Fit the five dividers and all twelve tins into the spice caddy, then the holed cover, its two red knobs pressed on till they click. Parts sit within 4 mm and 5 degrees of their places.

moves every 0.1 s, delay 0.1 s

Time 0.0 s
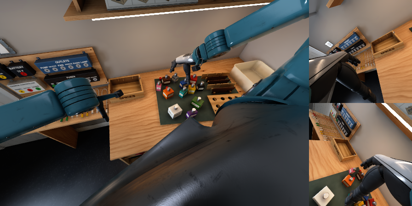C555 R532593357500600500438500578096t515488623i521606624m504606625e596498312 L445594308500600500562500422096t515512623i521394624m504394625e400546246 E462555

hold
L498499500
L489497499499499501500
L474492498498498503500e487487490
L457484495497497504500e479476482
L443476492496496504500e474469474
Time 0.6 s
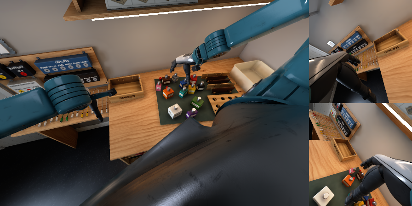C555 R532593357500600500438500578096t515488623i521606624m504606625e596498312 L434591307497600497564500423096t515512623i521394624m504394625e395541242 E462555

L433468486496495504500e471466464
L428460480497495503500e473464458
Re500500500 L429453474498494502500e475462450
L434450469499494500500e480464446
L442450466501494498500e485468443
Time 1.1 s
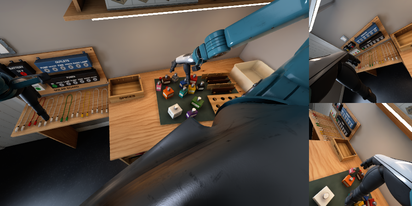C555 R532593357500600500438500578096t515488623i521606624m504606625e596498312 L398569295493599492571499430096t515512623i521394624m504394625e382522218 E462555

L452453465503495497500e490476445
L462458466504496497500e495483452
L472465471504497497500e498488458
L481475478504498498500e500493469
L489485486e500497480
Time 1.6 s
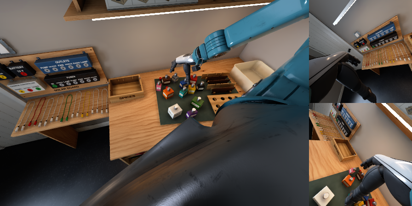C555 R532593357500600500438500578096t515488623i521606624m504606625e596498313 L379549279499600499576500435096t515512623i521394624m504394625e379513194 E462555

L495493494501500499500e500499490
L499498499
hold
hold
hold
R499500500
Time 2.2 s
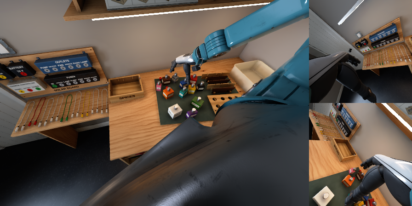C555 R532593357500600500438500578096t515488623i521606624m504606625e596498312 L378547278500600500576500435096t515512623i521394624m504394625e379513191 E462555

R495500502501500500500
R489499505502499500500e505514505
R483498507504499500500e509524507
R478496509505499501500e510532509 L500500500
R476493509505499501500e508537510
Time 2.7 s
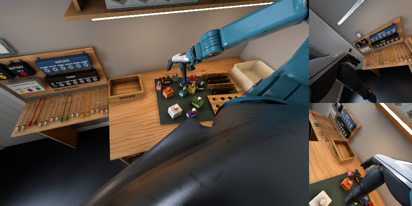C555 R525593360500600505437496577096t515488623i521606624m504606625e599507316 L378547278500600500576500435096t515512623i521394624m504394625e379513191 E462555

R476490509504500500500e506545511
R478488508503501500500e504550510
R482486506e504551507
R487486503500501500500
R493486501498501500500e498551502
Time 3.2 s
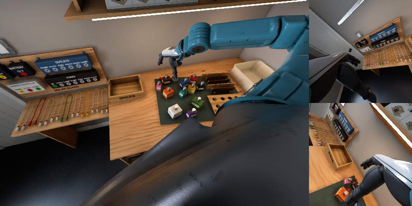C555 R515587364500600509437493578096t515488623i521606624m504606625e601534320 L378548278500600500576500435096t515512623i521394624m504394625e379513191 E462555

R498490498496501500500e495547500
R502492497496501499500e494540499
R504493497496500499500e493533498
R504496496496500500500e493525498
R503498497497500500500e496516498
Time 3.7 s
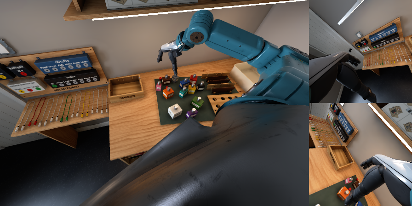C555 R515582362500600501438499579096t515488623i521606624m504606625e597553319 L378547278500600500576500435096t515512623i521394624m504394625e379513191 E462555

R502499498e498508499
hold
hold
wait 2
R498500500
R497500500499499501500
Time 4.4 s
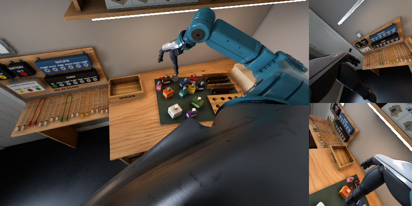C555 R516581361500600500438500578096t515488623i521606624m504606625e597555319 L378547278500600500576500435096t515512623i521394624m504394625e379513191 E462555

R495500501
R492500501498499502500
R490499500498499502500
R488499500498499502500e493501506
R487498501497499503500e492499507
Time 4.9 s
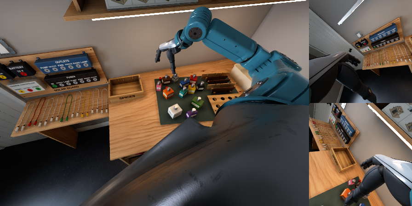C555 R511581361497600497437501577096t515488623i521606624m504606625e594555322 L378547278500600500576500435096t515512623i521394624m504394625e379513191 E462555

R485497501497498503500e490498509
R483497500497498503500e488499510
R481496500497498503500e489498510
R480494501498498503500e487495511
R479493501498497502500e486493512
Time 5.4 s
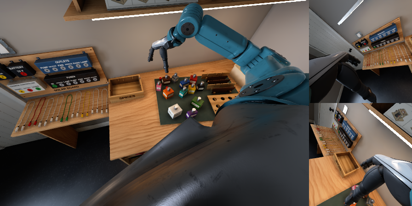C555 R502579361492599491434501575096t515488623i521606624m504606625e588554327 L378547278500600500576500435096t515512623i521394624m504394625e379513191 E462555

R479492501498497502500e484491513
R479491501498497501500e485490513
R479490501499497501500e486488512
R481488502499498500500e485485512
R483487503500498500500e486482511
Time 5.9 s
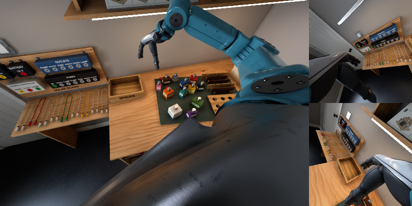C555 R491574362492599488430503571096t515488623i521606624m504606625e579548334 L378547278500600500576500435096t515512623i521394624m504394625e379513191 E462555

R484486504e486480510
R486485505501499499500e486480509
R488484506501500498500e487478508
R491484507502501498500e490477506
R493484508503501498500e493476504
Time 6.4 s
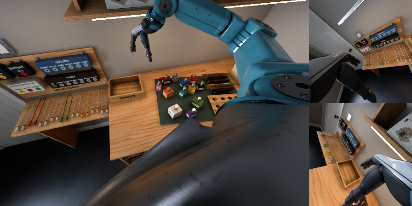C555 R484566365494599490429503571096t515488623i521606624m504606625e573537338 L378547278500600500576500435096t515512623i521394624m504394625e379513191 E462555

R496484509503502498500e494476503
R498483510503502498500e495477502
R499483510503503498500e496478500 Le500500500
R501483510503503498500e497477499
R503485510503503498500e499480498
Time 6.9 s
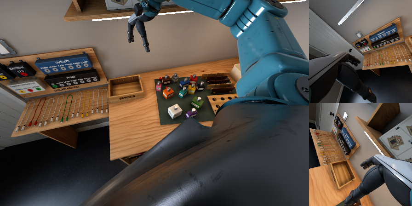C555 R483558370498600495433502574096t515488623i521606624m504606625e570525339 L378547278500600500576500435096t515512623i521394624m504394625e379513191 E462555

R503485509502503499500e499484498
R504487508502503499500e499486498
R504489507502503499500e500489498
R503491506502503499500e500490498
R502493504e500491498
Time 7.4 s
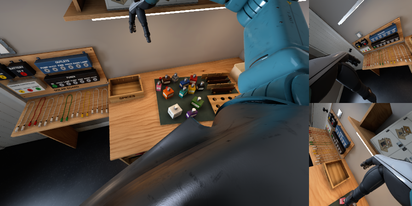C555 R485551375500600499437501578096t515488623i521606624m504606625e570518338 L378547278500600500576500435096t515512623i521394624m504394625e379513191 E462555

R502495503501501500500
hold
hold
hold
hold
R500502500 L500502500
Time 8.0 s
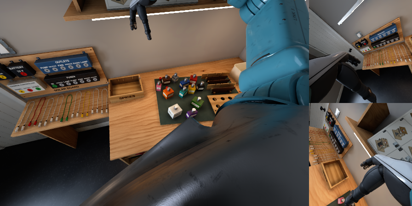C555 R485550375500600500438500578096t515488623i521606624m504606625e570516337 L378547278500600500576500435096t515512623i521394624m504394625e379513191 E462555

R500505500e499511502 L500505500e498511502
R500510501e498519503 L500510500e497520504
R500515501e498524503 L499515500e497525504
R499517501e498526504 L499517501e497527504
R500521500e498528504 L500521500e497528504
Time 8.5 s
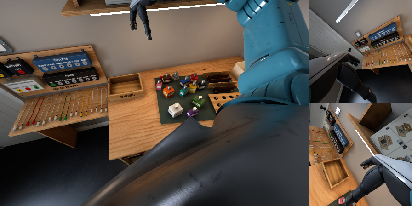C555 R486550375500600500438500578096t515488623i521606624m504606625e570520338 L379547277500600500576500435096t515512623i521394624m504394625e378517192 E462555

R500525499e499530504 L500524500e497530504
R500527500e499531504 L500527500e497531504
R500523501e498528503 L500524501e497529504
R500522500e498527503 L500522501e497528504
R500523500e498528503 L500523500e497528504
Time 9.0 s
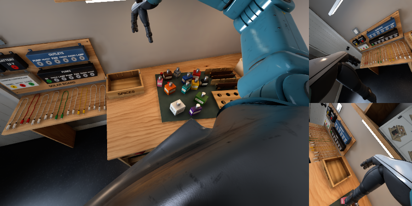C555 R487551373500600500438500578096t515488623i521606624m504606625e571524338 L380549276500600500576500435096t515512623i521394624m504394625e378522192 E462555

R500523500e498528504 L500523500e497528504
R500523500e498528504 L500523500e497528504
R500524500e498528504 L500524500e497529504
R500525500e498528504 L500525500499500500500e496529504
R499524500e498528504 L500524500e496528504
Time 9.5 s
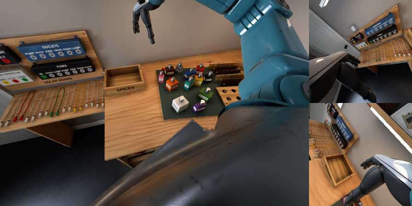C555 R489552371500600500438500578096t515488623i521606624m504606625e572527337 L382549273500600500576500435096t515512623i521394624m504394625e378525191 E462555

R499523501e497528504 L500523500e496528504
R500522501e498527504 L499522500e496527503
R500523500500500499500e498527504 L500522500e496527504
R500523500e498527504 L500523500e496528504
R500522500e499525504 L500522500e496526504
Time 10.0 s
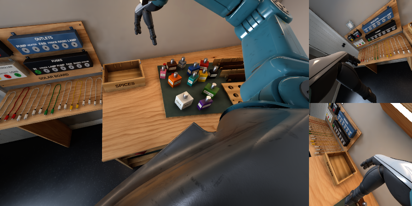C555 R491552368501600500438500578096t515488623i521606624m504606625e573529337 L384549270500600499576500435096t515512623i521394624m504394625e378527190 E462555

R500521500e499525504 L500521500e496525504
R500523500e499528504 L500524500e496528504
R500521500499500500500e499525504 L499521501e496525504
R500521500e499525504 L500521500e496525504
R500521500e499525504 L500521500e496525504
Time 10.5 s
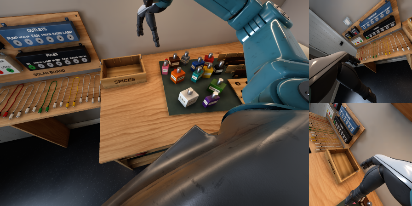C555 R494551365500600499438501578096t515488623i521606624m504606625e576531335 L387549267500600500576500435096t515512623i521394624m504394625e378529189 E462555

R500520500e499524504 L500520500e496524504
R500519500e499523504 L500518500e496523504
R500520500e499523504 L500520500e496524504
R500519500e499523504 L500519500e496523504
R500518500e499522504 L500518500e496522505
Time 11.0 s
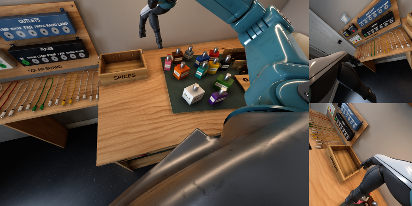C555 R497552362500600499438501578096t515488623i521606624m504606625e578533334 L389549264500600500576500435096t515512623i521394624m504394625e379531188 E462555

R501518500e499523504 L501518500e495523505
R501519500e498525505 L500519500e495525506
R500518499e497526505 L500518500e495526507
R500514499e496523505 L500515499e495524507
R500510499501500500500e496519505 L501510499e496519507
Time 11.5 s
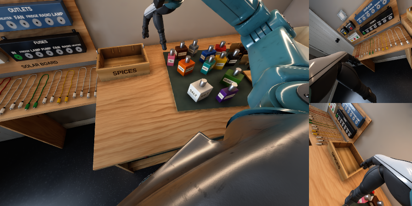C555 R500550357500600499438501578096t515488623i521606624m504606625e580535332 L393547259500600500576500435096t515512623i521394624m504394625e380533187 E462555

R500506499e497513503 L501506499e497513506
Re498507502 L501502500500500500500e499506504
Le500502502
L500501500
L500502500500500500500
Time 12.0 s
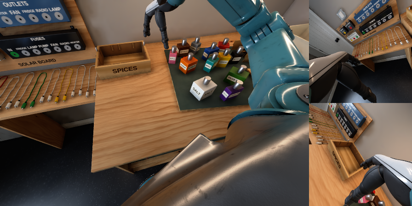C555 R501548356500600500438500578096t515488623i521606624m504606625e580536332 L394546258500600500576500435096t515512623i521394624m504394625e380534188 E462555

hold
R503501501t500502501i500498501m500497500 L501501502t500498501i500502501m500503500
R515501504t500508501i500492501m500492500 L507502511t500492501i500508501m500508500e500494510
R530500508t500511501i500489501m500488500 L515504523t500489501i500511501m500512500e500487519
R546500512t500512500i500487500m500488500 L522506534t500488500i500513500m500512500e503481531
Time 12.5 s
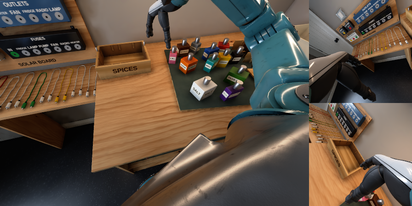C555 R507548358500600500438500578088t515495624i521597626m504599625e586535330 L397547263500600500576500435087t515505624i521403626m504401625e380531192 E462555

R556501514t500512500i500489500m500488500 L527507541t500488500i500511500m500512500e506476538
R561500515t500512500i500489500m500488500 L531508548t500488500i500511500m500512500e511470544
R561500515t500514500i500488500m500488500 L534509551t500486500i500512500m500512500e516471548
R554500514t500513500i500489500m500488500 L534509553t500487500i500511500m500512500e520479550
R545500512t500511500i500488500m500488500 L534509553t500489500i500512500m500512500e525490553
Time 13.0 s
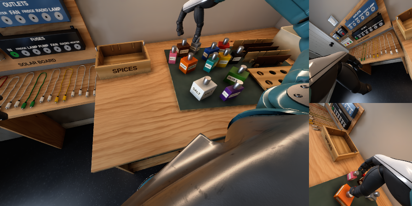C555 R537548365500600500438500578049t515515624i521579626m504580625e609527310 L413551288500600499576500435049t515485624i521421626m504420625e387518216 E462555

R534501510t500509500i500488500m500488500 L535509554t500491500i500512500m500512500e529497553
R525500507t500509500i500487500m500488500 L535510554t500491500i500513500m500512500
R514500504t500509500i500494500m500495500 L535510554t500491500i500506500m500505500
R505500501t500508500i500495500m500495500 L535510553t500492500i500505500m500505500
Rt500504500m500496500 L533509549t500496500m500503500
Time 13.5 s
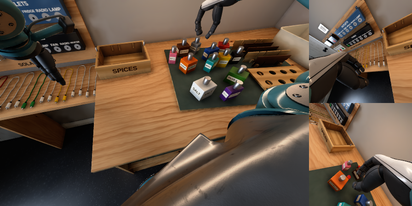C555 R549548368500600500438500578022t515528625i521564626m504566625e613524303 L431556316500600499576500435022t515472625i521435626m504434625e405518243 E462555

Rt500500499m500499500 L530508545t500500499m500501500e542501532
Rt501509498i500493498m500496499 L526507538t500491498i500507498m500504499e539495524
Rt500501500i500499500m500499500 L521506532t500499500i500501500m500501500e536494519
Rt500505499i500496499m500497499 L516505525t500494499i500504499m500503499
Rt499497501i500503501m500501500 L512503519t500503501i500497501m500499500
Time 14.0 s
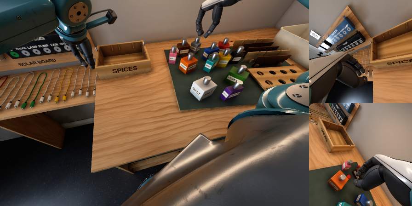C555 R549548368500600500438500578012t516533624i521560625m504562625e613524303 L444559335500600499576500435012t515467624i521440625m504438625e426516256 E462555

L507502510
hold
hold
hold
B500499499
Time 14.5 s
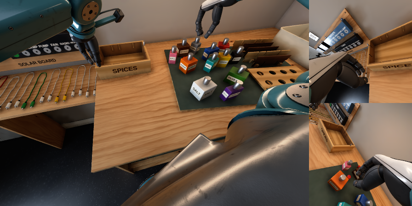C555 R549548368500600500438500578016t515531624i521562626m504562625e613524303 L446559338500600500576500435016t515469624i521438626m504437625e429517257 E462555

B499492491
L500500501 B497480477
B495466462
B493454449
B491446440
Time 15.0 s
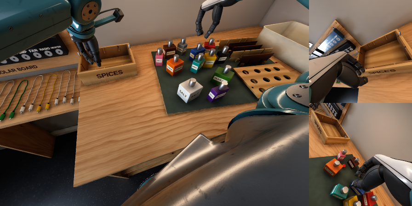C555 R549548368501600500438500578016t515531624i521562626m504563625e614524303 L446559338500600500576500435016t515469624i521438626m504437625e429517257 E462555

B490443435
B490443436
B490448441
L499500499 B492457450
B495468463
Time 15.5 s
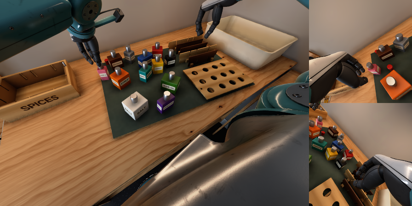C555 R549548368500600500438500578016t515531624i521562626m504563625e613524303 L445559338500600500576500435016t515469624i521438626m504437625e429517257 E462555

B497481479
B500492491
B503491488
B506478474
B509463457
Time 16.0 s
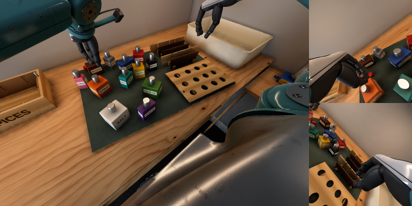C555 R549548368501600501438500578016t515531624i521562626m504563625e615524304 L445559338501600500576500435016t515469624i521438626m504437625e430517258 E462555

B511451445
B512444438
B512442435
B512444436
B511450443
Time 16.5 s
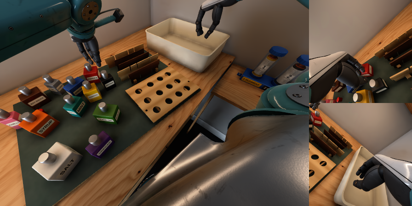C555 R549548368500600500438500578016t515531624i521562626m504563625e613524303 L445559338500600500576500435016t515469624i521438626m504437625e429517257 E462555

B509459453
B507471466
B504485482
hold
hold
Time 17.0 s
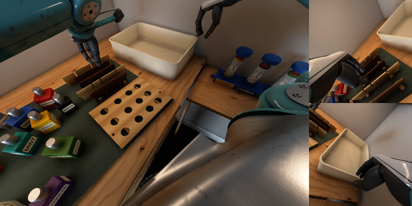C555 R549548368500600500438500578016t515531624i521562626m504563625e613524303 L445559338500600500576500435016t515469624i521438626m504437625e429517257 E462555

hold
hold
hold
hold
hold
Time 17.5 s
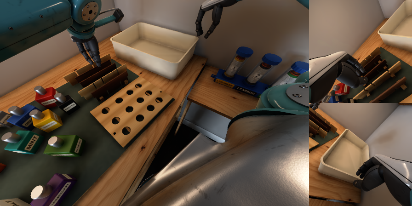C555 R549548368500600500438500578016t515531624i521562626m504563625e613524303 L445559338500600500576500435016t515469624i521438626m504437625e429517257 E462555

hold
E507498
E528493
E559486
E592479
E620472
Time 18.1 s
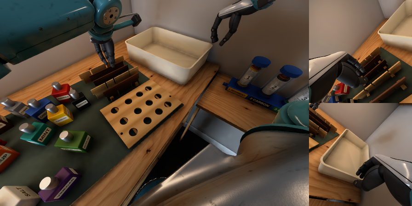C552 R577549354500600500455500589016t515531624i521562626m504563625e626525277 L469560346500600500561500421016t515469624i521438626m504437625e436518271 E474552

E638468
E645466
E639467
E622471
E594478
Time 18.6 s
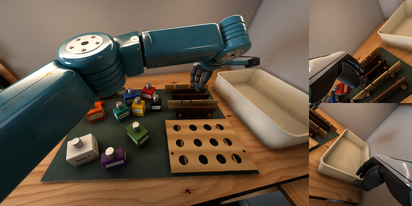C542 R642553266500600500528500596016t515531624i521562626m504563625e626529176 L558565333500600500491500400016t515469624i521438626m504437625e483523300 E516542

E559486
hold
hold
hold
hold
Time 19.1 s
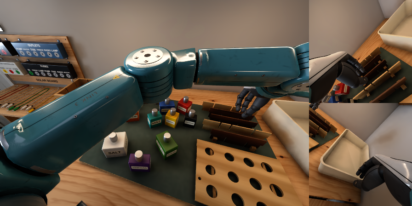C539 R648555235500600500547500588016t515531624i521562626m504563625e614531150 L579566318500600500471500404016t515469624i521438626m504437625e498524301 E528539

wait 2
L501512498501500500500
L503525495503500499500
L504534494504501499500
L503534495504501499500
L502529496503501499500e501522502
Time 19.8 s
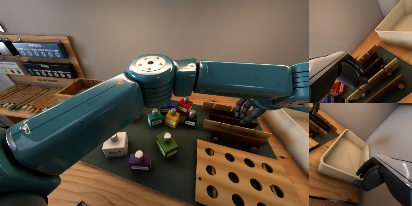C539 R648555235500600500547500588016t515531624i521562626m504563625e614531150 L580576317501600504470504405016t515469624i521438626m504437625e499530302 E528539

L501522498
L500512500
hold
hold
Lt500497500i500504500m500502500
Lt500495500i500506500m500504500
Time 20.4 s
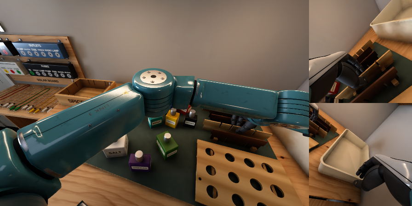C539 R648555235500600500547500588016t515531624i521562626m504563625e614531150 L580584316502600506469506405016t515469624i521438626m504437625e499535302 E528539

Lt500495500i500506500m500504500
Lt500495500i500507499m500505500
Lt500496500i500507499m500505500
Lt500496500i500505500m500505500
Lt499500500i500500499m500505500
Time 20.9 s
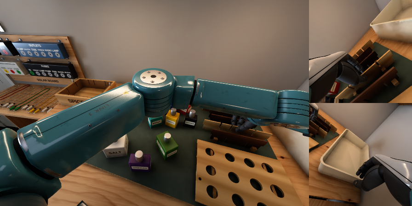C539 R648555235500600500547500588016t515531624i521562626m504563625e614531150 L580584316502600506469506405002t515463625i521447626m504444625e499535302 E528539

Lt500498499i500501499m500502500
Lt502480492i499514494m500505497
Lt505462480i497525487m501510493
L500498500t507453469i496533480m501515491
L500486500
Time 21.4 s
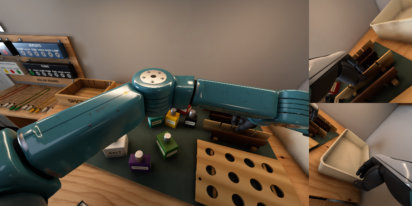C539 R648555235500600500547500588016t515531624i521562626m504563625e614531150 L580584316502600506470506405000t516460624i522448625m505447624e499535302 E528539

L500470500
L500455500i496533479
L495448502m501515491
L477456510500499500500e480474513
L457469520e461473527
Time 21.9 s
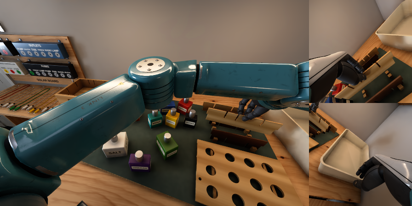C539 R648555235500600500547500588016t515531624i521562626m504563625e613531150 L579565317502600506469506405000t515460624i521448625m505447625e496524304 E528539

L444484527500499500500e447480534
L439495528499498500500e443491533
L438501528e439500530
L437501529e439502524
L437501530500498501500e439504518
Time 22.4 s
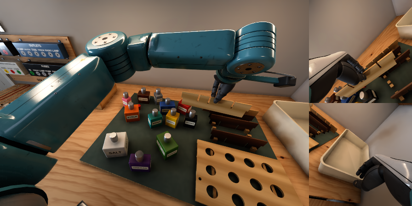C539 R648555235500600500547500588016t515531624i521562626m504563625e613531150 L549559330503600506472506404000t515460624i521448625m506447625e465520319 E528539

L438501529e439505512
L438501528500498501500e438508507
L438500528e438506501
L439500529t509456470m499516490e441512497
L439500529499498501500e442513492
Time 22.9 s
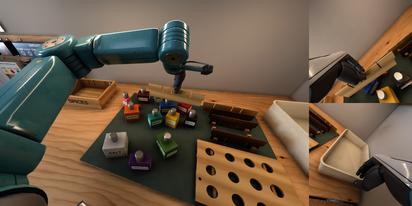C539 R648555235500600500547500588016t515531624i521562626m504563625e614531150 L516559345502600506474507404000t515460624i521448625m506447625e432524322 E528539

L439501528
L439500528500498500500
L439501528
L439500529500498500500
L439500528
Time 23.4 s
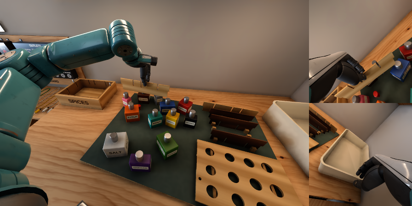C539 R648555236500600500547500588016t515531624i521562626m504563625e614531150 L483559361502600506477506403000t515460624i521448625m504447624e405531313 E528539

L439500528500498501500
L439499529
L439500528
L438500528501499500500
L438500528501498500500
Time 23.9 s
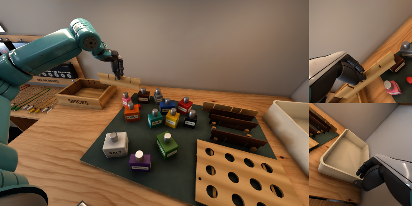C539 R648555236500600500547500588016t515531624i521562626m504563625e614531150 L450559376501600506479506402000t515460624i521448625m504447624e391535302 E528539

L439500528
L440500528500498501500
L443501527
L448502525
Re499500500 L457507520501499500500e502497502
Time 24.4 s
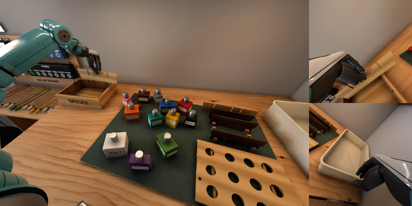C539 R648555236500600500547500588016t515531624i521562626m504563625e614531150 L418559390501600506482506402000t515460624i521448625m504447624e389536300 E528539

L467512515
L480516509
L492518504
L498512501
hold
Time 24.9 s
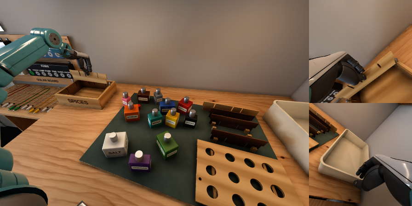C539 R648554235500600500547500588016t515531624i521562626m504563625e613530150 L406566396501600506483507402000t515460624i521448625m504447624e389535300 E528539

hold
hold
Lt510456471i496532480
hold
hold
hold
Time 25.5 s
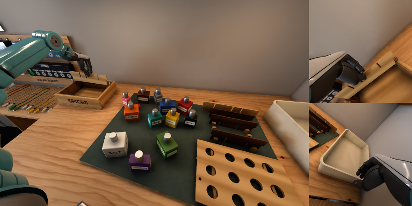C539 R648555235500600500547500588016t515531624i521562626m504563625e613530150 L406566396501600507483507402000t515460624i521448625m504447624e389535300 E528539

hold
Lt509456471
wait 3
L500509500503498498500
L500518499506497496500
L499521498505497496500
L499517499502499498500
L500510500
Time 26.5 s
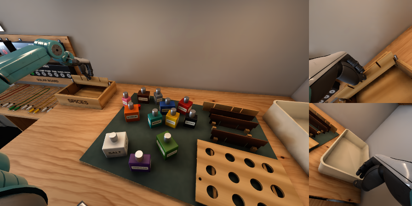C539 R648554235500600500547500588016t515531624i521562626m504563625e613530150 L406573396505599513487513402000t515460624i521448625m504447624e386538296 E528539

L500504500
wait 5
L500500500
L500501500
L500503500
L500504500
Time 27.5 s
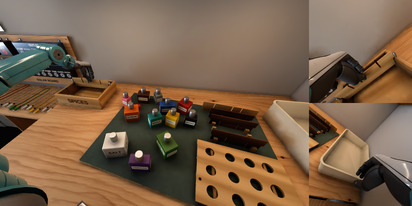C539 R648555235500600500547500588016t515531624i521562626m504563625e613530150 L406575396505599513486513402000t515460624i521448625m504447624e385538296 E528539

L500505500
L500506500
L500506500
L500505500
L500505500
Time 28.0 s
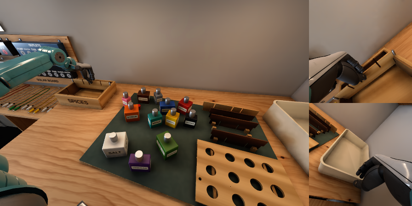C539 R648555235500600500547500588016t515531624i521562626m504563625e613530150 L406578396505599512486513402000t515460624i521448625m504447624e385538295 E528539

L500506500
L500506500
L500505500
L500505500
L500506500
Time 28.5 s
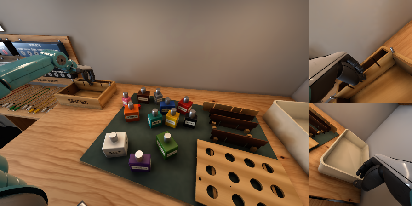C539 R648555235500600500547500588016t515531624i521562626m504563625e613530150 L406581396505599513486513402000t515460624i521448625m504447624e385539295 E528539

L500506500
L500506500
L500505500
L500505500
L500504500
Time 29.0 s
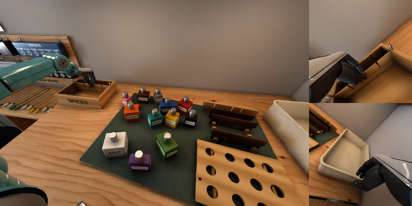C539 R648555235500600500547500588016t515531624i521562626m504563625e613530150 L406584396505599513486513402000t515460624i521448625m504447624e385539295 E528539

L500500500
hold
hold
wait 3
Lt509458473i496531481m502515491
Lt504478490i498516493m501507496
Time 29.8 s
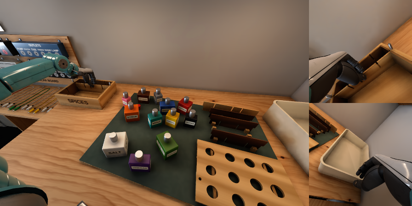C539 R648555235500600500547500588016t515531624i521562626m504563625e613530150 L406584396505599513486513402000t515460624i521448625m504447624e385539295 E528539

Lt501500500i500499500m501500500
Lt500501500m501499500
Lt500501500i500499500m500499500
Lt500501500i500498500m500498500
Lt500502500i500497500m500497500
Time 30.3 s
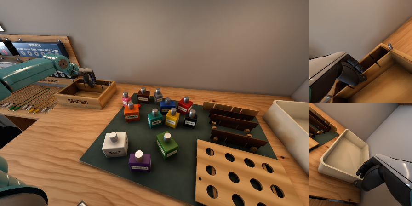C539 R648555235500600500547500588016t515531624i521562626m504563625e613530150 L406584396505599513486513402002t515463624i522446626m504445625e385539295 E528539

Lt500506500i500491499m500493500
Lt500506500i499493499m500495500
Lt500504500
Lt500501500i500499500
R495501508 L500492500
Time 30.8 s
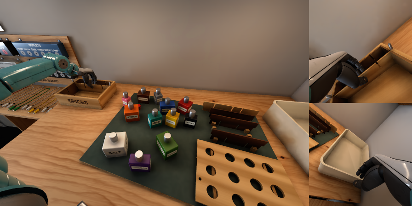C539 R648555235500600500547500588016t515531624i521562626m504563625e613530150 L406584396505599513486513402015t515469624i521438625m504439625e385539295 E528539

R487502519500499500500 L500480500
R478503532 L500466499
R472504543501498500500 L501456498500501500500
R467505550501498500500 L507457486498504501500
R464506554501498500500 L515464468497508502500
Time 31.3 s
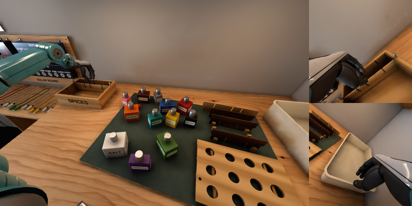C539 R638556251500600500545500589016t515531624i521562626m504563625e622537165 L407569395505599512485513402015t515468624i521438625m504439625e385537295 E528539

R462505556501497499500 L520473454496511502500
R461505557501497499500e511518567 L523482447495513502500
R461505557501497500500 L524489447495512502500
R462505557501497500500 L523492451496511502500
R462506557501498500500 L520494457496510501500
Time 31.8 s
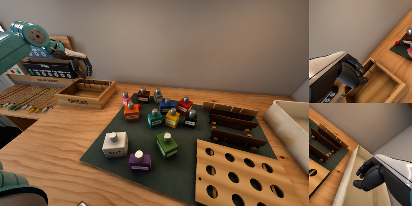C539 R617559280501600501541498591016t515531624i521562626m504563625e626547200 L418558370502600505466506406015t515468624i521438625m504439625e378537284 E528539

R461506557502498499500 L517495463496508501500
R461505557502497499500 L514496470497507501500
R462506556501497500500 L511497477498505501500e497504496
R462506556501497500500e475497552 L507498486498503501500
R462506557502497499500e471495549
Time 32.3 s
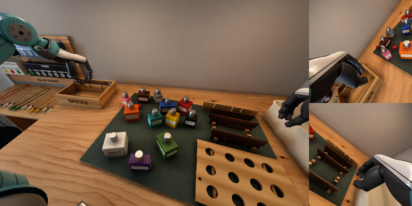C539 R597562311501600503537497593016t515531624i521562626m504563625e616548232 L425555353500600501454501411015t515468624i521438625m504439625e376539280 E528539

R462505557502497499500e466495547
R462506557502497500500e461494545
R464507555
R466510551502498500500 L500500500
R471514543502498500500
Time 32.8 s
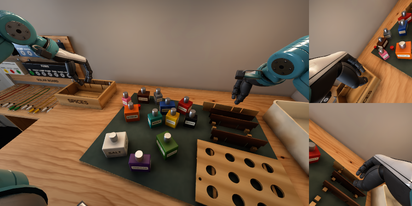C539 R577565340502600504533496594016t515531624i521562626m504563625e595544255 L426555353499600500454500411015t515468624i521438625m504439625e376539280 E528539

R479521533501498500500
R488523521
R495524509501499500500
R499517502
R501508500
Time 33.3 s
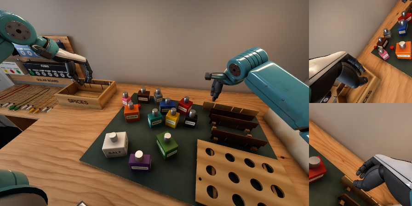C539 R568576352502600505530494595016t515531624i521562626m504563625e585547260 L426555353500600500454500411015t515468624i521438625m504439625e376539280 E528539

hold
hold
hold
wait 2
R500508500
R500516500
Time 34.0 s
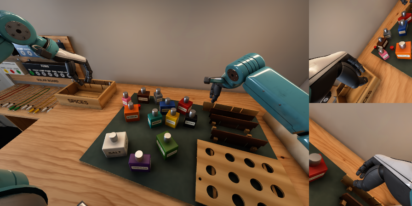C539 R569577352502600506530494595016t515531624i521562626m504563625e585548260 L426555353500600500454500411015t515468624i521438625m504439625e376539280 E528539

R501519500
R501515500
R500509500
hold
hold
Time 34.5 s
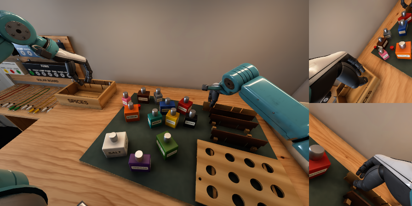C539 R569584352502600506530494595016t515531624i521562626m504563625e586552259 L426555353500600500454500411015t515468624i521438625m504439625e376539280 E528539

hold
Re503493499
Re506485499
Re507481499
Re506481499
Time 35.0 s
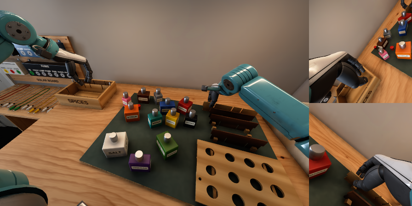C539 R569584353502600506530494595016t515531624i521562626m504563625e587547259 L426555353500600500454500411015t515468624i521438625m504439625e376539280 E528539

Re505481499
Re503481499
hold
hold
hold
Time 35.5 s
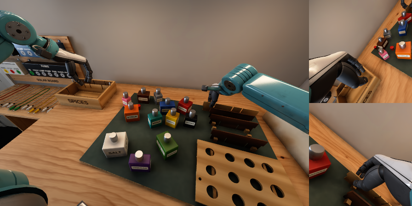C539 R569584353502600506530494595016t515531624i521562626m504563625e589540259 L426555353500600500454500411015t515468624i521438625m504439625e376539280 E528539

hold
hold
Rt500505500i500494500m500496500
hold
Rt500505500i500493499m500495500
Rt500505500i500493499m500495500
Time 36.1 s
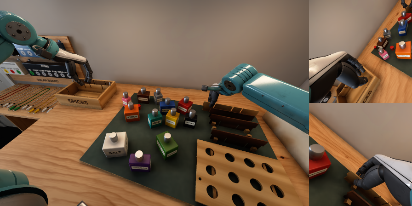C539 R569584352502600506530494595007t515536624i521556626m504559625e589540259 L426555353500600500454500411015t515468624i521438625m504439625e376539280 E528539

Rt500504500i500494500m500495500
Ri500497500m500495500
Rt500499500i500501499m500495500
Rt502516494i499488495m500496498
Rt504535482i498477488m501491494
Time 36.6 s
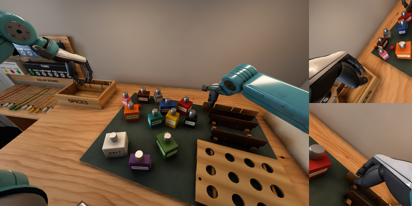C539 R569584352502600506530494595000t515537625i521552625m504553626e589540259 L426555353500600500454500411015t515468624i521438625m504439625e376539280 E528539

Rt508548469i496468481m501486491
R500494500t508546469i496468480m501485491 L502495500500502500500
R500480500i497467480e500487500 L508484499500505499500
R500463499e499478500 L520478496501509499500
R499449498m502485491e497472499 L538481493501515500500
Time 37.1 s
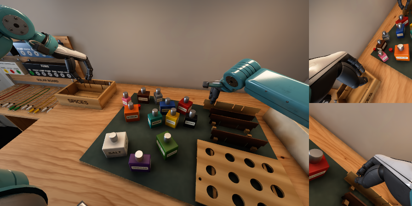C539 R569576352502600506530494595000t515540624i521552626m503553625e589536258 L430549352501600500448501415015t515468624i521438625m504439625e378537283 E528539

R495447492500495500500 L554488491501519500500
R488461479500484500500 L563495490500522499500
R483478467500475500500 L567499489500523499500
R480490461500472500500 L568500488501524499500
R478497459499471500500 L568500487501524499500
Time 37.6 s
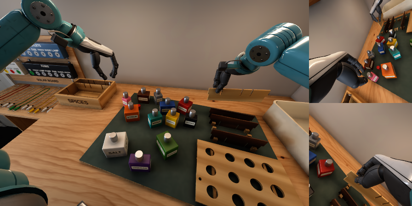C539 R562558340500600507500493600000t515540624i521552626m504553625e598529252 L462546347501600501419502442015t515468624i521438625m504439625e389533299 E528539

R477500459499470500500e524507480 L567500485500524499500e534490532
R477501459499470500500e520507482 L566500483500523499500e538489530
R477501459499470500500e516508484 L565499481500523499500e541491528
R477501459499470501500e513509487 L565500479500523498500e546494526
R477501460499470501500 L564501476500524498500e549495524
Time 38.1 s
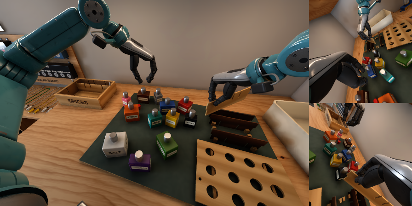C539 R550558318498600505449494586000t515540624i521552626m504553625e608533243 L498546337503600500402503482015t515468624i521438625m504439625e410528315 E528539

R477501460499470501500 L563501474500524498500e552497521
R478501461499471500500 L562500472500523499500e555497517
R480501465500474500500 L560500471500523499500e556496512
R484501472500479501500 L557500472500522498500
R489501480499485501500 L551502474500520498500
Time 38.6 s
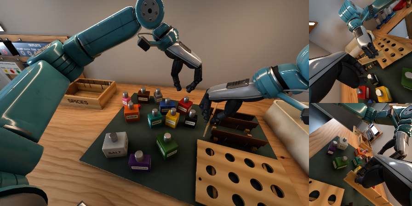C539 R539559300495600504415494552000t515540624i521552626m504553625e610537240 L530546323505600498403505525015t515468624i521438625m504439625e440526324 E528539

R494501490 L543506478500517499500
L534509483500513499500
R500500500500500500500 L523512489500509499500
L513512494500506499500
L505507497
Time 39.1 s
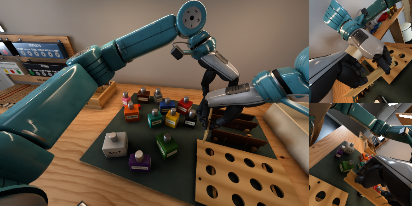C539 R538559297495600503412494546000t515540624i521552626m504553625e610538240 L546551315505600497411506546015t515468624i521438625m504439625e457529323 E528539

L501502499500501500500
hold
Rt507544470m501485490
hold
hold
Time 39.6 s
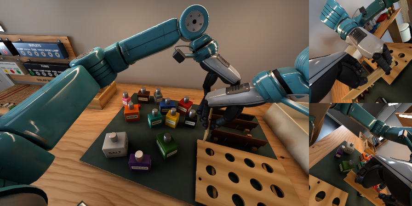C539 R538559297495600503412494546000t515540624i521552626m504553625e610538240 L547552314505600497412506546015t515468624i521438625m504439625e458529323 E528539

hold
L500508500500499500500
L500515499e496505502
L500517499e494505501
L500512500e497505501
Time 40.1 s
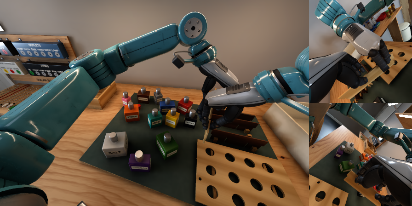C539 R538559297495600503412494546000t515540624i521552626m504553624e610538240 L547556314505600497411506546015t515468624i521438625m504439625e457531323 E528539

L500506499
L500504500
hold
hold
Rt508544471i497466479 Lt500498500i500501500m500502500
Lt500496500i500504500m500504500
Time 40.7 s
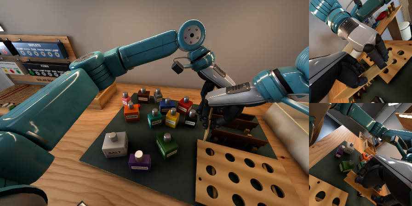C539 R538558297495600503412494546000t515540624i521552626m504553624e610538240 L547558314505600497411506546014t515468624i521438625m504439625e456532324 E528539

Lt500496500m500504500
Lt500496500i500504500m500504500
Lt500496500i500504500m500505500
Lt500496500i500504500
Lt500496500i500504500m501505500
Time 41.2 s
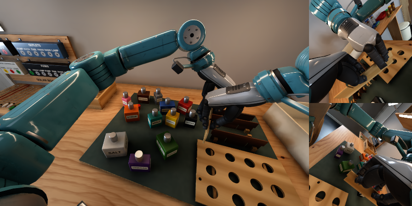C539 R538558297495600503412494546000t515540624i521552626m504553624e610538240 L547558314505600497411506546003t515463624i522445625m504446625e456532324 E528539

Lt500501500i500504500m501500500
Lt501491497i499504498m501503498
Lt503472487i498516492m500509495
Lt506457475i498525485m501515492
Lt508455469i498529482m501517490
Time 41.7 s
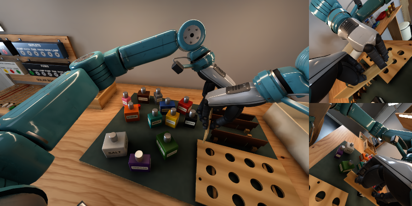C539 R538558297495600503412494547000t515540624i521552626m504553624e610538240 L547558314505600497411506546000t515460624i520448624m502447625e456532324 E528539

Lt508455470
hold
hold
Rt503525489i498481491m501492496
Rt499500500i500499500m500499500
Rt500499500i500501500m500501500
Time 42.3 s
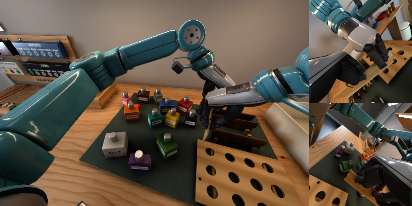C539 R538558297495600503412494547000t515539624i522552626m504553625e610538240 L547558314505600497411506546000t515460623i521448624m504447625e456532324 E528539

Rt500499500i499502500m500502500
Rt500500499i499502499m500502499
Rt500499499i500503499m500503499
Rt500493500i500510499m500507500
Rt500492500i500509500m500506501
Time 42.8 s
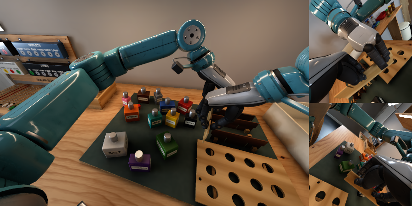C539 R538558297495600503412494546005t515536624i521556625m504556624e610538240 L547558314505600497411506546000t515459623i521448624m504447625e456532324 E528539

Rt500495500i500505500
Rt501499500
R501493499m500501500
R503481498
R515478492
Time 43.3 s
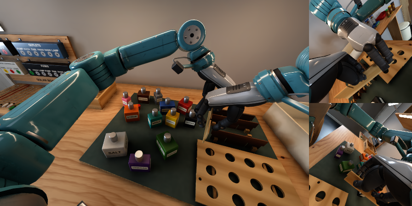C539 R538556297495600503412494546017t515531624i521563625m504562625e610536240 L547558314505600497411506546000t515459623i521448624m504447625e456532324 E528539

R533485482
R544494478500505500500
R543499481500515500500e524499458
R537500492499523500500 L493500503500497500500
R532500506499526500500 L480500509500492500500
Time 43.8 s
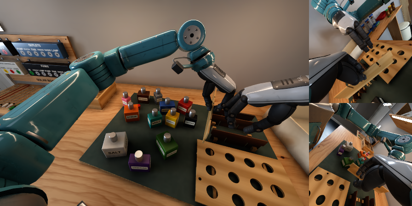C539 R556551289495600504419494559017t515531624i521563625m504562625e620536223 L547558314505600497411506545000t515459623i521448624m504447625e455532324 E528539

R525500521500527500500 L465500516500487500500
R516500531500528499500 L453500521500483499500
R508500536500527499500 L445500524500480499500e437499495
R503499538500527500500 L441500527499478499500
R501500539501528500500 L439499528499477500500
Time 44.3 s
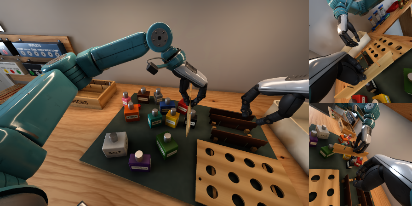C539 R566551302497600505457494590017t515531624i521563625m504562625e619532227 L524558324507600499402507518000t515459623i521448624m504447625e426533322 E528539

R499500539501528500500 L438500528499477500500
R498501539500527500500e479485529 L437500527500477500500
R498503539500527499500 L437500527500477500500
R499508537501527499500 L438500528500477500500
R499514534501527499500 L438501528500477500500
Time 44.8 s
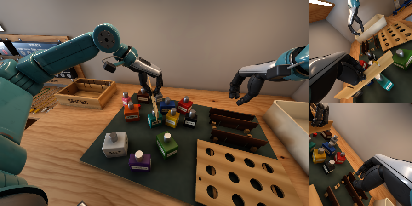C539 R566552322500600505506495600017t515531624i521563625m504562625e608526242 L491558339508600502404509475000t515459623i521448624m504447625e398535308 E528539

R499523526500521500500 L438500528500477500500
R498532515500511500500 L438500528500476500500
R499534505 L439500527500476500500
R499528501 L439500527500477500500
R499519500 L438500528501477500500
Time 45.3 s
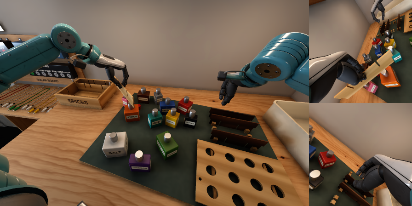C539 R566566331501600505530494595017t515531624i521563625m504562625e602532248 L458558354508600505423509437000t515459623i521448624m504447625e383537292 E528539

L437500528501476500500
L438500528501476500500
L439500528501477500500
L441500527501478500500e495502493
L444501525500479500500e497504497
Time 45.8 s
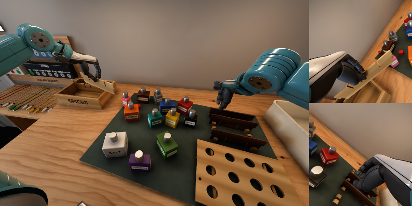C539 R566569332502600506530494595017t515531624i521563625m504562625e603533248 L425558369506599509457511411000t515459623i521448624m504447625e378537283 E528539

L451505522500481500500
L460509518501484500500
L473515513501489501500
L486519506t506456471m501518490
L496516502
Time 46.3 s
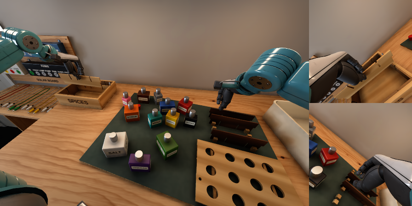C539 R566569332502600506530494595017t515531624i521563625m504562625e603533248 L404563378503599511483511402000t515459623i521448624m504447625e377537282 E528539

hold
hold
hold
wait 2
Lt508457472m500518489
hold
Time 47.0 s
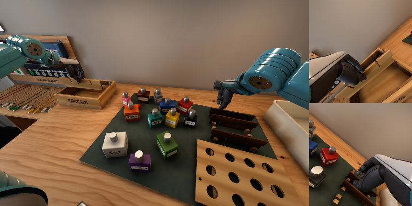C539 R566569332502600506530494595017t515531624i521563625m504562625e603533248 L403566378503599511483511402000t515460623i521448624m505447625e377537282 E528539

Lt508457471
Lt507456471
hold
Lt506456471
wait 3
L500509501497501500500
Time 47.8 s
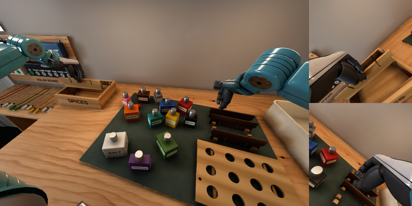C539 R566569332502600506530494595017t515531624i521563625m504562625e603533248 L403566378503599511483511402000t516460624i521448624m505447625e377537282 E528539

L499519502494502501500
L499522502
L500519501
L500511499
hold
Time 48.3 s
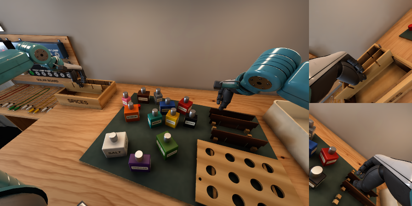C539 R566569332502600506530494595017t515531624i521563625m504562625e603533248 L403575378502600506481506402000t516460624i521448624m505447625e378538283 E528539

hold
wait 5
L500501500
L500502500
L500504500
L500505500
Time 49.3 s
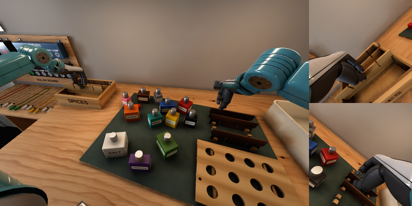C539 R566569332502600506530494595017t515531624i521563625m504562625e603533248 L403576378502600506481506402000t516460624i521448624m505447625e378538283 E528539

L500506500
L500506500
L500505500500499500500
L500505500
L500506500
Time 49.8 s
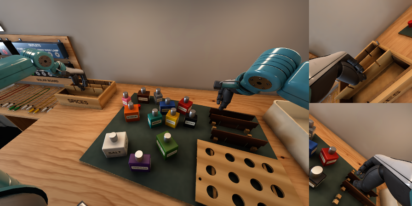C539 R566569332502600506530494595017t515531624i521563625m504562625e603533248 L403579378502600506482506402000t516460624i521448624m505447625e377538283 E528539

L500506500
L500506500
L500505500
L500505500
L500505500
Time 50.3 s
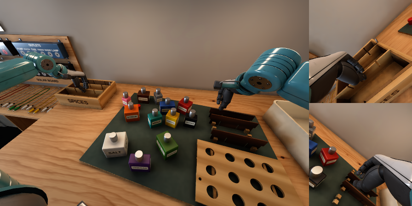C539 R566569332502600506530494595017t515531624i521563625m504562625e603533248 L403582378502600506482506402000t516460624i521448624m505447625e377538283 E528539

L500506500
L500506500
L500506500
L500504500
hold
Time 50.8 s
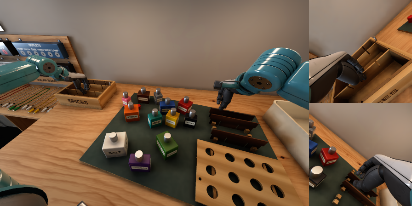C539 R566569332502600506530494595017t515531624i521563625m504562625e603533248 L403584379502600506482506402000t516460623i521448624m505447625e377538283 E528539

L500500500
hold
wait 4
Lt504476489i499515493m500509495
Lt499500500i500501500m500501500
Lt500501500i498499500m500499500
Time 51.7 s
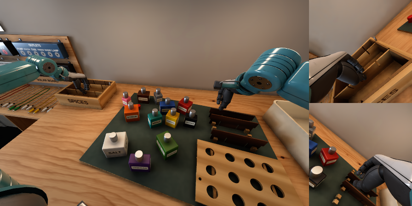C539 R566569332502600506530494595017t515531624i521563625m504562625e603533248 L403584378502600506482506402000t517460624i525448625m505447625e377538283 E528539

Lt499501500i496498500m500498500
Lt499501499i499498499m500498499
Lt500501499i500498499m500497499
Lt499506500i500493500m500493500
hold
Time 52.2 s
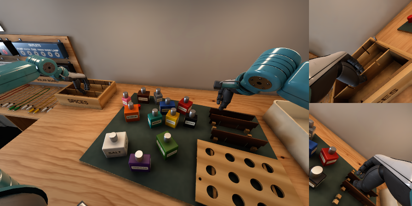C539 R566569332502600506530494595017t515531624i521563625m504562625e603533248 L403584378502600506482506402005t516463623i521444624m505444625e377538283 E528539

Lt499504501i500496501
hold
L500493500
L500481500
L501467499500501500500
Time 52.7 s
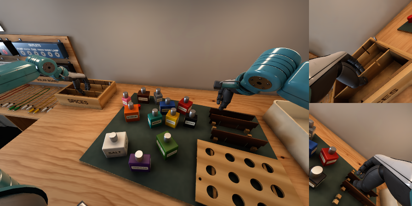C539 R566569332502600506530494595017t515531624i521563625m504562625e603533248 L403582378502600506482506402015t515468624i521439625m505438625e377538283 E528539

L502456498
L509454490499504500500
L522460476498510501500
L531470465497513501500
L533480461497512501500
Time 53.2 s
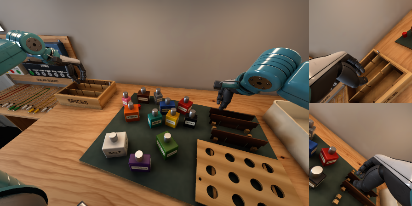C539 R566569332502600506530494595017t515531624i521563625m504562625e603533248 L409561371502600504472504404015t515468624i521439625m505438625e377536282 E528539

L532488464498511501500
L528491469498510501500
L523493475498508501500
L517495481498506500500
L511497487499504500500
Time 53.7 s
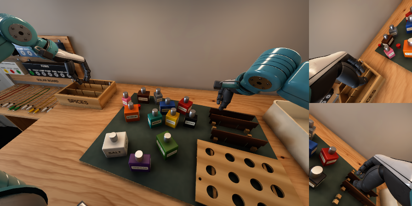C539 R566569332502600506530494595017t515531624i521563625m504562625e603533248 L424555355500600501456501410015t515468624i521439625m505438625e375536278 E528539

hold
L501500499
hold
hold
R500510500
R500521500
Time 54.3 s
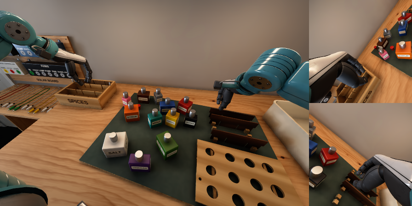C539 R566569332502600506530494595017t515531624i521563625m504562625e603534248 L426555353500600500454500411015t515468624i521439625m505438625e375536278 E528539

R500528500
R500528500
R500524499
R500518500
R500510500
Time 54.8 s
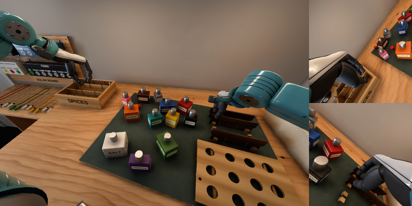C539 R566582331502600505530494595017t515531624i521563625m504562625e603541248 L426555353500600500454500411015t515468624i521439625m505438625e375536278 E528539

hold
hold
hold
Rt500504500i500496500m500496500
hold
Ri500496500m500496500
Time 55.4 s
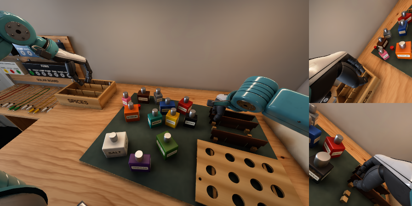C539 R566584331502600506530494595011t515533624i521560625m504559625e603542248 L426555353500600500454500411015t515468624i521439625m505438625e375536278 E528539

Rt500503500i500495500m500495500
Rt500503500
Rt500503500i500495500m500495500
Rt499503500i500495500m500495500
Rt499504500i500495500
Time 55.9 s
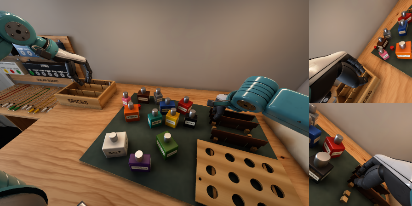C539 R566584331502600506530494595002t515537624i521554626m504553626e603542248 L426555353500600500454500411015t515468624i521439625m505438625e375536278 E528539

Rt502517494i499489495m501495497
Rt505534482i498479488m501490493
Rt508546469i498471480m501485490
Rt507543471
R499492500t507543471i497469480m501483490 L504494499500502500500
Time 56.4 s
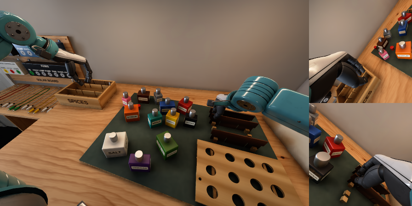C539 R566584331502600506530494595000t516541623i521553625m505553625e603542248 L426555353500600500454500411015t515468624i521439625m505438625e375536278 E528539

R499478500m500482490e500486500 L510482498500505500500
R500462500e499477500 L524477496500511500500
R500450499e497472501 L541482494500516499500
R496452494500495500500 L556490491500520499500
R489465488500485500500 L564496489501522500500
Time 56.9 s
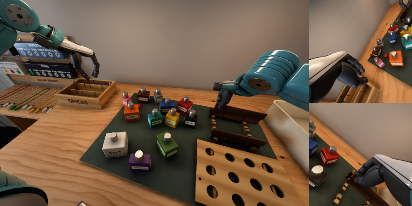C539 R565565331501600506528494596000t516541623i521552625m504553625e603531248 L442547350501600500435501424015t515468624i521439625m505438625e381535289 E528539

R485479482500476500500 L567499488501523499500
R483489479500473500500 L568500488501524499500e528496534
R483496479500472500500 L567500486500524499500e533494534
R482499479500472500500 L567499484500524499500e537494533
R482500478500472500500 L566500482500524499500e540495531
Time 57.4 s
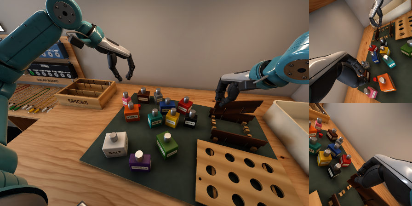C539 R556559320499600506480494598000t516541623i521552625m504553625e609532241 L478546343502600501409502459015t515468624i521439625m505438625e398533308 E528539

R482499478500471500500 L565500480500523498500
R482500478499471500500 L564500477500523498500
R482500479499472500500 L564501476500523498500
R482501479499472500500 L563500473500524498500
R482500478500472500500 L562500471500524499500
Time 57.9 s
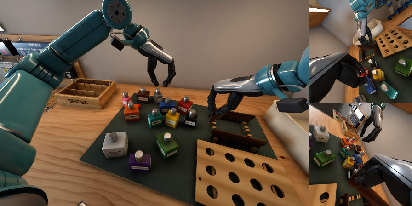C539 R546559308496600504434494575000t516541623i521552625m504553625e611536240 L512546331504600500400504501015t515468624i521439625m505438625e424532321 E528539

R482500479500473500500 L559501471500523499500e557496510
R484500481500475500500 L556501471500521499500e555496505
R489500487499482500500 L549503474500519498500e550498501
R495500494 L542506478500516498500
R499500499500498500500 L531509484500513499500
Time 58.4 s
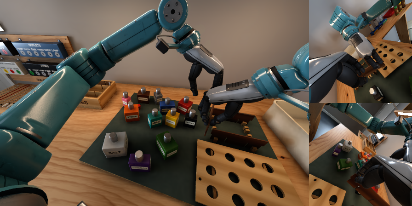C539 R539559300495600502412494547000t516541623i521552625m504553625e609539242 L540547316505600498408506538015t515468624i521439625m505438625e452531324 E528539

R500500500 L520513490500509499500
L511512495500506499500
L504506498
L501501500500500500500
L500500500
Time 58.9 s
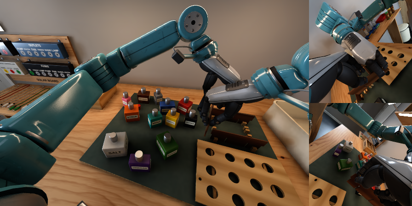C539 R539559300495600503412494546000t516541623i521552625m504553625e609539242 L546552314505600497412506546015t515468624i521439625m505438625e459533323 E528539

hold
hold
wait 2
L501508500500501500500
L501516499500502500500
L501518499
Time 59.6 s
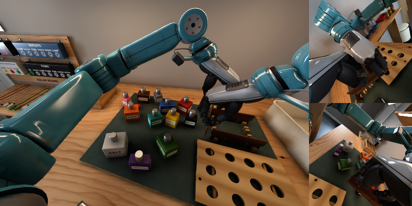C539 R539559300495600503412494546000t516541623i521552625m504553625e609539242 L547555313505600497412506548015t515468624i521439625m505438625e459535323 E528539

L500514500
Rt507542472i497469481m502482489 L500508500
hold
hold
hold
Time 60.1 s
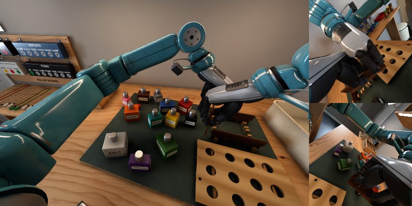C539 R539559300495600503412494546000t516541623i521553625m503552625e609539242 L547559313505600497412506548015t515468624i521439625m505438625e458538324 E528539

Lt500494500i500504500m500505500
hold
Lt500494500i500505500m500505500
Lt500495500i500505500m500505500
Lt500495500i500505500m500505500
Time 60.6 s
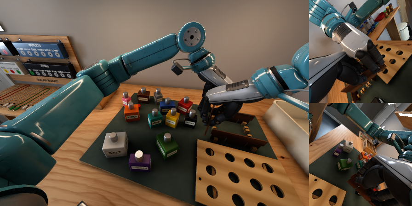C539 R539559300495600503412494546000t516541623i521553625m503552625e609539242 L547559313505600497412506548003t515462625i521444625m505444626e458538324 E528539

Lt500495500i500505500m500501500
Lt501490496i499506498m500503498
Lt504471486i498518491m500510494
Lt507457472i497528482m500516490
Lt508455468i498531480m501517490
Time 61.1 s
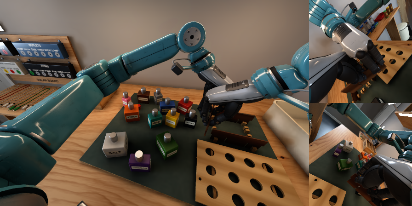C539 R539559300495600503412494546000t516541623i521553625m503552625e609539242 L547559313505600497412506548000t515459624i521446625m506445625e458538324 E528539

Lt508455469i497531481m499518490
hold
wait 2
Rt503524489i498483492m501490495
Rt501500500i500499500m500499500
Rt500499500i499501500m500501500
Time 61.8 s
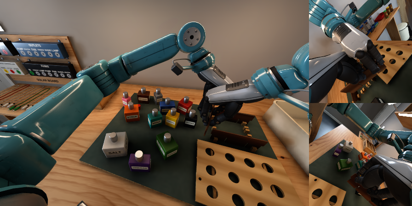C539 R540559300495600503412494546000t517539624i525552625m503552625e609539242 L547559313505600497412506548000t515458624i521446625m505446625e458538324 E528539

Rt499500500i497502500m500502500
Rt500500499i498502499m500502499
Rt500499499i499503499m500503499
Rt500493500i499508500m501508500
Rt500492500
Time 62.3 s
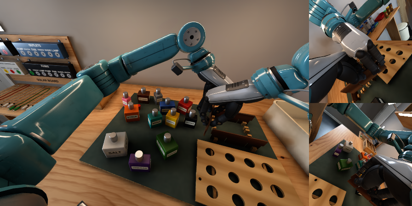C539 R539559300495600503412494546005t516537623i521557625m503556624e609539242 L547559313505600497412506548000t515458624i521446625m505445625e458538324 E528539

Rt500495501i500504501
Ri500501500
R502493499t500501501
R505480497
R519477490e509487488
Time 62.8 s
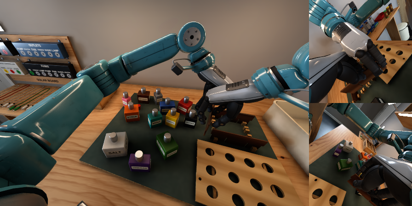C539 R540557300495600503412494546017t516531625i521562625m504562625e609537242 L547559313505600497412506548000t515458624i521446625m505445625e458538324 E528539

R538486480e521495472
R554495472500502500500e529504457
R561500468499505500500e529507449
R563500468499512500500m501500500 L493499504500495500500
R564500470499519499500 L481500510500486500500
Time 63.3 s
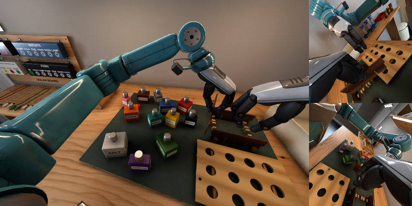C539 R564551287495600503414494551016t516532625i521562625m504563625e622538219 L547559313505600497412506547000t515458624i521446625m505445625e457538324 E528539

R566500474499524499500 L471500516500478500500
R567500479499526499500 L466500519500474500500e451495501
R569500485499526499500 L464500520500472499500
R570500491498526499500 L464500519500472499500
R570501498498526499500 L464500520500472500500
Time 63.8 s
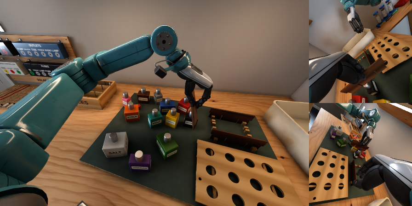C539 R600551276497600504445495583016t516532625i521562625m504563625e627538193 L530559323507600500400507506000t515458624i521446625m505445625e433537324 E528539

R571500504499526499500 L465500520500472500500
R571500503499526499500e500495496 L465500520500472500500
R570499498499526499500e500494496 L465500520500472500500
R562500483499526499500e499496485 L465500520500472501500
R549500462499526499500 L465499520500472500500
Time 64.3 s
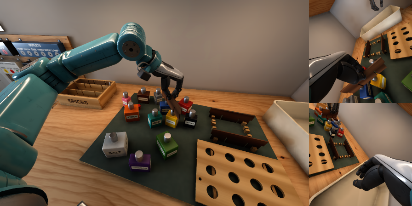C539 R637551275499600502490498599016t516532625i521562625m504563625e627536188 L511559333507600504411508456000t515458624i521446625m505445625e416535319 E528539

R531499446499526499500 L464499519501472500500
R512500439499525499500 L464500519501472500500
R501501443499522499500 L465500520500472501500
R497503450499518500500 L465500520500472501500e489495493
R497506461499514500500 L465500520501472500500
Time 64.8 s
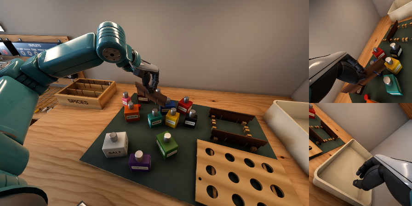C539 R648552247501600501533499594016t516532625i521562625m504563625e620536160 L492559344504600507444508417000t515458624i521446625m505445625e406534314 E528539

R498509473499511501500 L465500520501472500500
R499508484499507501500 L465500520500472501500
R500505494 L465500521500471501500
R500502499500501500500 L466500520501472501500
R500500500 L466500520501472501500
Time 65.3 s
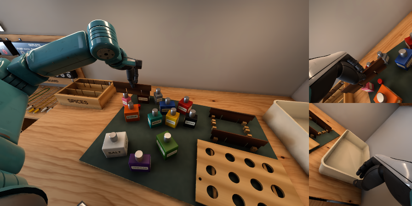C539 R647555236500600500546500589016t516532625i521562625m504563625e615535152 L473558354499600509493509401000t515458624i521446625m505445625e403534311 E528539

L465500520500472501500
L465500520500472500500e501497500
L465500520501472501500e502497501
L465500521501472501500e503499502
L466500521500472501500e506499504
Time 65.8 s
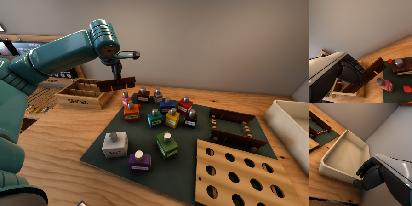C539 R647555236500600500547500588016t516532625i521562625m504563625e615535152 L454559365494600508544509410000t515458624i521446625m505445625e403533312 E528539

L465500521500472501500e507495504
L465500520500472501500e507488503
L465500520500472501500e507484502
L465500521501473501500e509484503
L465501521501473501500e514486506
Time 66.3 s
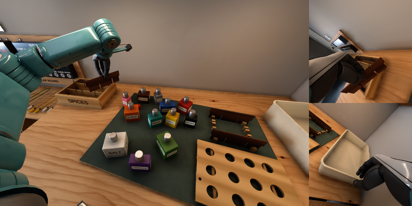C539 R647555236500600500547500588016t516532625i521562625m504563625e615535152 L435559376490600503582509444000t515458624i521446625m505445625e407528314 E528539

Re501502501 L466504520500473501500e517492508
R500500500 L468509518500474501500t509456470i497532480
L477515514500481501500
L488518508
L496516502
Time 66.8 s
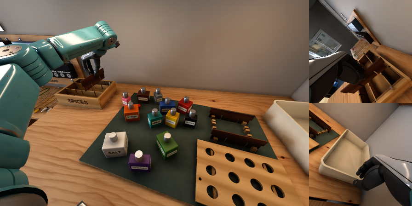C539 R647555236500600500547500588016t516532625i521562625m504563625e615535152 L420563385489599498598510483000t515458624i521447625m505446625e415527317 E528539

L499508500501500500500
hold
hold
hold
Lt510456470
hold
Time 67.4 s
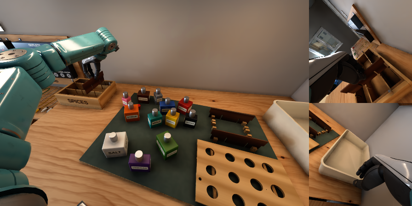C539 R647555236500600500547500588016t516532625i521562625m504563625e615535152 L419566385489599499598511483000t515458624i521447625m505446625e415528317 E528539

hold
hold
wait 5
L500509500500499497500
L499518500501498495500
L498521500501498496500
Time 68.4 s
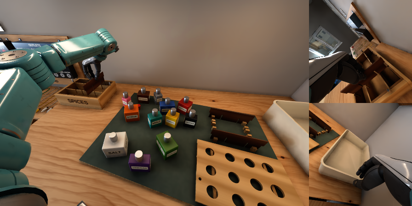C539 R647555236500600500547500588016t516532625i521562625m504563625e615535152 L419570385493600499599507485000t515458624i521447625m505446625e413530317 E528539

L499518500
L500511500
hold
hold
hold
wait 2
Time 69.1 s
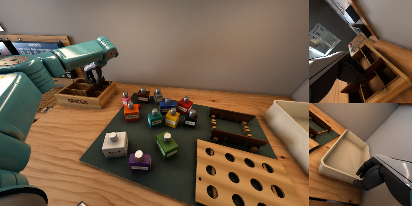C539 R647555236500600500547500588016t516532625i521562625m504563625e615535152 L419575385494600500599506485000t515458624i521447625m505446625e413532317 E528539

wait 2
L500501500
L500502500
L500504500
L500505500
L500506500
L500506500
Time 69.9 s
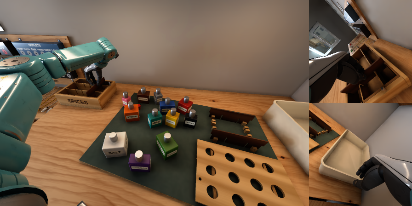C539 R647555236500600500547500588016t516532625i521562625m504563625e615535152 L419577385494600500599506485000t515458624i521447625m505446625e412533317 E528539

L500506500
L500506500
L500506500
L500505500
L500505500
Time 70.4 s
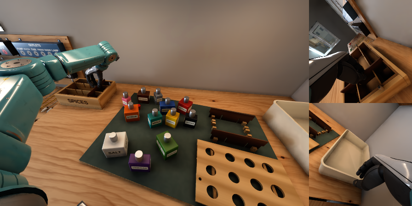C539 R647555236500600500547500588016t516532625i521562625m504563625e615535152 L419580385494600500599506485000t515458624i521447625m505446625e412534317 E528539

L500506500
L500506499
L500506499
L500505500
L500505500
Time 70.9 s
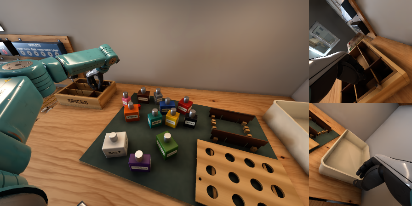C539 R647555236500600500547500588016t516532625i521562625m504563625e615535152 L419583385494600500599506485000t515458624i521447625m505446625e412535317 E528539

L501506500e500498499
L500505500
L500500500
hold
hold
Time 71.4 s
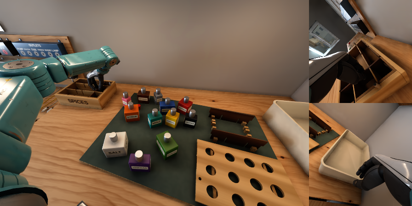C539 R647555236500600500547500588016t516532625i521562625m504563625e615535152 L419584385494600500599506485000t515458624i521447625m505446625e412535317 E528539

hold
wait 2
Lt508463478i498526485m500514492
Lt503485494i499511496m500506498
Lt500501500i500499500m501500500
Lt500501500m503499500
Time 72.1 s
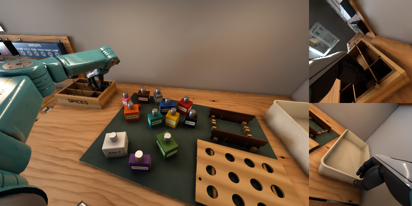C539 R647555236500600500547500588016t516532625i521562625m504563625e615535152 L419584385494600500599506485000t515460624i521446625m503445626e412535317 E528539

Lt500501500i500498500m501498500
Lt500501499i500498499m501498499
Lt500505499i500495499m501495499
Lt500509500i500493500m500493500
Lt500507501i500495501m500495501
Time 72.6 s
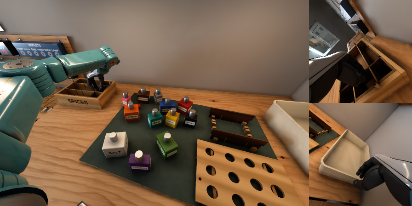C539 R647555236500600500547500588016t516532625i521562625m504563625e615535152 L419584385494600500599506485011t515465624i521440625m505439625e412535317 E528539

Lt500503501i500498501m499499501
L500498500
L500482500i500501500
L500464500
L500455500
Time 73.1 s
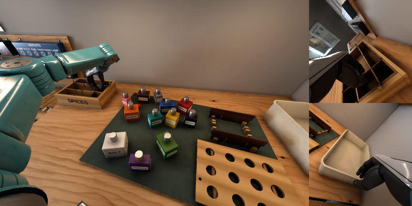C539 R647555236500600500547500588016t516532625i521562625m504563625e615535152 L419577385494600500599506485015t515468625i521438626m504438626e412532317 E528539

L500457500
L500472500
hold
L500499500
hold
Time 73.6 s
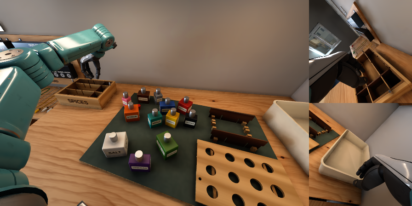C539 R647555236500600500547500588016t516532625i521562625m504563625e615535152 L419565385494600500599506485015t515468625i521438626m504438626e414528317 E528539

L502500500500501500500i500499500m500499500
L512500495500504500500
L526501489500508499500
L539501483500512499500e497496498
L549500479500516499500e500493499
L557500476500519499500e505491501
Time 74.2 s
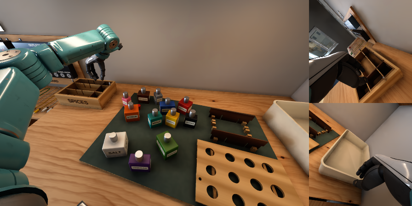C539 R647555237500600500547500588016t516532625i521562625m504563625e615535152 L432565380495600501596505472016t515468625i521437626m504437626e413527316 E528539

L561501475499520499500e512485503
Re500501500 L563500474499520499500e518475502
L563500473499520499500e524470501
L562500473499520499500e526476502
L562501474499520499500e529485504
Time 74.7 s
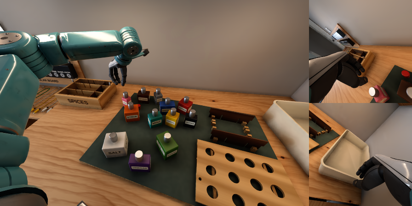C539 R647555236500600500547500588016t516532625i521562625m504563625e615535152 L464565366496600502579504439016t515468625i521437626m504437626e423515317 E528539

L563501474499520498500e534484503
L563500473499520498500e537483501
L562499473499520499500
L562501474499520499500
L563501474499520499500
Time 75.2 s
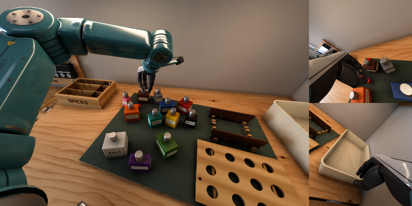C539 R647555236500600500547500588016t516532625i521562625m504563625e615535152 L498565352498600502552503415016t515468625i521437626m504437626e442509319 E528539

L562501474499520499500e541496497
L559500475499519499500e539495494
L555500477499518499500
L548501480499516499500
L540501484500513499500
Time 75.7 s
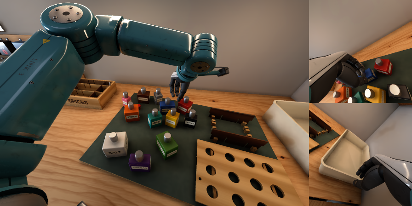C539 R647555236500600500547500588016t516532625i521562625m504563625e615535152 L529566339499600500519501402016t515468625i521437626m504437626e463509316 E528539

L531500487500510499500
L523500491500507499500
L512500495500504500500
L504500498
hold
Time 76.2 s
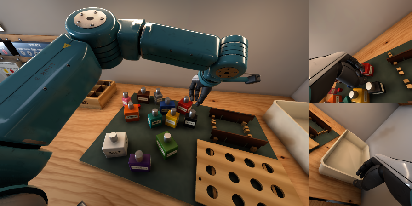C539 R647555236500600500547500588016t516532625i521562625m504563625e615535152 L542566334499600500505500400016t515468625i521437626m504437626e470510314 E528539

hold
hold
B499501492
B498503477
B497506461
B495508448
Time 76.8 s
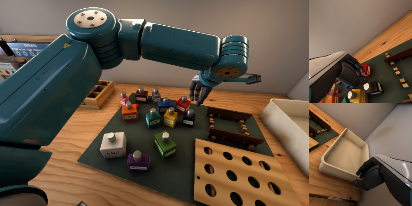C539 R647555236500600500547500588016t516532625i521562625m504563625e614535150 L542566334500600500506500400016t515468625i521437626m504437626e472510314 E528539

B494509439
B494509435
B495509436
B495508443
B496507454
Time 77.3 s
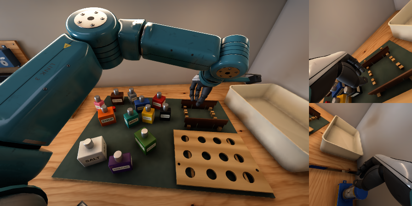C539 R647555236500600500547500588016t516532625i521562625m504563625e614535150 L542566334500600500506500400016t515468625i521437626m504437626e472510315 E528539

B497504469
B499502486
hold
hold
hold
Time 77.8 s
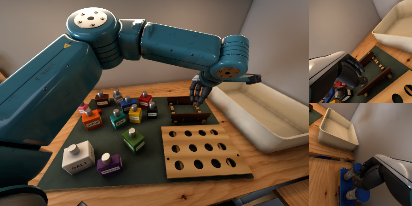C539 R647555236500600500547500589016t516532625i521562625m504563625e615535152 L542566334500600500506500400016t515468625i521437626m504437626e470510314 E528539

hold
hold
hold
E506501
E526504
E552508
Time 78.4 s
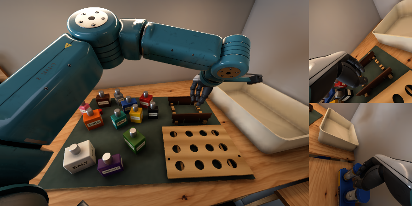C540 R647554232500600500549500587016t516532625i521562625m504563625e613535149 L545566333500600500502500400016t515468625i521437626m504437626e473510315 E530539

E571511
E568510
E545507
hold
hold
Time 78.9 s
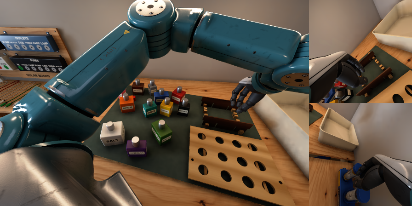C542 R643553189500600500572500569016t516532625i521562625m504563625e586534120 L575565315500600500473500404016t515468625i521437626m504437626e501509320 E547542

hold
hold
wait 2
L500512499501500500500
L501525498503500499500
L501534497504501499500
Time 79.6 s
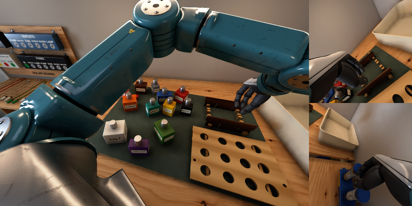C542 R643553188500600500573500568016t516532625i521562625m504563625e586534119 L575568315500600502473501404016t515468625i521437626m504437626e503511320 E547542

L501534497504501499500
L500529498502500499500
L500522500e505508499
L500512500
hold
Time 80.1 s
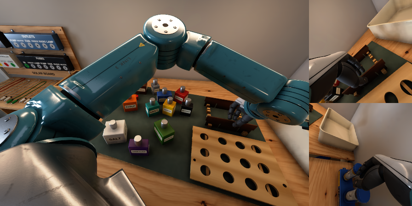C542 R643553188500600500573500568016t516532625i521562625m504563625e585534119 L576583314501600506472506404016t515468625i521437626m504437626e505517320 E547542

hold
hold
Lt500497500i500503500m500504500
Lt500494500i500505500m500506500
Li500506500m500506500
Lt500495500i500506500m500506500
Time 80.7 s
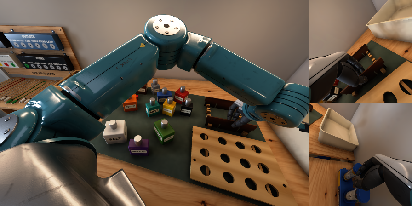C542 R643553188500600500573500568016t516532625i521562625m504563625e585534119 L576583314502600506472506404007t515464625i521442626m504442626e505517320 E547542

Lt500495500i500506500m500506500
Lt500495500i500506500m500506500
Lt501491497i499506498m501504498
Lt503472486i498518491m501509494
Lt507457472i498527483m501515490
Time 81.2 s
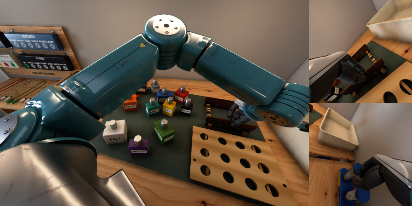C542 R643553188500600500573500568016t516532625i521562625m504563625e585534119 L576583314502600506472506404000t515461625i522447626m504447626e505517320 E547542

Lt508454468i497530480m501517489
L500497500i495531480m500518489
L500484500t507456470
L500468500
L498452501
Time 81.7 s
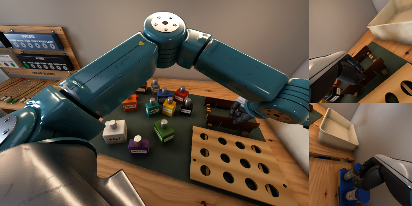C542 R643553188500600500573500568016t516532625i521562625m504563625e585534119 L576576314502600506472506404000t515459624i521447625m505447625e504514320 E547542

L493445504e484472499
L474456515e469474510
L453473526
L441488534
L438496536
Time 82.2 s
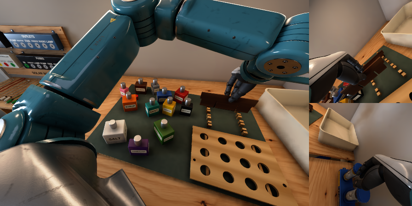C542 R643553188500600500573500568016t516532625i521562625m504563625e585534119 L559557323502600506472506404000t515459624i521447625m505447625e484504328 E547542

L437500535e432506524
L437500535e431509517
L438500535e429515512
L438501535e427521506
L437501534
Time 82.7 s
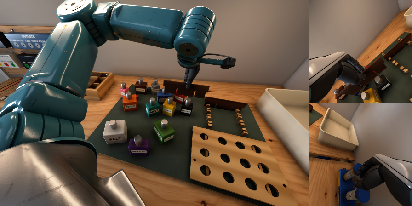C542 R643553188500600500573500568016t516532625i521562625m504563625e585534119 L525557342502600506472506404000t515459624i521447625m505447625e447511336 E547542

L437500533
L436500532
L435500531
L435500530
L435500529
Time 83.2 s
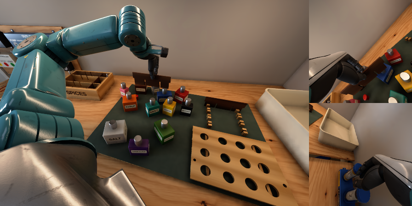C542 R643553188500600500573500568016t516532625i521562625m504563625e585534119 L491557359502600506472506404000t515459624i521447625m505447625e413532328 E547542

L435501528
L436501527500498501500
L443500523500488501500
L453500518500477501500
L459500515500471501500
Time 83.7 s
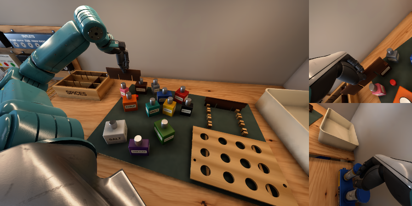C542 R643553188500600500573500568016t516532625i521562625m504563625e585534119 L460557372501600505488505401000t515459624i521447625m505447625e399546316 E547542

L459500515501470501500e499504498
L459499515501470501500
L459499514500470500500
L459499514500470500500
L459500514500470501500
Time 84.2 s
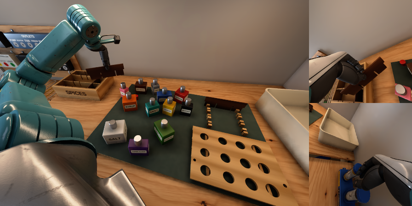C542 R643553188500600500573500568016t516532625i521562625m504563625e585534119 L437557379498600505542505409000t515459624i521447625m505447625e399546315 E547542

L459500514500470501500
L459499514501470501500
L459499514501470501500e501486504
Re499497500 L459500514500470501500e502479504
Re500499501 L459500514500470501500e504477506
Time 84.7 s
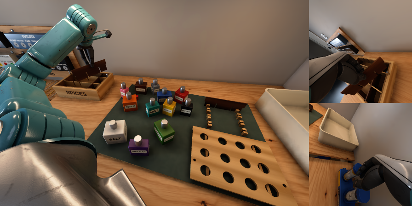C542 R643554188500600500573500568016t516532625i521562625m504563625e586534119 L415558386496600503583505444000t515459624i521447625m505447625e400541317 E547542

L460503515500471501500
L462507515501473501500
L466511512501476501500
L479516508500485501500
L492519504
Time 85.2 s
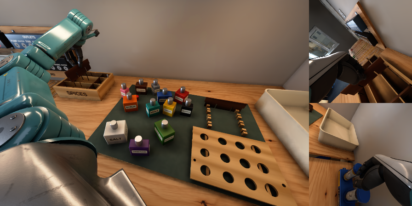C542 R643554189500600500573500568016t516532625i521562625m504563625e586535119 L397563392494600500599506485000t515459624i521447625m505447625e404537321 E547542

L499513501
L500505500501500500500
hold
hold
Lt509456470m501519488
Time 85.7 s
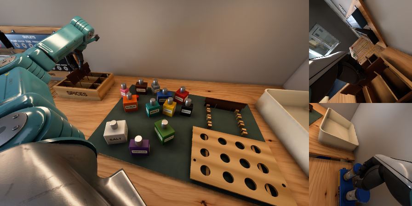C542 R643554189500600500573500568016t516532625i521562625m504563625e586535119 L396566393494600501599506486000t515459624i521447625m505447625e404537321 E547542

hold
hold
Lm502519489
hold
hold
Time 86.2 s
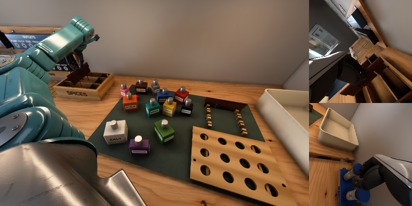C542 R643554189500600500573500568016t516532625i521562625m504563625e586535119 L396566393494600501599506486000t516459624i521447625m504447625e404537321 E547542

hold
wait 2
L500509501500502503500
L500518501500503506500
L500521501
L501518501
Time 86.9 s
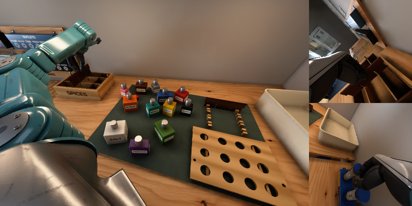C542 R643554189500600500573500568016t516532625i521562625m504563625e586535119 L396571393489599501598511484000t516459624i521447625m504447625e403538320 E547542

L500510500
hold
hold
L500500500
hold
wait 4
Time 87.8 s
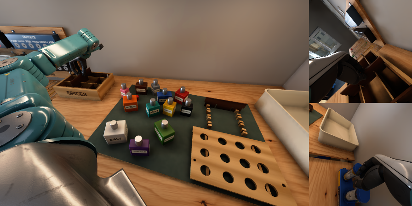C542 R643554189500600500573500568016t516532625i521562625m504563625e586535119 L396575393489599501598511483000t516459624i521447625m504447625e402538320 E547542

L500501500
L500502500
L500503500
L500505500
L500506500
L500506500
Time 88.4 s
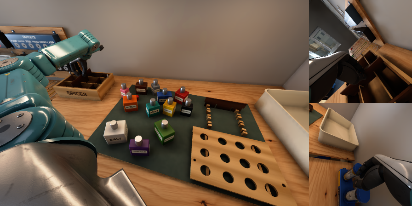C542 R643554189500600500573500568016t516532625i521562625m504563625e586535119 L396577393489599501598511484000t516459624i521447625m504447625e402538319 E547542

L500505500
L500505500
L500506500
L500506500
L500505500
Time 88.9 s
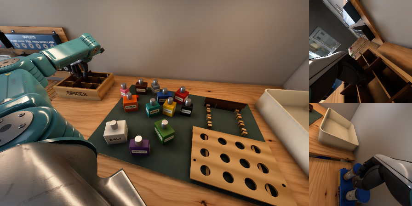C542 R643554189500600500573500568016t516532625i521562625m504563625e586535119 L396580393489599501598511483000t516459624i521447625m504447625e402538319 E547542

L500505500
L500506500
L500506500
L500506500
L500506500
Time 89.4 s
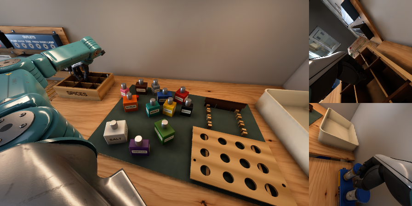C542 R643554189500600500573500568016t516532625i521562625m504563625e586535119 L396583393489599501598511483000t516459624i521447625m504447625e402538319 E547542

L500505500
L500504500
L500503500
L500500500
hold
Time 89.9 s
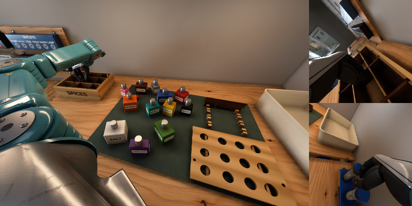C542 R643554189500600500573500568016t516532625i521562625m504563625e586535119 L396584393489599501598511483000t516459624i521447625m504447625e402538319 E547542

hold
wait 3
Lt507465480i497525487m501515492
Lt502487495i499509496m500505497
Lt500501500i500499500m499500500
Lt499501500m498499500
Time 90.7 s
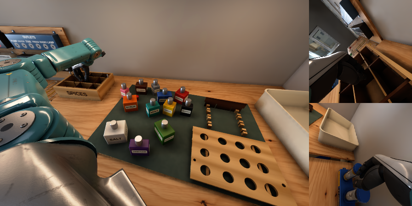C542 R643554189500600500573500568016t516532625i521562625m504563625e586535119 L396584393489599501598511483000t516460624i522446626m504446626e402538319 E547542

Lt500501500i500499500m500498500
Lt500501500i500498500
Lt500505500i500495500m500494500
Lt500508500i499493499m500494499
Lt500506500i499495499
Lt500503500i500498500m500498500
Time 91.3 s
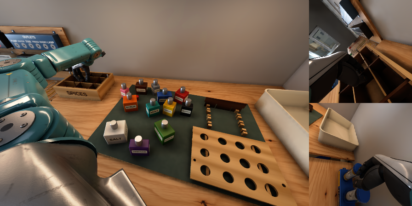C542 R643554189500600500573500568016t516532625i521562625m504563625e586535119 L396584393489599501598511483013t516467624i521439625m504439625e402538319 E547542

L500498500
L500485500
L501470500500501500500
L508462498500508500500
L516463495500515500500
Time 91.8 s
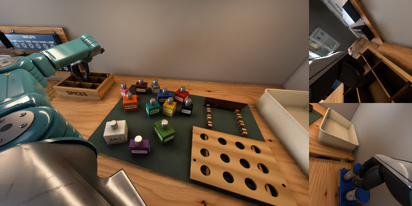C542 R643554189500600500573500568016t516532625i521562625m504563625e586535119 L397575393489599501598511482015t516469624i521438625m504438626e402538319 E547542

L527473492500522500500
L538485490500526499500
L543494488499528499500
L543498488499529499500
L544501488499529499500e493504491
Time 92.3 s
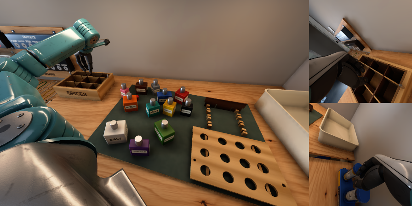C542 R643554189500600500573500568016t516532625i521562625m504563625e586535119 L414565388491599505580510441015t516469624i521438625m504438626e397538313 E547542

L544501488499529499500e495506494
L544500489499529499500
L544500489499529498500
L543501488499528499500
L544500489499528499500
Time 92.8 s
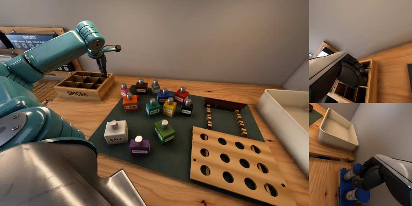C542 R643555189500600500573500568016t516532625i521562625m504563625e586535119 L438566383496600508539509408015t516469624i521438625m504438626e395540311 E547542

L544500489499529499500
L543500489499529499500
L543500489499529499500
L545500488498527499500
L551500487499520500500
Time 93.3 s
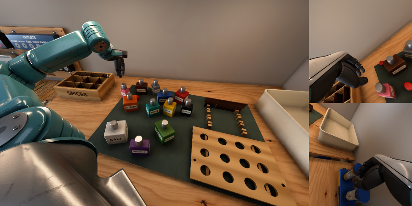C542 R643555189500600500573500568016t516532625i521562625m504563625e586535119 L462566376500600507488507401015t516469624i521438625m504438626e398539314 E547542

L558500485499512500500
L563500484
L566500483500501499500
L567500483
L568500483e560490533
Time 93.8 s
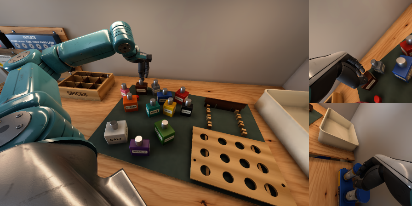C542 R643555189500600500573500568016t516532625i521562625m504563625e586535119 L494566368502600506472506404015t516469624i521438625m504438626e418535332 E547542

L568500482500500500500e563488527
L568499483
L567500482
L567501482
L568500482
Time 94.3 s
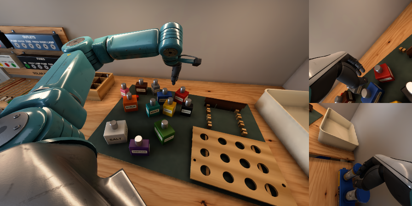C542 R643554189500600500573500568016t516532625i521562625m504563625e586535119 L530566359501600506473506404015t516469624i521438625m504438626e454530342 E547542

L568499482e567494494
L568500482e566492487
L567500482
L564502483
L559505484
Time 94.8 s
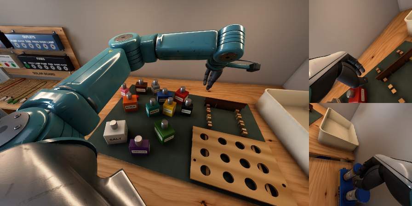C542 R643554189500600500573500568016t516532625i521562625m504563625e586535119 L565565349501600505473505404015t516469624i521438625m504438626e489527334 E547542

L548512487
L535519491
L519522496
L507521499e504508497
L501512501
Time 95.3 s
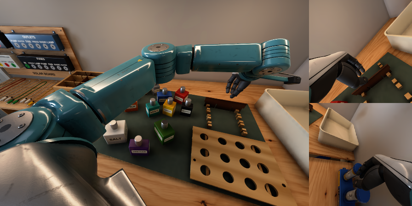C542 R643554189500600500573500568016t516532625i521562625m504563625e586535119 L585574344501600506472506404015t516469624i521438625m504438626e504532325 E547542

L500504500
hold
hold
hold
hold
hold
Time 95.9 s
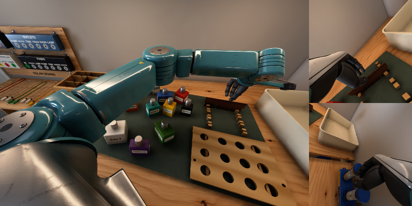C542 R643554189500600500573500568016t516532625i521562625m504563625e586535119 L585576344502600506472506404015t516469624i521438625m504438626e504532325 E547542

L500509501
L500517501
L500519500
L500515500
L500508500
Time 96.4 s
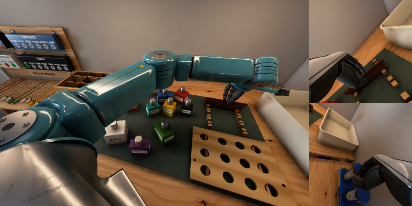C542 R643554189500600500573500568016t516532625i521562625m504563625e586535119 L585583345502600506472506404015t516469624i521438625m504438626e504536326 E547542

L500503500
hold
hold
Lt500498500i500502500m500503500
Lt500496500i500505500m500506500
hold
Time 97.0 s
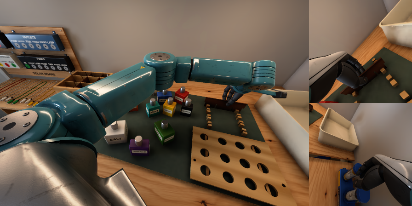C542 R643554189500600500573500568016t516532625i521562625m504563625e586535119 L585584345502600506472506404011t516467624i521440625m504441626e504536326 E547542

Lt499496500i500505500m500506500
Lt499496500i500505500m500506500
Lt500496500i500505500m500505500
Lt500498500i500505500m500501499
Lt502483493i499511495m501507496
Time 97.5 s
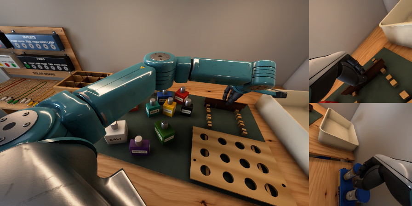C542 R643554189500600500573500568016t516532625i521562625m504563625e586535119 L585584345502600506472506404002t515464625i522447626m504447626e504536326 E547542

Lt505465481i498522487m501513492
Lt508454469i497529480m501517489
L500497500t507457471
L500485500t508457471i498530481m502518490
L499469500
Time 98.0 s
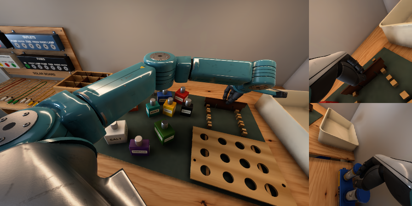C542 R643554189500600500573500568016t516532625i521562625m504563625e586535119 L585581345502600506472506404000t515460623i521448625m505447625e504535325 E547542

L499454500e499475498
L494447501e496470499
L474455506
L451470513
L438486517
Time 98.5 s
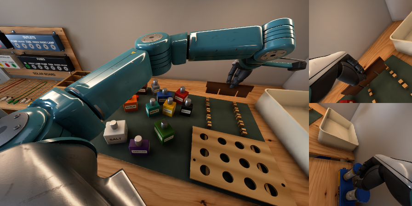C542 R643554189500600500573500568016t516532625i521562625m504563625e586535119 L574559347502600506472506404000t515460623i521448625m505448626e494524331 E547542

L434496517e437500528
L433500517
L432501517
L431501518
L432501517
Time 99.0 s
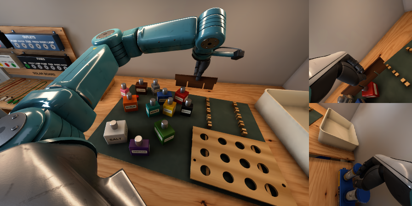C542 R643554189500600500573500568016t516532625i521562625m504563625e586535119 L539558356502600506472507404000t515460623i521448625m505448626e460526341 E547542

L432501517t507458472m500519488e432506496
L432501517
L433501517
L433502517
L434500518
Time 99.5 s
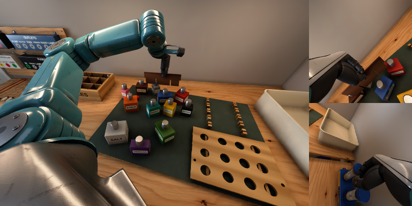C542 R643555189500600500573500568016t516532625i521562625m504563625e586535119 L503559365502600506472506404000t515460623i521448625m505448626e425532335 E547542

L433500517
L433500517e450514465
L434500517e457516466
L436499516500496501500
L440499515500491500500
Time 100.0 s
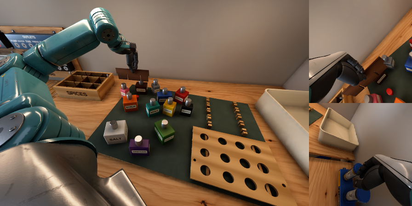C542 R643554189500600500573500568016t516532625i521562625m504563625e586535119 L468558374502600506474506404000t515460623i521448625m505448626e400539317 E547542

L447501513500483500500
L454500512500475501500
L457500511500471501500
L458500511500471501500e498503498
L458500511500471500500
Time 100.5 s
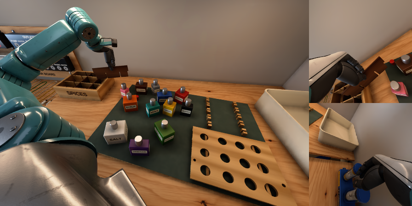C542 R643554189500600500573500568016t516532625i521562625m504563625e586535119 L442558380499600506516506402000t515460623i521448625m505448626e395540310 E547542

L458500511500472500500
L458500511500472501500
L458499511500471501500
L458500512500471501500
L457500512501472501500
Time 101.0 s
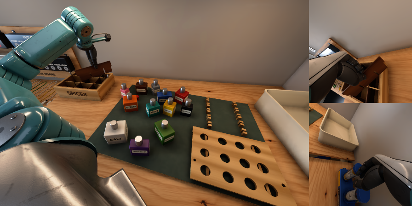C542 R643554189500600500573500568016t516532625i521562625m504563625e586535119 L419558386496600504564505423000t515460623i521448625m505448626e395539311 E547542

L457500511501472501500
L458500511500472501500
L458501511500472501500t506458473i497530482m501520487
L459502511500472501500
L461506510500474500500
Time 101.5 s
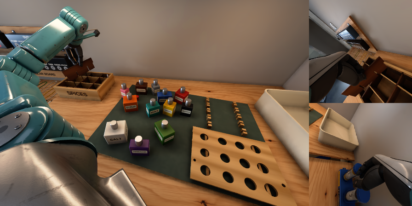C542 R643554189500600500573500568016t516532625i521562625m504563625e586535119 L396559392494600502594506465000t515460623i521448625m504448626e400537317 E547542

L467512510500477500500
L479517507501486501500
L491518503
L498512500
hold
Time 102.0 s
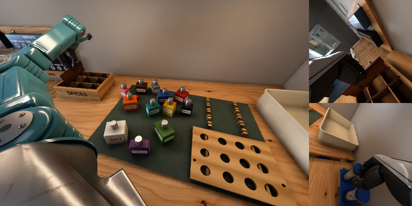C542 R643554189500600500573500568016t516532625i521562625m504563625e586535119 L387566394494600501599506487000t515460623i521448625m504448626e403537320 E547542

hold
hold
Lt508459473
hold
hold
Li497530481
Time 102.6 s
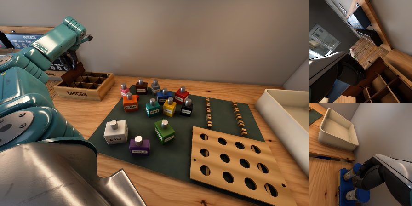C542 R643554189500600500573500568016t516532625i521562625m504563625e586535119 L387566394494600501599506486000t516460623i521448625m504448625e403537320 E547542

Lt507459473m502519488
hold
hold
hold
hold
L500508501499504506500
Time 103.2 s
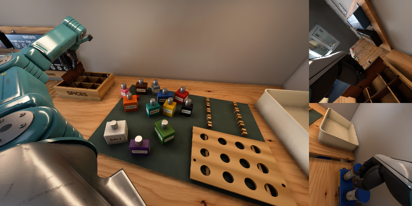C542 R643554189500600500573500568016t516532625i521562625m504563625e586535119 L387566394494600501599506486000t516460623i521448625m504448625e403537320 E547542

L501516502498507511500
L501520501498505508500
L501518500
L500511500
L500504500500500500500
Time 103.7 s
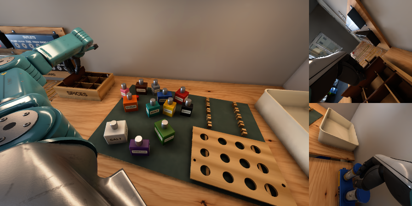C542 R643554189500600500573500568016t516532625i521562625m504563625e586535119 L387574395483599499597516480000t516460623i521448625m504448625e402537319 E547542

hold
hold
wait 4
L500501500
L500502500
L500504500
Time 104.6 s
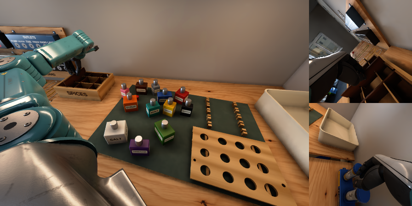C542 R643554189500600500573500568016t516532625i521562625m504563625e586535119 L387575395483599499597516480000t516460623i521448625m504448625e401537318 E547542

L500505500e499504500
L500506500
L500506500
L500506500
L500505500
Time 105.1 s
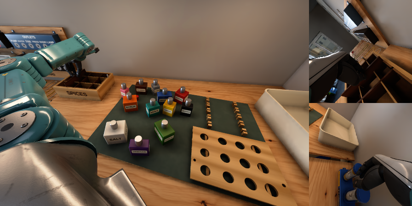C542 R643554189500600500573500568016t516532625i521562625m504563625e586535119 L387578394483599499597516480000t516460623i521448625m504448625e401538318 E547542

L500505500
L500506500
L500506500
L500505500
L500505500
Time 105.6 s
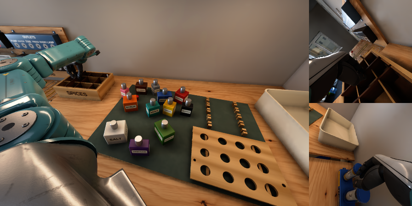C542 R643554189500600500573500568016t516532625i521562625m504563625e586535119 L387581394483599499597516480000t516460623i521448625m504448625e401538318 E547542

L500506500
L500506500
L500505500
L500505500
L500504500
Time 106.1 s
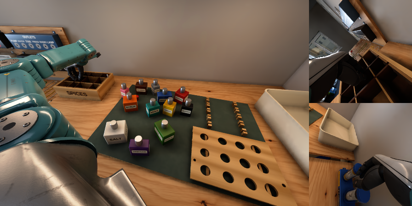C542 R643554189500600500573500568016t516532625i521562625m504563625e586535119 L387584394483599499597516480000t516460623i521448625m504448625e401538318 E547542

L500500500
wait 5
Lt508461475i497529482m502518489
Lt504479491i499515493m501509495
Lt499500500i499500500m500501500
Lt499501500i499499500m500499500
Lt499501500i498498500m500498500
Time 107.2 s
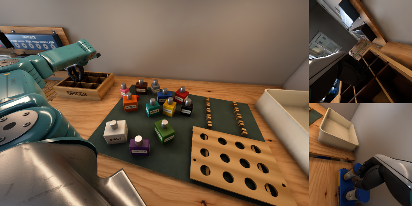C542 R643554189500600500573500568016t516532625i521562625m504563625e586535119 L386583394483599499597516480001t516462624i522446626m504447626e401538318 E547542

Lt499501499i499498499m500498499
Lt500502499i500497499m500497499
Lt499507500i500493500m500492500
Lt499506501
Lt499503501
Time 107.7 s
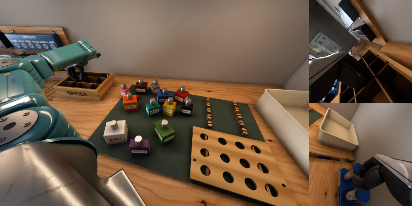C542 R643554189500600500573500568016t516532625i521562625m504563625e586535119 L387584394483599499597516480013t515468623i521439625m504440625e401538318 E547542

hold
L500491500
L500477500
L504466499500505500500
L510463498500511499500
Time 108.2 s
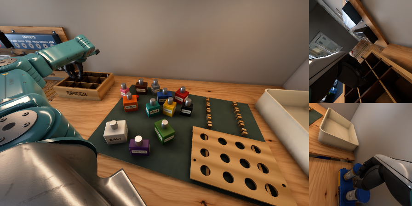C542 R643554189500600500573500568016t516532625i521562625m504563625e586535119 L387575394483599500596516477015t515468624i521438625m504438626e401538318 E547542

L519469496500518499500
L529480495500524498500
L536490494499527498500
L539496494499528498500
L539499494499528497500e492505489
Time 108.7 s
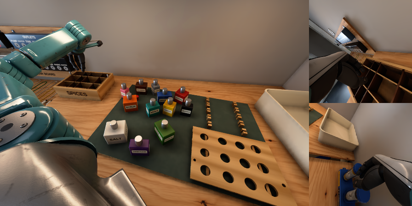C542 R643554189500600500573500568016t516532625i521562625m504563625e586535119 L403565392487599505578514439015t515468624i521438625m504438626e395537311 E547542

L539500494499528497500
L539500494498528498500
L539500494498528498500
L538500494498527498500
L538500494498527498500
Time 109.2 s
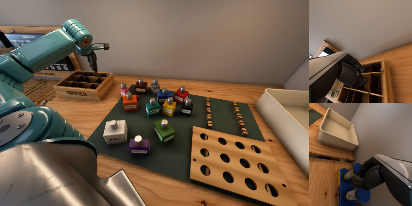C542 R643554188500600500573500568016t516532625i521562625m504563625e586535119 L424565389494600507538509408015t515468624i521438625m504438626e392539307 E547542

L539500494498528498500
L539500494497528498500e501504502
L539500494497528499500e503504505
L539500495498528499500
L539501495498528499500
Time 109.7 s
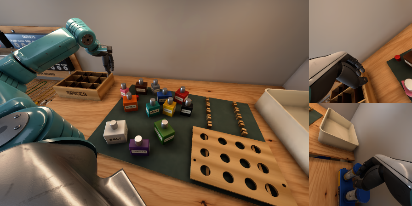C542 R643554188500600500573500568016t516532625i521562625m504563625e586535119 L445565386499600505487505401015t515468624i521438625m504438626e394539309 E547542

L539500495497527500500
L539500495497527500500
L539500494498528500500
L544500493498524500500
L551500492499516500500
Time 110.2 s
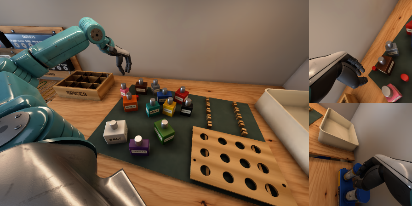C542 R643554188500600500573500568016t516532625i521562625m504563625e586535119 L467565382500600501442501418015t515468624i521438625m504438626e400538317 E547542

L556501492499508500500
L558501491
L553502492500501500500
L545504493
L534506495
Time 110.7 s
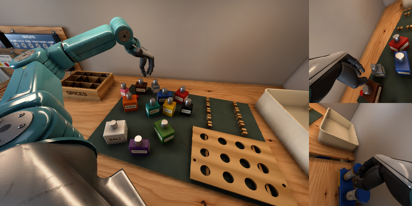C542 R643554188500600500573500568016t516532625i521562625m504563625e586535119 L494566378499600500436500423015t515468624i521438625m504438626e415535330 E547542

L524510496e513497509
L513509498
L505503499
hold
L500500500
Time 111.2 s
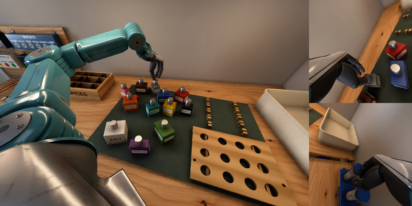C542 R643554189500600500573500568016t516532625i521562625m504563625e586535119 L502569377500600500436500423015t515468624i521438625m504438626e419535332 E547542

hold
hold
hold
Lt500504500i500496500m501497499
Lt500508500i500493500m501493499
Lm500493500
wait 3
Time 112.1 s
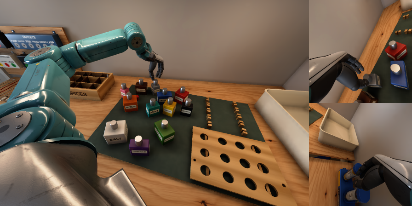C542 R643554189500600500573500568016t516532625i521562625m504563625e586535119 L501569377500600500436500423030t515476624i521431625m504431625e419535332 E547542

L500502500
L500509500
L500517500
L500518500
L500514500
L500508500
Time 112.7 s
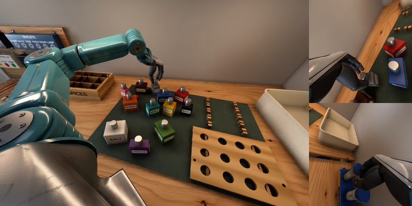C542 R643554189500600500573500568016t516532625i521562625m504563625e586535119 L502576377500600500436500423030t515476624i521431625m504430625e418536332 E547542

hold
hold
Lm500501500
Lt500496500i500505500m500505500
hold
Li500505500m500505500
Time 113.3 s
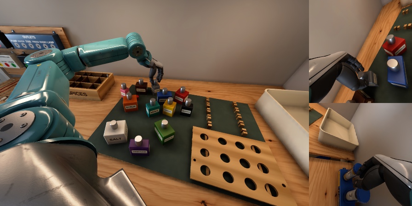C542 R643554189500600500573500568016t516532625i521562625m504563625e586535119 L501577377500600500436500423024t515473624i521435625m504434625e418536332 E547542

Lt500497500i500505500m500505500
Lt500497500i500505500m500505500
Lt500501500i500501500m500505500
Lt500498499i500502499m500501499
Lt501492498i499505498m500501499
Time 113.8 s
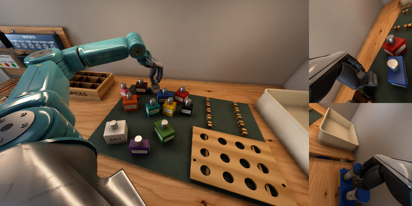C542 R643554189500600500573500568016t516532625i521562625m504563625e586535119 L502577377500600500436500423019t515473624i521438625m504439626e418536332 E547542

Lt501487497i499507498m500502499
Lt501490498i499505499
L500491500
L500477500t501492498i500506498
L498460501m501503498
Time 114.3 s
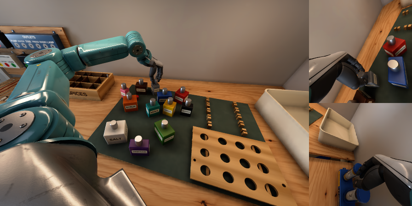C542 R643554189500600500573500568016t516532625i521562625m504563625e586535119 L502573377500600500436500423017t515471624i521438626m504439626e419536332 E547542

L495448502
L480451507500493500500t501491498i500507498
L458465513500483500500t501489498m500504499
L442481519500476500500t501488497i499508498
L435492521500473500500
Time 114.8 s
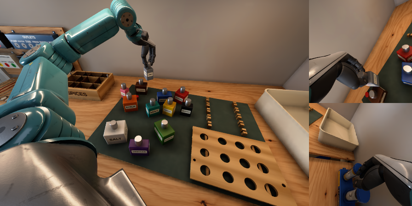C542 R643554189500600500573500568016t516532625i521562625m504563625e586535119 L486552382500600500453500412017t515471624i522439625m504439625e415533330 E547542

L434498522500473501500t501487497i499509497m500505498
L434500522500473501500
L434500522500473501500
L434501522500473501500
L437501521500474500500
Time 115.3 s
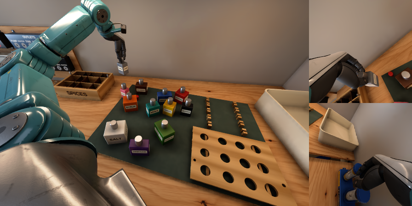C542 R643554189500600500573500568016t516532625i521562625m504563625e586535119 L451552394500600500501500400006t516464623i521445623m504441624e405536322 E547542

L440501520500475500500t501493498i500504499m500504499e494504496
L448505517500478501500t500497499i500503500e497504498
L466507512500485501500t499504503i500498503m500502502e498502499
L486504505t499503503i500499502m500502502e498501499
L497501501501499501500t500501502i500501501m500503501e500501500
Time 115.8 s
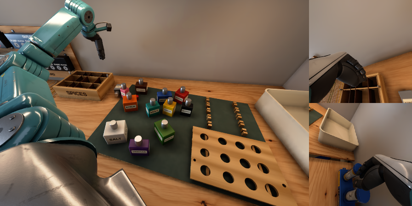C542 R643554189500600500573500568016t516532625i521562625m504563625e586535119 L428554401501600499533499406001t515462624i521446625m504445625e404537321 E547542

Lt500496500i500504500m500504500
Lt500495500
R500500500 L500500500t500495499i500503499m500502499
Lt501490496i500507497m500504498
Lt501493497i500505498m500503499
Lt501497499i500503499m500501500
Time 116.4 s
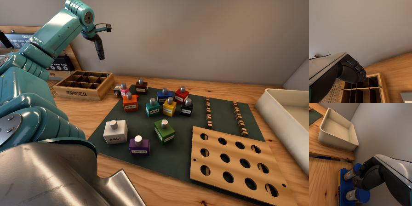C542 R643554188500600500573500568016t516532625i521562625m504563625e586535119 L428554401500600500533500405000t515458624i522448625m504451625e403537320 E547542

hold
Li499503499
L507503492500496500500t500499500i499500500m500497501
L518506482500492500500t500508501i500492501m500489501
L529510471500487500500t500515501i500484501m500483501
L537513463500483500500t500516500i500484500m500484500
L531512468500485500500
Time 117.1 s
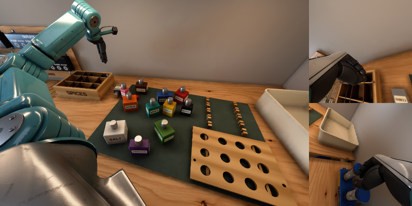C542 R643554188500600500573500568016t516532625i521562625m504563625e586535119 L437557392500600500546500411015t515468625i521438626m504437626e403537320 E547542

L518506481499491500500
L509503490499496499500
L507503493499497499500
L507503493500497500500
L508502493500497500500
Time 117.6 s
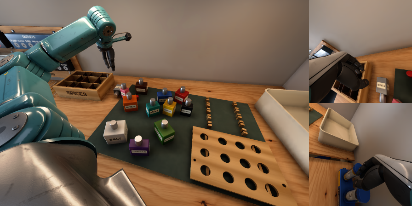C542 R643554188500600500573500568016t516532625i521562625m504563625e586535119 L445560383500600500558500418030t515476624i521431626m504431625e405536322 E547542

L507502493500497500500
L507503493499497500500
L507503493499497500500
L507503493500497500500
L506502493500496500500
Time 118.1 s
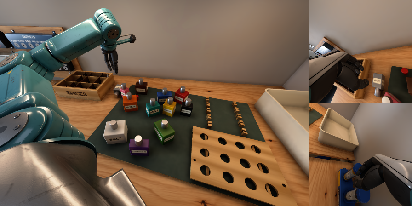C542 R643554188500600500573500568016t516532625i521562625m504563625e586535119 L449561380500600500562500422030t515476624i521431626m504431625e406536323 E547542

L507502494500496500500
L507503494500497500500e504497503
L506503494500498500500e503498502
L504503494500498500500e502499502
L505503495500498500500
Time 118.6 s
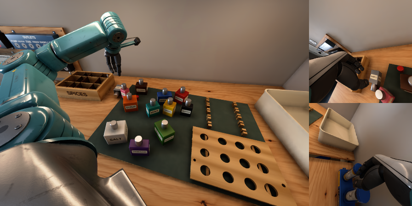C542 R643554189500600500573500568016t516532625i521562625m504563625e586535119 L453563376500600500566500425030t515476624i521431626m504431625e408536324 E547542

L505502496500497500500
Re500502501 L505502495499497500500e500498500
L505502495500498500500
L505504495499498501500
Re497494499 L505502496500497500500e499500499
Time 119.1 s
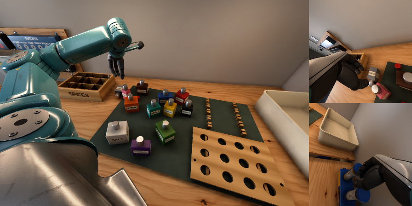C542 R644557190500600500573500568016t516532625i521562625m504563625e586536120 L456567375500600500569500428030t515476624i521431626m504431625e410535326 E547542

L504503495
Re498497500 L505503495500498500500e499503499
L505502495500498500500
Re498497500 L505503495499497501500e500504501
Re499501501 L507506494500495500500e500507501
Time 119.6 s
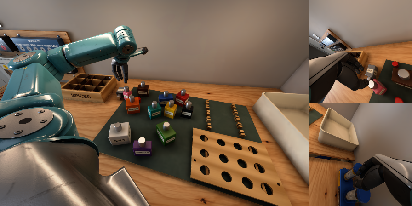C542 R646561191500600500573500568016t516532625i521562625m504563625e587537120 L460573373500600500572500431030t515476624i521431626m504431625e412536328 E547542

Re501506502 L510512491500494501500e502512502
Re501505502 L508509492499495502500e507502505
Re505516505 L504503494499496502500e507463497
L500495496e503460494
Le501459492
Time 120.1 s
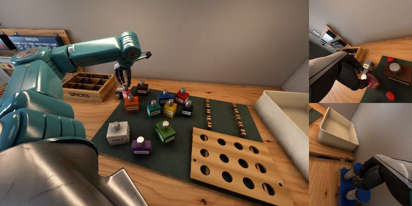C542 R644557189500600500573500568016t516532625i521562625m504563625e586537120 L462574370500600500575499434030t515476624i521431626m504431625e413533328 E547542

Le501465493
Le502469494
Le502469494
Le502469494
Le502469494
Le502469494
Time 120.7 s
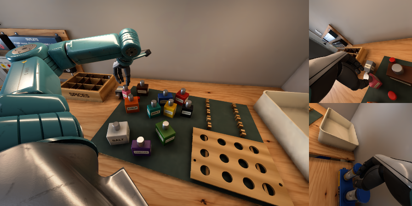C542 R644558190500600500573500568016t516532625i521562625m504563625e587538120 L462573369500600500576500435030t515476624i521431626m504431625e413532328 E547542

hold
hold
L501509499e501508501
Re501505502 L501517499e501518502
L501520500e503458491
L500515500500500500500
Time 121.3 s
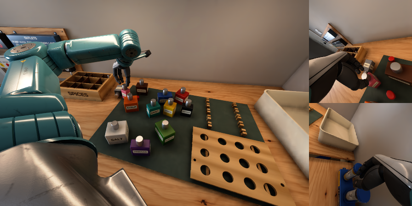C542 R643555189500600500573500568016t516532625i521562625m504563625e586536119 L461574368500600500577500436030t515476624i521431626m504431625e412532328 E547542

L499512499e501460494
Le501460494
Le502459494
Le502459494
Le502459494
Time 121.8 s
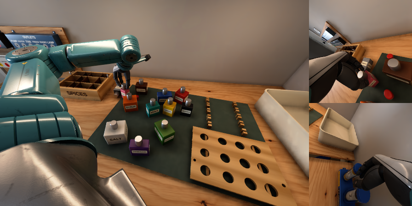C542 R643554189500600500573500568016t516532625i521562625m504563625e586536120 L461577368500600500577500436030t515476624i521431626m504431625e412533328 E547542

Le502459494
Le502459494
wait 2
Lt500497500i500504500m500503500
Lt500495500i500506500m500505500
Lt500495500i500506500m500505500
Lt500495500i500507500m500505500
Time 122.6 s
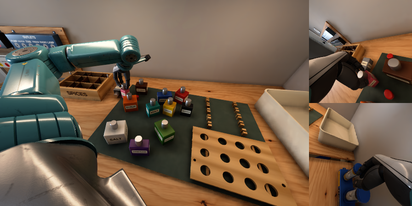C542 R643554189500600500573500568016t516532625i521562625m504563625e586536120 L461577368500600500577500436023t515472624i521435626m504434625e412533328 E547542

Lt500496500i500507500m500505500
Lt500501500i500501499m500505500
Lt500498500i500504499m500501500
Lt501492498i500507498m501501499
Lt501486497i500509498m501502499
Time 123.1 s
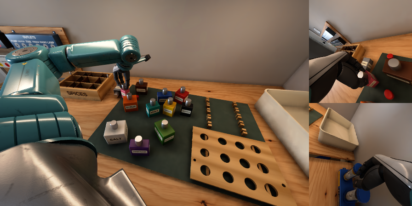C542 R643554189500600500573500568016t516532625i521562625m504563625e586536120 L461577368500600500577500436019t515472625i521438626m504439626e412533328 E547542

Lt501488497
L500500500500502500500m500503499
L500498501500510500500t502489497m500503498
L500496503500518500500
L499493504500522500500t502488497i499509497e488524491
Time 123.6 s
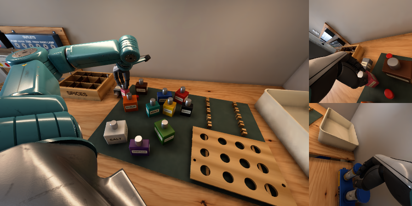C542 R643554189500600500573500568016t516532625i521562625m504563625e586536120 L461577368500600500570500429017t515471625i522439626m504438625e410538326 E547542

L499489504500524500500e487518490
L498484504500524500500m500504499e488513489
L498480504500523500500t502486496i499510497e489509490
L499476505500523500500e491504492
L498474505500524500500m500504498e491503492
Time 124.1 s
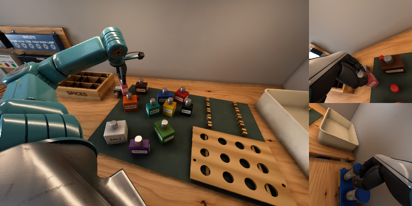C542 R643554189500600500573500568016t516532625i521562625m504563625e586536120 L460569371500600500534500406017t515470625i522439626m504438625e404544321 E547542

L498472505500524500500t503486496e493499494
L496472505500523500500e494496495
L484478511500517500500e493500493
L469483517500511500500
L455487524500509500500
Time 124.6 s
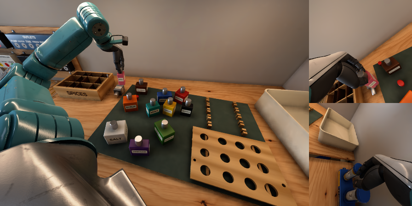C542 R643554189500600500573500568016t516532625i521562625m504563625e586536120 L455555375500600500497500400016t515470625i522439626m504439625e400545317 E547542

L447490528501510500500
L443495529501511500500
L441498530501511501500e499504498
L440500531500510501500e503500503
L442500531500508501500e506492508
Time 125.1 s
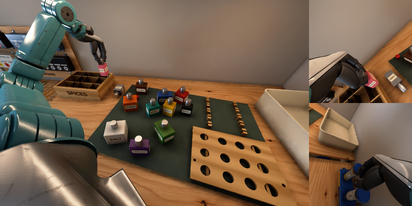C542 R643555189500600500573500568016t516532625i521562625m504563625e586536120 L426552390501600500479500402016t515470625i522439626m504439625e399547315 E547542

L445502529501504501500e506486510
L450504527e509484512
L457509522e510486512
L466513518
L476515513
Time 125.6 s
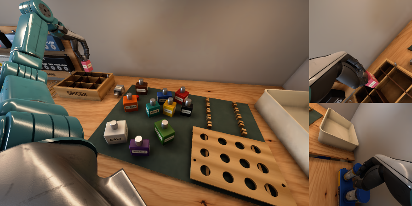C542 R643555189500600500573500568016t516532625i521562625m504563625e586536120 L400555404501600500473500404016t515470625i522439626m504439625e403540320 E547542

L484514509i498511496
L492508505
L497502502500500501500
hold
hold
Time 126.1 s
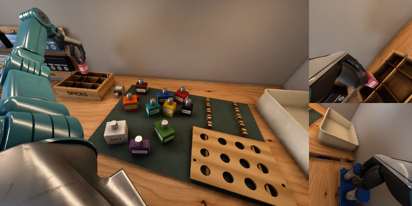C542 R643555189500600500573500568016t516532625i521562625m504563625e586536120 L394560407500600500473500404016t515470625i521439626m504439625e405538322 E547542

hold
hold
hold
L500502500500498499500
L500505501500495497500
L500507501
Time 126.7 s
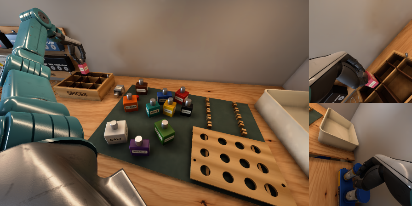C542 R643555189500600500573500568016t516532625i521562625m504563625e586536120 L394561407502600500477501403016t515470625i521439626m504439625e404539321 E547542

L500509500
L500511500
L500513500
L500518500
L499521500
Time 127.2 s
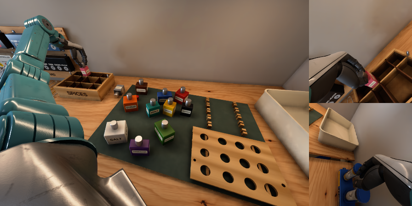C542 R643555189500600500573500568016t516532625i521562625m504563625e586536120 L394568407502600500478501402016t515470625i521439626m504439625e402542319 E547542

L500521500
L500520500t501486495m500503499
L500516500
L500511500
L500506500
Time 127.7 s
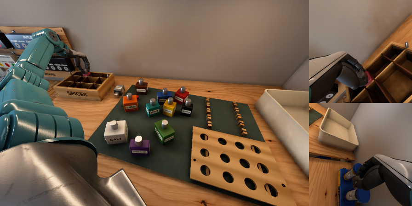C542 R643555189500600500573500568016t516532625i521562625m504563625e586536120 L394577407502600500478501403016t515470624i521439626m504439625e401546317 E547542

L500503500
hold
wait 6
Lt501492498i500506498m500502499
Lt500499500i500501500m500501500
Lt500501500i500499500m500499500
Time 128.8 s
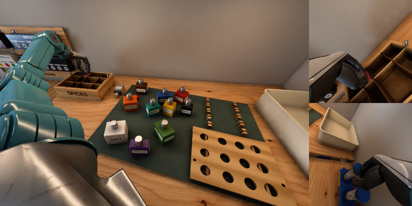C542 R643555189500600500573500568016t516532625i521562625m504563625e586536120 L394578407502600500478501403018t514471624i521439626m503439625e400546317 E547542

Lt500501500i500498500m500498500
Lt500501500i500498500m500497500
Lt500502500i500497500m500497500
Lt501505500i500493500m500494500
hold
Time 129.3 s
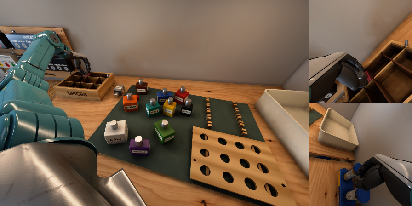C542 R643555189500600500573500568016t516532625i521562625m504563625e586536120 L394578407502600500478501403025t514475624i521434626m503434625e400546317 E547542

L500500500t501502500
Lt500499500
L501493500i500500499m501499500
L503479499500502500500
L514471495500507500500
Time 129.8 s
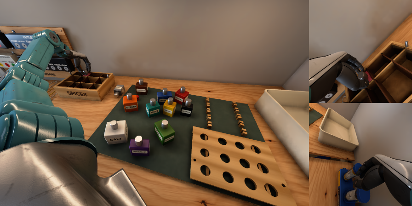C542 R643555189500600500573500568016t516532625i521562625m504563625e586536120 L394574407503600500477501403030t515476624i521431625m504431625e401545317 E547542

L533474487500514500500
L550483480500520501500e495510493
L560492476500523501500e495513492
L565497474500524500500e497512495
L567499474499525499500
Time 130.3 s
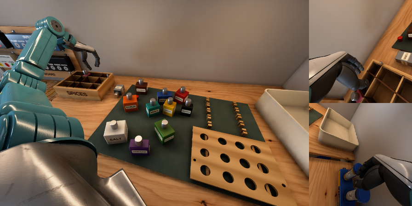C542 R643554189500600500573500568016t516532625i521562625m504563625e586536120 L420565397501600501445501416030t515476624i521431625m504430625e399548314 E547542

L567501474499525499500
L568501474500525500500
L568501473500525500500
L567501473499525500500
L567500474499525499500
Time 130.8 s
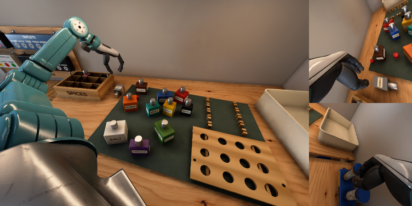C542 R643554189500600500573500568016t516532625i521562625m504563625e586536120 L455565383500600500414500449030t515476624i521431625m504430625e401545317 E547542

L568500474499525499500
L566501474500525499500
L563501475500524499500
L557501477500521500500
L549501481500518500500
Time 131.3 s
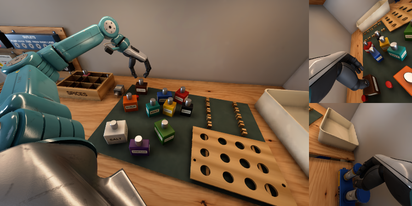C542 R643554189500600500573500568016t516532625i521562625m504563625e586536120 L488565370499600500401499490030t515476624i521431625m504430625e411535327 E547542

Re500500501 L540501485500515499500e522481514
L530500489500511499500
L519499492500507499500
L509501496
hold
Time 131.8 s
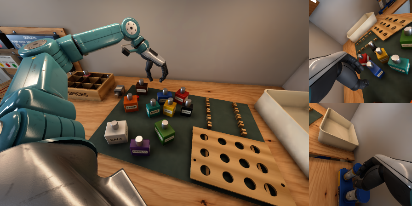C542 R643555189500600500573500568016t516532625i521562625m504563625e586537120 L502567365500600500400500508030t515476624i521431625m504430625e420530332 E547542

hold
hold
B498502500
B493508499
B485517497
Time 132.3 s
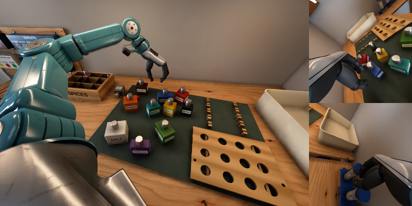C542 R643555189500600500573500568016t516532625i521562625m504563625e586537120 L502566365500600500400500507030t515476624i521431625m504430625e419530332 E547542

B476526496
B469534495
B464540494
B460544493
B458546493
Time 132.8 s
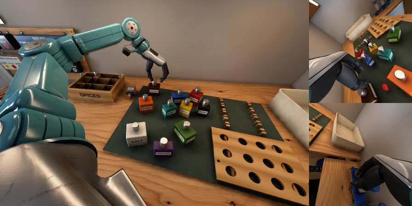C542 R643555189500600500573500568016t516532625i521562625m504563625e586537120 L502566365500600500400500507030t515476624i521431625m504430625e419530332 E547542

B459546494
B462543494
B465539494
B471533495
B478525496
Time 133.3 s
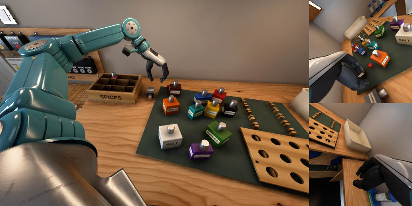C542 R644555189500600500573500568016t516532625i521562625m504563625e587537120 L502566365500600500400500507030t515476624i521431625m504430625e420530332 E547542

B486515498
B494506499
hold
hold
hold
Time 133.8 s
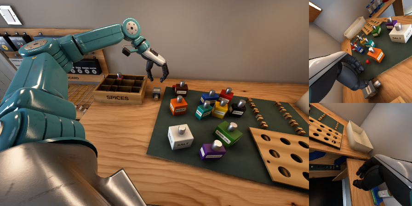C542 R643555189500600500573500568016t516532625i521562625m504563625e586537120 L502566365500600500400500507030t515476624i521431625m504430625e419530332 E547542

hold
hold
hold
L500511500t500502500i500498500m500498500
L499522499
L498528499
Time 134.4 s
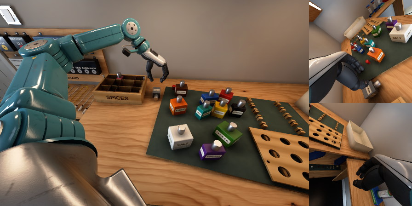C542 R643555189500600500573500568016t516532625i521562625m504563625e586537120 L502569365500600500400500507032t515477624i521430625m504429625e419531332 E547542

L499528500
L499524500
L499519499
L500510499
L500503500
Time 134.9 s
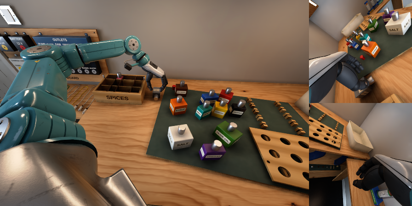C542 R643555189500600500573500568016t516532625i521562625m504563625e586537120 L502582365500600500400500507034t515478624i521429625m504428625e418534331 E547542

hold
L500500500
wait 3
L500509500
L500518500
L500523500500501500500
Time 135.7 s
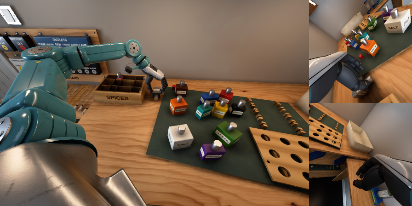C542 R643555189500600500573500568016t516532625i521562625m504563625e586537120 L502586365500600500400500507034t515478624i521429625m504428625e418534332 E547542

L500522500500501500500
L500519500
L500515500
L501508500
hold
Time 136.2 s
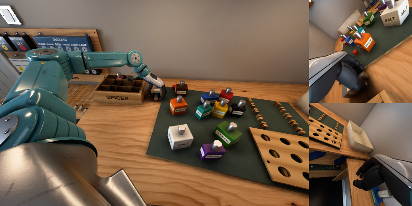C542 R643555189500600500573500568016t516532625i521562625m504563625e586537120 L502594365500600500400500508034t515478624i521429625m504428625e419536332 E547542

L500500500
hold
Lt500497500i500502500m500502500
Lt500495500i500504500m500505500
hold
Lt500496500i500504500m500505500
Lt500496500i500504500m500505500
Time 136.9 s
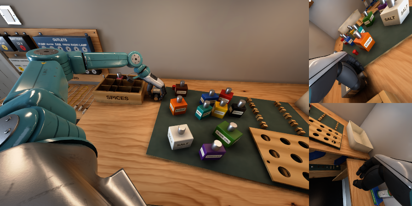C542 R643555189500600500573500568016t516532625i521562625m504563625e586537120 L502594365500600500400500508026t515473624i521432625m504433625e419536332 E547542

Lt500496500i500504500m500505500
Lt500501500i500504500m499500500
Lt500499500i500499500m500501500
Lt501495498i500501499m500502499
Lt501492498i500502499
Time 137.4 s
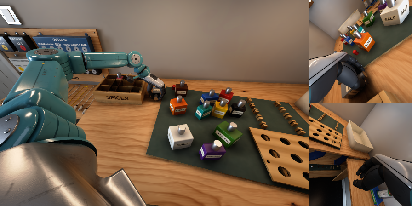C542 R643555189500600500573500568016t516532625i521562625m504563625e586537120 L502594365500600500400500508022t515473625i521435625m504436626e419536332 E547542

L500499500i500504499
L500492503
L501484507m500503499
L501481510
L501482511
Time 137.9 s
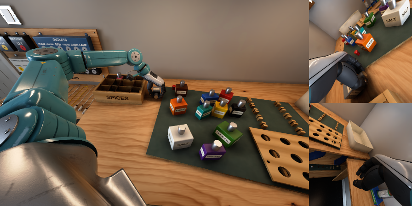C542 R643555189500600500573500568016t516532625i521562625m504563625e586537120 L502590367500600500400500508020t515471624i521436625m504436625e420535333 E547542

L501483512t500497500i500502500m500502500
L502485514e509492505
L502487517t500495499m500502499e511490505
L502489518t500493498i499504499m500503498
L501491518m500503499
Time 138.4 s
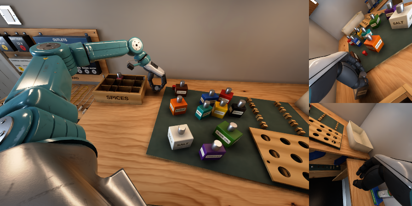C542 R644555189500600500573500568016t516532625i521562625m504563625e586537120 L503582374500600500400500508020t515471624i522436625m504437625e425531335 E547542

L501493519t500495499
L502495520t500496499i500503499m500502500
L502498521
L502501521
L502501519t500495499
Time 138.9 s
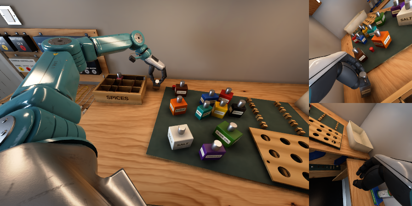C542 R644555189500600500573500568016t516532625i521562625m504563625e586537120 L504579385500600500400500508019t515471624i521436625m504437625e433529338 E547542

L501496512t500494499
L500491504
L500492501
L500496500t500496499
hold
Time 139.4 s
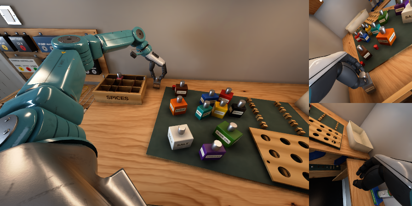C542 R644555189500600500573500568016t516532625i521562625m504563625e586537120 L504577389500600500400500508018t515470624i521436625m504437626e436529339 E547542

hold
L500496500t500494499i500504500
L500493500t501492498i500505499m500503499
L500494500t501491498
Li499506498m501504498
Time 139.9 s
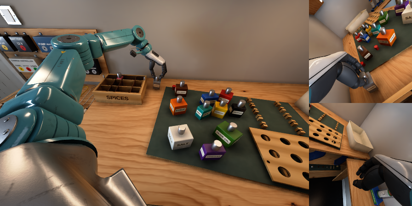C542 R644555189500600500573500568016t516532625i521562625m504563625e586537120 L504575389500600500400500508018t515470624i521437625m504437626e436528339 E547542

Lt501491498
hold
Lt501489497i500506498m500504499
Lt501488497i500507498
Lt501486496i500508498m500505498
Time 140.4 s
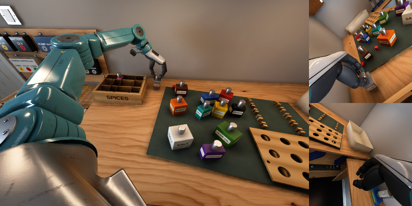C542 R644555189500600500573500568016t516532625i521562625m504563625e586537120 L504575389500600500400500508017t515470624i521437625m504438625e436528339 E547542

hold
Lt501487496
hold
L500497500
L500485500
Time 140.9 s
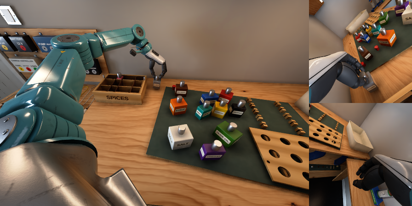C542 R644555189500600500573500568016t516532625i521562625m504563625e586537120 L504575389500600500400500508017t515469624i522437625m504438625e436528339 E547542

L499470500
Re500501500 L494456501499500500500e505483498
L485451504498500499500e506482499
L467462510495501498500e506488499
L452480514491501497500e510496502
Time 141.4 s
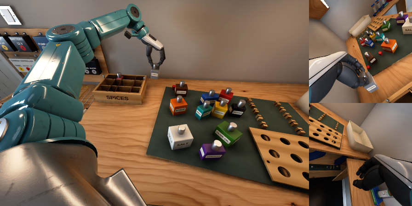C542 R643555189500600500573500568016t516532625i521562625m504563625e586537120 L497555391502600497400502509017t515469624i522437625m504438625e438521338 E547542

L454496514491501497500e514501502
L464504511493501498500
L472508508495500499500
L480514505497500499500
L488515503e528511504
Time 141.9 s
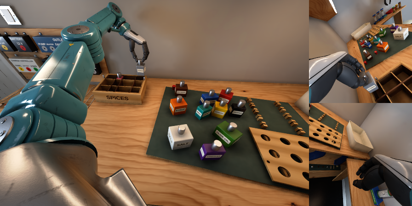C542 R643555189500600500573500568016t516532625i521562625m504563625e586537120 L478556396507599485401508509017t515469624i522437625m504438625e448524340 E547542

L495509501e524507503
hold
hold
hold
hold
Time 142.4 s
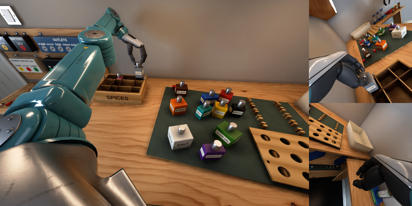C542 R644555189500600500573500568016t516532625i521562625m504563625e587537120 L477559396507599485401508509017t515469624i522437625m504438625e456525341 E547542

hold
L500500500500500500500
hold
hold
L500501500497497500500e483500499
hold
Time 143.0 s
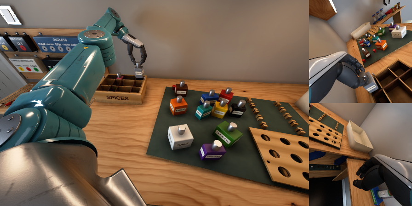C542 R643555189500600500573500568016t516532625i521562625m504563625e586537120 L477559396506599484401508508017t515469624i522437625m504438625e453525341 E547542

L499501500
L500501500
L500504500e491501499
L500507500e486502500
L500511500
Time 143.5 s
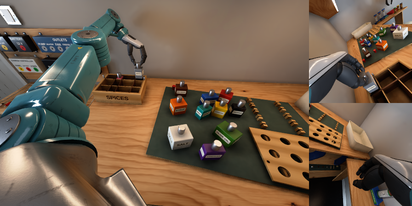C542 R644555189500600500573500568016t516532625i521562625m504563625e586537120 L477560396507598482400508506017t515469624i522437625m504438625e448526341 E547542

L500514500
L500517501
L499521501
L500522501
L500520501
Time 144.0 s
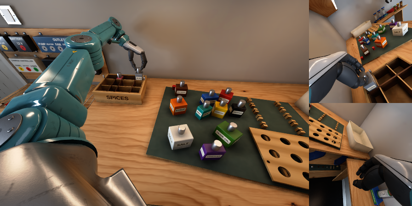C542 R643555189500600500573500568016t516532625i521562625m504563625e586537120 L477569396507598482400508506017t515469624i522437625m504438625e443530341 E547542

L500515501
L500510501
L500506500
L500504500
hold
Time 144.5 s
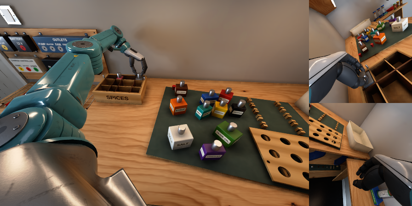C542 R643555189500600500573500568016t516532625i521562625m504563625e586537120 L477576396507598482401508506017t515469624i522437625m504438625e443533341 E547542

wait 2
Lt500494499i499504499m500502500
Lt500501500i500501500m500501500
Li500499500m500499500
Lt500501500i500498500m500498500
Lt500501500i500497500m500497500
Lt500502500i500497500m500497500
Lt500505500i500496500m500495500
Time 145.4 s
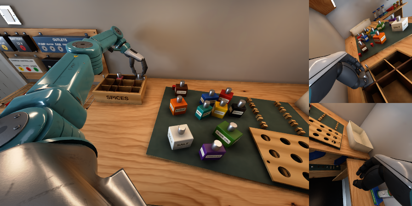C542 R643555189500600500573500568016t516532625i521562625m504563625e587537120 L477576397507598482401508506022t515472625i522434625m504435626e443533341 E547542

Lt500504500
hold
hold
L502493498500499500500
L507480496
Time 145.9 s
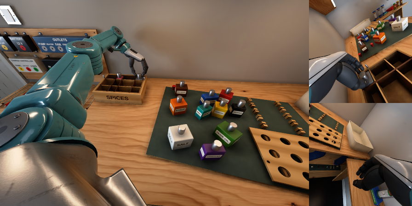C542 R643555189500600500573500568016t516532625i521562625m504563625e586537120 L477576396507598482400508506030t515476625i522431625m504431626e442532340 E547542

L518475491501498500500
L532481483501497501500
L543488477502497501500
L552494472503497501500
L559498468503496500500e494495499
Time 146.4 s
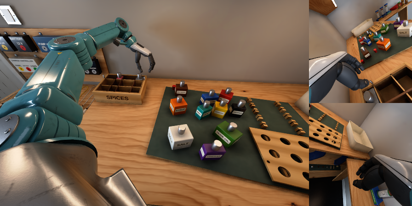C542 R643555189500600500573500568016t516532625i521562625m504563625e587537120 L493567389506599485400506502030t515476625i522431625m504431626e433529338 E547542

L563500466502496500500
L563500466502496501500
L563500467502495501500
L563500467502495500500e527487505
L563500467503496500500e534484503
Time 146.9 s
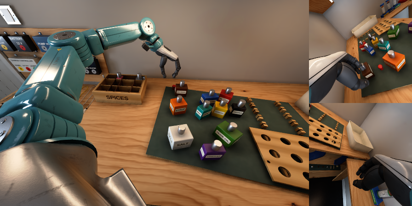C542 R643555189500600500573500568016t516532625i521562625m504563625e586537120 L525566371505599490400504494030t515476625i522431625m504431626e441524339 E547542

L563500467503496501500e540484502
L563500467502495501500e546485500
L562500467502495501500e550484496
L562500467503496501500e555483491
L561500467503496501500e558486487
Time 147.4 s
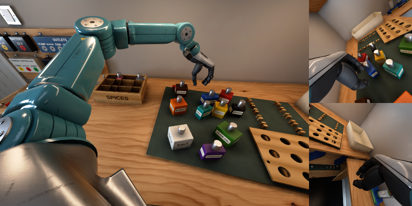C542 R644555189500600500573500568016t516532625i521562625m504563625e587537120 L559566354503600495401502486030t515476625i522431625m504431626e467515338 E547542

L559500469502496501500e556491483
L555501471502496501500e554494479
L547503475502496501500
L538505480502497500500
L527508486502498500500
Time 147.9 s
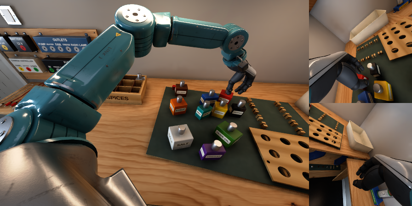C542 R643555189500600500573500568016t516532625i521562625m504563625e586537120 L587567339500600499402500479030t515476625i522431625m504431626e493513328 E547542

L517510491
L508507496
L502503500500499500500
L500500500
hold
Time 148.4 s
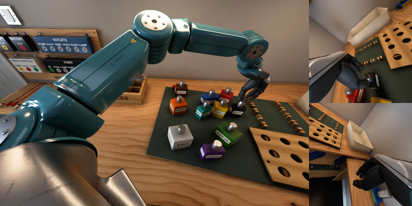C542 R644555189500600500573500568016t516532625i521562625m504563625e587537120 L594570336500600500403500477030t515476625i522431625m504431626e498515325 E547542

hold
hold
hold
L500508500
L500517500
L500520500
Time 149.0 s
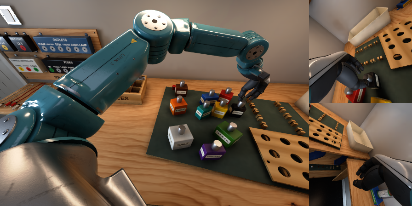C542 R644555189500600500573500568016t516532625i521562625m504563625e587537120 L594573336500600500403500477030t515476625i522431625m504431626e499516326 E547542

L501516500e503505500
L500508500e501502500
L500502500e500500500
Le501500500
hold
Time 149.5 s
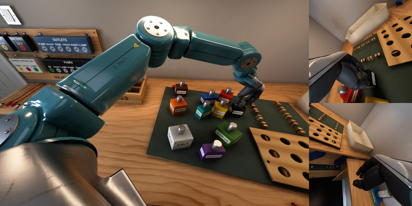C542 R643555189500600500573500568016t516532625i521562625m504563625e586537120 L594578336500600500403500477030t515476625i522431625m504431626e499518326 E547542

Lt500496500i499503500m500504500
Lt500493500i499505500m500506500
Li500505500m500506500
Lt500495500i500505500m500506500
Lt500500499i500505500m500506500
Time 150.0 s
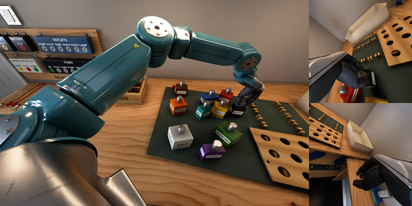C542 R644555189500600500573500568016t516532625i521562625m504563625e587537120 L594578336500600500403500477020t515471625i521435626m504436626e499518326 E547542

Lt500497499i500502499m500502499
Lt500491497i500504498m500502498
Lt501485496i500505498m500502498
L500497500t501485496i500507498m501504498
L500484500
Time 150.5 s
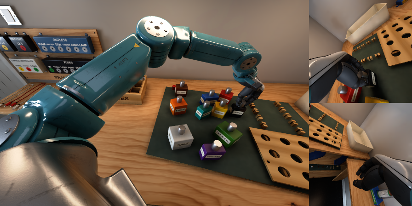C542 R644555189500600500573500568016t516532625i521562625m504563625e586537120 L594578336500600500403500477017t515469624i521437625m504438625e499518326 E547542

L499468500t501490497i499507498
L496453501t500492498i499505498m500504498e494479496
L489447503t501491497i499506498e487475497
L468456507t501489497i499507498e467476509
L446473512t501487496i499508498m500505498e445478518
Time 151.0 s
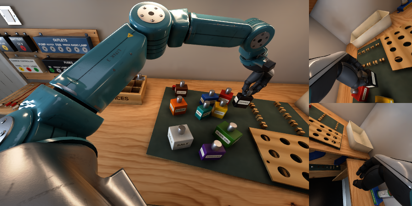C542 R644556189500600500573500568016t516532625i521562625m504563625e586537120 L590558337500600500403500477017t516469624i521437625m504438625e492508326 E547542

L433487516
L430496516i500508498
L430500515t501488497
L430502516e431509510
L429502516e433512504
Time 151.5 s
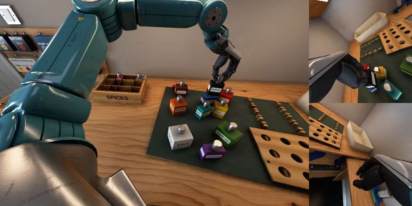C542 R643555189500600500573500568016t516532625i521562625m504563625e586537120 L555552344501600500403501477017t516469624i521437625m504438625e455506335 E547542

L429501515e435522501
L430501515e436533498
L432501516500498501500
L440501514500489501500
L449501511500478501500
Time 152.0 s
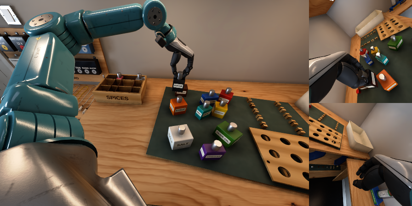C542 R644555189500600500573500568016t516532625i521562625m504563625e587537120 L519553353501600500403501474016t516469624i521437625m504438625e424521333 E547542

L455501510499472501500
L456500510499470501500
L456500511500470501500
L457500511500470501500
L457500510500470501500
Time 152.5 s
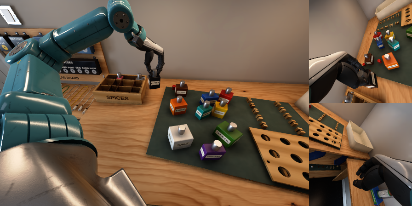C542 R644555189500600500573500568016t516532625i521562625m504563625e587537120 L495553358500600500428500431016t516469624i521437625m504438625e410534326 E547542

L457500510500470501500
L456500510500470500500
Re500500501 L456500510500470501500e488511489
L456501510500470501500
L456501510500470501500
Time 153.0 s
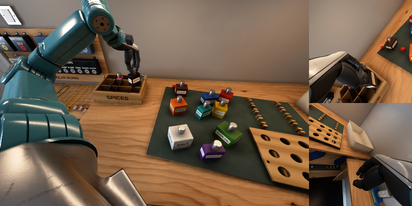C542 R644556189500600500573500568016t516532625i521562625m504563625e587537120 L472553363501600500474500403016t516469624i521437625m504438625e404542321 E547542

L457501511500470501500
L457502511500471501500
L459507509500472501500e491504491
L464512508500475501500e489502489
Re499498500 L476517506500484501500e489502489
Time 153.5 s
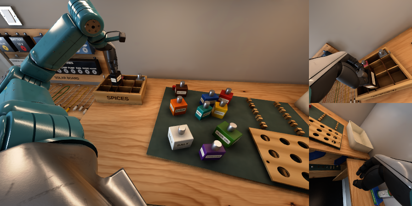C542 R644555189500600500573500568016t516532625i521562625m504563625e587538120 L450555368501600500526500404016t516469624i521437625m504438625e400545316 E547542

L489517503e492502490
L496511501e494501493
L499505500
hold
hold
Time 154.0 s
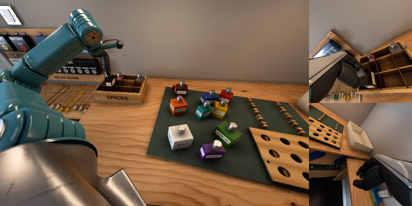C542 R644555189500600500573500568016t516532625i521562625m504563625e586537120 L445561369500600500535500406016t516469624i521437625m504438625e397545313 E547542

hold
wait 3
L500501500501502500500
L500503500503503499500
L500506499502503499500
L500509499
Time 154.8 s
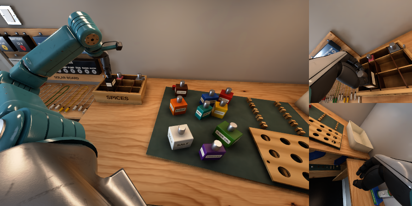C542 R644555189500600500573500568016t516532625i521562625m504563625e586537120 L445562369501600502532502405016t516469624i521437625m504438625e396547311 E547542

L500511500500500500500
L500513500
L500518500
L500521500
L499521500
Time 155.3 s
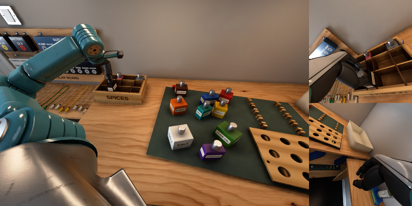C542 R644555189500600500573500568016t516532625i521562625m504563625e586537120 L445571369501600502532502405016t516469624i521437625m504438625e394548308 E547542

L499520500e498507494
L500516500t499490497i499507498m501503499e497505495
L501511500t499492498i499506498e498501497
L500506500e500501499
L500503500t500492498
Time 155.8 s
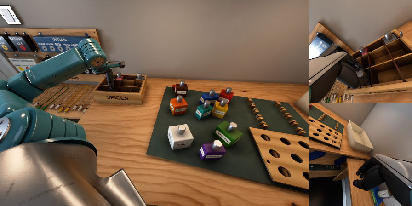C542 R643555189500600500573500568016t516532625i521562625m504563625e586537120 L445578369501600502532502405017t515469624i521437625m504438625e393549306 E547542

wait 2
Lt501490497
Lt501489497i500507498m500504499
Lt501491498i500506498m500503499
Lt500497500i500502500m500501500
Lt500501500i499500500m500499500
Lt500502500i499499500
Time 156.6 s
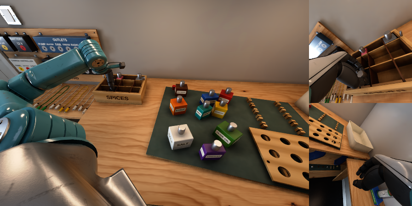C542 R643555189500600500573500568016t516532625i521562625m504563625e586537120 L445578369501600502532502405019t515470624i521436625m504437626e393550306 E547542

Lt500502500i500498500m500498500
Lt500502500i500498500m500497500
Lt500504500i500496500m500496500
hold
Li500498500m500497500
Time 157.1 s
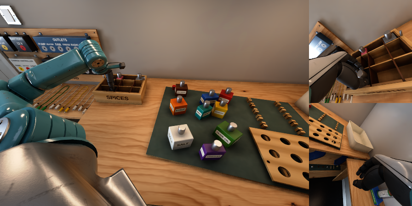C542 R643555189500600500573500568016t516532625i521562625m504563625e586537120 L445578369501600502532502405027t514474624i521432625m504432626e393550305 E547542

hold
L500497500
L502485501500501500500
L507473503500502500500
L523472510500504500500
L542478517499507500500
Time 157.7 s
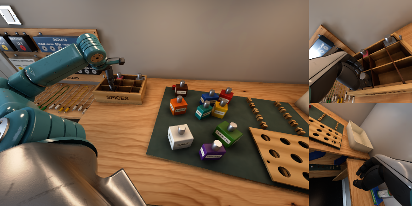C542 R644555189500600500573500568016t516532625i521562625m504563625e586537120 L447571370501600502530502405029t514475624i521431625m504431626e396546311 E547542

L556488523499510501500
L562495525500511501500
L564499526500511500500
L564500526500511500500
Re500500501 L564501526500511500500e548478527
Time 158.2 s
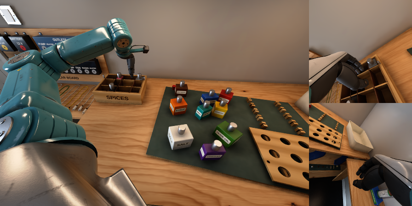C542 R643555189500600500573500568016t516532625i521562625m504563625e586537120 L478566383500600501512501401029t514475624i521431625m504431626e417533331 E547542

L564501526500511499500e551479523
L565499525501511499500
L566501522501511500500
L567500517500511500500
L567500511500510500500
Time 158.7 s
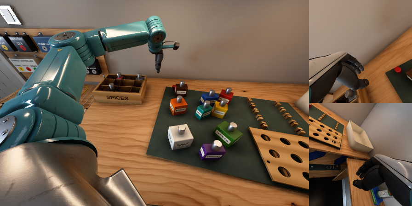C542 R643555189500600500573500568016t516532625i521562625m504563625e586537120 L512566395500600500492500400029t514475624i521431625m504431626e447525340 E547542

L568500501501507499500e562493501
L567501492e560494495
L563500478501501500500e555496491
L557500465e546497489
L547500453e534496490
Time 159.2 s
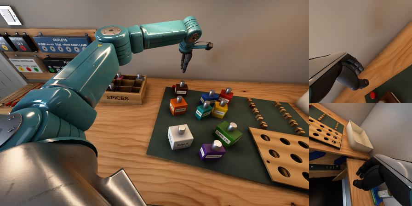C542 R644555189500600500573500568016t516532625i521562625m504563625e587537120 L547567390499600499484499401029t514475624i521431625m504431626e477523338 E547542

L539499445e525494490
L532499440e519492490
L527500438
L524501440
L522501444
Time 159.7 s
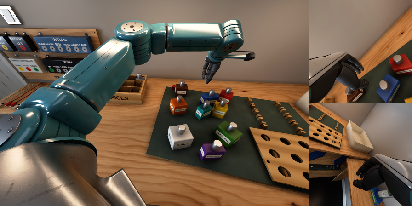C542 R643555189500600500573500568016t516532625i521562625m504563625e586537120 L566566360500600500484500401029t514475624i521431625m504431626e489519332 E547542

L519503452
L516505460e518498488
L511508471e513499491
L507510481e509501494
L503507491
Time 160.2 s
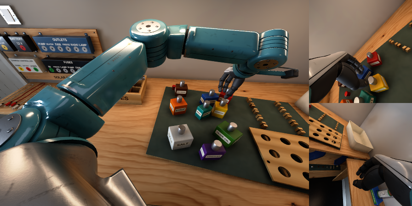C542 R643555189500600500573500568016t516532625i521562625m504563625e586537120 L574569339500600500484500401029t514475624i521431625m504431626e498519327 E547542

L501503498
hold
hold
hold
L500500500
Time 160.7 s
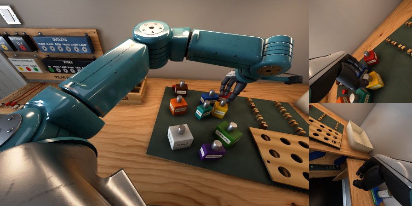C542 R643555189500600500573500568016t516532625i521562625m504563625e586537120 L575570337500600500484500401029t514475624i521431625m504431626e498519327 E547542

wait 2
L500509500
L500517500
L500519500
L500514500
L500508500
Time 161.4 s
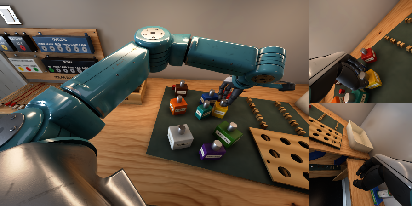C542 R643555189500600500573500568016t516532625i521562625m504563625e586537120 L575577337500600500484500401029t514475624i521431625m504431626e499523327 E547542

hold
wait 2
Lt501494500i500505500m500506500
hold
Li500505500m500506500
Lt500498500i500505500m500506500
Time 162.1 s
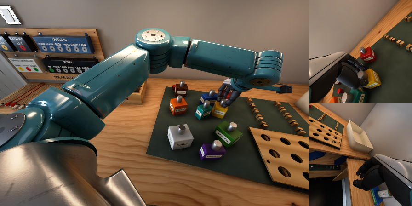C542 R643555189500600500573500568016t516532625i521562625m504563625e586537120 L575578337500600500484500401021t515471624i521435626m504436626e499523328 E547542

Lt500501500i500501500m500506500
Lt500497499i500502499m500501499
Lt501490497i500504498m500501498
Lt501488497i500506498
L500493500t501490498m500502499
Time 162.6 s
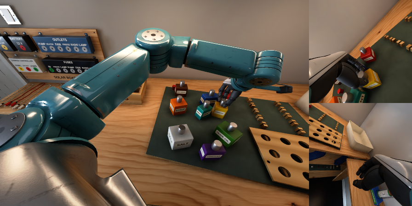C542 R643555189500600500573500568016t516532625i521562625m504563625e586537120 L575578337500600500484500401018t515470624i521437625m504438625e499523328 E547542

L500479500m500503499
L499463500t500492498
L498452500e494475495
L485452504500505500500
L464461511500513500500t501490497i499507498m501504499
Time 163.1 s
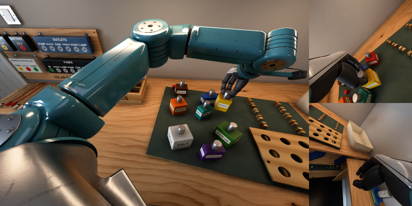C542 R643555189500600500573500568016t516532625i521562625m504563625e586537120 L574561337500600500483500401017t515470624i521437625m504438625e495514327 E547542

L447476517500519500500t501488497i499508498
L439489519500522500500t501488496m500504498
L437497518500523500500e418509521
L436500518499523501500i500509497
L436500518499524501500t501488497
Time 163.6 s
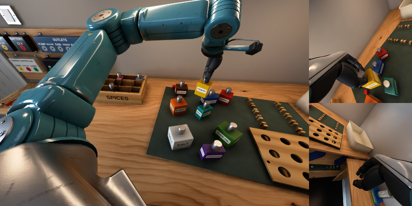C542 R643555189500600500573500568016t516532625i521562625m504563625e586537120 L545553346500600501449501414017t515469624i521437625m504438625e456516339 E547542

L436501519500524501500
L436501519500523500500
L436500519500523500500
L436500519500524501500
L436500520500524501500
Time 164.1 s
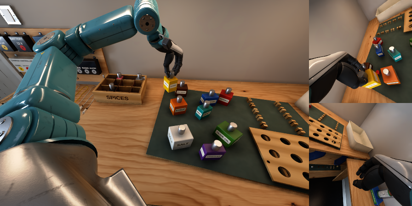C542 R643555189500600500573500568016t516532625i521562625m504563625e587537120 L511553356501600501417501444017t515470624i521437625m504438625e419530332 E547542

L439500519500523501500
L443501517500521501500
L450505515500519501500
L459510513500516501500
L472514509500511501500
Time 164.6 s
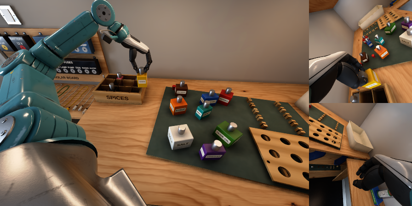C542 R643555189500600500573500568016t516532625i521562625m504563625e587537120 L481554364501600500402501479017t515470624i521437625m504438625e405537322 E547542

L485518504
L494515501
Le498504499
L500502500
hold
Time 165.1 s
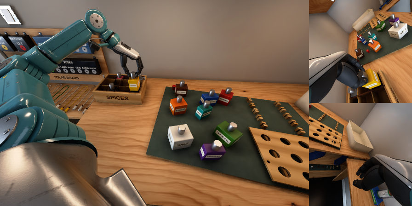C542 R643555189500600500573500568016t516532625i521562625m504563625e587537120 L475560366500600500401500485017t515470624i521437625m504438625e403539320 E547542

hold
hold
hold
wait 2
L500501500
L500503500499500499500
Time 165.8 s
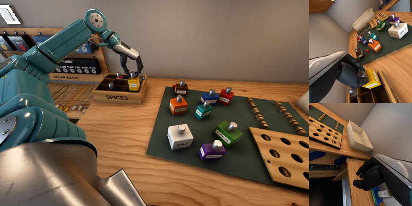C542 R643554189500600500573500568016t516532625i521562625m504563625e586537120 L475560366500600500401500485017t515470624i521437625m504438625e403538320 E547542

L499505500
L499508500
L500511500
L500514500
L500518500
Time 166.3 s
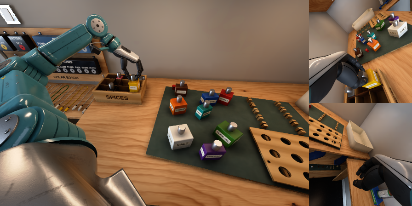C542 R643555189500600500573500568016t516532625i521562625m504563625e586537120 L474565366501600499401501485017t515470624i521437625m504438625e402539319 E547542

L500521500
L500521500
Re500500499 L500519500e497506497
L500515500
L500510500
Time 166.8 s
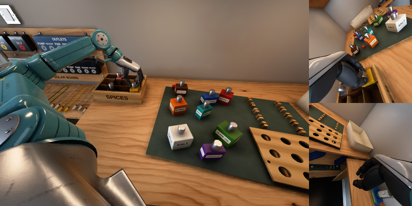C542 R643554189500600500573500568016t516532625i521562625m504563625e586537120 L474575366501600499401501485017t515470624i521437625m504438625e400541317 E547542

L500506500
L500504500
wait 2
Lt501490497i499506498m501502499
Lt500497499i500502499m500501500
Lt500501500i500499500m500499500
Lt500501500i500499500
Lt500502500i500498500m500498500
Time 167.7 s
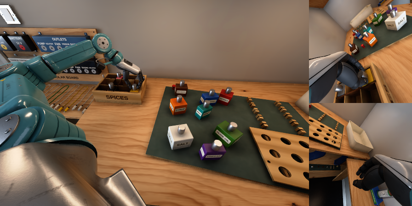C542 R643554189500600500573500568016t516532625i521562625m504563625e586537120 L474577366501600499401501485020t515471624i521436625m504437625e400541317 E547542

Lt500502500i500498500m500497500
Lt500504500i500496500m500494500
hold
hold
hold
L500498500500499500500i500499500
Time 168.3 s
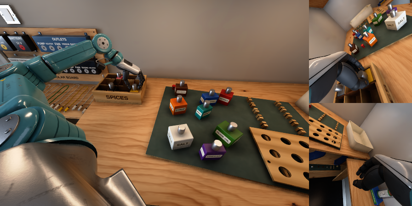C542 R643554189500600500573500568016t516532625i521562625m504563625e586537120 L474577366501600499401501485029t515475624i521431625m504431625e400541317 E547542

L501487499
L505476498500497500500
L519473492500491500500
L536477486500485501500
L549486481500480501500
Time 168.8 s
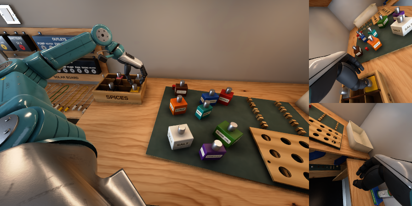C542 R643554189500600500573500568016t516532625i521562625m504563625e587537120 L482567363500600499404500472030t515475624i521431625m504431625e403539320 E547542

L557494478500478500500
L559498476500477499500e532485526
L560499476500477499500e542481529
L560500476500476499500e552477530
L560501477500476499500e563475528
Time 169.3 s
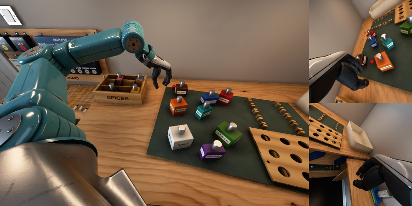C542 R644556189500600500573500568016t516532625i521562625m504563625e587537120 L514567351500600500423500436030t515475624i521431625m504431625e423531334 E547542

L560500477500477499500
L559499477500477500500
L555499477500478500500
L550502479500480499500
L543504483500483499500
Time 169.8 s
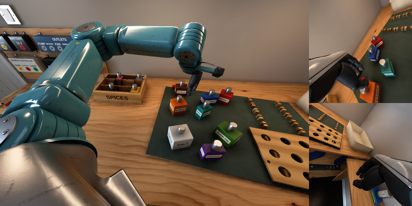C542 R643555189500600500573500568016t516532625i521562625m504563625e586537120 L543566339500600500454500411030t515475624i521431625m504431625e461520340 E547542

L536505486500486500500
L526507490500490500500e538496490
L517509493501493499500
L508507497501496499500
hold
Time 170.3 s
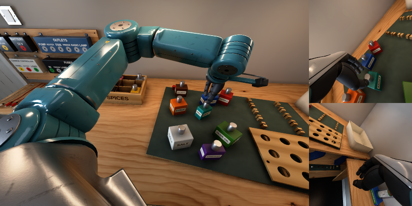C542 R644555189500600500573500568016t516532625i521562625m504563625e587537120 L556570335500600500471500404030t515475624i521431625m504431625e480520336 E547542

hold
hold
hold
hold
hold
Re502506502 L500509499
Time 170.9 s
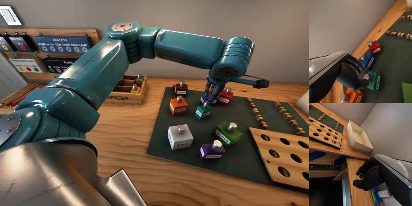C542 R644555189500600500573500568016t516532625i521562625m504563625e586537120 L556570335500600500471500404030t515475624i521431625m504431625e479520336 E547542

L500517499
L500519500
L500513500
L499509499
hold
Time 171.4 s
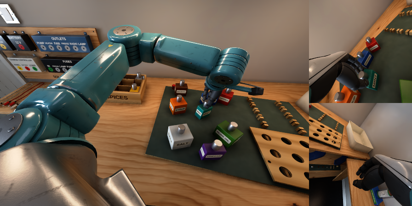C542 R643554188500600500573500568016t516532625i521562625m504563625e587536120 L555576334500600500471500404030t515475624i521431625m504431625e480523337 E547542

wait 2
Lt500498500i500502500m500502500
Lt500495500i500504500m500505500
hold
Lt500496500i500504500m500505500
Lt500496500i500504500m500505500
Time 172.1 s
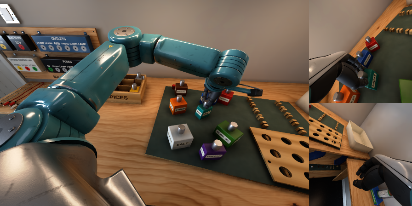C542 R643554188500600500573500568016t516532625i521562625m504563625e586536120 L555576334500600500471500404022t515471624i521434625m504435625e480523337 E547542

Li500504500m500505500
Lt500499500i500501500m501500500
Lt501493498i499503499m501501499
Lt501488496i499506498m500502498
Lt501487496i499507498m500504498
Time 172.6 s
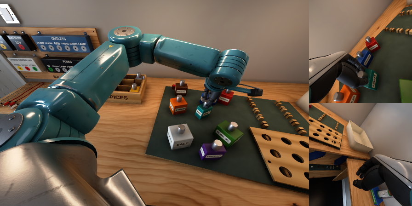C542 R643554188500600500573500568016t516532625i521562625m504563625e586536120 L555576334500600500471500404018t515470624i521436625m504437625e480523337 E547542

L500498500i500509497m500505498
L500485500
L500470501
L497455501t501490497i499507498m500504499e495479496
L492449504t501491498i499506499e490474496
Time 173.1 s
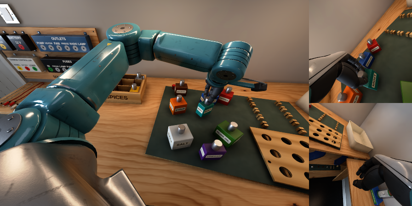C542 R643554188500600500573500568016t516532625i521562625m504563625e586536120 L555568334500600500471500404017t515469624i521437625m504438625e478518336 E547542

L474456514500503500500t501490497i499506498
L455471525499506500500t501488497i500508498
L444485531499507500500
L441495532500508501500
L441499532500508501500m501505498e431516499
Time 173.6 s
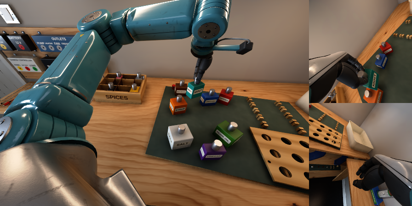C542 R643554188500600500573500568016t516532625i521562625m504563625e586536120 L536552345501600500463500407017t515469624i521437625m504438625e452517339 E547542

L440500533500508500500
L440500533500508500500
L440500533500508501500
L440500533500508501500
L440500533500507501500
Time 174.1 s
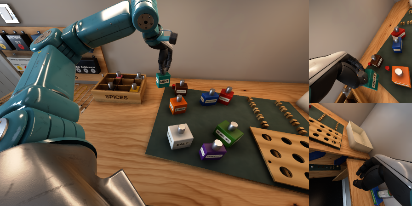C542 R643553188500600500573500568016t516532625i521562625m504563625e586536120 L503551362500600500449500414016t515469624i522437625m504438625e420529332 E547542

L440500533500507500500
L440500532500508500500
L440500532501508501500
L441500533501508501500
L441500533500508501500
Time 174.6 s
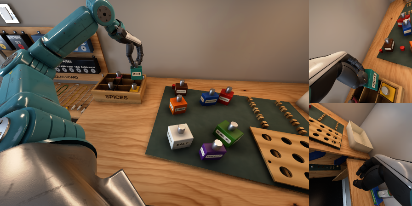C542 R643553188500600500573500568016t516532625i521562625m504563625e586536120 L471551379500600500438500422016t515469624i522437625m504438625e404537321 E547542

L441500532500508500500
L444501530501508500500
L448502528501507501500
L457507524501506501500
L467512519500505501500
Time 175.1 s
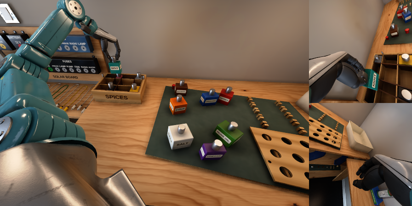C542 R643553188500600500573500568016t516532625i521562625m504563625e586536120 L442552395501600500428501431016t515469624i522437625m504438625e404537321 E547542

L480517512
L492518505
L497512501
hold
hold
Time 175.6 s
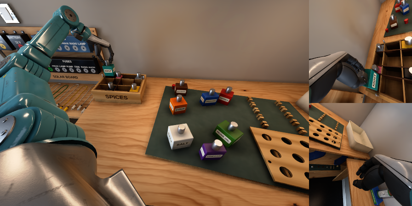C542 R643553188500600500573500568016t516532625i521562625m504563625e586536120 L434559399500600500425500433016t515469624i522437625m504438625e404537321 E547542

hold
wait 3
L500500500502503498500
L499502500503506497500
L498505499502505498500
L499508499
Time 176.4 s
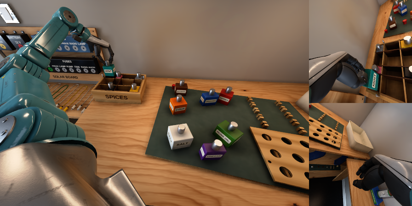C542 R643553188500600500573500568016t516532625i521562625m504563625e586536120 L434560399503600503422504437016t515469624i522437625m504438625e403538320 E547542

L501511500
L500513500
L500517500
L500521500
L500522500
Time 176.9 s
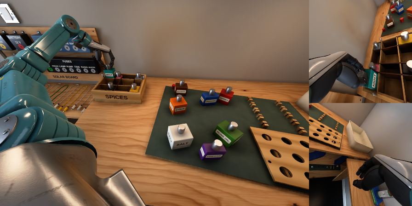C542 R643553188500600500573500568016t516532625i521562625m504563625e586536120 L434567399503600503422504438016t515469624i522437625m504438625e401539318 E547542

L500520500
L500515500
L500510500
L500506500
L500504500
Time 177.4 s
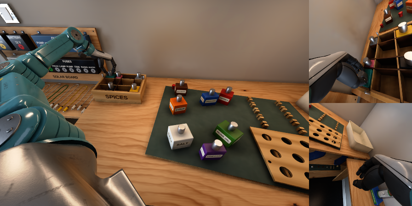C542 R643553188500600500573500568016t516532625i521562625m504563625e586536120 L434576399503600503422504438016t515469624i522437625m504438625e400540317 E547542

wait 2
Lt500494499i499504499m500502499
Lt500501500i500501500m500501500
Li500499500m500499500
Lt500501500i500498500m500498500
Lt500502500i500497500m500497500
Lt500503500i500497500m500497500
Lt500505500i500496500m500495500
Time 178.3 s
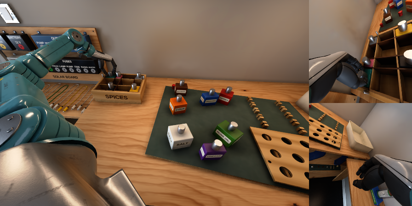C542 R643553188500600500573500568016t516532625i521562625m504563625e586536120 L434576399503600503422504438022t515472624i522434626m504435625e400540317 E547542

hold
Lt500502500
hold
L501492500i499500500
L504478499
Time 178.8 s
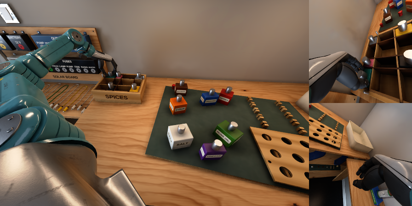C542 R643553188500600500573500568016t516532625i521562625m504563625e586536120 L434576399503600503422504438030t515475624i522431626m504430625e400540317 E547542

L517471495
L538475490499500501500
L555484486499499501500
L565493484
L568498482500499500500
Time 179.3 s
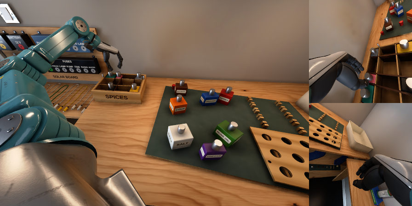C542 R643553188500600500573500568016t516532625i521562625m504563625e586536120 L452565395502600502422503437030t515476624i521431626m504430625e402538320 E547542

L569500482
L570500482499499500500
L570500482
L569500482500499499500
L568500482500498499500e535490522
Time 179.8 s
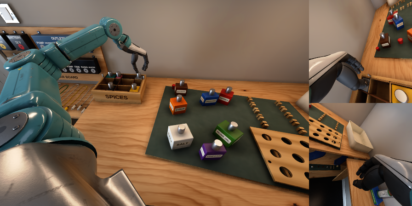C542 R643553188500600500573500568016t516532625i521562625m504563625e586536120 L489565385501600501423502436030t515476624i521431626m504430625e415535330 E547542

L569500482e541488522
L569499482500499500500e548487521
L569500482e551489518
L569499482500499500500e554490514
L568500482e559489510
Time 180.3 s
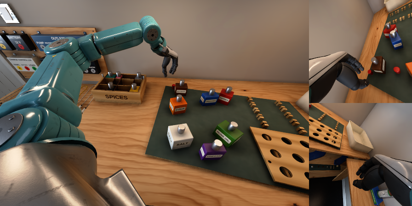C542 R643553188500600500573500568016t516532625i521562625m504563625e586536120 L525564376501600501424501435030t515476624i521431626m504430625e441529340 E547542

L569501482500499500500
L569500482500499500500
L569500482
L567500483500499500500
L564501483
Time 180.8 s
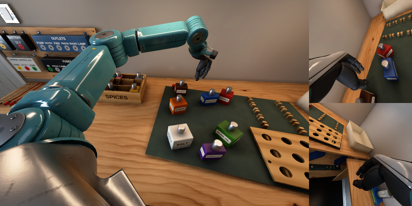C542 R643553188500600500573500568016t516532625i521562625m504563625e586536120 L562565367500600500426500433030t515476624i521431626m504430625e476525339 E547542

L558502484500499499500e557496477
L549503487500499499500e550500476
L537505491e539503478
L526510494
L515509497
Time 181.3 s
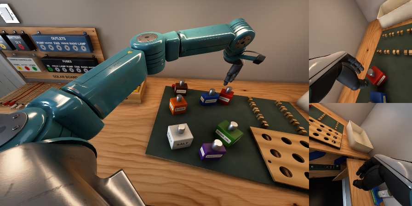C542 R643553188500600500573500568016t516532625i521562625m504563625e586536120 L588567359500600499427499432030t515476624i521431626m504430625e500526327 E547542

hold
hold
hold
hold
hold
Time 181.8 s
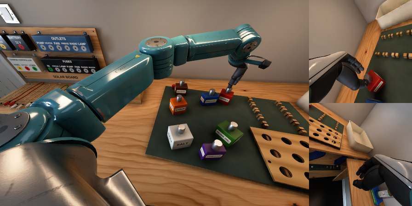C542 R643554188500600500573500568016t516532625i521562625m504563625e586536120 L591569359500600500427500432030t515476624i521431626m504430625e502527326 E547542

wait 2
L500509499
L500517498
L499519499
L499515500
L500509500
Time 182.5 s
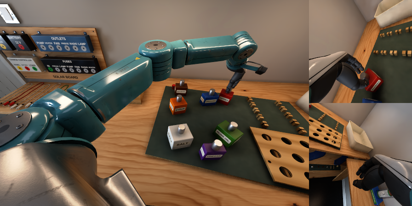C542 R643554188500600500573500568016t516532625i521562625m504563625e586536120 L590575359500600500427500432030t515476624i521431626m504430625e501530327 E547542

hold
hold
hold
Lt500495500i500506500m500505500
hold
Lt500495500i500506500m500506500
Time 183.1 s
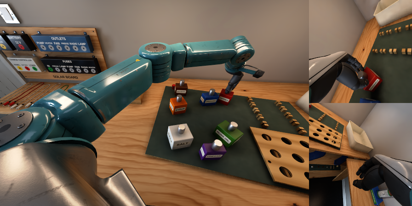C542 R643554188500600500573500568016t516532625i521562625m504563625e586536120 L590576359500600500427500432023t515472624i521435626m504434626e501531327 E547542

Lt500495500i500506500m500506500
Lt500501500i500501500m500506500
Lm500506500
Lt500494498i500505498m500501499
Lt501487497i500508498m500501499
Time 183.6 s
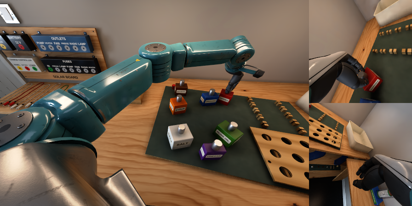C542 R643554188500600500573500568016t516532625i521562625m504563625e586536120 L590576359500600500427500432019t515473625i521438626m504440626e501531327 E547542

L500492500t500490498i500505499m500499499
L500477500t501491498i500506499m500501499
L498460500t501491498i499507498m500503499
L494447500t501490497i499508497m500504498
L479449501500498500500t501489497i499509497e484473506
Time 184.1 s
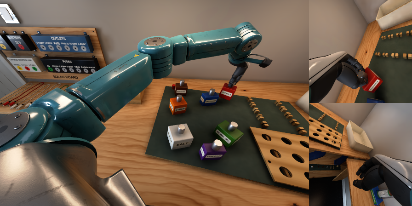C542 R643554188500600500573500568016t516532625i521562625m504563625e586536120 L589561359500600500427500432017t515471624i521438626m504439625e501524326 E547542

L456464503500495500500t502487496i500509497e455476521
L437481506500494500500t502486496i500510497
L429492506500493500500
L428499505499493501500i499510497m501504499
L429501505499493501500
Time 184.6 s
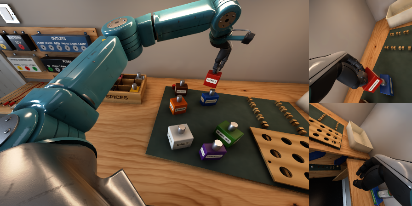C542 R643554188500600500573500568016t516532625i521562625m504563625e586536120 L559551361501600501434501425016t515470624i522439626m504439625e471518338 E547542

L428501505499493501500
L428501505499493501500e435507502
L428500505499493501500e437509495
L428500505500493501500e438513491
L429501505500493501500e440516486
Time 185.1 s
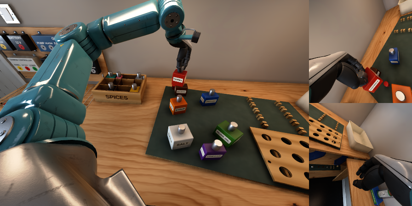C542 R643553188500600500573500568016t516532625i521562625m504563625e586536120 L521551363500600501444501417016t515470624i522438626m504439625e437523338 E547542

L429500505499493500500
L428501505499493500500
L428501506499493501500
L429501505499493501500
L429500505500493501500
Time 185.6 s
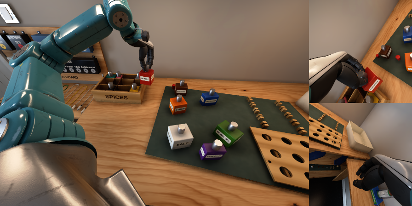C542 R643553188500600500573500568016t516532625i521562625m504563625e586536120 L484551366501600500455500411016t515470624i522438626m504439625e409535325 E547542

L429500505500493501500
L429500505500493501500e473525468
L431500505500493501500e478524471
L435501505500493500500e483520474
L443504504500494500500e487516477
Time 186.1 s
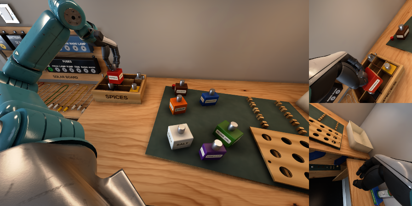C542 R643553188500600500573500568016t516532625i521562625m504563625e586536120 L447551369501600501467501406016t515470624i522438626m504439625e394547309 E547542

L453509503499495501500
L467514503500496501500
L482518502
L494516501
L499508500
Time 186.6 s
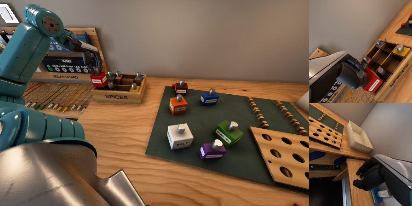C542 R643553188500600500573500568016t516532625i521562625m504563625e586536120 L431558369500600500472500404016t515470624i522439626m504439625e390553299 E547542

hold
hold
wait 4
L500501500502501499500
L501502499504501499500
L500505499504500500500
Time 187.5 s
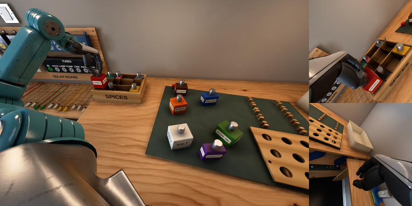C542 R643553188500600500573500568016t516532625i521562625m504563625e586536120 L431559369501600502471502404016t515470624i522438626m504439625e389554298 E547542

L500508500
L500511500e500506496
L500514500e500507495
L500518500e499508492
L500521499e498507490
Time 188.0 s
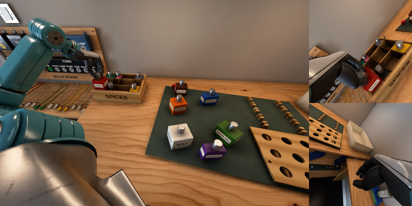C542 R643553188500600500573500568016t516532625i521562625m504563625e586536120 L432565370500600505472505404016t515470624i522438626m504439625e389558294 E547542

L500521499e499508491
L500520500t503487497i499511496m500504498
L500515500
L499511500
L500506500
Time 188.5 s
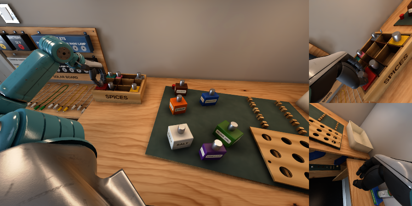C542 R643553188500600500573500568016t516532625i521562625m504563625e586536120 L432575369500600505472505404016t516471625i522439625m504439625e388561290 E547542

L500503500
hold
hold
L500502500t501493498i499505498m500501499
Lt500501500i500501500m500501500
Li500499500m500499500
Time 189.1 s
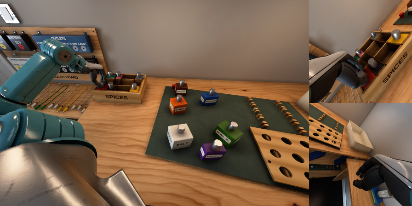C542 R643553188500600500573500568016t516532625i521562625m504563625e586536120 L432576370501600505472505404017t516471624i522438625m504439625e388561290 E547542

Lt500502500i500499500m500498500
Lt500502500i500498500m500497500
Lt500503500i500497500m500497500
Lt500504500i500493500m500494500
Lt500502500
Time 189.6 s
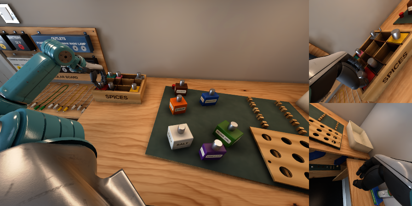C542 R643553188500600500573500568016t516532625i521562625m504563625e586536120 L431577370501600505472505404024t516474625i522435626m504435625e388561290 E547542

Li499497500
hold
L501492500
L502479500
L514472501500499500500
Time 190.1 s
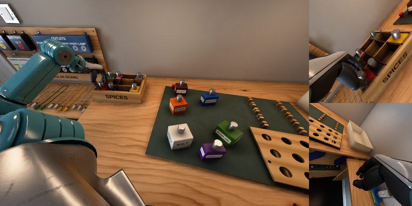C542 R643553188500600500573500568016t516532625i521562625m504563625e586536120 L432574369500600505472505404030t516476625i521430626m504431625e388559291 E547542

L532474502499497500500e507485528
L550482503499496500500e513482537
L560491503499496500500t499500500
L565497503499496500500
L566500503499496500500
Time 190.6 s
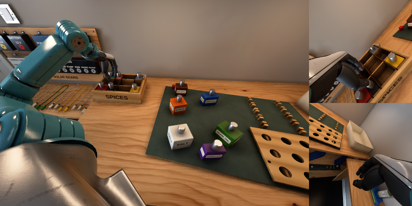C542 R643554188500600500573500568016t516532625i521562625m504563625e586536120 L454565371500600503477503403030t515476625i521431626m504431625e396548310 E547542

L566500503500495500500
L566500503500495499500
L567500503499496499500
L567500503499496499500
L566500503499496499500
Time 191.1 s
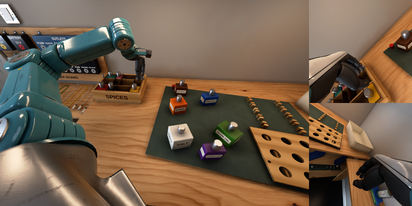C542 R643554188500600500573500568016t516532625i521562625m504563625e586536120 L489565373500600502485502401030t515476625i521431626m504431625e419531332 E547542

L566500503500496500500e561476524
L564500503500496500500e562478518
L560500503500496499500e560482511
L553501502500496499500e553489505
L545502502500497499500
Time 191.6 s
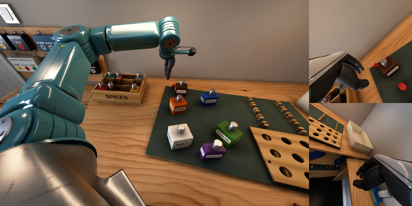C542 R643553188500600500573500568016t516532625i521562625m504563625e586536120 L522565374500600500493500400030t515476625i521431626m504431625e450521340 E547542

L534506501500498500500
L524510501500499500500
L514509501
hold
hold
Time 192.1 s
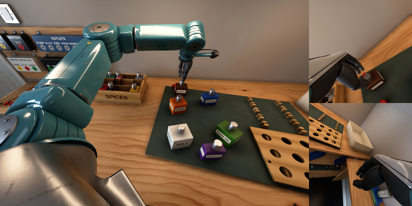C542 R643553188500600500573500568016t516532625i521562625m504563625e586536120 L537569375499600500496500400030t515476625i521431626m504431625e463521340 E547542

hold
L500500500
hold
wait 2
L500509500
L500517500500499500500
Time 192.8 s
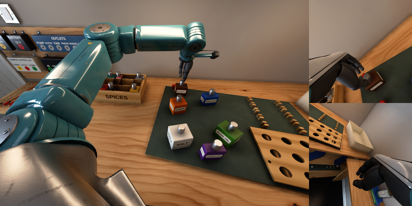C542 R643553188500600500573500568016t516532625i521562625m504563625e586536120 L537570375500600500496500400030t515476625i521431626m504431625e463522340 E547542

L500519500
L500515500
L500509500
hold
hold
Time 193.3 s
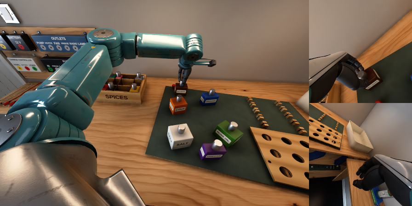C542 R643553188500600500573500568016t516532625i521562625m504563625e586536120 L537576375500600500497500400030t515476625i521431626m504431625e463525341 E547542

hold
Lt500494500i500506500m500505500
hold
Lt500494500i500506500m500505500
Lt500495500i500507500m500505500
Lt500500499i500501499m500505500
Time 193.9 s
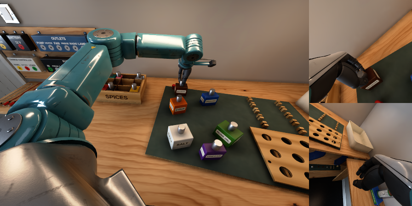C542 R643553188500600500573500568016t516532625i521562625m504563625e586536120 L537576375500600500497500400019t515471625i521436626m504436625e463525341 E547542

Lt500498499i500503499m501500500
Lt501492498i500505498m500500499
Lt501486497i500508498m500501499
L500492500t501488497i500507498
L500479500m500503499
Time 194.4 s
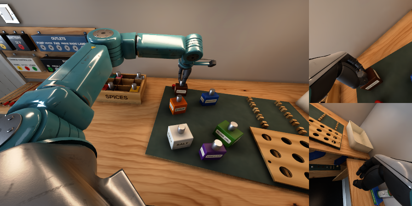C542 R643553188500600500573500568016t516532625i521562625m504563625e586536120 L537575375500600500497500400017t515469624i522437626m504437625e463525341 E547542

L499463500i499508498
L497451501e498478495
L489452501500506500500t502489497i499509497m500504498
L478464502500515500500t502488496i499510497
L469479504500522500500t502487496
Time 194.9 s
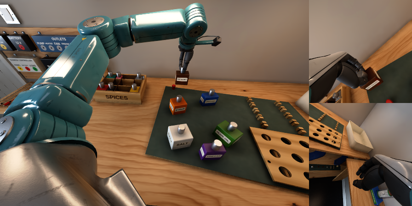C542 R643554188500600500573500568016t516532625i521562625m504563625e586537120 L532555375500600500487500401017t515469624i521438626m504437625e457518340 E547542

L466489505500526500500
L465494504500527500500
L464497503500528500500
L464499504500528500500
L464500504500528500500
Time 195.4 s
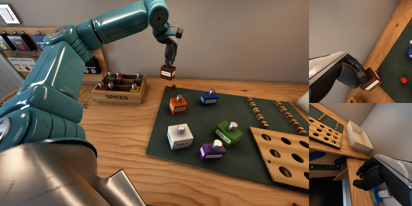C542 R643554188500600500573500568016t516532625i521562625m504563625e586536120 L513551377500600500441501419016t515469624i521438626m503437625e432525337 E547542

L464500504500528501500
L464500504500528501500
L465500504500528500500
L464500504499527501500
L464500504500528501500
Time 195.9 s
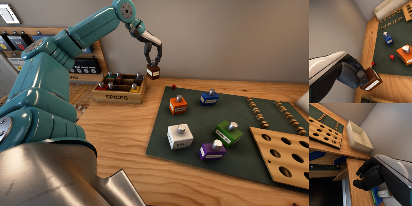C542 R643554188500600500573500568016t516532625i521562625m504563625e586536120 L494551379500600500409500458016t515469624i521438626m503437625e419531332 E547542

L465501504500528500500
L466505504500527500500
L467510504500526501500
L475514503501520501500
L486518501t500487496m501505498
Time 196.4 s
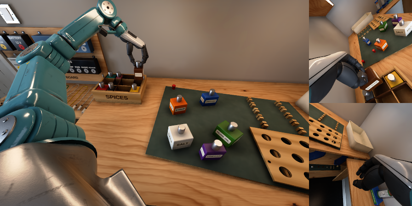C542 R643554188500600500573500568016t516532625i521562625m504563625e586536120 L477555381500600500400500502016t515469624i521438626m503437625e416532330 E547542

L494515500
L498508500
L500502500500500500500
hold
hold
hold
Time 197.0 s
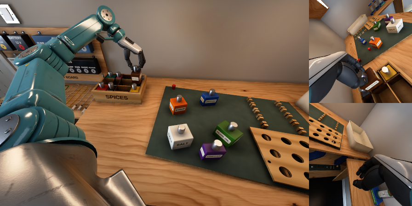C542 R643554188500600500573500568016t516532625i521562625m504563625e586536120 L476560381500600500400500504016t515469624i521438626m504437625e415534330 E547542

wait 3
L499500499500500498500
L499502498499500497500
L498505498499500497500
L499508499
L500511500
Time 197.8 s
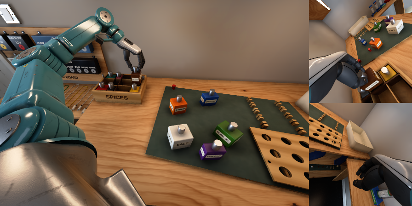C542 R643554188500600500573500568016t516532625i521562625m504563625e586536120 L475561381504600499400504504016t515469624i521438626m504437625e413535328 E547542

L500514500
L500518500
L500521500
L500521500
L500519500
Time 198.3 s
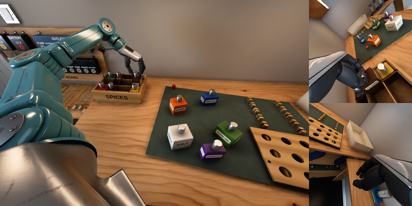C542 R643554188500600500573500568016t516532625i521562625m504563625e586536120 L475570381504600499400504504016t515469624i521438626m504437625e412536327 E547542

L500515500
L500511500
L500506500
L500503499
hold
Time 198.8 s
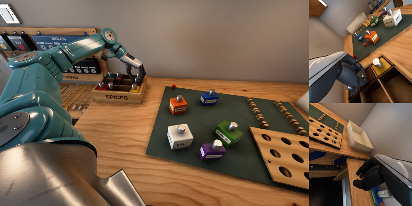C542 R643554188500600500573500568016t516532625i521562625m504563625e586536120 L475576381504600500400504504016t515469624i521438626m504437625e411537327 E547542

L500501500
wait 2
Lt501494499i500504499m500503499
Lt500501500i500501500m500501500
Li500499500m500499500
Lt500501500i500498500m500498500
Lt500501500i500497500m500497500
Lt500503500i500497500m500497500
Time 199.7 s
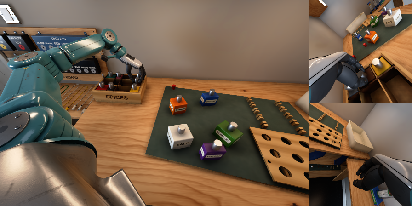C542 R643554188500600500573500568016t516532625i521562625m504563625e586536120 L475577381504600500400504504021t515471624i521436626m504434625e411537327 E547542

Lt500505500i500494500m500495500
Li500496500m500497500
hold
Lt501501500
L501492500
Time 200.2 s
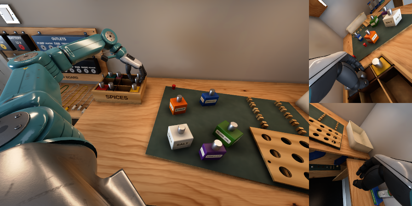C542 R643554188500600500573500568016t516532625i521562625m504563625e586536120 L475577381504600500400504504030t515475624i521431626m504431625e411537327 E547542

L502479499500499500500
L515472495500495500500
L535474490500489501500
L552482485500485501500
L562491483500482501500
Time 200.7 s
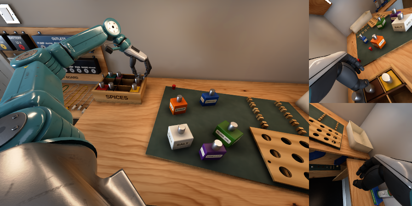C542 R643554188500600500573500568016t516532625i521562625m504563625e586536120 L488566377502600500401502490030t515476624i521431626m504431625e414535329 E547542

L565498481500481500500
L567500481500482500500e529490516
L567500481500482500500
L567499481500481500500
L567501480500481500500
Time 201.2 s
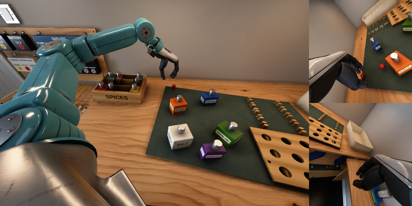C542 R643554188500600500573500568016t516532625i521562625m504563625e586536120 L524565367501600501409501458030t515476624i521431626m504431625e433530338 E547542

L566501481500481500500
L564500482499482500500e564485506
L561500482499483500500e562486500
L555501484500484499500e559488495
L547505487500486499500
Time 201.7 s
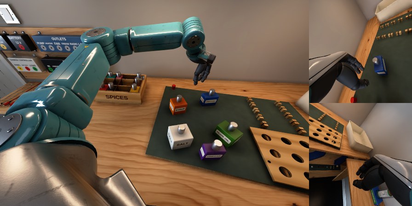C542 R643554188500600500573500568016t516532625i521562625m504563625e586536120 L557565358500600500427500432030t515476624i521431626m504431625e465523340 E547542

L535507490500489500500
L524510493500492500500
L514508496500495500500
L506505499
hold
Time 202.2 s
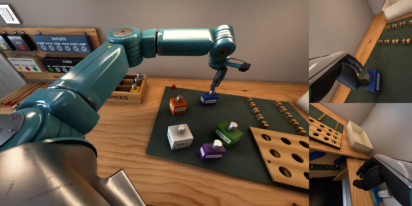C542 R643554188500600500573500568016t516532625i521562625m504563625e586536120 L568569355500600500437499423030t515476624i521431626m504431625e479524337 E547542

hold
hold
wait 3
L500508499
L500517499
L500519500
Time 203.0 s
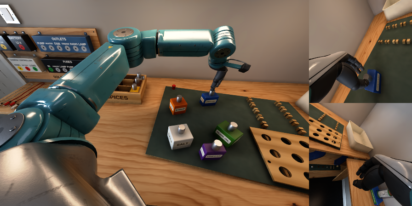C542 R643554188500600500573500568016t516532625i521562625m504563625e586537120 L569571354500600500436500423030t515476624i521431626m504431625e479525338 E547542

L500515500
L500508499
L500503500
hold
hold
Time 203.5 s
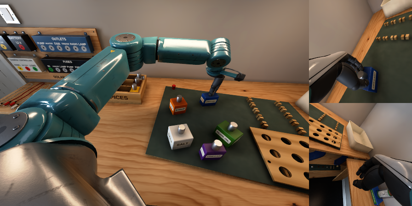C542 R643554188500600500573500568016t516532625i521562625m504563625e586536120 L568577354500600500436500423030t515476624i521431626m504431625e479527338 E547542

Lt500497500i500504499m500502500
Lt500495500i500507499m500505500
Li500506500
Lt500496500i500504500m500505500
Lt500499500i500499500m500505500
Lt500501500m500505500
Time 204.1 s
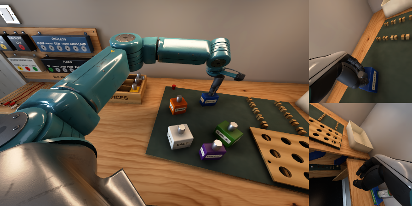C542 R643554188500600500573500568016t516532625i521562625m504563625e586536120 L568577354500600500436500423020t515472625i521437625m504437625e479527338 E547542

Lm500505500
Lt500495499i500504500m500500499
Lt500490498i499506499m500500499
Lt500492498i500504499
L500498500t500493498i500504498m501502499
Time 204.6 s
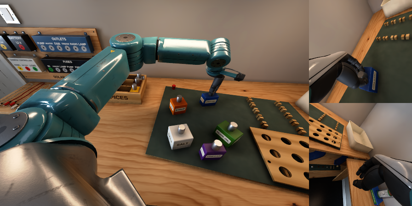C542 R643554188500600500573500568016t516532625i521562625m504563625e586536120 L568577354500600500436500423018t515470624i521437625m504438625e479527338 E547542

L500485500t501492498i500505498m501503499
L500468500t501491498i499506499
L496452501i499506499m500504499e497476496
L489446504
L469456513500502500500t501490497i500507497
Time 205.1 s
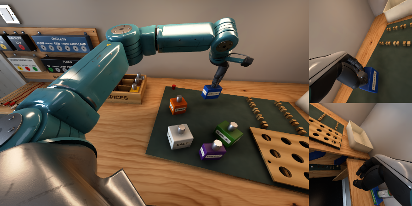C542 R643554188500600500573500568016t516532625i521562625m504563625e586536120 L566559355500600500436500423017t515470624i521437625m504438625e477519337 E547542

L448473521500503500500t501488497i500508497m500504498
L436488526500504500500t501487497m500505498
L434496526500504500500e438507506
L435499526500504500500e439510500
L434500526500504501500e443513496
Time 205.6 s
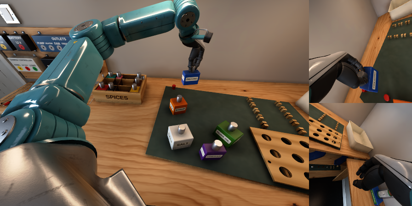C542 R643554188500600500573500568016t516532625i521562625m504563625e586536120 L535552368501600500431501427016t515470624i522438625m504438625e447521340 E547542

L434500527499504501500e447516491
L434500527499504501500e453514488
L435500527500504501500
L435499526500504500500
L434500526500504500500
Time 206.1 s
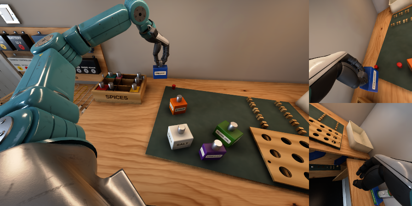C542 R643554188500600500573500568016t516532625i521562625m504563625e586536120 L500551382500600500426500433016t515470624i522438625m504438625e422529333 E547542

L434500526500504501500
L437500525500504501500
L442502524500504501500
L450507520500504501500
L461511516
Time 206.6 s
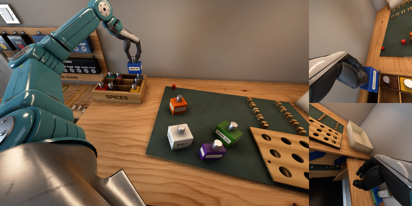C542 R643554188500600500573500568016t516532625i521562625m504563625e586536120 L468553394500600499421500438016t515470624i522438625m504438625e412534327 E547542

L476516510
L489518504
L497512501
L500504500
hold
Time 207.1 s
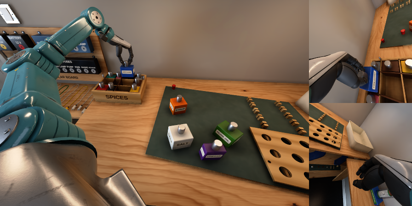C542 R643554188500600500573500568016t516532625i521562625m504563625e586536120 L461559397499600500421499439016t515470624i522438625m504438625e409535326 E547542

L500500500
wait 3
L500500500501502501500
L501502500502503501500
L501505500
L500508500
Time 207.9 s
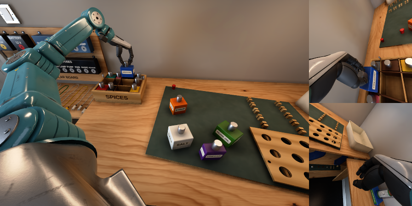C542 R643554188500600500573500568016t516532625i521562625m504563625e586536120 L461560397498600501419499441016t515470624i522438625m504438625e409536325 E547542

L500511500
L500514499
L500518500
L500521500
L500521500
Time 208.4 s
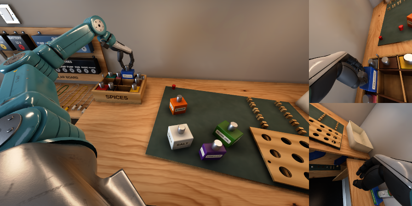C542 R643554188500600500573500568016t516532625i521562625m504563625e586536120 L461568397498600501419499441016t515470624i522438625m504438625e407537324 E547542

L500519500
L500515500
L500511500
L500506500
L500503500
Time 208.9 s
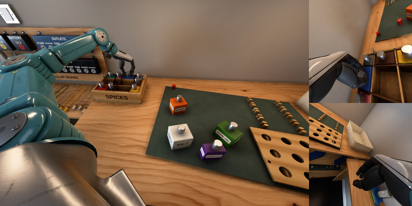C542 R643554188500600500573500568016t516532625i521562625m504563625e586536120 L461576397498600501419500441016t515470624i522438625m504438625e406538323 E547542

hold
hold
L500501500500500501500t500494498i499504499m500502499
Lt500501500i500501500m500501500
Li500499500m500499500
Lt500501500i500498500m500498500
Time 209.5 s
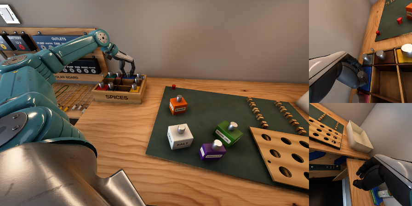C542 R643554188500600500573500568016t516532625i521562625m504563625e586536120 L461577397498600502419499441019t515471625i522437625m503437625e406538323 E547542

Lt500502500i500498500m500497500
Lt500503500i500497500m500497500
Lt500504500i500495500m500495500
hold
hold
Lm501499500
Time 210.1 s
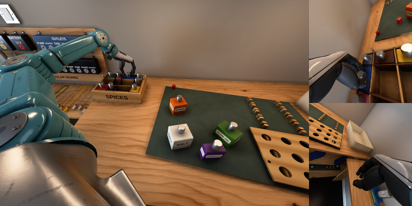C542 R643554188500600500573500568016t516532625i521562625m504563625e586536120 L461577397498600501419499441029t515475625i522431625m503431625e406538323 E547542

L501492499
L502478498
L512471489
L528474476
L541483464
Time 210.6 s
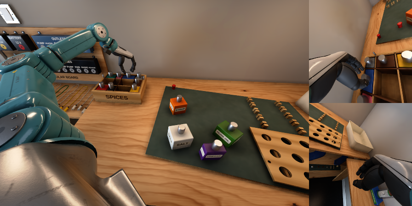C542 R643554188500600500573500568016t516532625i521562625m504563625e586536120 L465568394498600502419499441030t515476624i522431625m504431625e407537323 E547542

L549492457
L552498454499500499500
L553500454
L553500454
L553501454
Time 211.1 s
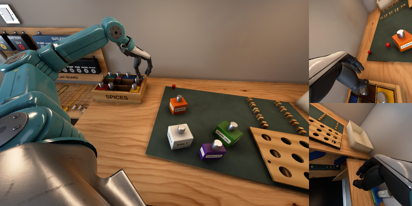C542 R643554188500600500573500568016t516532625i521562625m504563625e586536120 L491565371498600502419499441030t515476624i522431625m504431625e411536327 E547542

L552500454
L552500454499500499500e534490520
L553500454e540485520
L553500454
L552501454
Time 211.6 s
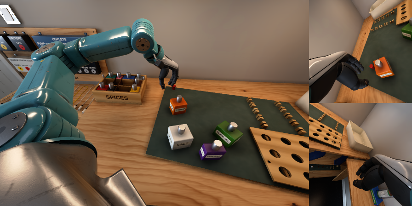C542 R643554189500600500573500568016t516532625i521562625m504563625e587537120 L520565346499600501419500441030t515476624i522431625m504431625e432530338 E547542

L553500454499501499500
L553499454
L552500454e566486501
L551500455
L549500457500500499500
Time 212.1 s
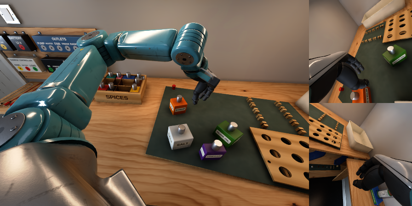C542 R643554188500600500573500568016t516532625i521562625m504563625e586537120 L547565322499600500419499442030t515476624i522430625m504431625e466523340 E547542

L543500462
L536500468
L529500474e535494485
L523500480
L514500487
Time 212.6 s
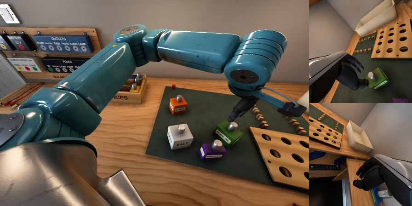C542 R643554188500600500573500568016t516532625i521562625m504563625e586536120 L567565304499600500419500442030t515476624i522430625m504431625e489521332 E547542

L506500495
L501500500
hold
hold
B496499501
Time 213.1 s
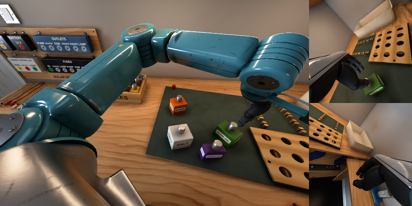C542 R643554188500600500573500568016t516532625i521562625m504563625e586536120 L570565302500600500419500442030t515476624i522430625m504431625e491521332 E547542

B484499504
B468499509
B456499512
B452498513
B457498511
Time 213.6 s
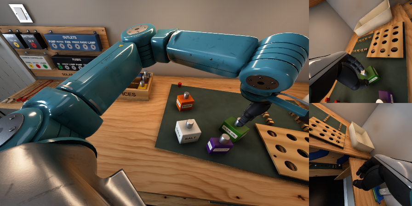C542 R643554188500600500573500568016t516532625i521562625m504563625e585536119 L570565302500600500419500442030t515476624i522430625m504431625e489521330 E547542

B469499508
B486500504
hold
hold
hold
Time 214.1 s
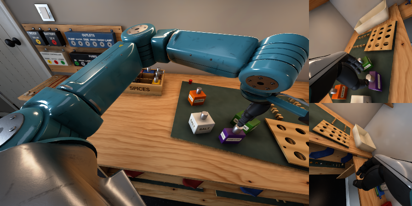C542 R643554188500600500573500568016t516532625i521562625m504563625e586536120 L570565302500600500419500442030t515476624i522430625m504431625e491521332 E547542

hold
hold
hold
L500513499
L499525498
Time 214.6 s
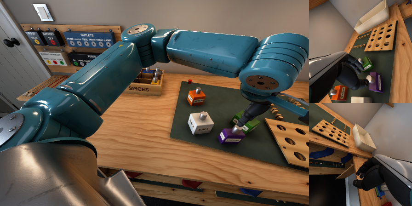C542 R643554188500600500573500568016t516532625i521562625m504563625e586536120 L570565302500600500419500442030t515476624i522430625m504431625e491522332 E547542

L499528499
L499523500
L500513500
hold
hold
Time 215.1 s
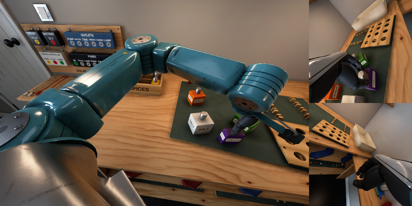C542 R643554188500600500573500568016t516532625i521562625m504563625e586536120 L570576302500600500419500442030t515476624i522430625m504431625e492527333 E547542

hold
L500500500500501500500t500494500i499504500m500505500
hold
Li500504500m500505500
Lt500495500i500505500m500505500
Lt500501500m500505500
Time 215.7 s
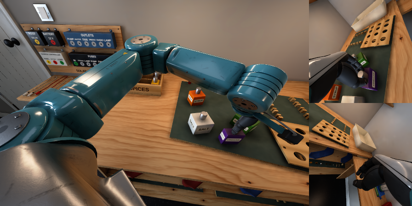C542 R643554188500600500573500568016t516532625i521562625m504563625e586536120 L570576302500600500418500442020t515470625i521435625m504436626e491527333 E547542

Lt500501500i500502500m500500499
Lt500494498i500502499m500501499
Lt501487497i500504499m500502499
Lt501484496i500507498m500504499
Lt501490498i500505499
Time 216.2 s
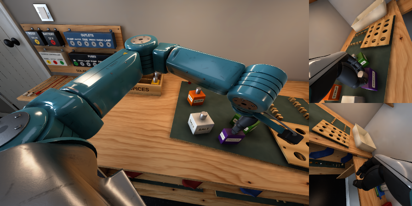C542 R643554188500600500573500568016t516532625i521562625m504563625e586536120 L570576302500600500418500442017t515469624i521436625m504437626e491527333 E547542

L500492500
L500478500i499505498
L499461501e495477498
L496449503
L486451514500495500500t500490497i500506498
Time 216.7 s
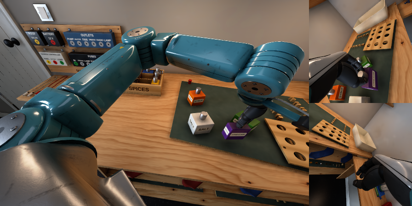C542 R643554188500600500573500568016t516532625i521562625m504563625e586536120 L569562302500600500418500442017t516469625i521436625m504437626e490519332 E547542

L471464531500487500500t500489496i500507498
L459479544500482500500t500487496i500508498m500505498
L454491549500480500500e453498515
L453498550500479500500e453501512
L453501550500479501500e454505510
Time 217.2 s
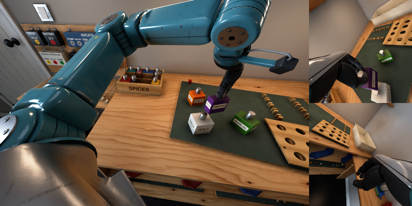C542 R643554188500600500573500568016t516532625i521562625m504563625e586536120 L549552324501600500440500420017t515469624i522437625m504437626e469516338 E547542

L453500551500479501500e456508507
L453500551500479501500e458508504
L453500550500479501500e460508501
L453500550501479500500e462509499
L453500550501479500500e465510498
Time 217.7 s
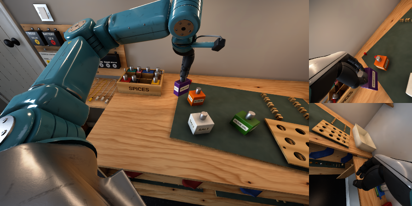C542 R643554188500600500573500568016t516532625i521562625m504563625e586537120 L523551351500600500474500403017t515469624i522437625m504437625e447521340 E547542

L453499550500479501500e470508496
L452499550500479501500
L453500550501479501500
L453501550501480501500
L453500550501480500500
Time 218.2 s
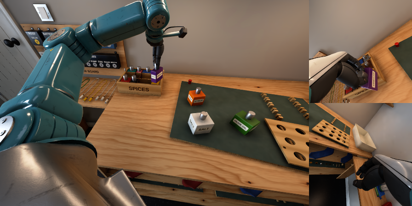C542 R643554188500600500573500568016t516532625i521562625m504563625e586536120 L498552377500600500513500401017t515469624i522437625m504437625e433526337 E547542

L454500548501480500500
L457501546500481500500e496501499
L463504540500483501500e499500500
L470509533501486501500e501501501
L480514524501491501500e499503500
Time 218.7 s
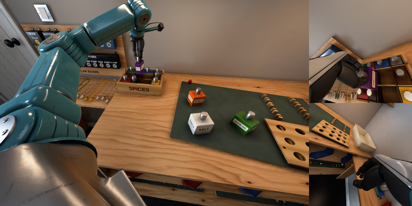C542 R643554188500600500573500568016t516532625i521562625m504563625e586537120 L476554400500600499544499410017t515469624i522437625m504437625e431527337 E547542

L490517513501496500500
L496514505
L499508501
Lt502488497i499507498
hold
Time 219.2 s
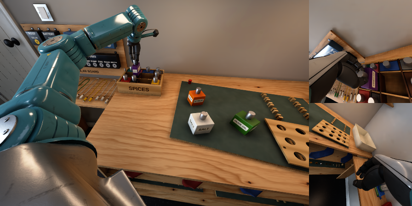C542 R643554188500600500573500568016t516532625i521562625m504563625e586536120 L473559403500600500547500412017t515469624i521437625m504437625e430529337 E547542

hold
hold
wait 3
L501501500500502501500
L501502500500503502500
L500505500500503502500
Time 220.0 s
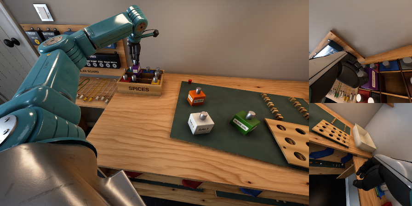C542 R643554188500600500573500568016t516532625i521562625m504563625e586536120 L474560403499600500545500411017t516469624i521437625m504437625e430529337 E547542

L500508499
L500511499500500500500
L500514500
L500518501
L500521500t500488497
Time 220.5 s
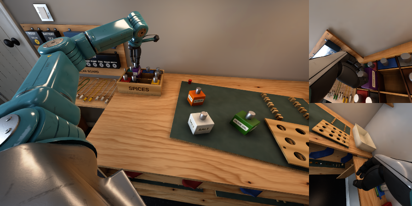C542 R643554188500600500573500568016t516532625i521562625m504563625e586536120 L474565403497600500544501410017t516469624i521437625m504437625e428531336 E547542

L500521500
L500520500
L500515500
L500510500
L500506500
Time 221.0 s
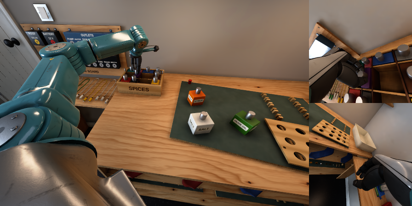C542 R643554188500600500573500568016t516532625i521562625m504563625e586536120 L474575403497600500544501410017t515469625i521437625m504437625e427533336 E547542

L500504500
hold
hold
Lt500491497i500506498m501504498
Lt500497499i500502499m500501499
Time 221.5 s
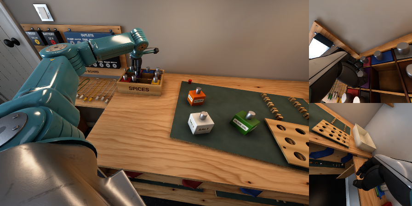C542 R643554188500600500573500568016t516532625i521562625m504563625e586536120 L474577403497600500544501410017t515469625i521437625m504437625e427534336 E547542

Lt500501500i500499500m500499500
Lt500501500i500499500m500499500
Lt500502500i500498500m500498500
Lt500502500i500498500m500498500
Lt500506500i500494500m500495500
Lt500505500i500496500
Li500498500
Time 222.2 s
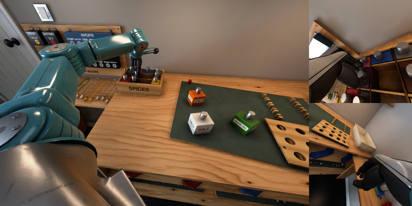C542 R643554188500600500573500568016t516532625i521562625m504563625e586536120 L474577403497600500544501410027t515474625i521431625m504432625e427534336 E547542

hold
L500498500
L501486499500501500500
L505474497500503500500
L520473488500509500500
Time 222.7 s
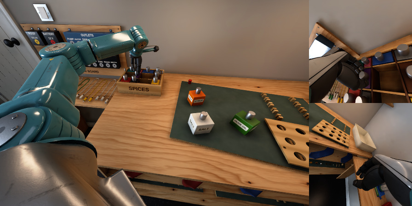C542 R643554188500600500573500568016t516532625i521562625m504563625e586536120 L474571403498600500542501409030t515476624i521430625m504430625e428532336 E547542

L537478479500515500500e507490502
L549487472500518500500
L555495468500520499500
L557500466499520499500
L557500467499520499500
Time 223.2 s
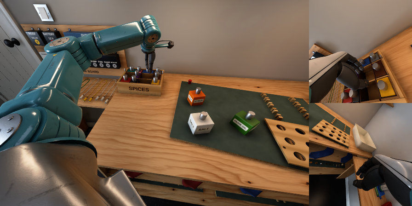C542 R643554188500600500573500568016t516532625i521562625m504563625e586537120 L500565388498600501511501401030t515476624i521430625m504430625e435529338 E547542

L558500467500520500500e527494506
L558500467500521499500e529492505
L557500467499521499500e531493504
L556500467499520499500e534495503
L554501469499519499500e534495501
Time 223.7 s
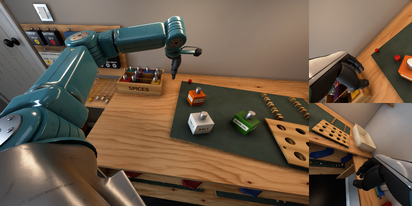C542 R643554188500600500573500568016t516532625i521562625m504563625e586536120 L530565371499600501474500403030t515476624i521430625m504430625e451526341 E547542

L549502471499517499500
L542503475500515499500
L535505480500513500500
L526507486500510500500
L516510491500507499500
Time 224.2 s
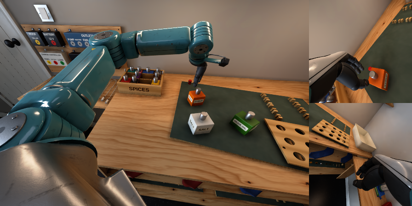C542 R643555189500600500573500568016t516532625i521562625m504563625e586537120 L551568359499600500450500413030t515476624i521430625m504430625e466527341 E547542

L507507496500504499500
hold
L500500500
hold
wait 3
L500509500
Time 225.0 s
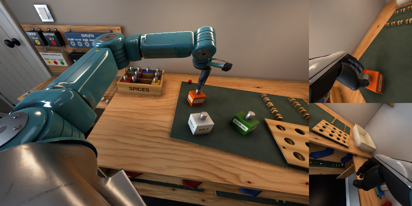C542 R643555189500600500573500568016t516532625i521562625m504563625e586537120 L553570358500600500447500415030t515476624i521430625m504430625e467528341 E547542

L500517500
L500519500
L500515499
L500509499
hold
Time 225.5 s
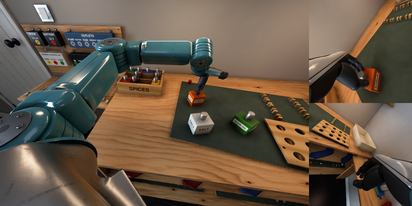C542 R643555189500600500573500568016t516532625i521562625m504563625e586537120 L553577357500600500447500415030t515476624i521430625m504430625e466531341 E547542

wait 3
Lt500496500i500502500m500503500
Lt500494500i500504500m500505500
Lt500494500i500504500m500505500
Lt500495500i500504500m500505500
Lt500496500i500504500m500505500
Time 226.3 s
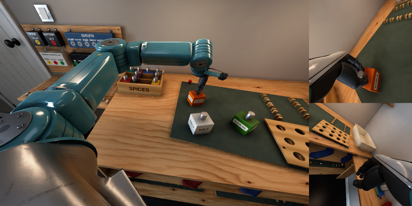C542 R643555189500600500573500568016t516532625i521562625m504563625e586537120 L553577358500600500447500415020t515470625i521435625m504435626e466531341 E547542

Lt500501500i500504500m500503500
Lt500496499i500501500m500501499
Lt501491497i499503498m500502498
Lt501485496i499506498m500503498
Lt501486496m500504498
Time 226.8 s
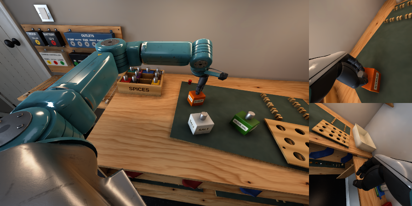C542 R643555189500600500573500568016t516532625i521562625m504563625e586537120 L553577358500600500447500415017t515469624i521436625m504437625e466531341 E547542

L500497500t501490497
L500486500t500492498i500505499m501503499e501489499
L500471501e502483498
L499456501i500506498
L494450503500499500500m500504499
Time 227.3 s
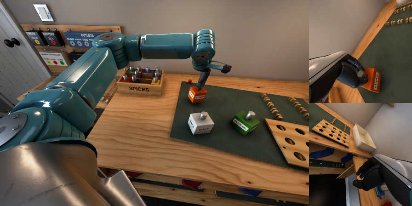C542 R643554189500600500573500568016t516532625i521562625m504563625e586537120 L553566358500600500447500415017t515469624i521436625m504436625e466525340 E547542

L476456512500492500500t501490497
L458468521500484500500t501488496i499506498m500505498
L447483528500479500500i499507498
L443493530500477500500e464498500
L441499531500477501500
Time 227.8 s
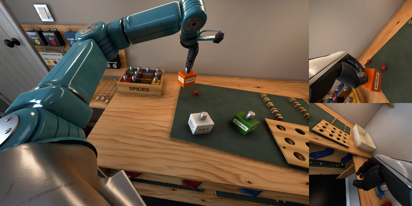C542 R643554189500600500573500568016t516532625i521562625m504563625e586537120 L532552369501600500473500404005t516461622i521442623m504439624e453521340 E547542

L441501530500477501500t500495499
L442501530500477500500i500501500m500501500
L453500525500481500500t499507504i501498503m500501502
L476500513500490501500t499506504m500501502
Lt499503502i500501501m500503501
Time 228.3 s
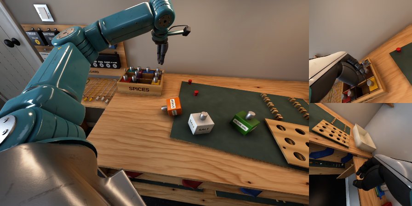C542 R643554189500600500573500568016t516532625i521562625m504563625e587537120 L507552382501600500507500400005t515462624i521441626m504442625e440524339 E547542

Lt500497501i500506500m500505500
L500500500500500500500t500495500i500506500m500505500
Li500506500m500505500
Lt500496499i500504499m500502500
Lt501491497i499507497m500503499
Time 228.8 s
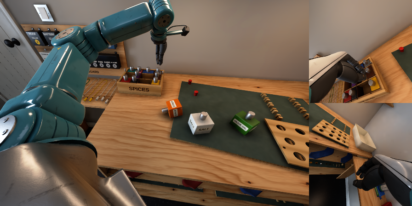C542 R643554189500600500573500568016t516532625i521562625m504563625e586537120 L507552382500600500507500400000t515458624i521448626m504448625e440524339 E547542

Lt502486495i499509496m500504498
Lt501495498i500503498m500501499
Lt501497499i500503499
hold
L500502492500500498500t501499500i500501500m500498500
L500506480499499496500t501509501i500492501m500490501
L500511466498498493500t500518501i500484501m500483501
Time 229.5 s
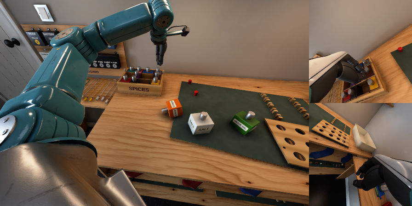C542 R643554189500600500573500568016t516532625i521562625m504563625e586537120 L507553378503600500507500400000t515459624i521446626m504446625e438525339 E547542

L501515455498498491500t500519500i500483499m500483500
L501518447497497490500m500489500
L501520442497497489500i500495499
L501523443497497488500
L501527448497497489500
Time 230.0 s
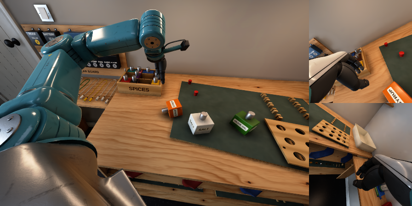C542 R643554189500600500573500568016t516532625i521562625m504563625e586537120 L508563350522597497512495401033t515477624i521429625m504429625e430530337 E547542

L501532461497498492500
L501535477498499495500e495507499
L500532490499499497500
L500525497
L500517499
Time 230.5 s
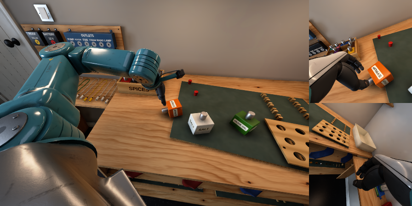C542 R643554189500600500573500568016t516532625i521562625m504563625e586537120 L509579339531595496514491401034t515477624i521429625m504429625e427534336 E547542

hold
hold
hold
L500500501
hold
hold
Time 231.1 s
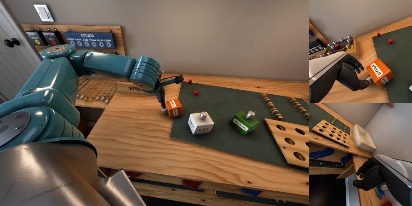C542 R643554189500600500573500568016t516532625i521562625m504563625e586537120 L509580339531595496514491401034t515477624i521429625m504429625e427535336 E547542

L500502500
L503513499
L505524499
L506526499
L505521499
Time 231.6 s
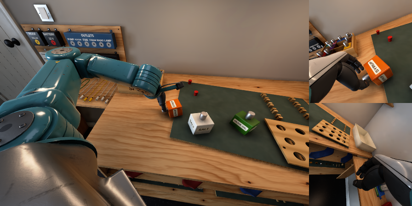C542 R643554189500600500573500568016t516532625i521562625m504563625e586537120 L511588339531595496514491401034t515477624i521429625m504429625e430537337 E547542

L503512499
hold
L500501500
hold
Lt500497500i500502500m500503500
Lt500495500i500504500m500505500
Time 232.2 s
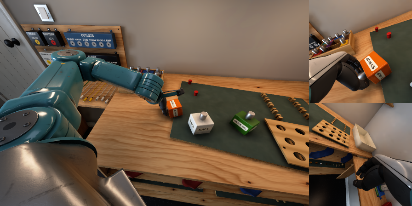C542 R643554189500600500573500568016t516532625i521562625m504563625e586537120 L511592338531595496514491401033t515477624i521430625m504429625e431538338 E547542

Lt500495500m500505500
Lt500495500i500504500m500505500
Lt500496500i500504500m500505500
Lt500496500i500504500m500505500
Lt500501500i500504500m500500499
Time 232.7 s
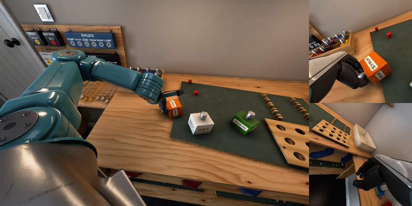C542 R643554189500600500573500568016t516532625i521562625m504563625e586537120 L511592338531595496514491401021t515472625i521435625m504436626e431538338 E547542

Lt500497499i500501500m500501499
Lt501492498i499502499m500502499
hold
L500500500500501502500i500503499m500503499
L502497499502501506500
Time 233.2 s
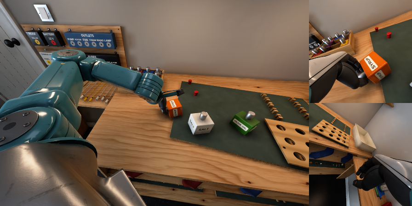C542 R643554189500600500573500568016t516532625i521562625m504563625e586537120 L511592338530595496513491401020t515471624i521435625m504436625e431538338 E547542

L506493499503500512500
L512486500503500519500e547486511
L517479500502500523500e556476509
L517477500502500517500e544474504
L515480501e526476499
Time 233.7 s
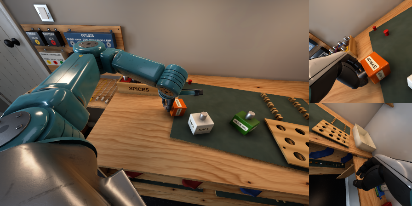C542 R643554189500600500573500568016t516532625i521562625m504563625e586536120 L516584338501600500514500401020t516471624i521435625m504436625e452530342 E547542

L514484502e516479497
L516486502e514482497
L519488502e516481496
L520490503
L520492503t499495499i499505499
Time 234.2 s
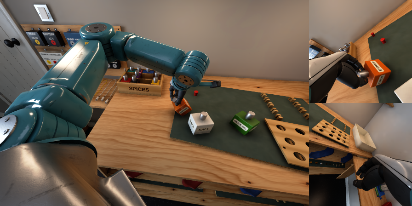C542 R643554189500600500573500568016t516532625i521562625m504563625e586537120 L525577340500600500514500401018t516470624i522435625m504438625e461520340 E547542

L521494503
L522497503
L522499503
L521502503
L519504503
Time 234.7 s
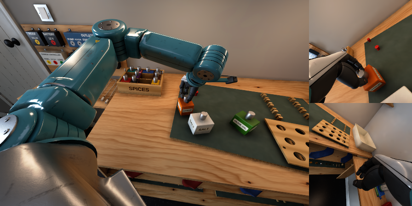C542 R643554189500600500573500568016t516532625i521562625m504563625e586537120 L537576341500600500514500401018t514470624i521435625m504438624e471520338 E547542

L512503502
hold
hold
hold
hold
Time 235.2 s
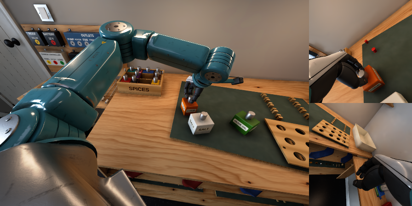C542 R643554189500600500573500568016t516532625i521562625m504563625e586537120 L540577342500600500514500401018t514470624i521435625m504439624e474520338 E547542

L500500500t501496499i500504499m500501500
Lt500499500i500501500
Lt500501500i500499500m500499500
Lt500501500i500499500m500498500
Lt500502500i500498500m500497500
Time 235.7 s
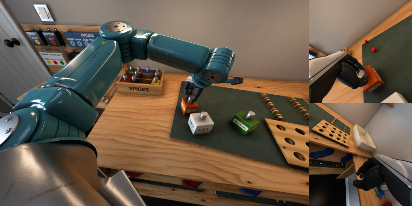C542 R643554189500600500573500568016t516532625i521562625m504563625e586537120 L540577342500600500514500401020t514471624i521434626m504438624e474520338 E547542

Lt500503500i500497500m500497500
Lt500504500i500496500m500495500
Lt501503500i500498500
Lt501502500m500496501
hold
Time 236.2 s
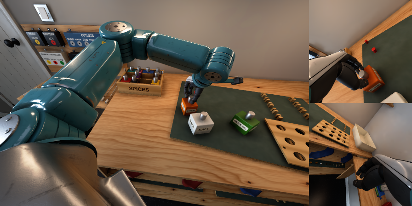C542 R643554189500600500573500568016t516532625i521562625m504563625e586537120 L540577342500600500514500401029t514475624i521430626m504432625e474520338 E547542

hold
L502501500
L503501501
L503501501
hold
hold
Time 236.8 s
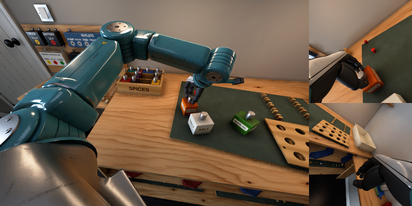C542 R643554189500600500573500568016t516532625i521562625m504563625e586537120 L541577342500600500514500401030t515475624i521431626m504431625e475521338 E547542

hold
Lt501494500i500506500m500505500
hold
Li500506500m500505500
Lt500498500i500506500m500505500
Lt500501500i500502500m500505500
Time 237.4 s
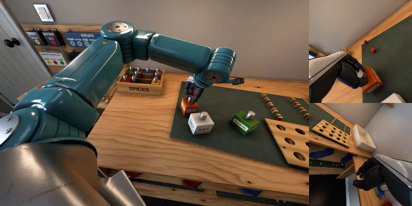C542 R643554189500600500573500568016t516532625i521562625m504563625e586537120 L541577342500600500514500401019t515471625i521437626m504436626e475521338 E547542

Lt500498499i500503499m500501499
Lt501492498i500505498m500501499
Lt501486496i500507497m500502498
L500493500
L500479500i499508498m500503499e498487497
Re499498500 L499464500e496472493
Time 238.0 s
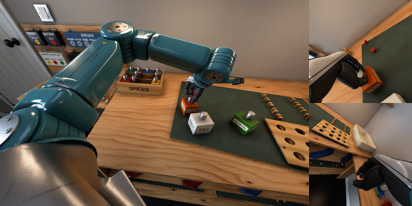C542 R643554189500600500573500568016t516532625i521562625m504563625e586536120 L541575342500600500514500401017t515469624i521438625m504437625e474518337 E547542

L498452501m500504499e492462489
L489452509500501500500t501488497i500509497e482467491
L473460522500502500500e463480498
L458475533499503500500
L451488539500504500500
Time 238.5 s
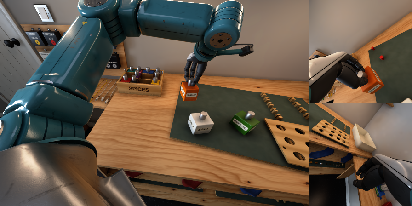C542 R643554189500600500573500568016t516532625i521562625m504563625e586536120 L533553348500600500512500401017t515470624i522439625m504438625e460506335 E547542

L449496541500505501500
L449500541500505501500e446520501
L449500540501504500500e449521497
L449500540501504500500e453522494
L450499540500504500500e459525493
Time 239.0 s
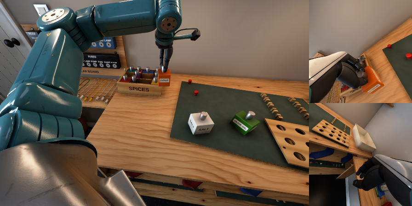C542 R643554189500600500573500568016t516532625i521562625m504563625e586536120 L506552370500600500504500400017t515470624i522439625m504438625e432517335 E547542

L449500541500504500500e464524491
L449500541501504501500
L449500540501505501500
L451500538501505500500
L454501536500504500500
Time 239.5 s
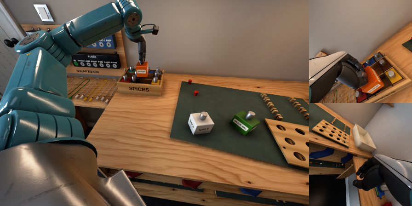C542 R643554189500600500573500568016t516532625i521562625m504563625e586536120 L479552391500600500496500400016t515470624i522439625m504438625e417529330 E547542

L461504532500503501500
L469509526501503501500
L478514518
L488517509
L496514503
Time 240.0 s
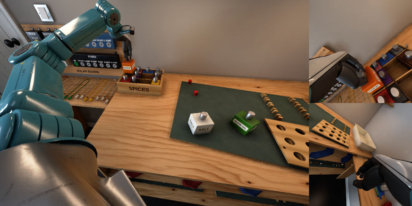C542 R643554189500600500573500568016t516532625i521562625m504563625e586536120 L462557405500600500491500400016t515470624i522439625m504438625e413533328 E547542

L500507500
hold
hold
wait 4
L501501500501500500500
L502503499502500501500
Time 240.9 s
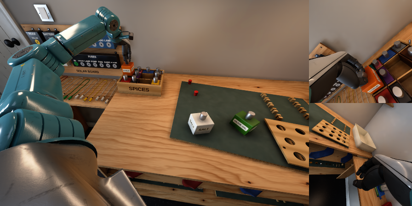C542 R643554189500600500573500568016t516532625i521562625m504563625e586536120 L461560405500600501491501400016t515470624i522439625m504438625e413533328 E547542

L501506499502499501500
L500509500
L499511500500500500500t502487496m501505498
L500513500
L501517500
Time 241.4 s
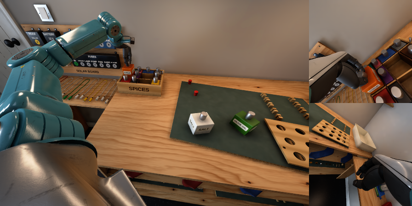C542 R643554189500600500573500568016t516532625i521562625m504563625e586536120 L461564405499600503491503400016t515470624i522439625m504438625e411535327 E547542

L500521500
L499521500
L499520499
L500515499
L501511500
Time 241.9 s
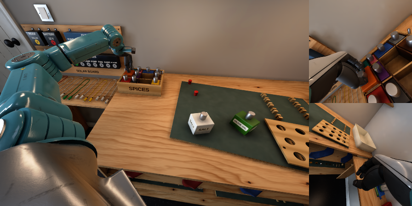C542 R643554189500600500573500568016t516532625i521562625m504563625e586536120 L461575405499600503491503400016t516469624i522438625m504438625e410537326 E547542

L501506500
L500503500
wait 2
L500501500t501494499i499505499m500502499
Lt500501500i500501500m500501500
Li500499500m500499500
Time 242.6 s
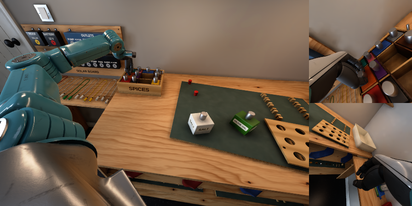C542 R643554189500600500573500568016t516532625i521562625m504563625e586536120 L462577405499600503491503400019t516471624i522437626m504437626e410537326 E547542

Lt500501500i500498500m500498500
Lt500502500i500498500m500497500
Lt500503500i500497500m500497500
Lt500505500i500495500m500495500
Lt500503500
hold
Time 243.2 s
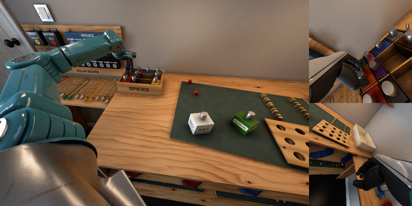C542 R643554189500600500573500568016t516532625i521562625m504563625e586536120 L462577405499600503491503400029t515475624i522432626m504431625e410537326 E547542

hold
L501492500
L502478498500501500500
L513471491500504500500
L530474480500508500500
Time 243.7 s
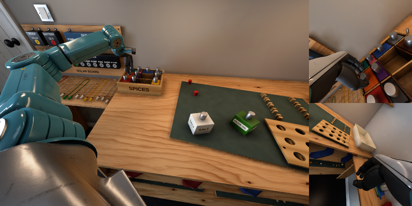C542 R643554189500600500573500568016t516532625i521562625m504563625e586536120 L464570404499600503489503401030t515476624i522431626m504430625e411536327 E547542

L545483470499510500500i499500500
L553492464499511500500
Re500500501 L557498462499512500500e515486509
L558500461499513500500e519484510
L558499461500513500500e523483511
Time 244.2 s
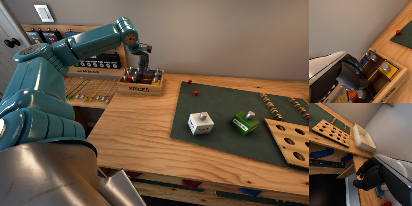C542 R643555189500600500573500568016t516532625i521562625m504563625e587537120 L491566386499600503469502405030t515476624i521431626m504430625e418531331 E547542

L557501461499513500500e527483511
L557501461499512499500e531480511
L557500462499512499500
L557499461499513500500
L558500461499513500500
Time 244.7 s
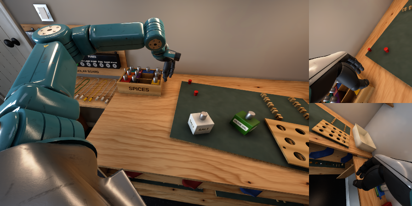C542 R643554189500600500573500568016t516532625i521562625m504563625e587537120 L522565365500600502448501415030t515476624i521431626m504430625e435520337 E547542

L558500461500513499500
L558500462500512499500e548484502
L557500462499512500500e552484498
L557499461499513500500e553488495
L557500461499513500500e552495493
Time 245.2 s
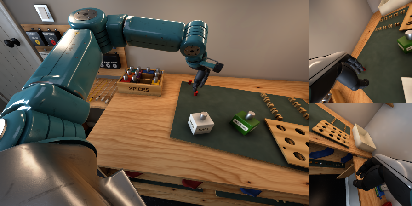C542 R643554189500600500573500568016t516532625i521562625m504563625e587537120 L553566344499600501429500429030t515476624i521431626m504430625e463513338 E547542

L557500461500513499500e552496489
L556501463500512499500e552500486
L553500465500511499500e549501483
L547502468499510499500e543503482
L540503473500509499500
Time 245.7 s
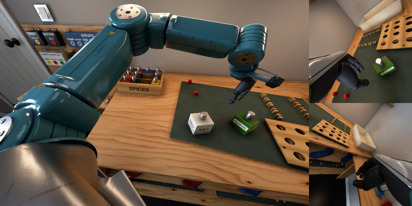C542 R643554189500600500573500568016t516532625i521562625m504563625e587537120 L581566325500600500416500446030t515476624i521431626m504430625e489512330 E547542

L530506480500507500500
L521509486500505500500
L512509492500503499500
L505505497500502499500
hold
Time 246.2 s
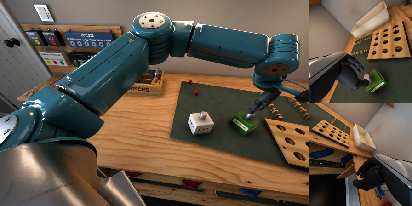C542 R643554189500600500573500568016t516532625i521562625m504563625e587537120 L591569318500600500412500453030t515476624i521431626m504430625e499516325 E547542

hold
hold
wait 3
L500509500
L500517500
L500519500
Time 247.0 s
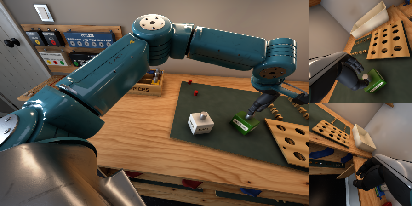C542 R643554189500600500573500568016t516532625i521562625m504563625e587537120 L591573318500600500411500453030t515476624i521431626m504430625e499518326 E547542

L500515500
L500509500
hold
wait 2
Lt500495500i500507500m500505500
hold
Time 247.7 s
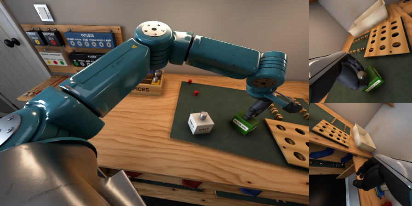C542 R643554189500600500573500568016t516532625i521562625m504563625e587537120 L591577318500600500411500453030t515476624i521431626m504430625e499520326 E547542

Li500507499m500505500
Lt500496500i500507499m500506500
Lt500501500i500502500m500505500
Lm500506500
Lt500496499i500503499m500501499
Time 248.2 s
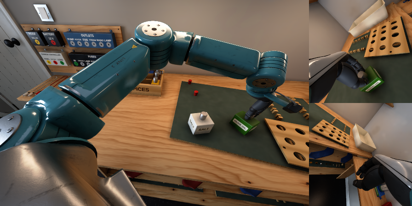C542 R643554189500600500573500568016t516532625i521562625m504563625e587537120 L591577318500600500411500453020t515473625i521438626m504439626e499520326 E547542

Lt500490498i500506498m500501499
Lt501487497i500507497
Lt501489498i500507498m500502499
L500492500m500503498e500493498
L500478500e498487497
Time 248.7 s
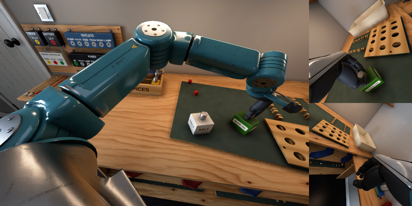C542 R643554189500600500573500568016t516532625i521562625m504563625e587537120 L591577318500600500411500453017t515471624i522439626m504438626e499519326 E547542

L499461501t501489497i499508497m500504498e496481496
L496448503m500504499e494478496
L484449510500497500500t501487496i499509497e484477501
L465463522500491500500t502486496e469481511
L450479533500486500500e455486518
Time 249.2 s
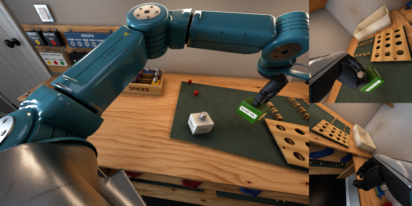C542 R643555189500600500573500568016t516532625i521562625m504563625e587537120 L587556321500600500413500450017t515471624i521439625m504439625e491508327 E547542

L443490538500485500500i499510497e449493520
L441497538500485501500e449499518
L442501537500485501500e449501514
L442501538500485501500e449504511
L441500538500485500500e448507508
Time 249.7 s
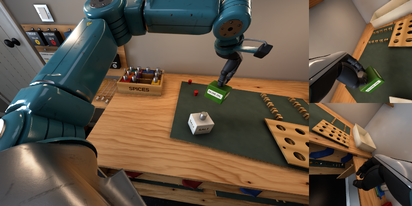C542 R643555189500600500573500568016t516532625i521562625m504563625e587537120 L557552340500600500430501429017t515471624i521439626m504439625e463508335 E547542

L441500538500484501500
L442499537500484501500
L443500537500485501500
L442500537500485500500e458516497
L442500538500485500500e460515494
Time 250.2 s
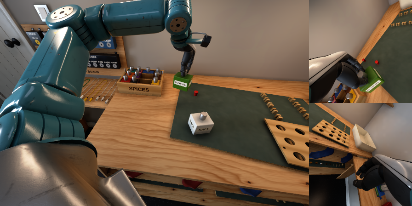C542 R643555189500600500573500568016t516532625i521562625m504563625e587537120 L526552360500600500452500412017t515471624i521439626m504439625e438515336 E547542

L442499538500485501500e464516493
L444500536500485501500e469518493
L447500534500486501500e472517492
L453504530500487501500e478516493
L462509525500489501500e483514494
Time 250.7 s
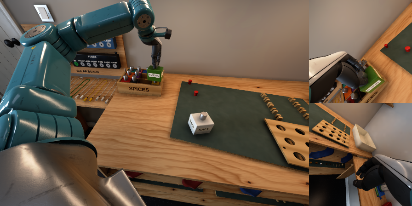C542 R643554189500600500573500568016t516532625i521562625m504563625e587537120 L496552379500600500477500403017t515470624i521439626m504439625e422524332 E547542

L473514517500493500500
L486518509
L495515504
L500507501501500501500
L500501500
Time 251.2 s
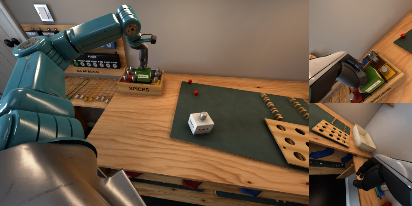C542 R643554189500600500573500568016t516532625i521562625m504563625e587537120 L486560386500600500486500401017t515471624i521439626m504439625e418529331 E547542

hold
hold
hold
Lt500487496
hold
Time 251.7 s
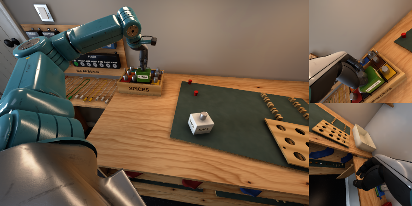C542 R643554189500600500573500568016t516532625i521562625m504563625e587537120 L486560386500600500486500401017t515471624i521439626m504439625e418529331 E547542

hold
L501501500501500500500
L501503500
L500506500501500500500
L500508500
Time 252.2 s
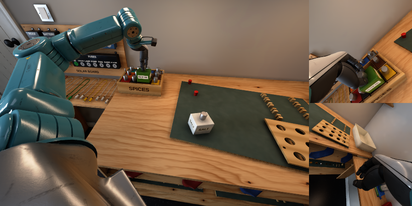C542 R643554189500600500573500568016t516532625i521562625m504563625e587537120 L486561386500600501486501401017t514471624i521439626m504439625e417529331 E547542

L500511500
L500513500
L500517500
L500521500
L500522500
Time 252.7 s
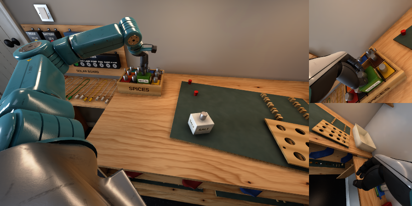C542 R643554189500600500573500568016t516532625i521562625m504563625e587537120 L486568386500600502486502401017t514471624i521439626m504439625e416532330 E547542

L500520500
L500515500t502487497m501505498
L500510500
L500506500
L500503500
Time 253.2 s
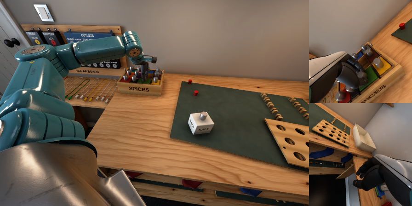C542 R643554189500600500573500568016t516532625i521562625m504563625e587537120 L486577386500600502486502401017t515471624i521439626m504439625e416533330 E547542

L500501500
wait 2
Lt501493498i500505498m500502499
Lt500501500i500501500m500501500
Li500499500m500499500
Lt500501500i500498500m500498500
Lt500502500i500498500m500497500
Lt500503500i500497500m500497500
Lt500505500i500493500m500494500
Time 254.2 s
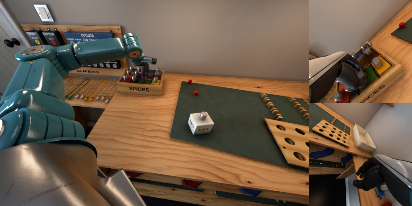C542 R643554189500600500573500568016t516532625i521562625m504563625e587537120 L486577386500600502486502401023t515474625i521436626m504436626e416533330 E547542

Lt500502500i500494500
hold
Li500499500
L500493499
L501480498
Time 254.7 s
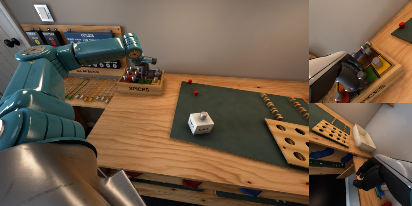C542 R643554189500600500573500568016t516532625i521562625m504563625e587537120 L486576386500600502486502401031t515476625i521430626m504431626e416533330 E547542

L509472490500502500500
L522474476500505501500
L533482463500507501500e514484505
L540491454499508500500e518481507
L543497451499508500500e523481509
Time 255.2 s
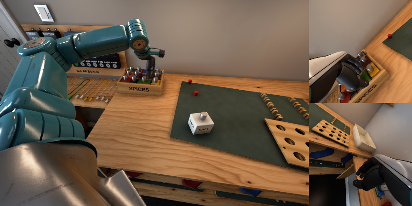C542 R643554189500600500573500568016t516532625i521562625m504563625e587537120 L499565372499600502477502403031t515476625i521430626m504431626e421527333 E547542

L544500450499509500500e529482510
L544500450499509499500e534480509
L544501450499508499500e539478508
L544500450499508500500e544477506
L544501450499509500500e549479503
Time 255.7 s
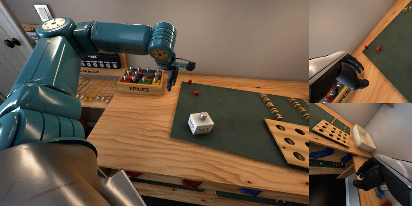C542 R643555189500600500573500568016t516532625i521562625m504563625e587537120 L522566345500600501462501407031t515476625i521430626m504431626e441516337 E547542

L542500452499509500500e548481500
L539500455499508499500e548483496
L535502460499507500500e544488495
L530504467500506500500e539493494
Re499498499 L523507474500504499500e530495494
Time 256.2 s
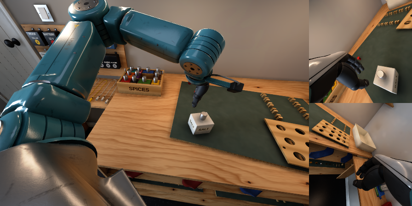C542 R643554189500600500573500568016t516532625i521562625m504563625e587537120 L542566322499600501450500413031t515476625i521430626m504431626e465508335 E547542

L516509482499503499500
L509508490499503500500
hold
L501501500
L500500500
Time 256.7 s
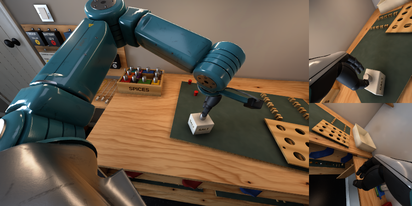C542 R643554189500600500573500568016t516532625i521562625m504563625e587537120 L547570317500600500447500415031t515476625i521430626m504431626e472508334 E547542

hold
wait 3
L500508500
L500517500
L500519500
L500515500
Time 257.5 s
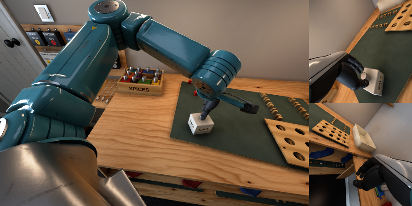C542 R643554189500600500573500568016t516532625i521562625m504563625e586537120 L547575317500600500447500415031t515476625i521430626m504431626e473511335 E547542

L500508499
L500503499
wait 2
Lt500494500i500507500m500506500
hold
Lt500494500i500507500m500506500
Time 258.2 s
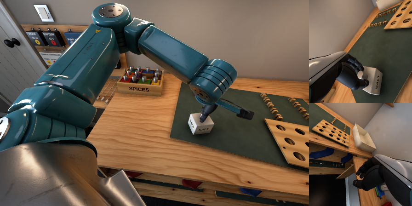C542 R643554189500600500573500568016t516532625i521562625m504563625e586537120 L547577317500600500447500415025t515473625i521434626m504434626e474512335 E547542

Lt500495500i500507500m500506500
Lt500499499i500503499m500501499
Lt501494498i499505498m500502498
Lt501489496i499507497m500503498
L500500500t502485496i499509497m500504499
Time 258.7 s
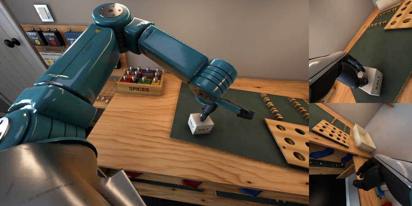C542 R643554189500600500573500568016t516532625i521562625m504563625e586537120 L547577317500600500447500415018t515471624i521438626m504437625e474512335 E547542

L500492500
L500479500
L500464501m500504498e492482494
L499452502t501489497i500508497e488477492
L491451512
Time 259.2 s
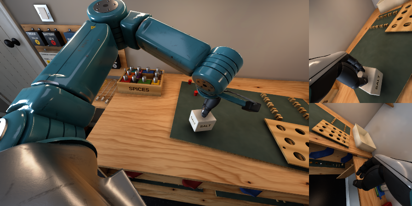C542 R643554189500600500573500568016t516532625i521562625m504563625e586537120 L547566317500600500447500415017t515470624i521439626m504438625e470505333 E547542

L479461529500502500500t501487496i500509497
L469475545500504500500
L464488552500505500500e443518508
L463496553500505500500e446521504
L463499553500506500500
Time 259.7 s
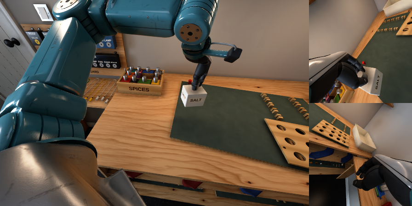C542 R643554189500600500573500568016t516532625i521562625m504563625e586537120 L533552337500600500442500419016t515469624i522439625m504437625e445510336 E547542

L463500554501506500500
L462500554501505501500
L462500554500505501500
L463500554500505500500
L463500554501505500500e481512494
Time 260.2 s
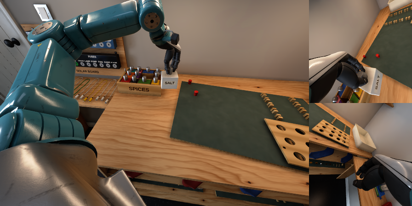C542 R643554189500600500573500568016t516532625i521562625m504563625e586537120 L513552365500600499434499425016t515469624i522439625m504437625e426523334 E547542

L462500553501505501500e487506495
L464499551501505501500
L467500548501505500500
L471505542501505500500
L476509534501504500500
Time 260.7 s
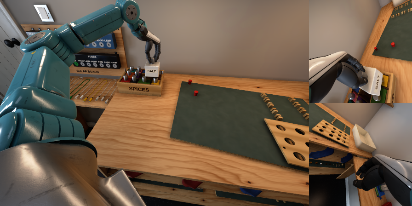C542 R643554189500600500573500568016t516532625i521562625m504563625e586537120 L494552392500600499428500431016t515469624i522439625m504437625e423526333 E547542

L483514524
L492517513
L497514504
L499507501
hold
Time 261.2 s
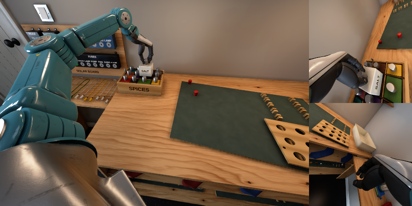C542 R643554189500600500573500568016t516532625i521562625m504563625e586537120 L488560401500600500426500433016t515469624i522439625m504437625e423528334 E547542

hold
hold
hold
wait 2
L501501499501500500500
L501503498502499500500
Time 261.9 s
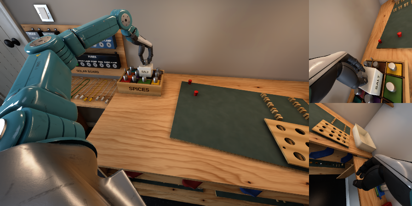C542 R643554189500600500573500568016t516532625i521562625m504563625e586537120 L488560401500600501426500433016t515469624i522439625m504437625e423528334 E547542

L500506499502499500500
L500508500
L500511500
L500514500
L499518500
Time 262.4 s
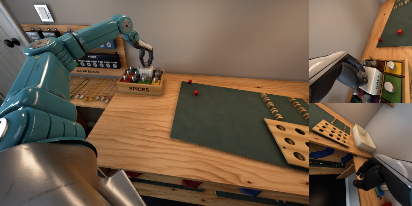C542 R643554189500600500573500568016t516532625i521562625m504563625e586537120 L488565401500600502426501432016t515469624i522439625m504437625e421530333 E547542

L500521500
L500521500
L500519500
L500515500
L500511499
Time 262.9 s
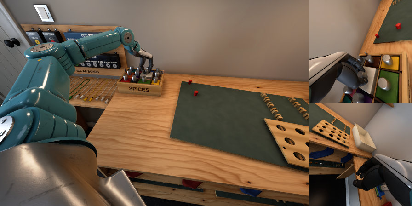C542 R643554189500600500573500568016t516532625i521562625m504563625e586537120 L488576401500600502426501432016t515469624i522439625m504437625e420533333 E547542

L500506499
L500503500
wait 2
L500501500t501491498i499506498
Lt500497499i499502499m500501499
Lt500501500i500499500m500499500
Lt500501500i500499500m500499500
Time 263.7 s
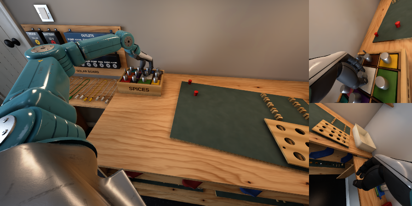C542 R643554189500600500573500568016t516532625i521562625m504563625e586537120 L488577401500600503426502432018t515470624i522438625m504437625e420533333 E547542

Lt500502500i500498500m500498500
Lt500502500i500498500m500497500
Lt500505500i500494500m500495500
Lt501503500
hold
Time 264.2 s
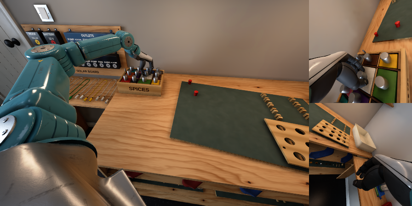C542 R643554189500600500573500568016t516532625i521562625m504563625e586537120 L488578401500600502426501432026t514474624i522434625m504432625e420533333 E547542

Li499498500
R499500502500501500500 L500498500t500501500
R495502513500506500500 L501486499500501500500
R489505527500511500500 L504474496500502500500
R484507542500517500500e507499507 L517472484500505500500e504490501
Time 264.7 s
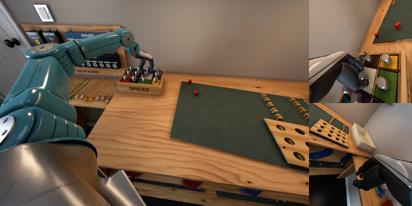C542 R641555194500600500578500562016t516532625i521562625m504563625e589536122 L489572400500600503425502433030t515476624i521431625m504431625e420532333 E547542

R480508552500522500500e530494531 L531477471500509500500e505489502
R478509559500525501500e541493548 L541486461500512500500
R477510563500527500500e544493563 L546496456499513500500
R475509564500527500500e540489574 L548499454499513500500
R474509564501527500500e532488584 L548500453499513500500
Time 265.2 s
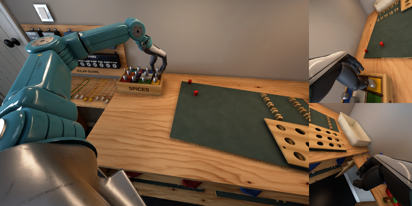C542 R629560225500600499598500522016t516532625i521562625m504563625e608532149 L510565380500600502413501450030t515476624i521431625m504431625e425527335 E547542

R476510562501526500500e521483583 L548500453499513500500
R477510557500524500500e508474579 L548501454499513500500
R480507549500521500500e498471568 L548500454499513500500
R483505541501518500500e492475557 L547499453499513499500
R488505531501513500500e491483542 L547500453499513499500
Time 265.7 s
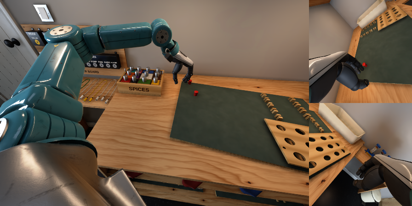C542 R618565253500600500598500481016t516532625i521562625m504563625e612520187 L535566355500600501404500472030t515476624i521431625m504431625e441521339 E547542

R492504524501509500500e491486530 L549500454500513499500
R495502513500505500500 L549500453500513500500
R498501504500502500500 L548500453499513500500
L548500454499513500500
L547500453500513500500e551493491
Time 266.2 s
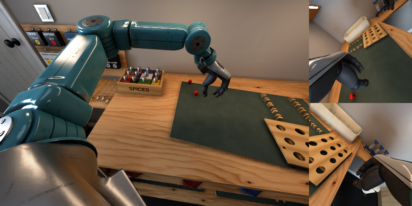C542 R615566259500600500596500472016t516532625i521562625m504563625e609517196 L561566331500600501400500495030t515476624i521431625m504431625e465517339 E547542

L547500453500513499500e551494487
L547499455500513499500e552499484
L545500457500512500500e550502481
L541500460499511500500e547504479
L535500466499510499500e538505480
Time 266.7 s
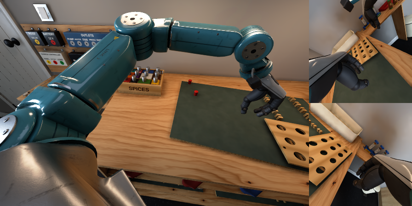C542 R615565259500600500596500472016t516532625i521562625m504563625e609516196 L585565307499600500402499518030t515476624i521430625m504431625e492516329 E547542

L529500472500508499500
L523500478500506499500
L517501484500504500500
L509500492
hold
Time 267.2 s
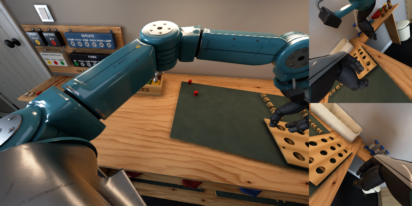C542 R616566259500600500596500472016t516532625i521562625m504563625e609517196 L597566296499600500404499528030t515476624i521430625m504431625e504519322 E547542

L500500500500500499500
L500500500
B501500500
B507497500
B519492500
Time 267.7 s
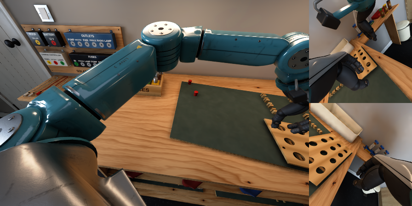C542 R616566259500600500596500472016t516532625i521562625m504563625e610517196 L597566296500600500404500528030t515476624i521430625m504431625e505519322 E547542

B533487500
B545483500
B551480501
B553479501
B551479501
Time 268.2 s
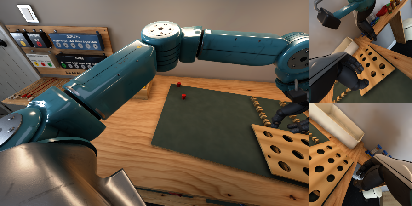C542 R616566259500600500596500472016t516532625i521562625m504563625e609517196 L597566296500600500404500528030t515476624i521430625m504431625e504519322 E547542

B545482500
L499500500 B536486500
B523491500
B510496500
hold
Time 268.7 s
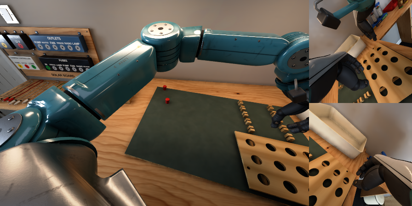C542 R615566259500600500596500472016t516532625i521562625m504563625e608517196 L596566296500600500404500528030t515476624i521430625m504431625e504519322 E547542

hold
hold
hold
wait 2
E495499
E475499
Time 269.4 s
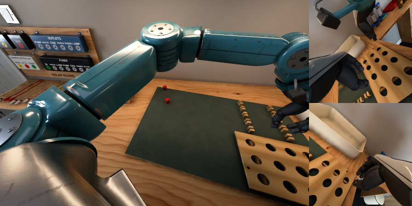C542 R616566259500600500596500472016t516532625i521562625m504563625e609517196 L596566297500600500404500528030t515476624i521430625m504431625e504519322 E547542

E445497
E412496
E383495
E364495
E355494
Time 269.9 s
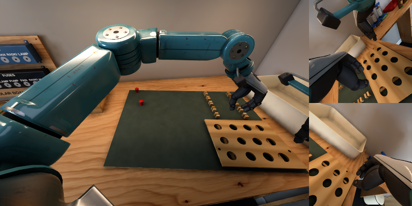C541 R593566301500600500599500512016t516532625i521562625m504563625e612517240 L561566328500600500401500488030t515476624i521430625m504431625e466520316 E524541

E358494
E374495
E400496
E434497
hold
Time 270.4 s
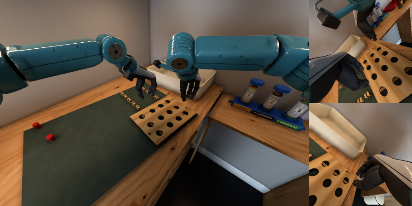C540 R523567343500600500569500572016t516532625i521562625m504563625e576518308 L481567343500600500431500428030t515476624i521430625m504431625e415520272 E485539

hold
hold
hold
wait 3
Lt500501501i500498501m500501500
Lt500510502i499488502m501510494
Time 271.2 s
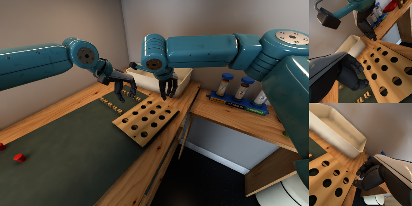C539 R513567344500600500563500578016t516532625i521562625m504563625e569518313 L471567341500600500437500422031t515476624i521430626m504431625e412520265 E480539

Lt500522502i497476502m501524475
Lt500530499i495470498m502523461
Lt500527497i495477496m501513464
Li498488496m501503476
Li499495498m501501490
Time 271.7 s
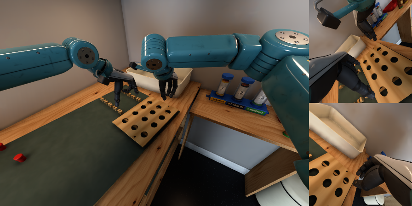C539 R513567344500600500563500578016t516532625i521562625m504563625e569518313 L471567341500600500437500422069t515510624i516396624m506456581e412520265 E480539

Lm500501494
Lm500500497
hold
Rt499495501i500506502m500497498
Rt499482502i499521503m500486486
Rt499468501i496534501m501482468
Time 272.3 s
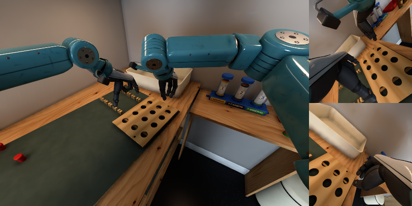C539 R513567344500600500563500578019t515529625i521566627m504560624e569518313 L471567341500600500437500422072t515512623i515394623m506457575e412520265 E480539

Rt500463498i495535497m502486458
Rt501473496m501496470
Ri498510497m501499485
Rm500499494
Rm500500495
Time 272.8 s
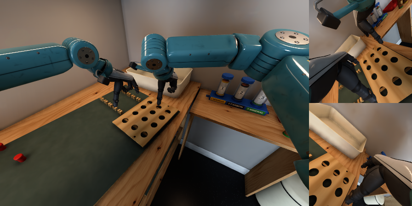C539 R513567344500600500563500578070t515489623i516604624m506543579e569518313 L471567341500600500437500422072t515512623i515394623m506457575e412520265 E480539

hold
hold
hold
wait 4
R500506500t500510501i500495501 L500506500t500490502i499512502
R500512500t500515501i500489501e500500500 L500511500t500484501i499517499
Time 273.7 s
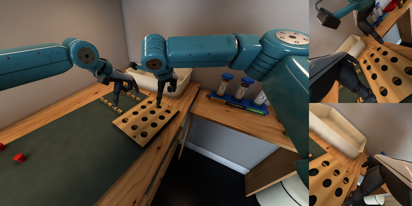C539 R513568344500600500563500578069t515490624i516604624m506544575e569518314 L471568341500600500437500422068t515510623i515397624m506457575e412521266 E480539

R500514500t500515498i500488501e498499500 L500514500t500485499i500516496
R500513500t499512493i499487496e498499500 L500514500t500489494i500512488
R500516500t500512485i499486487e498499500 L499517500t500490488i501512485
R499519500t501510485i501487483e497495499 L499519500t501490484i501510488
R499520500t501510489i501490487 L500520500t501490488i501503494
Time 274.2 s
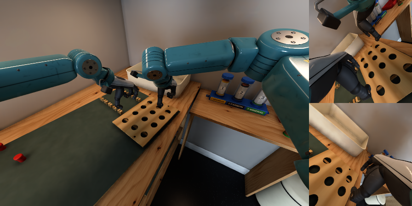C539 R513577344500600500563500578033t516514611i515580613m506544575e568517313 L471577341500600500437500422033t516488613i516423609m506457575e411525266 E480539

R500520500t501512495i501491494 L500520500t500495493i500502498
R500519500t501508498i501491499 L500519500t500497498i500501500
R500517500t501503500i501495500 L500517500i501504500m500500499
R500516500i500497500 L500515500t500499500i500501500
R500515500 L500515500
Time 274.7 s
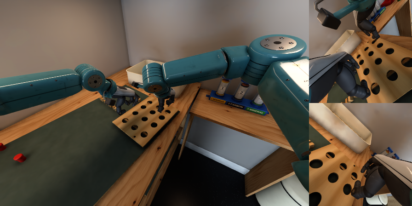C539 R513586344500600500563500578018t517523607i517569608m506544574e567522315 L471586341500600500437500422026t516482607i517426608m506457574e411530267 E480539

R500512500t500501500 L500513500
R500510500t499501499i500497499 L500510500
R500509500t500508497i501491497m500500497 L500508500
R500508500t500502499i500498499m500500499 L500508500
R500505500t500500501i499502501m500500501 L500506500
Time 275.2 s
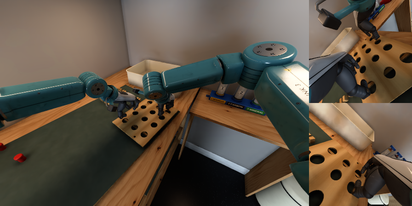C539 R513592344500600500563500578011t517528605i518563606m506544572e567525315 L471592341500600500437500422025t516482607i516425607m506457574e411533267 E480539

Ri499505502
Rt500499501m500500501
Ri500501500
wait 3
R500501500 L500501500e501497500
R500503500 L500503500
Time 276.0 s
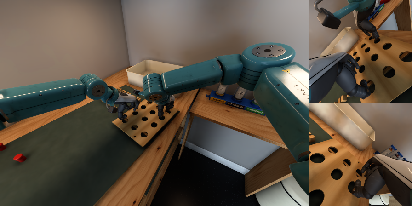C539 R513592344500600500563500578015t517526607i517568608m506544574e567525315 L471593341500600500437500422025t516482607i516425607m506457574e411533267 E480539

R500505500 L500505500
R500506500 L500506500
R500506501 L500506500
R500505500 L500506500
R500505500 L500506500
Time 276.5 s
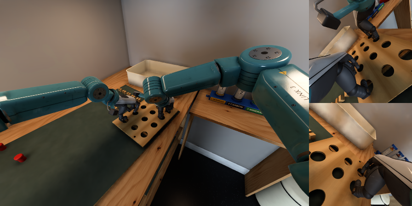C539 R513595344500600500563500578015t517526607i517568608m506544574e566527316 L471595341500600500437500422025t516482607i516425607m506457574e411534268 E480539

R500506500e498499500 L500505500
R500505500 L500505500
R499504500 L500504500
R500504500 L500504500
R500504500 L500504501
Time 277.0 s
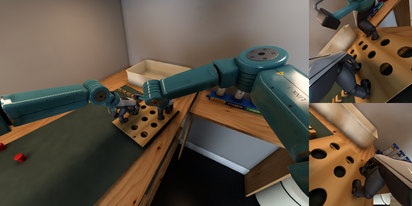C539 R513598344500600500563500578015t517526607i517568607m506544574e565527316 L471598341500600500437500422026t516482607i516425607m506457574e411535268 E480539

R500500500 L500499500
hold
Lt501499500
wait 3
R500501499t500505500i500496501 Lt500496500i500504500
Rt501505500 Li501505500
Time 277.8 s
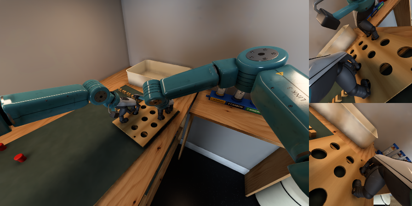C539 R513598344500600500563500578015t517526607i517568607m506544574e565527316 L471598341500600500437500422025t517481607i516426607m506457574e411535268 E480539

R500502500i501495500 Lt500496500i501505500
R500503501i501494500 Li501505500
Ri501494500 Li500505501
Rt500502500i500500499 Lt500502499i500502500
R500503499t500499499i500499499 L500502500t500499499i500501499
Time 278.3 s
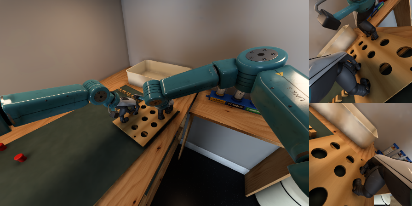C539 R513598344500600500563500578008t518530607i518561609m506543574e565527316 L471597341500600500437500422018t517478607i517433608m506457574e411535268 E480539

Rt500502498i500496498m500500499 Lt500497499i500502498m500500498
Rt500504498i501493498m500500497 L500503500m500500497
R500503500t500505498i501493497 Lt501496499i501504499m500500497
Rm500500497 Lm500500497
Rm500500497 L500504500t501496499i501506498m500500497
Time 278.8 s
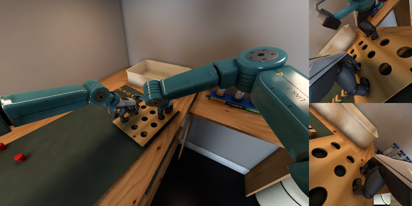C539 R513598344500600500563500578007t517531606i518562608m506543571e565528316 L471598341500600500437500422017t517476606i517431607m506457570e411536268 E480539

Rm500500497 Lm500500497
hold
Rm500500497 Lt501495499i501508498m500500497
hold
Rm500500497 Lm500500497
R500502500 L500502500
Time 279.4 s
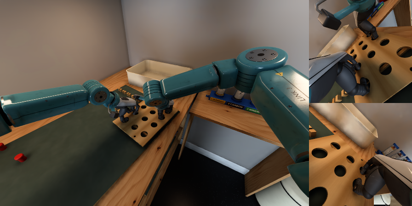C539 R513598344500600500563500578007t517531606i518562608m506544566e565528316 L471598341500600500437500422017t517476606i517432608m506457566e411536268 E480539

R500497500m500501497 L500498500
R500491500 L500491500m500499499
R500483500 L500483500
R500477500 L500477500
R500473500 L500473500
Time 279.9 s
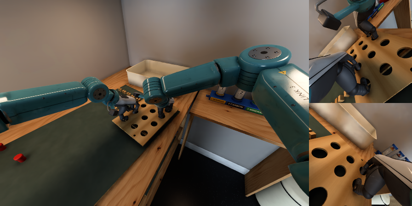C539 R513593344500600500563500578007t517531606i518562608m506545563e566525315 L471593341500600500437500422017t517476607i517432608m506456563e411533267 E480539

R500471500 L500471500
R500472500 L500472500
R500475500e502485496 L500475500e502485499
R500479500 L500479500
R500482500 L500482500
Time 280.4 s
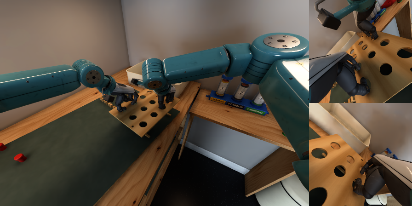C539 R513579344500600500563500578007t517531606i518562608m506545563e568517313 L471579341500600500437500422018t517476607i517432608m506456563e411525266 E480539

R500486500e500490497 L500485501
R500491500e500491498 L500490500
R500495500e499495498
Re499497499 L500499500
hold
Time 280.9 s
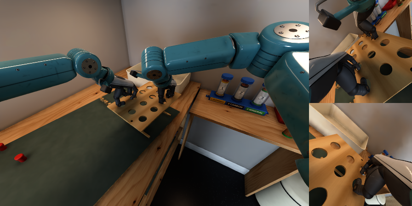C539 R513574344500600500563500578007t517531606i518562608m506545563e568514312 L471574341500600500437500422018t517476607i517432608m506456563e411524266 E480539

hold
B499501503
B496506514
B492513531
B487519548
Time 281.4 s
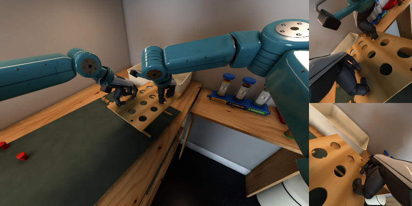C539 R513574344500600500563500578007t517531606i518562608m506545563e564514312 L471574341500600500437500422018t517476607i517432608m506456563e409524263 E480539

B483523558
B482524562
B484523558
B487519549
B491513534
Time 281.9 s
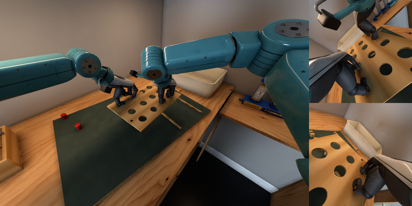C539 R513574344500600500563500578007t517531606i518562608m506545563e565514313 L471574341500600500437500422018t517476607i517432608m506456563e409524264 E480539

B495506516
B498504510
B497509521
B495517539
B492524553
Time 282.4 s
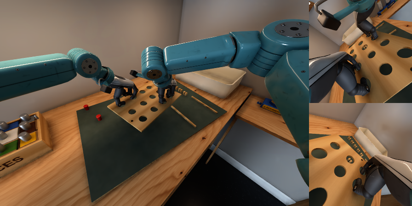C539 R513574344500600500563500578007t517531606i518562608m506545563e564514312 L471574341500600500437500422018t517476607i517432608m506456563e408524263 E480539

B490528560
B490528561
B491524555
B493519543
B496512526
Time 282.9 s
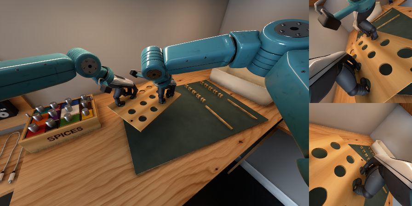C539 R513574344501600500563500578007t517531606i518562608m506545563e566514313 L471574341500600500437500422018t517476607i517432608m506456563e410524264 E480539

B498505512
B500506513
B500513528
B499522545
B499529557
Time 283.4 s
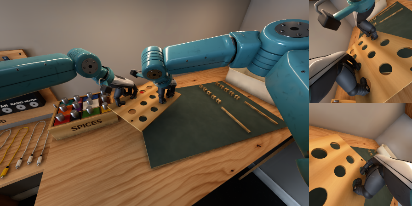C539 R513574344500600500563500578007t517531606i518562608m506545563e563514313 L471574341500600500437500422018t517476607i517432608m506456563e408524263 E480539

B499531562
B498529559
B498525550
B499518536
B500508518
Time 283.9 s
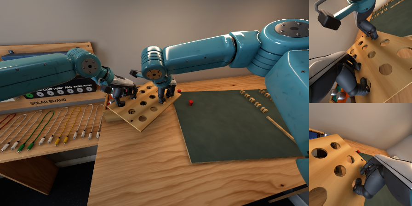C539 R513574344501600500563500578007t517531606i518562608m506545563e566514313 L471574341500600500437501422018t517476607i517432608m506456563e410524265 E480539

hold
hold
hold
hold
hold
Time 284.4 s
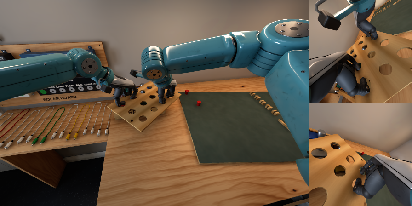C539 R513574344500600500563500578007t517531606i518562608m506545563e568514312 L471574341500600500437500422018t517476607i517432608m506456563e411524266 E480539

hold
R498498505500497500500 L499498502500497500500
R496497511500494500500 L497497503500494500500
R495498516500492500500 L497498503500491500500
R494499518500490500500 L497499502500490500500
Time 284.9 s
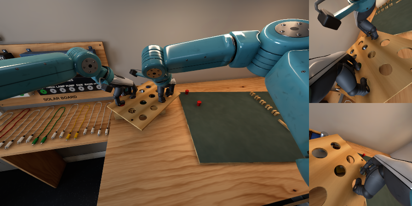C539 R512573347500600500558500581007t517531606i518562608m506545563e568514312 L470573342500600500441500419018t517476607i517432608m506456563e411522266 E480539

R494499518500489500500 L497499502500489500500t499494497i501507496m500499499
R493499518500488500500 L497499502500488500500
R493500518501488500500 L498499502500488500500
R493500518501489501500 L498500502500489500500
R492499518500489501500 L498500502500489501500
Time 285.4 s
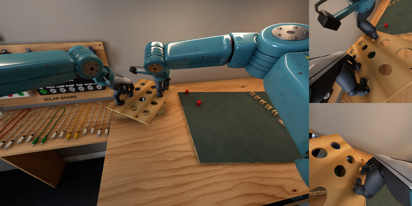C539 R508573357501600500540500591007t517531607i518562608m506545563e568516313 L469573343500600500460500409018t516476607i517432608m506455563e412519265 E480539

R492499518500489500500e498499500 L498499503500489501500
R492500517501489500500 L499500503500489500500e507491500
R491500517501489500500 L499500503500489500500
R491499517500488500500 L500499503501489500500
R491500517500488500500 L500500503500489500500
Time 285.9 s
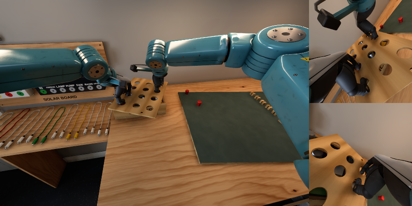C539 R504573366500600500521500598007t517531607i518562608m506545563e566517314 L468573345500600500479500402018t517476607i517432608m506455563e416515266 E480539

R490500517500489500500 L500500504500489500500
R490500517500489501500 L500499504500488500500
R490500516500489501500 L501499503500488500500
R490500516501489500500 L501500504500489501500
R489500516501489500500 L501501504500489501500
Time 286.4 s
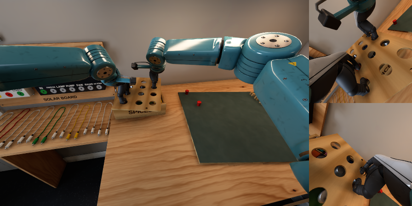C539 R498573375500600499500501600007t517531607i518562608m506545563e562521315 L468573346500600500501500400018t516476607i517432608m506455563e421514267 E480539

R489502515500489500500 L501502505500489500500
R491505513500491500500 L500504506500492500500
R493508511500495501500 L499507506500495500500e507502502
R496509506500498501500 L499510504e506501502
R498509502 L499510501e502503502
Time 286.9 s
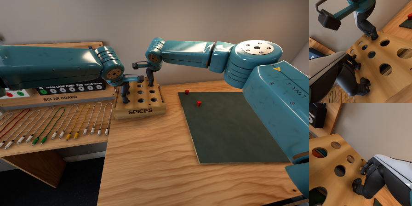C539 R494576382500600499485501599007t517531607i518562608m506545563e558525316 L468575349500600500515500401018t516476607i517432608m506455563e426514269 E480539

R500506500501500500500
hold
hold
hold
L500500500
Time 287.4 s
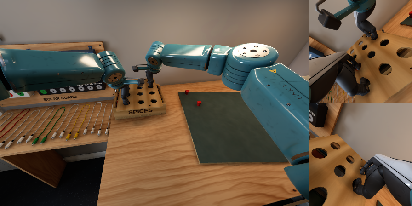C539 R494578382500600500484500599007t517531606i518562608m506545563e558525316 L468577349500600500515500401018t516476607i517432608m506455563e426515269 E480539

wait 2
R500500500t500502499i501496499 L500500500t500498499i501504499
Rt500501500i500499500 Lt499500500i500501500
Rt500499500i500501500 Lt500501500i500499500
Rt500498500i500502500 Lt500502500i500498500
Rt500497500i500503499 Lt500503500i500497500
Rt500496501i500503500 Lt499505500i499495500m500501502
Rt499490500i499508500m500499504 Lt500503500m500502506
Rt498487501i499510500m500500506 Lm500502507
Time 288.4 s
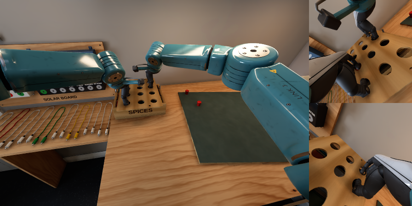C539 R494578383500600500485500599013t517527607i518565608m506545563e558525316 L468577349500600500515500401024t516480607i517427608m506455564e426515269 E480539

Rt498488500i499508499m500500506 Lm500501507
Rt498492499m500500506 Lm500500506
Rt499495498m500499505
Rt500498499m500500504
Rt501501500i500499500
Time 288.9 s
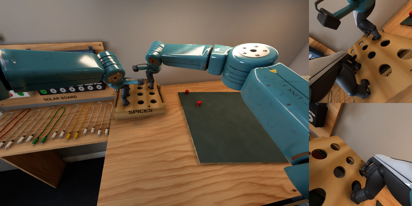C539 R494578383500600500484500599029t515515607i517574607m506543573e558525316 L468577349500600500515500401025t516481607i516426608m506457573e426515269 E480539

Rt501504499i500497499m500500499 Lm500500501
Rt501507499i501494499m500500497
Rt501507499i501494499
R499495499t502501500i499503501m500500502 L500492500
R496486495 L500477499
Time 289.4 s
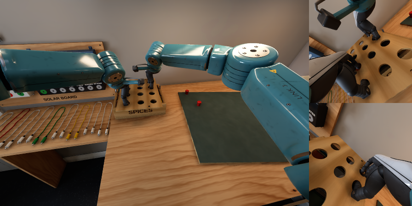C539 R494577382500600500485500599020t517521606i517569607m506544572e558525316 L468576349500600500515500401025t516481607i516426608m506457574e426515269 E480539

R490481488t500498500i499505501 L491467492
R483484478 L474466480500498500500
R479491474e493488497 L459475468500497500500e459475471
R480497474e491490497 L450486460500497500500e450479462
R484502478 L446493456500498500500e447487458
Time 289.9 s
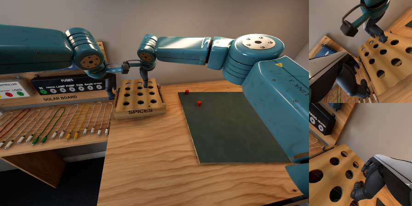C539 R485571372500600500485500599024t517520606i516574608m506544574e556520315 L453563337500600501518501402025t516481607i516426608m506457574e410504257 E480539

R488506484 L444496455499498500500e448494454
R492506491 L443497455499497500500e452499451
R497503496 L444497454499497500500e455505448
L444497454499497500500e460508445
L443497455499497500500
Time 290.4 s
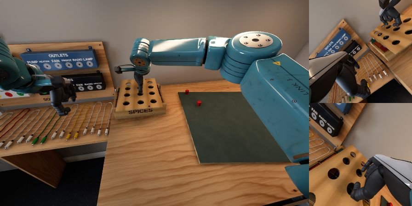C539 R482573367500600500485500599024t517520606i516574608m506544574e554520315 L424560313500600501523501403025t516481607i516426608m506457574e385504230 E480539

L444497455499497500500
L444498455
L444497455499498501500
L443497455499497501500
L443496455499497500500
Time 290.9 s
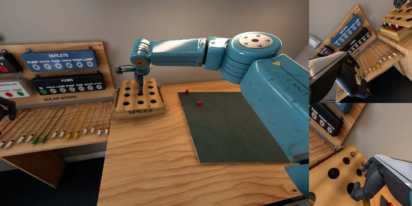C539 R482573367499600500484500599024t517520606i516574608m506544574e554520315 L394558289500600501528501404025t516481607i516426608m506457574e372520199 E480539

L444497455499497500500
L445497456499497500500
L447497458499497501500
L452497462499498501500
L458498467499498500500
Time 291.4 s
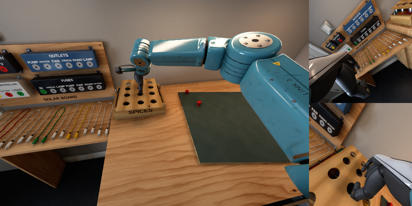C539 R482573367500600500484500599024t517520606i516574608m506544574e554520315 L367557267500600501532501405025t516481607i516426608m506457574e373539178 E480539

L467498474499498500500
L475499481
L484499488
hold
hold
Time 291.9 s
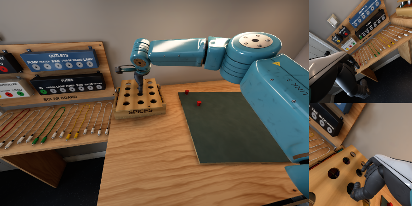C539 R482573367500600500485500599024t517520606i516574608m506544574e554520315 L355556258500600500534500406025t516481607i516426608m506457574e374543173 E480539

L500500500
hold
R500500500500501499500
R500501499500502500500
R500503499500502500500
R500505499
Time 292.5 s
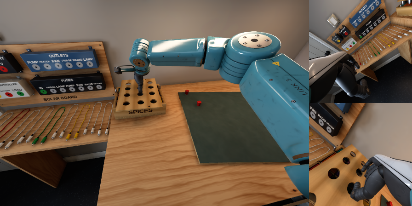C539 R482573367500600500487500599024t517520606i516574608m506544574e554520315 L355556258500600500534500406025t516481607i516426608m506457574e374543173 E480539

R500506500
R500506500
R500506500
R500506500
R500505500
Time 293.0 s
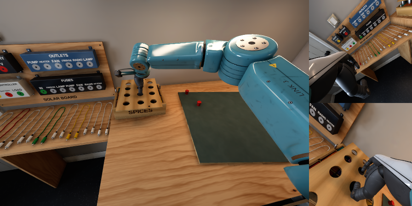C539 R482577367500600500487500599024t517520606i516574608m506544574e553521315 L355556258500600500534500406025t516481607i516426608m506457574e374543173 E480539

R500504500
R500504500
R500504500
R500504500
R500500500
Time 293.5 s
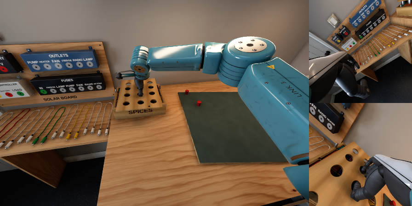C539 R482578367500600500487500599024t517519606i516574608m506544574e553522315 L355556258500600500534500406025t516481607i516426608m506457574e374543173 E480539

hold
hold
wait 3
R501500500t500504500i500495500
hold
Ri500495500
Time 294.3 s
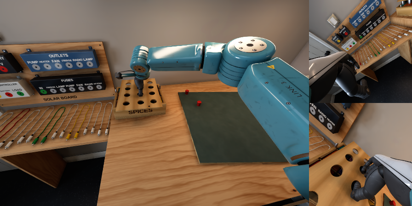C539 R482578367500600500487500599022t517521606i517572608m506544574e554522315 L355556258500600500534500406025t516481607i516426608m506457574e374543173 E480539

Ri500495500
Rt501503500i501495500
Rt501503500i501495500
Rt501504500i501495500
R500501500t500504500i499500500
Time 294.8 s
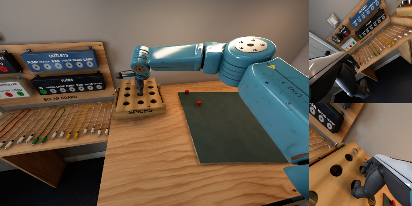C539 R482578367500600500487500599014t517525606i518565608m506544574e554522315 L355556258500600500534500406025t516481607i516426608m506457574e374543173 E480539

Rt499500500i500499499
R500502500t500502499i501496498m500500498
Rm500500497
Rt500503499m500500497
Rt500503499i500495498m500500497
Rt500504499i500494498m500500497
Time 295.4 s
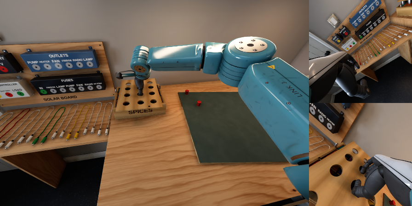C539 R482578367500600500487500599013t517526607i518565608m506544571e554522315 L355556258500600500534500406025t516481607i516426608m506457574e374543173 E480539

Rt500504498i501493497m500500497
R500500500
R500499501t501505498i502492497m500500497
R500498501500499500500
R499498500500494500500
R499498500500488500500t500505497m500500497
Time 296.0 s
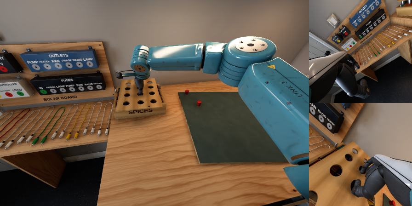C539 R482577367500600500485500599013t518526607i518565608m506544566e554522315 L355556258500600500534500406025t516481607i516426608m506457574e374543173 E480539

R499499501500483500500
R499499501500480500500
R498499501500478500500m500501499
R498499501500478501500
R499499500500478501500
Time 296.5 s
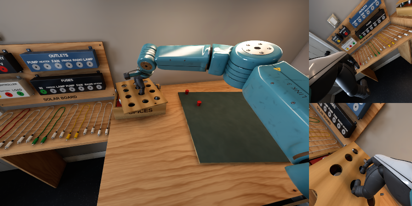C539 R481577367500600500453500588013t518527607i518565608m506544563e560525316 L355556258500600500534500406025t516481607i516426608m506457574e374543173 E480539

R499499500500478500500e507504500
R498500500500478500500
R498500500500478500500
R498500500500478500500
R499500500500478500500
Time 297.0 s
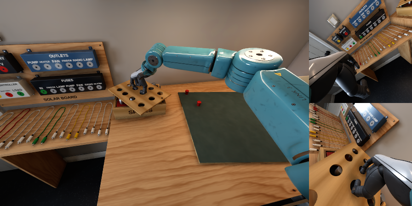C539 R480577367500600500422500563013t518527607i518565608m506545563e562530317 L355556258500600500534500406025t516481607i516426608m506457574e374543173 E480539

R498499500500478500500
R498499500501478500500
R498500499501478500500
R498500499500478500500
R499500499500478500500
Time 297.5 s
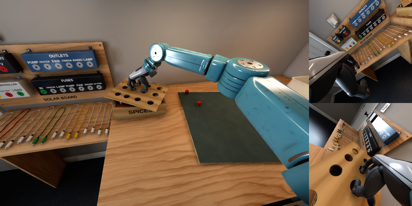C539 R479577367500600500404500527013t518527607i518565609m506545563e557535317 L355556258500600500534500406025t516481607i516426608m506457574e374543173 E480539

R499500499500478499500
R499500499500478499500
R498500499500480500500
R498500499501484500500
R499500499501490500500
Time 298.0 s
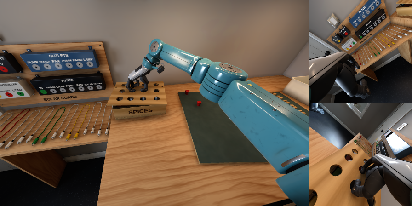C539 R479577367500600499401500489013t518527607i518565609m506545563e542536316 L355556258500600500534500406025t516481607i516426608m506457574e374543173 E480539

hold
hold
R501499501500500499500
hold
hold
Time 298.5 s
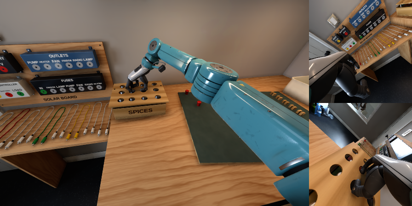C539 R478577366500600500401500483013t518527607i518565609m506545563e539536315 L355556258500600500534500406025t516481607i516426608m506457574e374543173 E480539

hold
Rt499504498i500494497
Rt500502499i500498499
Rt500499500i500501500
Rt500498500
Rt500497500i500502500
Rt499495500i499506500m500499503
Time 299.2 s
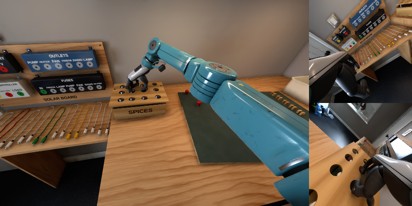C539 R479577367500600500401500483015t518525607i518566609m506545563e539536315 L355556258500600500534500406025t516481607i516426608m506457574e374543173 E480539

Rt499493499i499509499m500499507
Rt499496499i499507499m500498507
Rm500500506
Ri499501500m500500505
L501500501
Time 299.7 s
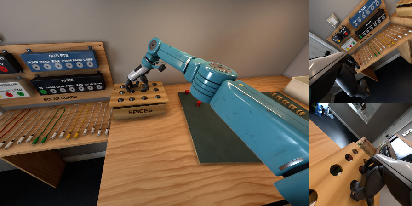C539 R479577367500600500401500483024t517519606i517575608m506543571e539536315 L355556258500600500534500406025t516481607i516426608m506457574e374543173 E480539

R503496500499502500500 L507501508
R507491501499506500500 L514503517500501499500
R512491503498511500500 L523505527501501498500
R515494503497514500500e534497504 L530506535501501497500
R517497503497517501500 L536507543501502497500
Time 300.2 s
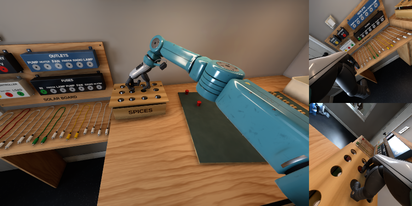C539 R482574367500600498400500494025t517519606i516575608m506543574e549535317 L362558266502600501533500406025t516481607i516426608m506457574e372538179 E480539

R518499503496519501500 L540508548501503496500
R519500504496520501500 L543509550502503496500
R519500504496520501500 L543509550502503496500
R520500504496520501500 L542509550502503495500
R520500503496520501500 L542508551502502495500
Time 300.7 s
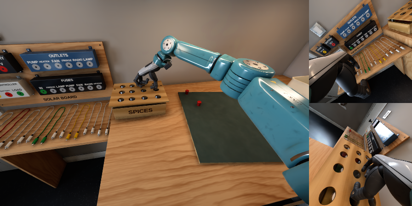C539 R492573369497600491404500529025t517519606i516575608m506543574e567534317 L384562292509600502528499404025t516481607i516426608m506457574e371525200 E480539

R519500503496520502500 L543508551502502496500
R519499503496520502500e525494494 L543508551502503496500e513485553
R520500503496520502500e524493493 L542508551502503496500e518488551
R520500503497520502500 L542508551502502496500e520494553
R519501503497520503500 L542509551502502495500e524498553
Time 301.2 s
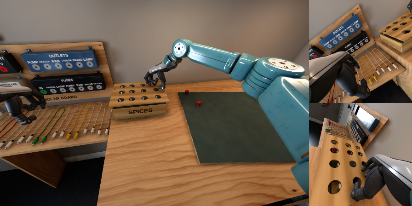C539 R502574370490599487422500562025t517519606i516575608m506543574e580532314 L407567319517599503523499403025t516481607i516426608m506457574e378519229 E480539

R519500504497520503500 L542509552502503495500e528500550
R520500503497520503500 L541508551502503496500
R520500502498520503500 L541507551502502496500
R518502502498520503500 L540507549502502496500
R516505502498520504500 L538507547502502496500
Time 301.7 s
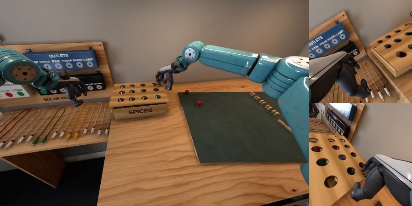C539 R512574372480597488449500586025t517519606i516575608m506543574e590531309 L430571346525597504518499402025t516481607i516426608m506457574e396522255 E480539

R512509502498519504500 L531510539502502497500
R509511501499518503500 L524514530502501498500
R504514500499516503500 L514518518501501498500
R500515499499514503500 L507520507e508510506
R495510499499509502500e495499503 L505515502501500499500
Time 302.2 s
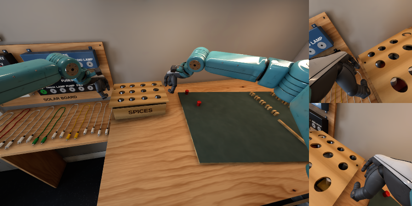C539 R516580373470595494480500598025t517519606i516575608m506543574e594533308 L444579361530595504515499401025t516481607i516426608m506457574e409530266 E480539

R491504498 L508505501
R490499498 L509500501
R493501498 L507499501
R496499500 L504498501
R497496500 L503496501
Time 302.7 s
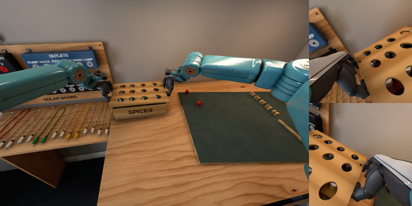C539 R513581372469595495485500599024t516520606i516575608m506543574e592532309 L447581362531595505515500401025t515481607i516426608m506457574e411531267 E480539

R497496504 L502496504t502500499
R496498508 L501497509i500500499
R495499511t501499501 L500499511
R496499511 L500500511t502500500
R496499507t502499500i500499499 L501500507t503500500
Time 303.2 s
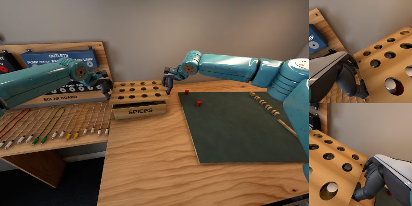C539 R512581376469595495485501599025t515519606i516575608m506543574e589532310 L446580366531595505515500401024t515481606i516426607m506457574e415532269 E480539

R497499502
Rt502500500 Lt504500500
Rt503500500
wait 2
Li500500501
hold
Ri500500501
hold
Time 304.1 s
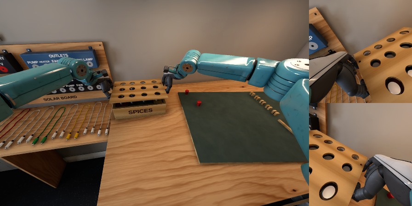C539 R512581377469595495485500599025t516519606i516574607m506543574e589532310 L446580367531595505515500401024t517481606i516425608m506457574e416533270 E480539

hold
R497499499501499500500 L503499499501499500500
L503500498
R497501499501499500500 L502502498
R497504499t503500500 L502504499
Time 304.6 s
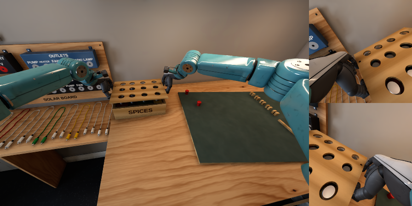C539 R512581377469595496485500599025t516519606i516575608m506543574e589532310 L446581366531595506516501401024t517481606i516425608m506457574e415533269 E480539

R497506499 L502506500t502501501
R497506499 L503507500
R497506499i500499499 L503507500i500500499
R497507499 L503508500t503500500
R497507499 L503508500
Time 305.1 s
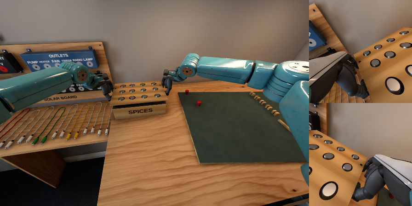C539 R512584377469595496484499599025t517519606i516574608m506543574e589534310 L446584366531595506516501401025t517481607i516426607m506457574e415535269 E480539

R497507499 L503508500
R497507499 L503507500
R497506500t503500500 L503506500t504500499
R498503500 L503504500
Rt504500499
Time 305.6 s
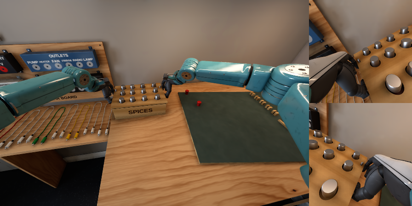C539 R512588377469595496484499599025t517519606i516574607m506543574e589536311 L446588366531595506516501401025t517481606i516426607m506457574e415537269 E480539

Li500500501
R497500499t504500500 Lt504500500
Rt505500500i500500501
R497499499
hold
Rt504500500 Li500501500
R498499500t503498501i500503500 L502499500t503503501i500498500
R504499501t500491507i499509505 L496499500t500509507i499492506
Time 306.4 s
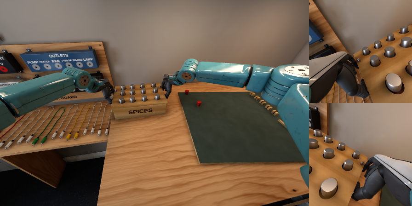C539 R512588377469595496484499599025t518519606i516575608m506543574e589536310 L446588366531595506516501401025t518481606i516425608m506457574e414537269 E480539

R511498501500500499500t499489507i499510506 L490498498500499501500t499511508i499490507
R513488502501500496500t498491506i499505504e505491497 L487489498499499504500t499510506i499494504
R510476502501501492500t497498501e499483499 L488477498499500508500t498502501i500499500e501480500
R506466501502501487500e491478502 L493466499498500513500t498498499i500501499e511472502
R503461500502501484500t498502499i500499500e484475503 L497461499497500516500e519471505
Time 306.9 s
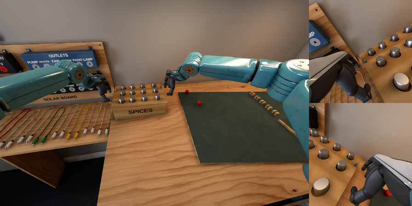C539 R517580378480598497484499599038t516510613i515583614m506543574e589530310 L440580365520598504516501401039t516491613i515417613m506457574e415530269 E480539

R501462500502500483500e481475504 L500461500496500517500t499498499e526475505
R501467500502500485500e481478503 L499467500497500515500e524480505
R501480500501500491500 L500479500498500509500
R500492500
L500499500500500501500
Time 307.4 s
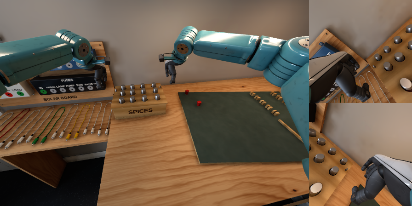C539 R519566378500600500484500599037t515511613i515582614m506543574e583521311 L439566365500600500516500401037t515489612i515417613m506457574e424521271 E480539

hold
hold
hold
Rt501499502i500502503m500500504
Rt503493508i501510509m499504521
Rt500485511i504518511m498525543
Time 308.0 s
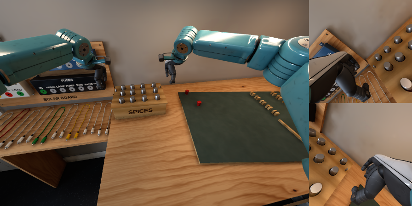C539 R519566378500600500484500599041t516509616i515587618m506543581e583521311 L439566365500600500516500401037t515489612i515417613m506457574e424521270 E480539

Rt500481508i505516507m498550544
Rt501486503i505511501m499557528
Rt500492499m500534508
Rm500519500
hold
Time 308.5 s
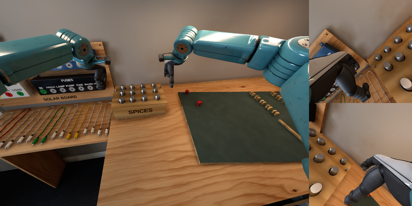C539 R519566378500600500484500599096t516489623i521605624m504601625e583521311 L439566365500600500516500401037t515489612i515417613m506457574e424521270 E480539

Rt499499500
hold
hold
hold
hold
R514500501500502500500t500505501i500490501m500494500 L492496490
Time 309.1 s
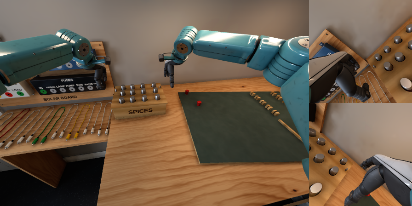C539 R519566378500600500484500599096t515488623i521605624m504606625e583521311 L439566365500600500516500401037t515489612i515417613m506457574e424521270 E480539

R529501502500503499500t500511501i500485501m500489500 L482491478500499500500
R543500502500505500500t500513501i500486501m500488500 L471490464500498500500
R552500503500506500500t500513500i500488500m500488500 L465493455500498500500
R560501504500507500500t500512500i500488500m500488500e534504482 L460495449499497499500e448483456
R564501504500507500500t500512500i500489500m500488500 L458496446499497499500e451487451
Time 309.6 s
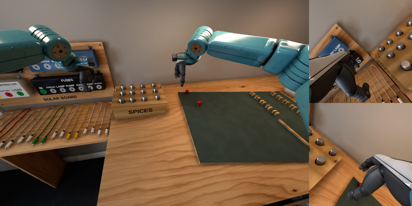C539 R538566379500600500492500600070t515504624i521586626m504591625e597524305 L426562349500600501518501402037t515489612i515417613m506457574e400512254 E480539

R566500503500507500500t500513500i500488500m500488500 L457496445499497500500e456491448
R566501504500507499500t500511500i500488500m500488500 L456496445499497500500
R566501504500507499500t500510500i500495500m500488500 L456496445499497500500
R566502504500508500500t500499500i500499500m500499500 L456497445499497500500
R562501504500507500500t500503499i500495499m500499499 L455496444499498500500e474512441
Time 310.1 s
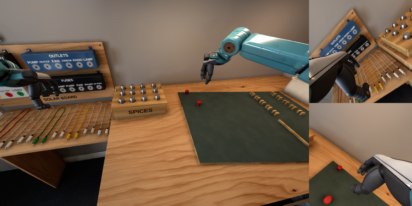C539 R573567381500600500505500600036t515520624i521571626m504572625e612528294 L404560320500600501524501403037t515489612i515417613m506457574e379513225 E480539

R557501504500506500500t500501500i500497500m500497500 L456496444499498500500e479516440
R549500503500506499500t500504500 L456496445499497500500e484521441
R541500502500505499500t500504500 L455496445499497500500
R531500502500504499500t500503500i500499500m500500499 L455496445499497500500
R523501502500503500500t500507499i500496499m500498499 L456496445499497500500
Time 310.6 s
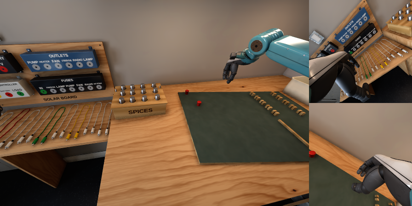C539 R600567383500600500516500599031t515523624i521568626m504570625e616531290 L381558290500600501528501404037t515489612i515417613m506457574e371525194 E480539

R512501501t499500500i500500499m500499500 L458497447499497500500
R504500500t500504499i500498499m500498500 L460497451
Rt500498501i500503501m500500501 L465497457499498500500
L471497464499498500500
L478498473499498500500
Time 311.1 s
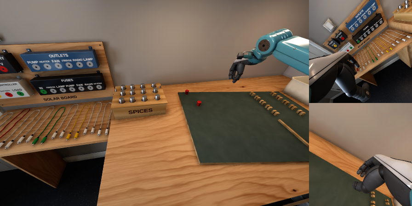C539 R605567383500600500518500598027t515526624i521568625m504569625e616531289 L361557265500600501533501405037t515489612i515417613m506457574e373540176 E480539

L484499481
L491499489
hold
hold
hold
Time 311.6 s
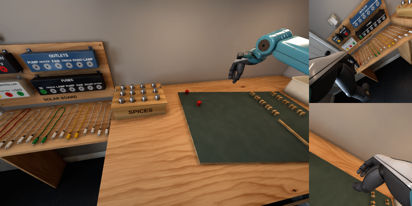C539 R605567383500600500518500598029t515524625i521569626m504569625e616531289 L355556258500600500534500406037t515489612i515417613m506457574e374543173 E480539

B501504505
B503514519
B506527537
B508536549
B509538550
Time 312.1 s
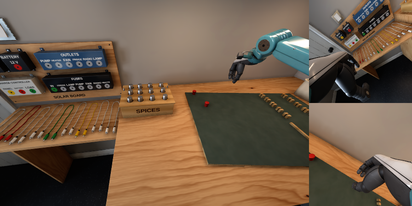C539 R604567383499600500517500598029t515524625i521569626m504569625e612531291 L355556258500600500534500406037t515489612i515417613m506457574e372543170 E480539

B507531542
B504519525
hold
hold
hold
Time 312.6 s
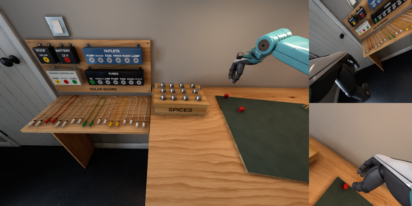C539 R605567383500600500518500598029t515524625i521569626m504569625e617531289 L355556258501600500534500406037t515489612i515417613m506457574e375543173 E480539

hold
hold
hold
hold
R500512500
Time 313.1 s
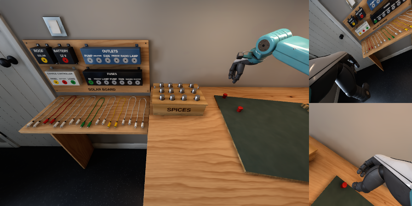C539 R605567383500600500518500598029t515524625i521569626m504569625e616531289 L355556258500600500534500406037t515489612i515417613m506457574e374543173 E480539

R500525500
R501533500
R502533500500499500500
R501528500
R501521500
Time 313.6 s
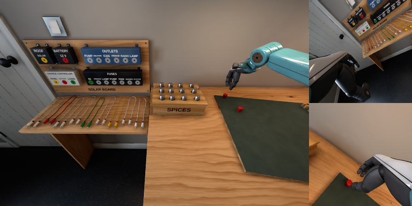C539 R605581383500600500517500599029t515524625i521569626m504569625e617535288 L355556258500600500534500406037t515489612i515417613m506457574e374543173 E480539

R500512500
hold
hold
hold
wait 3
R500508501
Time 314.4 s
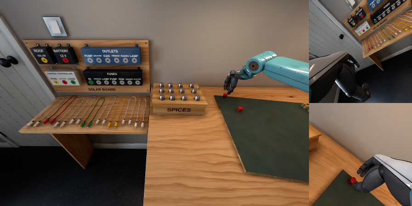C539 R605585383500600500517500599029t515524625i521569626m504569625e617536288 L355556258500600500534500406037t515489612i515417613m506457574e374543173 E480539

R500517501
R500519500
R500515500
R500509499
hold
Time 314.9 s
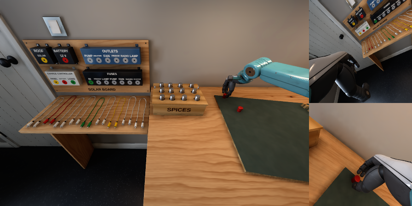C539 R605592384500600500517500599029t515524625i521569626m504569625e617537289 L355556258500600500534500406037t515489612i515417613m506457574e374543173 E480539

R500501500
hold
Rt500505500i500496500m500497500
Rt500507500i500494500m500495500
Ri500494500m500495500
Rt500506500i500493500m500494500
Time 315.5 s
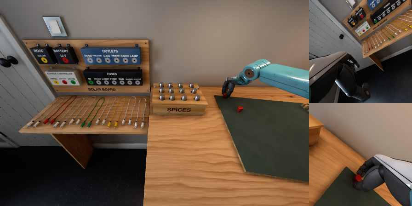C539 R605593384500600500517500599021t515529625i521564626m504565626e617537289 L355556258500600500534500406037t515489612i515417613m506457574e374543173 E480539

Rt500503500i500495500m500494500
Rt500501499i500499499m500494499
Rt500504499i500496499m500499500
Rt501510497i500493498m500499499
Rt501515496i500490497m500498498
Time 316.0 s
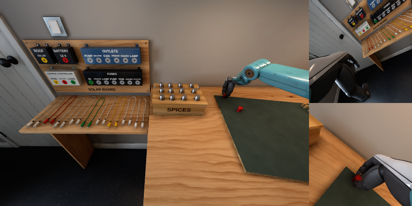C539 R605593384500600500517500599016t515530625i521562626m504560626e617537289 L355556258500600500534500406037t515489612i515417613m506457574e374543173 E480539

Rt501517495i499489497m500496498
R500500500
Rt502511497i499492497m500497499
Ri500491497
hold
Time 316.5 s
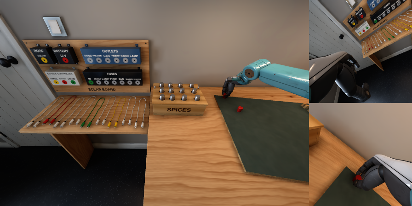C539 R605593384500600500517500599014t515532625i521561626m504561625e617537289 L355556258500600500534500406037t515489612i515417613m506457574e374543173 E480539

R500499500
R500492500
R500482500
R500469500
R498459500
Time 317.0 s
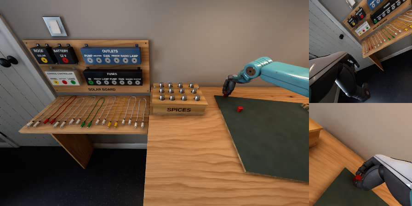C539 R605588383500600500517500599014t515532625i522561626m504560625e617536288 L355556258500600500534500406037t515489612i515417613m506457574e374543173 E480539

R488451500e497485503
R474451499
R455465498
R441484498
R436496498
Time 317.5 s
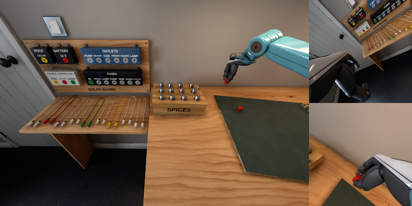C539 R591566383500600500517500599014t515532625i522561626m504560625e613530293 L355556258500600500534500406037t515489612i515417613m506457574e374543173 E480539

R439500497t501513497i499490497e481490518
R447502497t502514496m501496499
R457504498t502515495i499489496m501496498
R472511499
R486514499t502513496
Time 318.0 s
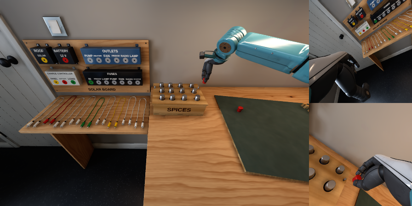C539 R563567382500600500517500599014t515532625i522561626m504560625e604527300 L355556258500600500534500406037t515489612i515417613m506457574e374543173 E480539

R495510499t501511497i499492497m500497499
R499504500
hold
hold
hold
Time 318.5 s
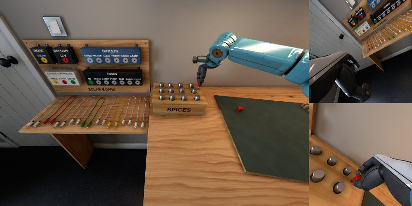C539 R561571381500600500517500599014t515531625i522561626m504560625e604528301 L355556258500600500534500406037t515489612i515417613m506457574e374543173 E480539

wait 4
R500501500
R500502500
R500504500
R500504500
R500505500
R500505500
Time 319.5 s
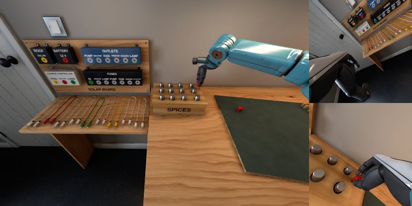C539 R561572381500600500517500599014t515531625i522561626m504560625e604528301 L355556258500600500534500406037t515489612i515417613m506457574e374543173 E480539

R500506500
R500507500
R500506500
R499504500t502511497
R499502500
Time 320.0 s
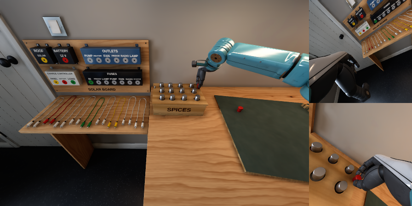C539 R561575382500600500517500599014t515532625i522561626m504560625e604529301 L355556258500600500534500406037t515489612i515417613m506457574e374543173 E480539

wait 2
Rt501506499i499496499m500498499
Rt499500500i500499500m500499500
Rt500499500i500501500m500501500
Rt500499500i500501500m500502500
Rt500498500i500502500m500503500
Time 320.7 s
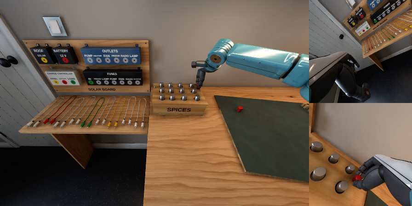C539 R561575382500600500517500599017t515530625i522563626m504561625e604529301 L355556258500600500534500406037t515489612i515417613m506457574e374543173 E480539

Rt500497500i500503500m500503500
Rt500494500i500507500m500507500
Rt500496500i500505500m500505500
hold
hold
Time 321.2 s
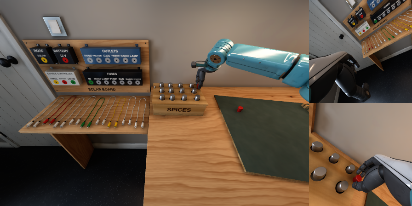C539 R561575382500600500517500599029t515525625i522569626m504569625e604529301 L355556258500600500534500406037t515489612i515417613m506457574e374543173 E480539

hold
hold
R501494500
R501484500
R501479500
R501481500
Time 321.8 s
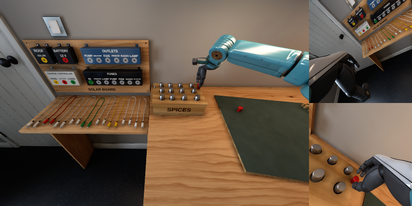C539 R561570382500600500517500599029t515525625i522569626m504569625e604528301 L355556258500600500534500406037t515489612i515417613m506457574e374543173 E480539

R502486500
hold
hold
hold
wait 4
Rt505502500i500504500m500501500
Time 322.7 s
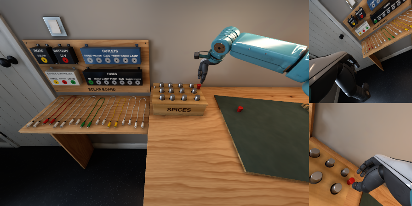C539 R562567382500600500517500599029t515525625i522569626m504569625e604527301 L355556258500600500534500406037t515489612i515417613m506457574e374543173 E480539

Rt529515497i500518500m500512503
Rt547535485i503549491m500534503
Rt546552468i504560479m500564491
Rt520559457i504548476m500563481
Rt494549461m500546475
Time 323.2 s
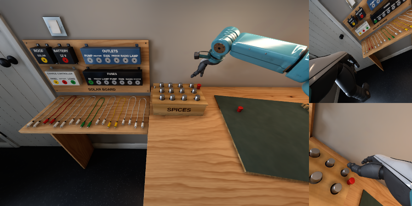C539 R562567382500600500517500599040t571575596i526630609m504630621e604527301 L355556258500600500534500406037t515489612i515417613m506457574e374543173 E480539

Rt487528478i501510491
Rt492509494i499500500m500507493
Rt498493506i493478517m500480514
Rt494478513i490445527m500432519
Rt483465512i493421520m501402487
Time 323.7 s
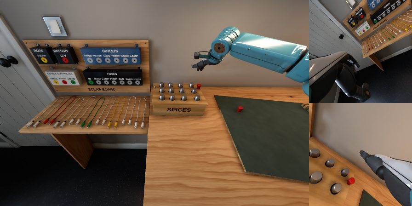C539 R562567382500600500517500599011t557594583i520616619m504623622e604527301 L355556258500600500534500406037t515489612i515417613m506457574e374543173 E480539

Rt470457501i498433506m502421457
Rt472464494i500462497m501462456
Rt481477493i500488497m500491479
Rt490488497i500496499m501498493
Rt495496496m501500495
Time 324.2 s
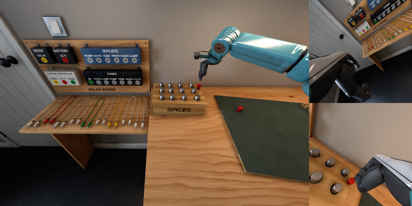C539 R562567382500600500517500599000t525545584i517550625m505543579e604527301 L355556258500600500534500406037t515489612i515417613m506457574e374543173 E480539

R501504500t497499498e500497500
R500510500t499499498i500499500m500500497
R500511500t499500498
R500511500t499500499
R500509500t499500499
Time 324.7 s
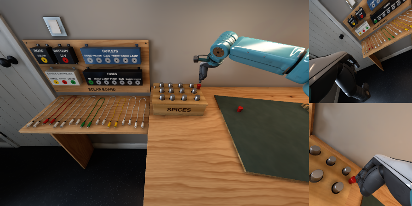C539 R562571382500600500517500599000t522544581i517547624m506543574e604527300 L355556258500600500534500406037t515489612i515417613m506457574e374543173 E480539

R500508500
R500508500
R500509500
R500512500
R501514500
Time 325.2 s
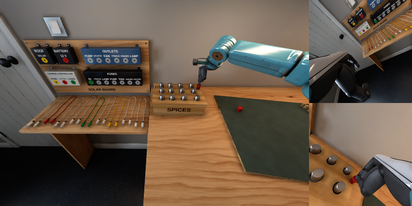C539 R562573382500600501517499599000t521544580i518546624m506543574e604528301 L355556258500600500534500406037t515489612i515417613m506457574e374543173 E480539

R501515499
hold
hold
Ri499504501
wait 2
R500504498i499507502
R500494498
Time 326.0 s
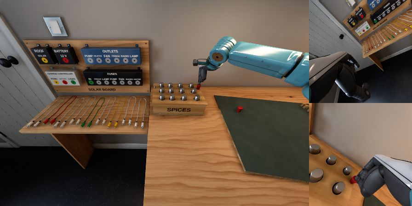C539 R562573382499600502517498599000t521543580i518545623m506543574e605529301 L355556258500600500534500406037t515489612i515417613m506457574e374543174 E480539

R500485500i499504501
R500478500
R499485499i500501500
R499495500i500501500
Ri500501500
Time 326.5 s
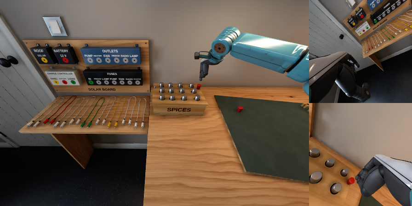C539 R562566381500600500517500599000t521544580i518546624m506543574e604526301 L355556258500600500534500406037t515489612i515417613m506457574e374543173 E480539

Ri500501500
Ri500502501
Rt500501507i499511503m500500504
Rt498493528i498530506m499505522
Rt496470542i500542504m498527543
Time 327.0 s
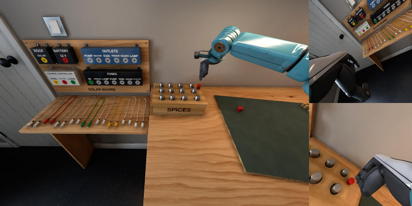C539 R561566382500600500517500599000t521544590i517555627m506543582e604526301 L355556258500600500534500406037t515489612i515417613m506457574e374543173 E480539

Rt495447533i503549498m498552544
Rt497456517i503534496m499555527
Rt498472501i504520495m500533507
Rt499488498m500517500
hold
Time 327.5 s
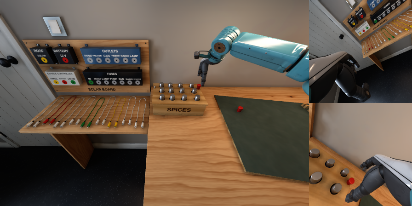C539 R561566382500600500517500599096t516491624i521604624m504601625e604526301 L355556258500600500534500406037t515489612i515417613m506457574e374543173 E480539

Ri500502500m500505500
hold
hold
hold
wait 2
R512500493t500508501i500494501m500497500
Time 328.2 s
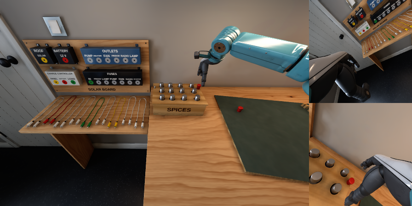C539 R562566382500600500517500599096t515488623i521606624m504606625e604526301 L355556258500600500534500406037t515489612i515417613m506457574e374543173 E480539

R525500486t500513501i500488501m500492500
R537500480t500516501i500485501m500488500
R544501475t500514500i500488500m500488500
R550502471t500513500i500488500m500488500
R554502469t500514500i500488500m500488500
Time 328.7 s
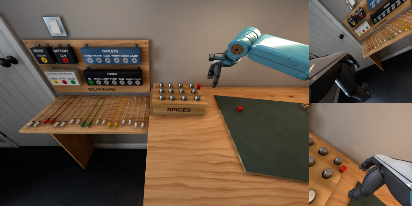C539 R578566372500600500517500599069t515506624i521588625m504593625e618532287 L355556258500600500534500406037t515489612i515417613m506457574e374543173 E480539

R556503469t500514500i500488500m500488500
R555505469t500512500i500488500m500488500
R549513472t500508500i500493500m500488500
R540521477t500501500i500495500m500489500e512519466 Le501500500
R524529487t500502500i500496500m500495500
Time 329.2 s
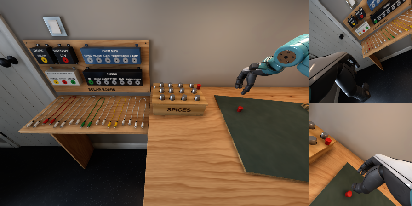C539 R606571356500600500517500599034t515523624i521572625m504574625e630542265 L355556258500600500534500406037t515489612i515417613m506457574e374543173 E480539

R509533495t500500499i500498500m500500499
R502530499t500506499i500495499m500499499
R500523500t500499500i500499500m500499500
R500513500t500503500i500497499m500498500
Rt500499501i500502501m500499501
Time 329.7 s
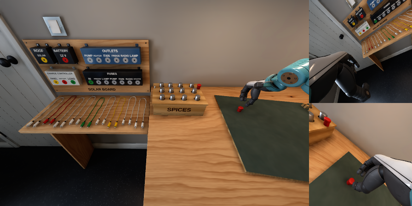C539 R610585354500600500517500599028t515525624i521567625m504570625e631544261 L355556258500600500534500406037t515489612i515417613m506457574e374542173 E480539

Rt500502500i500499500m500499500
Rt500499500i500502500
Rt500499500
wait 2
R499509500
R499517500
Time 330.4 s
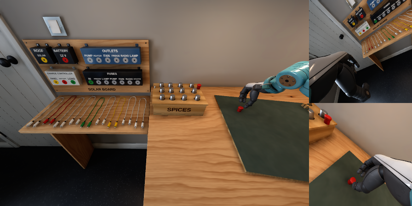C539 R610586354500600500517500599029t515525624i521569625m504569625e631544261 L355556258500600500534500406037t515489612i515417613m506457574e374542173 E480539

R500518500
R500515500
R500509499
hold
R500500500
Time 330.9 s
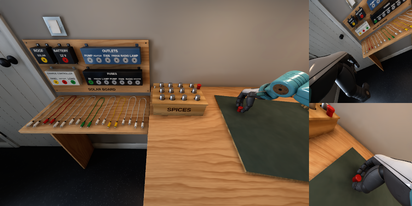C539 R610593354500600500517500599029t515525624i521569625m504569625e631544261 L355556258500600500534500406037t515489612i515417613m506457574e374542173 E480539

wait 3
Rt500504500i500496500m500496500
hold
Rt500504500m500496500
Rt500504500i500496500m500496500
Ri500496500m500496500
Rt500503500i500496500m500496500
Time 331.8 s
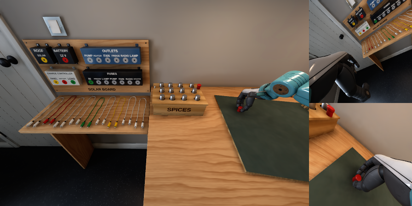C539 R610593354500600500517500599018t515530624i521564625m504563625e631544261 L355556258500600500534500406037t515489612i515417613m506457574e374542173 E480539

Rt500499500i500501500m500495500
Rm500495500
Rt500504499i500497500m500500499
Rt500510498i500494499m500500499
Rt500509498i500495499m500501499
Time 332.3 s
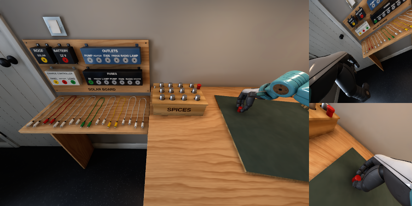C539 R610592354500600500517500599016t515530624i521563626m504560625e631544261 L355556258500600500534500406037t515489612i515417613m506457574e374542173 E480539

Rm500499499
Rt501507498i500495498m500497499
Rt501508498i500494498
hold
hold
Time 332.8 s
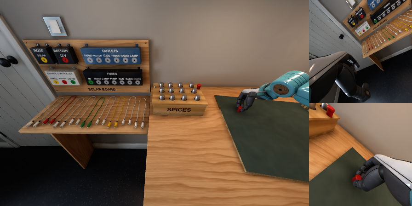C539 R610593354500600500517500599015t515532624i521562625m504561625e631544261 L355556258500600500534500406037t515489612i515417613m506457574e374542173 E480539

R500495500t501509498
R500487500
R500476500t501510497i499493498m501497499
R500465500
R494455502
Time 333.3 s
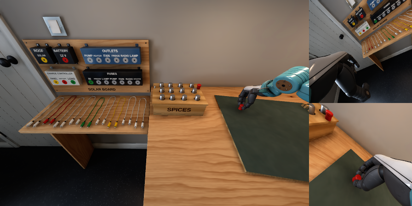C539 R610585354500600500517500599014t515532624i521562625m504561625e631543261 L355556258500600500534500406037t515489612i515417613m506457574e374542173 E480539

R484450505m500496499
R467457509t501510497
R450475513i500492498m500496498
R439491517t501511497
R435499518e478480540 Le499500500
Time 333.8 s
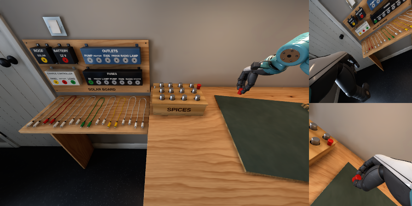C539 R594566358500600500517500599014t515532624i521562625m504560625e625536276 L355556258500600500534500406037t515489612i515417613m506457574e374542173 E480539

R435500517t502512496i499491497e474479541
R435499517e469480541
R435501517e465481541
R435501518e459482538
R435500517
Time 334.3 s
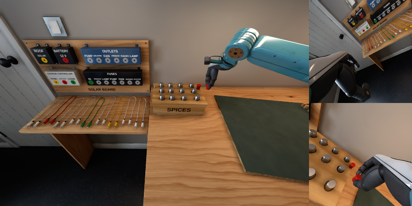C539 R559566367500600500517500599014t516532624i521562625m504560625e608526297 L355556258500600500534500406037t515489612i515417613m506457574e374543173 E480539

R435500517
R435500517
R435500517e444491525
R437500516
R441500515
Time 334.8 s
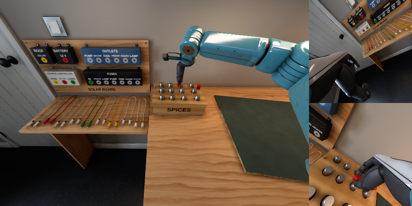C539 R525566377500600500517500599014t516532624i521562625m504560625e578521312 L355556258500600500534500406037t515489612i515417613m506457574e374543173 E480539

R448501514
R456503512
R468507508
R482513505
R493512502
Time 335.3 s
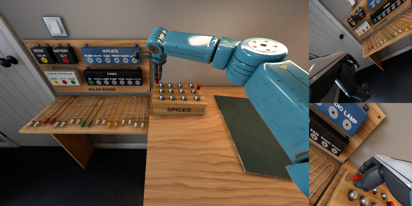C539 R502568382500600500517500599014t516532624i521562625m504560625e557524316 L355556258500600500534500406037t515489612i515417613m506457574e374543173 E480539

R499507501
R500501500
hold
hold
hold
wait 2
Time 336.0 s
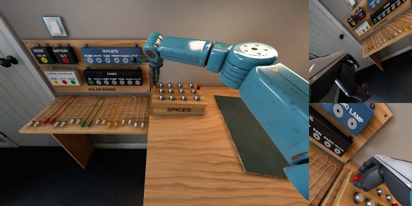C539 R500571383500600500517500599014t516532624i521562625m504560625e557525316 L355556258500600500534500406037t515489612i515417613m506457574e374543173 E480539

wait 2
R500501501
R500502501
R500503501
R500504500
R500505500e500499500
R500506500
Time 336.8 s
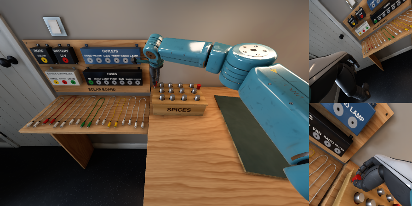C539 R501573383500600500517500599014t516532624i521562625m504560625e557525316 L355556258500600500534500406037t515489612i515417613m506457574e374543173 E480539

R499505500
R500505500
R500505500
R500505500
hold
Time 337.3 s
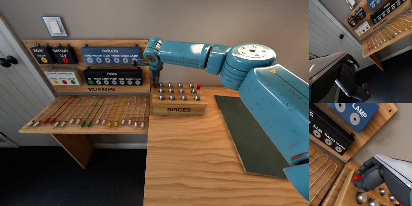C539 R500575383500600500517500599014t516532624i521562625m504560625e557526316 L355556258500600500534500406037t515489612i515417613m506457574e374543173 E480539

hold
hold
Rt501506499i499495499m500498500
Rt501500500i500499500m500499500
Rt500499500i500501500m500501500
Rt500499500i500502500m500502500
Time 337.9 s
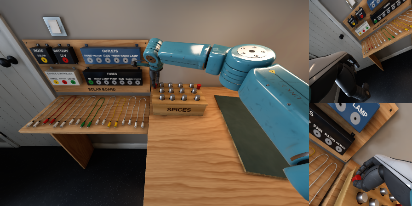C539 R500575383500600500517500599017t516530624i521563626m504561625e557526316 L355556258500600500534500406037t515489612i515417613m506457574e374543173 E480539

Rt500498500i500502500m500503500
Rt500498500i500503500m500503500
Rt500495500i500505500m500506500
hold
Rm500504500
hold
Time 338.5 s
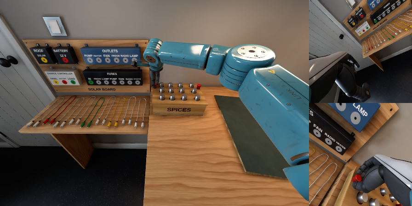C539 R500575383500600500517500599028t516525624i521568626m504567625e557526316 L355556258500600500534500406037t515489612i515417613m506457574e374543173 E480539

R500494500
R500485500
R501479500
R502479501
R502486501
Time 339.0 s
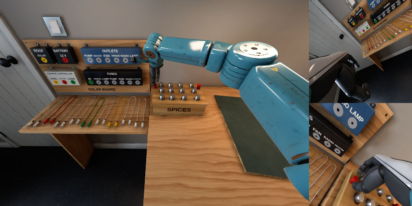C539 R501569383500600500517500599029t516525624i521569626m504568625e557523316 L355556258500600500534500406037t515489612i515417613m506457574e374543173 E480539

R501494500
hold
hold
hold
Rt514505500i500510501m500505502
Rt539525492i502533498m500522504
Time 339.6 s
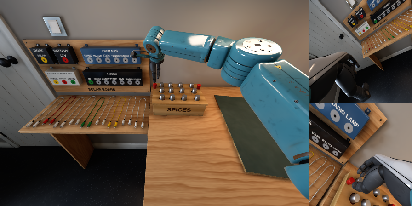C539 R501566383500600500517500599030t519525624i521571626m504570626e557522315 L355556258500600500534500406037t515489612i515417613m506457574e374543173 E480539

Rt549544477i504558484m500555497
Rt535558461i504556476m500569482
Rt502559455i503539475m500556475
Rt490539469i502518485m501528483
Rt489518485i501505496m501511490
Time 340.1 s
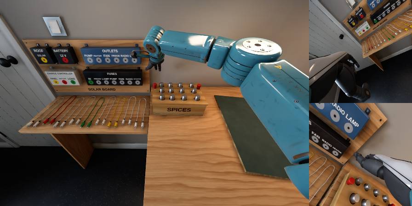C539 R501566383500600500517500599030t563598577i526640601m504648608e557522315 L355556258500600500534500406037t515489612i515417613m506457574e374543173 E480539

Rt494502499i497494507m500498502
Rt497487510i491463525m499456520
Rt491472514i490431527m500410505
Rt480460509i495425516m502405466
Rt468455499i500444501m502442453
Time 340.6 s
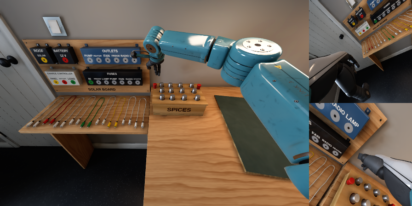C539 R501566383500600500517500599000t547578587i516578629m504561611e557522315 L355556258500600500534500406037t515489612i515417613m506457574e374543173 E480539

Rt476468494i501472496
Rm501497490
Rt494493497i500496499m500499494
R500501500t496497498i500496499m500500495
R500506500i500498499
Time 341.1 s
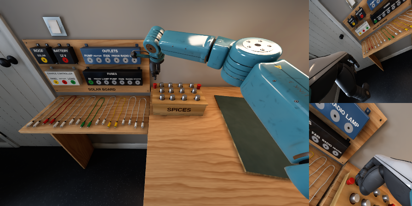C539 R501567383500600500517500599000t522545581i517549625m506544575e557522315 L355556258500600500534500406037t515489612i515417613m506457574e374543173 E480539

R500512500
R500513501
R500510500
R500508500i500502501
R500508500
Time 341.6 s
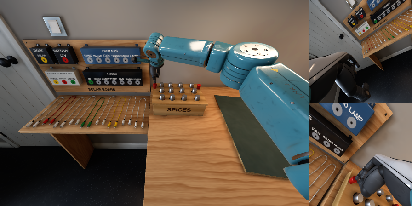C539 R501572383500600500517500599000t521544580i518546624m506544574e557525316 L355556258500600500534500406037t515489612i515417613m506457574e374543173 E480539

R500508500e500500500
R500510500
R500513499i499503501
R500515499
Ri499504501
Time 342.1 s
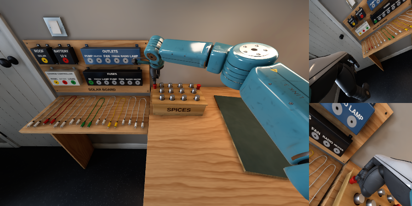C539 R501573384499600502517498599000t521544580i518545624m506544574e557525317 L355556258500600500534500406037t515489612i515417613m506457574e374543174 E480539

R500515499i499505502
hold
Ri499505502
Ri499506502
hold
R500513499i498507502
R500501499i498508502
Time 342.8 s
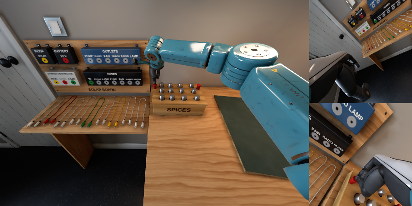C539 R501573384499600502517498599000t521544580i518545624m506544574e557525317 L355556258500600500534500406037t515489612i515417613m506457574e374543174 E480539

R504487497498499499500
R521475491499496499500i498508502
R539470482500492500500i499503501
R553479475500490500500i500499500e566489486
R559489473500490500500
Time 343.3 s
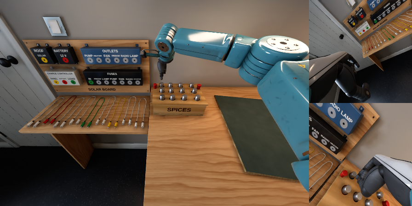C539 R515563377500600501507499600000t521544580i517550625m506544574e576520313 L355556258500600500534500406037t515489612i515417613m506457574e374543173 E480539

R562494471499490500500
R564495471499489500500
R564495471499489499500
R563495471499489499500
R563494471499489500500
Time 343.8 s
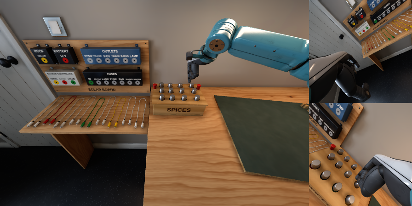C539 R548560362500600501488499599000t521544580i517548625m506544574e610526295 L355556258500600500534500406037t515489612i515417613m506457574e374543173 E480539

R563495471499490500500
R560495473499490500500
R556495475499491499500
R548497478499492499500
R540498481499493500500
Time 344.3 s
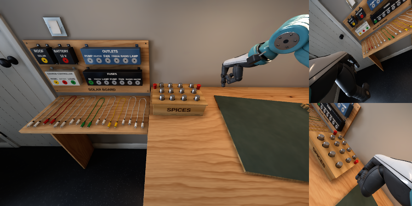C539 R578557348500600500471500596000t521544580i517548625m506544574e627537272 L355556258500600500534500406037t515489612i515417613m506457574e374543173 E480539

R531497486500495500500e508513479
R522498490500496500500e504510487
R512499495e502505494
Re500500498
hold
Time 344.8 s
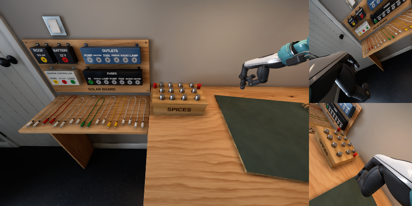C539 R589555343500600500465500594000t521544580i517548625m506544574e630540265 L355555258500600500534500406037t515489612i515417613m506457574e374543173 E480539

hold
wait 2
Rt500500502i500503501m500500501
Rt499498518i499517504m500501512
Rt497481538i500537504m499514535
Rt496458540i502545500m498537546
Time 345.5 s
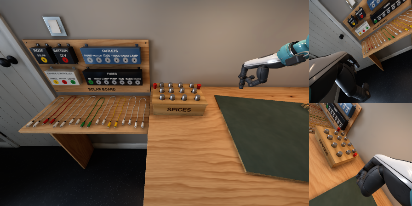C539 R589556343500600500465500594000t520542599i516566629m506545590e630540265 L355556258500600500534500406037t515489612i515417613m506457574e374543173 E480539

Rt496448524i505540496m499557536
Ri502524495m499548516
Rt499481499i503512497m500528502
Rt500492498m500511499
Rt500497499
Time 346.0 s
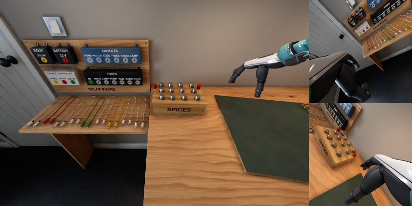C539 R589556343500600500465500594096t516489623i521605625m504605625e630540265 L355556258500600500534500406037t515489612i515417613m506457574e374543173 E480539

hold
hold
hold
hold
hold
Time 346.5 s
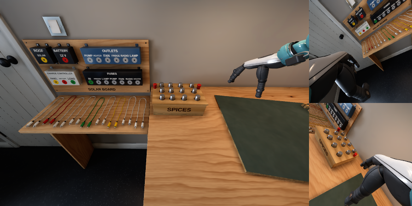C539 R589556343500600500465500594096t515488623i522605624m504606625e630540265 L355556258500600500534500406037t515489612i515417613m506457574e374543173 E480539

hold
hold
hold
hold
hold
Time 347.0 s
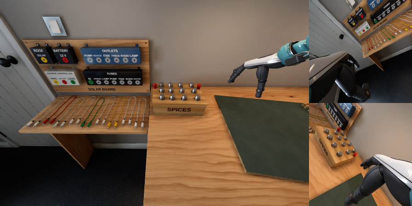C539 R589556343500600500465500594096t515488623i522605624m504606625e630540265 L355556258500600500534500406037t515489612i515417613m506457574e374543173 E480539

done
